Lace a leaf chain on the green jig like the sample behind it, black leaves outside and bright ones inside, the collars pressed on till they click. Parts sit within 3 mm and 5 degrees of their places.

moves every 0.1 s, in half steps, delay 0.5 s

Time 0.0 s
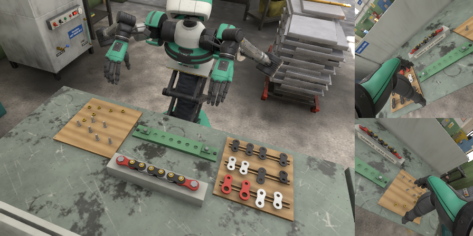C545 R449646459500600501467501406096t515488623i521606624m504606625r487607622l472604602e415645540 L546642429500600499532501595096t515512623i521394624m504394625r488393622l472396602e616641486

hold
B502502500
B506507500
B512515500
B519522501
L507504492 B524528501
B528533501
B531537501
B534539501
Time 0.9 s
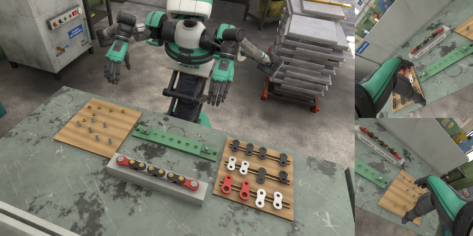C545 R451646457500600500467500406096t515488623i521606624m504606625r487607622l472604602e417645536 L547641426500600499532501595096t515512623i521394624m504394625r488393622l472396602e618641482

R502498500 B535540501
B535541501
B534540501
B531536501
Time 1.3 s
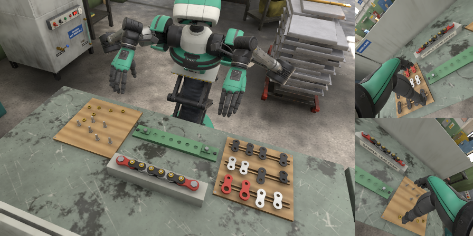C545 R461646440500600501467501406096t515488623i521606624m504606625r487607622l472604602e427645520 L557642410500600499532501595096t515512623i521394624m504394625r488393622l472396602e628641467

B527532501
B523527501
B519522501
B513515501
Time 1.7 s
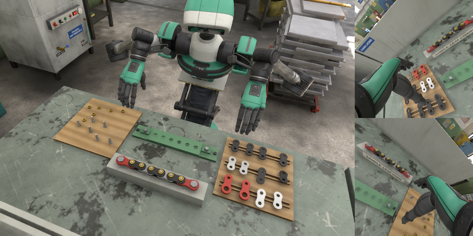C545 R474646419500600501467501405096t515488623i521606624m504606625r487607622l472604602e439645499 L570642389500600499531501595096t515512623i521394624m504394625r488393622l472396602e640641447

B506508500
hold
hold
hold
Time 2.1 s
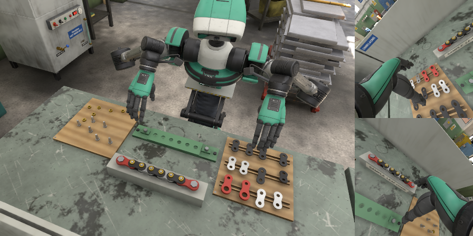C545 R482646405500600501468501405096t515488623i521606624m504606625r487607622l472604602e447645485 L579642375500600500531500595096t515512623i521394624m504394625r488393622l472396602e649641433

hold
hold
hold
hold
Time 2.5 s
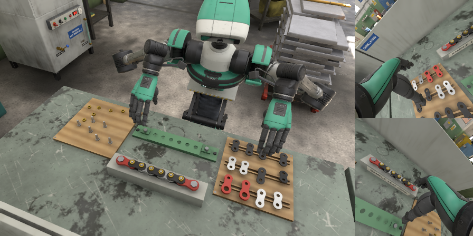C545 R484646403500600501468501405096t515488623i521606624m504606625r487607622l472604602e449644483 L580642374500600499531501595096t515512623i521394624m504394625r488393622l472396602e650641431

hold
Lm500502500
Li498500500m500519499r500511501l500502501
Li496500500m500544485r500542494l502524507
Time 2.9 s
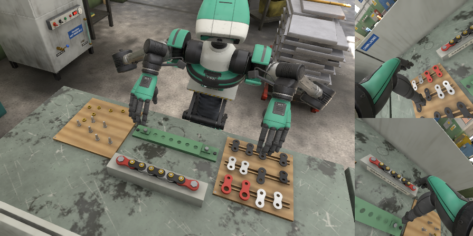C545 R484646403500600501468501405096t515488623i521606624m504606625r487607622l472604602e449645483 L580642373500600499531501595096t515512623i521394624m504394625r488393622l472396602e650641431

Li495500500m501554462r502563467l506554496
Lm502539457r503549448l507560468
Li498500500m502516470l505537455
Lm501504488r501503481l501510466
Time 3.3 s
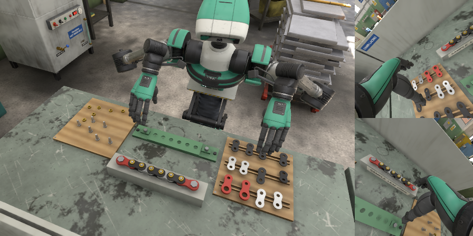C545 R484646403500600501468501405096t515488623i521606624m504606625r487607622l472604602e449645483 L580642373500600499531501595096t515512623i521394624m504400625r488396622l472396603e650641431

Lm500501494l500500486
Lm500500496r500500498l500498495
Rm500498500 Lm500500497r500499496l500499497
Ri498500500m500481499r500489501l500498501
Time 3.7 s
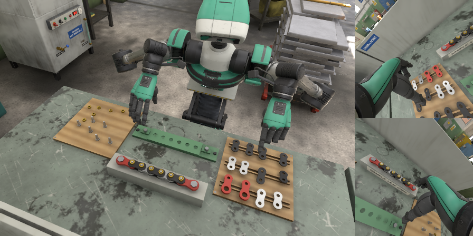C545 R484646403500600501468501405096t515488623i521606624m504606625r487607622l472604602e449645483 L580642373500600499531501595071t515512623i516396624m506456581r490460574l479462576e650641431

Ri496500500m500456485r500458494l502476507 Lr500500498
Ri495500500m502446462r502437467l506446496 Lr500500499
Rm502460457r503451448l507440468
Ri498500500m502484470l505463455
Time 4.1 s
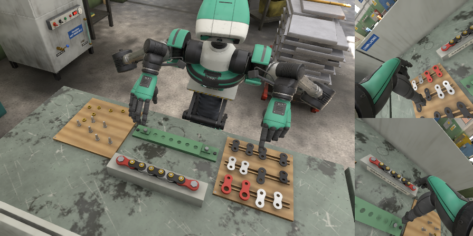C545 R484646403500600501468501405096t515488623i521606624m504606625r487607622l472604602e449645483 L580642373500600499531501595072t515512623i515394624m506456575r490460569l479461561e650641431

Rl501490466
Rm500499494l500500486
Rm500500496r500501495l500501494
Rm500500497
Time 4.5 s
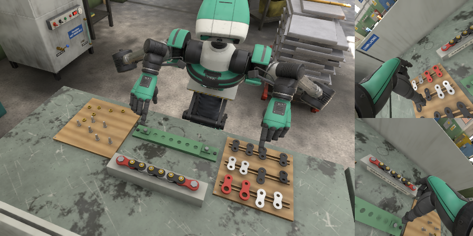C545 R484646403500600501468501405073t515488623i516604624m505547590r489542589l477548596e449645483 L580642373500600499531501595072t515512623i515394624m506456575r490460566l478461560e650641431

R504502501500498498500
R512506500500496492500r500500499
R518508498501496487500e498502502
R524510497501494484500e497502505
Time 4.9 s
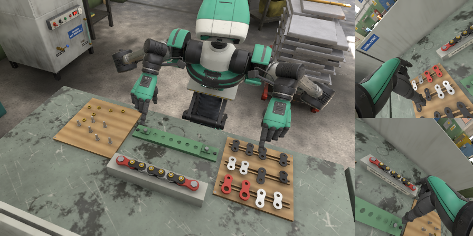C545 R484646403500600501468501405072t515488623i515606624m506544576r490540569l478538562e449645483 L580642373500600499531501595072t515512623i515394624m506456575r490460566l478461560e650641431

R533512499499492478500e493504508
R541514502500490471500e493508508
R547512502501490467500e492510510
R554508505502490461500e494508509
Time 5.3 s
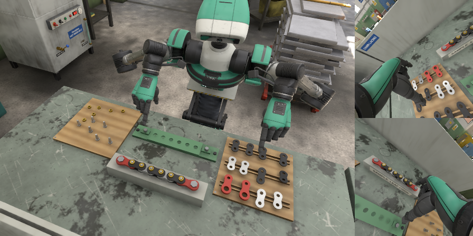C545 R486648403505600501470503405072t515488623i515606624m506544575r490540566l479539560e449645483 L580642373500600499531501595072t515512623i515394624m506456575r490460566l478461560e650641431

R561508508505490454500e492512512
R564500511505490448500e491512514
R566492513508492441500e491514514
R564480515511496436500e489514517
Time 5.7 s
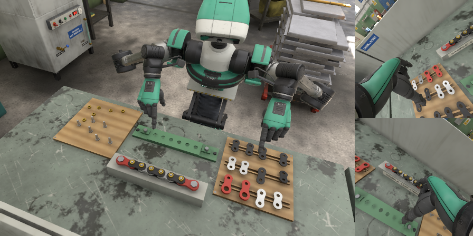C545 R496650403525597503478509403072t515488623i515606624m506544575r490540566l479539560e447647485 L580642373500600499531501595072t515512623i515394624m506456575r490460566l478461560e650641431

R561468516514500430500e489516517
R554456515519502425500e490518519
R541442512522506420500e490516520
R526432505527510415500e488514523
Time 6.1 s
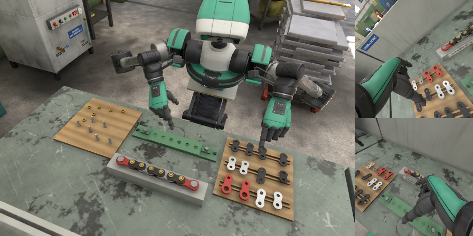C545 R511650405559580510490520402072t515488623i515606624m506544575r490540566l479539560e445649488 L580642373500600499531501595072t515512623i515394624m506456575r490460566l478461560e650641431

R507428494533512411500e488516523
R486424482536516411500e488518523
R461426471542522407500e489518525
R437438460548524406500e490518529
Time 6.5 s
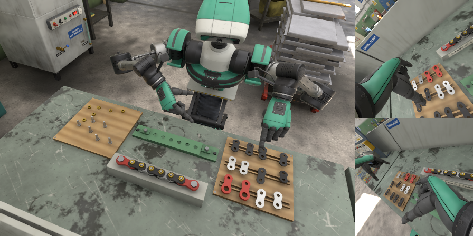C545 R524639409592536516503535406072t515488623i515606624m506544575r490540566l479539560e443652492 L580642373500600499531501595072t515512623i515394624m506456575r490460566l478461560e650641431

R414456449552526405500e490516529
R393478439556530405500e490514529
R380508433562532405500e492516528
R370540433565534409500e492514530
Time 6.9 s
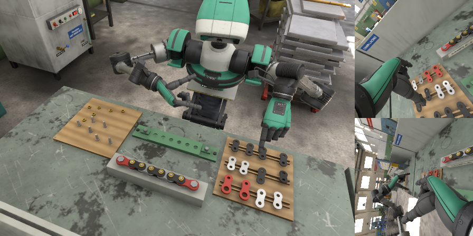C545 R522620405595468504521552417072t515488623i515606624m506544575r490540566l479539560e441656497 L580642373500600499531501595072t515512623i515394624m506456575r490460566l478461560e650642431

R365574440567534410500e492512530
R369604452571536410500
R379622466572536413500
R393626477568538416500e499512513
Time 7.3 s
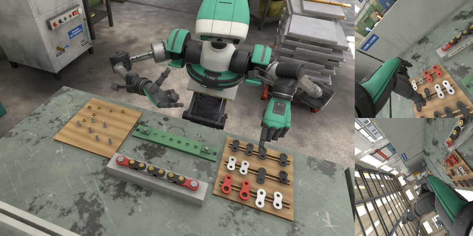C545 R498613390549422462546560435072t515488623i515606624m506544575r490540566l479539560e438659503 L580642373500600499531501595072t515512623i515394624m506456575r490460566l478461560e650641431

R415614485565538421500e505522497
R443592491561534428500e510522480
R460562496556528433500e514518469
R464548503552526436500e515514464
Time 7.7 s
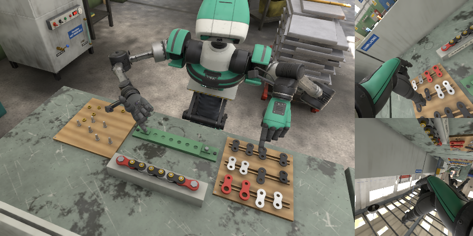C545 R467635377485443419569552450072t515488623i515606624m506544575r490540566l479539560e437660509 L580642373500600499531501595072t515512623i515394624m506456575r490460566l478461560e650641431

R462538516550526436500e511504467
R459534531550528436500e509496474
R460524541548528439500
R466516550547528441500
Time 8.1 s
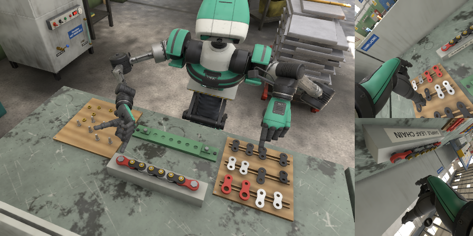C545 R451657375447503415581533451072t515488623i515606624m506544575r490540566l479539560e439664505 L580642373500600499531501595072t515512623i515394624m506456575r490460566l478461560e650641431

R473510555544528446500
R481500555541524451500
R491494555537520453500
R497490554534516458500
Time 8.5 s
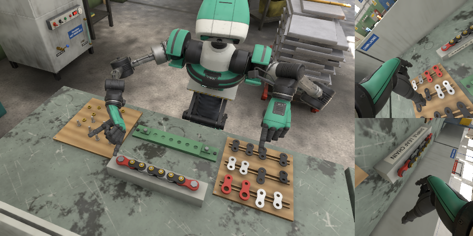C545 R443667381447557438581514443072t515488623i515606624m506544575r490540566l479539560e441664500 L580642373500600499531501595072t515512623i515394624m506456575r490460566l478461560e650641431

R500484549531514463500
R503482544528510468500
R504482538523506475500
R505484532520506479500
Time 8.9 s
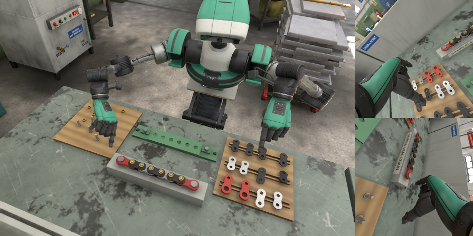C545 R439669394468589469573503432072t515488623i515606624m506544575r490540566l479539560e441660498 L580642373500600499531501595072t515512623i515394624m506456575r490460566l478461560e650641431

R503486526515504483500
R502490520510502488500
R501492514507502492500
hold
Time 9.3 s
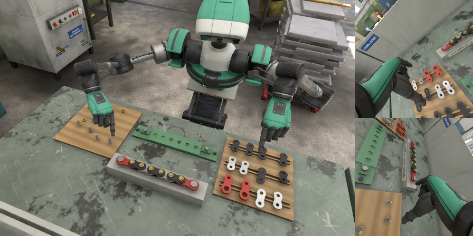C545 R440666405490599491568500427072t515488623i515606624m506544575r490540566l479539560e441657496 L580642373500600499531501595072t515512623i515394624m506456575r490460566l478461560e650641431

hold
hold
R502508500t500505501i500495501 L516512509498516498500t500495501i500505501
R502516500t500511502i500490502 L535524519498534498500t500489502i500510502
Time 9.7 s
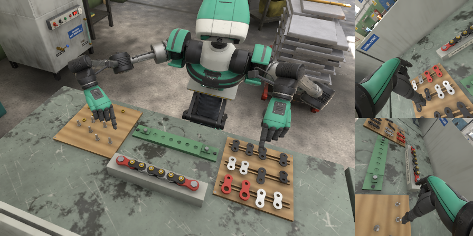C545 R441664410499600499566500425072t515488623i515606624m506544575r490540566l479539560e441656496 L580642373500600499531501595072t515512623i515394624m506456575r490460566l478461560e650641431

R502520502t500512501i500488501 L546530525498544498500t500488501i500512501
R500518502t500512500i500487500 L550530526496548499500t500489499i500513495
R500518500t500510500i500489500 L550532526496550499500t500490494i500511491
R500520500502498500500t500511500i500488500 L550534526496550499500t499489487i500511484
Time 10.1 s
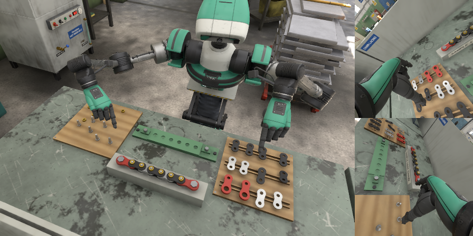C545 R441664410500600500566500425070t515489623i515604624m506544575r490540566l479539560e441656496 L581643374501600499536501593069t515511623i515396624m506456575r490460566l478461560e652642433

R500520500t500512500i500488500 L550534526498550498500t501489484i501511487
R500520500t500510500i500488500 L550534526498550498500t501491488i501510492
R500520500t500509500i500488500 L550534526496550499500t501489494i501509498
R500518502t500509500i500489500 L552534526496550499500t500496498i500502499m500500499r500500499l501500499
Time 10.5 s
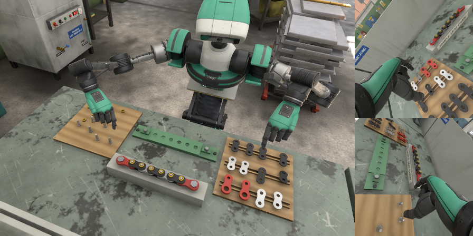C545 R442669410500600500566500425046t515505625i515587625m506544575r490540566l479539560e440658498 L592650379501600495566503575044t515495623i515414620m506456575r490460566l478461560e665647443

R500518502t500509500i500495500 L552534526498552498500t501486496i502511496m500500497r500500497l501500498
R500520500t500503499i500495499 L552534526497552496500t500498499i500502500m500501500r499500500l501500500
R500520500t502520494i503478493m500500498r500500498l500501498 L550534526495550497500m500500501r500500501l500500501
R500518500t500504500i500499500m501500500r500499500l501500500 L550534524496550499500t500503501i500500501l500500501
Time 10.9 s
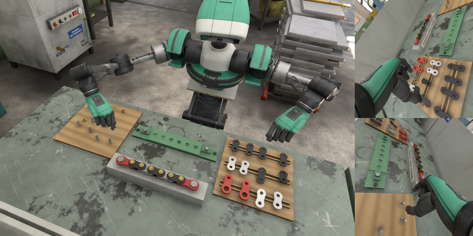C545 R442673410500600501567501426026t515517625i515572626m506544574r490540566l479539560e440660498 L603658385500600491589504546024t516481607i517428608m506456575r490460566l478461560e674648455

R500518500500500498500t501511497i501492497m500500499r500500499l500500499 L552534526496550499500t501491497i502511495m500500498r500500498l500500498
R500518500t502522491i503482491m500500497r500500497l500500498 L552532524495550497500t501499500i500499500m500500501r499500500l500500499
Rt499495502i498507502m500500501r500500501l500500501 L543530522497544496500t500502501m500500501r500500501l500500501
Rm500500502 L534524517498536498500l500500501
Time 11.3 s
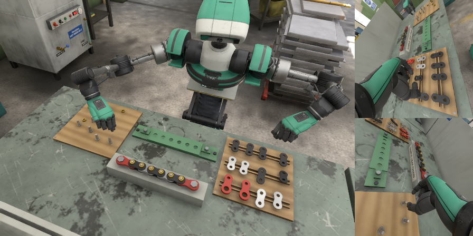C545 R442678410500600501567501426008t516529623i516559624m506544574r490540566l478539559e440662500 L614666391499599488600503509015t517475606i517432607m506457574r490460566l479461559e678646463

R500500500r500500502 L520512510498520498500
hold
hold
Ri500501500 L500500500
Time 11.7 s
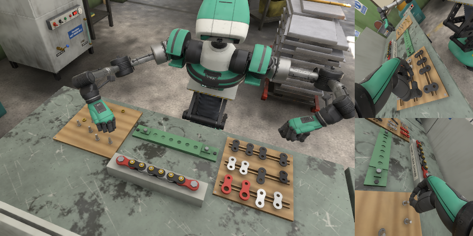C545 R442681410501600500567500426000t516540621i518552622m506544572r490540564l479539558e440663500 L625673396496599486596501473013t517473605i518433607m506457574r490460566l479461559e680645467

L500500500
hold
R500502500
R495518497
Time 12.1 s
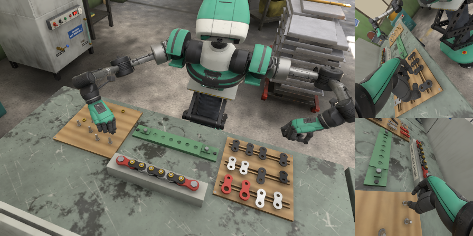C545 R442681410501600500567500426010t515529625i515564625m506544575r490540566l479539560e440663500 L627674397495599486594500465016t517475606i517431607m506457574r490460566l478461560e680645467

R489536494
R488544492
R490544492
R495542495
R500536498
R500522500
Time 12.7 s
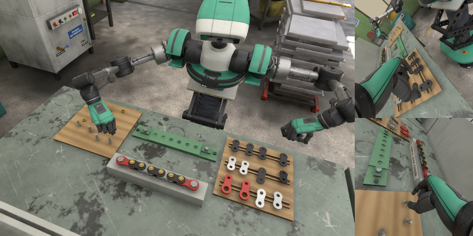C545 R441684409501600501567500426011t515528625i515565625m506544575r490540566l479539560e441665500 L627675397495599486594500465016t517475606i517431607m506457574r490460566l478461560e680645467

hold
hold
hold
Rt500507500i500495500
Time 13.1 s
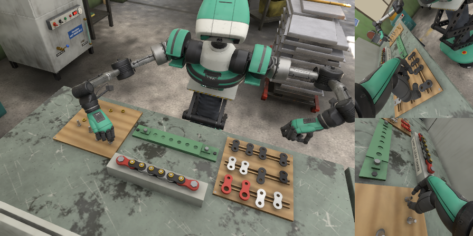C545 R439694408501600501567500426011t515528625i515565625m506544575r490540566l479539560e441668501 L627675397495599486594500465016t517475606i517431607m506457574r490460566l478461560e680645467

hold
Rt500507500i501495500
Rt500506500i501495500
Rt500506499i501495500
Rt500503499i500497499l500500499
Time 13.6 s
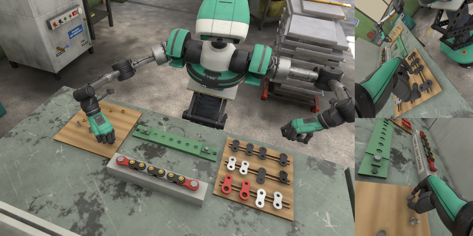C545 R439695408500600500567500426009t515530625i515564625m506544574r490540566l479539560e441668501 L627675397495599486594500465016t517475606i517431607m506457574r490460566l478461560e680645467

Rt501506497i501494497m500500497r500501498l500500498
Rr500500497l501500497
R500488502t501508498i501493498m500500497r500500497
R500468502m500500497r500500497l501500497
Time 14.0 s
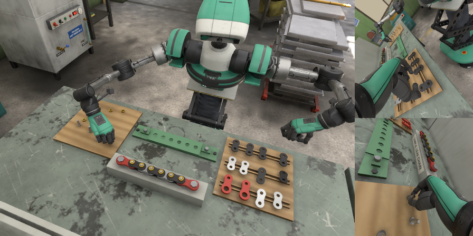C545 R439695408500600500567500426000t515536625i516559626m506544574r490540566l479539560e441668501 L627675397495599486594500465016t517475606i517431607m506457574r490460566l478461560e680645467

R516446501498496502500
R549432500496490503500m500500497r500500497
R584444499496486503500m500500497r500501498l500501499e497488496
R612470499495482503500
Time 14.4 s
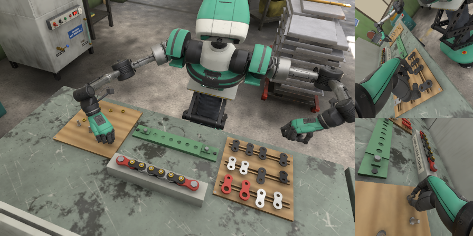C545 R439695408501600501567500426000t515537624i516558625m506544572r490540563l479539557e441668501 L627675397495599486594500465016t517475606i517431607m506457574r490460566l478461560e680645467

R629492500493480504500
R635498500493480504500m500500499r499501499l500501499
R635500500495480503500
R635500500495480503500
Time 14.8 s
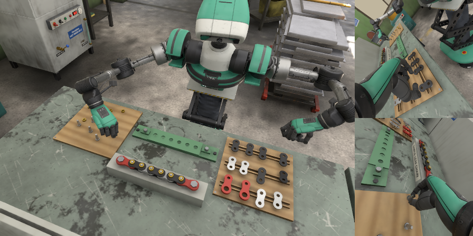C545 R449682408499600498571500430000t515537625i516558626m507544568r491540560l479539555e441665499 L627675397495599486594500465016t517475606i517431607m506457574r490460566l478461560e680645467

R635500500493480504500
R635500500493480504500e530506457
R633500499493480504500e534502450
R633498499493480504500
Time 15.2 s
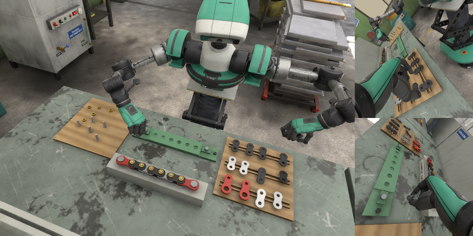C545 R478681408496600493581499442000t515537625i516558626m507544567r490542559l479541554e443668496 L627674397495599486594500465016t517475606i517431607m506457574r490460566l478461560e680645467

R627506500495480503500
R615514501495482503500
R584528501494484501500
R541538502496488501500
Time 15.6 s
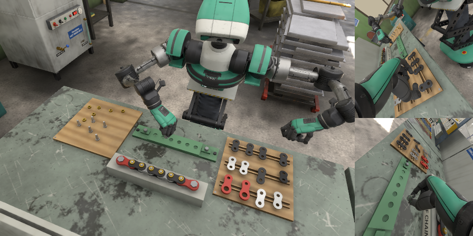C545 R507681408494599487589499455000t515537625i516558626m507544566r490542559l479541554e450670487 L627674397495599486594499465016t517475606i517431607m506457574r490460566l478461560e680645467

R509534502498494500500
R498516500
hold
hold
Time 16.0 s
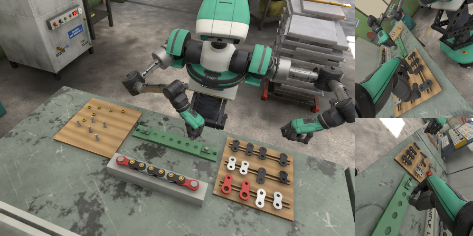C545 R532685408493598482595501468000t515537625i516558626m507544566r490542559l479541554e460672477 L627675397495599486594500465016t517475606i517431607m506457574r490460566l478461560e680645467

hold
hold
hold
hold
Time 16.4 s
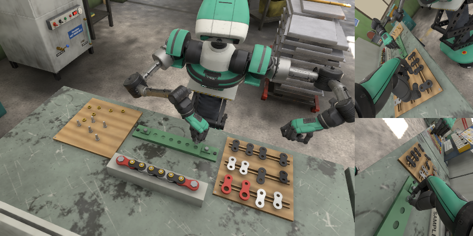C545 R533690408493598481595501470000t515537625i516558626m507544566r490542559l479541554e460674477 L627675397495599486594500465016t517475606i517431607m506457574r490460566l478461560e680645467

R499506496500500498500
R498514492499500496500
R496516491499500496500
R496514491499500496500
R499512494
R500508500
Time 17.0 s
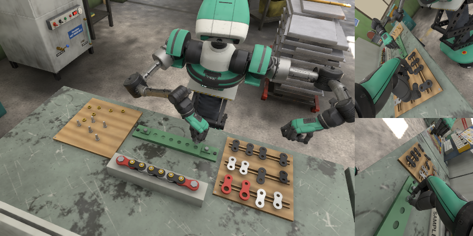C545 R533690407494598481595500470000t515537625i516558626m507544566r490542559l479541554e460675478 L627675397495599486594500465016t517475606i517431607m506457574r490460566l478461560e680645467

R501502504502500500500
R501500504506500499500
R500500498515500495500
R498500492523500491500
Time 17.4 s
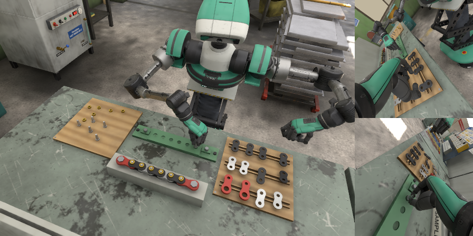C545 R532693405497598481595497470000t515537625i516558626m507544566r490542559l479541554e460677478 L627675397495599486594500465016t517475606i517431607m506457574r490460566l478461560e680645467

R498502490523500493500
R496504493519498494500
R497504496511500496500
R500502498
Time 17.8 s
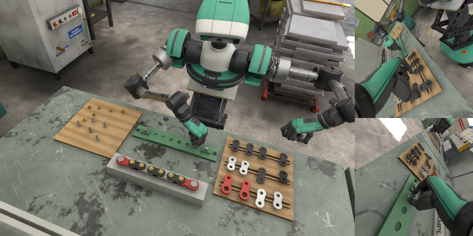C545 R532694406498599486595497470000t515537625i516558626m507544566r490542559l479541554e461677478 L627674397495599486594500465016t517475606i517431607m506457574r490460566l478461560e680645467

hold
hold
R500502502t501505499i501495499
Rt500502500i500498500
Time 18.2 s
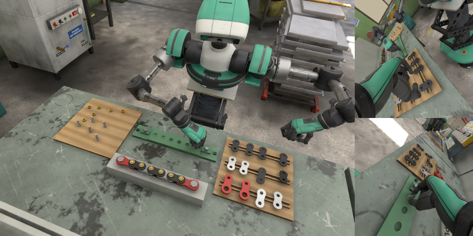C545 R532695405503600500595497470000t515537625i516558626m507544566r490542559l479541554e464676475 L627675397495599486594500465016t517475606i517431607m506457574r490460566l478461560e680645467

R500500500t500499500i500501500
Rt500499500
R500498500t500498499i500502499
R500492500t500498500i499503500
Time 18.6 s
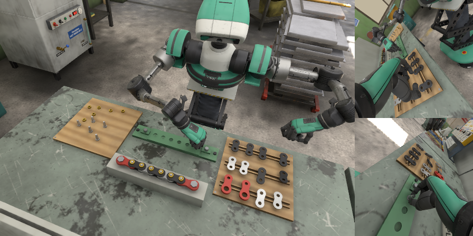C545 R532695405503600500595497470000t515537625i516558626m507544566r490542559l479541554e464676475 L627675397495599486594500465016t517475606i517431607m506457574r490460566l478461560e680645467

R500474500t500493500i499506500m500500501r500500501l500500501
R493454504t500494500m500500502r500500502
R460446513500504502500i500502500m500501504r500501503l500500502e473472510
R423452520500512502500r500501503
R396470528500516500500m500500502r500500502l501498503
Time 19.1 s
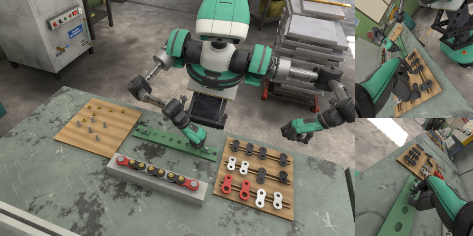C545 R532695405503600500595497470002t515535625i516560625m507544566r490542559l479541554e464676474 L627675397495599486594500465016t517475606i517431607m506457574r490460566l478461560e680645467

R384490530500516500500m500500502r500500502l501498503
R380500533502516502500l501499503
R380500533502518502500m499500502r500499501l500500502
R380500531500518502500r500499501
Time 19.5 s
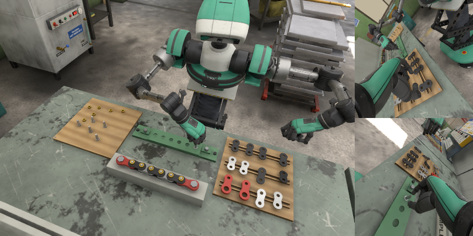C545 R526686406502600500594498467011t515529625i515565626m507545569r490542562l478541555e459671477 L627675397495599486594500465016t517475606i517431607m506457574r490460566l478461560e680645467

R380500531500518502500r500499501e460484572
R380500531502518502500m500499501r500499501e465480569 L500498500500502500500
R380498531502516500500 L500500500
R380500533502516500500m500499501r500499501
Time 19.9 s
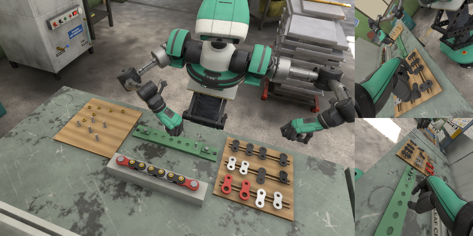C545 R501683413502600500589498455011t515529625i515565626m507545572r490542564l479539559e447671492 L627675397495599486594500465016t517475606i517431607m506457574r490460566l478461560e680645467

R380500531500518502500m500500501
R380500531500518502500
R382500533500516502500
R388502530500516502500
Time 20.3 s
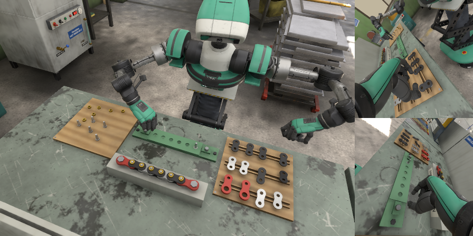C545 R474683419502600500582499443011t515529625i515565626m506544573r490541565l478539560e439668507 L627674397495599486593500464016t517475606i517431607m506457574r490460566l478461560e680645467

R399508527502516502500
R430518519502512502500e495488517
R463524510500506502500
R486516503
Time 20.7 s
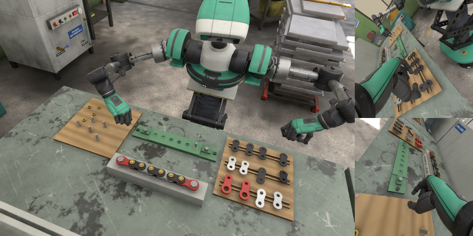C545 R448683426502600500574499433010t515529625i515565626m506544574r490540566l478539560e436665518 L627675397495599486593500464016t517475606i517431607m506457574r490460566l478461560e680645467

hold
R500500500
hold
hold
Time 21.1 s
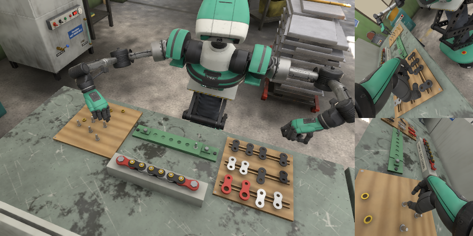C545 R429686431501600501567500426010t515529625i515565626m506544574r490540566l478539560e435663521 L627675397495599486593500464016t517475606i517431607m506457574r490460566l478461560e680645467

R500516500
R502532502
R500536502
R500528500
R500516500
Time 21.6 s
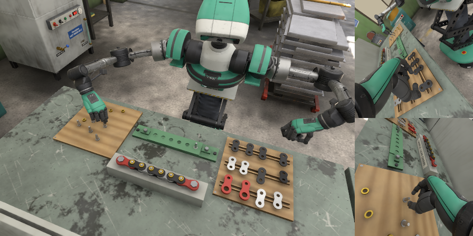C545 R428688431500600500567500426010t515529625i515565626m506544574r490540566l478539560e435663522 L627675397495599486593500464016t517475606i517431607m506457574r490460566l478461560e680645467

hold
hold
hold
R500500500t500506500i500494500
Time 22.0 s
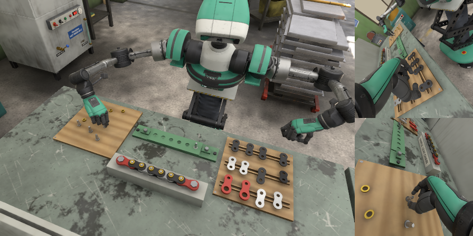C545 R428695431500600500567500426010t515529625i515565626m506544574r490540566l478539560e435664523 L627675397495599486593500464016t517475606i517431607m506457574r490460566l478461560e680645467

hold
Rt500506500i500494500
Rt500505500i501494500
Rt500505500i501494500
Rt500503499i500496499
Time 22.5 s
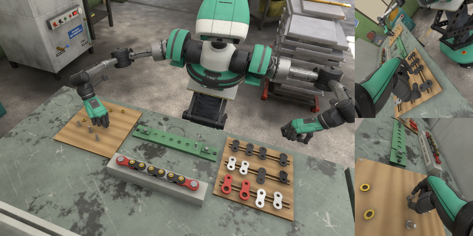C545 R428695431500600500567500426009t515530625i515564626m506544574r490540566l478539560e435665523 L627675397495599486593500464016t517475606i517431607m506457574r490460566l478461560e680645467

Rt501506497i501494497m500500498r500501498l500500498
Rm500500497r500500497
R500490500t501509498i501492498m500500497r500500497l501500497
R500470500m500500497r500500497
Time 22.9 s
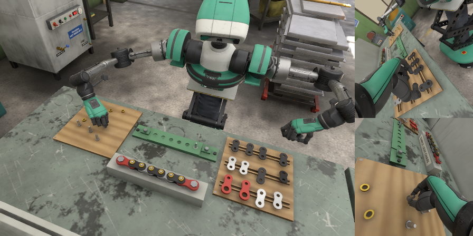C545 R428695431500600500567500426001t515535625i516558627m506544574r490540566l478539560e435665523 L627675397495599486593500464016t517475606i517431607m506457574r490460566l478461560e680645467

R516452497m500500497r500500497l501501498
R543444491498496502500i501491497m500500497r500501498l500501498
R574452484496490503500m500500497r500501498
R601474477495488503500l500501498
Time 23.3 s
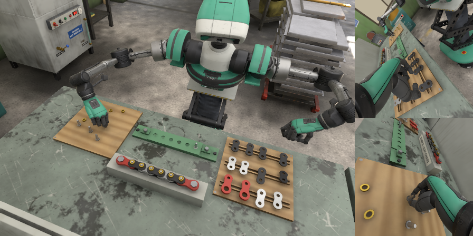C545 R428695431500600500567500426000t515536624i516557626m506544572r490540563l478539557e435664523 L627675397495599486593500464016t517475606i517431607m506457574r490460566l478461560e680645467

R615492472495488503500
R619498473495488503500
R621498473495486503500e508512468
R621500473495486503500
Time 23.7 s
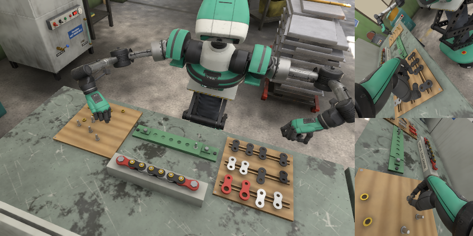C545 R437684429499600499570500428000t515536625i516557626m506544568r490541561l479540555e435663521 L627675397495599486593500464016t517475606i517431607m506457574r490460566l478461560e680645467

R621500473493488504500
R621500473493488504500
R619498471495486503500
R619498471495486503500
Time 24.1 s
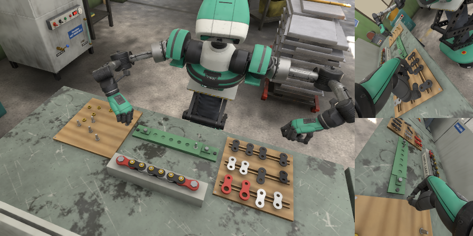C545 R463683423496600495576500435000t515536625i516557626m506544567r490541560l479541553e436666515 L627675397495599486593500464016t517475606i517431607m506457574r490460566l478461560e680645467

R621500473493486504500
R621500473493488504500
R611506475494488501500e542504436
R596520478494488501500
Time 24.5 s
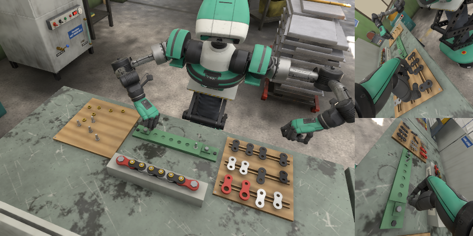C545 R489683417494599490582500443000t515536625i516557626m506544567r490541560l479541553e441670502 L627675397495599486593500464016t517475606i517431607m506457574r490460566l478461560e680645467

R567530486495492503500
R529536494496494501500
R506530499498496500500
L498498502
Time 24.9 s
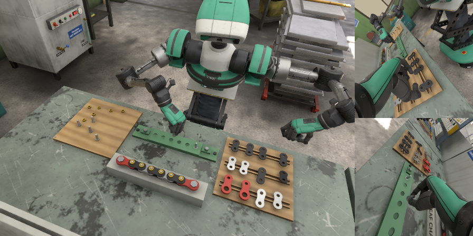C545 R515684411492599485588500452000t515536625i516557626m506544567r490541560l479541553e451672487 L627675397495599486593500464016t517475606i517431607m506457574r490460566l478461560e680645467

R498502502
hold
hold
hold
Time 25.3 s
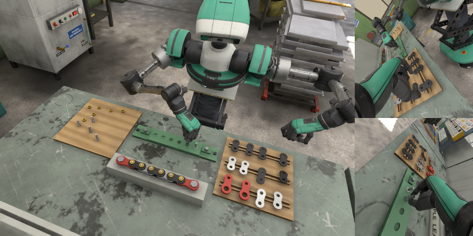C545 R524691409492598483590500456000t515536625i516557626m506544567r490541560l479541553e455675483 L627675397495599486593500464016t517475606i517431607m506457574r490460566l478461560e680645467

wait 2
R500506498499500496500
R497510496497500495500
R497510496
R500508498
R502504502502498500500
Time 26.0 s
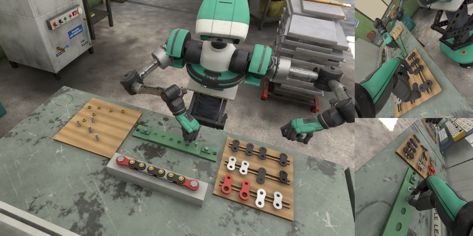C545 R524691409492598482590500456000t515536625i516557626m506544567r490541560l479541553e454675484 L627675397495599486593500464016t517475606i517431607m506457574r490460566l478461560e680645467

R503500504505498497500
R500500500515500493500
R497500495522500489500
R496502491522500489500
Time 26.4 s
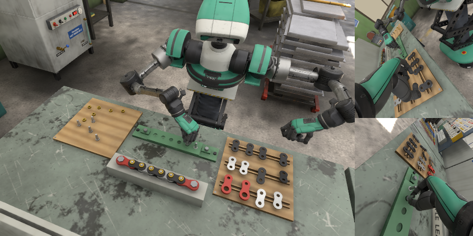C545 R523693408494598481590497456000t515536625i516557626m506544567r490541560l479541553e454677485 L627675397495599486593500464016t517475606i517431607m506457574r490460566l478461560e680645467

R496504493518500490500
R497504496
hold
R500500500500500500500
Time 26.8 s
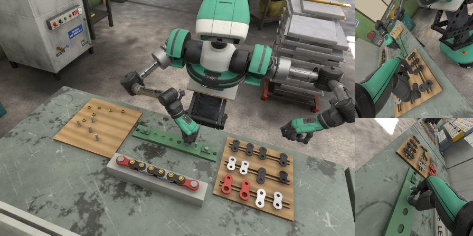C545 R524694409498599489590497457000t515536625i516557626m506544567r490541560l479541553e456677483 L627675397495599486593500464016t517475606i517431607m506457574r490460566l478461560e680645467

R500500500
hold
hold
R500500500t501504499i501496499
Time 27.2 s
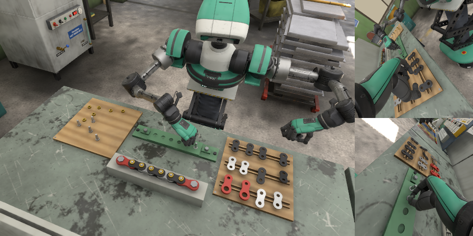C545 R523695408503600499590497456000t515536625i516557626m506544567r490541560l479541553e457677482 L627675397495599486593500464016t517475606i517431607m506457574r490460566l478461560e680645467

R500502500t500501500i500499500
Rt500499500i500501500
R500498500t500498500i500502500
Rt500498500i500502500
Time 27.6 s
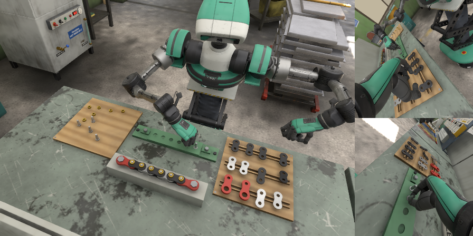C545 R523695408503600500590497456000t515536625i516557626m506544567r490541560l479541553e457677482 L627675397495599486593500464016t517475606i517431607m506457574r490460566l478461560e680645467

R500492502t500497500i499503500
R498472502t500494499i499507499m500500502r500500502l500500502
R490452502t500495499r500499504
R455446501500506502500t500497499m500500502r500499505
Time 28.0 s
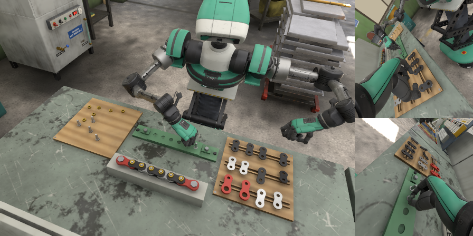C545 R523695408503600499590497456001t515534625i516558626m506544567r490541560l479541553e457677482 L627675397495599486593500464016t517475606i517431607m506457574r490460566l478461560e680645467

R415454503502510502500i500501500m500500502r500499503l500500502
R385472508502512500500m500500502r500500502
R373492508500514500500m500500502e456486552
R371500507500514502500m500500502r500500501l500500501e460486553
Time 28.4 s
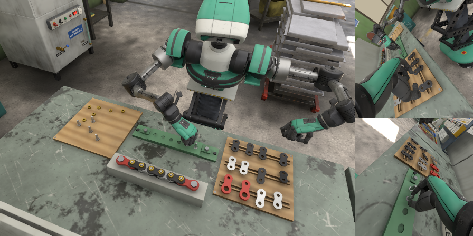C545 R523691408503600499590497456008t515530625i515562626m506544568r490541561l478541554e457675481 L627675397495599486593500464016t517475606i517431607m506457574r490460566l478461560e680645467

R371500507500514502500m500500502e467486546
R373500506502514502500m500500502l501498503e474486540
R371500507502514502500m500500502
R371498507500514502500m500500502
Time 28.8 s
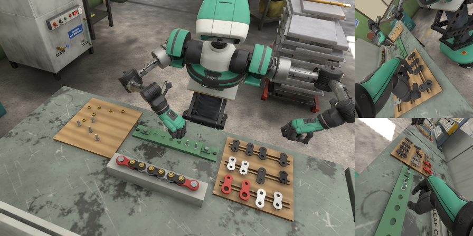C545 R503683409503600500586497450011t515528624i515565625m506544570r490540565l478541557e449671489 L627675397495599486593500464016t517475606i517431607m506457574r490460566l478461560e680645467

R371500507500516502500
R373500506500516502500
R373500506500514502500
R376502505501512504500
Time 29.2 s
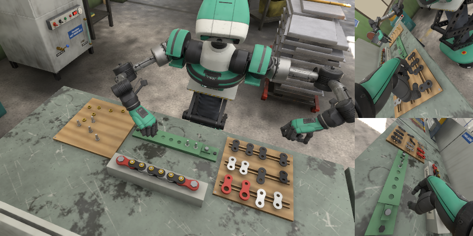C545 R475683410502600500580498440011t515528624i515565625m506544573r490540566l479540559e443668498 L627675397495599486593500464016t517475606i517431607m506457574r490460566l478461560e680645467

R389506505501512504500
R423516504500510502500
R459524500500506502500
R485518499
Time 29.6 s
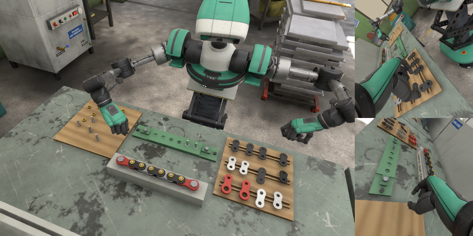C545 R446683411502600500573499432011t515528624i515565625m506544574r490540566l479539560e441665500 L627675397495599486593500464016t517475606i517431607m506457574r490460566l478461560e680645467

hold
hold
hold
hold
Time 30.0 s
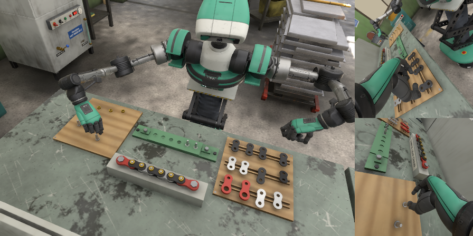C545 R426686412501600500567499426011t515528624i515565625m506544574r490540566l479539560e441662498 L627675397495599486593500464016t517475606i517431607m506457574r490460566l478461560e680645467

R500516500
R498532502
R498534502
R500528500e498506509
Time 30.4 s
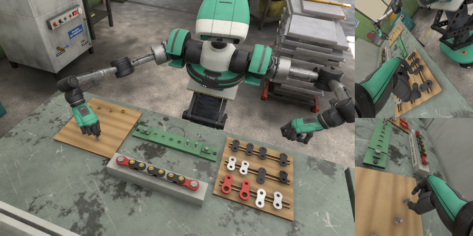C545 R425688412500600500567500426011t515528624i515565625m506544574r490540566l479539560e441662498 L627675397495599486593500464016t517475606i517431607m506457574r490460566l478461560e680645467

R500516500
hold
hold
hold
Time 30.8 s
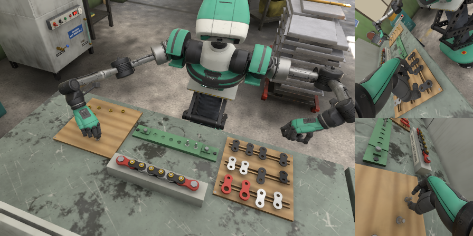C545 R424693412500600501567500426011t515528624i515565625m506544574r490540566l479539560e441665499 L627675397495599486593500464016t517475606i517431607m506457574r490460566l478461560e680645467

Rt500502500i500497500
Rt500504500i500495500
Ri500495500
Rt500503500i501495500
Rt500503500i501495500
Rt500503500i501495500
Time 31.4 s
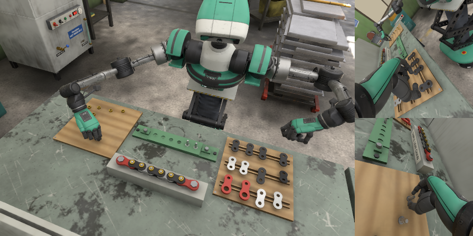C545 R424695412500600500567500426011t515528624i515565625m506544574r490540566l479539560e441665500 L627675397495599486593500464016t517475606i517431607m506457574r490460566l478461560e680645467

Rt500503500i500495500
Rt500502500i500497499l500500499
R500496500t501505498i501494497m500500497r500501498l500500498
R500480500r500500497l500500497
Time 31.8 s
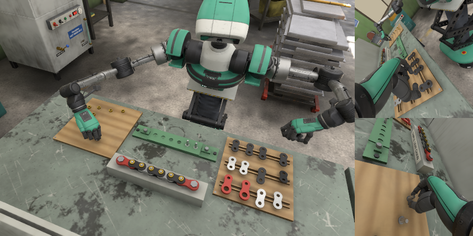C545 R424695412500600501567500426004t515532624i516559626m506544574r490540566l479539560e441665500 L627675397495599486593500464016t517475606i517431607m506457574r490460566l478461560e680645467

R506460501t500507498i501493498m500500497r500500497
R535446501498498500500m500500497r500500497l500500497
R567446500496494503500m500500497r500500497
R598464502495492505500m500500497r500501498l500501498
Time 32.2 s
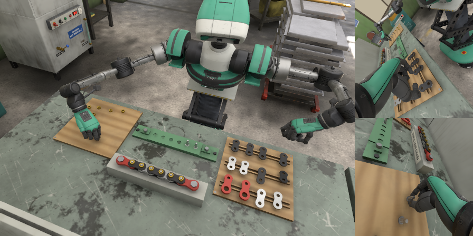C545 R424695412500600500567500426002t515533625i516556626m506544574r490540566l479539559e441665500 L627675397495599486593500464016t517475606i517431607m506457574r490460566l478461560e680645467

R621486501495490505500
R629498502495490503500e498516519
R631500499495490503500m500500498r499501499l500501499e500512510
R631500499495490503500
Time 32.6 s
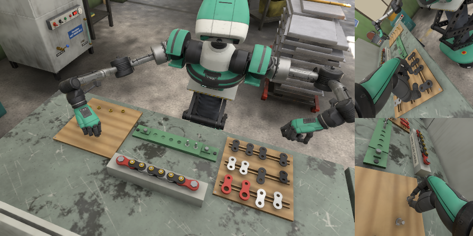C545 R430686412500600499568500426001t515534624i516555626m506544570r490540562l479539556e440663501 L627675397495599486593500464016t517475606i517431607m506457574r490460566l478461560e680645467

R631500501495490503500
R631500499493490504500
R631500499493490504500
R631498501493490504500
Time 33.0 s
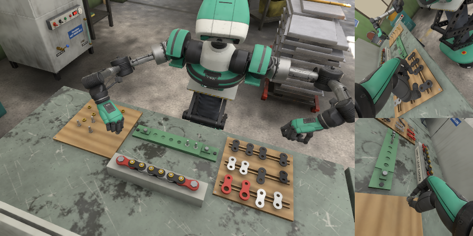C545 R455683412496600495573500431001t515534624i516555626m507544568r491541560l479540554e439667505 L627674397495599486593500464016t517475606i517431607m506457574r490460566l478461560e680645467

R627500502495490503500
R615512501495490503500
R596526500495492503500e526512466
R555536501496494503500
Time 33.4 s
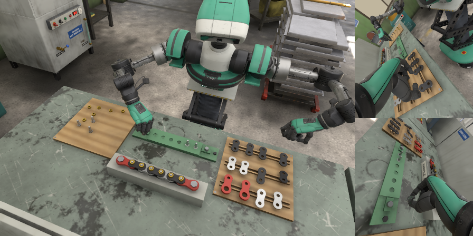C545 R484683412492599490578500437001t515534624i516555626m507544566r490541559l478541554e442670500 L627675397495599486593500464016t517475606i517431607m506457574r490460566l478461560e680645467

R518536500496496501500
R502524502
hold
R500500500500500500500
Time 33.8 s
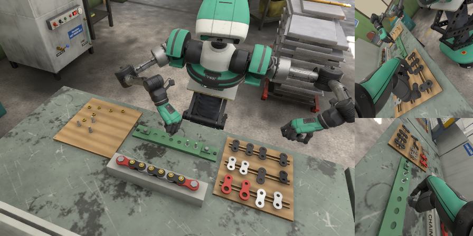C545 R510685412490598485582500443001t515534624i516555626m507544566r490541559l478541554e449673490 L627675397495599486593500464016t517475606i517431607m506457574r490460566l478461560e680645467

hold
hold
R498498500
hold
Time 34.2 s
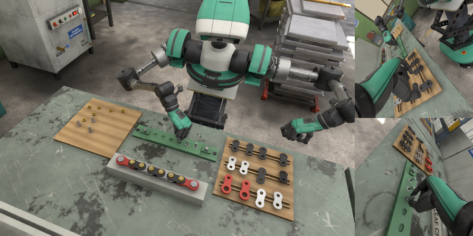C545 R515691412490598483584499445001t515534624i516555626m507544566r490541559l478541554e449675491 L627675397495599486593500464016t517475606i517431607m506457574r490460566l478461560e680645467

hold
hold
R500504498500500498500
R500510498499500496500
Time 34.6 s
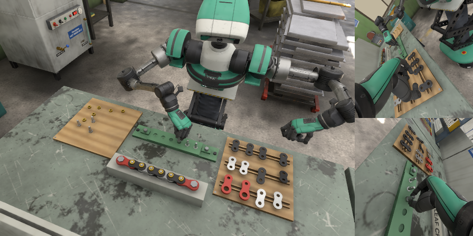C545 R515691412490598483584500445001t515534624i516555626m507544566r490541559l478541554e449675491 L627675397495599486593500464016t517475606i517431607m506457574r490460566l478461560e680645467

R500510498
R500506500
R502502502502500500500
R503500504505500497500
R500500500512500491500
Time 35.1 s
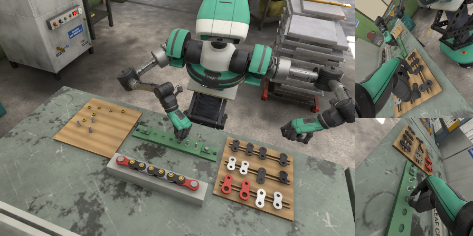C545 R515692412491598483584498445001t515534624i516555626m507544566r490541559l478541554e449676491 L627675397495599486593500464016t517475606i517431607m506457574r490460566l478461560e680645467

R495500495521500485500
R494502493521498485500
R496504493516500488500
R497504496509500494500
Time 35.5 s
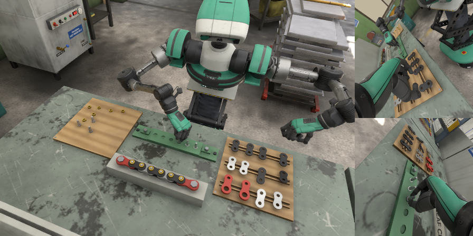C545 R515693412492599485584498445001t515534624i516555626m507544566r490541559l478541554e449676491 L627675397495599486593500464016t517475606i517431607m506457574r490460566l478461560e680645467

R498502498t502507499
hold
R500500500
hold
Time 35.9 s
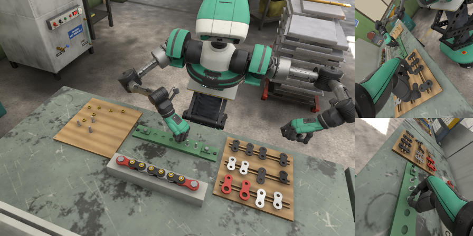C545 R515694411502600499583498445001t515534624i516555626m507544566r490541559l478541554e451677489 L627675397495599486593500464016t517475606i517431607m506457574r490460566l478461560e680645467

hold
R500500500t500503499i500497499
R500502500t499500500i500499500
R500500500t500499500i500501500
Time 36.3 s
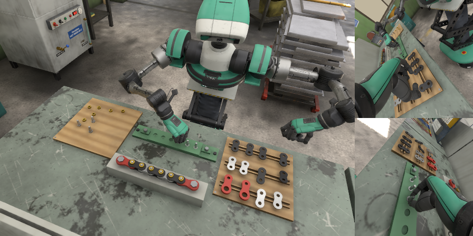C545 R515695411503600500584498445001t516534625i516555626m507544566r490541559l478541554e452677488 L627675397495599486593500464016t517475606i517431607m506457574r490460566l478461560e680645467

Rt500498500i500502500
R500498502t501498500i500502500
R500492502t500497500i499503500
R498472500t500495500i499508500m500500502r500500502l500500502
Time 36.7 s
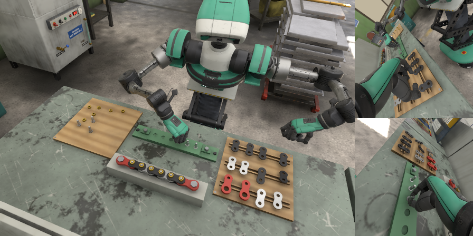C545 R515695411503600500584498445002t515533625i516556626m507544566r490541559l478541554e452677488 L627675397495599486593500464016t517475606i517431607m506457574r490460566l478461560e680645467

R490450500t499497500m500498504r500500503
R452448506500504500500t500499500i500505500m500498504r500501503
R411456513500508502500m500499504r500500502l500500502
R383474516500508502500r500500502
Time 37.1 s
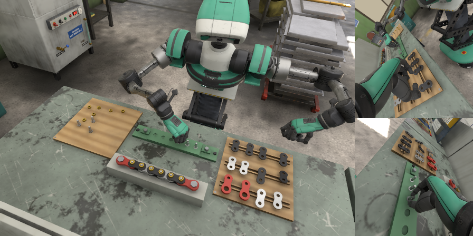C545 R515694411503600500584498445005t516531625i516558626m507544566r490541559l478541554e452677488 L627675397495599486593500464016t517475606i517431607m506457574r490460566l478461560e680645467

R371490517500508500500m500500502r500500502l500500502
R369500517502510500500m500501502r500500502e465484558
R369500517502510502500r500499501e470480553
R368498515500510502500r500499501l501499501
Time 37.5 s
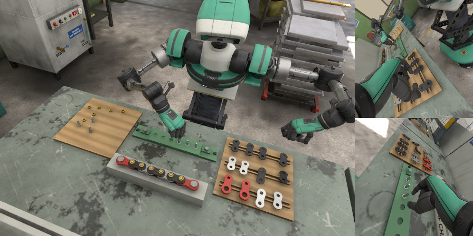C545 R505684412502600500582498443010t515528625i515565626m507542571r490542563l478541556e448672491 L627675397495599486593500464016t517475606i517431607m506457574r490460566l478461560e680645467

R371500517500510502500m499501501
R369500517500508502500r500499501
R369500517500508502500
R371500517500510502500l500499501
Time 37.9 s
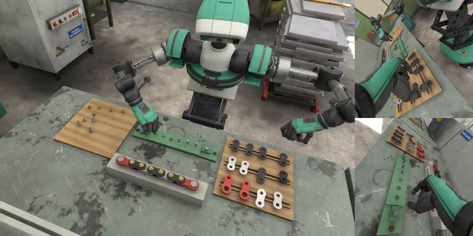C545 R476683415502600500578499437011t515528625i516565626m507543573r490541565l478541558e441669503 L627675397495599486593500464016t517475606i517431607m506457574r490460566l478461560e680645467

R370500515500510502500
R374502514500510502500
R386506514500508502500l501500500
R422518510501506504500
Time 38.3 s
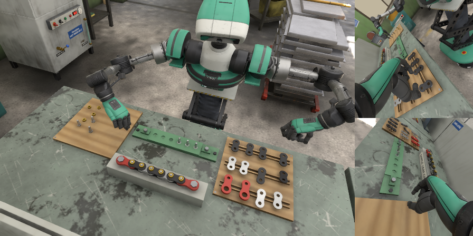C545 R447683419502600500573499432011t515528625i516565626m506544574r490540566l478540559e438666509 L627674397495599486593500464016t517475606i517431607m506457574r490460566l478461560e680645467

R460528504
R484520501500502502500
hold
hold
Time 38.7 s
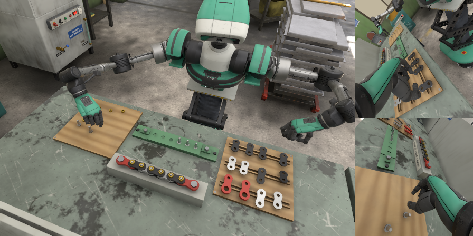C545 R420684422502600500568499427011t515528625i516565626m506544574r490540566l478539560e438662506 L627675397495599486593500464016t517475606i517431607m506457574r490460566l478461560e680645467

hold
hold
R500516500e497498505
R500532500
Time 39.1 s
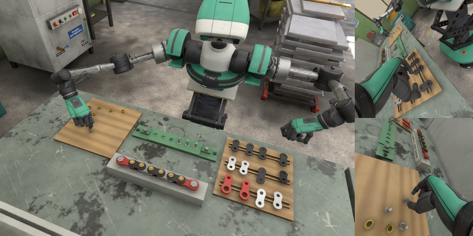C545 R414688423501600500567500425011t515528625i516565626m506544574r490540566l479539560e438662505 L627675397495599486593500464016t517475606i517431607m506457574r490460566l478461560e680645467

R500536500500500500500
R500530500
R500516500
R500504500
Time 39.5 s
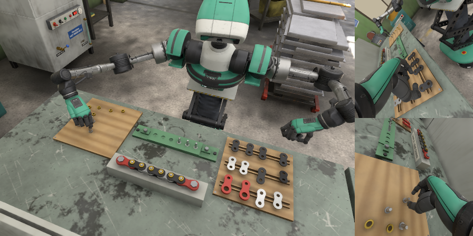C545 R414689423500600500567500425011t515528625i516565626m506544574r490540566l479539560e438662505 L627675397495599486593500464016t517475606i517431607m506457574r490460566l478461560e680645467

hold
hold
Rt500507500i500493500
hold
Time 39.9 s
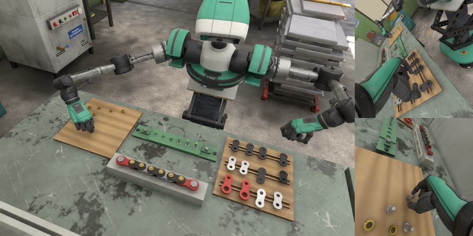C545 R414695423500600500567500425011t515528625i516565626m506544574r490540566l479539560e438664506 L627675397495599486593500464016t517475606i517431607m506457574r490460566l478461560e680645467

Rt500507499i501493499
Rt500506499i501493499
Rt499503500i500495500
Rt500504499i500495499m500500499r500500499
Rt501506498i501494498m501500497r500500497l500500497
Rt501509497i501493497
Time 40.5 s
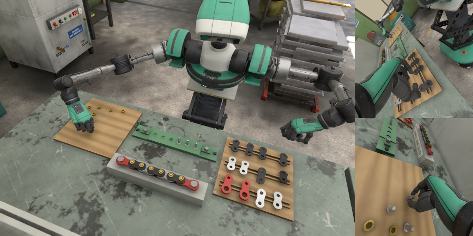C545 R414695423500600500567500425003t515534625i516559626m506544574r490540566l479539560e438664506 L627675397495599486593500464016t517475606i517431607m506457574r490460566l478461560e680645467

R500490500t501509498i501492498m500500497r500500497
R500468500m500500497r500500497l501501498
R520450498m500500497l501501498
R552440495498498502500
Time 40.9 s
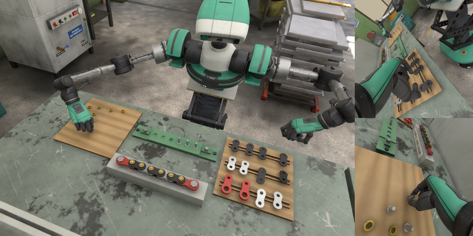C545 R414695423500600500567500425000t515535625i516557626m506544574r490540566l479539559e438664506 L627675397495599486593500464016t517475606i517431607m506457574r490460566l478461560e680645467

R587452494497496505500m500500497r500501498l500501498
R613476493495496505500
R629494491493494504500
R632500489495494503500e497508525
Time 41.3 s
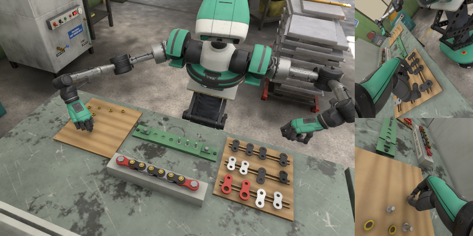C545 R414691422500600500567500425000t515536625i516557626m506544570r490540562l479540556e438662506 L627675397495599486593500464016t517475606i517431607m506457574r490460566l478461560e680645467

R632500489495496503500e500506508
R632500489495496503500e504512497
R632500489493494504500
R632498489493494506500
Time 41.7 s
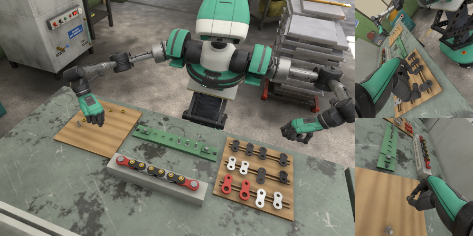C545 R435683421497600497569500427000t515536625i516557626m507544566r490541560l479541554e437665513 L627675397495599486593500464016t517475606i517431607m506457574r490460566l478461560e680645467

R632498489495494505500
R632500489495494503500
R624506488495496503500
R611516491495496503500
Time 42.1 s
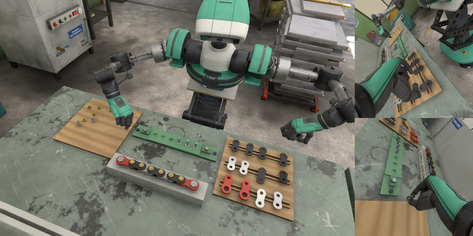C545 R463683419493600493571500430000t515536625i516557626m507544566r490541560l479541553e437667512 L627675397495599486593500464016t517475606i517431607m506457574r490460566l478461560e680645467

R580528493495496503500
R538538498
R510534500498498500500
R500516502
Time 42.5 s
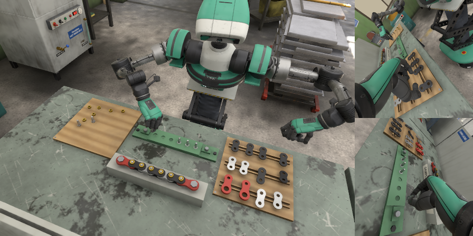C545 R492683416490599489574500433000t515536625i516557626m507544566r490541560l479541553e442671501 L627675397495599486593500464016t517475606i517431607m506457574r490460566l478461560e680645467

hold
hold
hold
hold
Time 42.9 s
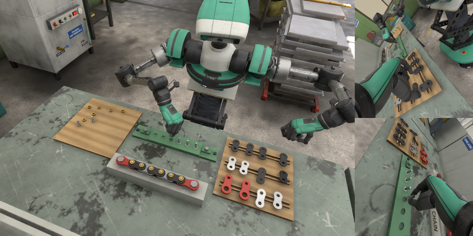C545 R506690415488598486576500435000t515536625i516557626m507544566r490541560l479541553e445675497 L627675397495599486593500464016t517475606i517431607m506457574r490460566l478461560e680645467

hold
hold
R496506499495500495500
R493512497492500491500
R494510499
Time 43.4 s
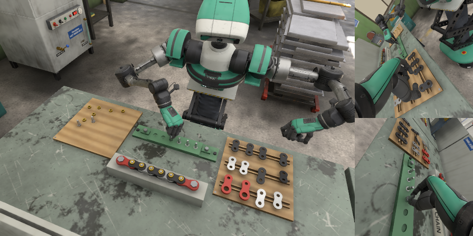C545 R506691415488598485576500435000t515536625i516557626m507544566r490541560l479541553e445675497 L627675397495599486593500464016t517475606i517431607m506457574r490460566l478461560e680645467

R498506500500500498500
R503504504502500498500
R503502504505500495500
R498500500512500489500
R495500495519500484500
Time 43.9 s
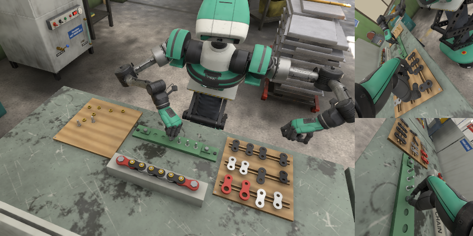C545 R505693415492598482576495435000t515536625i516557626m507544566r490541560l479541553e444676501 L627675397495599486593500464016t517475606i517431607m506457574r490460566l478461560e680645467

R494502491519498484500
R494504493516498487500e504496489
R497504496
R500502500
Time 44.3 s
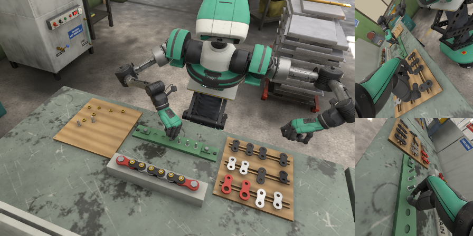C545 R506694415496599487576494435000t515536625i516557626m507544566r490541560l479541553e445677500 L627675397495599486593500464016t517475606i517431607m506457574r490460566l478461560e680645467

hold
R500500500
hold
hold
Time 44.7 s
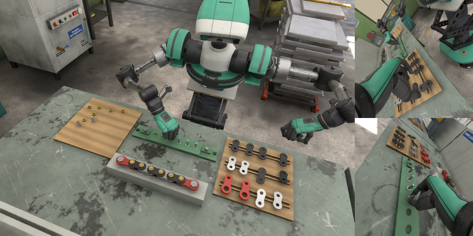C545 R505695414505600498576494435000t515536625i516557626m507544566r490541560l479541553e446676498 L627675397495599486593500464016t517475606i517431607m506457574r490460566l478461560e680645467

R500500500t500506499i501493498r500501499
Rt500502499i500498499r500501500
Rt500499500i500501500r500499500
Ri500502500r500499500
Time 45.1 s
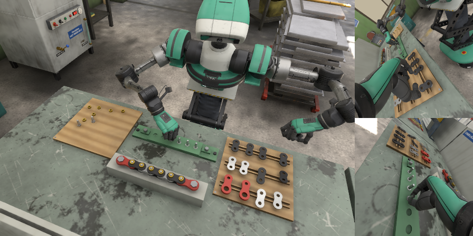C545 R505695414505600498576494435000t515536625i516557626m507544566r490541560l479541553e446676498 L627675397495599486593500464016t517475606i517431607m506457574r490460566l478461560e680645467

R500498500t500498500i500502500
R500492500t500498500i499502500
R498472500t500495500i499506500m500500501r500500501l500500501
R493454504t500494499i499507499m500500502r500500503l500498503
R460448513502502500500t500496499i499505499m500500502r500500504
R421454523502504502500i500502499m500500502r500500504l501498503
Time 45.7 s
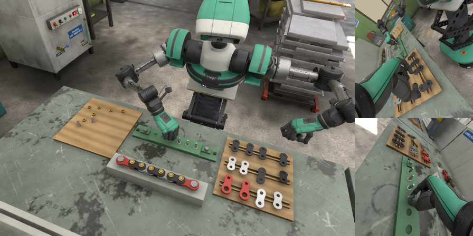C545 R505695414505600498576494435002t515534625i516559626m507544566r490540559l479541553e446676498 L627675397495599486593500464016t517475606i517431607m506457574r490460566l478461560e680645467

R394472528502504502500m500500502r500500503l501499502
R382490533502504502500m500500502
R378498534502504502500m500500502r500500502l500500501
R378500534500504502500t500501500m500500502l500500501
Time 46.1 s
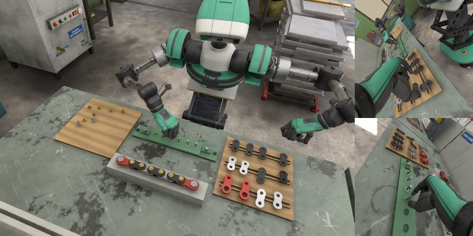C545 R504688415505600497576494435010t515529625i515564626m507544568r490540561l478540555e444673498 L627675397495599486593500464016t517475606i517431607m506457574r490460566l478461560e680645467

R378500534500506502500i500499500m500500502
R378500534503506504500m499500502l500501501e486474548
R378500534503504504500m499500502e489474537
R378500534502504502500m500500502
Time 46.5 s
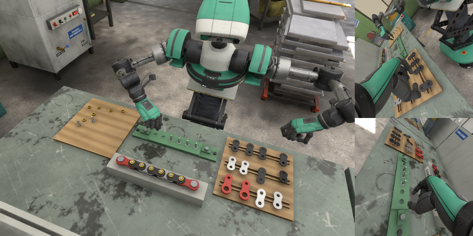C545 R480683421504600499573496432011t515528624i515565625m507544570r491540565l479538558e438669511 L627675397495599486593500464016t517475606i517431607m506457574r490460566l478461560e680645467

R378500534502504502500
R380500533503504504500m500500501
R386502530501504504500
R396508528501504504500
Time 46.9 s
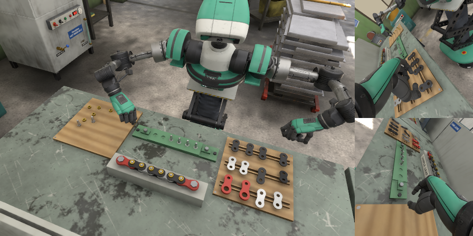C545 R453683428503600499571497429010t515529624i515565625m506544573r491540566l479539559e435664522 L627675397495599486593500464016t517475606i517431607m506457574r490460566l478461560e680645467

R428518519502504502500
R463526510502502502500
R488520502
hold
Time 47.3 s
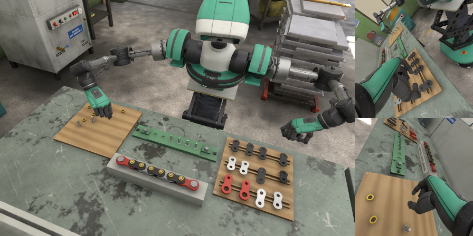C545 R426683435502600500568499427010t515529624i515565625m506543574r491540566l479539559e434662523 L627674397495599486593500464016t517475606i517431607m506457574r490460566l478461560e680645467

hold
hold
hold
R500516500
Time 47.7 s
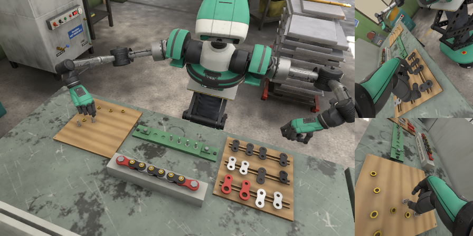C545 R413687439501600500567500426010t515529624i515565625m506543574r491540566l479539559e435662522 L627675397495599486593500464016t517475606i517431607m506457574r490460566l478461560e680645467

R502532500
R502536500
R500530500
R500518500
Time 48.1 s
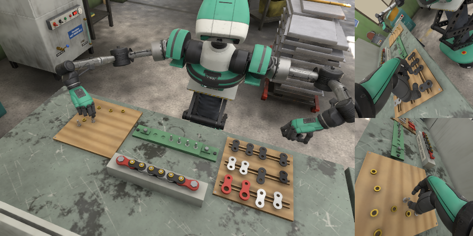C545 R413688438501600501567500426010t515529624i515565625m506543574r491540566l479539559e435662522 L627675397495599486593500464016t517475606i517431607m506457574r490460566l478461560e680645467

hold
hold
hold
Rt500504500i500496500
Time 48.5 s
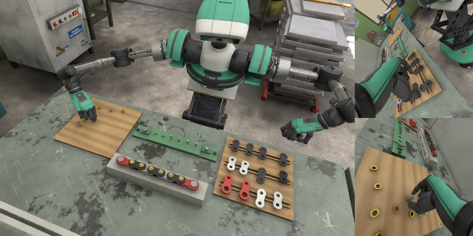C545 R413695438501600501567500426010t515529624i515565625m506543574r491540566l479539559e435664523 L627675397495599486593500464016t517475606i517431607m506457574r490460566l478461560e680645467

hold
Rt500504500i500496500
Rt500504500i500496500
Rt500504500i501496500
Rt500504500i501495500
Rt500500499i500499500
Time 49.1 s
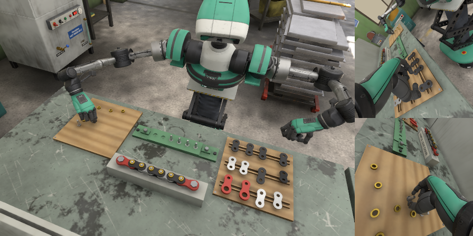C545 R413695438501600501567500426007t515531624i515563625m506543574r491540566l479539559e435664523 L627675397495599486593500464016t517475606i517431607m506457574r490460566l478461560e680645467

Rt500504498i500496498m500500499r500500499l500500499
R500490502t501505498i501495498m500500497r500500497l500500497
R500470502t501506499
R516450497498500502500m500500497r500500497l501500497e496482503
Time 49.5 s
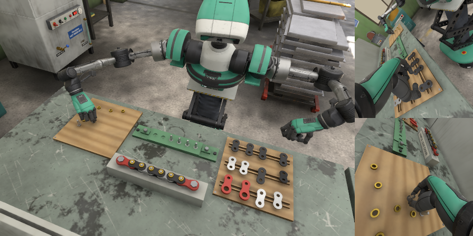C545 R413695438501600501567500426001t515535624i516559626m506543574r491540566l479539559e435664523 L627675397495599486593500464016t517475606i517431607m506457574r490460566l478461560e680645467

R545442489498500502500m500500497r500500497
R576450482496500503500m500500497l500501498
R603474476495500505500m500500497r499501498
R619492471495500505500
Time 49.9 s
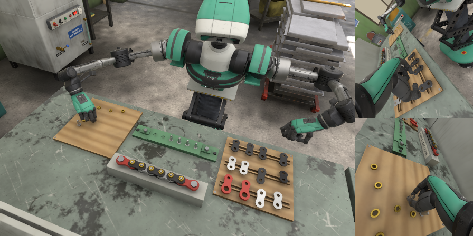C545 R413694438501600501567500426000t515535624i516558625m506544572r491540564l479539557e435664523 L627675397495599486593500464016t517475606i517431607m506457574r490460566l478461560e680645467

R623498470495500505500
R623500470493498506500m500500499r500501498l500500499
R624500470493498504500e503508483
R624500470495500503500
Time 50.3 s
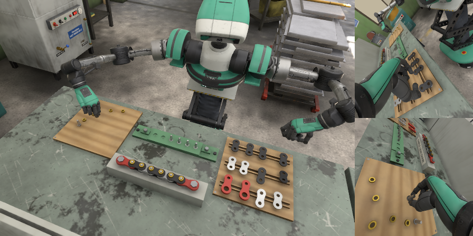C545 R425683435498600499567500426000t515536624i516558625m506544569r491540561l479540555e434661526 L627675397495599486593500464016t517475606i517431607m506457574r490460566l478461560e680645467

R623500470495500505500
R623500470493500506500
R623498470493498504500
R615506474495498503500
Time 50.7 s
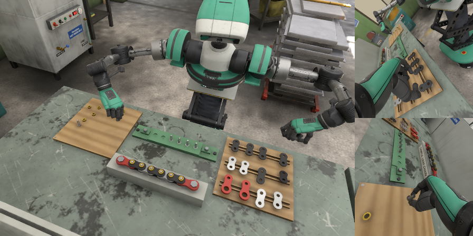C545 R452683429493600495568501426000t515536624i516558625m506544567r490541559l478540554e435663525 L627675397495599486593500464016t517475606i517431607m506457574r490460566l478461560e680645467

R601518477495500505500
R572530483495500503500
R533538493
R506532501498500500500
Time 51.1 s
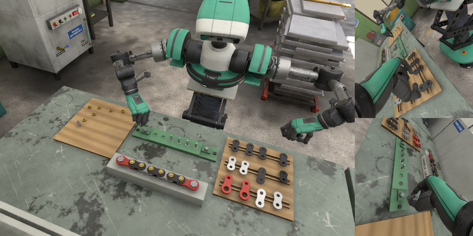C545 R479683423489599490568500426000t515536624i516558625m506544567r490541559l478540553e438668512 L627675397495599486593500464016t517475606i517431607m506457574r490460566l478461560e680645467

hold
R498502500
hold
hold
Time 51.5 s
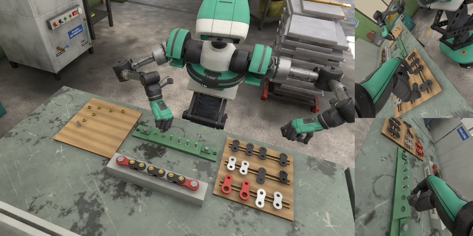C545 R498688418487598487568500427000t515536624i516558625m506544567r490541559l478540553e442673504 L627675397495599486593500464016t517475606i517431607m506457574r490460566l478461560e680645467

hold
hold
hold
R496506499498498498500
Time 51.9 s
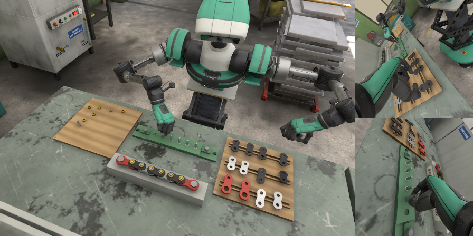C545 R498691418486598487568500427000t515536624i516558625m506544567r490541559l478540553e442674505 L627675397495599486593500464016t517475606i517431607m506457574r490460566l478461560e680645467

R491514498
R494514499498500498500
R498508500
R503504504502500498500
R503500504504500497500
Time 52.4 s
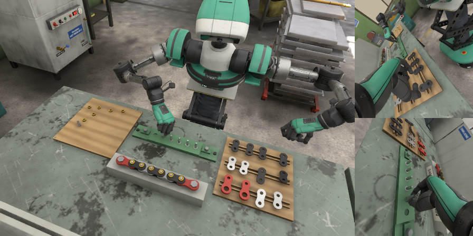C545 R497692418487598486568499427000t515536624i516558625m506544567r490541559l478540553e442674505 L627675397495599486593500464016t517475606i517431607m506457574r490460566l478461560e680645467

R500500498510500490500
R495500495518500480500
R492502493518500480500
R495504495513500485500
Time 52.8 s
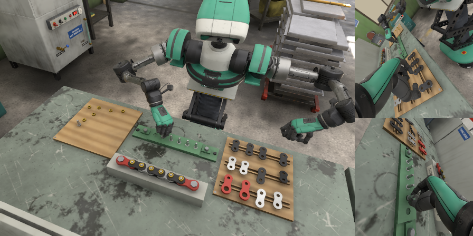C545 R497694418488598486569498427000t515536624i516558625m506544567r490541559l478540553e441675507 L627675397495599486593500464016t517475606i517431607m506457574r490460566l478461560e680645467

R498504498507500492500
R498502500
hold
R500500500
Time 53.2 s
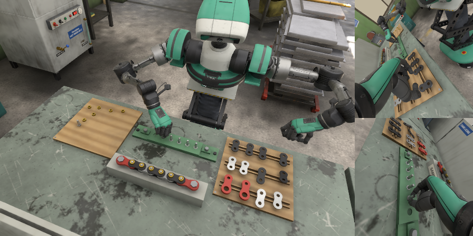C545 R496694418499600496568498427000t515536624i516558625m506544567r490541559l478540553e442675505 L627675397495599486593500464016t517475606i517431607m506457574r490460566l478461560e680645467

hold
Rt502505499m500500499
Rt502503499i500496499
R500500500t500501500i500499500m500500501
Rt499500500i500501500m500500501
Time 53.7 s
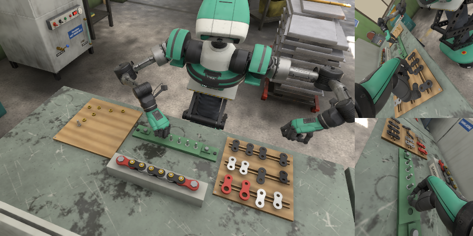C545 R496695417502600499568498427000t515536624i516558625m506544567r490541559l478540553e443676505 L627675397495599486593500464016t517475606i517431607m506457574r490460566l478461560e680645467

Rt499499500i500501500
Rt500498500i500502500
R500498500t500497500i500503500
R500492500t500495500i500505500m500500501r500500501l500500501
R500472500i499504500m500500502r500500503l500500502
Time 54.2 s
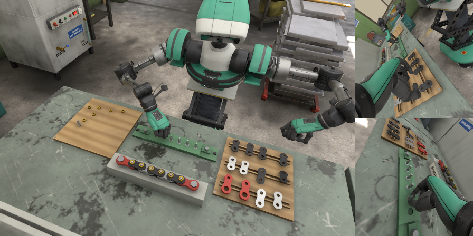C545 R496695417502600499568498427001t516535624i516558626m506544567r490541559l478540553e443676505 L627675397495599486593500464016t517475606i517431607m506457574r490460566l478461560e680645467

R492452502m500501503r500500504l500500503e494478491
R457444507i499501500m500501503l500500503
R415450516t500499500m500500502r500500502
R388472519502500500500m500500502r500500502l500500502
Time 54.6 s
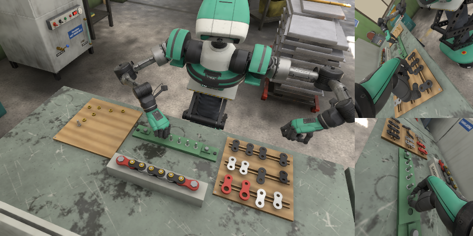C545 R496695417502600499568498427005t515533624i516561625m506544567r490541559l478540553e443676504 L627675397495599486593500464016t517475606i517431607m506457574r490460566l478461560e680645467

R375492520m500500502r500500502
R372500521502502502500l501500501
R372500521m500500502r500499501
R373500520m500499501r500499501l501499501
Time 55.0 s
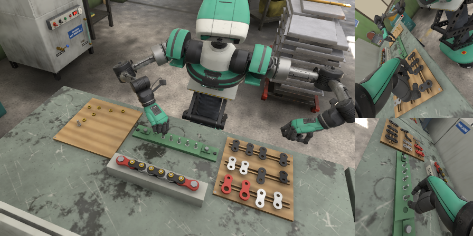C545 R490685418502600499568498427010t515530624i515565626m506545571r490541563l478540557e440670506 L627675397495599486593500464016t517475606i517431607m506457574r490460566l478461560e680645467

R373498518m500499501
R372498521500500502500e495482503
R372500521e496480493
R372500521
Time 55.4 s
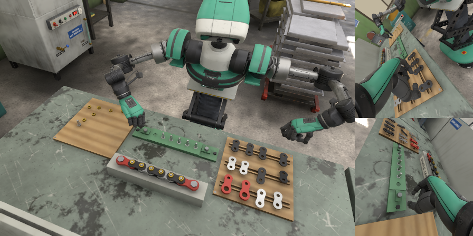C545 R462683422502600500567498426011t515529624i515565626m506545573r490541565l478540558e437667515 L627675397495599486593500464016t517475606i517431607m506457574r490460566l478461560e680645467

R373500518501502504500
R381502517
R391506515
R424518510
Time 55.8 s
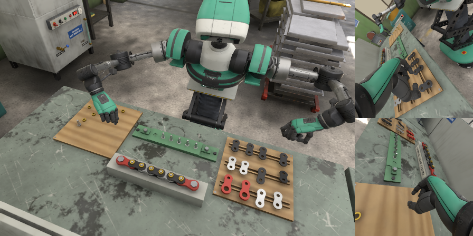C545 R434683426502600500567499426010t515529624i515565626m507544574r490540566l479539559e436663516 L627675397495599486593500464016t517475606i517431607m506457574r490460566l478461560e680645467

R462528506
R484520501
hold
hold
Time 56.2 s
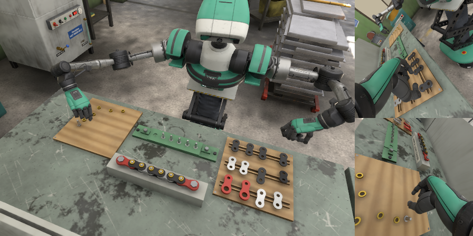C545 R407683431501600500567499425010t515529624i515565626m507544574r490540566l479539559e437658506 L627675397495599486593500464016t517475606i517431607m506457574r490460566l478461560e680645467

R502500500
hold
hold
hold
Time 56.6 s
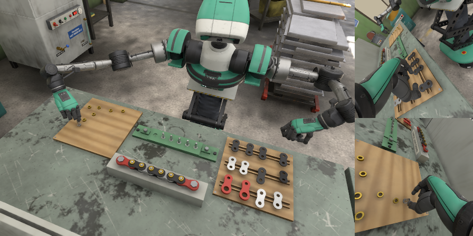C545 R398688432501600500567499425010t515529624i515565626m507544574r490540566l479539559e438656502 L627675397495599486593500464016t517475606i517431607m506457574r490460566l478461560e680645467

R498516502
R498532502
R498536502
R498530500
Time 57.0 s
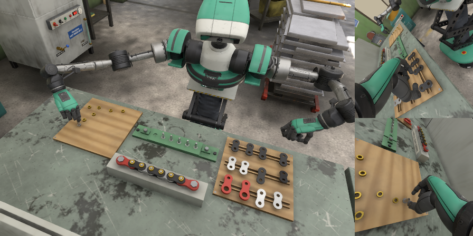C545 R399688432500600500567500425010t515529624i515565626m507544574r490540566l479539559e438656502 L627675397495599486593500464016t517475606i517431607m506457574r490460566l478461560e680645467

R500516500
hold
hold
hold
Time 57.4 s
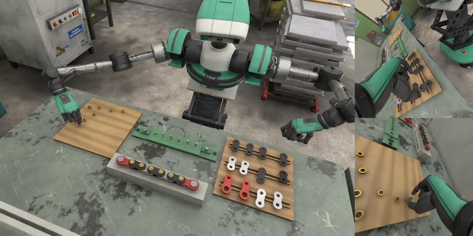C545 R398693432500600500567500425010t515529624i515565626m507544574r490540566l479539559e438659503 L627675397495599486593500464016t517475606i517431607m506457574r490460566l478461560e680645467

hold
Rt500505500i501495500
hold
Rt499505500i500494500
Rt500505500i500494500
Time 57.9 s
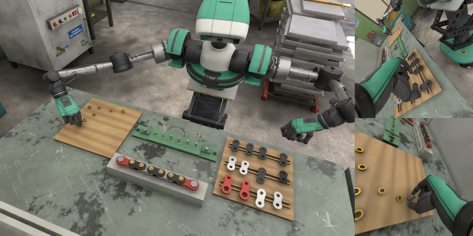C545 R398695432500600500567500425010t515529624i515565626m507544574r490540566l479539559e438660503 L627675397495599486593500464016t517475606i517431607m506457574r490460566l478461560e680645467

Rt500505500i500494500
Rt500501499i500497499
Rt500505498i501494498m500500499r500500499l500500499
Rt501506498m500500497r500500497l500500497
R500490502t501507498i501494498
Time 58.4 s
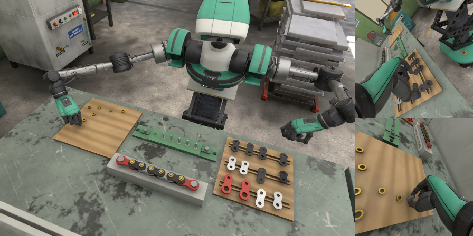C545 R398695432500600500567500425002t515534625i516558626m507544574r490540566l479539559e438660503 L627675397495599486593500464016t517475606i517431607m506457574r490460566l478461560e680645467

R500470502m500500497r500500497l501500497
R516450499m500500497r500500497
R548440494498502502500m500500497l500501498
R580452491497504505500e483516565
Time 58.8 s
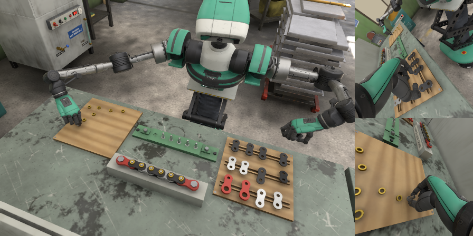C545 R398695432500600500567500425000t515535624i516557626m507544573r490540564l479539558e438660503 L627675397495599486593500464016t517475606i517431607m506457574r490460566l478461560e680645467

R606474488497502505500m500500498r500501499l500501499
R624494486497502505500
R632500485495504503500
R634500484495504503500
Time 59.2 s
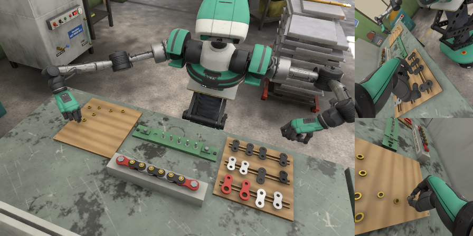C545 R403686431499600499566500425000t515535624i516557626m507544569r490540561l479540555e437659507 L627675397495599486593500464016t517475606i517431607m506457574r490460566l478461560e680645467

R632500485495502503500
R632500485493502504500e500500510
R631500483493504504500e501504496
R631500483495504505500e503512477
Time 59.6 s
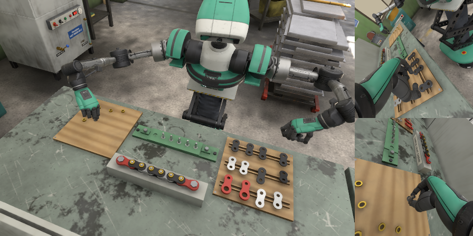C545 R428683428494600497564501424000t515535624i516557626m507544567r490541560l479541554e435663521 L627675397495599486593500464016t517475606i517431607m506457574r490460566l478461560e680645467

R631500483495504505500
R623504482495504503500
R610518487495502503500
R582530491495502503500
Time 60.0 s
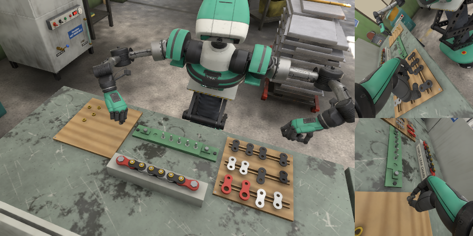C545 R456683425490599493563501422000t515535624i516557626m507544567r490541560l479541554e435664523 L627674397495599486593500464016t517475606i517431607m506457574r490460566l478461560e680645467

R542538495496502503500
R512534500
hold
hold
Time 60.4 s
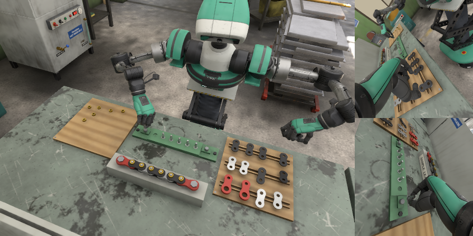C545 R483685422486599490561500421000t515535624i516557626m507544567r490541560l479541554e437668513 L627675397495599486593500464016t517475606i517431607m506457574r490460566l478461560e680645467

hold
R500500500
hold
hold
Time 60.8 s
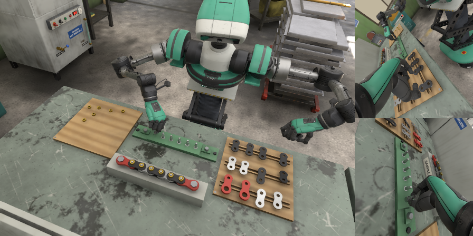C545 R488691421485598489560500420000t515535624i516557626m507544567r490541560l479541554e439671512 L627675397495599486593500464016t517475606i517431607m506457574r490460566l478461560e680645467

hold
R496506499493500497500
R494512499491498496500
R496512501493498497500
R500508500498500498500
R502504502
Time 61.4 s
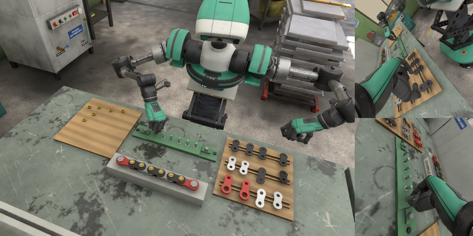C545 R488691421485598489560500420000t515535624i516557626m507544567r490541560l479541554e439671512 L627675397495599486593500464016t517475606i517431607m506457574r490460566l478461560e680645467

R502500502503500495500
R498500500510500488500
R493500497516500478500
R492502493516500478500
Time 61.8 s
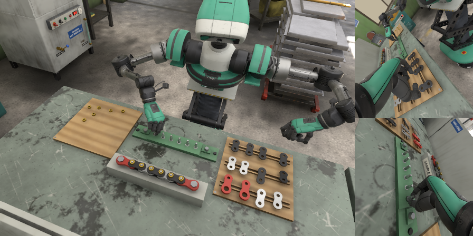C545 R488694421487598484561495421000t515535624i516557626m507544567r490541560l479541554e438672516 L627674397495599486593500464016t517475606i517431607m506457574r490460566l478461560e680645467

R495504495513500483500
R498504498
R498502500
hold
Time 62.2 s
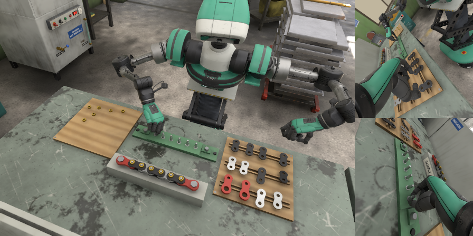C545 R488694421496599491560495420000t515535624i516557626m507544567r490541560l479541554e438672515 L627675397495599486593500464016t517475606i517431607m506457574r490460566l478461560e680645467

R500500500
hold
R500500500
Rt500504499i501495498r500501499 L500502500
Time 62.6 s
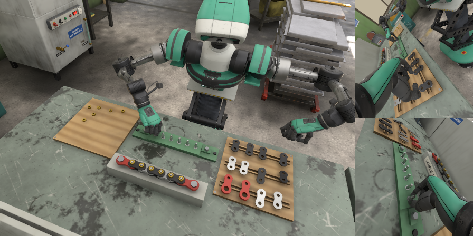C545 R487695420504600497560495420000t515535624i516557626m507544567r490541560l479541554e439673514 L627675397495599486593500464016t517475606i517431607m506457574r490460566l478461560e680645467

Rt500501500i500498500r500500499 L500514500
R500502500t500499500i500501500r500499500 L500530500
Rt500499500i500501500r500500501 L500544500
R500500500t500498500i500502500 L500552500
R500496500t500498500i499503500 L500544502
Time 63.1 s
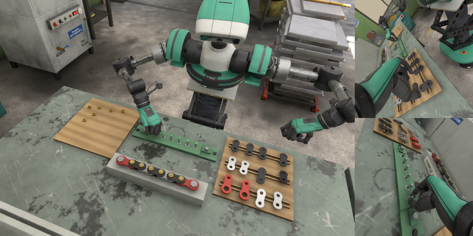C545 R487695420503600496560495420000t515535624i516557626m507544567r490541560l479541554e439673514 L627675397495599486593500464016t517475606i517431607m506457574r490460566l478461560e680645467

R500492500t500495500i499507500m500500501r500500501l500500501 L500530502
R500472500t500496500m500500502r500500502l500499502 L500516500
R495450503r499500503l500498503
R468434513502498500500i500501500m500500502r499500503l501498503
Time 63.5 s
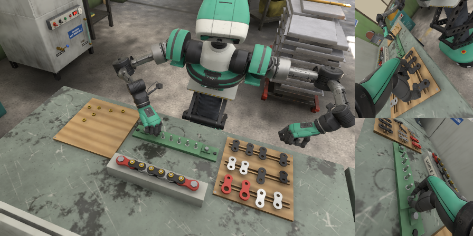C545 R487695420503600496560495420003t515533624i516558626m507544567r490541560l479541554e439673514 L627684397495599486593500464016t517475606i517431607m506457574r490460566l478461560e680645468

R437430523502496502500m500500502r500500502
R407450534502496502500m500500502r500500502l500500502
R388478540502496502500m499500502
R380490543502494502500m499500502e486466560
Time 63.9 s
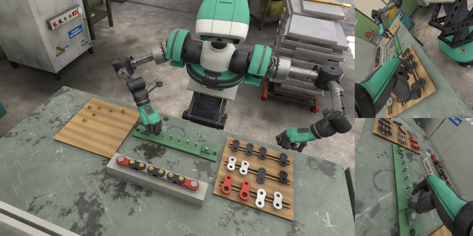C545 R487689420503600496560495420010t515529624i515565626m507544569r490541562l478539556e439672513 L627688397495599486593500464016t517475606i517431607m506457574r490460566l478461560e681645469

R380492543502494502500m500500502r500499501
R380492543502496502500m500500502
R380492543504496501500m500500502l501500501
R384492541503496504500
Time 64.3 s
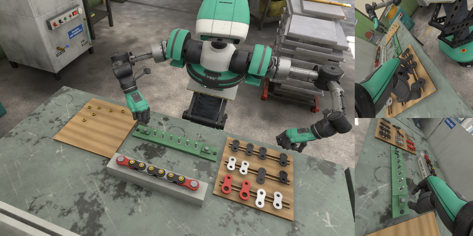C545 R468679427503600498562497422011t515529624i515565626m507544571r490541565l478539559e435665520 L627688397495599486593500464016t517475606i517431607m506457574r490460566l478461560e681645469

R394494539503496504500
R418496529
R447496519502498502500
R473498510
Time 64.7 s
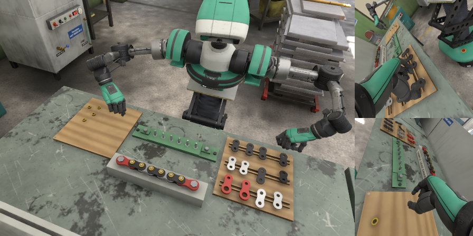C545 R442677436502600499565498424010t515529624i515565626m506543573r490540566l479539559e434659530 L627688397495599486593500464016t517475606i517431607m506457574r490460566l478461560e681645469

hold
hold
hold
L498516490500498500500
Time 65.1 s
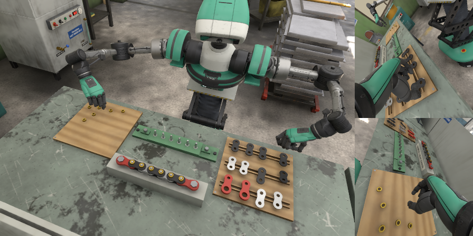C545 R423676443501600500566499425010t515529624i515565626m506543574r490540566l479539560e434658529 L627688397495599486593499464016t517475606i517431607m506457574r490460566l478461560e681645469

L494532481
L493538477
L494538479
L495538487
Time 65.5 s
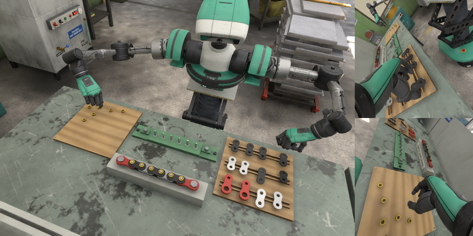C545 R422676443500600500567500425010t515529624i515565626m506543574r490540566l479539560e434659529 L627688397495599486593499464016t517475606i517431607m506457574r490460566l478461560e681645469

L499534494
L500520498
hold
hold
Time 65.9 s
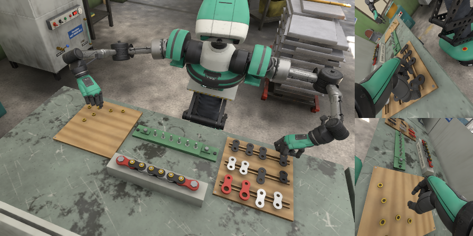C545 R422676443500600500567500425010t515529624i515565626m506543574r490540566l479539560e434659529 L626696393495599486594500465016t517475606i517431607m506457574r490460566l478461560e679648465

Li499499501
Lt501497500i500502501
Lt500495500i500504501
hold
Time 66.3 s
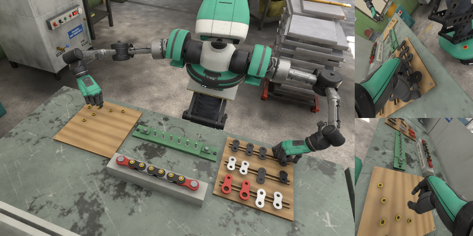C545 R422676443500600500567500425010t515529624i515565626m506543574r490540566l479539560e434658529 L625700392495599486594500465016t517476606i517431607m506457574r490460566l478461560e679648464

Lt500497500i500504501
Lt500502500i500502501
Lt500501499i500501500m500500499r500500499
Lt500498499i500503499m500500497r500500497l501500497
hold
L502498500t501497499i501503499m500500497r500500497
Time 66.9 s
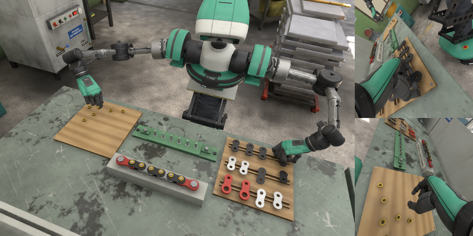C545 R422676443500600500567500425010t515529624i515565626m506543574r490540566l479539560e434659529 L625700392495599486594500465011t517472606i517434607m506457574r490460566l478461560e679648464

L502482502t501496499i501504499m500500497r500500497l500500498
L498458500500498502500i501505499m500500497r500500497l500500498
L477434505500486500500m500500497r500500497l501499498
L451424512500474500500t500495498m500500497r500500497l501499498
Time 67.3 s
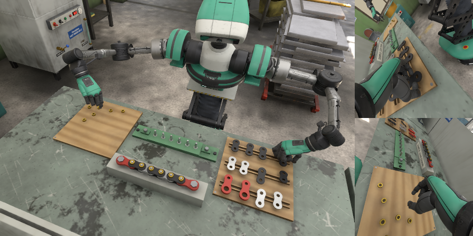C545 R422676443500600500567500425010t515529624i515565626m506543574r490540566l479539560e434659529 L625700392495599486594500465011t517472606i518435607m506457572r490460564l479461558e679648464

L416446520502466500500
L386476524502460500500m500500497r500499497l500500498
L373496527500458500500
L371500527500456500500
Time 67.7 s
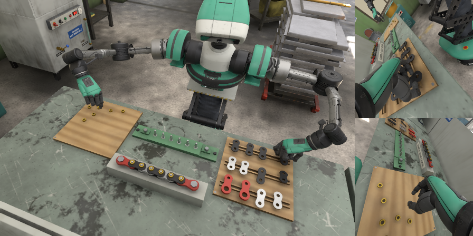C545 R422676443500600501567500425010t515529624i515565626m506543574r490540566l479539560e434659529 L625694392495599486594500467010t518472607i518436608m506456569r490460561l479461555e679647465

L369502527500456500500i501505498m500499498r499499499l500499499e475520448
L369500527498458500500
L371498527498458500500
L370502525500456500500r500498499l500499499
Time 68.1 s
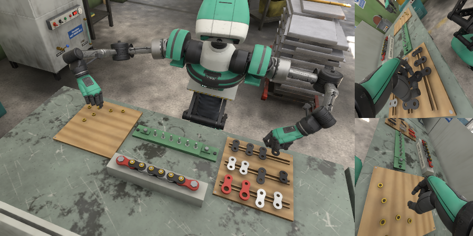C545 R422676443500600500567500425010t515529624i515565626m506543574r490540566l479539560e434659529 L605685396499599486600500493010t518471607i518436608m506456565r491459558l479460553e678648463

L370500523500456500500
L370500525498456500500e378520407
L370500525498456500500e362510416
L370500525498456500500e346502430
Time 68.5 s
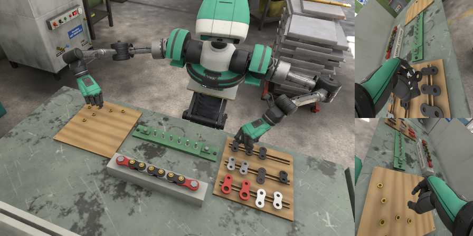C545 R422676443500600500567500425010t515529624i515565626m506543574r490540566l479539560e434658529 L577685401504599486597499525010t518471607i518436608m506455563r490458557l479459552e669653448

L368500523498456500500e336498448
L368500524498456498500e330492468
L370500525500458498500e330486489
L372500525498458500500e335484510
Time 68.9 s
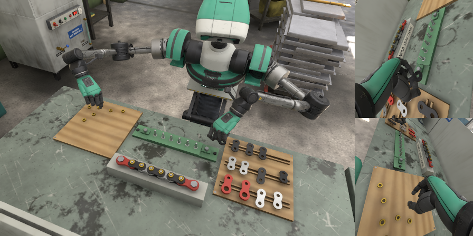C545 R422676443500600501567500425010t515529624i515565626m506543574r490540566l479539560e434658529 L548685406508599489584500555010t518471607i518436608m506455563r490457556l478458551e644658428

L380500523498460500500e350470527
L394502520498464498500e373460537
L426510516498472500500e409474533
L455514509500482500500e446486524
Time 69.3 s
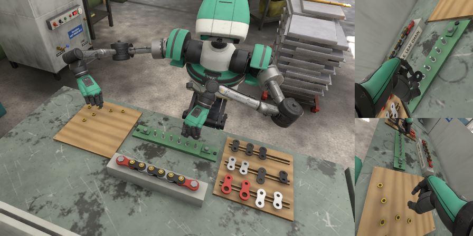C545 R422676443500600501567500425010t515529624i515565626m506543574r490540566l479539560e434658529 L520685412511599492561500579010t518471607i518436608m506455563r490457556l478458551e608656420

L480508500500492500500e476490511
hold
hold
hold
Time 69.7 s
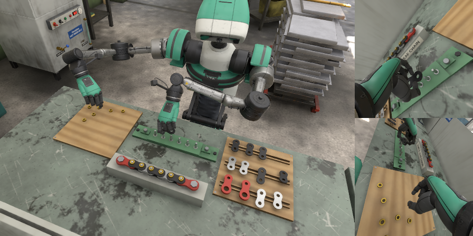C545 R422676443500600500567500425010t515529624i515565626m506543574r490540566l479539560e434658529 L495685416513599495537500593010t518471607i518436608m506455563r490457556l478458551e581650426

L500500502
hold
hold
hold
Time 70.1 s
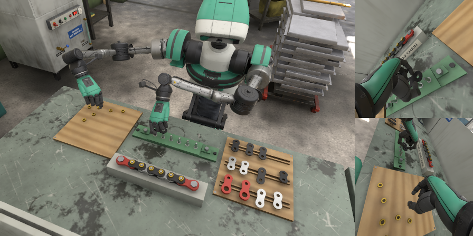C545 R422676443500600501567500425010t515529624i515565626m506543574r490540566l479539560e434659529 L491687417513599496532500595010t518471607i518436608m506455563r490457556l478458551e577649428

L499508504498500500500
L500518508496502499500e500494500
L498522511494504499500e502488500
L500518508494504499500e502490500
L499514506e502498500
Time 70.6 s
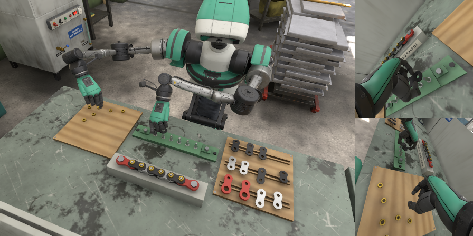C545 R422676443500600500567500425010t515529624i515565626m506543574r490540566l479539560e434659529 L491687417513599495532500595010t518471607i518436608m506455563r490457556l478458551e578649428

L500510502e502502500
L500512500
L502514500
L502514500
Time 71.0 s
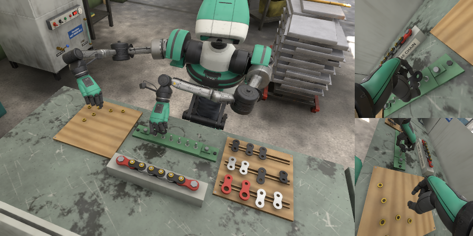C545 R422676443500600500567500425010t515529624i515565626m506543574r490540566l479539560e434658529 L491691418514599492534503594010t518471607i518436608m506455563r490457556l478458551e577648428

L500514500
L500516500
L500516502
L502514500
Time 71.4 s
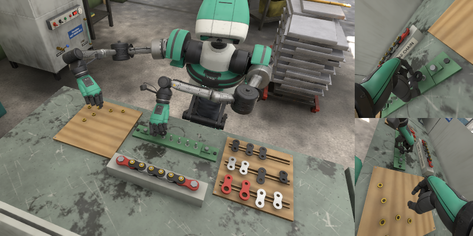C545 R422676443500600500567500425010t515529624i515565626m506543574r490540566l479539560e434658529 L491694419514599491534504594010t518471607i518436608m506455563r490457556l478458551e577649428

L502512500
L500508500
hold
hold
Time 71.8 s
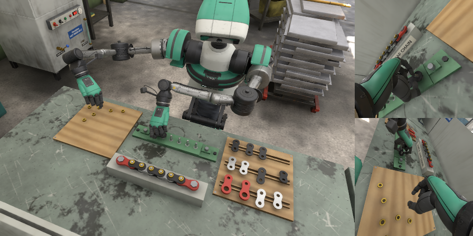C545 R422676443500600500567500425010t515529624i515565626m506543574r490540566l479539560e434658529 L491697419514599491534504594010t518471607i518436608m506455563r490457556l478458551e577651428

Lt500497499i500504498
L500502502t500499500i500501500
Lt500501500i500499500
L502500500t500502500
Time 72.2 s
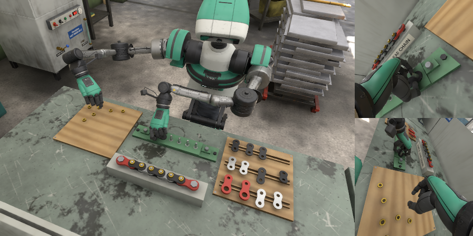C545 R422676443500600500567500425010t515529624i515565626m506543574r490540566l479539560e434658529 L491700419514599491534504594010t518471607i518436608m506455563r490457556l478458551e577652428

L502498500t500503500i500498500
L500494500t500503500i500497500
L500474500i500496500m500501502r500501502l500501501
L506452501500498500500i499498500m500501506r500502504l500502504e504470499
L534444495500482500500i499499500m500502507r500503505l501503504e515450493
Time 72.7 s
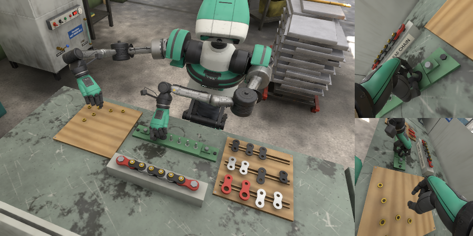C545 R422676443500600500567500425010t515529624i515565626m506543574r490540566l479539560e434658529 L491700419514599491534504594011t518472607i518435608m506455563r490457556l478458551e578652428

L563448489500464500500t499500500m500500506r500501506l501501505e528450488
L587468484500452500500m500499505e540454486
L597486484500448500500m500499504r500500504l500500503e549446488
L603498483500448500500e553440491
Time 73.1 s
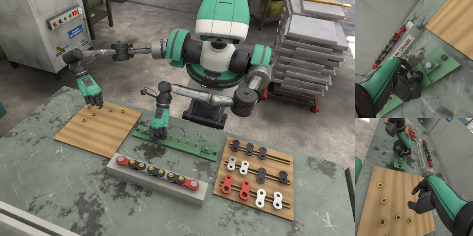C545 R422676443500600500567500425010t515529624i515565626m506543574r490540566l479539560e434658529 L491696419514599491534504594016t518475607i518431608m506456564r490458557l478459551e578649428

L603498483502448500500l500500502e552442495
L603498483502448500500r500500501e555438501
L603498483502446500500e554438505
L603500485502446498500e551440512
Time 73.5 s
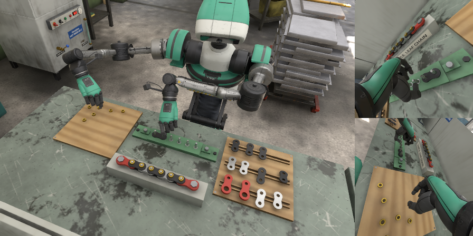C545 R422676443500600500567500425010t515529624i515565626m506543574r490540566l479539560e434658529 L505687416514599495507504600016t517475607i517431608m506456572r490459563l479460557e586638425

L603500485502448498500e551438518
L603502485502448500500e553446520
L601498483502446500500e560468512
L601496483502446500500e566490505
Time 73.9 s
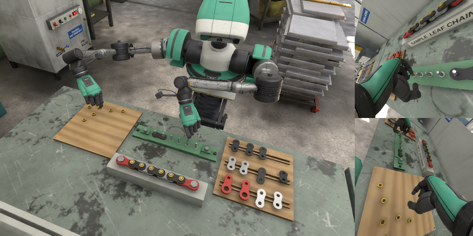C545 R422676443500600500567500425010t515529624i515565626m506543574r490540566l479539560e434658529 L527687413514599501470504595016t517475607i517431608m506456574r490460566l478461559e599625425

L603502485502448500500e572504501
L601510483502448500500e572512501
L591518485502450500500e566516503
L560530492502462498500
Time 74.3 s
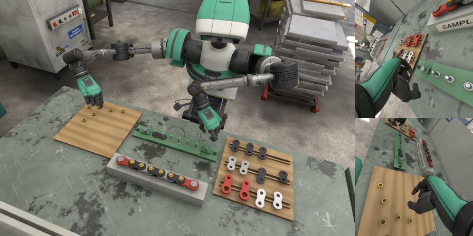C545 R422676443500600500567500425010t515529624i515565626m506543574r490540566l479539560e434658529 L549687410511599507436502576016t517475607i517431608m506456574r490460566l478461559e611614428

L526536497500476498500
L506526499
L500510500500498500500
hold
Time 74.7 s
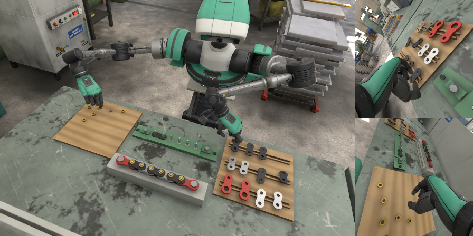C545 R422676443500600500567500425010t515529624i515565626m506543574r490540566l479539560e434658529 L571688407506599511411500546016t517475607i517431608m506456574r490460566l478461559e626616429

hold
hold
L500498500
hold
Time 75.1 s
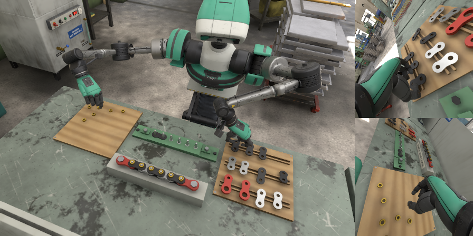C545 R422676443500600500567500425010t515529624i515565626m506543574r490540566l479539560e434658529 L577695406505599512405501532016t517475607i517431608m506456574r490460566l478461559e627619428

hold
L500512502500500498500
L499524504499500496500
L499528504
L500522502
L500512500
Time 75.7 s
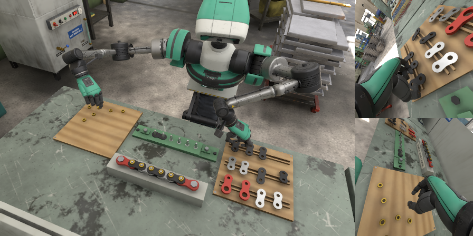C545 R422676443500600500567500425010t515529624i515565626m506543574r490540566l479539560e434658529 L577694406505599513405501532016t517475607i517431608m506456574r490460566l478461559e627619428

hold
hold
hold
Lt501495500i501504501
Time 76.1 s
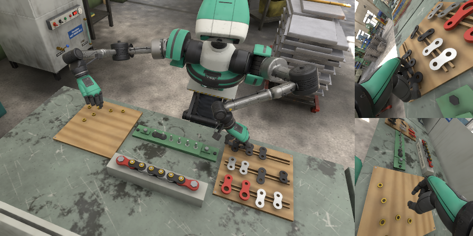C545 R422676443500600500567500425010t515529624i515565626m506543574r490540566l479539560e434658529 L576699407507599512405503532016t517475606i517431607m506456574r490460566l478461559e625621427

hold
Li501505500
Li500504500
Lt500502500i499500500
Lt500500499i500502499m500500499r500500499l501500499
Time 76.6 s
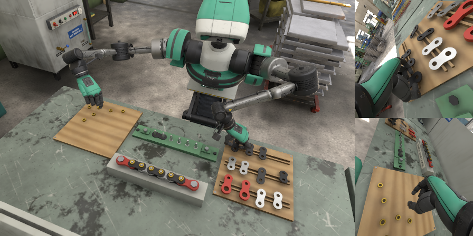C545 R422676443500600500567500425010t515529624i515565626m506543574r490540566l479539560e434658529 L576699407507599512405503532015t517474606i517432607m506456574r490460566l478461559e625621427

L500494502t500499499m500500497r500500497l501500497
L500476502t501497500i501503500
L490456500500510500500i501503500m500500497r500500497l500500497
L474442503500524500500t500497499i500504499m500500497r500500497e493466514
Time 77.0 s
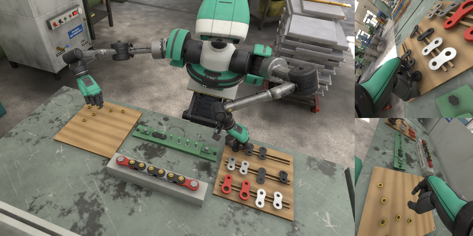C545 R422676443500600500567500425010t515529624i515565626m506543574r490540566l479539560e434658529 L576700406507599512405502532011t517472606i518435607m506456574r490460566l478461559e625621427

L456450505502538500500m500500497l500500498
L436468507502546500500t500496498m500500497r500500497l500499498
L424486508500548500500i501504498m500500497l500499498
L422496508500550502500t500496498i501505498m500500497r500499498l500499498
L422500508500550502500m500500497r500499498l500499498e451492502
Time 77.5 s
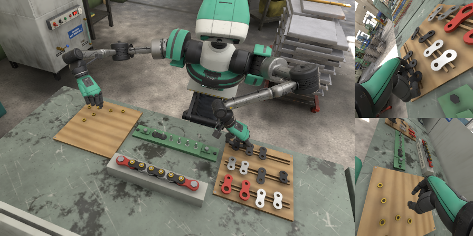C545 R422676443500600501567500425010t515529624i515565626m506543574r490540566l479539560e434658529 L575693407507599512407502537010t518472607i518436607m506456570r490460562l479461556e625617428

L422500508500550502500m500499498
L422498510500550502500m500499498r499499498l500499499
L422500510502550502500
L424500508502550502500
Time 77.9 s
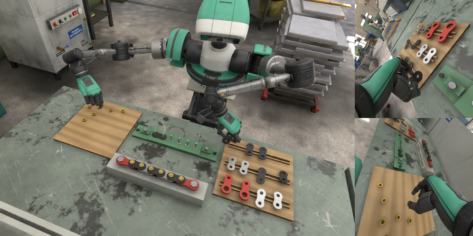C545 R422676443500600500567500425010t515529624i515565626m506543574r490540566l479539560e434658529 L561687408512599509425503566010t518471606i518435608m506456566r490460559l478460553e616614428

L424500508500550502500r500498499e464500505
L422500508500548502500e463498508
L422500508500548502500
L422498508501550504500
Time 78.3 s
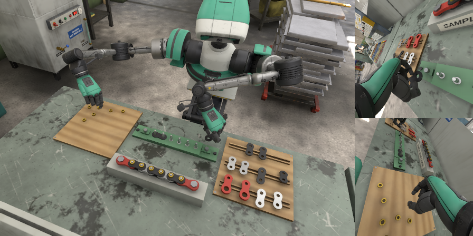C545 R422676443500600500567500425010t515529624i515565626m506543574r490540566l479539560e434658529 L543687410515599505455502589011t518471607i518436608m506455563r490458557l478458551e606614429

L424500508501550504500
L436504507500544502500
L454512505500534502500e484510499
L472512504500522502500e496504499
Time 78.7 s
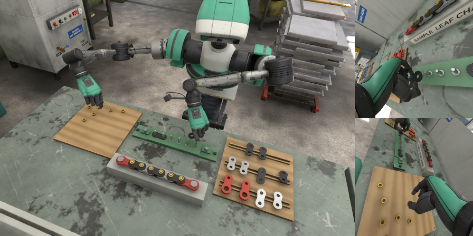C545 R422676443500600501567500425010t515529624i515565626m506543574r490540566l479539560e434659529 L526687411516599501491501600011t518471607i518436608m506455563r490457556l478458551e598614430

hold
hold
hold
hold
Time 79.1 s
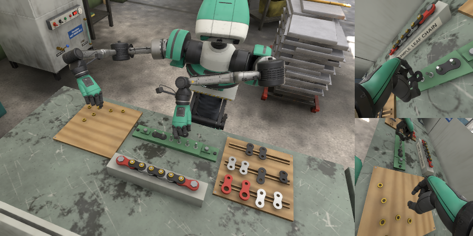C545 R422676443500600500567500425010t515529624i515565626m506543574r490540566l479539560e434658529 L511688413516599496526500597011t518471607i518436608m506455563r490457556l478458551e593617429

hold
hold
hold
L500506498498504502500
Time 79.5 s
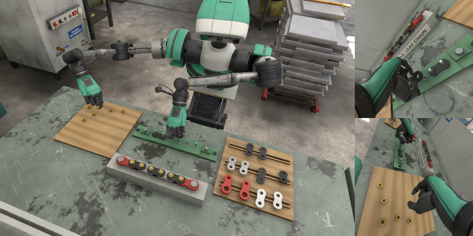C545 R422676443500600500566500425010t515529624i515565626m506543574r490540566l479539560e434658529 L509689413515599495532500595011t518471607i518436608m506455563r490457556l478458551e593617429

L500512498498508502500
L500512498498506500500
L500508500
L500510500
L500512500
L500514500
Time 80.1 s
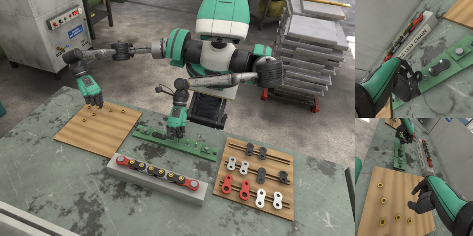C545 R422676443500600500567500425010t515529624i515565626m506543574r490540566l479539560e434658529 L509690413514599494534501594011t518471607i518436608m506455563r490457556l478458551e593618429

L500516502
L500516502
L500514500
L500514500
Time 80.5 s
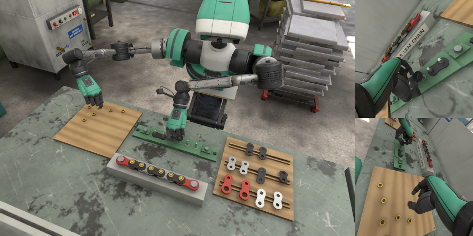C545 R422676443500600500567500425010t515529624i515565626m506543574r490540566l479539560e434658529 L509693412514599493536502593011t518471607i518436608m506455563r490457556l478458551e593619428

L500514500i500504498
Lt499498499i500503499m500500501r500501501l501501501
Lm500501503r500501503l501501502
Lm500501504r500501503
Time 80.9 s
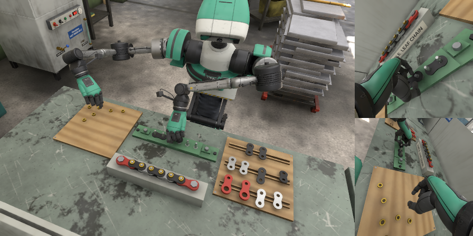C545 R422676443500600500567500425010t515529624i515565626m506543574r490540566l479539560e434658529 L509696412514599493536502593011t518471607i518436608m506455563r490457556l478458551e592621428

Ll500501502
Lt500499499i501502499
L500500500i500501500m500500499l500500499
L500502500t500501500i500499500m500500498r500500499
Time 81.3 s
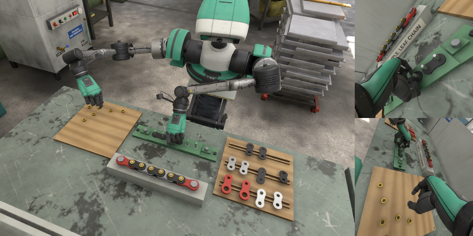C545 R422676443500600500567500425010t515529624i515565626m506543574r490540566l479539560e434658529 L508699412514599493536502593011t517471607i518435608m506455563r490457557l478459552e592622428

Lt500502500
L502498502t500503500i500498500
L502496502t500503500i500496500m500500504r500500502l501501502
L500492500m500500506r500500504l501502503e501490504
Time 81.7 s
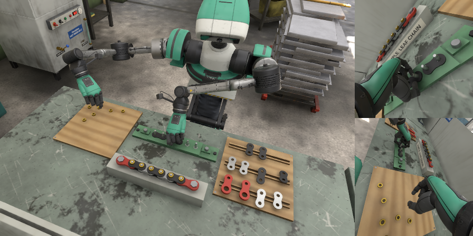C545 R422676443500600500567500425010t515529624i515565626m506543574r490540566l479539560e434658529 L508699412514599493536502593010t517471607i518435608m506456567r490458559l478460554e592622428

L500470500i499498500m500500506l500501505e506480507
L509448496500504500500m500500505r500500503
L550446483498520498500l500500503
L592456469495538497500m500500502r500500502e627476492
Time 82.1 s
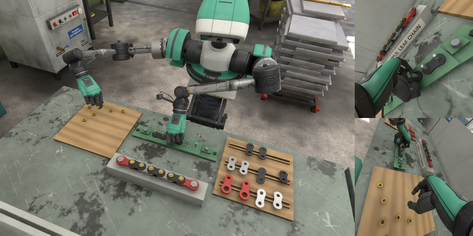C545 R422676443500600500567500425010t515529624i515565626m506543574r490540566l479539560e434658529 L509699412514599493536502593013t517474606i518434608m506456565r490458558l478459553e592622428

L616476457493548497500e659490497
L626492455493552497500r500501501l501500501e670512510
L626498457495552497500r500501501e673530525
L626500457495552497500e664544543
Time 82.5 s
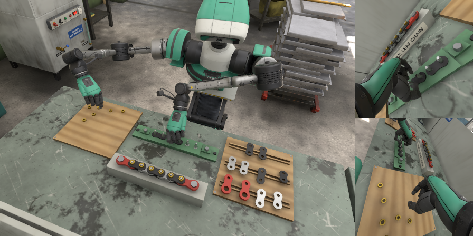C545 R422676443501600500567500425010t515529624i515565626m506543574r490540566l479539560e434658529 L510691412514599492539502592016t517475606i517431608m506456573r490458563l478461558e599617428

L625498453493552495500r500501501e653552560
L625500453491552496500e633562570
L621500454491550498500
L617498455493550497500
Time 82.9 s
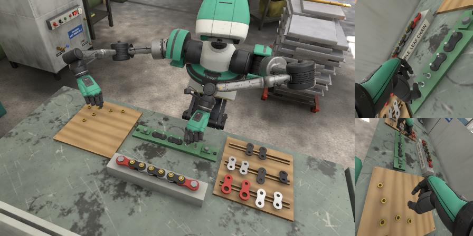C545 R422676443500600500567500425010t515529624i515565626m506543574r490540566l479539560e434658529 L536687402512598482569505572016t517475606i517431608m506456574r490459565l479461559e635619430

L619498453493550495500
L621498452491550494500
L625500451491550494500
L629500451491552496500
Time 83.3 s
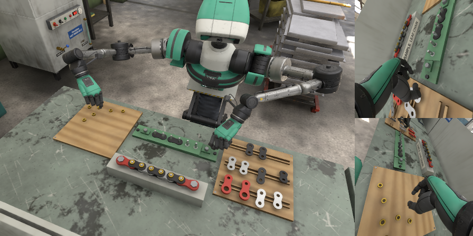C545 R422676443500600500567500425010t515529624i515565626m506543574r490540566l479539560e434658529 L563687392506596473591505541016t517475606i517431608m506456574r490460566l479461560e664632445

L627506451493552495500
L619512453492550493500
L585526466492540493500
L543540483497528495500
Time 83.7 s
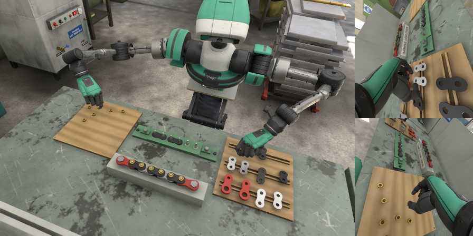C545 R422676443500600500566500425010t515529624i515565626m506543574r490540566l479539560e434658529 L590687382498594467600503505016t517475606i517431608m506456574r490460566l479461560e675643457

L513532493499516496500
L502514498
hold
hold
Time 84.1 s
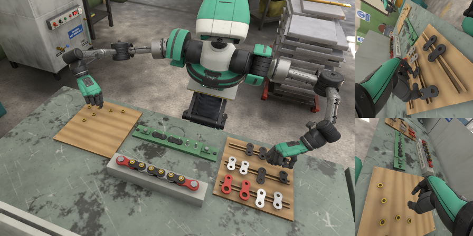C545 R422676443500600500567500425010t515529624i515565626m506543574r490540566l479539560e434658529 L616689372488592463595500469016t517475606i517431608m506456574r490460566l479461560e674645456

hold
L502514500500500498500
L502528498499500496500
L502532500
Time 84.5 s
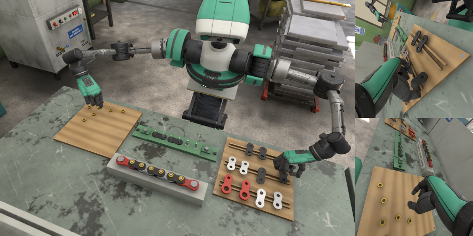C545 R422676443500600500567500425010t515529624i515565626m506543574r490540566l479539560e434658529 L619695371486592464591498460016t517475606i517431608m506456574r490460566l479461560e673644454

L502526500
L500514500
L500504502500498500500
L500500502
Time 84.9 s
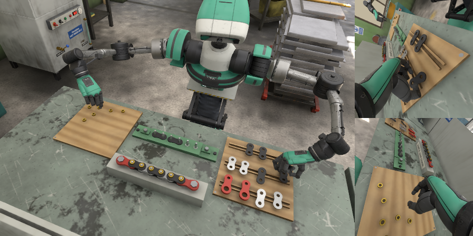C545 R422676443500600500567500425010t515529624i515565626m506543574r490540566l479539560e434658529 L619698371488592464591496460016t517475606i517431608m506456574r490460566l479461560e673645453

hold
Lt500497500i500503500
Lt501495500i501505500
Li501505500
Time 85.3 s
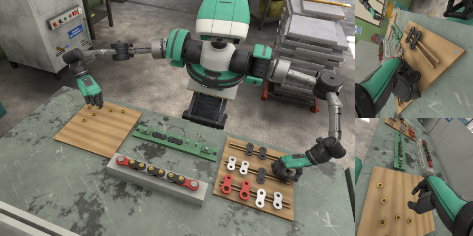C545 R422676443500600500567500425010t515529624i515565626m506543574r490540566l479539560e434658529 L619701371488592464592496460016t517475606i517431608m506456574r490460566l479461560e673645453

Lt500498500
Lt499500499i500502499
Lt500498498i501504498m500500497r500500497l500500498
L500496500t500497498
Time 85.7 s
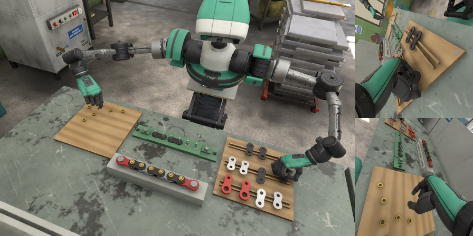C545 R422676443500600500567500425010t515529624i515565626m506543574r490540566l479539560e434658529 L619701371488592464592496460012t517473606i517433608m506456574r490460566l479461560e673645453

L500478500t501495499i501505499m500500497r500500497l501500497
L496456501500498500500t500497499i500503499m500500497r500500497
L473438510502482502500t500499500m500500497r500500497l500500497
L447432521505466503500m500500497r500499498l500499498
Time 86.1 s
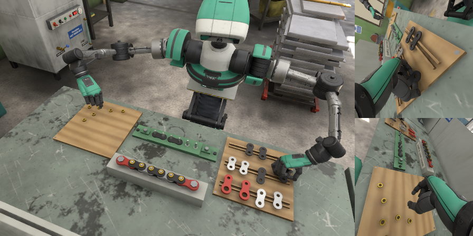C545 R422676443500600500567500425010t515529624i515565626m506543574r490540566l479539560e434658529 L619701371488592464592496460011t517472606i518435608m506456573r490460565l479461559e673645453

L419452533507454503500t500498499
L398480542509448504500r499499499l500499499
L391496543509446504500t500497499i500504499m500499499r499499499l500499499e502492498
Re498496502 L391500543509446504500i501505498m500499498r500499498l500499498e489480486
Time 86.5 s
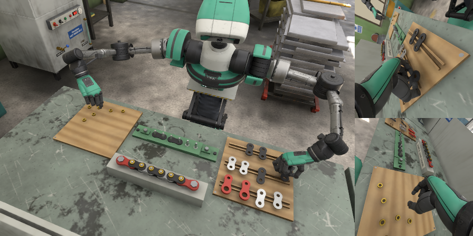C545 R422676443500600501567500425010t515529624i515565626m506543574r490540566l479539560e434658529 L617693372490593464594497466010t517471606i518435608m506456569r490460561l479461556e674645455

L391498543508448507500t500496498m500499497r500499498e477468470
L391500543507446505500r500499498l500499498
L391498543509446504500m500500498r500499498
L393502543509446506500
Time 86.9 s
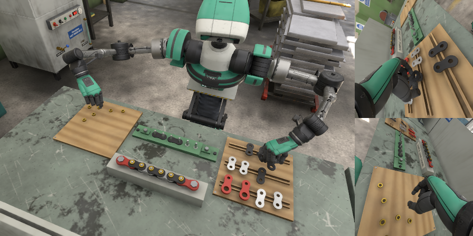C545 R422676443500600500567500425010t515529624i515565626m506543574r490540566l479539560e434658529 L597687379501594467600500502010t518471606i517435608m506456567r490459559l479460554e675644457

L392500541507446505500
L392500541507444505500e388438432
L392498541507444505500e371442439
L394498539507446505500e359450452
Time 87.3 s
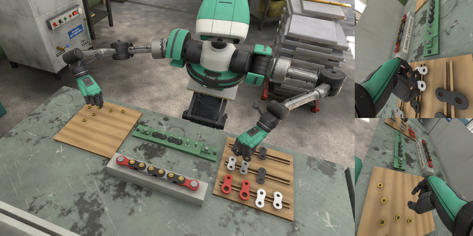C545 R422676443500600500567500425010t515529624i515565626m506543574r490540566l479539560e434657530 L573687388509596474591503541010t518471606i518436608m506455564r490458557l478458552e667635447

L398500538507448505500
L407502536505452505500
L430506527505462503500
L457510517503474504500
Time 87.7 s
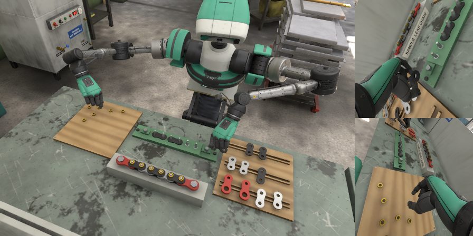C545 R422676443500600501567500425010t515529624i515565626m506543574r490540566l479539560e434658529 L549687398513598484568503574010t518471606i518436608m506455563r490457556l478458551e643623432

L481508508
L496502503500496502500
hold
hold
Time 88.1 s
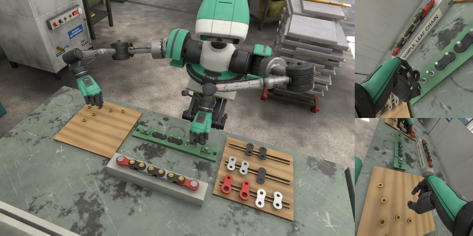C545 R422676443500600500567500425010t515529624i515565626m506543574r490540566l479539560e434658529 L529688405514599493539501592010t518471606i518436608m506455563r490457556l478458551e616618427

hold
hold
hold
hold
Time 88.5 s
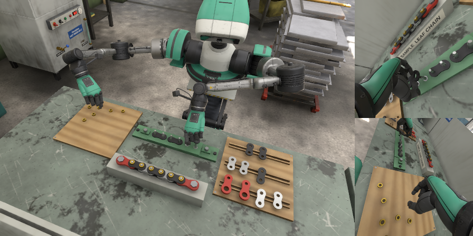C545 R422676443500600500567500425010t515529624i515565626m506543574r490540566l479539560e434658529 L526689406513599495533501595010t518471606i518436608m506455563r490457556l478458551e612619426

hold
L500498500
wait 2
L500506500496500489500
L500512500489502478500e457488507
L500516500486502474500e451490508
L500516500487502478500e453496508
L500514500493500485500e468500505
L502508500e486498503
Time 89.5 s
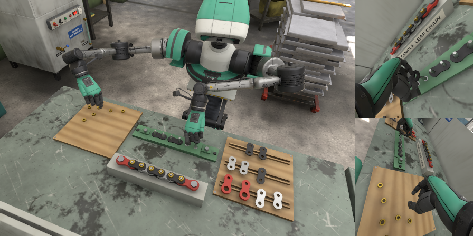C545 R422676443500600500567500425010t515529624i515565626m506543574r490540566l479539560e434658529 L527689406516598493533501594010t518471606i518436608m506455563r490457556l478458551e610618426

L502510502
L500512502
L500514500
L500514500
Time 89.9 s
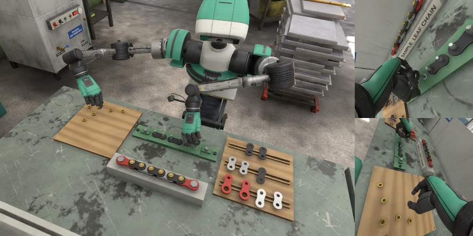C545 R422676443500600500567500425010t515529624i515565626m506543574r490540566l479539560e434658529 L527692406531594485534503594010t518471606i518436608m506455563r490457556l478458551e601617428

L500512500t500498499
L500512500t500499500i500503499m500500501r500500501
L502512500m500500502r500501502l501501502
L502512500m500501503r500501503
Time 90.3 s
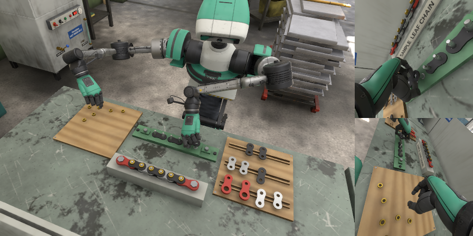C545 R422676443500600500567500425010t515529624i515565626m506543574r490540566l479539560e434658530 L527695406532594485534503594010t518471606i518436608m506455563r490457556l478458551e600618427

L500508500m500501503l501501502
hold
hold
L502500500t500499499i500502499
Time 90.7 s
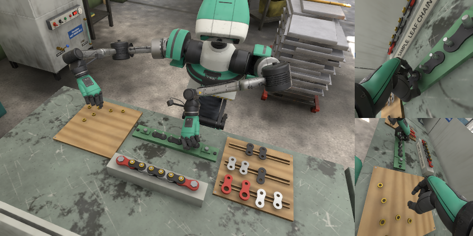C545 R422676443500600500567500425010t515529624i515565626m506543574r490540566l479539560e434658530 L527698406532594485534503594011t518471607i517435608m506455564r490458557l478459552e600619427

Lt500499500i500501500
Lt500501500i500499500
Lt500502500i500499500
L500498500t500502500i500498500
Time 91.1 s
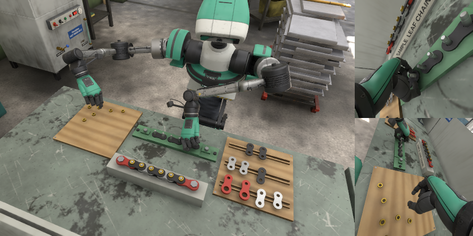C545 R422676443500600500567500425010t515529624i515565626m506543574r490540566l479539560e434658530 L527699406532594485534503594010t518471607i517435608m506456567r490458559l479460554e599620427

L500494500t500503500i500497500
L500474500t499502500m500500501r500500501l500500501
L504452499500504500500m500500504r500500502
L521446494502520502500m500500505r500500503l500501502
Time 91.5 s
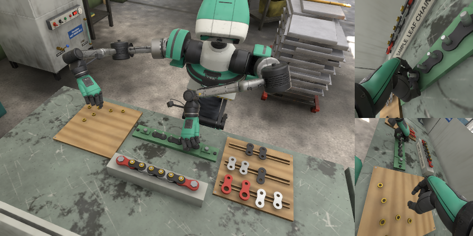C545 R422676443500600500567500425010t515529624i515565626m506543574r490540566l479539560e434658530 L527699406532594485534503594012t518473607i517434608m506456567r490458559l479460554e599620427

L541454483507536503500m500500505r499500503e595476505
L556470476509546502500l500500502
L562486475509550502500m500500502r500500502l500500502
L562496473509550502500r500500502
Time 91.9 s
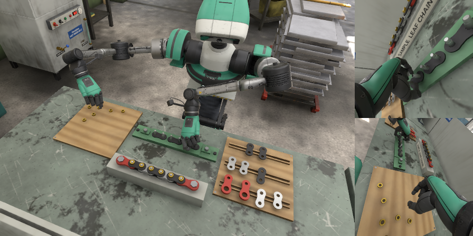C545 R422676443500600500567500425010t515529624i515565626m506543574r490540566l479539560e434658529 L527694405531594485535503594016t517475607i517432608m506456569r490459560l479460555e601618427

L561498471507552503500l500500502
L564500472507552505500r500501501e609534530
L564500472509550502500r500501501
L563496470509550502500l501501501
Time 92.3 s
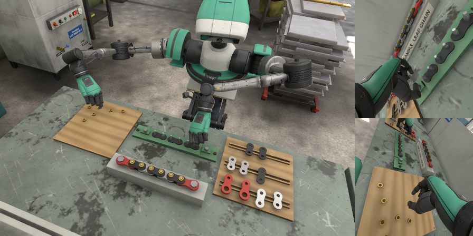C545 R422676443500600500567500425010t515529624i515565626m506543574r490540566l479539560e434657530 L538687401525595481563499578016t517475607i517431608m506457574r490459564l478460557e625617428

L563498468507552503500
L563498468507552503500
L563498468507552503500
L565498468507552503500
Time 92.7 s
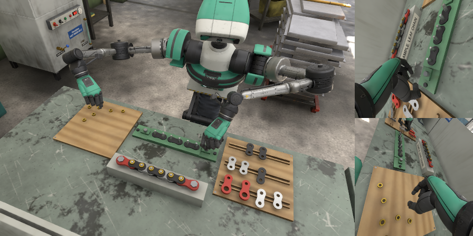C545 R422676443500600500567500425010t515529624i515565626m506543574r490540566l479539560e434657530 L552687394516596478587497549016t517475607i517431608m506457574r490459565l478460559e648624434

L563502468507552503500
L561508469506552501500
L557514472506552501500e489510488
L539526482505542503500e485506485
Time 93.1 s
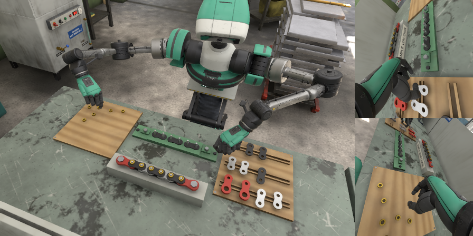C545 R422676443500600500566500425010t515529624i515565626m506543574r490540566l479539560e434657530 L566687388506598480599496512016t517475607i517431608m506457574r490460566l479461560e660634440

L518534490503530504500
L505524497502516500500
hold
hold
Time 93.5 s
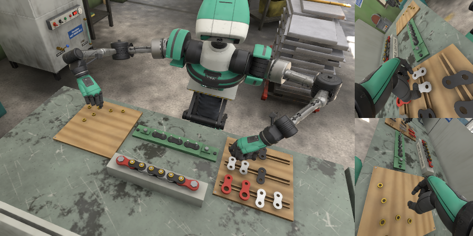C545 R422676443500600500567500425010t515529624i515565626m506543574r490540566l479539560e434657530 L579689381498599484597498474016t517475607i517431608m506457574r490460566l479461560e661638440

hold
hold
L500514500
L498526498498502500500
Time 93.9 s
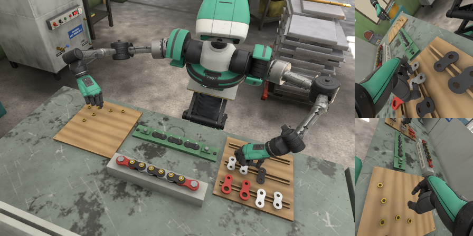C545 R422676443500600500567500425010t515529624i515565626m506543574r490540566l479539560e434657530 L582694380495599487592499461016t517475607i517431608m506457574r490460566l479461560e658640438

L498530500
L500524500
L502514500
hold
hold
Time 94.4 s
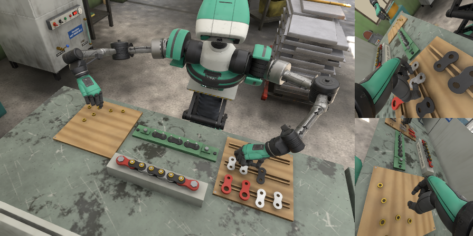C545 R422676443500600500567500425010t515529624i515565626m506543574r490540566l479539560e434657530 L582696380495599487592499461016t517475607i517431608m506457574r490460566l479461560e658640437

hold
Lt500495500i500505501
hold
hold
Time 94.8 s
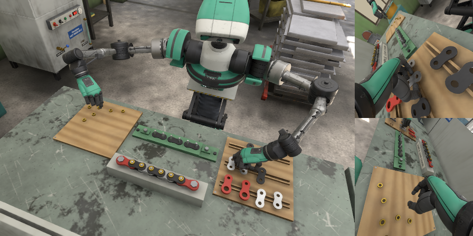C545 R422676443500600500567500425010t515529624i515565626m506543574r490540566l479539560e434657530 L581700380495599486592499460016t517475607i517431607m506457574r490460566l479461560e658641437

Lt500500499i500501500
Li500502499m500500499l500500499
Lt501498498i501505498m500500497r500500497l501500497
L500492502i501503499
L500470502t500497499i500504499m500500497r500500497l501500497
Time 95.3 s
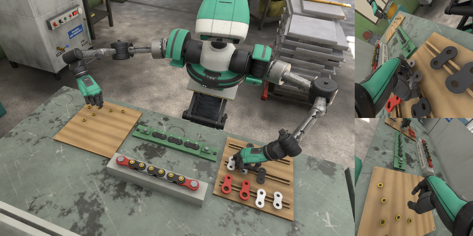C545 R422676443500600500567500425010t515529624i515565626m506543574r490540566l479539560e434657530 L581700380495599486592499460011t517472607i517435608m506457574r490460566l479461560e658641437

L487448507500490500500t500496499i501505499m500500497r500500497l500500497
L464438516500472500500m500500497e508476511
L438448527500458500500i501506498m500500497r500500497l500499498e504470507
L418470538500450500500e496474503
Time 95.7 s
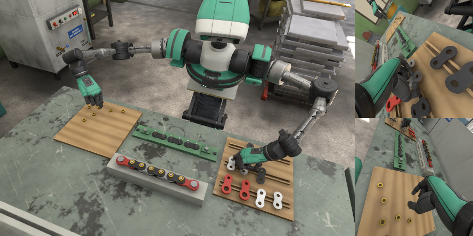C545 R422676443500600500567500425010t515529624i515565626m506543574r490540566l479539560e434658530 L581699380495599486592499460010t518472606i518436607m506456572r490460564l479461557e658641437

L409490544500448500500t500495498m500500497r500499497l501499498e485472495
L407500544500448500500e471460488
L405500544500446500500m500500497r500499498l500499498e453448481
L405500542500446500500e432436477
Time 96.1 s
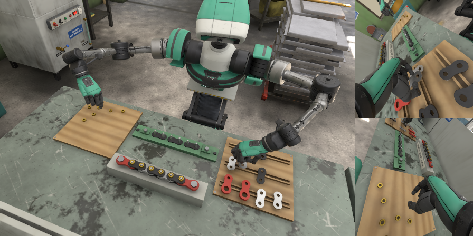C545 R422676443500600500567500425010t515529624i515565626m506543574r490540566l479539560e434657530 L574688383497599485597499478010t518472607i518436608m506456568r490460560l479461554e659637439

L405500542500446500500e415434477
L407500542500446500500m500499499r500499499l500499499e401440478
L407500542498446500500e388446483
L406498540498446500500e375454489
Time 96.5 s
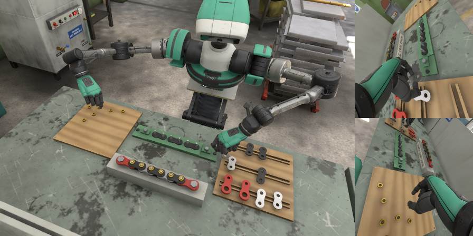C545 R422676443500600501567500425010t515529624i515565626m506543574r490540566l479539560e434658529 L554687392504599485599499517010t518472607i518436608m506456565r490459558l479460552e653628436

L406500540500444500500t499495498r499499499e366468495
L406498540498444500500e362476506
L408500540498446500500e362486516
L410502539500448500500e366498526
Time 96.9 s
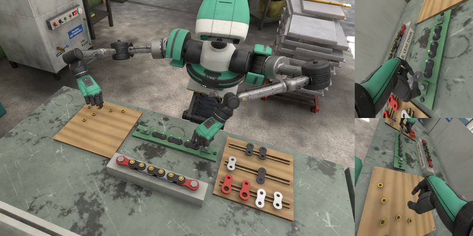C545 R422676443500600500567500425010t515529624i515565626m506543574r490540566l479539560e434657530 L533687401509599487584500554010t518472607i518436608m506456563r490458556l478458551e631615431

L423504534500456500500
L446510526498468500500
L472510514498480500500e457520507
L491504504e485516497
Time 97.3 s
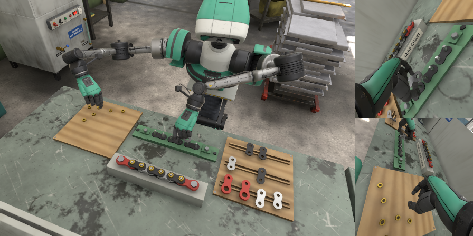C545 R422676443500600501567500425010t515529624i515565626m506543574r490540566l479539560e434657529 L512687410513599491556501583011t517472607i518436608m506455563r490457556l478458551e602610432

hold
hold
hold
hold
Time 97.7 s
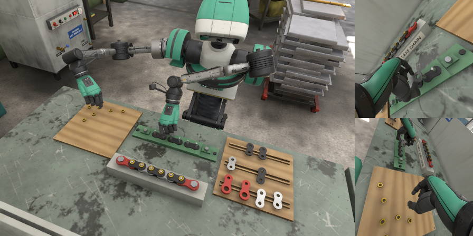C545 R422676443500600500567500425010t515529624i515565626m506543574r490540566l479539560e434657530 L500689415514599494533501594010t517472607i518436608m506455563r490457556l478458551e583613436

hold
hold
L500506502499502504500
L500514502496504509500
L500514500497504507500
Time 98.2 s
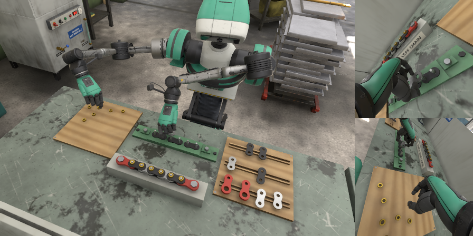C545 R422676443500600500566500425010t515529624i515565626m506543574r490540566l479539560e434657530 L500689415514599494533501595010t517472607i518436608m506455563r490457556l478458551e583614435

L500510500
L500510500
L500512502
L500512500
L502512500
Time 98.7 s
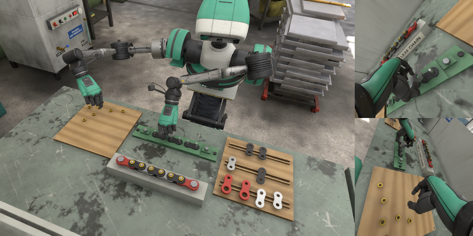C545 R422676443500600500567500425010t515529624i515565626m506543574r490540566l479539560e434657530 L499691415510599492534504594010t517472607i518436608m506455563r490457556l478458551e584614434

L502510500
L500512500
L500512500t500497498i501504498r500500501l500500501
L500512502t500498498i501503498m500500502r500500502l501501502
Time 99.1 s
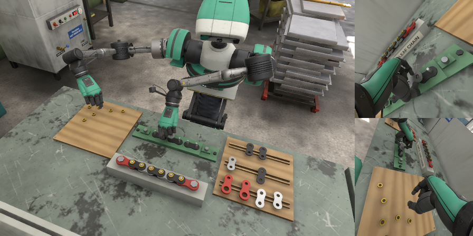C545 R422676443500600500567500425010t515529624i515565626m506543574r490540566l479539560e434657530 L499694415510599492535504594010t517472607i518436608m506455563r490457556l478458551e583615434

Lm500500503r500501503l501501503e501508496
Lm500501504
Lr500501502l500501502
hold
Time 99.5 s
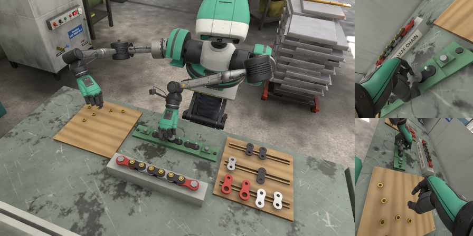C545 R422676443500600500567500425010t515529624i515565626m506543574r490540566l479539560e434657530 L499696415510599492535504594010t517472607i518436608m506455563r490457556l478458551e583617434

Lt500499499i500503499
L502500500t500499500i500501500l500499500
L502502500t500501500i500499500m500500499r500500499l500499499
L500500500t500502500i500498500
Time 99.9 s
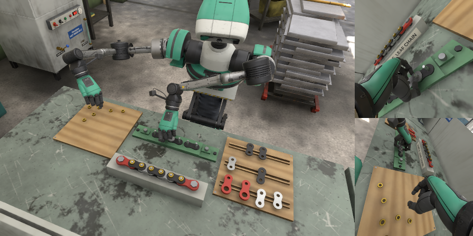C545 R422676443500600500567500425010t515529624i515565626m506543574r490540566l479539560e434658529 L499698415510599492535504594010t517471607i518436608m506456567r490458559l479459553e583618433

Lt500503500i500497500
L500496500t500503500i500496500m500500503r500500502l501500501
L500492500i499497500m500500505r500499503l500500502
L502470500m500500506r500500504l501502503
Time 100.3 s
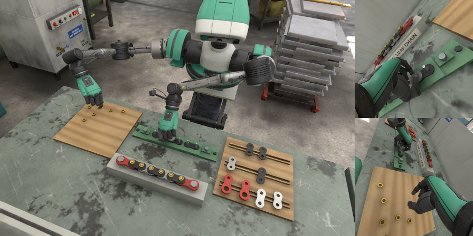C545 R422676443500600500567500425010t515529624i515565626m506543574r490540566l479539560e434658529 L499698415510599492535504594010t517471607i518436608m506456567r490459560l478459554e583618433

L509450496500504500500m500500504r500500503l501502503
L538450484500522500500m500500503l501501503
L568462472500542500500r500500502e608478477
L586478464502552500500l500500502e632490476
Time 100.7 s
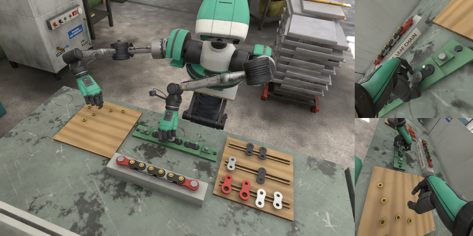C545 R422676443500600500567500425010t515529624i515565626m506543574r490540566l479539560e434658529 L499697415510599492535504594015t517475607i518432608m506457568r490459560l478459554e583618433

L590492463502554498500e638504484
L588500463502556498500r500501501e637518492
L588500463502556500500e631530501
L588496461500554500500e623534511
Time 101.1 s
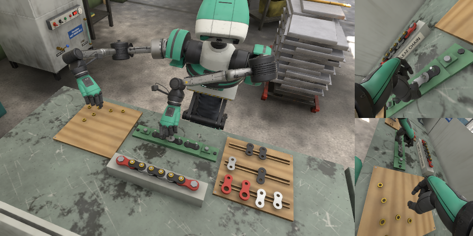C545 R422676443501600500567500425010t515529624i515565626m506543574r490540566l479539560e434658530 L505688413509599491545504589016t518475607i517431608m506457574r490459564l479461558e597613431

L590498461500554500500e612544517
L590498461500556498500e596548521
L589500459500556498500
L588498459500556498500
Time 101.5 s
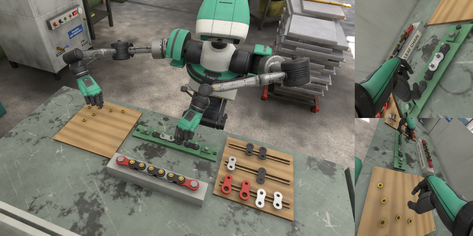C545 R422676443500600500567500425010t515529624i515565626m506543574r490540566l479539560e434658530 L524687404507599488577503563016t517475607i517431608m506457574r490459566l479461559e626616429

L589500459500556498500
L589504459500558498500
L582514462500556498500e515528505
L554530474500544498500
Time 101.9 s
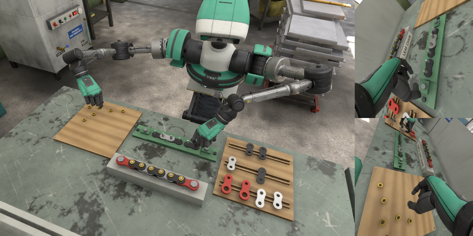C545 R422676443500600500566500425010t515529624i515565626m506543574r490540566l479539560e434657530 L544686396502599486596502528016t517475607i517431608m506457574r490460566l479461559e648627434

L526538488500530498500
L507528496
L500508498500504500500
hold
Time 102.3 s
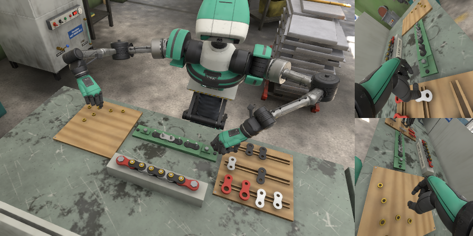C545 R422676443500600500566500425010t515529624i515565626m506543574r490540566l479539560e434657530 L564688387498599486599500487016t517475607i517431608m506457574r490460566l479461559e657637437

hold
hold
hold
L502514500498500500500
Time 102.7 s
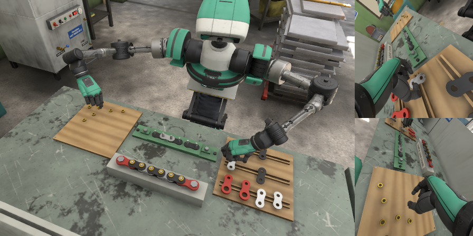C545 R422676443500600501567500425010t515529624i515565626m506543574r490540566l479539560e434657530 L569694385496599486595499469016t517475607i517431608m506457574r490460566l479461559e656639435

L502526502496500503500
L502530502
L500524500
L500514500
hold
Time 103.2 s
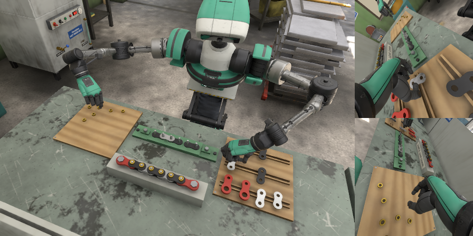C545 R422676443500600500567500425010t515529624i515565626m506543574r490540566l479539560e434657530 L569694385496599486595500469016t517475607i517431608m506457574r490460566l479461559e656639435

hold
hold
Lt500495500i500505501
hold
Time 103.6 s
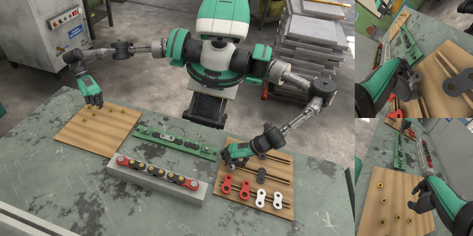C545 R422676443500600500567500425010t515529624i515565626m506543574r490540566l479539560e434657530 L569700384495599485595500468016t517475607i517431607m506457574r490460566l479461559e656641436

Li501505500
Lt500502500i500501500
Lt500500499i500502499m500500499r500500499l500500499
Lt500497498i500504498m500500497r500500497l501500497
L500490500t500498499
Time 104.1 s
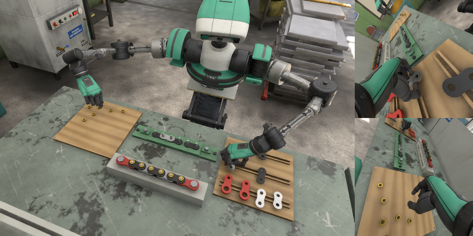C545 R422676443500600500566500425010t515529624i515565626m506543574r490540566l479539560e434657530 L569700385495599485595500469011t517472607i517434608m506457574r490460566l479461559e656641436

L500470500t501496499i501504499m500500497r500500497l501499497
L491450504500490500500i501505499m500500497r500500497
L476440513500472500500m500500497l500500498e508470511
L460448523500456498500t500496498m500500497r500500497l500500498e504462507
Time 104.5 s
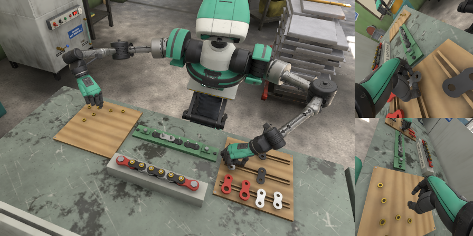C545 R422676443500600500567500425010t515529624i515565626m506543574r490540566l479539560e434657530 L569700385495599485595500469011t517472606i518435607m506457573r490460565l479461558e656641436

L445470528500448498500m500500497l500500498
L435488532500446500500m500500497r500499497l500499498
L432494535502444500500m500500497l500499498
L434498534502444500500
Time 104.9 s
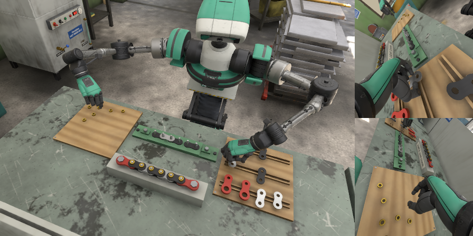C545 R422676443500600500567500425010t515529624i515565626m506543574r490540566l479539560e434657530 L567691386496599485598500478010t518472607i518436608m507457569r490460561l479460555e657638437

L434500534500444500500m500499498r500499499l500499499e439442484
L433500532500444500500e427442483
L433500532500444500500e414450481
L433500532500444500500m500499499r499499499e405458483
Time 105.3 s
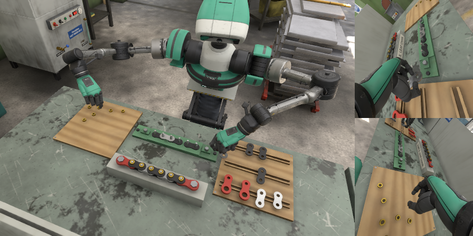C545 R422676443500600500566500425010t515529624i515565626m506543574r490540566l479539560e434658529 L554687392503599484598500518010t518472607i518436608m507456565r490459558l478460552e653630436

L435498530500444502500e398464489
L433498530500444502500e391470494
L433498530500444500500e384476500
L441504529500448498500e390490503
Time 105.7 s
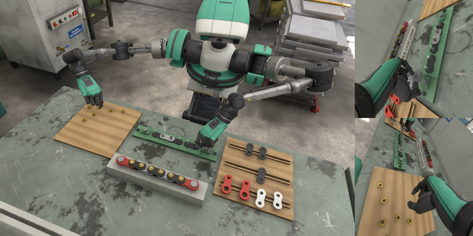C545 R422676443500600500567500425010t515529624i515565626m506543574r490540566l479539560e434657530 L539687399509599487583500555010t518471607i518436608m507456563r490458557l478459551e637618432

L456510524500458500500e412496508
L473512516500472500500
L489506506500486500500
hold
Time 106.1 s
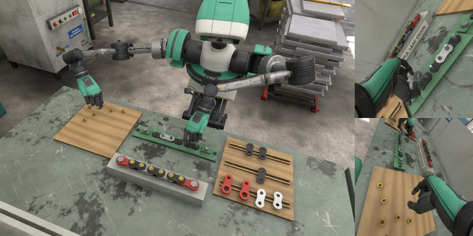C545 R422676443500600500567500425010t515529624i515565626m506543574r490540566l479539560e434658529 L524687406512599492553501584011t518471607i518436608m506455562r490458556l478459551e614611430

L502498500
hold
hold
hold
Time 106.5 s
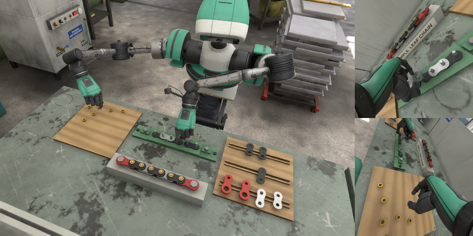C545 R422676443500600500567500425010t515529624i515565626m506543574r490540566l479539560e434658529 L517689410514599495533501594011t518471607i518436608m506455562r490458556l478458551e600611431

hold
L502508498495506503500
L504516497491512504500
L504516499
L502512500
L500510500
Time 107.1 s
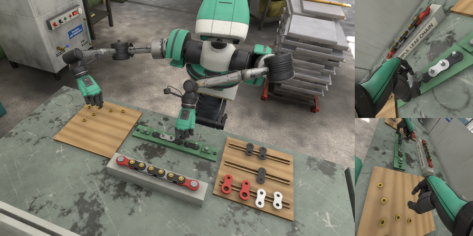C545 R422676443500600500566500425010t515529624i515565626m506543574r490540566l479539560e434658529 L517689409514599495533500594011t518471607i518436608m506455562r490458556l478459551e600611431

L500510500
L500512500
L500512502
L500512502
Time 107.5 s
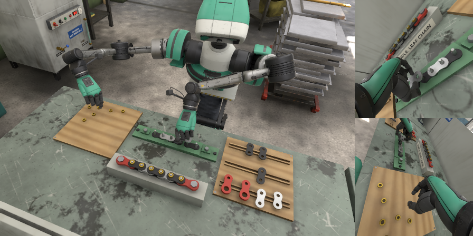C545 R422676443500600500567500425010t515529624i515565626m506543574r490540566l479539560e434658529 L518692409512599490538505592011t518471607i518436608m506455562r490458556l478459551e601612430

L500512500t499498499i500504498m500500501
L500512500t499499499i500503498m500501503r500500501l501500501
L500512500m500501504r500500503l501501502
Lr500501503
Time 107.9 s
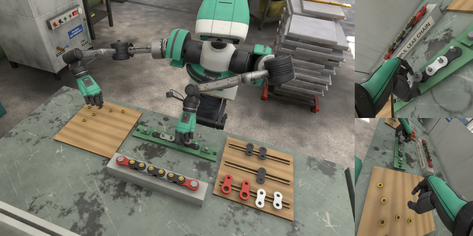C545 R422676443500600500567500425010t515529624i515565626m506543574r490540566l479539560e434658529 L517694409512599490538505592011t518471607i518436608m506455562r490458556l478459551e601613430

Lm500500502l500501502
hold
hold
L502500500i500501499
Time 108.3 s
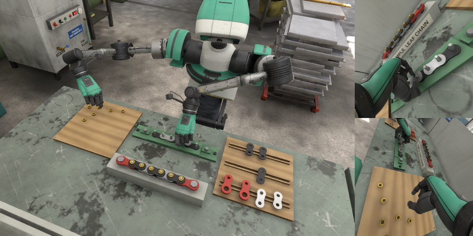C545 R422676443500600500567500425010t515529624i515565626m506543574r490540566l479539560e434658529 L517697409512599490538505592011t518472607i518436608m506455564r490458557l478459552e600615429

Lt499500500i500501500
Lt500501500i500499500l500500499
Lt500502500i500498500
L500498500t500503500i500497500
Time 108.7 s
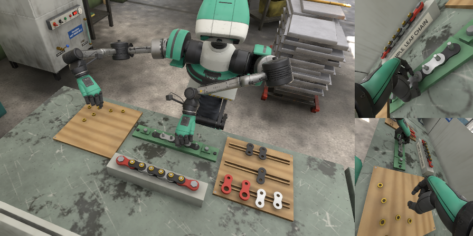C545 R422676443500600500567500425010t515529624i515565626m506543574r490540566l479539560e434658529 L517698409512599490538505592011t518472607i518436608m506456567r490459560l478460554e600615429

L500492500t500503500i500496500m500501503r500500502l501501502
L500472500i499497500m500501505l501501504
L507454496500504500500m500500505e522476510
L538452476500518500500m500500504r500500502l501500504e566478505
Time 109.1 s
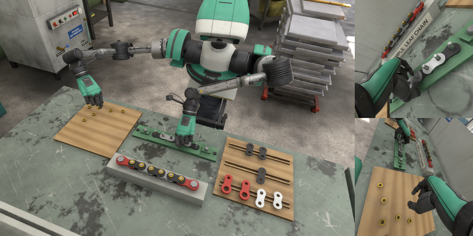C545 R422676443500600500567500425010t515529624i515565626m506543574r490540566l479539560e434658529 L518698409512599490538505592012t517473607i518435607m506456567r490459560l478460554e600615429

L570458453500534500500r500500502l500500502e616494498
L591476438502544500500r500500502l500500502e639510502
L600492430502548500500r500500502e643528509
L601498428502550500500e634542517
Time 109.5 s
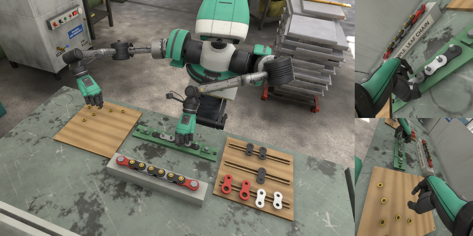C545 R422676443500600500567500425010t515529624i515565626m506543574r490540566l479539560e434658529 L518692408512599490539505592016t518476607i517431608m506457572r490459562l478461557e602612430

L599498428502550500500e621560520
L597498429500550500500r500501501e605568523
L599500428500550500500e583566524
L601498428500550498500e561568518
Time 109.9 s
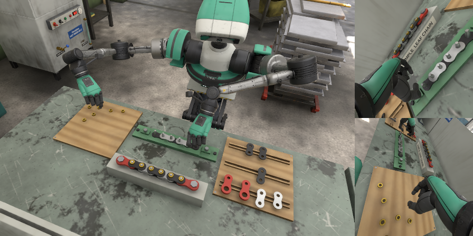C545 R422676443500600500567500425010t515529624i515565626m506543574r490540566l479539560e434658530 L536687396509599487565504576016t518476607i517431608m506457574r490459564l478461559e630614431

L601498426500550498500
L603500425500552498500
L603498425500552498500
L603498425500552498500
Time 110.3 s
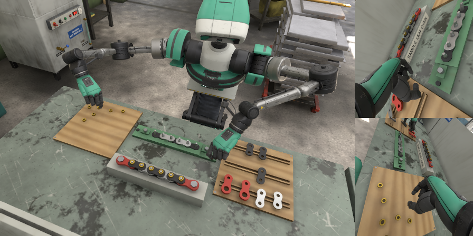C545 R422676443500600500566500425010t515529624i515565626m506543574r490540566l479539560e434657530 L558687380505599486588502548017t518476607i517431608m506457574r490460566l478461560e652628436

L599500426498550498500e456508464
L585504435498544498500
L569506447498536498500
L558512455500530498500
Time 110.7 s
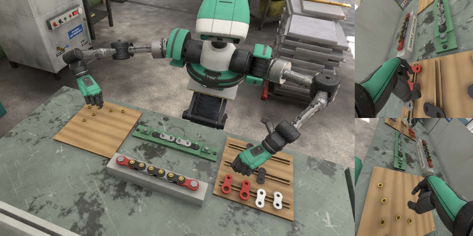C545 R422676443500600500566500425010t515529624i515565626m506543574r490540566l479539560e434657530 L582687364501599485599500513017t518476607i517431608m506457574r490460566l478461560e657638437

L539524469500524498500
L519534486500516498500
L507524494499508496500
hold
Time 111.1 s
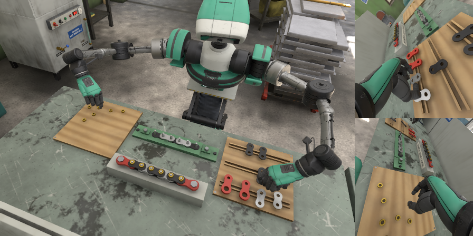C545 R422676443500600500567500425010t515529624i515565626m506543574r490540566l479539560e434657530 L600688351497599486598500480017t518476607i517431608m506457574r490460566l478461560e646641429

hold
L500500500500500500500
hold
hold
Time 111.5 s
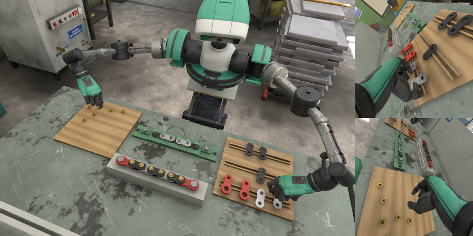C545 R422676443500600501567500425010t515529624i515565626m506543574r490540566l479539560e434657530 L606694347496599487595500467017t518476607i517431608m506457574r490460566l478461560e635645424

hold
L500514500498502500500
L498528500
L498532500500502500500
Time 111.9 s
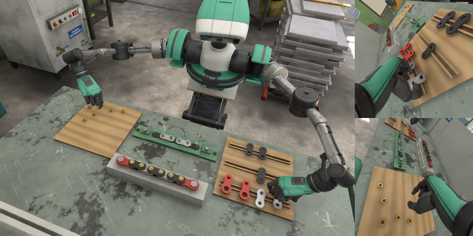C545 R422676443500600500567500425010t515529624i515565626m506543574r490540566l479539560e434657530 L606694347496599487594499467017t518476607i517431608m506457574r490460566l478461560e635645424

L500526500
L500516502
hold
hold
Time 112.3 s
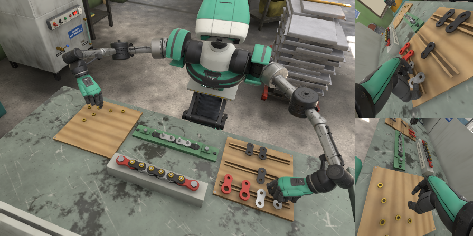C545 R422676443500600500567500425010t515529624i515565626m506543574r490540566l479539560e434657530 L606697347496599486594499466017t518476607i517431608m506457574r490460566l478461560e635646424

hold
Lt500497500i500502501
Lt501495500i501504501
hold
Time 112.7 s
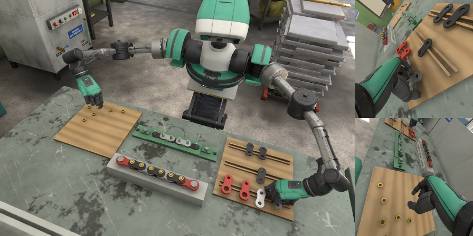C545 R422676443500600500567500425010t515529624i515565626m506543574r490540566l479539560e434657530 L606700347496599486594499466016t517476606i517431607m506457574r490460566l478461560e634648423

Li500504500
Lt500502500i499500500
Lt500499499i500502499m500500499r500500499l501500499
L502502498t500498499i500503499m500500497r500500497l501500497
L502482498
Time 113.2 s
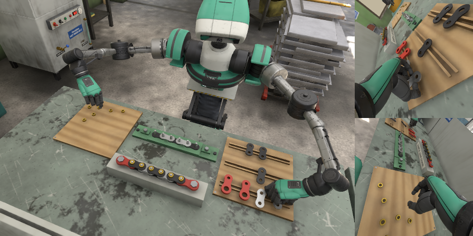C545 R422676443500600500566500425010t515529624i515565626m506543574r490540566l479539560e434657530 L605700347495599486594499465012t517472606i518434607m506457574r490460566l478461560e634648423

L498462500500498500500t500497499i500504499m500500497r500500497l501500497
L481446514500490500500m500500497r500500497e542464516
L465442528500480500500m500500497l501500498
L449452539502472500500t500496499i501505499m500500497r500500497l500500498
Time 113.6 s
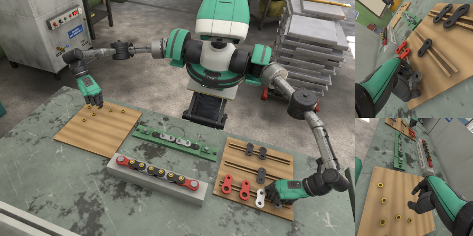C545 R422676443500600500567500425010t515529624i515565626m506543574r490540566l479539560e434658530 L605700347496599486594499465011t517472606i518435607m506457573r490460564l479461558e634648423

L429474550502466500500m500500497l500500498
L411492562500462500500m500500497r500499497l500499498
L398498570500458500500i501505498m500500497l500499498e543480532
L391498576500456502500e525476521
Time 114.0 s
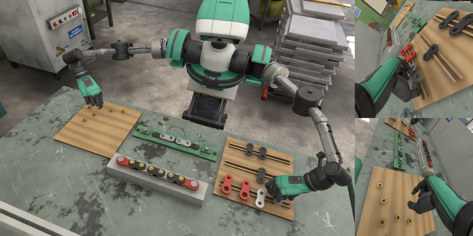C545 R422676443500600500567500425010t515529624i515565626m506543574r490540566l479539560e434657529 L602690349497599486596499473010t517471606i518435607m507456569r490460561l479461555e642642427

L388498579500454502500e506470507
L387502577502454500500m500499499r500499499l500499499e483464497
L387500575502452500500e465454489
L389500576500452500500e441440484
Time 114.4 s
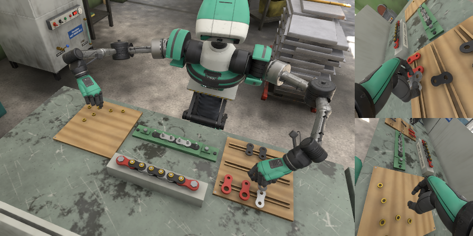C545 R422676443500600501567500425010t515529624i515565626m506543574r490540566l479539560e434657530 L583687361502599485600498501010t517471607i518436608m507456565r490459558l479460553e654638434

L389500576500452500500r499499499l500499499
L391500574500452500500
L390500572500452500500
L390498572500452502500e373458488
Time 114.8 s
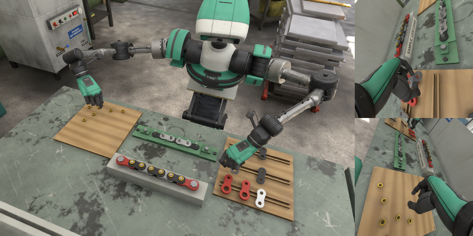C545 R422676443500600501567500425010t515529624i515565626m506543574r490540566l479539560e434658529 L559687377506599487594499535010t517471607i518436608m507456563r490459557l478459551e651630434

L390498572500450502500e359464499
L390498570500452500500e351474511
L395500567500456500500e355488522
L406500560500460500500e369500529
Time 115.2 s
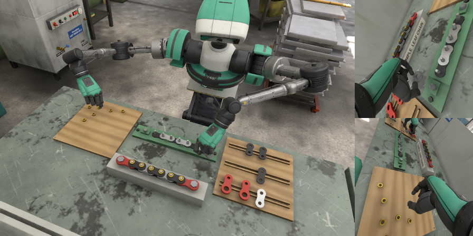C545 R422676443500600501567500425010t515529624i515565626m506543574r490540566l479539560e434658529 L534687393511599489576499565010t517471607i518436608m507455563r490458556l478458551e630618429

L432508547498470500500e403508526
L459510529498480500500e439506521
L484510513500490500500e469508509
hold
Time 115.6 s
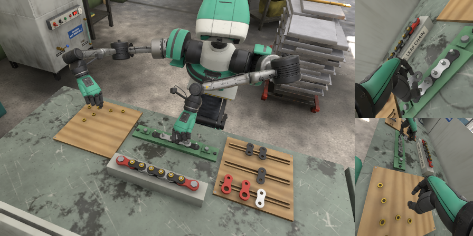C545 R422676443500600500567500425010t515529624i515565626m506543574r490540566l479539560e434657529 L510687408513599493549500587010t517471607i518436608m507455563r489458556l478458551e599612431

L500498500
hold
hold
hold
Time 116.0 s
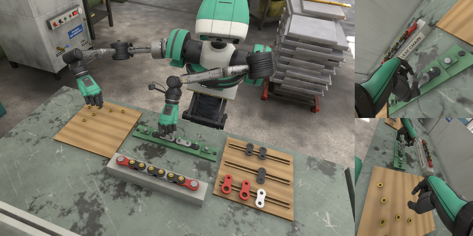C545 R422676443500600500567500425010t515529624i515565626m506543574r490540566l479539560e434657530 L500689416514599495534500594010t517471607i518436608m507455563r489458556l478458551e583613435

hold
L502508500495500503500
L502516500491502506500
L500514500
L500510500498500502500
L500510502
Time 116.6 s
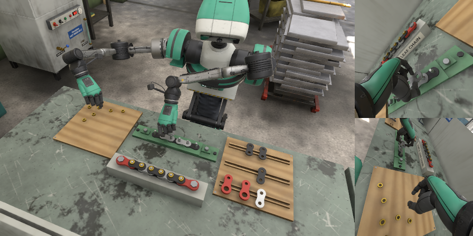C545 R422676443500600500567500425010t515529624i515565626m506543574r490540566l479539560e434657530 L499689416513599495534500594010t517471607i518436608m507455563r489458556l478458551e583613435

L500512502
L502512500
L502514500
L500514500
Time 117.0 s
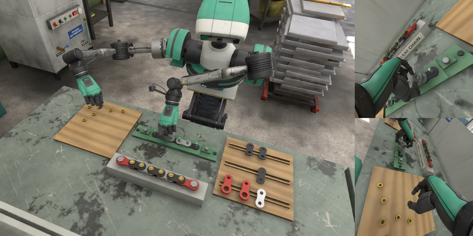C545 R422676443500600500567500425010t515529624i515565626m506543574r490540566l479539560e434657530 L499691415511599491535505594010t517471607i518436608m507455563r489458556l478458551e583614435

L500512500
L500506500e499512494
hold
hold
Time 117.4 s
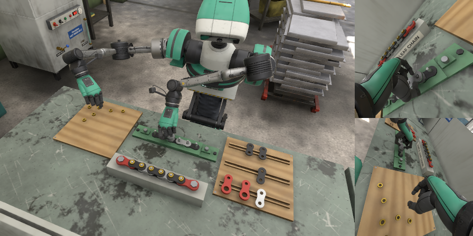C545 R422676443500600500567500425010t515529624i515565626m506543574r490540566l479539560e434657530 L499694415510599491534505594010t517471607i518436608m507455563r489458556l478458551e583615434

hold
L502500500t500497498i500504498r500499500
Lt500499499i500501499
Lt500501500i500499500r500501500
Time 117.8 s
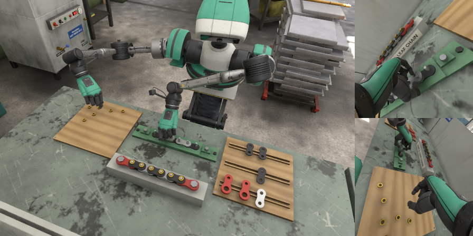C545 R422676443500600500566500425010t515529624i515565626m506543574r490540566l479539560e434658530 L499697415510599491534505594010t517471607i518436608m507455563r489458556l478458551e583617433

Lt500502500i500499500r500501500
L500498500t500503500i500498500
L500492500t499503500i499496500m500501504r500500503l500501501
L502472500m500501507r500501504l501502505
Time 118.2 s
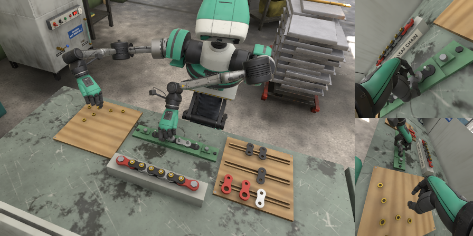C545 R422676443500600500567500425010t515529624i515565626m506543574r490540566l479539560e434657530 L499697415510599491535505594010t517471607i518436608m507455563r490457556l478458550e583617433

L511454494500504500500t500501500m500501507r500501507l501502504
L543454471500520500500m500500506l501501506e567474488
L576464445500536500500m500500504r500500504e616478476
L597482429502546500500l500501504e643496472
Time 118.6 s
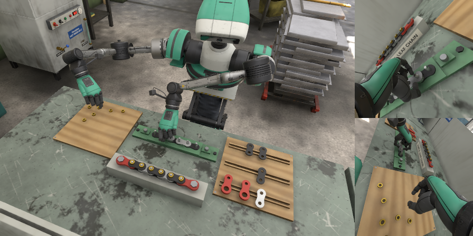C545 R422676443500600500567500425010t515529624i515565626m506543574r490540566l479539560e434658530 L499696415510599491534505594014t517474607i518433608m507456564r490458556l478458551e583617433

L604494423502550500500m500500502r500500502l500500502e651516479
L605500425502550500500e643530491
L603500425502550500500e631536503
L601498426500550500500e619542512
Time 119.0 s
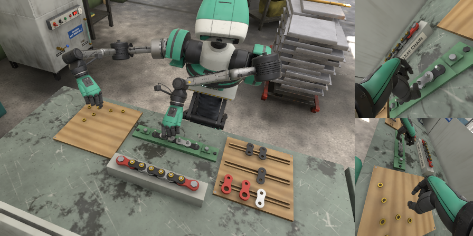C545 R422676443501600500567500425010t515529624i515565626m506543574r490540566l479539560e434658529 L508687409510599489547505588016t517475607i517431608m507457573r490459564l479460557e598612431

L599498424500548500500e601548516
L599498424500548500500e584564513
L599498424500550498500e567572508
L602498421500550498500
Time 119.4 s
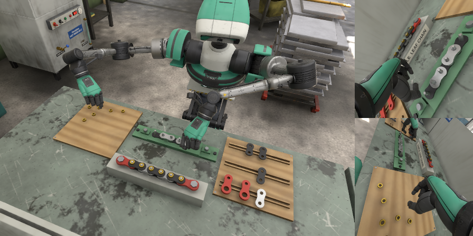C545 R422676443500600500567500425010t515529624i515565626m506543574r490540566l479539560e434658530 L531687392506599487576504565016t517475607i517431608m507457574r490459565l478461559e629618429

L604498421500552498500
L604498421498552498500
L602500421498552498500e476526481
L591506428500548498500e453514473
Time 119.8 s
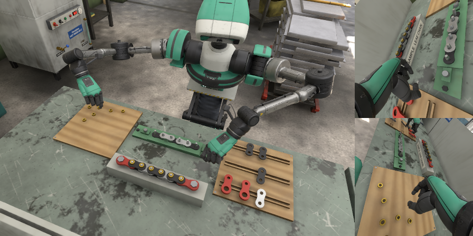C545 R422676443500600500566500425010t515529624i515565626m506543574r490540566l479539560e434658530 L553686376502599486594503534016t517475607i517431608m507457574r490459565l478461559e648631432

L581510436500542498500
L563518450498534498500
L535534472498526498500
L514536489498516498500
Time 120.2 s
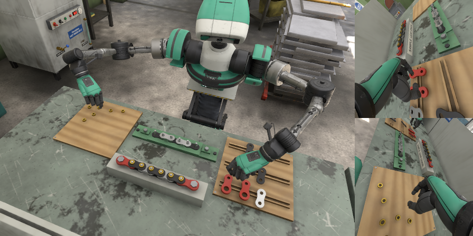C545 R422676443500600500567500425010t515529624i515565626m506543574r490540566l479539560e434658530 L577687359498599486600501497016t517475607i517431608m507457574r490459565l478461559e648640430

L503520495
L500504500500502498500
hold
L500498500
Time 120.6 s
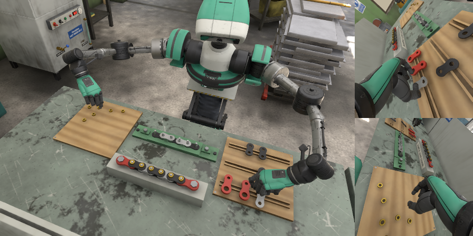C545 R422676443500600500567500425010t515529624i515565626m506543574r490540566l479539560e434658530 L590691349495599487596501471016t517475607i517431608m507457574r490459565l478461559e636644424

hold
hold
L500514500500500498500
L498528500499500496500
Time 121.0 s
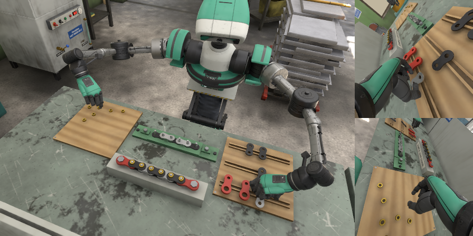C545 R422676443500600500567500425010t515529624i515565626m506543574r490540566l479539560e434658530 L590694348495599487595500468016t517475607i517431608m507457574r490459565l478461559e634645423

L498532500
L498526500
L500514500
hold
hold
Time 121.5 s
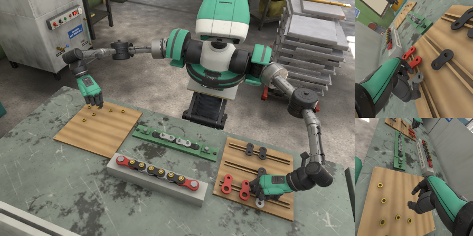C545 R422676443500600500567500425010t515529624i515565626m506543574r490540566l479539560e434658530 L590697348497599487595499468016t517475607i517431608m507457574r490459565l478461559e634646423

Li500499501
Lt500497500i500502501
Lt500495500i500504501
hold
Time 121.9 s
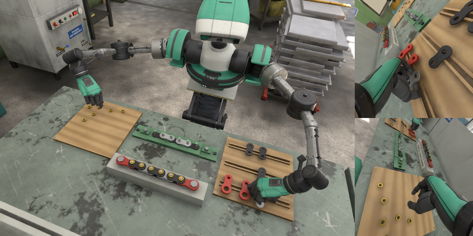C545 R422676443500600500567500425010t515529624i515565626m506543574r490540566l479539560e434658530 L590700348497599487595499468016t517475606i517432607m507457574r490459565l478461559e634648423

Lt501497500i501505500
Lt500501499i500501499
Lt501498499i501503499m500500497r500500498l501500498
L502502500r500500497
L502484500t501496499i501504499m500500497l501500497
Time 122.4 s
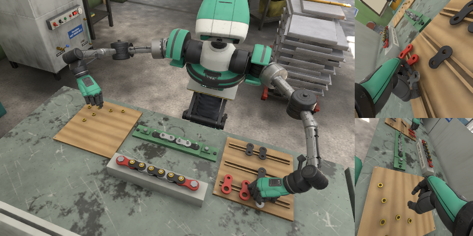C545 R422676443500600500566500425010t515529624i515565626m506543574r490540566l479539560e434658530 L590700348497599487595499467011t517472606i517434607m507457574r490459565l478461559e634648423

L500462502500498498500i500505499m500500497r500500497
L490432510498484500500t500497499i500503499m500500497r500500497l500500498e535462511
L476418523500470500500t500498499i500502500m500500497l500500498e557452527
L454436544500460500500t500497499m500500497r500499498l500499498
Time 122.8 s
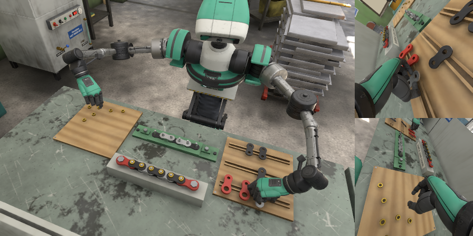C545 R422676443500600500566500425010t515529624i515565626m506543574r490540566l479539560e434658530 L590700348497599487595499468011t517472606i518435607m507457572r490459564l479461558e634648423

L431466561500454500500i501503499r500499498
L417486572500450500500t500496498i501504498m500499498l500499498
L412496578500450502500t500496499i500504499m500499498r500499498e534470526
L409500580500450502500t500501501i499499501m500500503r500501503l500501502
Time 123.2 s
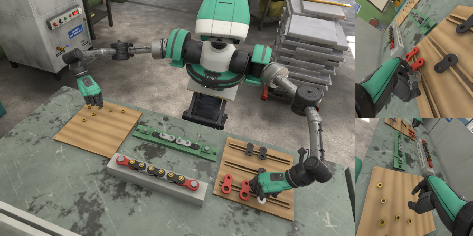C545 R422676443500600500567500425010t515529624i515565626m506543574r490540566l479539560e434658529 L588688350499599486598498479010t518472606i518435607m507457568r490460560l479460555e640641426

L437500558502464502500t500498502i500503502m500501509r500501508l501502507
L474500524t500498501
Lt500496500i501504500r500500504
Lt500496500i501505500l500500501
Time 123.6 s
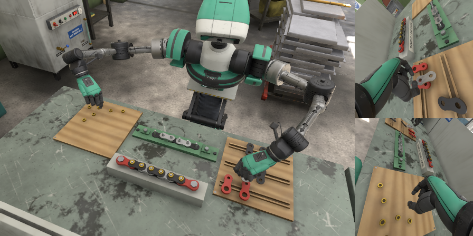C545 R422676443500600501567500425010t515529624i515565626m506543574r490540566l479539560e434658529 L571683364504599485599498515005t518468605i518439606m507456566r490458558l478459553e651635433

L500498500500500500500i501505500
Lt500498500i500505500
Lt500502500i499497500
L499504496500486500500t500508501i498489500
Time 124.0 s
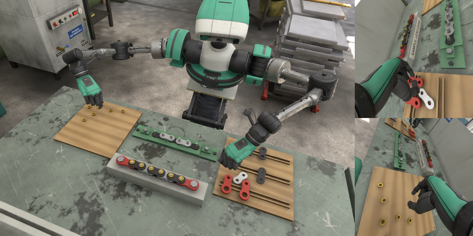C545 R422676443500600500567500425010t515529624i515565626m506543574r490540566l479539560e434658529 L563683371505599486595499530001t518465606i518442608m507457574r490460566l479461560e651632434

L500508490500470500500t499512500i498485500
L498508490500458500500
L498508490500450500500
L496506491500446498500e481472498
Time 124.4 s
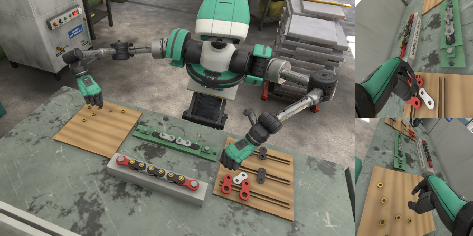C545 R422676443500600500567500425010t515529624i515565626m506543574r490540566l479539560e434658529 L562683371505599486595499530000t518463607i519446608m507457574r490460566l479461560e651632434

L498506492500446498500e474470495
L498506492500446500500
L498506492500446500500
L498506490500446498500
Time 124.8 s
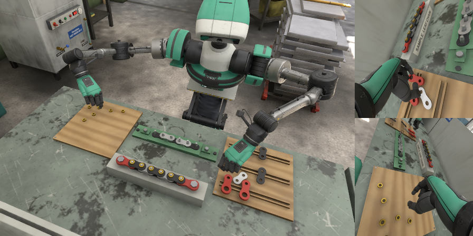C545 R422676443500600500567500425010t515529624i515565626m506543574r490540566l479539560e434658530 L562685369509599488582500557015t517474607i517432608m507457574r490460566l479461560e650629434

L498506490500446498500
L498506490500446498500e452482487
L498506492500446500500e449482488
L498506492498446500500
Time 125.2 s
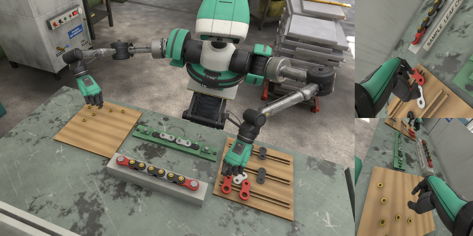C545 R422676443500600500567500425010t515529624i515565626m506543574r490540566l479539560e434657530 L562686367513599493553500585015t517475607i517431608m507457574r490460566l479461560e644624432

L500506490500446498500
L500504490500446498500
L498506492500446498500
L498506492500446500500e441502490
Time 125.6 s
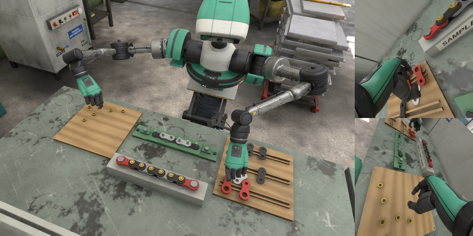C545 R422676443500600500567500425010t515529624i515565626m506543574r490540566l479539560e434657530 L562687365514599498515500599015t517475607i517431608m507457574r490460566l479461560e634621429

L498506492500448500500
L498504490500448498500
L500506490500446498500
L500506490500446498500
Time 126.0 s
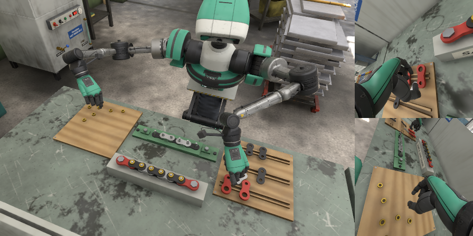C545 R422676443500600500567500425010t515529624i515565626m506543574r490540566l479539560e434658529 L561688363514599503474500597015t517475607i517431608m507457574r490460566l479461560e623621426

L500508492500448500500
L498508492500448500500
L498506492500448498500
L499508494500454498500
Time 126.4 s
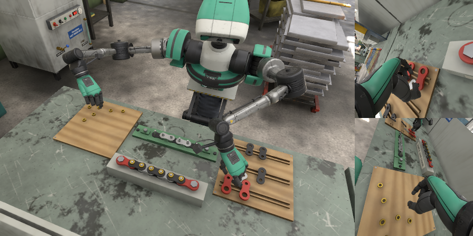C545 R422676443500600500567500425010t515529624i515565626m506543574r490540566l479539560e434658530 L561690362511599508438500579015t517475607i517431608m507457574r490460566l479461560e610624424

L501514494500464500500
L501510496500478500500
L502504498
hold
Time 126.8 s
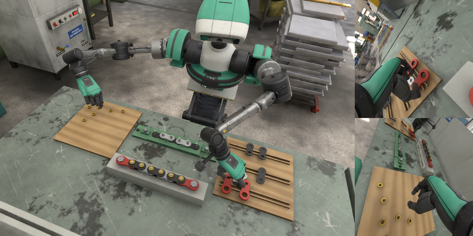C545 R422676443500600500566500425010t515529624i515565626m506543574r490540566l479539560e434658530 L561692360507599512412500548015t517475607i517431608m507457574r490460566l479461560e598631423

hold
hold
L499510504498498498500e496496501
L499522506498496498500
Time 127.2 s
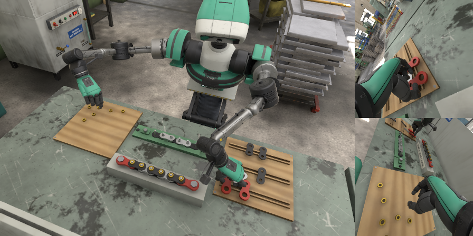C545 R422676443500600500567500425010t515529624i515565626m506543574r490540566l479539560e434658530 L561694359505599513405500531015t517475607i517431608m507457574r490460566l479461560e592636423

L499524504
L500520502
L500510502
hold
Li500499500
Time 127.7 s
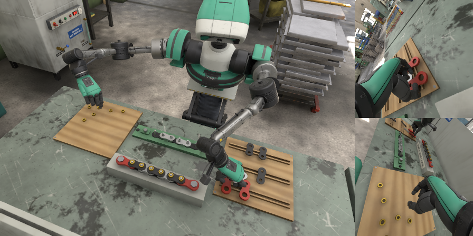C545 R422676443500600500566500425010t515529624i515565626m506543574r490540566l479539560e434658529 L561695360505599512405501530015t517475607i517431608m507457574r490460566l479461560e592636423

L500502500
hold
Lt500497500i500502500
Lt501495500i501505501
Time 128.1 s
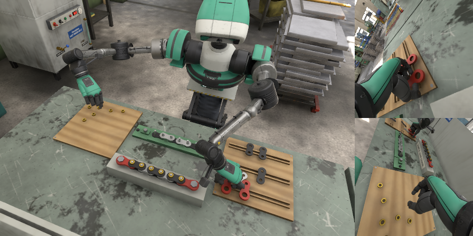C545 R422676443500600500567500425010t515529624i515565626m506543574r490540566l479539560e434658529 L560699360505599512405501530015t517475607i517432608m507457574r490460566l479461560e592637423

Lt501497500
Lt500502500i500505501
Lt500500499i500501499
Lt500496498i500503498m500500498r500500498l500499498
Lt501492497i501504497m500500497r500500497l501500497
Li501505498m500500497r500500497l501500497
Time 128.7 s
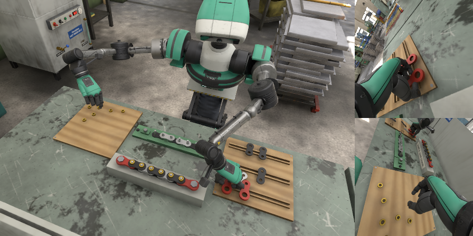C545 R422676443500600500567500425010t515529624i515565626m506543574r490540566l479539560e434658529 L561699360505599512404501530011t517472607i518435608m507457574r490460566l479461560e592637423

L500496500t501493498i501507498m500500497r500500497l501500497
L500478500m500500497r500500497
L496458503500502500500m500500497r500500497l500500498
L477442519500518500500t500493497m500500497r500500497l500500498
L453438540500534500500
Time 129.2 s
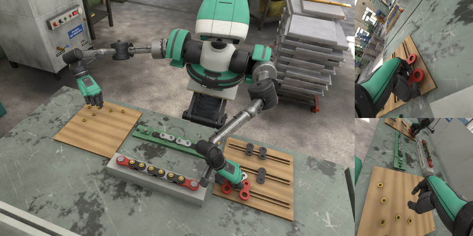C545 R422676443500600500567500425010t515529624i515565626m506543574r490540566l479539560e434658529 L560699360505599512405501530010t517472606i518435607m507457572r490460564l479461558e592637423

L429456560500544500500m500500497r500499497l500499498e503448514
L412482569500550500500e487460515
L407496575502552500500m500500497
L407498575502552500500m500499498r499499499l500499499
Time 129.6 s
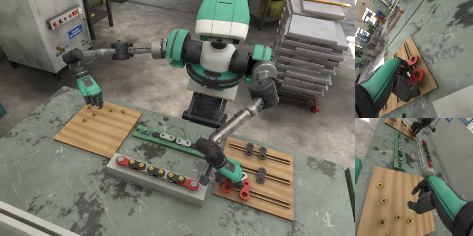C545 R422676443500600501567500425010t515529624i515565626m506543574r490540566l479539560e434658529 L559693361505599512405501532010t518472607i518436608m507457568r490460560l479461555e593633424

L407498575500552500500
L407498575500552502500e471484518
L408498577502552502500m500499499r500499499l500499499e466484521
L407498575502552500500e461494520
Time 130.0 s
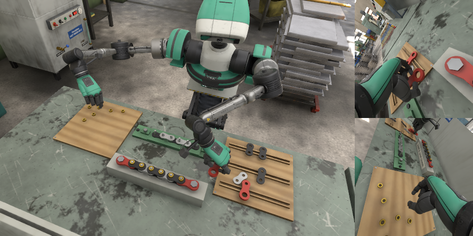C545 R422676443500600500567500425010t515529624i515565626m506543574r490540566l479539560e434657530 L543686373510599510422502562010t518471607i518436608m507457565r491459557l479460552e592624427

L407496575500554502500e469518507
Re500500500 L408500576500554502500e471546496
L407500575500552502500e463560498
L408498570500552502500e460560504
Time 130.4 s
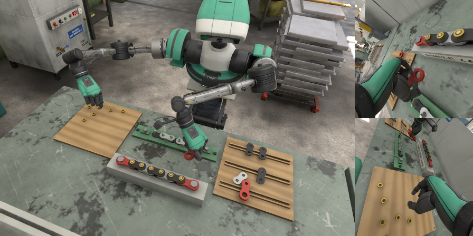C545 R422676443500600501567500425010t515529624i515565626m506543574r490540566l479539560e434658529 L522686390513599506452502588010t518471607i518436608m507456563r490458557l478459551e584621431

L414500569500550502500e459562509
L421502563500546502500e462540516
L444512546500534502500e473518516
L467516527500522502500e488508509
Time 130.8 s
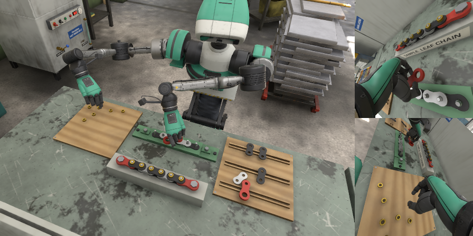C545 R422676443500600500566500425010t515529624i515565626m506543574r490540566l479539560e434658529 L501686406515599500491501600011t518471607i518436608m507455563r490458556l478458551e576629432

L488512511500512502500
hold
hold
hold
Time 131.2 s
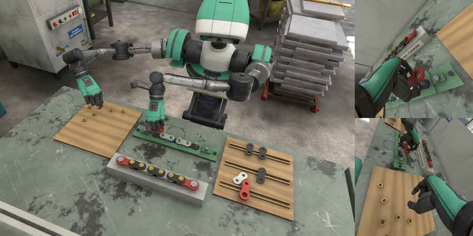C545 R422676443500600501567500425010t515529624i515565626m506543574r490540566l479539560e434658530 L483687420514599495526501596011t518471607i518436608m507455563r490458556l478458551e568638435

hold
hold
hold
L502508500500502498500
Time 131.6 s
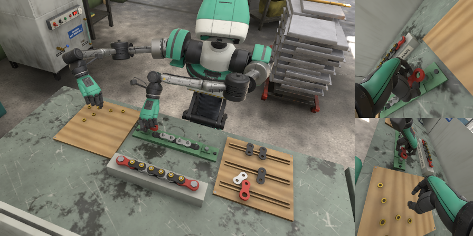C545 R422676443500600501567500425010t515529624i515565626m506543574r490540566l479539560e434658530 L480689422513599494534501594011t518471607i518436608m507455563r490458556l478458551e568638435

L502518502500504498500e501518496
L502516502e499522496
L502510500e501522496
L502508500e500512498
L502512500
L500510500
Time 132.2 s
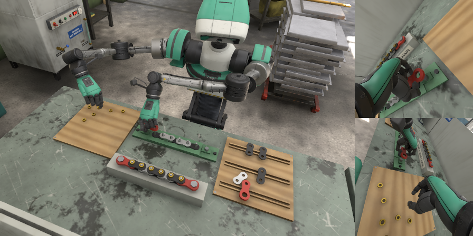C545 R422676443500600500567500425010t515529624i515565626m506543574r490540566l479539560e434658529 L481690422514599494535501594011t518471607i518436608m507455563r490458556l478458551e568640434

L500512500
L500512500
L500512500
L500512500
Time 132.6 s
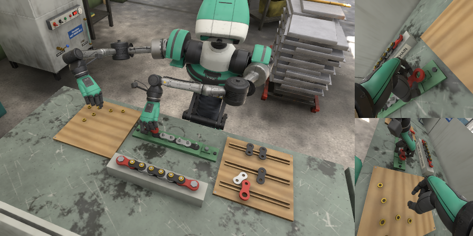C545 R422676443500600500567500425010t515529624i515565626m506543574r490540566l479539560e434658530 L481693422514599494535501594011t518471607i518436608m507455563r490458556l478458551e568643434

L502510500
L502506500
hold
hold
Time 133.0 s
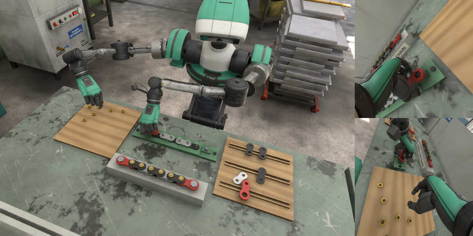C545 R422676443500600500566500425010t515529624i515565626m506543574r490540566l479539560e434658530 L481696422514599494535501594011t518471607i518436608m507455563r490458556l478458551e568645434

hold
L500500500t500497499i501504498
Lt499500500i500501500e498510500
Lt500501500i500499500
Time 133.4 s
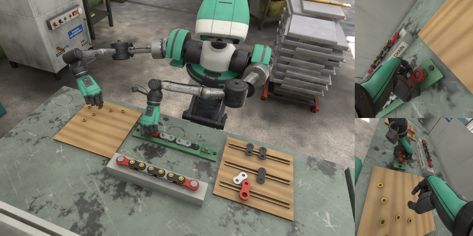C545 R422676443500600500566500425010t515529624i515565626m506543574r490540566l479539560e434658530 L481698422514599494535501594011t518471607i518436608m507455563r490458556l478458551e568645434

L500498500t500502500i500498500e500514500
L500496500t500503500i500497500e500512500
L502492500t500503500i500497500
L502472500
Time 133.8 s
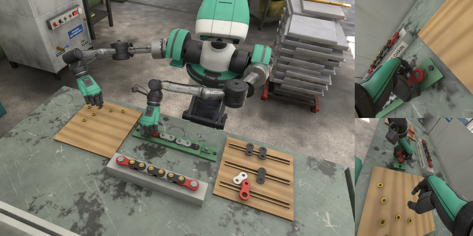C545 R422676443500600500567500425010t515529624i515565626m506543574r490540566l479539560e434658529 L481699422514599494535501594011t518472607i518436608m507455563r490458556l478458551e568646434

L509450494498504500500m500501505r500500503l500502504
L541446473500520500500m500502507r500501504l500501503
L577454449502536500500m500502507r500502507l501502506
L602474432502546500500t499499499m500500506r500500504l501500503e640490438
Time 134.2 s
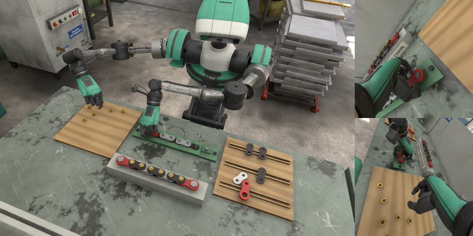C545 R422676443500600500567500425010t515529624i515565626m506543574r490540566l479539560e434657530 L481698422514599494535501594016t518475607i518432608m507455563r490458556l478458551e568648434

L611490426500550502500m500500505r500500504l500500503e657500451
L613498425502550502500r500500502l500500502e657512469
L611500426502548500500r500500502e649518487
L611500424502548500500r500500502e638518504
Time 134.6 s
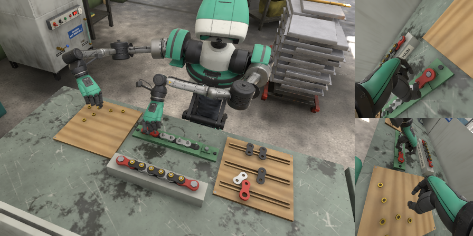C545 R422676443501600500567500425010t515529624i515565626m506543574r490540566l479539560e434657530 L489688416513599492548501588016t518476607i518431608m507457569r490459560l478460555e580644427

L610500422502550500500l501500501e626518517
L610498422500550500500r500501501e609516524
L610498422500550502500l500501501e589518526
L610498422500550502500e567516525
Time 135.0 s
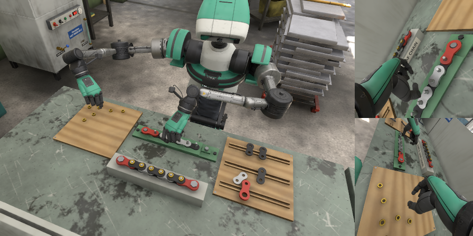C545 R422676443500600500566500425010t515529624i515565626m506543574r490540566l479539560e434657530 L514686400509599488577501564015t517475606i518431608m507457574r490459564l478460558e614646420

L610498422500550500500
L610498422500550500500
L610500422500550500500
L604506423500550500500
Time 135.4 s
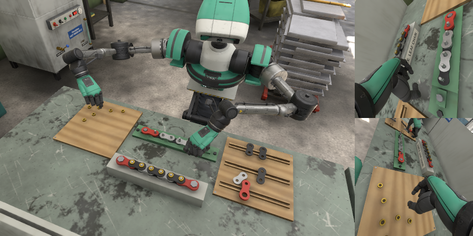C545 R422676443500600500566500425010t515529624i515565626m506543574r490540566l479539560e434658530 L538686383504599486595501532015t517475606i518431608m507457574r490460566l479461559e638650425

L594514431500546498500
L562528456500534498500
L526536480498522498500e478502490
L507526494498512498500
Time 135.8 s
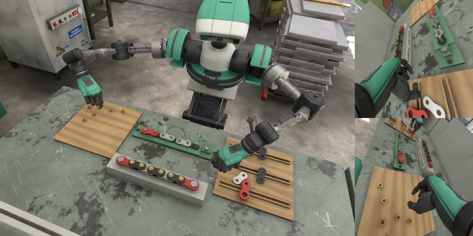C545 R422676443500600500566500425010t515529624i515565626m506543574r490540566l479539560e434657530 L563686366499599486600501496015t517475606i518431608m507457574r490460566l478461560e644653428

hold
hold
hold
hold
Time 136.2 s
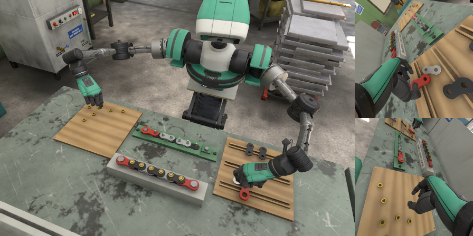C545 R422676443500600500567500425010t515529624i515565626m506543574r490540566l479539560e434657530 L577692356495599487595501470015t517475606i518431608m507457574r490460566l478461560e638654425

hold
hold
L498500500
hold
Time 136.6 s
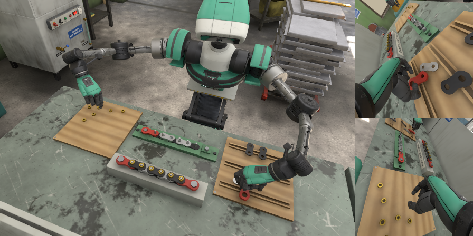C545 R422676443500600500567500425010t515529624i515565626m506543574r490540566l479539560e434657530 L577693356495599486595500468015t517475606i518431608m507457574r490460566l478461560e638654425

hold
L500498502
hold
L500500500
L500514500
L500526500
L502528500
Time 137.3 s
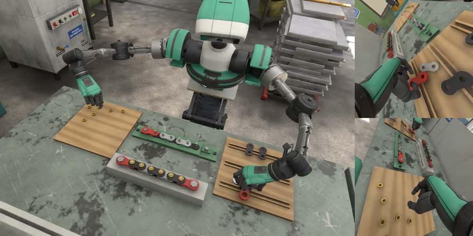C545 R422676443500600500567500425010t515529624i515565626m506543574r490540566l479539560e434657530 L577693356496599486595500468015t517475606i518431608m507457574r490460566l478461560e638654425

L502524500
L500514500
hold
hold
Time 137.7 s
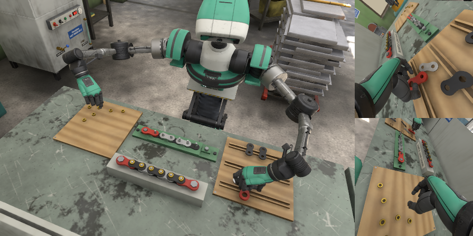C545 R422676443500600500567500425010t515529624i515565626m506543574r490540566l479539560e434657530 L577696356495599486595500468015t517475606i518431608m507457574r490460566l478461560e638656425

hold
Lt501495500i500505500
hold
Li500505500
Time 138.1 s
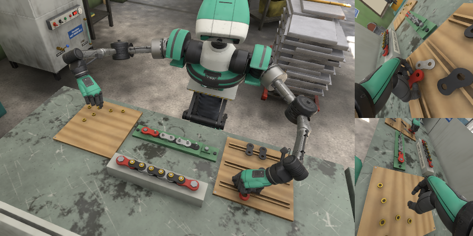C545 R422676443500600500567500425010t515529624i515565626m506543574r490540566l479539560e434657530 L577700356496599486595500468015t517475606i518431608m507457574r490460566l478461560e638657425

Lt500501500i500501499
Lt500499499i501504498m500500499r500500499l501499499
Lt500496498i501506497m500500497r500500497l501499497
L500488500t500494497i501506497
L500470500t500493497i501508497m500500497r500500497l501500497
L495452507500492498500m500500497r500500497
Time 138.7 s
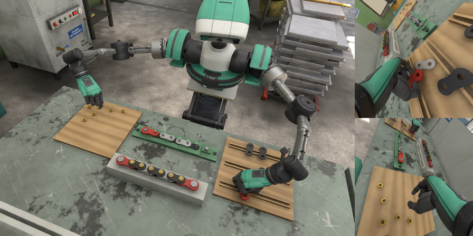C545 R422676443500600500567500425010t515529624i515565626m506543574r490540566l479539560e434657530 L577700356495599486595500468011t517472607i517435609m507457574r490460566l478461560e638657425

L486442519502478498500m500500497r500500497l500500498
L476448534502464500500m500500497r500500497l500500498
L465466546500454500500e554486525
L459484556500450500500m500500497r500499497l500499498e550486524
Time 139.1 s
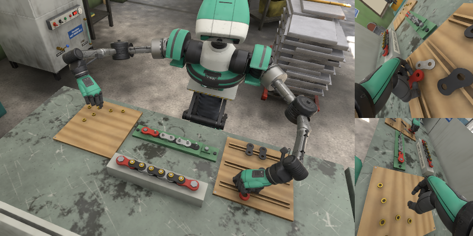C545 R422676443500600501567500425010t515529624i515565626m506543574r490540566l479539560e434658530 L577698355496599487595500468010t517472606i518436608m507457571r490460563l479460557e638656425

L455494558500450500500
L453500559500450500500m500500497l500499498
L453500557500450502500m500499498r499499499
L453500559502450502500
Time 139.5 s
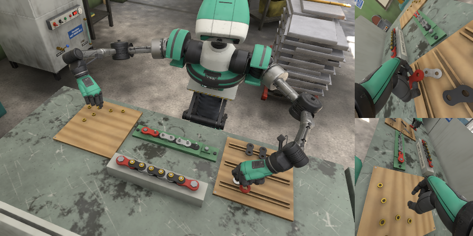C545 R422676443500600500567500425010t515529624i515565626m506543574r490540566l479539560e434657530 L573688360499599486599499488010t517471606i517436608m507457567r490460560l479460554e646653428

L453498559502450500500
L453500557500450500500m500499499r500499499l500499499
L454500555500450500500
L454498555500450500500e454486475
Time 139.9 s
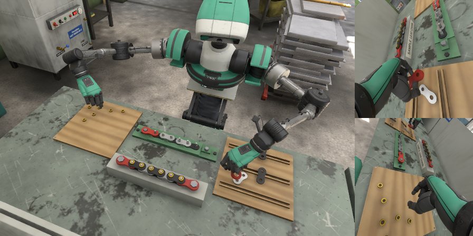C545 R422676443500600501567500425010t515529624i515565626m506543574r490540566l479539560e434658529 L563687372505599486597499525010t517471606i517436608m507457564r490459557l478459552e652651432

L454498555500450500500e445484473
L454500555500450500500
L456500554500450498500
L463506547500454498500
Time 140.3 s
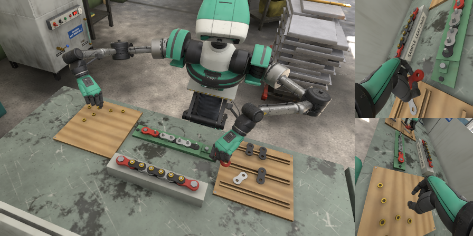C545 R422676443500600500567500425010t515529624i515565626m506543574r490540566l479539560e434658529 L553687385508599488581500559010t517471606i517436608m507455563r490458556l478458551e648649430

L472512532500464500500
L485514517500476500500
L495506507
hold
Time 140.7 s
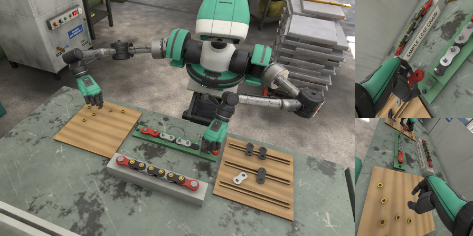C545 R422676443500600500567500425010t515529624i515565626m506543574r490540566l479539560e434657530 L542687397512599492554501584011t517471606i517436608m507455563r490458556l478458551e634647423

L500498500500500500500
hold
hold
hold
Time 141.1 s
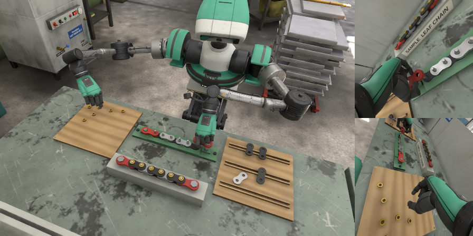C545 R422676443500600501567500425010t515529624i515565626m506543574r490540566l479539560e434658529 L537689403513599494532501595011t517471606i517436608m507455563r490458556l478458551e625647421

hold
L502506500498500498500
L502514498495500497500
L500514500
L500510500
L500510500
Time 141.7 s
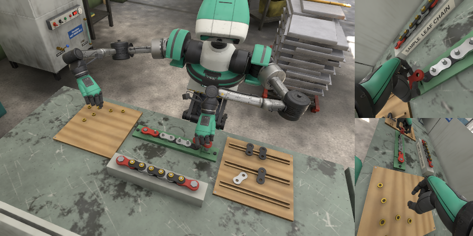C545 R422676443500600500567500425010t515529624i515565626m506543574r490540566l479539560e434658530 L537689403513599494532501595011t517471606i517436608m507455563r490458556l478458551e625647421

L500510500
L500512502
L500512502
L502510500e500498500
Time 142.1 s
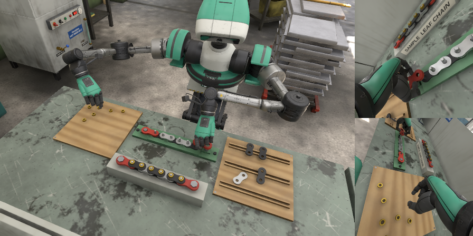C545 R422676443500600500567500425010t515529624i515565626m506543574r490540566l479539560e434658530 L537692402515599492532503595011t517471606i517436608m507455563r490458556l478458551e624649421

L502510500
L500510500
L500510500
L500506500
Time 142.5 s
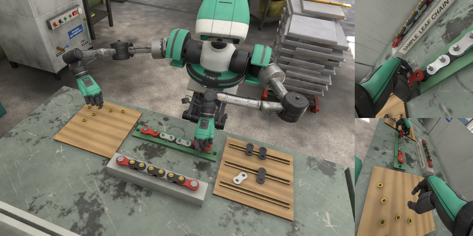C545 R422676443500600500567500425010t515529624i515565626m506543574r490540566l479539560e434658530 L537695402515599492532502595011t517471606i517436608m507455563r490458556l478458551e624650421

hold
hold
hold
L500500500t500497499i501504498
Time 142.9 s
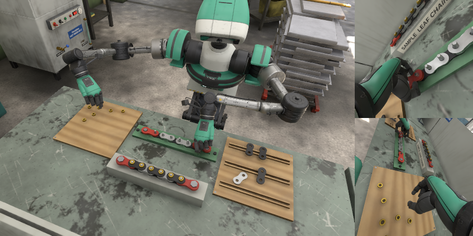C545 R422676443500600500567500425010t515529624i515565626m506543574r490540566l479539560e434658529 L537698402515599492532502595011t517471606i517436608m507455563r490458556l478458551e624650421

Lt501500500i500501500
Lt500501500i500499500
Lt500502500i500498500
L500498500t499503500i499498500
L500492500t499503500i499497500
L502474500
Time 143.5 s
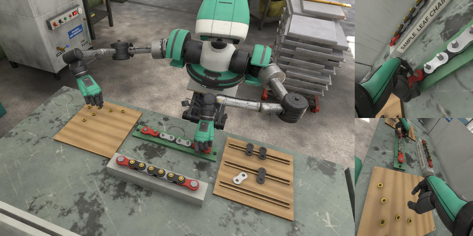C545 R422676443500600500567500425010t515529624i515565626m506543574r490540566l479539560e434658529 L537698402515599492532503595011t518472607i518435608m507455563r490458556l478458551e624651421

L507456494500498498500m500501505r500500503l500502504
L529454473500482500500i500499499m500501506r500501504l500501503
L551464452500464502500m500500506r500500505l501502506e522482506
L563480440500454502500m500500506r500500504l501500503e524488505
L566492435502450500500m500500505r500500504l500500503e519496504
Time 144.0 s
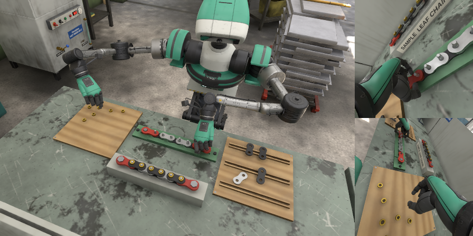C545 R422676443500600500567500425010t515529624i515565626m506543574r490540566l479539560e434658529 L537697402515599492532502595016t517475607i517432609m507455563r490458556l478458551e625650421

L568500435502450500500m500501504r500500502l500500502e519502504
L568498435500450500500r500500502e517500505
L568500435500450500500e513502503
L567502437500450502500r500501501l501500501e504504501
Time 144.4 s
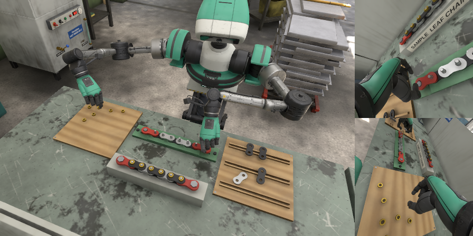C545 R422676443500600500567500425010t515529624i515565626m506543574r490540566l479539560e434657530 L545688395515599495515503599017t517476607i517431608m507456569r490458561l478460556e629646422

L565514439500450502500r500501501e502508500
L558526445500452500500e496510499
L537536464500462500500r500501501l500501501
L514538487498476500500
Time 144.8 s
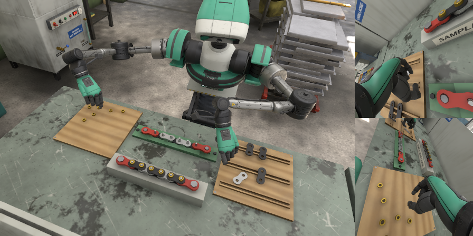C545 R422676443500600500567500425010t515529624i515565626m506543574r490540566l479539560e434658530 L560688381515599502477501597017t517476607i517431608m507457574r490458564l478460558e632646423

L502526500
L498506500500496498500
L500500500
L500500502500500500500
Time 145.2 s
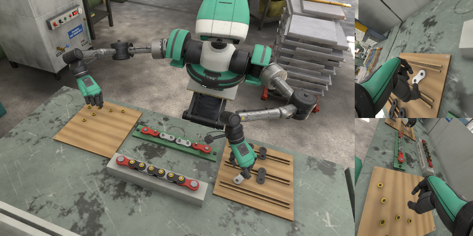C545 R422676443500600500566500425010t515529624i515565626m506543574r490540566l479539560e434657530 L574692369511599508443500582017t517476607i517431608m507457574r490459565l479460559e631649423

hold
hold
hold
L500512500500502500500
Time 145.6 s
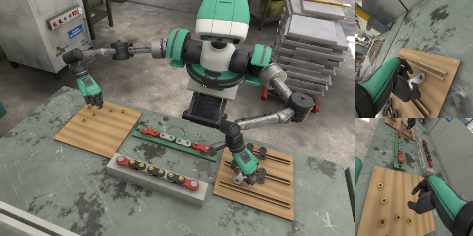C545 R422676443500600500566500425010t515529624i515565626m506543574r490540566l479539560e434657530 L574696368511599509437500577017t517476607i517431608m507457574r490460566l479461560e630650422

L500524500
L500526500498502500500
L500520500
L500512500
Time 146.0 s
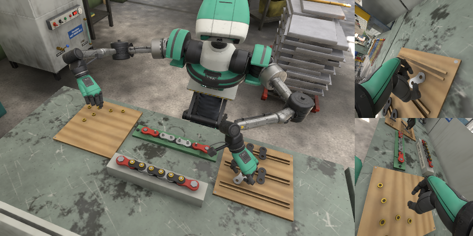C545 R422676443500600500567500425010t515529624i515565626m506543574r490540566l479539560e434657530 L574697368511599509437500578017t517476607i517431608m507457574r490460566l479461560e630650422

hold
L500504500i500500501
L500504500502500500500t501499500
hold
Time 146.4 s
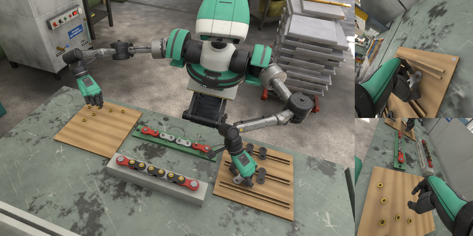C545 R422676443500600500567500425010t515529624i515565626m506543574r490540566l479539560e434657530 L574702368511599508438501579017t517476607i517431607m507457574r490460566l479461560e631653422

Lt501497499i500502501
Lt500495500i500504501
hold
Lt500497500i500504501
Lt500503500i500499501
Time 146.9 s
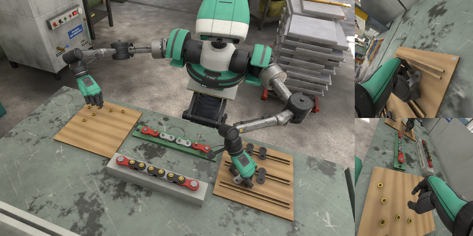C545 R422676443500600500567500425010t515529624i515565626m506543574r490540566l479539560e434657530 L574702368511599508438501578016t517475607i517431607m507457574r490460566l479461560e631653422

Lt500501499i500502500r500500499l500500499
Lt500498498i500503499m500500497r500500497l501500497
Lt500496498i500504499
Lt501496499i501504499m500500497r500500497l501499497
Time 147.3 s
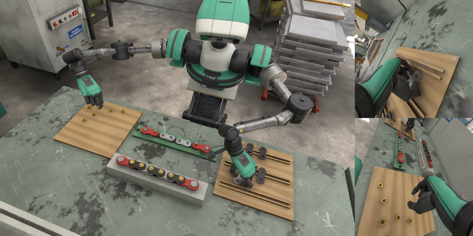C545 R422676443500600500567500425010t515529624i515565626m506543574r490540566l479539560e434657530 L574702368511599508438501578011t517472607i517434607m507457574r490460566l479461560e631653422

Lm500500497r500500497l501499497
L498500502m500500497r500500497
L500486502m500500497r500500497l500500498
L498464502500502500500t500497499i500505499m500500497r500499497l500500498
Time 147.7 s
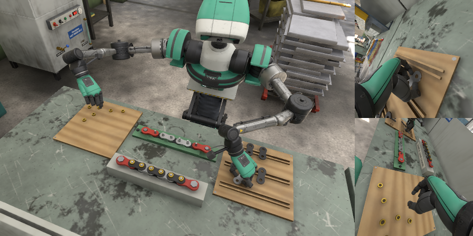C545 R422676443500600500567500425010t515529624i515565626m506543574r490540566l479539560e434657530 L574702368511599508438501578011t517472606i518435607m507457572r490460564l479461558e631653422

L491434506500512500500
L477418517500524500500t500496498m500500497r500499498l500499498e502462500
L449434539500536498500e494458499
L421462560500542498500e479460496
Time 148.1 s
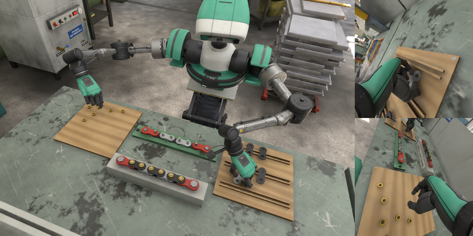C545 R422676443500600500566500425010t515529624i515565626m506543574r490540566l479539560e434657530 L574702368511599508438501578010t518471606i518435607m507457569r490460560l479460555e631653422

L405482571502544500500i501505498m500499498r499499499l500499499e468474494
L401494574502546500500e460490492
L403498573500546500500e454496493
L403502573500544500500m500499500r500498499e450496494
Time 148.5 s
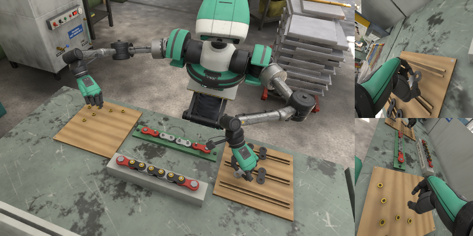C545 R422676443500600500566500425010t515529624i515565626m506543574r490540566l479539560e434658530 L571688371512599506448501586010t518471606i518435608m507457565r490459558l479460552e631646422

L403498573502544500500
L403500571502544500500
L412500565500542502500
L424502557500536502500e451500502
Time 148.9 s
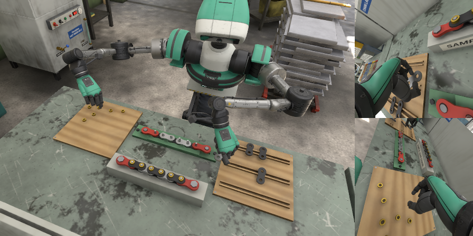C545 R422676443500600501567500425010t515529624i515565626m506543574r490540566l479539560e434658529 L550684386515599502480501598010t518471606i518435608m507456563r490458557l478459551e622642421

L449506539500526502500e468498503
L470510523500518502500e484500501
L486508511
hold
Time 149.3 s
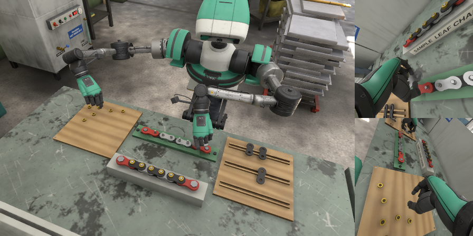C545 R422676443500600501567500425010t515529624i515565626m506543574r490540566l479539560e434657530 L528685401516599497514501599011t518471606i518435608m507455563r490457556l478458551e609642420

hold
hold
hold
hold
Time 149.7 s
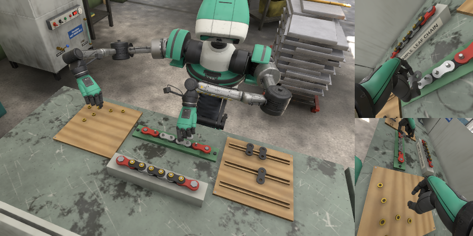C545 R422676443500600500567500425010t515529624i515565626m506543574r490540566l479539560e434658529 L518686409515599494531501595011t518471606i518435608m507455563r490457556l478459551e604642420

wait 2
L500508502500504498500
L501518504499506496500
L501522504499506496500
L501522504500506498500
L500516502
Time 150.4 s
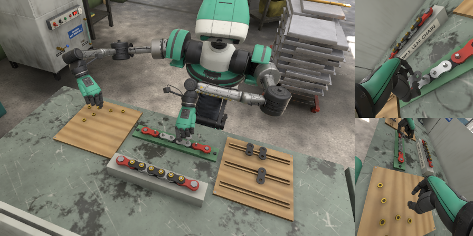C545 R422676443500600500566500425010t515529624i515565626m506543574r490540566l479539560e434658529 L518687409514599494531501595011t518471606i518435608m507455563r490457556l478459551e604642420

L502510500500502500500
L502510500t499496499i501506498
L500512500
L500512500
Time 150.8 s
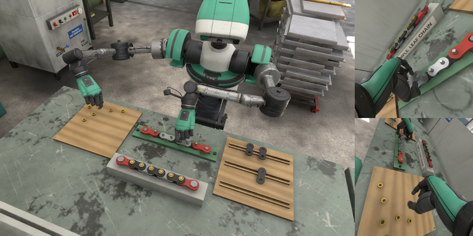C545 R422676443500600500567500425010t515529624i515565626m506543574r490540566l479539560e434658529 L518691409516598493536500593011t518471606i518435608m507455563r490457556l478459551e604644420

L500512502
L500512502
L500512502
L500508500
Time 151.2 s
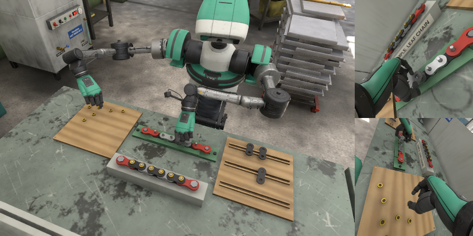C545 R422676443500600500567500425010t515529624i515565626m506543574r490540566l479539560e434658529 L518694409516598493537500593011t517472607i518436608m507455563r490457556l478459551e604645420

Lt500496498i501504498
Lt500498498i501503498m500500501r500501501l500500501
Lm500501503r500501503l501501502
Lt500499499i500502499m500501502r500501502
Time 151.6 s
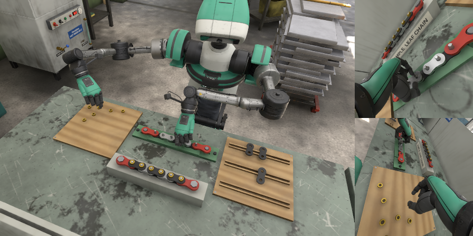C545 R422676443500600500567500425010t515529624i515565626m506543574r490540566l479539560e434658529 L518697409516598493536500593011t517472607i518436608m507455563r490457556l478459551e604646420

L500500500i500501500m500500499r500500499l500500499
Lt500501500i500500501m500499498
Lt500502500i500499500
Lt500503500i500498500r500499499
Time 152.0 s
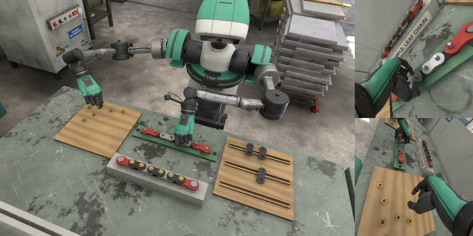C545 R422676443500600500567500425010t515529624i515565626m506543574r490540566l479539560e434658529 L518697409516598493536500593011t517471607i518436608m507455564r490458557l478459552e604647420

L502498502t499503500i499497499
L502492502i499496500m500501504r500500503l500500502
L502474500t500501500m500502507r500501503l501501503
L509458496500504500500m500502507r500502507l501502506
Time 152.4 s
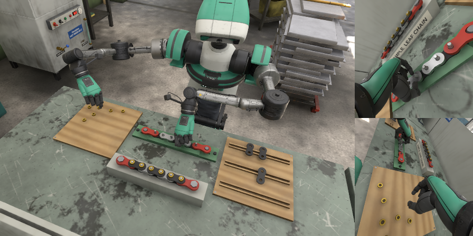C545 R422676443500600500567500425010t515529624i515565626m506543574r490540566l479539560e434658529 L518697409516598493536501593012t517472607i518436608m507455563r490458556l478459551e604647420

L539456482502518502500m500500506r500501504e557480498
L569466469507534503500r500499503l500500503e607488502
L586480460509544504500m499499503r500500502l500500502e631502511
L589494459509548506500e636512525
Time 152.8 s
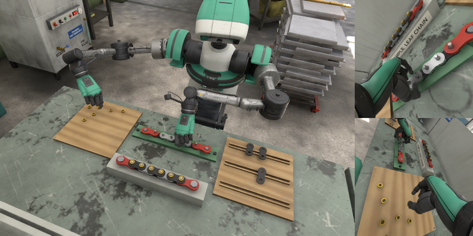C545 R422676443500600500567500425010t515529624i515565626m506543574r490540566l479539560e434658529 L518695409516598493537500593016t516475607i517431608m507456567r490458558l478459553e605646420

L589500459511548506500m500500501l500500502
L587496457509548504500r500501501
L589498459509550504500r500501501l501500501
L589498457509550504500r500501501
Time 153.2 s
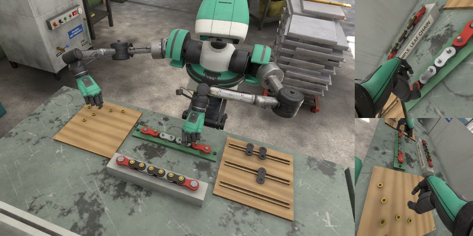C545 R422676443500600500566500425010t515529624i515565626m506543574r490540566l479539560e434657530 L530687403513599493556498583016t517475607i517431608m506456573r490458563l478461558e624643421

L589498455509548504500r500500501
L589500455509550504500
L589500457509550504500
L589498457509550504500e512502510
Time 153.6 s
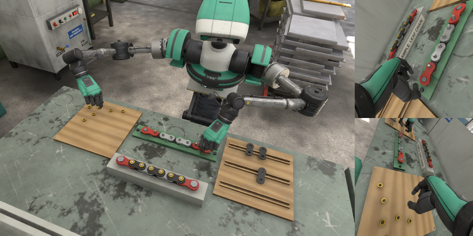C545 R422676443500600500566500425010t515529624i515565626m506543574r490540566l479539560e434658530 L550687394508600497582495557017t517475607i517431608m506456574r490459565l478461559e649647430

L589498457509550504500
L587498455507550505500
L585508458509550504500
L580516461509548504500
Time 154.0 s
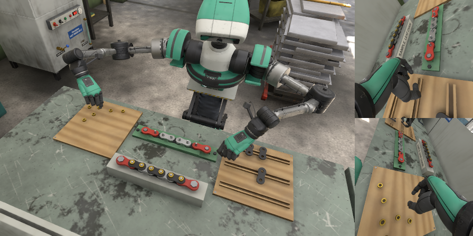C545 R422676443500600500566500425010t515529624i515565626m506543574r490540566l479539560e434658530 L570688385505600501597495523017t517475607i517431608m506456574r490460566l479461560e659650437

L552528473507536503500
L520536488502524500500
L504524497500512498500
L500506502
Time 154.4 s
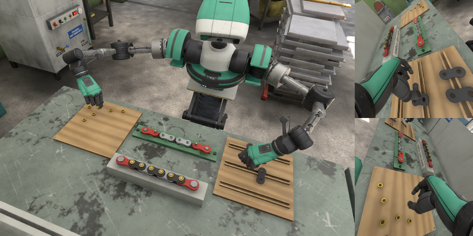C545 R422676443500600500567500425010t515529624i515565626m506543574r490540566l479539560e434657530 L589688376503600507599498486017t517475607i517431608m506456574r490460566l479461560e656651435

L500500502
hold
hold
L500514500499502496500
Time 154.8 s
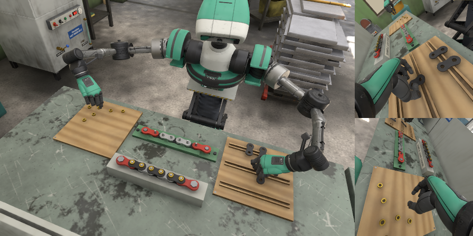C545 R422676443500600501567500425010t515529624i515565626m506543574r490540566l479539560e434657530 L596694372502600509594501467017t517475607i517431608m506456574r490460566l479461560e651654432

L502528500499502494500
L502530500e500500500
L502524502500500498500
L502514502
hold
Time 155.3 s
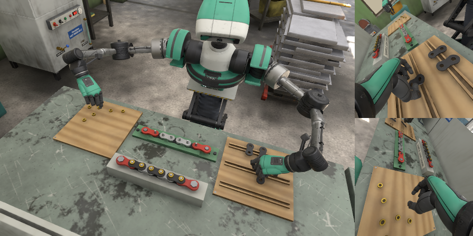C545 R422676443500600500567500425010t515529624i515565626m506543574r490540566l479539560e434657530 L597694373503600509594500467017t517475607i517431608m506456574r490460566l479461560e651654432

hold
hold
Lt500495500i500505501
hold
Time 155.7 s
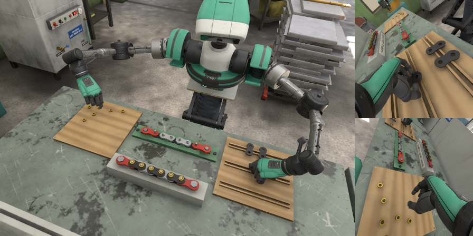C545 R422676443500600500567500425010t515529624i515565626m506543574r490540566l479539560e434657530 L597700373506599509594497466016t517475607i517431607m506456574r490460566l479461560e651654432

Lt501496500
Lt500501499i500501499
L502504500t500499498i500503498m500500499r500500499l500500499
Lt500497498i501504498m500500497r500500497l500500497
L502490500
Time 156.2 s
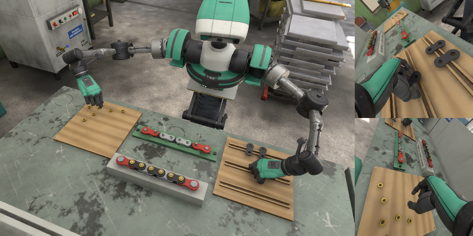C545 R422676443500600500566500425010t515529624i515565626m506543574r490540566l479539560e434657530 L597700373506599508594497466012t517472607i517434608m506456574r490460566l479461560e651654432

L502468500i501504500m500500497r500500497l501500497
L481446508498492498500m500500497r500500497
L450436525495476497500t500499500i500502500m500500497l500500498
L418446540493460497500i500503499m500500497r499499498l500500498
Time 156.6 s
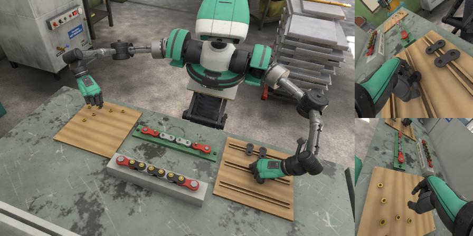C545 R422676443500600500567500425010t515529624i515565626m506543574r490540566l479539560e434657530 L597701373506599509594497466011t517472606i518435606m506456573r490460564l479461558e651654432

L394472551493452497500t500498499m500500497r499499498l500499498
L381494556493448497500t501496499i501504499m500500497e507490505
L375502557493448497500t501496499i501504499r500499498l500499498e492486493
L398502548494458499500t500497501i500503501m500500508r500501507l500501506e485488489
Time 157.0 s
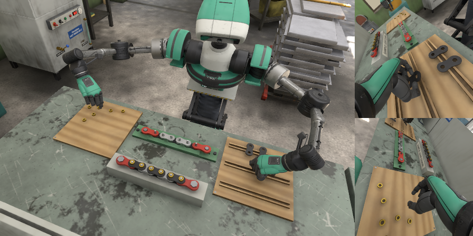C545 R422676443500600501567500425010t515529624i515565626m506543574r490540566l479539560e434657529 L592691374507599507597495474010t517471606i518435608m506456569r491460561l479461555e653652433

L448500525496478501500t500497501i500503501
Li500503501
Lt500497500i500504500
Lt500497500i501504500
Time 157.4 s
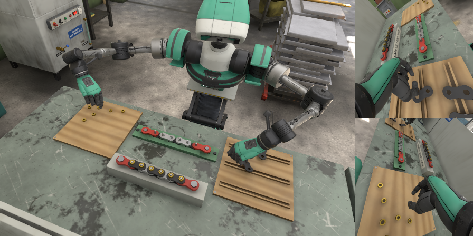C545 R422676443500600500567500425010t515529624i515565626m506543574r490540566l479539560e434658529 L567687385507600504599492512004t518468605i519440606m507456565r490459559l479460553e654649433

Lt500497500i501505500
Lt500501500i500499500
L512502500494502501500t500507500i498489500
L532506495486506503500t499513501i497484500
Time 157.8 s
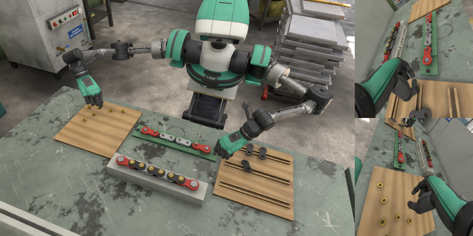C545 R422676443500600500567500425010t515529624i515565626m506543574r490540566l479539560e434658529 L561687388506600503597493522000t518465606i519444608m507456574r490460566l478461559e653649433

L551510491477510505500i498488500
L565514488467514509500
L571516489461516510500t500502499
L571518489459516511500t500500499
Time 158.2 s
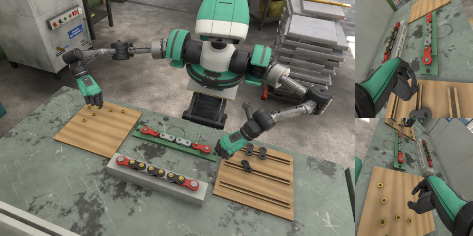C545 R422676443500600500566500425010t515529624i515565626m506543574r490540566l479539560e434658529 L561688388506600501598494521000t518465606i519443608m507456574r490460566l478461560e654649433

L557520490469512509500
L538522494480508504500
L518516496488504502500
L506506499
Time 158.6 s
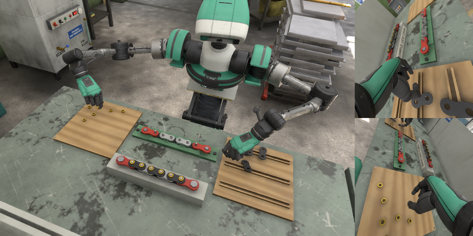C545 R422676443500600500567500425010t515529624i515565626m506543574r490540566l479539560e434658529 L574690385500598478599503512016t517475607i517431608m507456574r490460566l478461560e667651445

hold
hold
hold
L502512498500502500500
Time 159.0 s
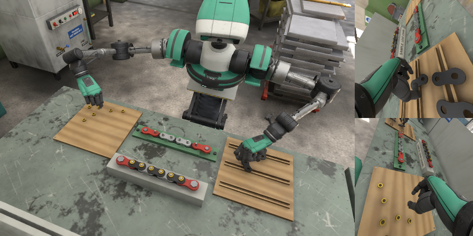C545 R422676443500600500566500425010t515529624i515565626m506543574r490540566l479539560e434658529 L583694383494592461600508504016t517475606i517431608m507456574r490460566l478461560e674651455

L501526496498502502500
L502530498
L502524500
L500512500
hold
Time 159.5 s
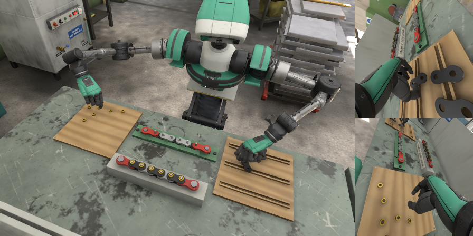C545 R422676443500600500567500425010t515529624i515565626m506543574r490540566l479539560e434658529 L584695382494592461600508503016t517475606i517431608m507456574r490460566l478461560e674651455

Li500499501
L500504500
Lt500497500i500502501
Lt500495500i500504501
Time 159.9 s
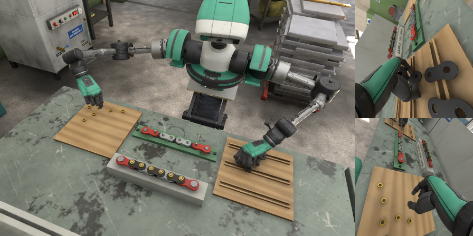C545 R422676443500600500567500425010t515529624i515565626m506543574r490540566l479539560e434658529 L584700382492591460600510503016t517475606i517432607m507456574r490460566l478461560e674652455

hold
Li500504500
Lt500501500i500501500
Lt500499499i500503499m500500498r500500498l501500498
L502502500t501497498m500500497r500500497
L502486500m500500497r500500497l501500497
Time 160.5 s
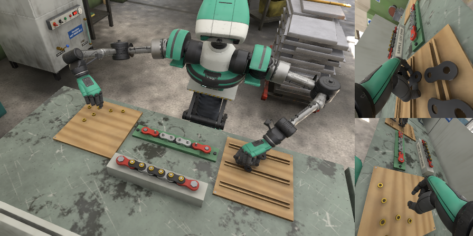C545 R422676443500600500566500425010t515529624i515565626m506543574r490540566l479539560e434658529 L583700382492591460599510503012t517472606i517434607m507456574r490460566l478461560e674652455

L498462500t501496499i501505499m500500497r500500497
L485434505502490500500t500498500i501504499m500500497r500500497l501500498
L466422513506478501500m500500497r500500497l500500498
L434440526508466500500t500497499m500500497l500500498
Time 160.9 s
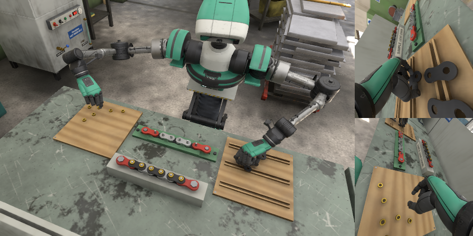C545 R422676443500600500567500425010t515529624i515565626m506543574r490540566l479539560e434658529 L583700382492591460600510503011t517472606i518435607m507456573r490460565l479461559e674652455

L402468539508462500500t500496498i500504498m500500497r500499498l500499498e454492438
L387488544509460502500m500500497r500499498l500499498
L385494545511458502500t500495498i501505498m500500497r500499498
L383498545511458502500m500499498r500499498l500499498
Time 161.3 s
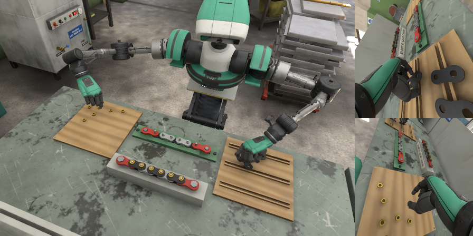C545 R422676443500600500567500425010t515529624i515565626m506543574r490540566l479539560e434658529 L581690383494592461599510508010t518471607i518436608m507456569r490460561l479461556e673650453

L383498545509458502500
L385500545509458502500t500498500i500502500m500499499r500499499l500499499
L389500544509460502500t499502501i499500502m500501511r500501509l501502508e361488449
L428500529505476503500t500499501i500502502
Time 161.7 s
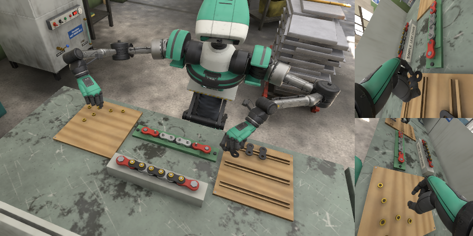C545 R422676443500600501567500425010t515529624i515565626m506543574r490540566l479539560e434658529 L560684391503594467593509536010t518471607i518436608m507456565r490459559l479460553e659649437

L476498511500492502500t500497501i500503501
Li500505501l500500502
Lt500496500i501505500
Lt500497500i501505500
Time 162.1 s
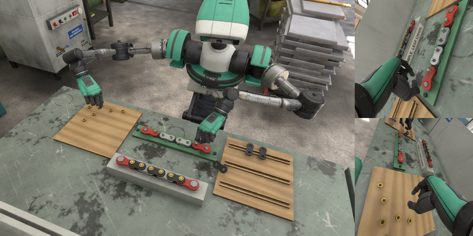C545 R422676443500600501567500425010t515529624i515565626m506543574r490540566l479539560e434658529 L535684401510597477577507564003t518466605i519441606m507455563r490459557l478459552e631648422

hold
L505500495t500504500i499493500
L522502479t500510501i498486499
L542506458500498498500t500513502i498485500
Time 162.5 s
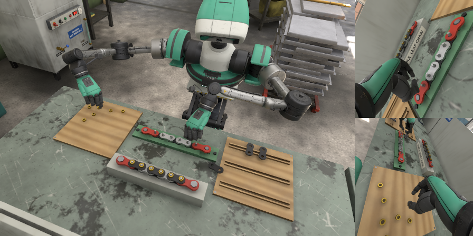C545 R422676443500600500567500425010t515529624i515565626m506543574r490540566l479539560e434658529 L529684403511597478572507569000t518464606i519444608m507456574r490460566l479461560e627648421

L564510435501496487500t499509501
L577518420503494477500t499504499
L577532419503494475500e526496509
L563544432501494477500
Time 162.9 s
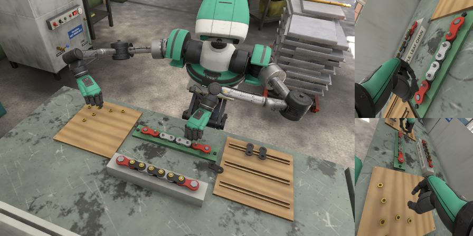C545 R422676443500600500566500425010t515529624i515565626m506543574r490540566l479539560e434658530 L530684402511597478572507569000t518464606i519444608m507456574r490460566l479461560e629648422

L535550462500494482500
L510546490501496487500
L500524500
hold
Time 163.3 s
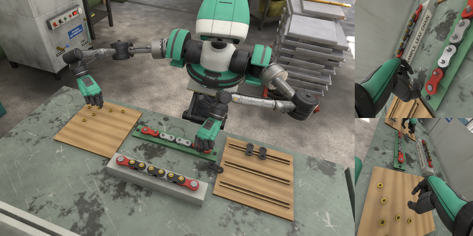C545 R422676443500600500566500425010t515529624i515565626m506543574r490540566l479539560e434658529 L545687388523595481570498572015t517475607i517432608m507456574r490460566l479461560e637648424

hold
hold
hold
L498512500496502501500
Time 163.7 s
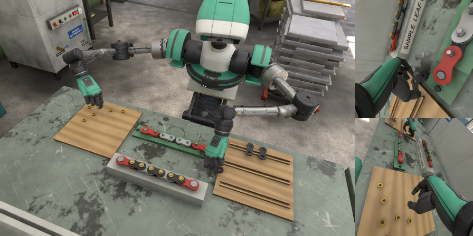C545 R422676443500600500566500425010t515529624i515565626m506543574r490540566l479539560e434658529 L552697381535592483566488574015t517475606i517431608m507456574r490460566l479461560e636651424

L498524500496504501500
L500526500498504500500
L502522500
hold
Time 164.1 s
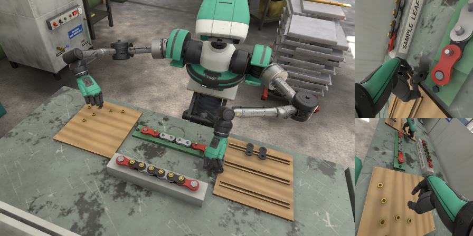C545 R422676443500600500567500425010t515529624i515565626m506543574r490540566l479539560e434658529 L552697381535592483566489574015t517475606i517431608m507456574r490460566l479461560e636651424

L500504500
hold
hold
Lt500497500i500503500
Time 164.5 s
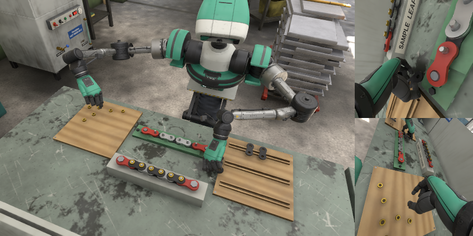C545 R422676443500600500567500425010t515529624i515565626m506543574r490540566l479539560e434658529 L552702381534592480568490572015t517475606i517431608m507456574r490460566l479461560e636653424

Lt501495500i501505500
Li501505500
Lt500499500i500501500
Lt500500499i500502498m500500499r500500499l500500499
Lt500497498i500505497m500500497r500500497l500500497
L502498500l501500497
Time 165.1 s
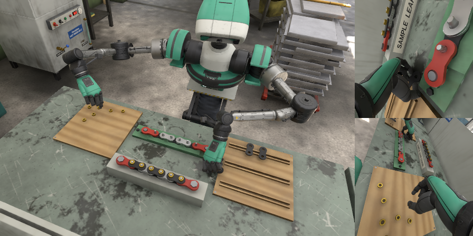C545 R422676443500600500567500425010t515529624i515565626m506543574r490540566l479539560e434658529 L552703381534592480568490573012t517473606i517434608m507456574r490460566l479461560e636653424

L502490500t501496499m500500497r500500497
L500482500t500497499i500503499m500500497r500500497l501499497
L500474500t500498499i500502500m500500497
L500472502m500500497r500499498l500499498
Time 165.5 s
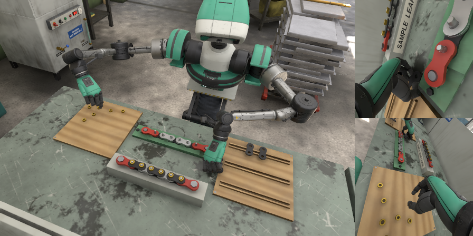C545 R422676443500600500567500425010t515529624i515565626m506543574r490540566l479539560e434658529 L552703381534592480568490573011t517472606i518436607m507456573r490460565l479461558e636653424

L500472502
L500474500i501504499e500484500
L500484500r499499499
Lt500498499i501504498m500500499l500500499
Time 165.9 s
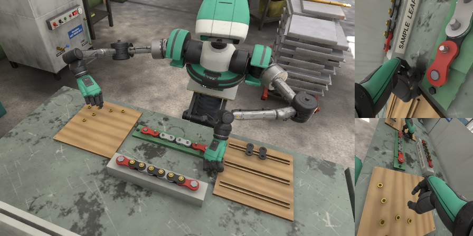C545 R422676443500600500567500425010t515529624i515565626m506543574r490540566l479539560e434658529 L552700380534592480568490573010t518471606i518435608m507456569r490460561l479460555e636652424

Lt500497499i501505498m500500498r500499498l500499499
Lt500496498m500499497r500499498l500499498
Lr500499498
Lm500499498r500499498
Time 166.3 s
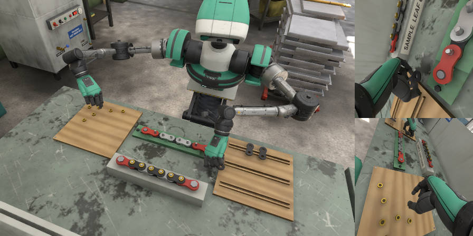C545 R422676443500600500567500425010t515529624i515565626m506543574r490540566l479539560e434657530 L552695381534592480568490573010t518471606i518435608m507456567r490459560l479460554e637650424

L500496500l500500499
L500488500
L498480500
L491472506500494500500
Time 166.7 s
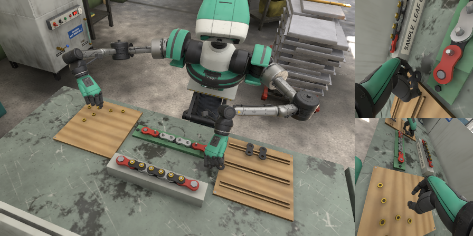C545 R422676443500600501567500425010t515529624i515565626m506543574r490540566l479539560e434658530 L552695381534592480568490573011t518471607i518436608m507455564r490458558l479459552e636650424

L480468510500490500500
L463474518502486500500
L450484523502480502500
L444494526502478502500
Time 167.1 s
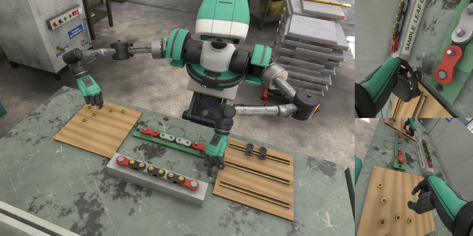C545 R422676443500600500567500425010t515529624i515565626m506543574r490540566l479539560e434658530 L552693380534592480568490573011t518471607i518435608m507455563r490457557l478459551e636649424

L445498528502480500500e432490490
L450500533502480500500
L455500538502480502500
L463500547502480502500
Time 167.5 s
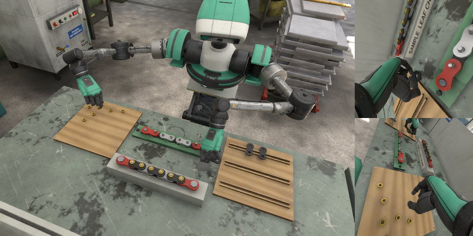C545 R422676443500600500567500425010t515529624i515565626m506543574r490540566l479539560e434658530 L544688384535592485560490580011t518471607i518435608m507455563r490457557l478459551e627647421

L472500553502480502500
L480500551502482500500
L487502546502486500500
L493502534500488500500e480492502
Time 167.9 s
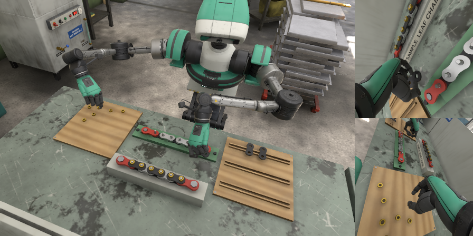C545 R422676443500600500567500425010t515529624i515565626m506543574r490540566l479539560e434658529 L533688391536593493547489588011t518471607i518435608m507455563r490457557l478459551e613646420

L495502526500492500500e488486502
L499500513502496500500e494490501
L499498504
hold
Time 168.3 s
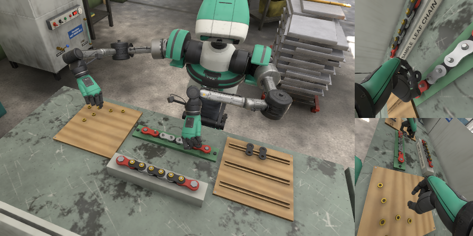C545 R422676443500600500567500425010t515529624i515565626m506543574r490540566l479539560e434658529 L528688403536593499535488593011t518471607i518435608m507455563r490457557l478459551e605646420

L500498500
hold
hold
hold
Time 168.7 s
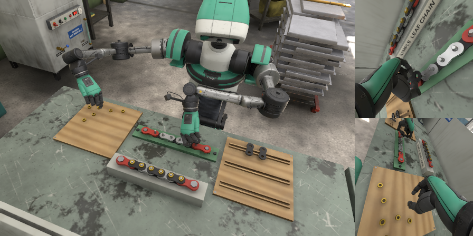C545 R422676443500600501567500425010t515529624i515565626m506543574r490540566l479539560e434658529 L527689406536593501531487594011t518471607i518435608m507455563r490457557l478459551e603644420

hold
L502500500
hold
hold
L500500502
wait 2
L500510502498500502500
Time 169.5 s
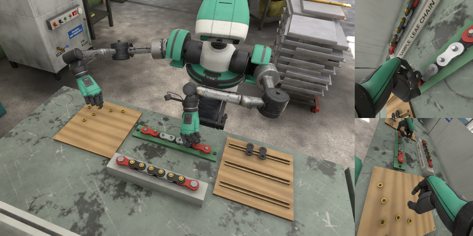C545 R422676443500600500567500425010t515529624i515565626m506543574r490540566l479539560e434658529 L527689406536593501531487594011t518471607i518435608m507455563r490457557l478459551e603645420

L501520504
L500518502
L500510500
L500510500t499497498
L500512502t499499499i500503499m500501501l500500501
L500514502m500501502r500501502l501501502
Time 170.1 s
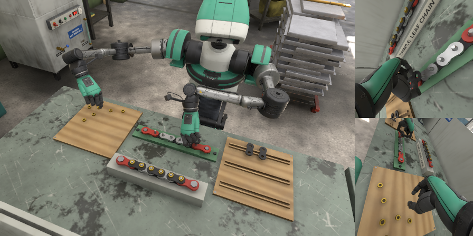C545 R422676443500600500567500425010t515529624i515565626m506543574r490540566l479539560e434658529 L527691406535594500531488594011t518471607i518435608m507455563r490457557l478459551e604646420

L500514500m500501503r500501503
L500508500m500500503l501501502
hold
hold
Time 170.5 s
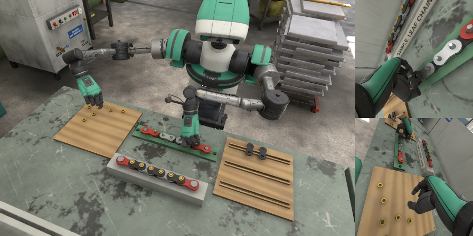C545 R422676443500600500567500425010t515529624i515565626m506543574r490540566l479539560e434658529 L527694406535594500531488594011t518471607i518435608m507455563r490457557l478459551e604647420

hold
hold
L500500500i500501499
Lt500499500i500501500
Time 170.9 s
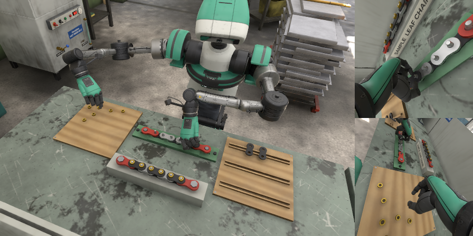C545 R422676443500600500567500425010t515529624i515565626m506543574r490540566l479539560e434658529 L527696406535594500531488594010t517471607i518435608m507456567r490458559l479460554e604648420

Lt500501500i500499500
Lt500502500i500498500
L500498502t500503500i500497500
L502492502t500504500i500496500m500500501r500500501
L504474499t500502500m500501504r500500502l500500502
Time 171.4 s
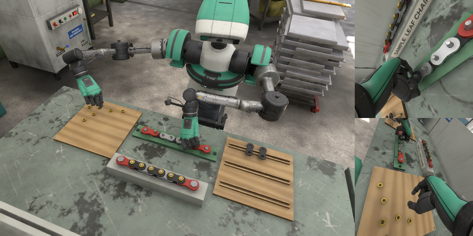C545 R422676443500600500567500425010t515529624i515565626m506543574r490540566l479539560e434658529 L527696406535594500531488594011t517471607i517435608m507456567r490458560l479460554e604648420

L514458497500504500500m500501505r500500503l500502503e516462501
L542460497500518502500m500500505e559454500
L571472497503534505500r499500502l500501502e607474502
L587488496506544507500r499500502
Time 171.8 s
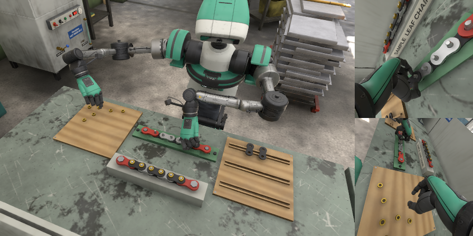C545 R422676443500600500567500425010t515529624i515565626m506543574r490540566l479539560e434658529 L527696406535594500531488594015t517475607i517432608m507456567r490458560l479460554e604648420

L589494496506548507500l500500501
L589498496506548507500l501500501
L587498496506548507500m499500501r500501501l501499501
L587500494506550507500
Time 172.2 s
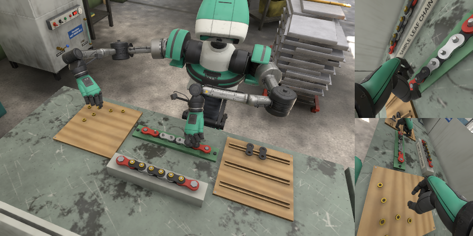C545 R422676443501600500567500425010t515529624i515565626m506543574r490540566l479539560e434658529 L535688406533594496544488589017t517475607i517430608m507456573r490458563l479462557e616641420

L589498494506550507500l500499501
L589498494506548507500r500501501l500500501
L589500494506548507500
L588498492506550507500
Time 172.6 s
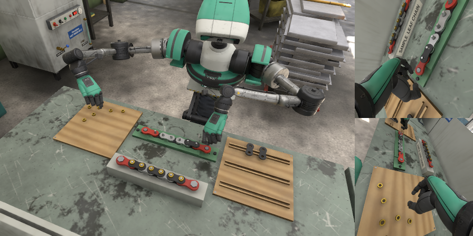C545 R422676443500600500567500425010t515529624i515565626m506543574r490540566l479539560e434658530 L555687404526596488573489567017t517475607i517430608m506456574r490458564l479462559e646645429

L588498490504550507500
L588498490504550507500
L588500490506550507500
L588508492505550505500
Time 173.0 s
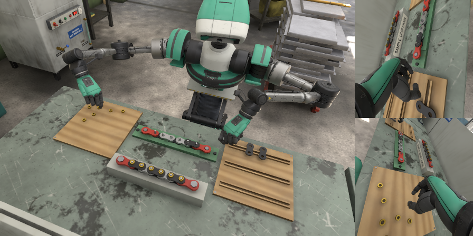C545 R422676443500600500566500425010t515529624i515565626m506543574r490540566l479539560e434658530 L574688403516597484593491535017t517475607i517430608m506456574r490460566l479461560e668648447

L580516491505548505500
L552528495505538505500
L524536497503526504500
L508526498502514500500
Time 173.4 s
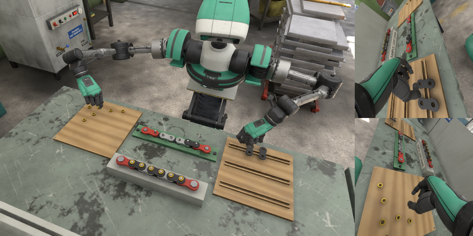C545 R422676443500600500566500425010t515529624i515565626m506543574r490540566l479539560e434658530 L593687401504598483600496498017t517475607i517430608m506456574r490460566l479461560e677648461

hold
hold
hold
hold
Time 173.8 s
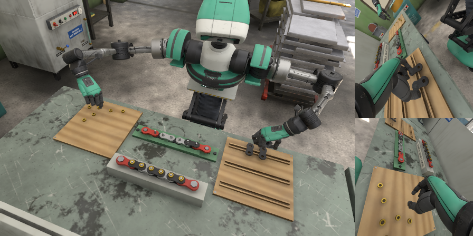C545 R422676443500600500566500425010t515529624i515565626m506543574r490540566l479539560e434658530 L605693400495599486596500471017t517475607i517430608m506456574r490460566l479461560e679648464

L502512498
L505526493
L505530495
L502524498
L500514500
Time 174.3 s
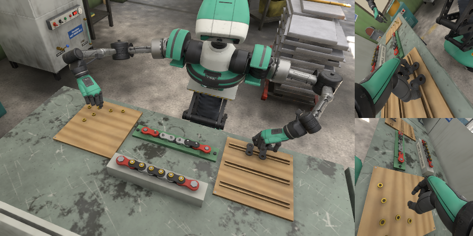C545 R422676443500600500567500425010t515529624i515565626m506543574r490540566l479539560e434658530 L605694400496599486595499469017t517475607i517430608m506456574r490460566l479461560e678648463

Li500501500
Li499500500
hold
Lt501497500i500502501
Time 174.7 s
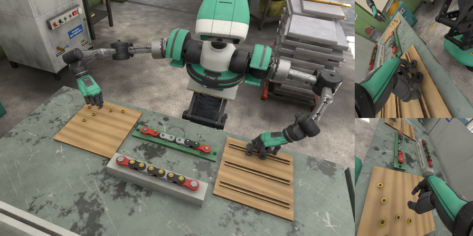C545 R422676443500600500567500425010t515529624i515565626m506543574r490540566l479539560e434658530 L605699399496599486595499468017t517475607i517430608m506456574r490460566l479461560e678649462

Lt501495500i501504501
hold
Li500505500
Lt500502500i500501500
Lt500499499i500502499m500500498r500500499l500500498
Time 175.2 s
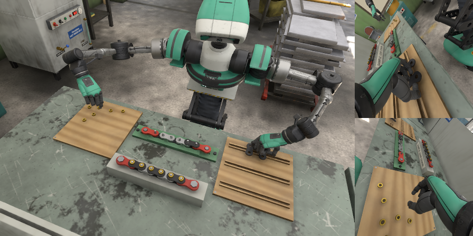C545 R422676443500600500567500425010t515529624i515565626m506543574r490540566l479539560e434658530 L605700399496599486595499468016t517475606i517431607m506456574r490460566l479461560e678649462

L502500500t500497498i500503498m501500497r500500497l501500497
L502482500t500497499i500503499m501500497
L496462501t500497499i500504499m500500497r500500497l501499497
L475444505500488500500i500503500m500500497r500500497
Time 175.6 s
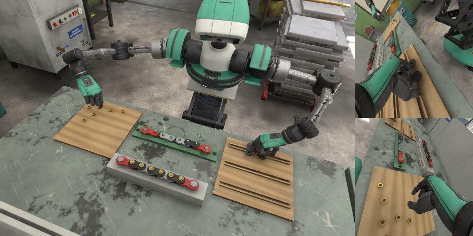C545 R422676443500600500567500425010t515529624i515565626m506543574r490540566l479539560e434658530 L605700399496599486595499468011t517472606i518435607m506456574r490460566l479461560e678649462

L447438511500474498500m500500497l500500498
L413458516500464498500t500497499i501504499m500500497r500499497l500500498
L390484521500456500500i501505498m500500497l500499498
L378496523500452500500t500497499m500500497r500499498l500499498e473500450
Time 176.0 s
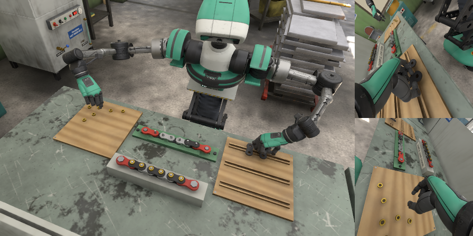C545 R422676443500600500567500425010t515529624i515565626m506543574r490540566l479539560e434658529 L605696399496599486595499469010t517471606i518435607m507456571r490460563l479461557e678649462

L376498524500452500500t500495499i501506498m500500497r500499498l500499498e458498435
L378500523500454500500t500495498r500499498e443494424
L378502523500454500500m500499498r500499498l500499499e423496414
L376500522498452500500e404496410
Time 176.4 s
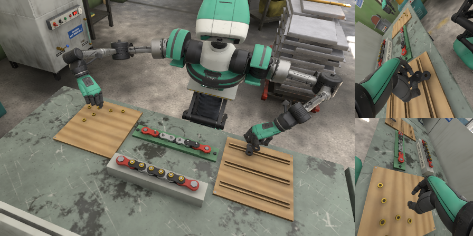C545 R422676443500600500566500425010t515529624i515565626m506543574r490540566l479539560e434657530 L588688402501599486600499494010t517471606i518435608m506456567r490459559l479460554e676649458

L376500522498452500500e384492412
L375500520498452500500e367488420
L377500520498452500500e349490433
L375500520498452500500e341486452
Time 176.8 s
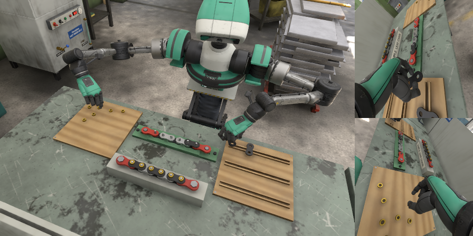C545 R422676443500600500567500425010t515529624i515565626m506543574r490540566l479539560e434658529 L561687407506599487596498529010t517471607i518436608m506456564r490458557l478459552e663648441

L376500522498452500500e333484472
L376500522498452498500e331486492
L378500521498454498500e335492512
L388500519498458500500e351492529
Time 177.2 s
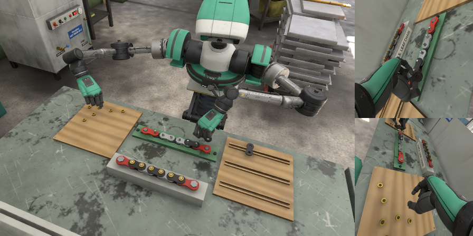C545 R422676443500600501567500425010t515529624i515565626m506543574r490540566l479539560e434658529 L534687411509599490580499560011t517471607i518436608m506455563r490458556l478458551e635646424

L403504516498462500500e373496539
L431508512498470500500
L461514508498480500500
L484510501
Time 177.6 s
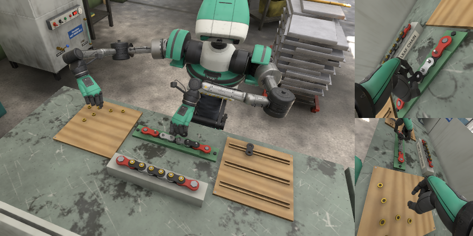C545 R422676443500600500567500425010t515529624i515565626m506543574r490540566l479539560e434658529 L507687416512599493554499584011t517471607i518436608m506455563r490458556l478458551e599643421

L496502499500498500500
hold
hold
hold
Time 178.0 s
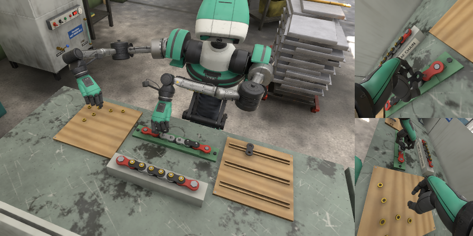C545 R422676443500600500567500425010t515529624i515565626m506543574r490540566l479539560e434658530 L491689419513599495533500594011t517471607i518436608m506455563r490458556l478458551e579643428

hold
hold
L502506502497502507500
L502512502497506513500
L502512500
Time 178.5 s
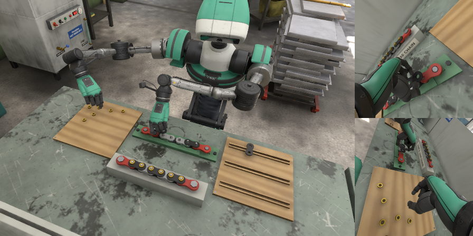C545 R422676443500600500567500425010t515529624i515565626m506543574r490540566l479539560e434658530 L491689419513599496533500595011t517471607i518436608m506455563r490458556l478458551e578643428

L500510500499502504500
L500512500
L500514502
L500514502
L500512500
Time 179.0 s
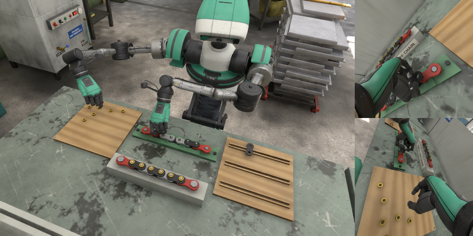C545 R422676443500600500567500425010t515529624i515565626m506543574r490540566l479539560e434658530 L491691419508600494535503594011t517471607i518436608m506455563r490458556l478458551e581645427

L500506500
hold
hold
L502500500t500496498i500504498r500499499
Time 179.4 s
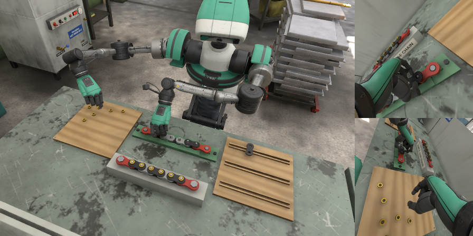C545 R422676443500600500566500425010t515529624i515565626m506543574r490540566l479539560e434658530 L491694419507600493535504593011t517471607i518436608m506455563r490458556l478458551e581647426

L502502500t500499499i500501499r500499500
L500500500t500501500i500499500r500501500
Lt500502500i500499500r500501500
L500496502t500503500i500498500
L502492502t500503500i500495500m500501504r500500503l500501501
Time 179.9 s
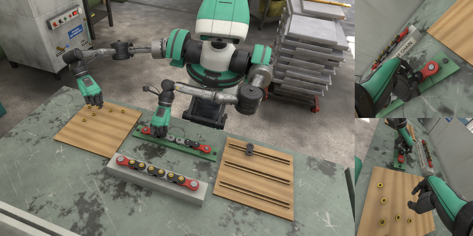C545 R422676443500600500567500425010t515529624i515565626m506543574r490540566l479539560e434658530 L490695419507600493535504593011t517471607i518436608m506455563r490458556l478458551e581647426

L506476499i500496500m500501506r500501504l501503503
L518460496500502500500m500500506l501502506e519476492
L554462493500518498500m500500506r500501506e563476477
L591474487500536498500m500501505l500500503e613490464
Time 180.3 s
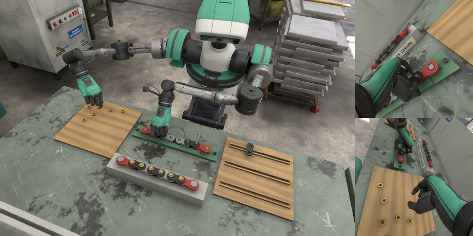C545 R422676443500600500567500425010t515529624i515565626m506543574r490540566l479539560e434658530 L491696419507600493535504593012t517473607i518435608m506455563r490458556l478458551e581647426

L611486485500546498500r500500504l500500502e644498468
L617496484500550498500m500500502l500500502e656504484
L615498484500550498500
L616500486500550498500r500500501
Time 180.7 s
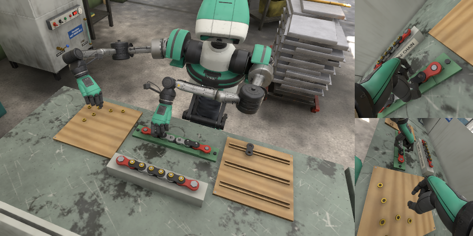C545 R422676443500600500567500425010t515529624i515565626m506543574r490540566l479539560e434658529 L493690418506600493538504593017t517475607i518431608m506456569r490459561l479461556e587643424

L616502486502552498500
L615500484502552498500
L615500484500552498500
L615498482500552498500
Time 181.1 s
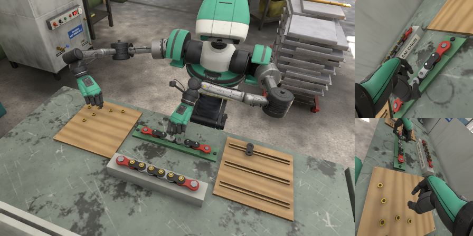C545 R422676443500600500567500425010t515529624i515565626m506543574r490540566l479539560e434657530 L517687415505599489567504575016t517475607i518431608m506457574r490460565l478461559e620644420

L615498482500550498500
L615498482500550498500
L615500482500552498500
L614500480500552498500
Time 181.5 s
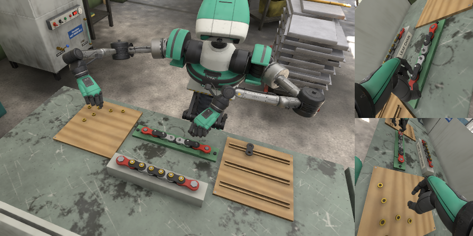C545 R422676443500600500567500425010t515529624i515565626m506543574r490540566l479539560e434657530 L542688411503599487590503544016t517475607i518431608m506456574r490460566l478461559e652648432

L610506481502550498500
L601516483502546498500
L565528488500534498500
L529536494502522498500
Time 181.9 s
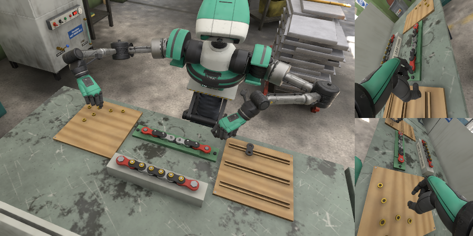C545 R422676443500600500566500425010t515529624i515565626m506543574r490540566l479539560e434657530 L567687408499599485600502507016t517475607i518431608m506456574r490460566l478461559e670649450

L510526498502512498500
hold
L500500500
L500500500
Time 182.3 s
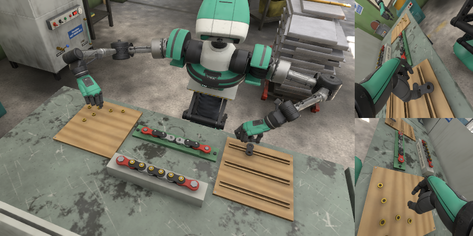C545 R422676443500600500566500425010t515529624i515565626m506543574r490540566l479539560e434657530 L590690404496599485596500473016t517475607i518431608m506456574r490460566l478461559e676649458

hold
hold
L500512498
L502524498500500502500
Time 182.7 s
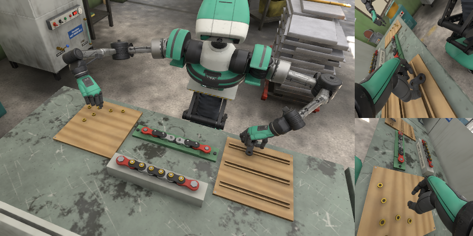C545 R422676443500600500567500425010t515529624i515565626m506543574r490540566l479539560e434657530 L592694404495599486594499465016t517475607i518431608m506456574r490460566l478461559e675649457

L502528498
L502524500
L500514500
Li499500500
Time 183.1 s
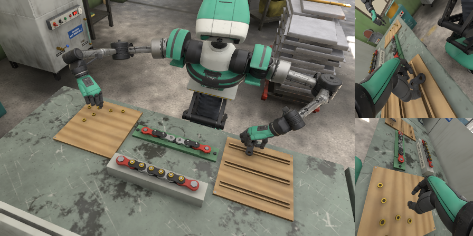C545 R422676443500600500567500425010t515529624i515565626m506543574r490540566l479539560e434657530 L592695404496599486594499466016t517475607i518431608m506456574r490460566l478461559e675649457

hold
hold
Lt500495500i500505500
hold
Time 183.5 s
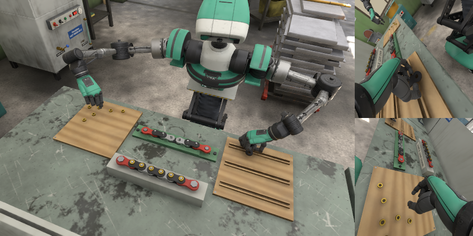C545 R422676443500600500567500425010t515529624i515565626m506543574r490540566l479539560e434657530 L592700404495599486594500465016t517475607i518431608m506456574r490460566l478461559e675650457

hold
Lt500502500i500500501
Lt500500499i500502499m500500499r500500499
Lt501498498i501504498m500500497r500500497l501500497
L502492500
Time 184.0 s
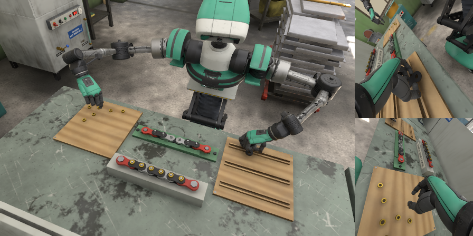C545 R422676443500600500567500425010t515529624i515565626m506543574r490540566l479539560e434657530 L592700404495599486594500465012t517472606i517434607m506456574r490460566l478461559e675650457

L500472500t501496499i501504499m500500497r500500497
L486450503498490500500t500497499m500500497r500500497l501500498
L464440505500474500500i500505499m500500497l501500498
L440448508500460500500t499496499m500500497r500500497l500500498
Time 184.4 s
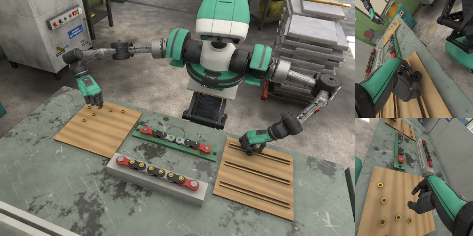C545 R422676443500600500567500425010t515529624i515565626m506543574r490540566l479539560e434657530 L592700404495599486594500465011t517472606i518435607m506456573r490460565l479461559e675650457

L419472511500454500500m500500497l500500498e481492469
L406490511502450498500i501505498m500500497r500500497l500500498
L402498512500448498500
L403500514500448500500t500496498m500499497r499499498l500499498
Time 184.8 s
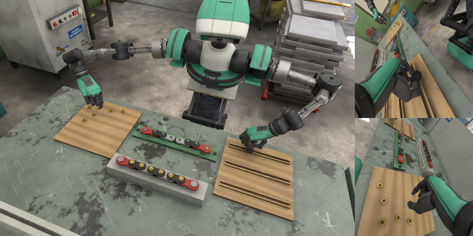C545 R422676443500600500567500425010t515529624i515565626m506543574r490540566l479539560e434657530 L589691404496599486597500474010t518471606i518435607m506456569r490460561l479461555e675649457

L403500514500448500500
L402500512500448500500e417488425
L402500510498448500500r500499499l500499499
L404500510498448498500
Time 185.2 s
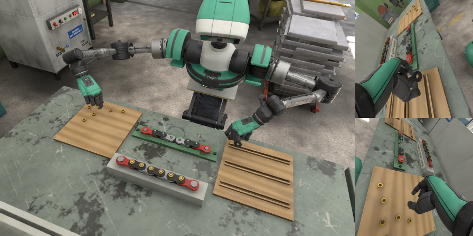C545 R422676443500600500567500425010t515529624i515565626m506543574r490540566l479539560e434657530 L569688406502599485599499511010t517472607i518436608m507456565r491460558l479461553e669648448

L404500510500448498500
L402500510500448500500r500498499l500499500
L402500510498448500500e356484467
L404500510498448498500e357480483
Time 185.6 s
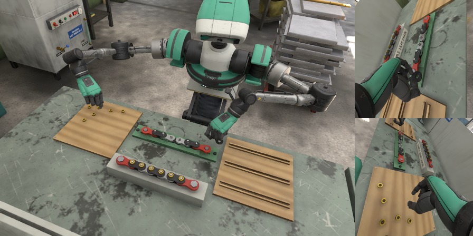C545 R422676443500600501567500425010t515529624i515565626m506543574r490540566l479539560e434658529 L548687408507599488588500547011t517471607i518436608m507455563r490459557l478459551e652646432

L406502509500450498500e358488497
L420504510500456500500e381494508
L446512507498468500500
L472508502498480500500
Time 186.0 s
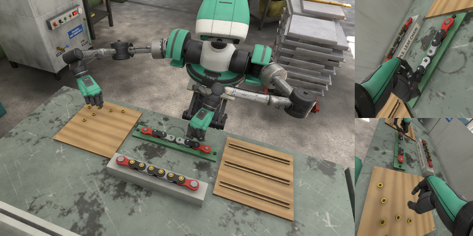C545 R422676443500600501567500425010t515529624i515565626m506543574r490540566l479539560e434658529 L527687411511599492563499577011t517471607i518436608m507455563r490457556l478458551e623644421

L492506502
hold
hold
L500500500
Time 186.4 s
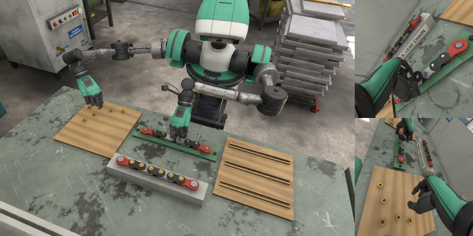C545 R422676443500600500567500425010t515529624i515565626m506543574r490540566l479539560e434657530 L510688413514599495536499593011t517471607i518436608m507455563r490457556l478458551e597642421

hold
hold
hold
L500508500497502496500
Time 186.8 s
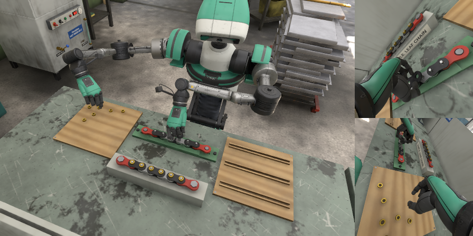C545 R422676443500600500567500425010t515529624i515565626m506543574r490540566l479539560e434657530 L509689413514599496532500595011t517471607i518436608m507455563r490457556l478458551e595643422

L500516498496504493500
L500516498497504495500
L500510500
L500510500
L500512500
L500514500
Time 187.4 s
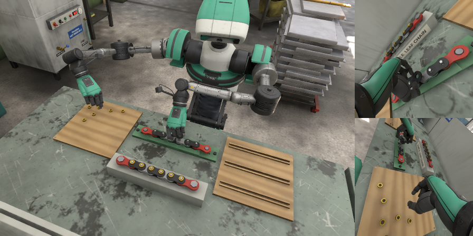C545 R422676443500600500567500425010t515529624i515565626m506543574r490540566l479539560e434657530 L509691413515599495533500594011t517471607i518436608m507455563r490457556l478458551e594643422

L500514502
L500508502
hold
L500500500
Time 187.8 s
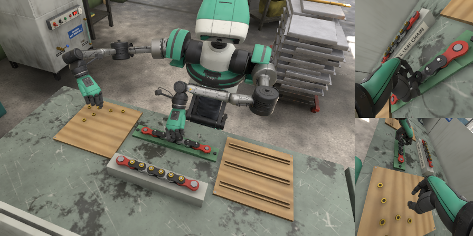C545 R422676443500600500567500425010t515529624i515565626m506543574r490540566l479539560e434657530 L509694412517598493534500594011t517471607i518436608m507455563r490457556l478458551e594644422

hold
hold
Rt500496501i499506501
Rt500483502i499519502
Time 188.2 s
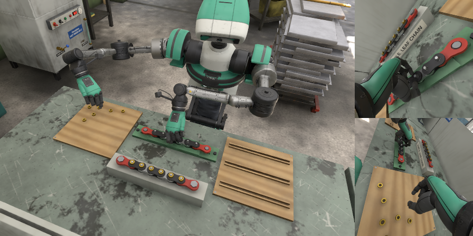C545 R422676443500600500567500425010t515529624i515565626m506543574r490540566l479539560e434657530 L509696412517598493534500594011t517471607i518436608m507455563r490457556l478458551e594645422

Rt500470501i499532500
Rt500466498i500532497
Rt500475497i501520496
hold
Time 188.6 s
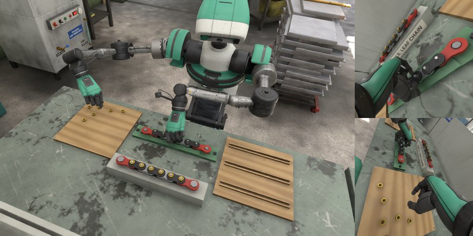C545 R422676443500600500567500425011t515529624i515565626m506543574r490540566l479539560e434657530 L508696412517598493534500594011t517471607i518436608m507455563r490457556l478458551e594645422

hold
hold
R512508508500502500500t500502501i500497501 L500500500t500497498i501504499
R524516517500506500500t500508501i500492501 Lt500499500i500501500
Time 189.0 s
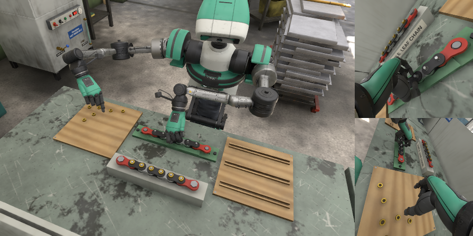C545 R422676443500600500567500425061t515495625i514600626m506544574r490540566l479539560e434657530 L508696412517598493534500594011t517471607i518436608m507455563r490457556l478458551e594645422

R531518522500508500500t500512501i500488501 Lt500501500i500499500
R531518522500510500500t500513501i500488498 Lt500502500
R531518520500510500500i500488491 L500498500t500503500i500498500
R533518522500508498500i500487483 L500492500t500503500i500497500
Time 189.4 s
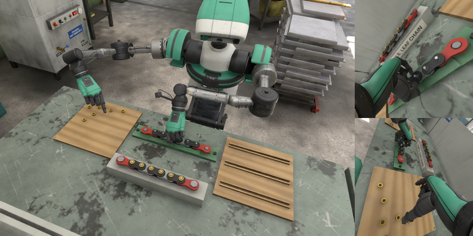C545 R422676443500600500566500425072t515488623i515605624m506544574r490540566l479539560e434657531 L508696412517598493534500594011t517471607i518436608m507455563r490457556l478458551e594645422

R533518522500508498500t500501497i501489485 L502470500i499496500m500501503r500501502l500501501
R531518522500510500500t500505493i501490492 L508448500500502500500m500500506r500504504l501502505
R529520522500510500500t501510485i502490498 L538432496502508502500m500500506r500501505l500501503e549468492
R529522521500510498500t501511484i501495500 L576430490505516505500m500500506r500501503l501502503e596470488
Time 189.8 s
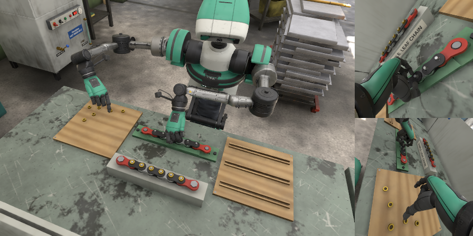C545 R429681448500600501561501421050t515502627i515589624m506544574r490540566l479539560e435648544 L508696412517598493534500594012t517473607i518435608m507455563r490457556l478458551e594645422

R530522518500510498500t501510489i501495500 L609452483506520507500m500501505r500500502l501502503e639488491
R530522518498508500500t501510495i500496500 L629476481506522507500m500501504r500500502
R524528515500508500500t501510498 L635492482505522505500r500500502l500500502
R517532513500510500500t500501499 L635494482505522505500r500500502l500500502
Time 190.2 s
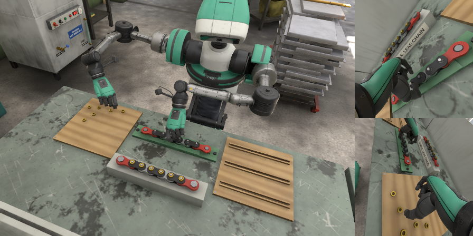C545 R436685453500600501556501417036t515508621i516574608m506544574r490540566l479539560e438636552 L510688412517598493536500593017t517475607i517431608m507456567r490459559l478460554e598641421

R510536508500508500500t500499499i501497499m500500498r500501498l500501498 L633492482505524505500r500500502
R505534503500506500500t500501500i500499500m500500501r500500501l500501500 L634492484506524507500r500500502e652514591
R500520500t500503500m500500501r500500501 L633492482506522507500r500500502l500499501e635512607
R500506500t500504500l500500501 L633492480507520505500e616512615
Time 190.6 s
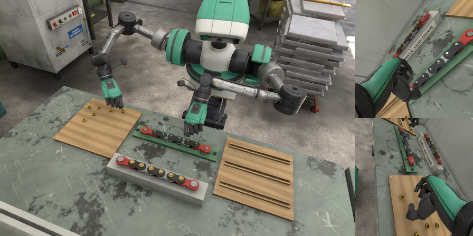C545 R442690457500600500550500413019t517522607i517567608m506544574r490540566l479539560e442630557 L534679409511599494549500587016t517476607i517431608m507457573r490459562l479462557e631641423

Rt500501500i500499500 L629492481505520505500e590506616
Rt500502500i500497499m500500498r500500498l500500498 L621492481505520505500
Rt501500500i500500499m500501500r500500499l500499500 L595492484503516505500
Rt501502500i500501500m500500501r500500501 L563496489503512504500
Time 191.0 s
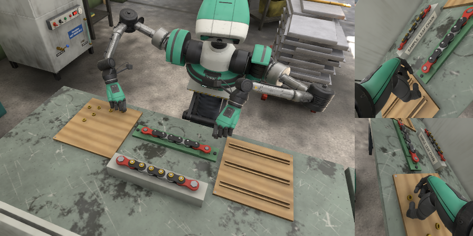C545 R443698458501600501545500411015t517524606i518565607m506543574r490540566l479539559e442629558 L563678405505600496564500577016t517475607i517431608m507457574r490459565l479462559e664646442

Rm500500501r500500501 L529498494
Rl501500500 L508500498
hold
hold
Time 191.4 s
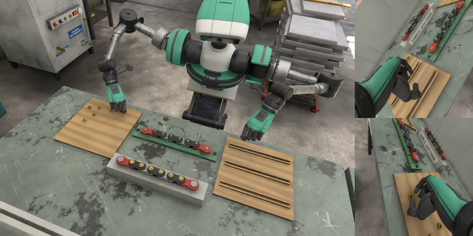C545 R443698458501600500545500411012t517527606i518564607m506543573r490540565l478539559e442629558 L590676401501600499575500567016t517475607i517431608m507457574r490459566l478461560e679647464

R500510498
R499522496
R499526496
R500520498 L500498500
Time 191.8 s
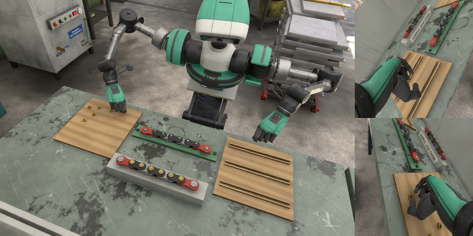C545 R443698458501600500545500411011t518529606i518565608m506543574r490540566l479539559e442629558 L596676401500600500577500564016t517475607i517431608m507457574r490459566l478461560e680647467

R500510500
hold
hold
Ri499501502
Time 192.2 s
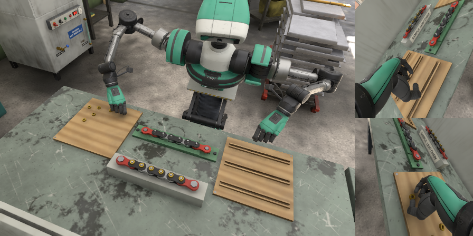C545 R443702457501600501545500411011t518529606i518565608m506543574r490540566l479539559e441631557 L596676401500600500577500564016t517475607i517431608m507457574r490459566l478461560e680647467

Rt500502501i500499502
Rt500505500i500496501
hold
Ri501495500
R498506502t500498500i500500501
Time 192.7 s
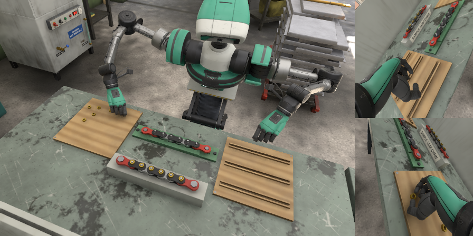C545 R443702457501600500545500411011t518529606i518565607m506543574r490540566l479539559e441631556 L596676401500600500577500564016t517475607i517431608m507457574r490459566l478461560e680647467

Rt500500499i500498499m500500498r500500498l500501499
R498504502m500500497r500500497l500500498
R498486502t500502499m500500497r500500497l500500497
R502464500i500498500m500500497r500500497
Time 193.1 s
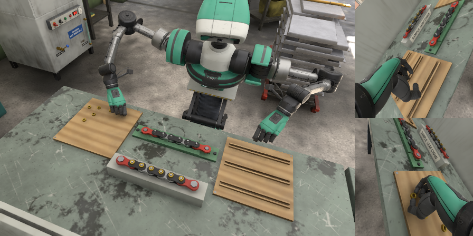C545 R443702457501600500545500411006t518532606i518563607m506543574r490540566l479539559e441631556 L596676401500600500577500564016t517475607i517431608m507457574r490459566l478461560e680647467

R522444487m500500497r500500497l501501498
R546436474500498500500t500501500i500498500m500500497r500501498l500501498
R575456456500496500500
R594482442500496500500t500501500
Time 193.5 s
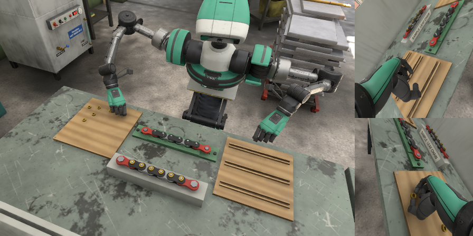C545 R443702457501600500545500411006t518532606i518562607m506543572r490540564l479539558e441631557 L596676401500600500577500564016t517475607i517431608m507457574r490459566l478461560e680647467

R601498438500496500500i500497499
R598500441
R598498439498498498500e490658392 L500500500
R603494434e508626374
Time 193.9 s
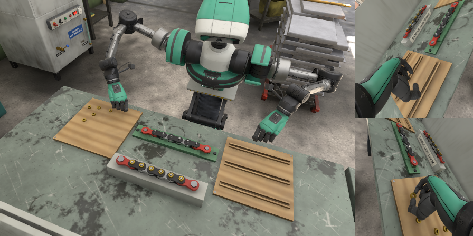C545 R450691453501600500546500411005t518532606i518562607m506543568r490541561l479540555e440632554 L596676401500600500577500564016t517475607i517431608m507457574r490459566l478461560e680647467

R610496432498496500500
R611498434
R609498434500496500500
R609498436498494498500
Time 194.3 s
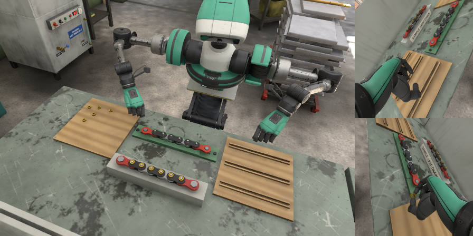C545 R472690440501600501548500412005t518532606i518561607m506543568r490541561l478540555e434661536 L596676401500600500577500564016t517475607i517431608m507457574r490459566l478461560e680647467

R607500437498496498500
R607500437498496498500t500502499
R600500440t500503499r500501499
R589502447500496498500i500497499
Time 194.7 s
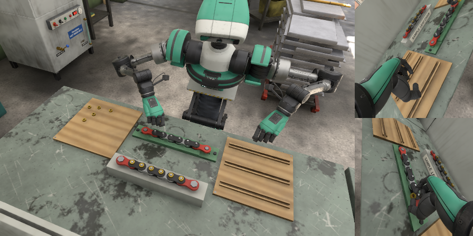C545 R495690426501600501550500413005t518532606i518561607m506543568r490541561l478540555e442677507 L596676401500600500577500564016t517475607i517431608m507457574r490459566l478461560e680647467

R566508462m500501499l500501499
R540512477r500500499
R518510488
R505504497t500502499
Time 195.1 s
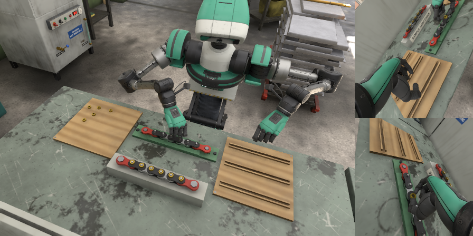C545 R519689412502600501553500415005t518532606i518561607m506543568r490541561l478540555e456679485 L596676401500600500577500564016t517475607i517431608m507457574r490459566l478461560e680647467

R500502500498500500500m500500501r500500501l501499501
hold
hold
hold
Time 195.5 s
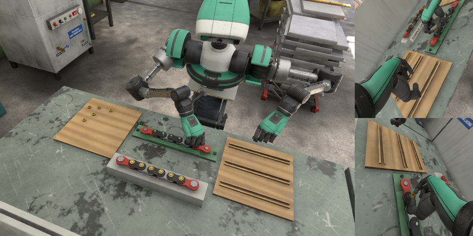C545 R532691405502600501554500416005t518532606i518561608m506544567r490542559l478541554e463680477 L596676401500600500577500564016t517475607i517431608m507457574r490459566l478461560e680647467

hold
R498504500499500496500
R496510501499500494500
R496510503
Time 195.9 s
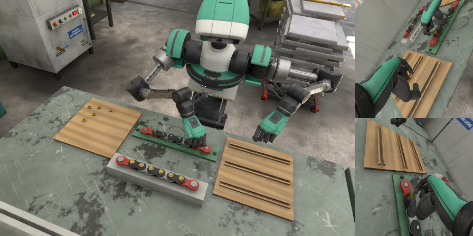C545 R532692404502600500554499416005t518532606i518561608m506544567r490542560l479540555e463680477 L596676401500600500577500564016t517475607i517431608m507457574r490459566l478461560e680647467

R500508502500500498500
R500506500
R500506500
R500508500
R500508500
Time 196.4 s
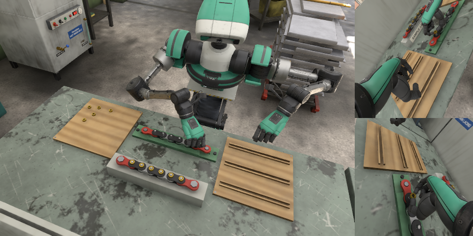C545 R531693405504600500554497416005t518532606i518561608m506544567r490542560l479540555e462681479 L596676401500600500577500564016t517475607i517431608m507457574r490459566l478461560e680647467

R500506500
hold
hold
hold
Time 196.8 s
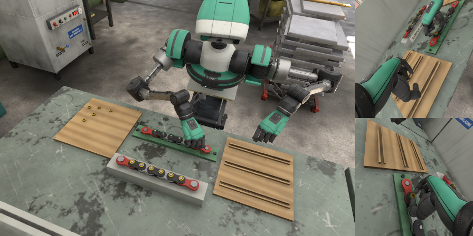C545 R532695404505600499554497416005t518532606i518561608m506544567r490542560l479540555e462682480 L596676401500600500577500564016t517475607i517431608m507457574r490459566l478461560e680647467

Rt500501500i500499500
Rt500499500i500499500
Ri500501500
Rt500498500i500502500
R500498502t500498500i500503500
R498494502t500497500
R493476504t500498500i500502500m500500502r500500502l500500501
R480460510m500499504l500499502
R443464530m500499505l500499503
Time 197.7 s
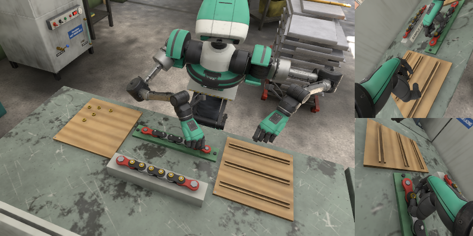C545 R532696404505600499554497416007t517531606i518562608m506544568r490542560l479540555e462683480 L596676401500600500577500564016t517475607i517431608m507457574r490459566l478461560e680647467

R408480548502502500500r499500502
R388494558502504502500m500500502l500500502e431488588
R382500561m500500502r500500502l500500502
R384502563500502502500
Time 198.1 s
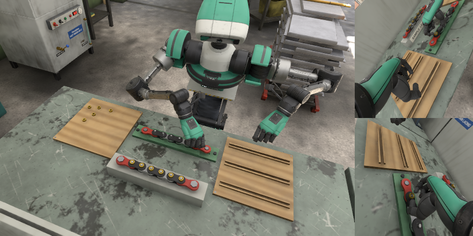C545 R529691405505600499554497416011t518528606i518565608m506544570r490541562l479540556e461681480 L596676401500600500577500564016t517475607i517431608m507457574r490459566l478461560e680647467

R384504563502504502500
R382504563502504502500r500499501
R382504563502502502500
R382502563502502502500r500499501
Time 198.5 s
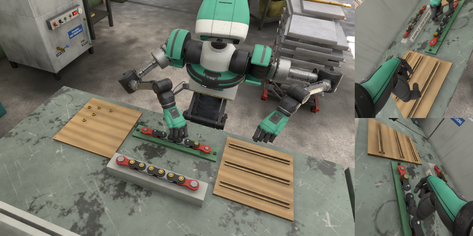C545 R507688417504600499552497415011t518528606i518565608m506543574r490541564l478539559e447678498 L596676401500600500577500564016t517475607i517431608m507457574r490459566l478461560e680647467

R382502561502504502500
R386504561
R392504559e513334589
R390500558500502502500e527356568
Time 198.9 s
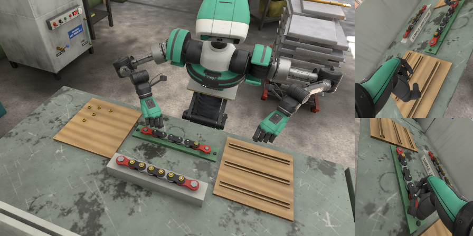C545 R482689430503600500550498413011t518528606i518565608m506543574r490541565l478539559e437671523 L596676401500600500577500564016t517475607i517431608m507457574r490459566l478461560e680647467

R384498559500506502500
R388508560
R397520556502502502500
R432532537500502502500
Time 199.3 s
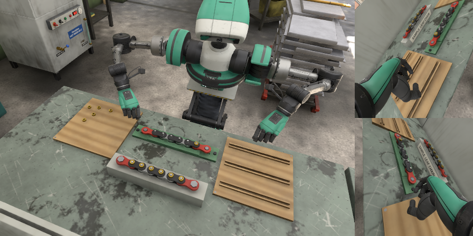C545 R457690443502600500549499413011t518528606i518565608m506543574r490540566l478539559e436643546 L596676401500600500577500564016t517475607i517431608m507457574r490459566l478461560e680647467

R473540516
R495528503502500502500
R500510500
hold
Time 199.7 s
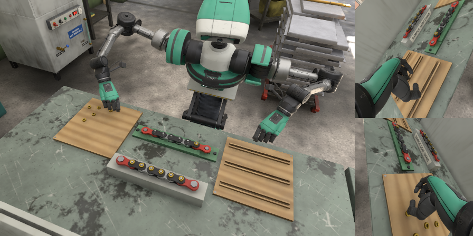C545 R432692455501600500546499411011t518528606i518565608m506543574r490540566l478539559e440631554 L596676401500600500577500564016t517475607i517431608m507457574r490459566l478461560e680647467

hold
hold
R500510500
R500522500
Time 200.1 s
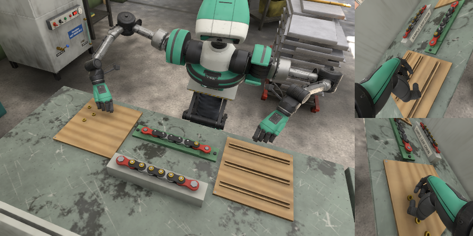C545 R428698457501600500545500411011t518528606i518565608m506543574r490540566l478539559e440632554 L596676401500600500577500564016t517475607i517431608m507457574r490459566l478461560e680647467

R500524500
R500520502
R500512500
Ri499501500
R500504502i499501501
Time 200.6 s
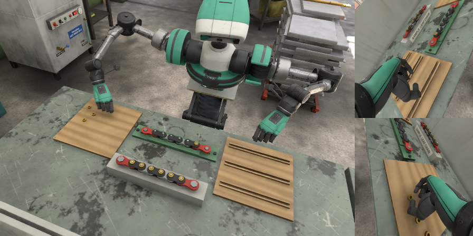C545 R428699457500600501545500411011t518528606i518565608m506543574r490540566l478539559e440632554 L596676401500600500577500564016t517475607i517431608m507457574r490459566l478461560e680647467

hold
Rt500502500i500499501
Rt500505500i500496501
hold
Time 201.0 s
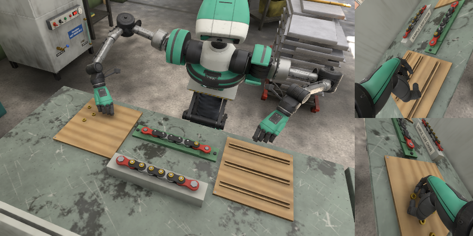C545 R428702457500600500545500411011t518528606i518565607m506543574r490540566l478539559e440633554 L596676401500600500577500564016t517475607i517431608m507457574r490459566l478461560e680647467

Ri500496501
Rt500498500i500500501
Rt500500499i500498499m500500498r500500499l501500499
R498502502m500500497r500500497l501500497
R500484502t500502499i500497499m500500497
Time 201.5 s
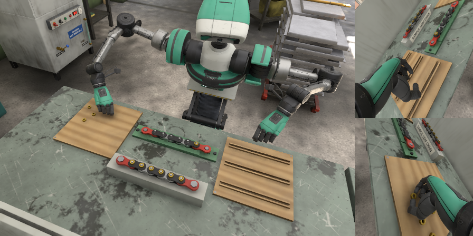C545 R428702457500600500545500411006t517532606i518563607m506543574r490540566l478539559e440633554 L596676401500600500577500564016t517475607i517431608m507457574r490459566l478461560e680647467

R504462499m500500497r500500497l500500497
R526444486t500502500m500500497r500500497
R553442472500498500500m500500497l500501498
R583460456500496500500i500497499m500500497r500501498e492504483
R603484444t501503499m500501498l500501499
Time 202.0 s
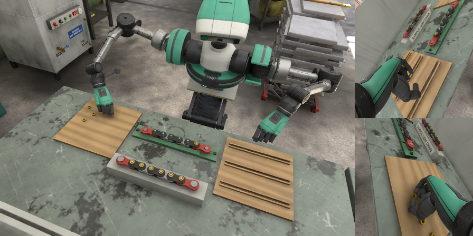C545 R428701458500600501545500411006t517532606i518562607m506543572r490540563l479539557e440633554 L596676401500600500577500564016t517475607i517431608m507457574r490459566l478461560e680647467

R605498443500496500500l500501499
R597500447
R597500447500498498500e479652431
R602498442e494658405
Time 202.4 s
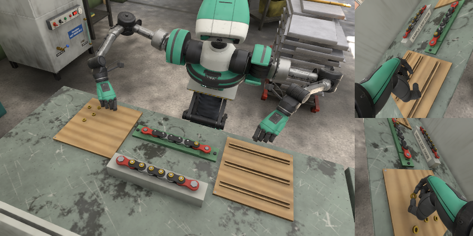C545 R439690452500600500546500411005t517532606i518561607m506543568r490540560l479540555e440632553 L596676401500600500577500564016t517475607i517431608m507457574r490459566l478461560e680647467

R611496436498498500500
R616498437498496502500
R616498439
R614498439500496500500
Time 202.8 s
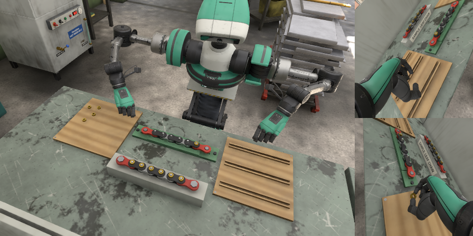C545 R461691440501600501548501413006t518532606i518561607m506544567r490541560l478541554e435654541 L596676401500600500577500564016t517475607i517431608m507457574r490459566l478461560e680647467

R614498439500496498500
R614498439498496498500
R607500443498496500500
R598502449
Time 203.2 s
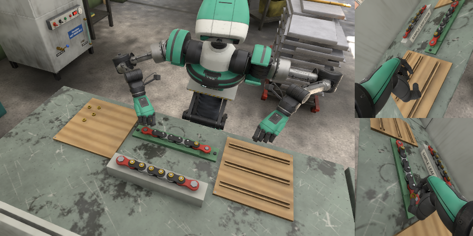C545 R486690427500600501550501414006t518532606i518561607m506544567r490541560l478541554e439675516 L596676401500600500577500564016t517475607i517431608m507457574r490459566l478461560e680647467

R576506462500498498500
R548512476
R524510487
hold
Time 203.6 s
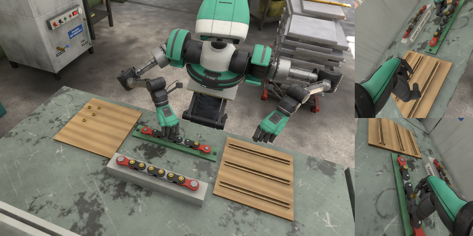C545 R511690414500600501553501415006t518532606i518561607m506544567r490541560l478541554e451680492 L596676401500600500577500564016t517475607i517431608m507457574r490459566l478461560e680647467

R500502500
hold
hold
hold
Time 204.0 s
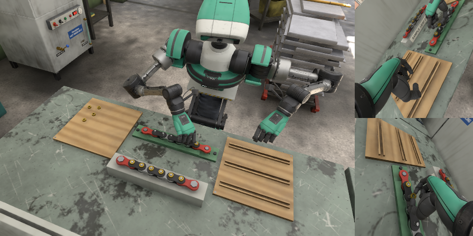C545 R523692408500600502554501416006t518532606i518561607m506544567r490541560l478541554e458681483 L596676401500600500577500564016t517475607i517431608m507457574r490459566l478461560e680647467

hold
R500502500502500500500
R500506500504500501500
R500506500
R500506500502500500500
R498508500
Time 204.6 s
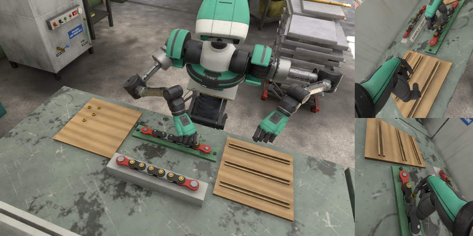C545 R523692408501600501554501416006t518532606i518561607m506544567r490541560l478541554e458681483 L596676401500600500577500564016t517475607i517431608m507457574r490459566l478461560e680647467

R498508500
R500508500
R500508500
hold
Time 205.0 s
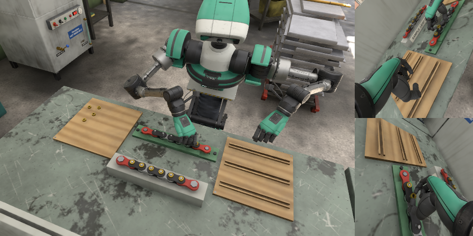C545 R523693408500600503554503416006t518532606i518561607m506544567r490541560l478541554e459681483 L596676401500600500577500564016t517475607i517431608m507457574r490459566l478461560e680647467

hold
hold
R500500502t500502499i500499500
R500502502t500500499i500499500
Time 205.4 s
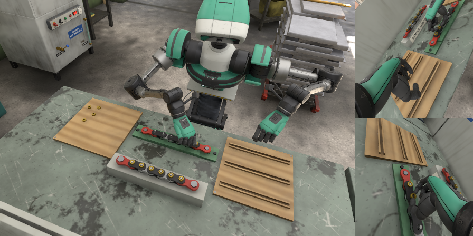C545 R523695408501600504554503416006t518532606i518561607m506544567r490541560l478541554e459682483 L596676401500600500577500564016t517475607i517431608m507457574r490459566l478461560e680647467

R500500500t500499500i500501500
Rt500498500i500502499
R500498500t500497501i500503500
R500494500t500497500
R495476503m500500502r500500502l500500501
R484460510m500499504l500500502
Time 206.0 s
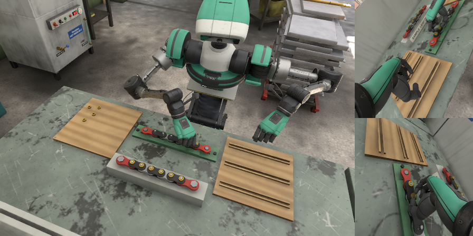C545 R523696408501600504554503416006t518532606i518561607m506544567r490541560l478541554e459682484 L596676401500600500577500564016t517475607i517431608m507457574r490459566l478461560e680647467

R448464527i500501500m500499505
R415478544m500500505r500500502l500500502
R395494555500502500500
R389500556500504500500r500500502l500500502e439484599
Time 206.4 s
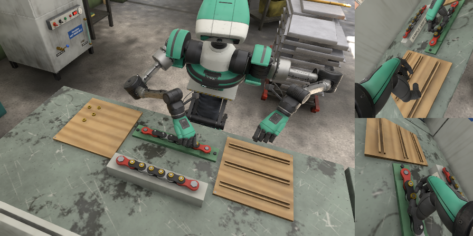C545 R522695408501600504554503416011t518528606i518564607m506544567r490541560l478541554e458681483 L596676401500600500577500564016t517475607i517431608m507457574r490459566l478461560e680647467

R387502556r500500502
R388502558500502500500
R390504558500504500500r500500502l500499501
R389502556r500499502l501498502
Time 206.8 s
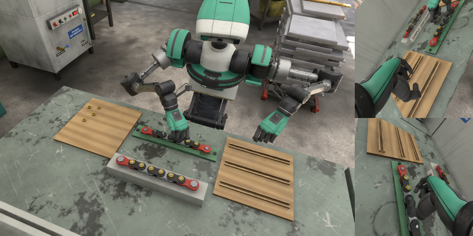C545 R509688414501600503553502415011t518528606i518565607m506543573r490541562l478541556e449679494 L596676401500600500577500564016t517475607i517431608m507457574r490459566l478461560e680647467

R389502556500502500500
R389502558500502500500
R391504557
R395502555502502502500e507350580 Le500502500
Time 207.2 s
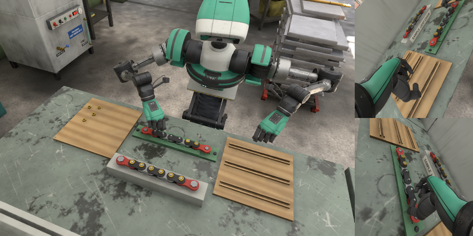C545 R484689427501600502551501414012t518528606i518565607m506544574r490541565l478541558e438673518 L596676401500600500577500564016t517475607i517431608m507457574r490459566l478461560e680647467

R395500553500504500500e521356559
R387498556e524408546
R388502558500504500500
R389502558500504500500
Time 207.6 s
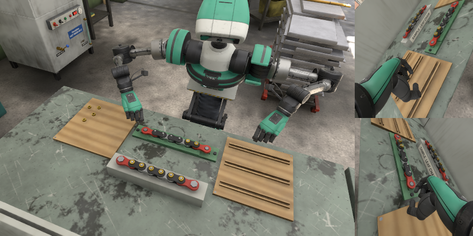C545 R460689439501600501550501413012t518528606i518565607m506544574r490540566l479539560e435655541 L596676401500600500577500564016t517475607i517431608m507457574r490459566l478461560e680647467

R395514555
R405520546500502502500
R441532531
R476538513
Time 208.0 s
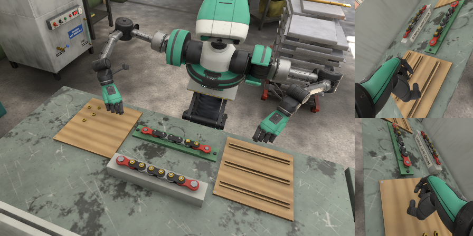C545 R436689450501600501547500412012t518528606i518565607m506544574r490540566l479539560e439633552 L597676400500600500577500564016t517475607i517431608m507457574r490459566l478461560e680646467

R496526503500500500500
hold
hold
hold
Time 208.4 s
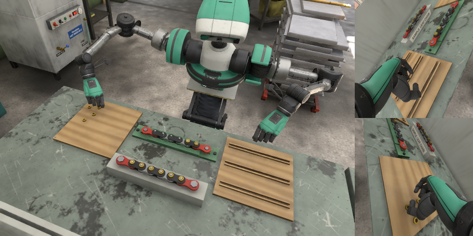C545 R414693461501600500545500411012t518528606i518565607m506544574r490540566l479539560e439634553 L596676401500600500577500564016t517475607i517431608m507457574r490459566l478461560e680647467

R500500500
hold
hold
hold
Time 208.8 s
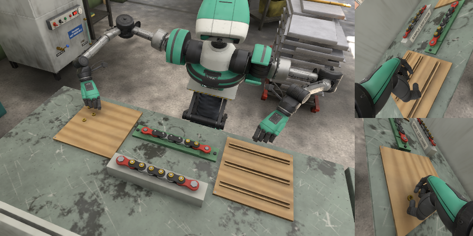C545 R413698462501600500545500411012t518528606i518565607m506544574r490540566l479539560e439634553 L596676401500600500577500564016t517475607i517431608m507457574r490459566l478461560e680647467

R498510500
R496522503
R498524502
R500520500
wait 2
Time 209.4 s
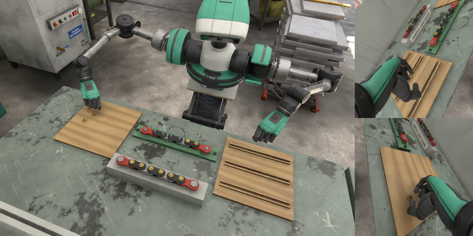C545 R413698462501600500545500411012t518528606i518565607m506544574r490540566l479539560e439635553 L596676401500600500577500564016t517475607i517431608m507457574r490459566l478461560e680646467

Rt500503501i500498501
Rt500505501i500496501
hold
Rt500503500i500495501
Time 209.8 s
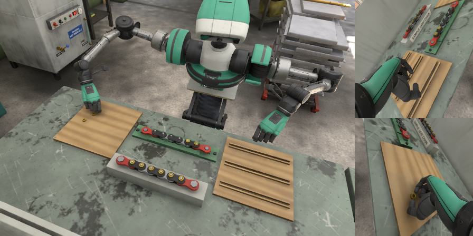C545 R412702462501600500545500411012t518528606i518565607m506544574r490540566l479539560e438636552 L596676401500600500577500564016t517475607i517431608m507457574r490459566l478461560e680646467

Rt500499500i500499500
Rt500500499i500498499m500500499r500500498l500501499
R498500502t500501498m500500497r500500497l500500497
R500482502t500503498i500497499
R506460499t500503499m500500497r500500497l501500497
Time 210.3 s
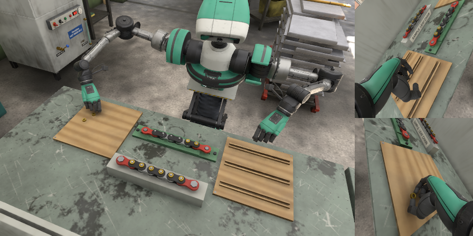C545 R412702462501600500545500411006t518531607i518561608m506544574r490540566l479539560e438636552 L596676401500600500577500564016t517475607i517431608m507457574r490459566l478461560e680646467

R531444483t500501500m500500497r500500497
R562442467500498500500l500501498
R592462452500496500500r499501499
R611486444e495502485
R620498438502498500500e486522474
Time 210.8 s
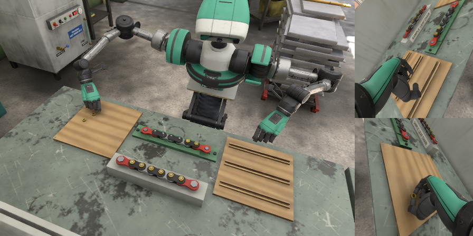C545 R413698462501600500545500411005t518532606i518561607m507544571r491540563l479539557e439635553 L596676401500600500577500564016t517475607i517431608m507457574r490459566l478461560e680647467

R620502438502496500500e478556464
R618500439500496498500
R616500441498498498500e484650426
R616498437498498500500e498642404
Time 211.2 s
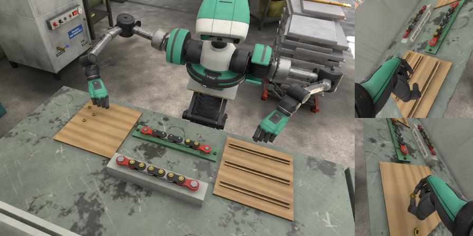C545 R431690452500600500547500412005t518532606i518561608m507544568r490540561l479540555e439633552 L596676401500600500577500564016t517475607i517431608m507457574r490459566l478461560e680647467

R619496434e510608390
R621496436498496500500
R620498438
R620498440500496500500
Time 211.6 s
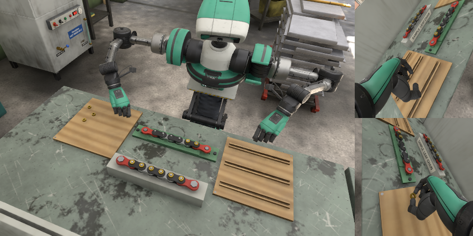C545 R458691440501600502549501413005t518532606i518561608m507544568r490541561l479540555e435656540 L596676401500600500577500564016t517475607i517431608m507457574r490459566l478461560e680646467

R618500441500496500500
R611500444
R598502451498498498500
R570508465t500502499r500501499
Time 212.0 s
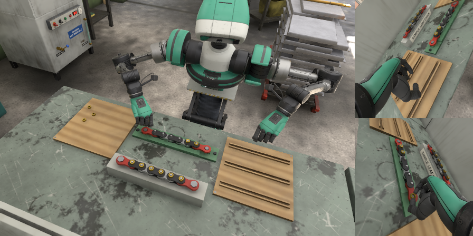C545 R484690426500600501551501414005t518532606i518561608m507544568r490541561l479540555e439675515 L596676401500600500577500564016t517475607i517431608m507457574r490459566l478461560e680647467

R543512479500498498500i501496499m500500499
R518510490
Ri501497499
hold
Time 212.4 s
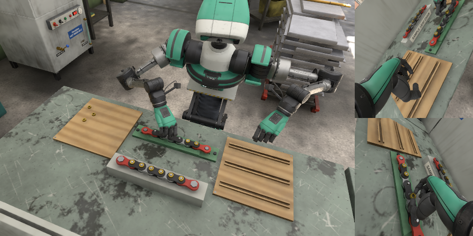C545 R508690414500600502553501415005t518532606i518561608m507544568r490541561l479540555e450680493 L596676400500600500577500564016t517475607i517431608m507457574r490459566l478461560e680647467

hold
hold
hold
hold
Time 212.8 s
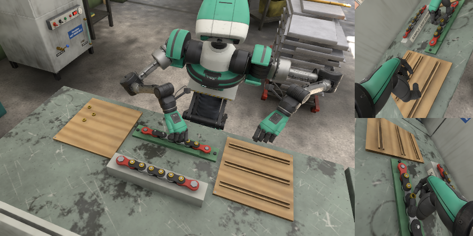C545 R514692411501600502554501416005t518532606i518560608m507544567r490541560l479540555e453681489 L596676401500600500577500564016t517475607i517431608m507457574r490459566l478461560e680647467

R498502500497500496500
R496504499494500493500
R496506499495500495500
R498506500
R500506500
R500508500
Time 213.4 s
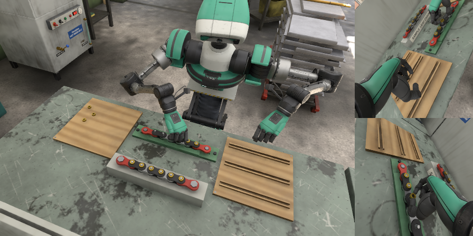C545 R514692411502600501554499416005t518532606i519560608m507544567r490541560l479540555e453681490 L596676401500600500577500564016t517475607i517431608m507457574r490459566l478461560e680647467

R500508500
R500508500
hold
R500502502
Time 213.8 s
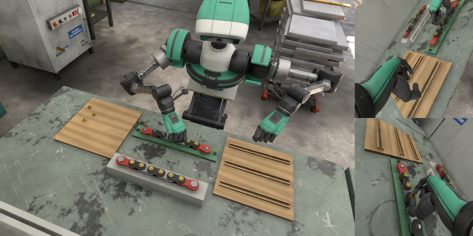C545 R513694410504600498554496416005t518532606i519560608m507544567r490541560l479540555e452683492 L596676401500600500577500564016t517475607i517431608m507457574r490459566l478461560e680647467

hold
hold
R500500500t500501500
Ri500499500
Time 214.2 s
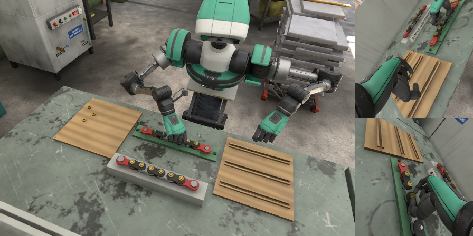C545 R513696410504600499554496416005t518532606i519560608m507544567r490541560l479540555e452683492 L596676401500600500577500564016t517475607i517431608m507457574r490459566l478461560e680647467

Rt500499500i500501500
Rt500498500
R500498500t500498500i500502500
R498494500t500497500i500503500
R492476502t500497500
R479460506t500499500i499503500m500500503r500500502l500500502
R440464517m500500505r500498503l500499503
R399480527502502500500m500500505r500498503l501499503
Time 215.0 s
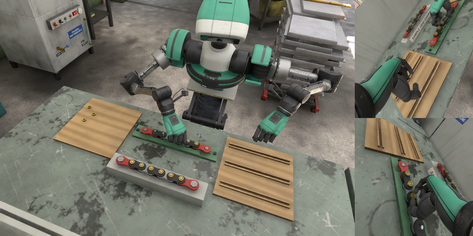C545 R513696411504600499554496416007t518531606i519562608m507544567r490541560l479540555e452683493 L596676401500600500577500564016t517475607i517431608m507457574r490459566l478461560e680647467

R378494534502504500500r500499503l501499502
R374500534500504502500m500500502l500500502
R374502534
R374502534502502502500r500501501
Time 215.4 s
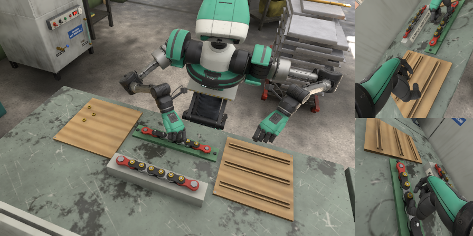C545 R510690411504600498554496416011t518528607i518565608m507544569r490541561l478540556e449680494 L596676401500600500577500564016t517475607i517431608m507457574r490459566l478461560e680647467

R374504534502504502500e477468566
R374504534502504502500e480464559
R374502534502504502500
R374502534
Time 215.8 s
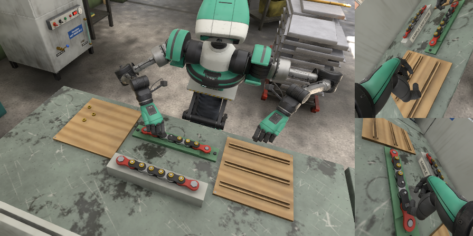C545 R483689418504600498552497414011t518528607i518566608m507544573r490540565l478539559e440676512 L596676401500600500577500564016t517475607i517431608m507457574r490459566l478461560e680647467

R374502534500502502500
R374502532501504504500
R374502534
R376502534502504502500
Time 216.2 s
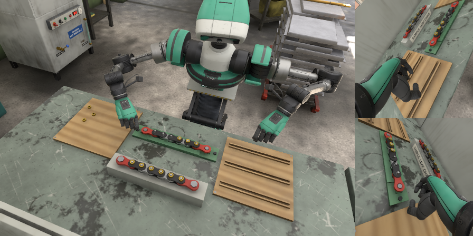C545 R455689425503600499550498413011t518528607i518566608m507544574r490540566l478539559e436669525 L596676401500600500577500564016t517475607i517431608m507457574r490459566l478461560e680647467

R382510531502504502500
R393520526
R432534518500502502500
R473540508
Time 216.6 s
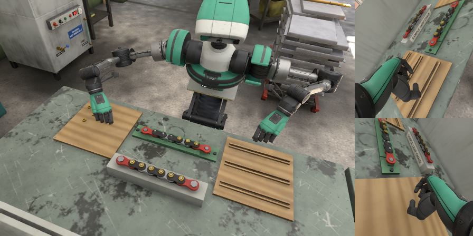C545 R427690433502600499547499412011t518528607i518566608m507544574r490540566l478539559e435666529 L596676401500600500577500564016t517475607i517431608m507457574r490459566l478461560e680647467

R494526501
hold
hold
hold
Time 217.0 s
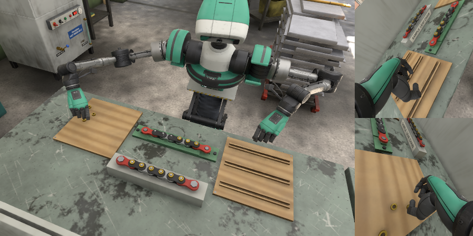C545 R403693439502600500546499411011t518528607i518566608m507544574r490540566l478539559e435666524 L596676401500600500577500564016t517475607i517431608m507457574r490459566l478461560e680647467

hold
R498512500
R498524500
R500526500
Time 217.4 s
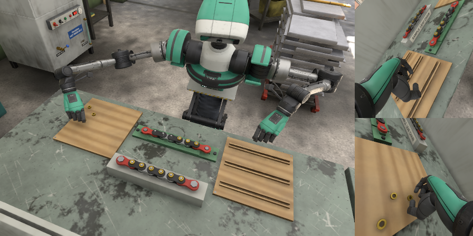C545 R401697440501600500545500411011t518528607i518566608m507544574r490540566l478539559e435667524 L596676401500600500577500564016t517475607i517431608m507457574r490459566l478461560e680647467

R500520500
hold
R500504502
hold
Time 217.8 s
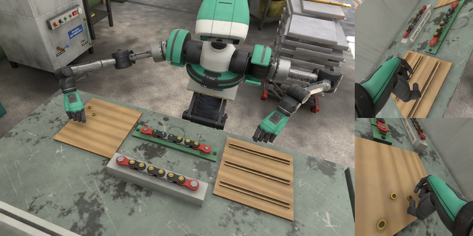C545 R401699440501600500545500411011t518528607i518566608m507544574r490540566l478539559e436668524 L596676401500600500577500564016t517475607i517431608m507457574r490459566l478461560e680647467

hold
Rt500505500i500495500
hold
hold
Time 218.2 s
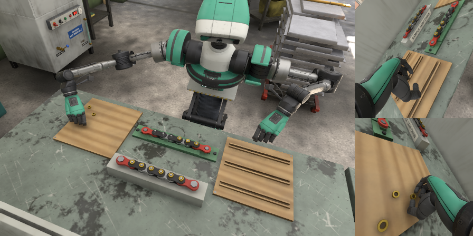C545 R401702439501600500545499411011t518528606i518566607m507544574r490540566l478539559e436669525 L596676401500600500577500564016t517475607i517431608m507457574r490459566l478461560e680647467

Rt500499500i500500501
Rt500500499i500498499m500500499r500500499l501500499
Rm500500497r500500497l501500497
R498492500t500502499i500497499
R498472500m500500497r500500497l501500497
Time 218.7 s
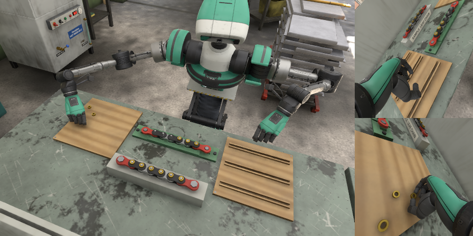C545 R401702440501600500545499411006t518532607i518562607m507544574r490540566l478539559e436669525 L596676401500600500577500564016t517475607i517431608m507457574r490459566l478461560e680647467

R516452497m500500497r500500497
R545440491t500502499i500497499m500500497l500501498e495480513
R578448482500498500500m500500497r500501498e496484519
R605472474500496500500t500502499l500501499e498494521
R618494469500496500500r500501499e499500516
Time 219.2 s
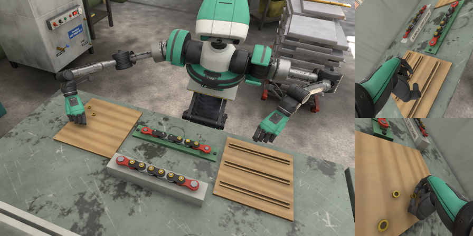C545 R401701440501600500545500411006t518532606i518561607m507544571r490540563l479539557e436668524 L596676401500600500577500564016t517475607i517431608m507457574r490459566l478461560e680647467

R622500468502496498500
R624500468500496498500
R626500468500496498500
R624500468500496498500
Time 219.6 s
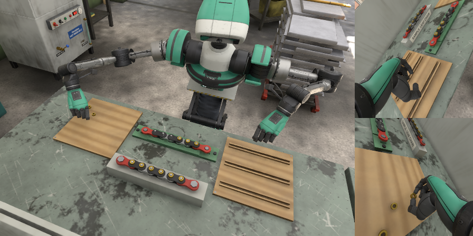C545 R413690437500600500546500411005t518532606i518561607m507544567r490541560l479540554e435665528 L596676401500600500577500564016t517475607i517431608m507457574r490459566l478461560e680647467

R622498468500496498500
R624498468500496498500
R624498468
R622498468500496500500
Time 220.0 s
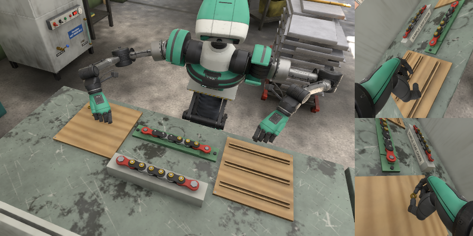C545 R440690430501600501549500413005t518532606i518561607m507544567r490541560l479540554e436668527 L596676401500600500577500564016t517475607i517431608m507457574r490459566l478461560e680647467

R622498466
R618500469498496498500
R609500473498496498500
R586504480
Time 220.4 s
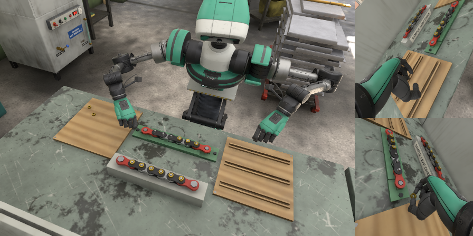C545 R468690423501600501551501414005t518532606i518561607m507544567r490541560l479540554e439674516 L596676401500600500577500564016t517475607i517431608m507457574r490459566l478461560e680647467

R554510487500498498500
R527510492
R510506498
hold
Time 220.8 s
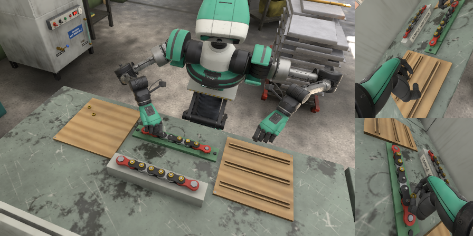C545 R494690416502600501554500416005t518532606i518561607m507544567r490541560l479540554e446679501 L596676401500600500577500564016t517475607i517431608m507457574r490459566l478461560e680647467

hold
hold
hold
hold
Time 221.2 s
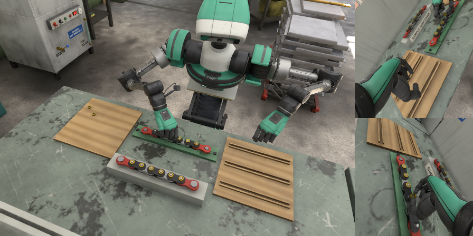C545 R505692414502600501555500416005t518532606i518561607m507544567r490541560l479540554e449681496 L596676401500600500577500564016t517475607i517431608m507457574r490459566l478461560e680647467

hold
R500502500497500496500
R498504500497500495500
R498506500
R500508502500500498500
R500508500
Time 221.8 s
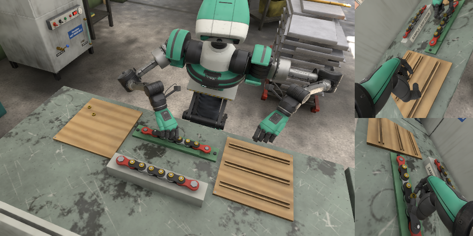C545 R505692414502600501555500416005t518532606i518561607m507544567r490541560l479540554e449681496 L596676401500600500577500564016t517475607i517431608m507457574r490459566l478461560e680647467

R500506500
R500508500
R500508502
R500506502
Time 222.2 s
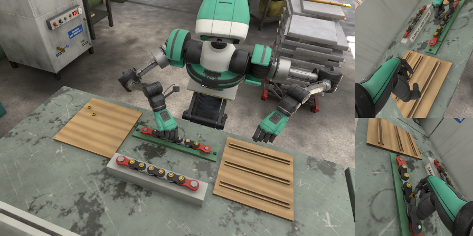C545 R505694414505600500555497416005t518532606i518561607m507544567r490541560l479540554e448682498 L596676401500600500577500564016t517475607i517431608m507457574r490459566l478461560e680647467

R500502500
hold
hold
Rt500501500
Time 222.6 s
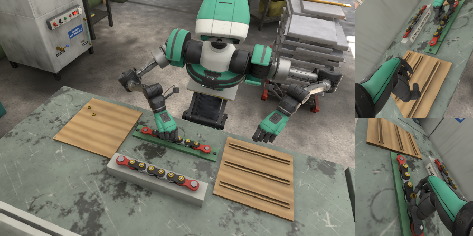C545 R505695414505600500555497416005t518532606i518561607m507544567r490541560l479540554e448683499 L596676401500600500577500564016t517475607i517431608m507457574r490459566l478461560e680647467

R500500500i500499500
Rt500499500i500501500
hold
R500498502t500498500i500502500
R498494502t500497500i500502500
R493476504i500502500
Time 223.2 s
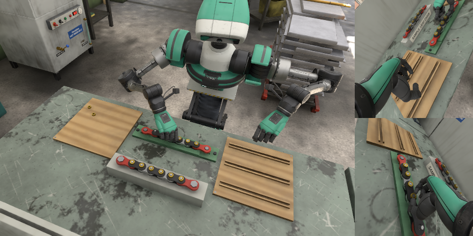C545 R505696414505600499555497416006t518532606i518562608m507544567r490541560l479540554e448683499 L596676401500600500577500564016t517475607i517431608m507457574r490459566l478461560e680647467

R479458508m500500503r500500502l500500502
R441464522500506500500m500500505
R404482538500510502500i500501500m500500505e459470570
R383494547502512502500m500500504r500500502l500500502
R377498548502514502500
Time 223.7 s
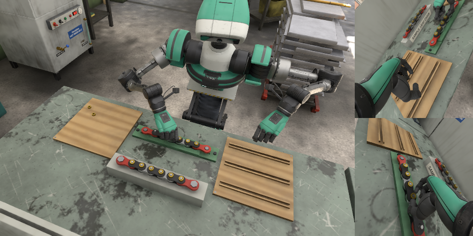C545 R504694414505600500555497416010t518529606i518564608m507544567r490541560l479540554e448682499 L596676401500600500577500564016t517475607i517431608m507457574r490459566l478461560e680647467

R377502548500514502500r500500502l500500502
R379504548500514502500m499500501r500500502
R379502548502514502500
R377502548502512502500m500500501r500500502l500499501
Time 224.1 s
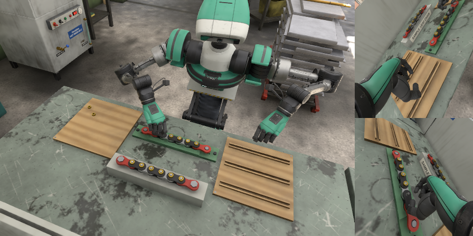C545 R486688421504600499549497413011t518529606i518565608m507544572r490541562l478540556e441676511 L596676401500600500577500564016t517475607i517431608m507457574r490459566l478461560e680647467

R377504548502512502500r500499501e495408575
R380504550502514502500
R379500548500514502500r500499501l501499501
R381502547500514502500
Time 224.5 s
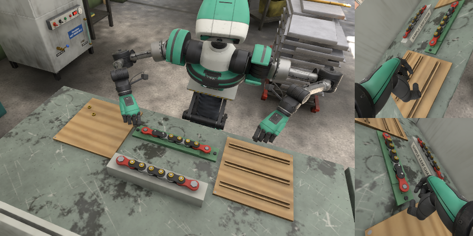C545 R459689431503600499540498408011t518529606i518566608m506543574r490541564l478540558e435666532 L596676401500600500577500564016t517475607i517431608m507457574r490459566l478461560e680647467

R385510545500514502500
R396520540500512502500
R434534526502508502500
R474540512502506502500
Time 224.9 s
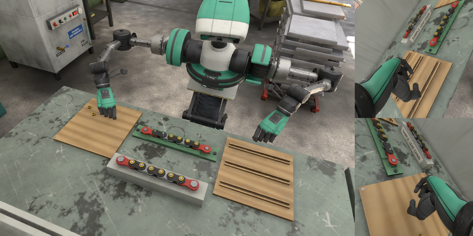C545 R432690442502600500530499405011t518529606i518566608m506543574r490540566l478539559e435643546 L596676401500600500577500564016t517475607i517431608m507457574r490459566l478461560e680646467

R495528503
hold
hold
hold
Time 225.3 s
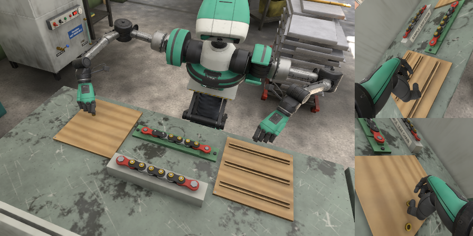C545 R410694449501600500522500402011t518529606i518566608m506543574r490540566l479539560e436638548 L596676401500600500577500564016t517475607i517431608m507457574r490459566l478461560e680646467

hold
R500510500
R500522500
R500524500
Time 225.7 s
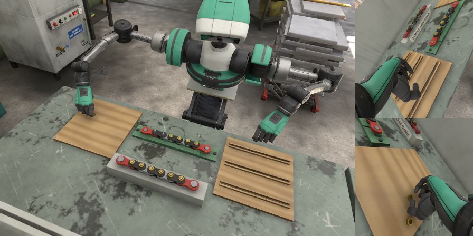C545 R409697450501600501520500402011t518529606i518566608m506543574r490540566l479539560e436639548 L596676401500600500577500564016t517475607i517431608m507457574r490459566l478461560e680646467

R500520500
hold
R500504500
Ri499500501
R500502500500500500500
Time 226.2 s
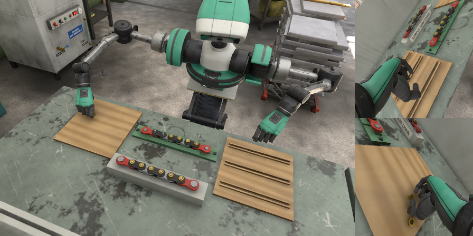C545 R409701450501600501520501402011t518529606i518566608m506543574r490540566l479539560e436640547 L596676401500600500577500564016t517475607i517431608m507457574r490459566l478461560e680646467

Rt500502500i500498501
Rt500505501i500496501
hold
Rt500503500i501495500
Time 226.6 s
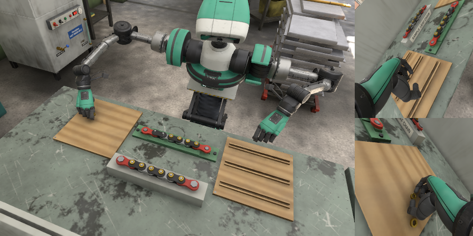C545 R409702450501600500520500402011t518529606i518565607m506543574r490540566l479539560e436641547 L596676401500600500577500564016t517475607i517431608m507457574r490459566l478461560e680646467

Rt500499499i500499500
Rt500500498i500498498m500500497r500500498l500501498
R500500502i500498499r500500497l501500497
R500482502t500503499m500500497
R504462499i500498500m500500497r500500497l500500497
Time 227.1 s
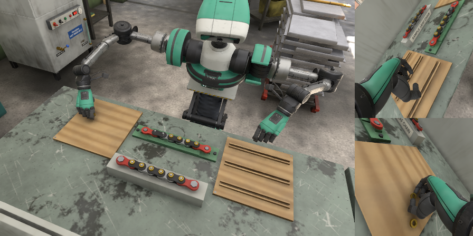C545 R409702450501600500520500402005t518532607i518562608m506543574r490540566l479539560e436641547 L596676401500600500577500564016t517475607i517431608m507457574r490459566l478461560e680646467

R528444488500496500500t500502500m500500497r500500497
R557440478500492500500m500500497
R587460467500488500500r499501499l500501499
R608484459500486500500i500497499
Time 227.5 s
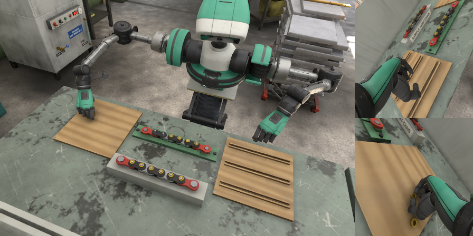C545 R409701450501600500520500402006t517532606i518561607m507544571r491540564l479539557e436640547 L596676401500600500577500564016t517475607i517431608m507457574r490459566l478461560e680646467

R619498453500484498500
R619500453500486498500
R615500454500486498500
R617496453500486498500
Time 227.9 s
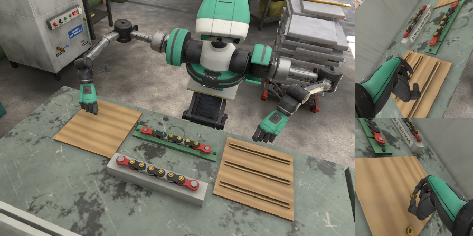C545 R421690445501600500526500403006t517532606i518561608m507544568r490540561l479539555e436639547 L596676401500600500577500564016t517475607i517431608m507457574r490459566l478461560e680646467

R619498453500486498500
R619498453500486500500
R619498453500486500500
R617500455498486498500
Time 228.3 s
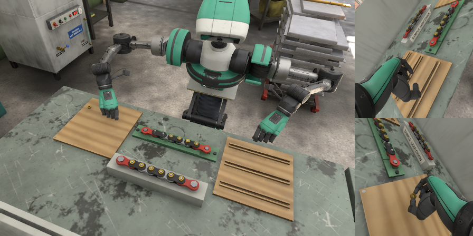C545 R447690436502600501536500407005t517532606i518561608m507544568r490541561l479540555e435660538 L596676401500600500577500564016t517475607i517431608m507457574r490459566l478461560e680646467

R610502459498486498500
R595502464500488498500
R566508474500490498500
R540512486
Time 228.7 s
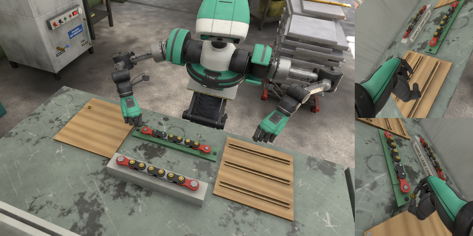C545 R473690425502600501546500411005t517532606i518561608m507544568r490541561l478540555e438674519 L596676401500600500577500564016t517475607i517431608m507457574r490459566l478461560e680646467

R517510494
hold
R500500500500498500500
hold
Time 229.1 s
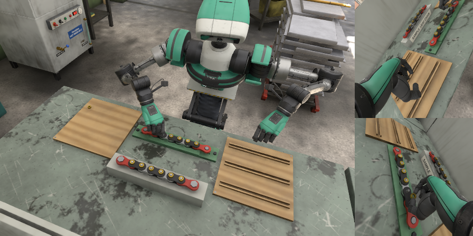C545 R493691418503600501554500416005t517532606i518561608m507544568r490541561l478540555e445679504 L596676400500600500577500564016t517475607i517431608m507457574r490459566l478461560e680646467

hold
hold
hold
R498500500
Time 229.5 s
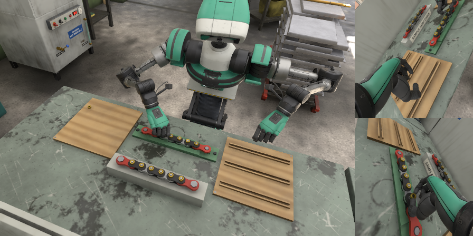C545 R496692417503600501555499416005t517532606i518561608m507544568r490541561l478540555e446680503 L596676401500600500577500564016t517475607i517431608m507457574r490459566l478461560e680646467

R498504500
R500506500
R500506502
R500506502
R500508500
R500508500
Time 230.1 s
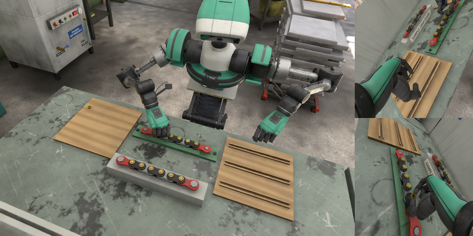C545 R495693417503600501555499417005t517532606i518561608m507544568r490541561l478540555e446680503 L596676401500600500577500564016t517475607i517431608m507457574r490459566l478461560e680646467

R500508500
hold
hold
hold
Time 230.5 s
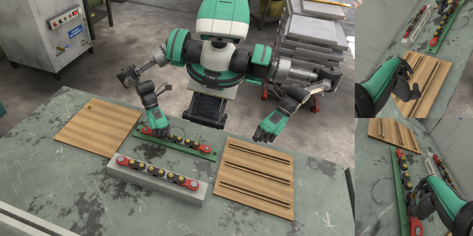C545 R495694417503600501555499417005t517532606i518561608m507544568r490541561l478540555e446681504 L596676401500600500577500564016t517475607i517431608m507457574r490459566l478461560e680646467

hold
R500500502t501501499i500498499
R500502502t500501500i500499500
R500500500t500499500i500501500
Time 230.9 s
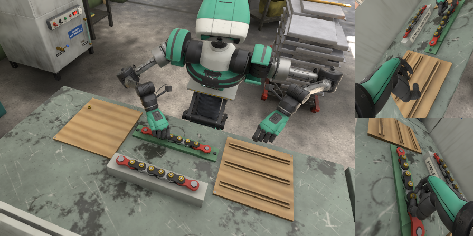C545 R495695417503600501555500417005t517532606i518561608m507544568r490541561l478540555e446681504 L596676401500600500577500564016t517475607i517431608m507457574r490459566l478461560e680646467

Rt500498500i500501500
R500498500t500498500i500502500
R500494500t500497500i500503500
R493474504
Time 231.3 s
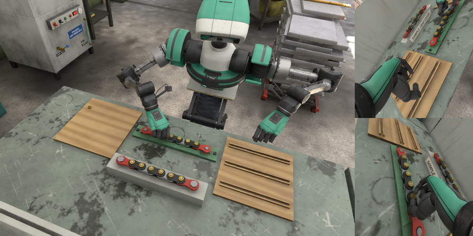C545 R496696417503600501555499417005t518532606i518561608m507544568r490541561l478540555e446681504 L596676401500600500577500564016t517475607i517431608m507457574r490459566l478461560e680646467

R478458513m500500503r500500502l500500502
R439466531500502500500m500500505l500499503
R402482549500504500500m500500505r500501503
R383494557500504500500r500500502l501499503
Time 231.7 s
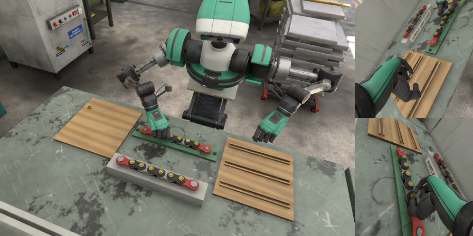C545 R495695417503600501555500417009t518529606i518564608m507544568r490541561l478540555e446681504 L596676401500600500577500564016t517475607i517431608m507457574r490459566l478461560e680646467

R380500560500504500500m500500502r500500502
R380504560502504500500
R382504559502504502500r500500501
R395502553e489428576
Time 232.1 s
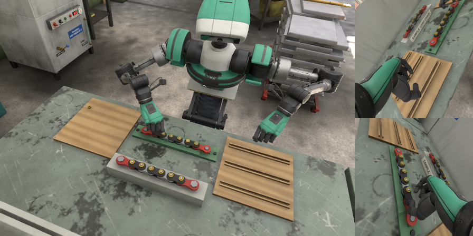C545 R483689423503600501554499416011t518528606i518565608m507543572r490541563l478539557e441677512 L596676400500600500577500564016t517475607i517431608m507457574r490459566l478461560e680646467

R409502546500502502500e494404567
R417502542e502364557
R404502549500504500500e513362540
R385500557500506500500e516410527
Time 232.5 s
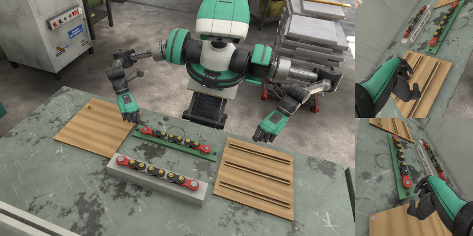C545 R456689436503600501551499414011t518528606i518565608m507543574r490541565l479539559e436666534 L596676401500600500577500564016t517475607i517431608m507457574r490459566l478461560e680646467

R376500561500506502500e512460520
R380504560500504502500e504490507
R385512557500504502500
R400522551
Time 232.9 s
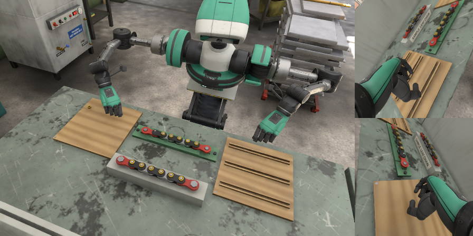C545 R436690445502600501550500413011t518528606i518565608m507543574r490541565l479539559e436640546 L596676401500600500577500564016t517475607i517431608m507457574r490459566l478461560e680647467

R439536533
R476540513502502500500
R495526503
R502510500
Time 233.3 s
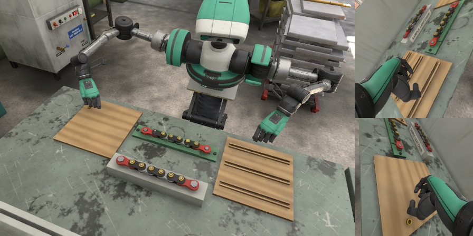C545 R409690458501600500546499411011t518528606i518565608m507543574r490541565l479539559e437636549 L596676401500600500577500564016t517475607i517431608m507457574r490459566l478461560e680647467

hold
hold
hold
R500510500
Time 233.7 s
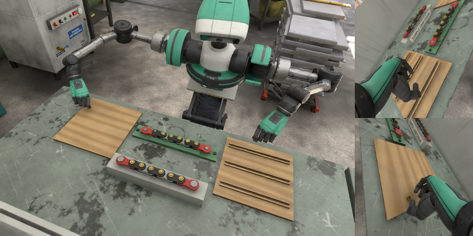C545 R401697462501600500545500410011t518528606i518565608m507543574r490541565l479539559e436640548 L596676401500600500577500564016t517475607i517431608m507457574r490459566l478461560e680647467

R500522500
R500526500
R500520502
R502512502
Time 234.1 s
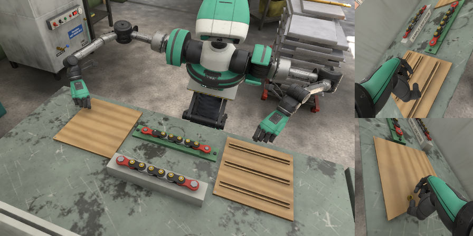C545 R401697462501600500545500411011t518528606i518565608m507543574r490541565l479539559e436640548 L596676401500600500577500564016t517475607i517431608m507457574r490459566l478461560e680647467

hold
hold
Ri499501501
Rt500503500i500498501
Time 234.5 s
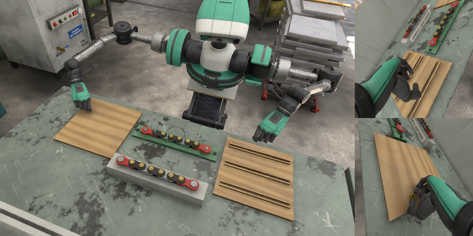C545 R401702462501600500545500410011t518528606i518565607m507543574r490541565l479539559e436641547 L596676401500600500577500564016t517475607i517431608m507457574r490459566l478461560e680647467

Rt500505500i500496501
hold
Rt500503500i500496500
Rt500499500i500499500
Rt500500499i500498499m500500498r500500498l500501498
R498500500t500501499m500500497r500500497l500500497
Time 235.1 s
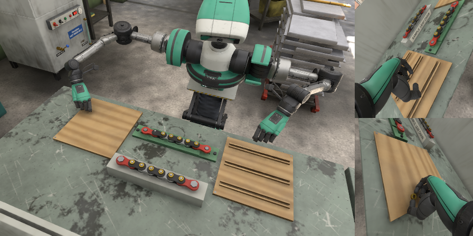C545 R401702462501600500545500411008t518530606i518563607m507543574r490541565l479539559e436641547 L596676401500600500577500564016t517475607i517431608m507457574r490459566l478461560e680647467

R498482500t500502499i500497499m500500497l501500497
R504460499m500500497r500500497l501500498
R530444486500498502500t500502499m500500497r500500497l500501498
R559440471500496500500m500500497
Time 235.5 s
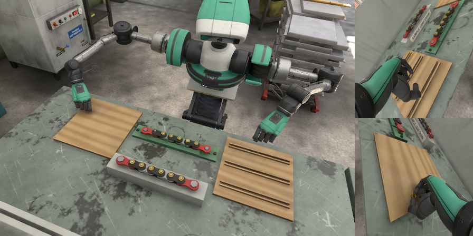C545 R401702462501600500545500411006t517531606i518562607m507543574r490541565l479539559e436641547 L596676401500600500577500564016t517475607i517431608m507457574r490459566l478461560e680647467

R589460455500496500500i500497499m500500497r500501498l500501498
R607484445500496500500m500501498e502486498
R616498441500496498500e498498492
R615500443500496498500
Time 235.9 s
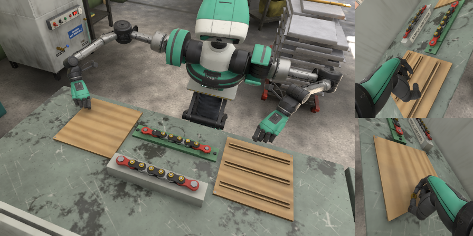C545 R403695461500600501545500411005t517532606i518561607m507543569r490541561l479539555e437639548 L596676401500600500577500564016t517475607i517431608m507457574r490459566l478461560e680647467

R602500450500496498500
R585500458e486608470
R577500459500498500500e491632457
R588500451500498500500e501620434
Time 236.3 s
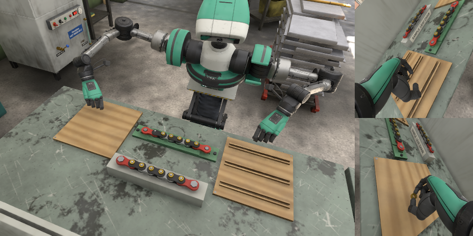C545 R425690450500600501548501412005t517532606i518561607m507544566r490541559l479540554e437636548 L596676401500600500577500564016t517475607i517431608m507457574r490459566l478461560e680647467

R610496440498496500500
R618498440500494500500
R616498441
R609500445500496498500
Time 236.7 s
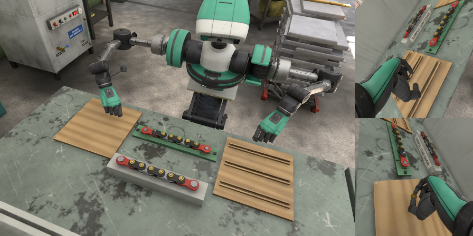C545 R446690441501600502550501413005t517532606i518561607m507544566r490541559l479540554e435656542 L596676401500600500577500564016t517475607i517431608m507457574r490459566l478461560e680647467

R596502453498496498500
R567508468
R541512481500498500500
R519510492
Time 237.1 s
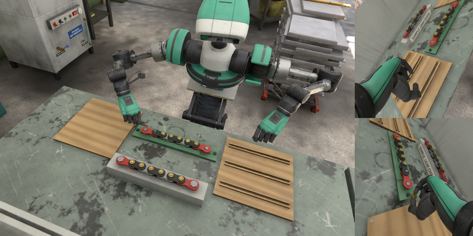C545 R470690428501600502553501415005t517532606i518561607m507544566r490541559l479540554e438673521 L596676401500600500577500564016t517475607i517431608m507457574r490459566l478461560e680647467

hold
R498500500
hold
hold
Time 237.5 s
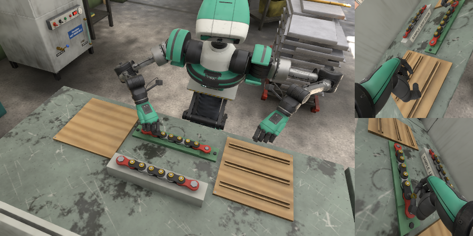C545 R486692420501600502555501416005t517532606i518561607m507544566r490541559l479540554e442678509 L596676401500600500577500564016t517475607i517431608m507457574r490459566l478461560e680647467

hold
hold
R500502502497500496500
R498504502495500495500
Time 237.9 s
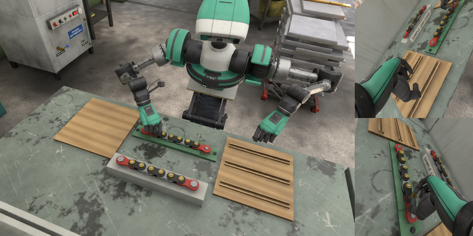C545 R487692420501600502555501416005t517532606i518561607m507544566r490541559l479540554e442679508 L596676401500600500577500564016t517475607i517431608m507457574r490459566l478461560e680647467

R498506502497500496500
R500506502
R500508502
R500508500
R500508500
R500508500
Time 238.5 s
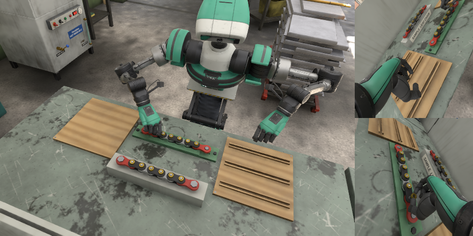C545 R487693420504600500555498416005t517532606i518561607m507544566r490541559l479540554e442679511 L596676401500600500577500564016t517475607i517431608m507457574r490459566l478461560e680647467

hold
hold
R500500500
hold
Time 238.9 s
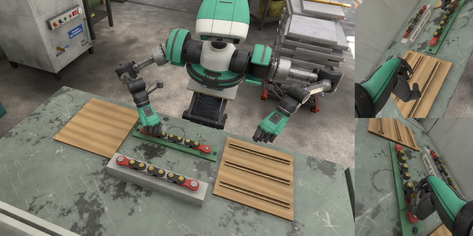C545 R487695420504600500555498416005t517532606i518561607m507544566r490541559l479540554e442680511 L596676401500600500577500564016t517475607i517431608m507457574r490459566l478461560e680647467

Rt501501500
Rt500501500i500499500
R500500500t500499500i500501500
hold
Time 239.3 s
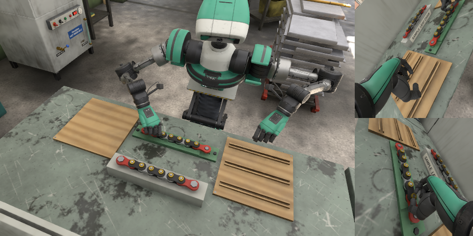C545 R487695420504600500555498416005t517532606i518561607m507544566r490541559l479540554e442680511 L596676401500600500577500564016t517475607i517431608m507457574r490459566l478461560e680647467

Rt500498500i500502500
R500498500t500497500i500503500
R500492502t499496500
R500478502i499502500m500499503r500500502l500500502
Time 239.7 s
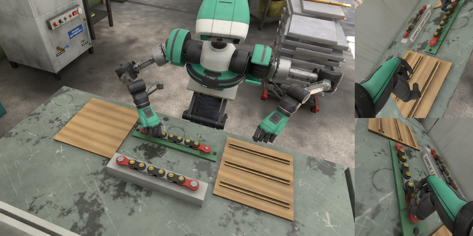C545 R487696420504600500555498416006t518532606i518562608m507544566r490541559l479540554e442680511 L596676401500600500577500564016t517475607i517431608m507457574r490459566l478461560e680647467

R499462504t500499500m500499505r500500503l500498503
R490454519500500502500m500500505r500500503l501498503
R481456535503502505500i500501500m500500504r500500503l501499503
R478472539
R482490532m500500502r500500502
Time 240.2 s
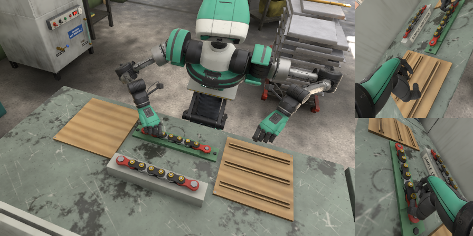C545 R487694420504600500555498416012t517527606i518565608m507544567r490541560l478540554e442679511 L596676401500600500577500564016t517475607i517431608m507457574r490459566l478461560e680647467

R490498519500500502500l500500501
Rr500499501l500500501
Rr500499501
R500500500r500499501
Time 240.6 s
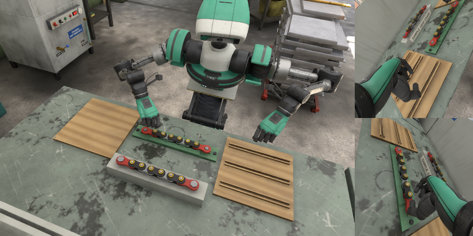C545 R483685426502600501554500416012t517527606i517566608m507543573r490541564l479539558e440675514 L596676401500600500577500564016t517475607i517431608m507457574r490459566l478461560e680647467

hold
Rt500497505i499504506m499500505
Rt500487514i500516515m498504522
Rt501473517i502529516m498527543
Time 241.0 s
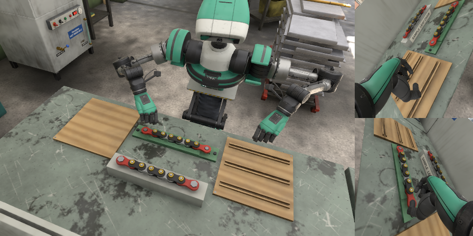C545 R482685428501600501554500416013t517527606i517567608m507544574r490540565l479539559e439674516 L596676401500600500577500564016t517475607i517431608m507457574r490459566l478461560e680647467

Rt499468511i504529509m500552543
Rt499474503i505519501m501555526
Rt497487499i505509499m501534506
Rt498495499m501516500
hold
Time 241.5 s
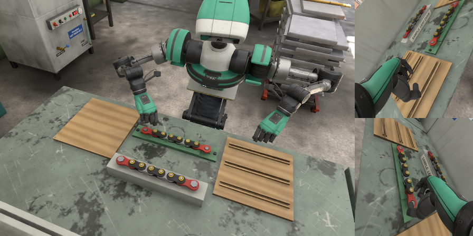C545 R482685429501600501554500416039t518514620i517586623m505549600r490540566l479539559e439674516 L596676401500600500577500564016t517475607i517431608m507457574r490459566l478461560e680647467

hold
R500502500t500502501i500494501m500497500
R500504500t500508501i500489501m500491499
R500504502t500512502i500486501m500489500
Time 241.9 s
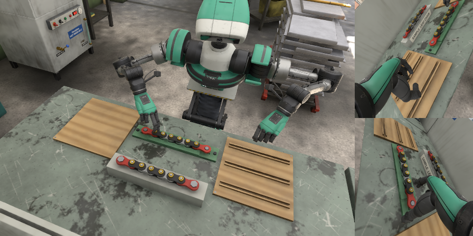C545 R482685429501600501554500416096t515488623i523606624m506603625r490540566l479539559e439674516 L596676401500600500577500564016t517475607i517431608m507457574r490459566l478461560e680647467

R500504502t500513501i500488500m500488500
R500504500i500495500m500488500
R500504500i500496500m500495500
R500504500t500504498i500497500m500495500
R500504500t500501500i500496500m500496500
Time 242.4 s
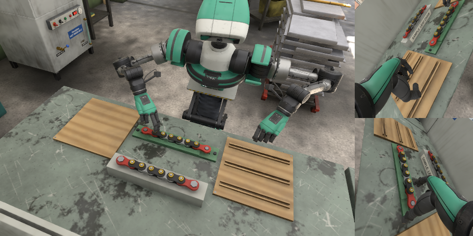C545 R482686429501600501554500416091t515492624i524597625m506600625r490540566l479539559e439674517 L596676401500600500577500564016t517475607i517431608m507457574r490459566l478461560e680647467

Rt501520499i499488499m500487498r500501498l500501499
R500504500t500503500i500499500m500499500r500500501l500500501
R500508500t501516498i500494500m500495499r500500499l500500499
R500512500t499493500i501506500m500506501r500500501l500500501
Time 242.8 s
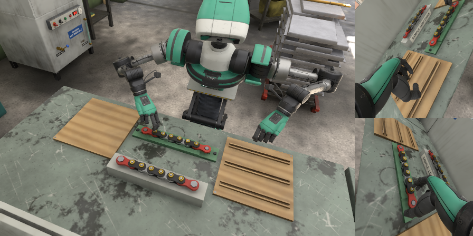C545 R482687429501600501554500416069t515504625i524588626m506588625r490540566l479539559e439675517 L596676401500600500577500564016t517475607i517431608m507457574r490459566l478461560e680647467

R500516502
R500522502
R500532500t500496500i500505500m500505501
R500536500i500505501
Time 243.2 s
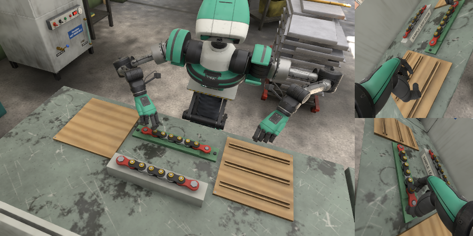C545 R482688429501600501554500416052t515514625i523581625m506581625r490540566l479539559e439675518 L596676401500600500577500564016t517475607i517431608m507457574r490459566l478461560e680647467

R500538498i500506501m501506501
Ri500507501m501507502
Ri500508501m501508502
Ri500509501m501509502
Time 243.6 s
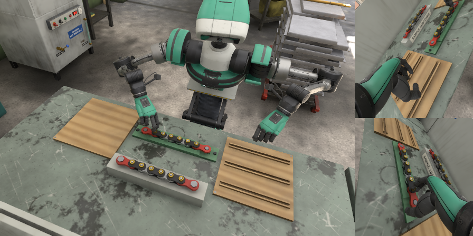C545 R482690429501600499554498416057t515509625i524582625m506582624r490540566l478539560e439675520 L596676401500600500577500564016t517475607i517431608m507457574r490459566l478461560e680647467

R500532498m501510502
R500514498i500510501m501511502
R504494497i499511501m501511502
R522484489m501510502
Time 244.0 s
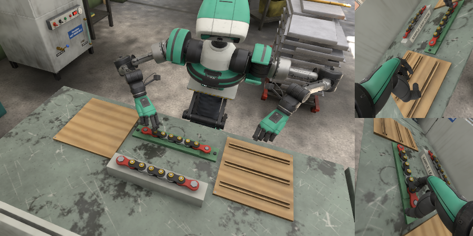C545 R482690429503600496554495416058t515508625i524581624m506581624r490540566l478539560e439675521 L597676401500600500577500564016t517475607i517431608m507457574r490459566l478461560e680647467

R541480483m501510501
R544488485i500496500m500497499
R537502490i501493500m499493499
R520510496
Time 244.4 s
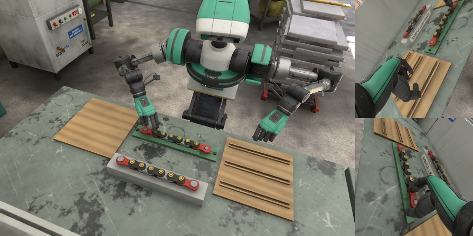C545 R482689429502600498554497416060t515508625i524584625m506584625r490540566l478539560e439675520 L596676401500600500577500564016t517475607i517431608m507457574r490459566l478461560e680647467

R505512497
R500518500
R500524502
R498532502
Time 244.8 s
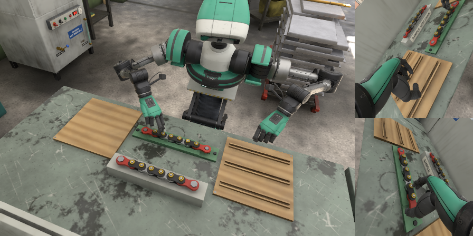C545 R489687426501600501554500416067t515508625i523590626m507590626r490540566l478539560e441677511 L597676400500600500577500564016t517475607i517431608m507457574r490459566l478461560e680647467

R498540502
R496538503m501499501
hold
Ri500499500
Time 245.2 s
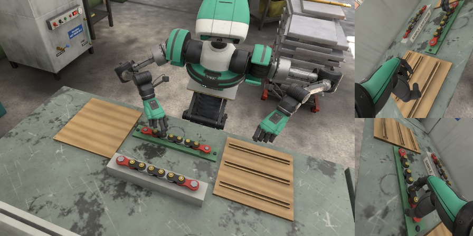C545 R491689425501600500554499416062t515508625i524586626m506586625r490540566l478539560e441678512 L596676401500600500577500564016t517475607i517431608m507457574r490459566l478461560e680647467

Rm501499502
R498532502
R496514503m501500503
R500494500
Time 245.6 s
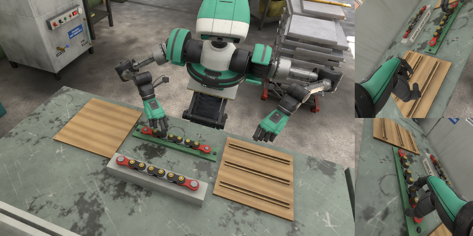C545 R491690425503600496554495416063t515508625i524586625m506586624r490540566l478539560e441679514 L597676401500600500577500564016t517475607i517431608m507457574r490459566l478461560e680647467

R519484494
R538480488
R542488487m500500499
R536502488m499500499
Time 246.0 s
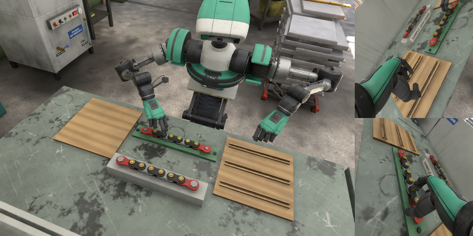C545 R491690425503600496554495416062t515508625i524586625m506585624r490540566l478539560e441678513 L597676401500600500577500564016t517475607i517431608m507457574r490459566l478461560e680647467

R519510494m499500499
R504514499
R500518500
R500524500
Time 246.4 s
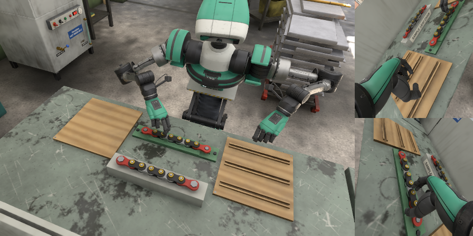C545 R496687424501600500554500416062t515508625i524585625m507585627r490540566l478539560e444679505 L596676401500600500577500564016t517475607i517431608m507457574r490459566l478461560e680647467

R498532502i500501500
R498540502
R498540500
R496538501i500502501m501502502
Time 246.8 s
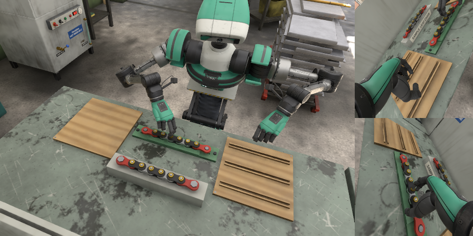C545 R500689422501600501554500416062t515508625i524585625m506585625r490540566l478539560e445680504 L596676401500600500577500564016t517475607i517431608m507457574r490459566l478461560e680647467

hold
hold
R498514500i500503501m501503502
R502494500m501503503
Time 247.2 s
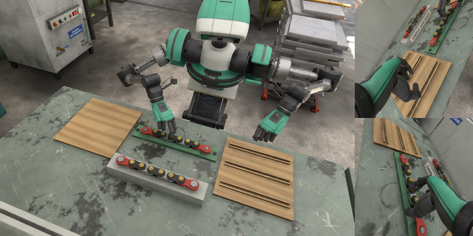C545 R500690422502600497554496416061t515508625i523584625m506584624r490540566l478539560e445681506 L597676401500600500577500564016t517475607i517431608m507457574r490459566l478461560e680647467

R521484492
R538480488i500499500
R542488487m500499499
R534502489
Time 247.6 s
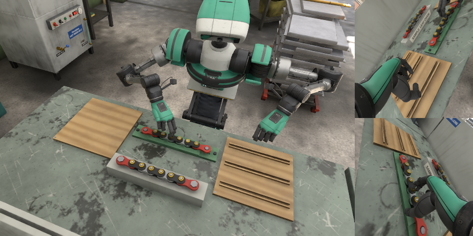C545 R500690422503600496554495416061t515508625i524585625m506585624r490540566l478539560e444681506 L597676401500600500577500564016t517475607i517431608m507457574r490459566l478461560e680647467

R519510492m499499499
R505514497
R500518500
R498524502
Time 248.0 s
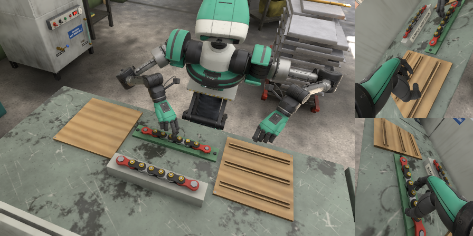C545 R505687421501600501554500416063t515508625i524586626m507587627r490540566l478539560e448680497 L596676400500600500577500564016t517475607i517431608m507457574r490459566l478461560e680647467

R498534502
R498540502
R498540500i500499500m500499501
hold
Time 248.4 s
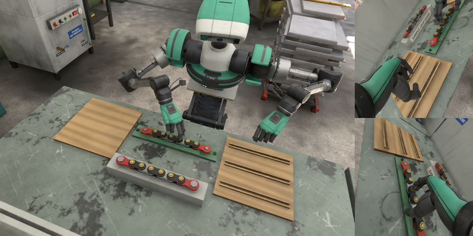C545 R509689419501600501554500416062t515508625i524586626m506586625r490540566l478539560e449681496 L596676401500600500577500564016t517475607i517431608m507457574r490459566l478461560e680647467

Rm501500502
hold
R496532503
R496514503
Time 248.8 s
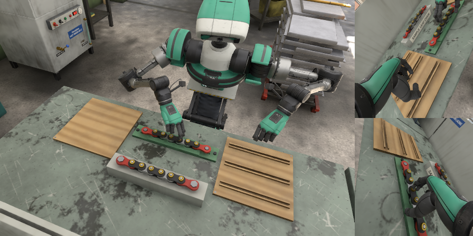C545 R509690419503600497554496416062t515508625i523586625m506586624r490540566l478539560e449682499 L597676401500600500577500564016t517475607i517431608m507457574r490459566l478461560e680647467

R500494502m501500503
R519484494
R538480488
R542488487m500500499
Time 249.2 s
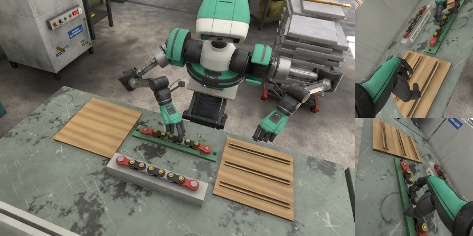C545 R509690419503600496554495416062t515508625i524585625m506585624r490540566l478539560e448683499 L597676401500600500577500564016t517475607i517431608m507457574r490459566l478461560e680647467

R536502488
R519512494m499500499e506498489
R506514499
R498518500
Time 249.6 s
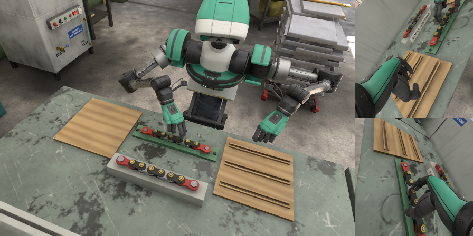C545 R513687418501600501554500416062t515508625i524585625m507585627r490540566l478539560e451681492 L596676400500600500577500564016t517475607i517431608m507457574r490459566l478461560e680647467

R498524500
R498534500m500501500
R498540500
R496540501i500501500
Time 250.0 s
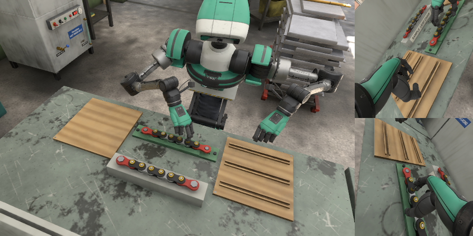C545 R518689416501600501554501416062t515508625i524585625m506585626r490540566l478539560e453681489 L596676401500600500577500564016t517475607i517431608m507457574r490459566l478461560e680647467

Rm500502502
hold
hold
R496514501i500501501m500502503
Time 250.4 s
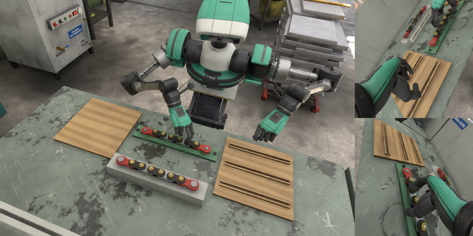C545 R518690416502600497554496416061t515508625i524585625m506584624r490540566l478539560e453682491 L597676401500600500577500564016t517475607i517431608m507457574r490459566l478461560e680647467

R500494500m500503503
R519484492i501501501
R538480486
R542488487i500499500m500499500
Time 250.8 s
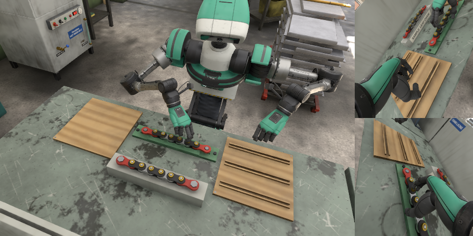C545 R518690416503600496554495416061t515508625i523585625m506584624r490540566l478539560e452683492 L597676401500600500577500564016t517475607i517431608m507457574r490459566l478461560e680647467

R537502490m500498499
R519510494
R505514497
R500520500
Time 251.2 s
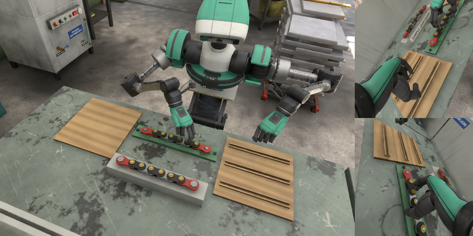C545 R522687415501600501554500416063t515508625i524586626m506587627r490540566l478539560e456681485 L596676400500600500577500564016t517475607i517431608m507457574r490459566l478461560e680647467

R498524502
R498534502m500501500
R498542500
hold
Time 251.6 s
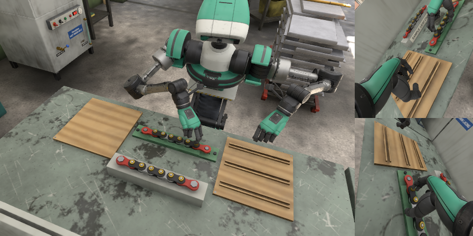C545 R527689413501600501554501416062t515508625i524585626m506585626r490540566l478539560e459681482 L596676401500600500577500564016t517475607i517431608m507457574r490459566l478461560e680647467

R496538501i500501500m500502502
hold
hold
Ri500501501m501502503
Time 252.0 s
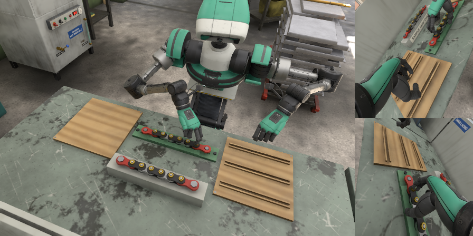C545 R528690413503600497554496416061t515508625i524585625m506584624r490540566l478539560e458683485 L596676401500600500577500564016t517475607i517431608m507457574r490459566l478461560e680647467

R498532500i500499501m501501502
R498514500t500505500i500497501m500499502l500500499
R496488501t501510500i500494501m500496501r500500497l501500497
R493448504509504504500t500500499i500499500m500500501r499500500l501500500
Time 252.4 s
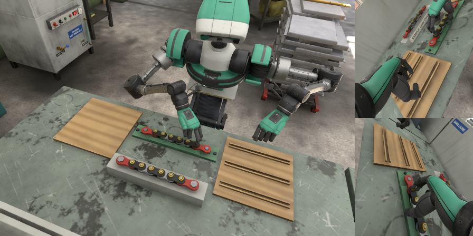C545 R527690413503600496554495416062t515508625i523585625m506584624r490540566l478539560e458683485 L596676401500600500577500564016t517475607i517431608m507457574r490459566l478461560e680647467

R484408512505508503500t500496500r500500501l500500501
R458410533502512502500
R429434554500516500500t500498500
R409462564500516500500
R402482570502516502500
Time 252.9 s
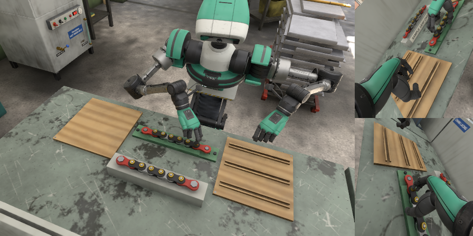C545 R527688413502600500554499416052t515514625i524581626m506582625r490540564l479539558e458680482 L596676400500600500577500564016t517475607i517431608m507457574r490459566l478461560e680647467

R401490572502516502500
R401490574502516502500
R401488574502516502500
R401488572502516500500
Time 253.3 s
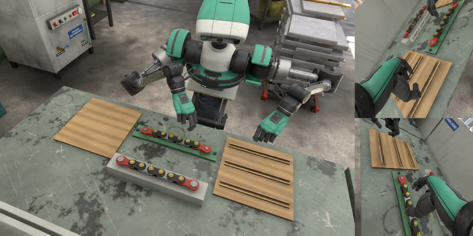C545 R516671421501600500545499411060t515509624i524584625m506584625r490540566l478539559e451674488 L597676401500600500577500564016t517475607i517431608m507457574r490459566l478461560e680647467

R406490567500516500500
R415492563500514502500
R435494550502510502500
R456496534502508502500
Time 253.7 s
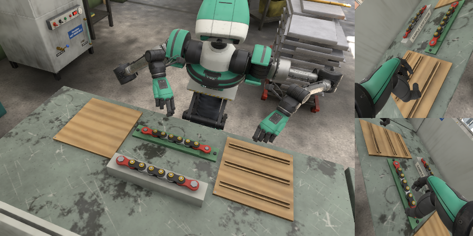C545 R494668437501600500534500406060t515509624i524584625m506584625r490540566l478539559e439672510 L596676401500600500577500564016t517475607i517431608m507457574r490459566l478461560e680647467

R477498515
hold
hold
hold
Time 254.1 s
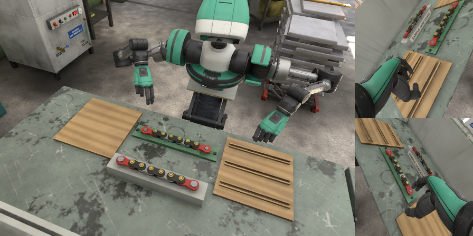C545 R475665450501600499523499403060t515509624i524584625m506584625r490540566l478539559e436668534 L596676401500600500577500564016t517475607i517431608m507457574r490459566l478461560e680647467

hold
hold
hold
hold
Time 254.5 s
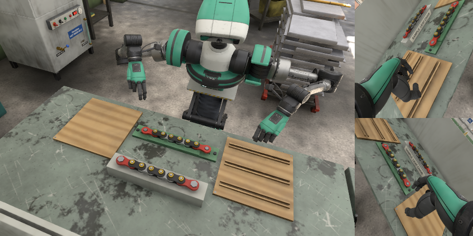C545 R470665453501600500520500402060t515509624i524584625m506584625r490540566l478539559e437670535 L596676401500600500577500564016t517475607i517431608m507457574r490459566l478461560e680647467

hold
hold
hold
hold
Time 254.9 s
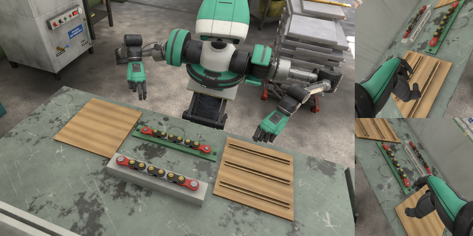C545 R470665453500600500520500402060t515509624i524584625m506584625r490540566l478539559e436670535 L596676401500600500577500564016t517475607i517431608m507457574r490459566l478461560e680647467

hold
hold
hold
hold
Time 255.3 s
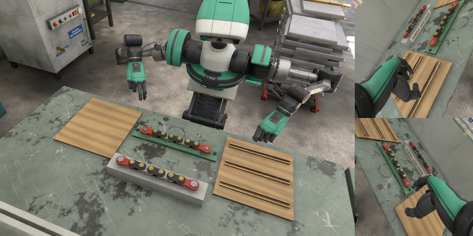C545 R470665453500600500520500402060t515509624i524584625m506584625r490540566l478539559e436670535 L596676401500600500577500564016t517475607i517431608m507457574r490459566l478461560e680647467

done
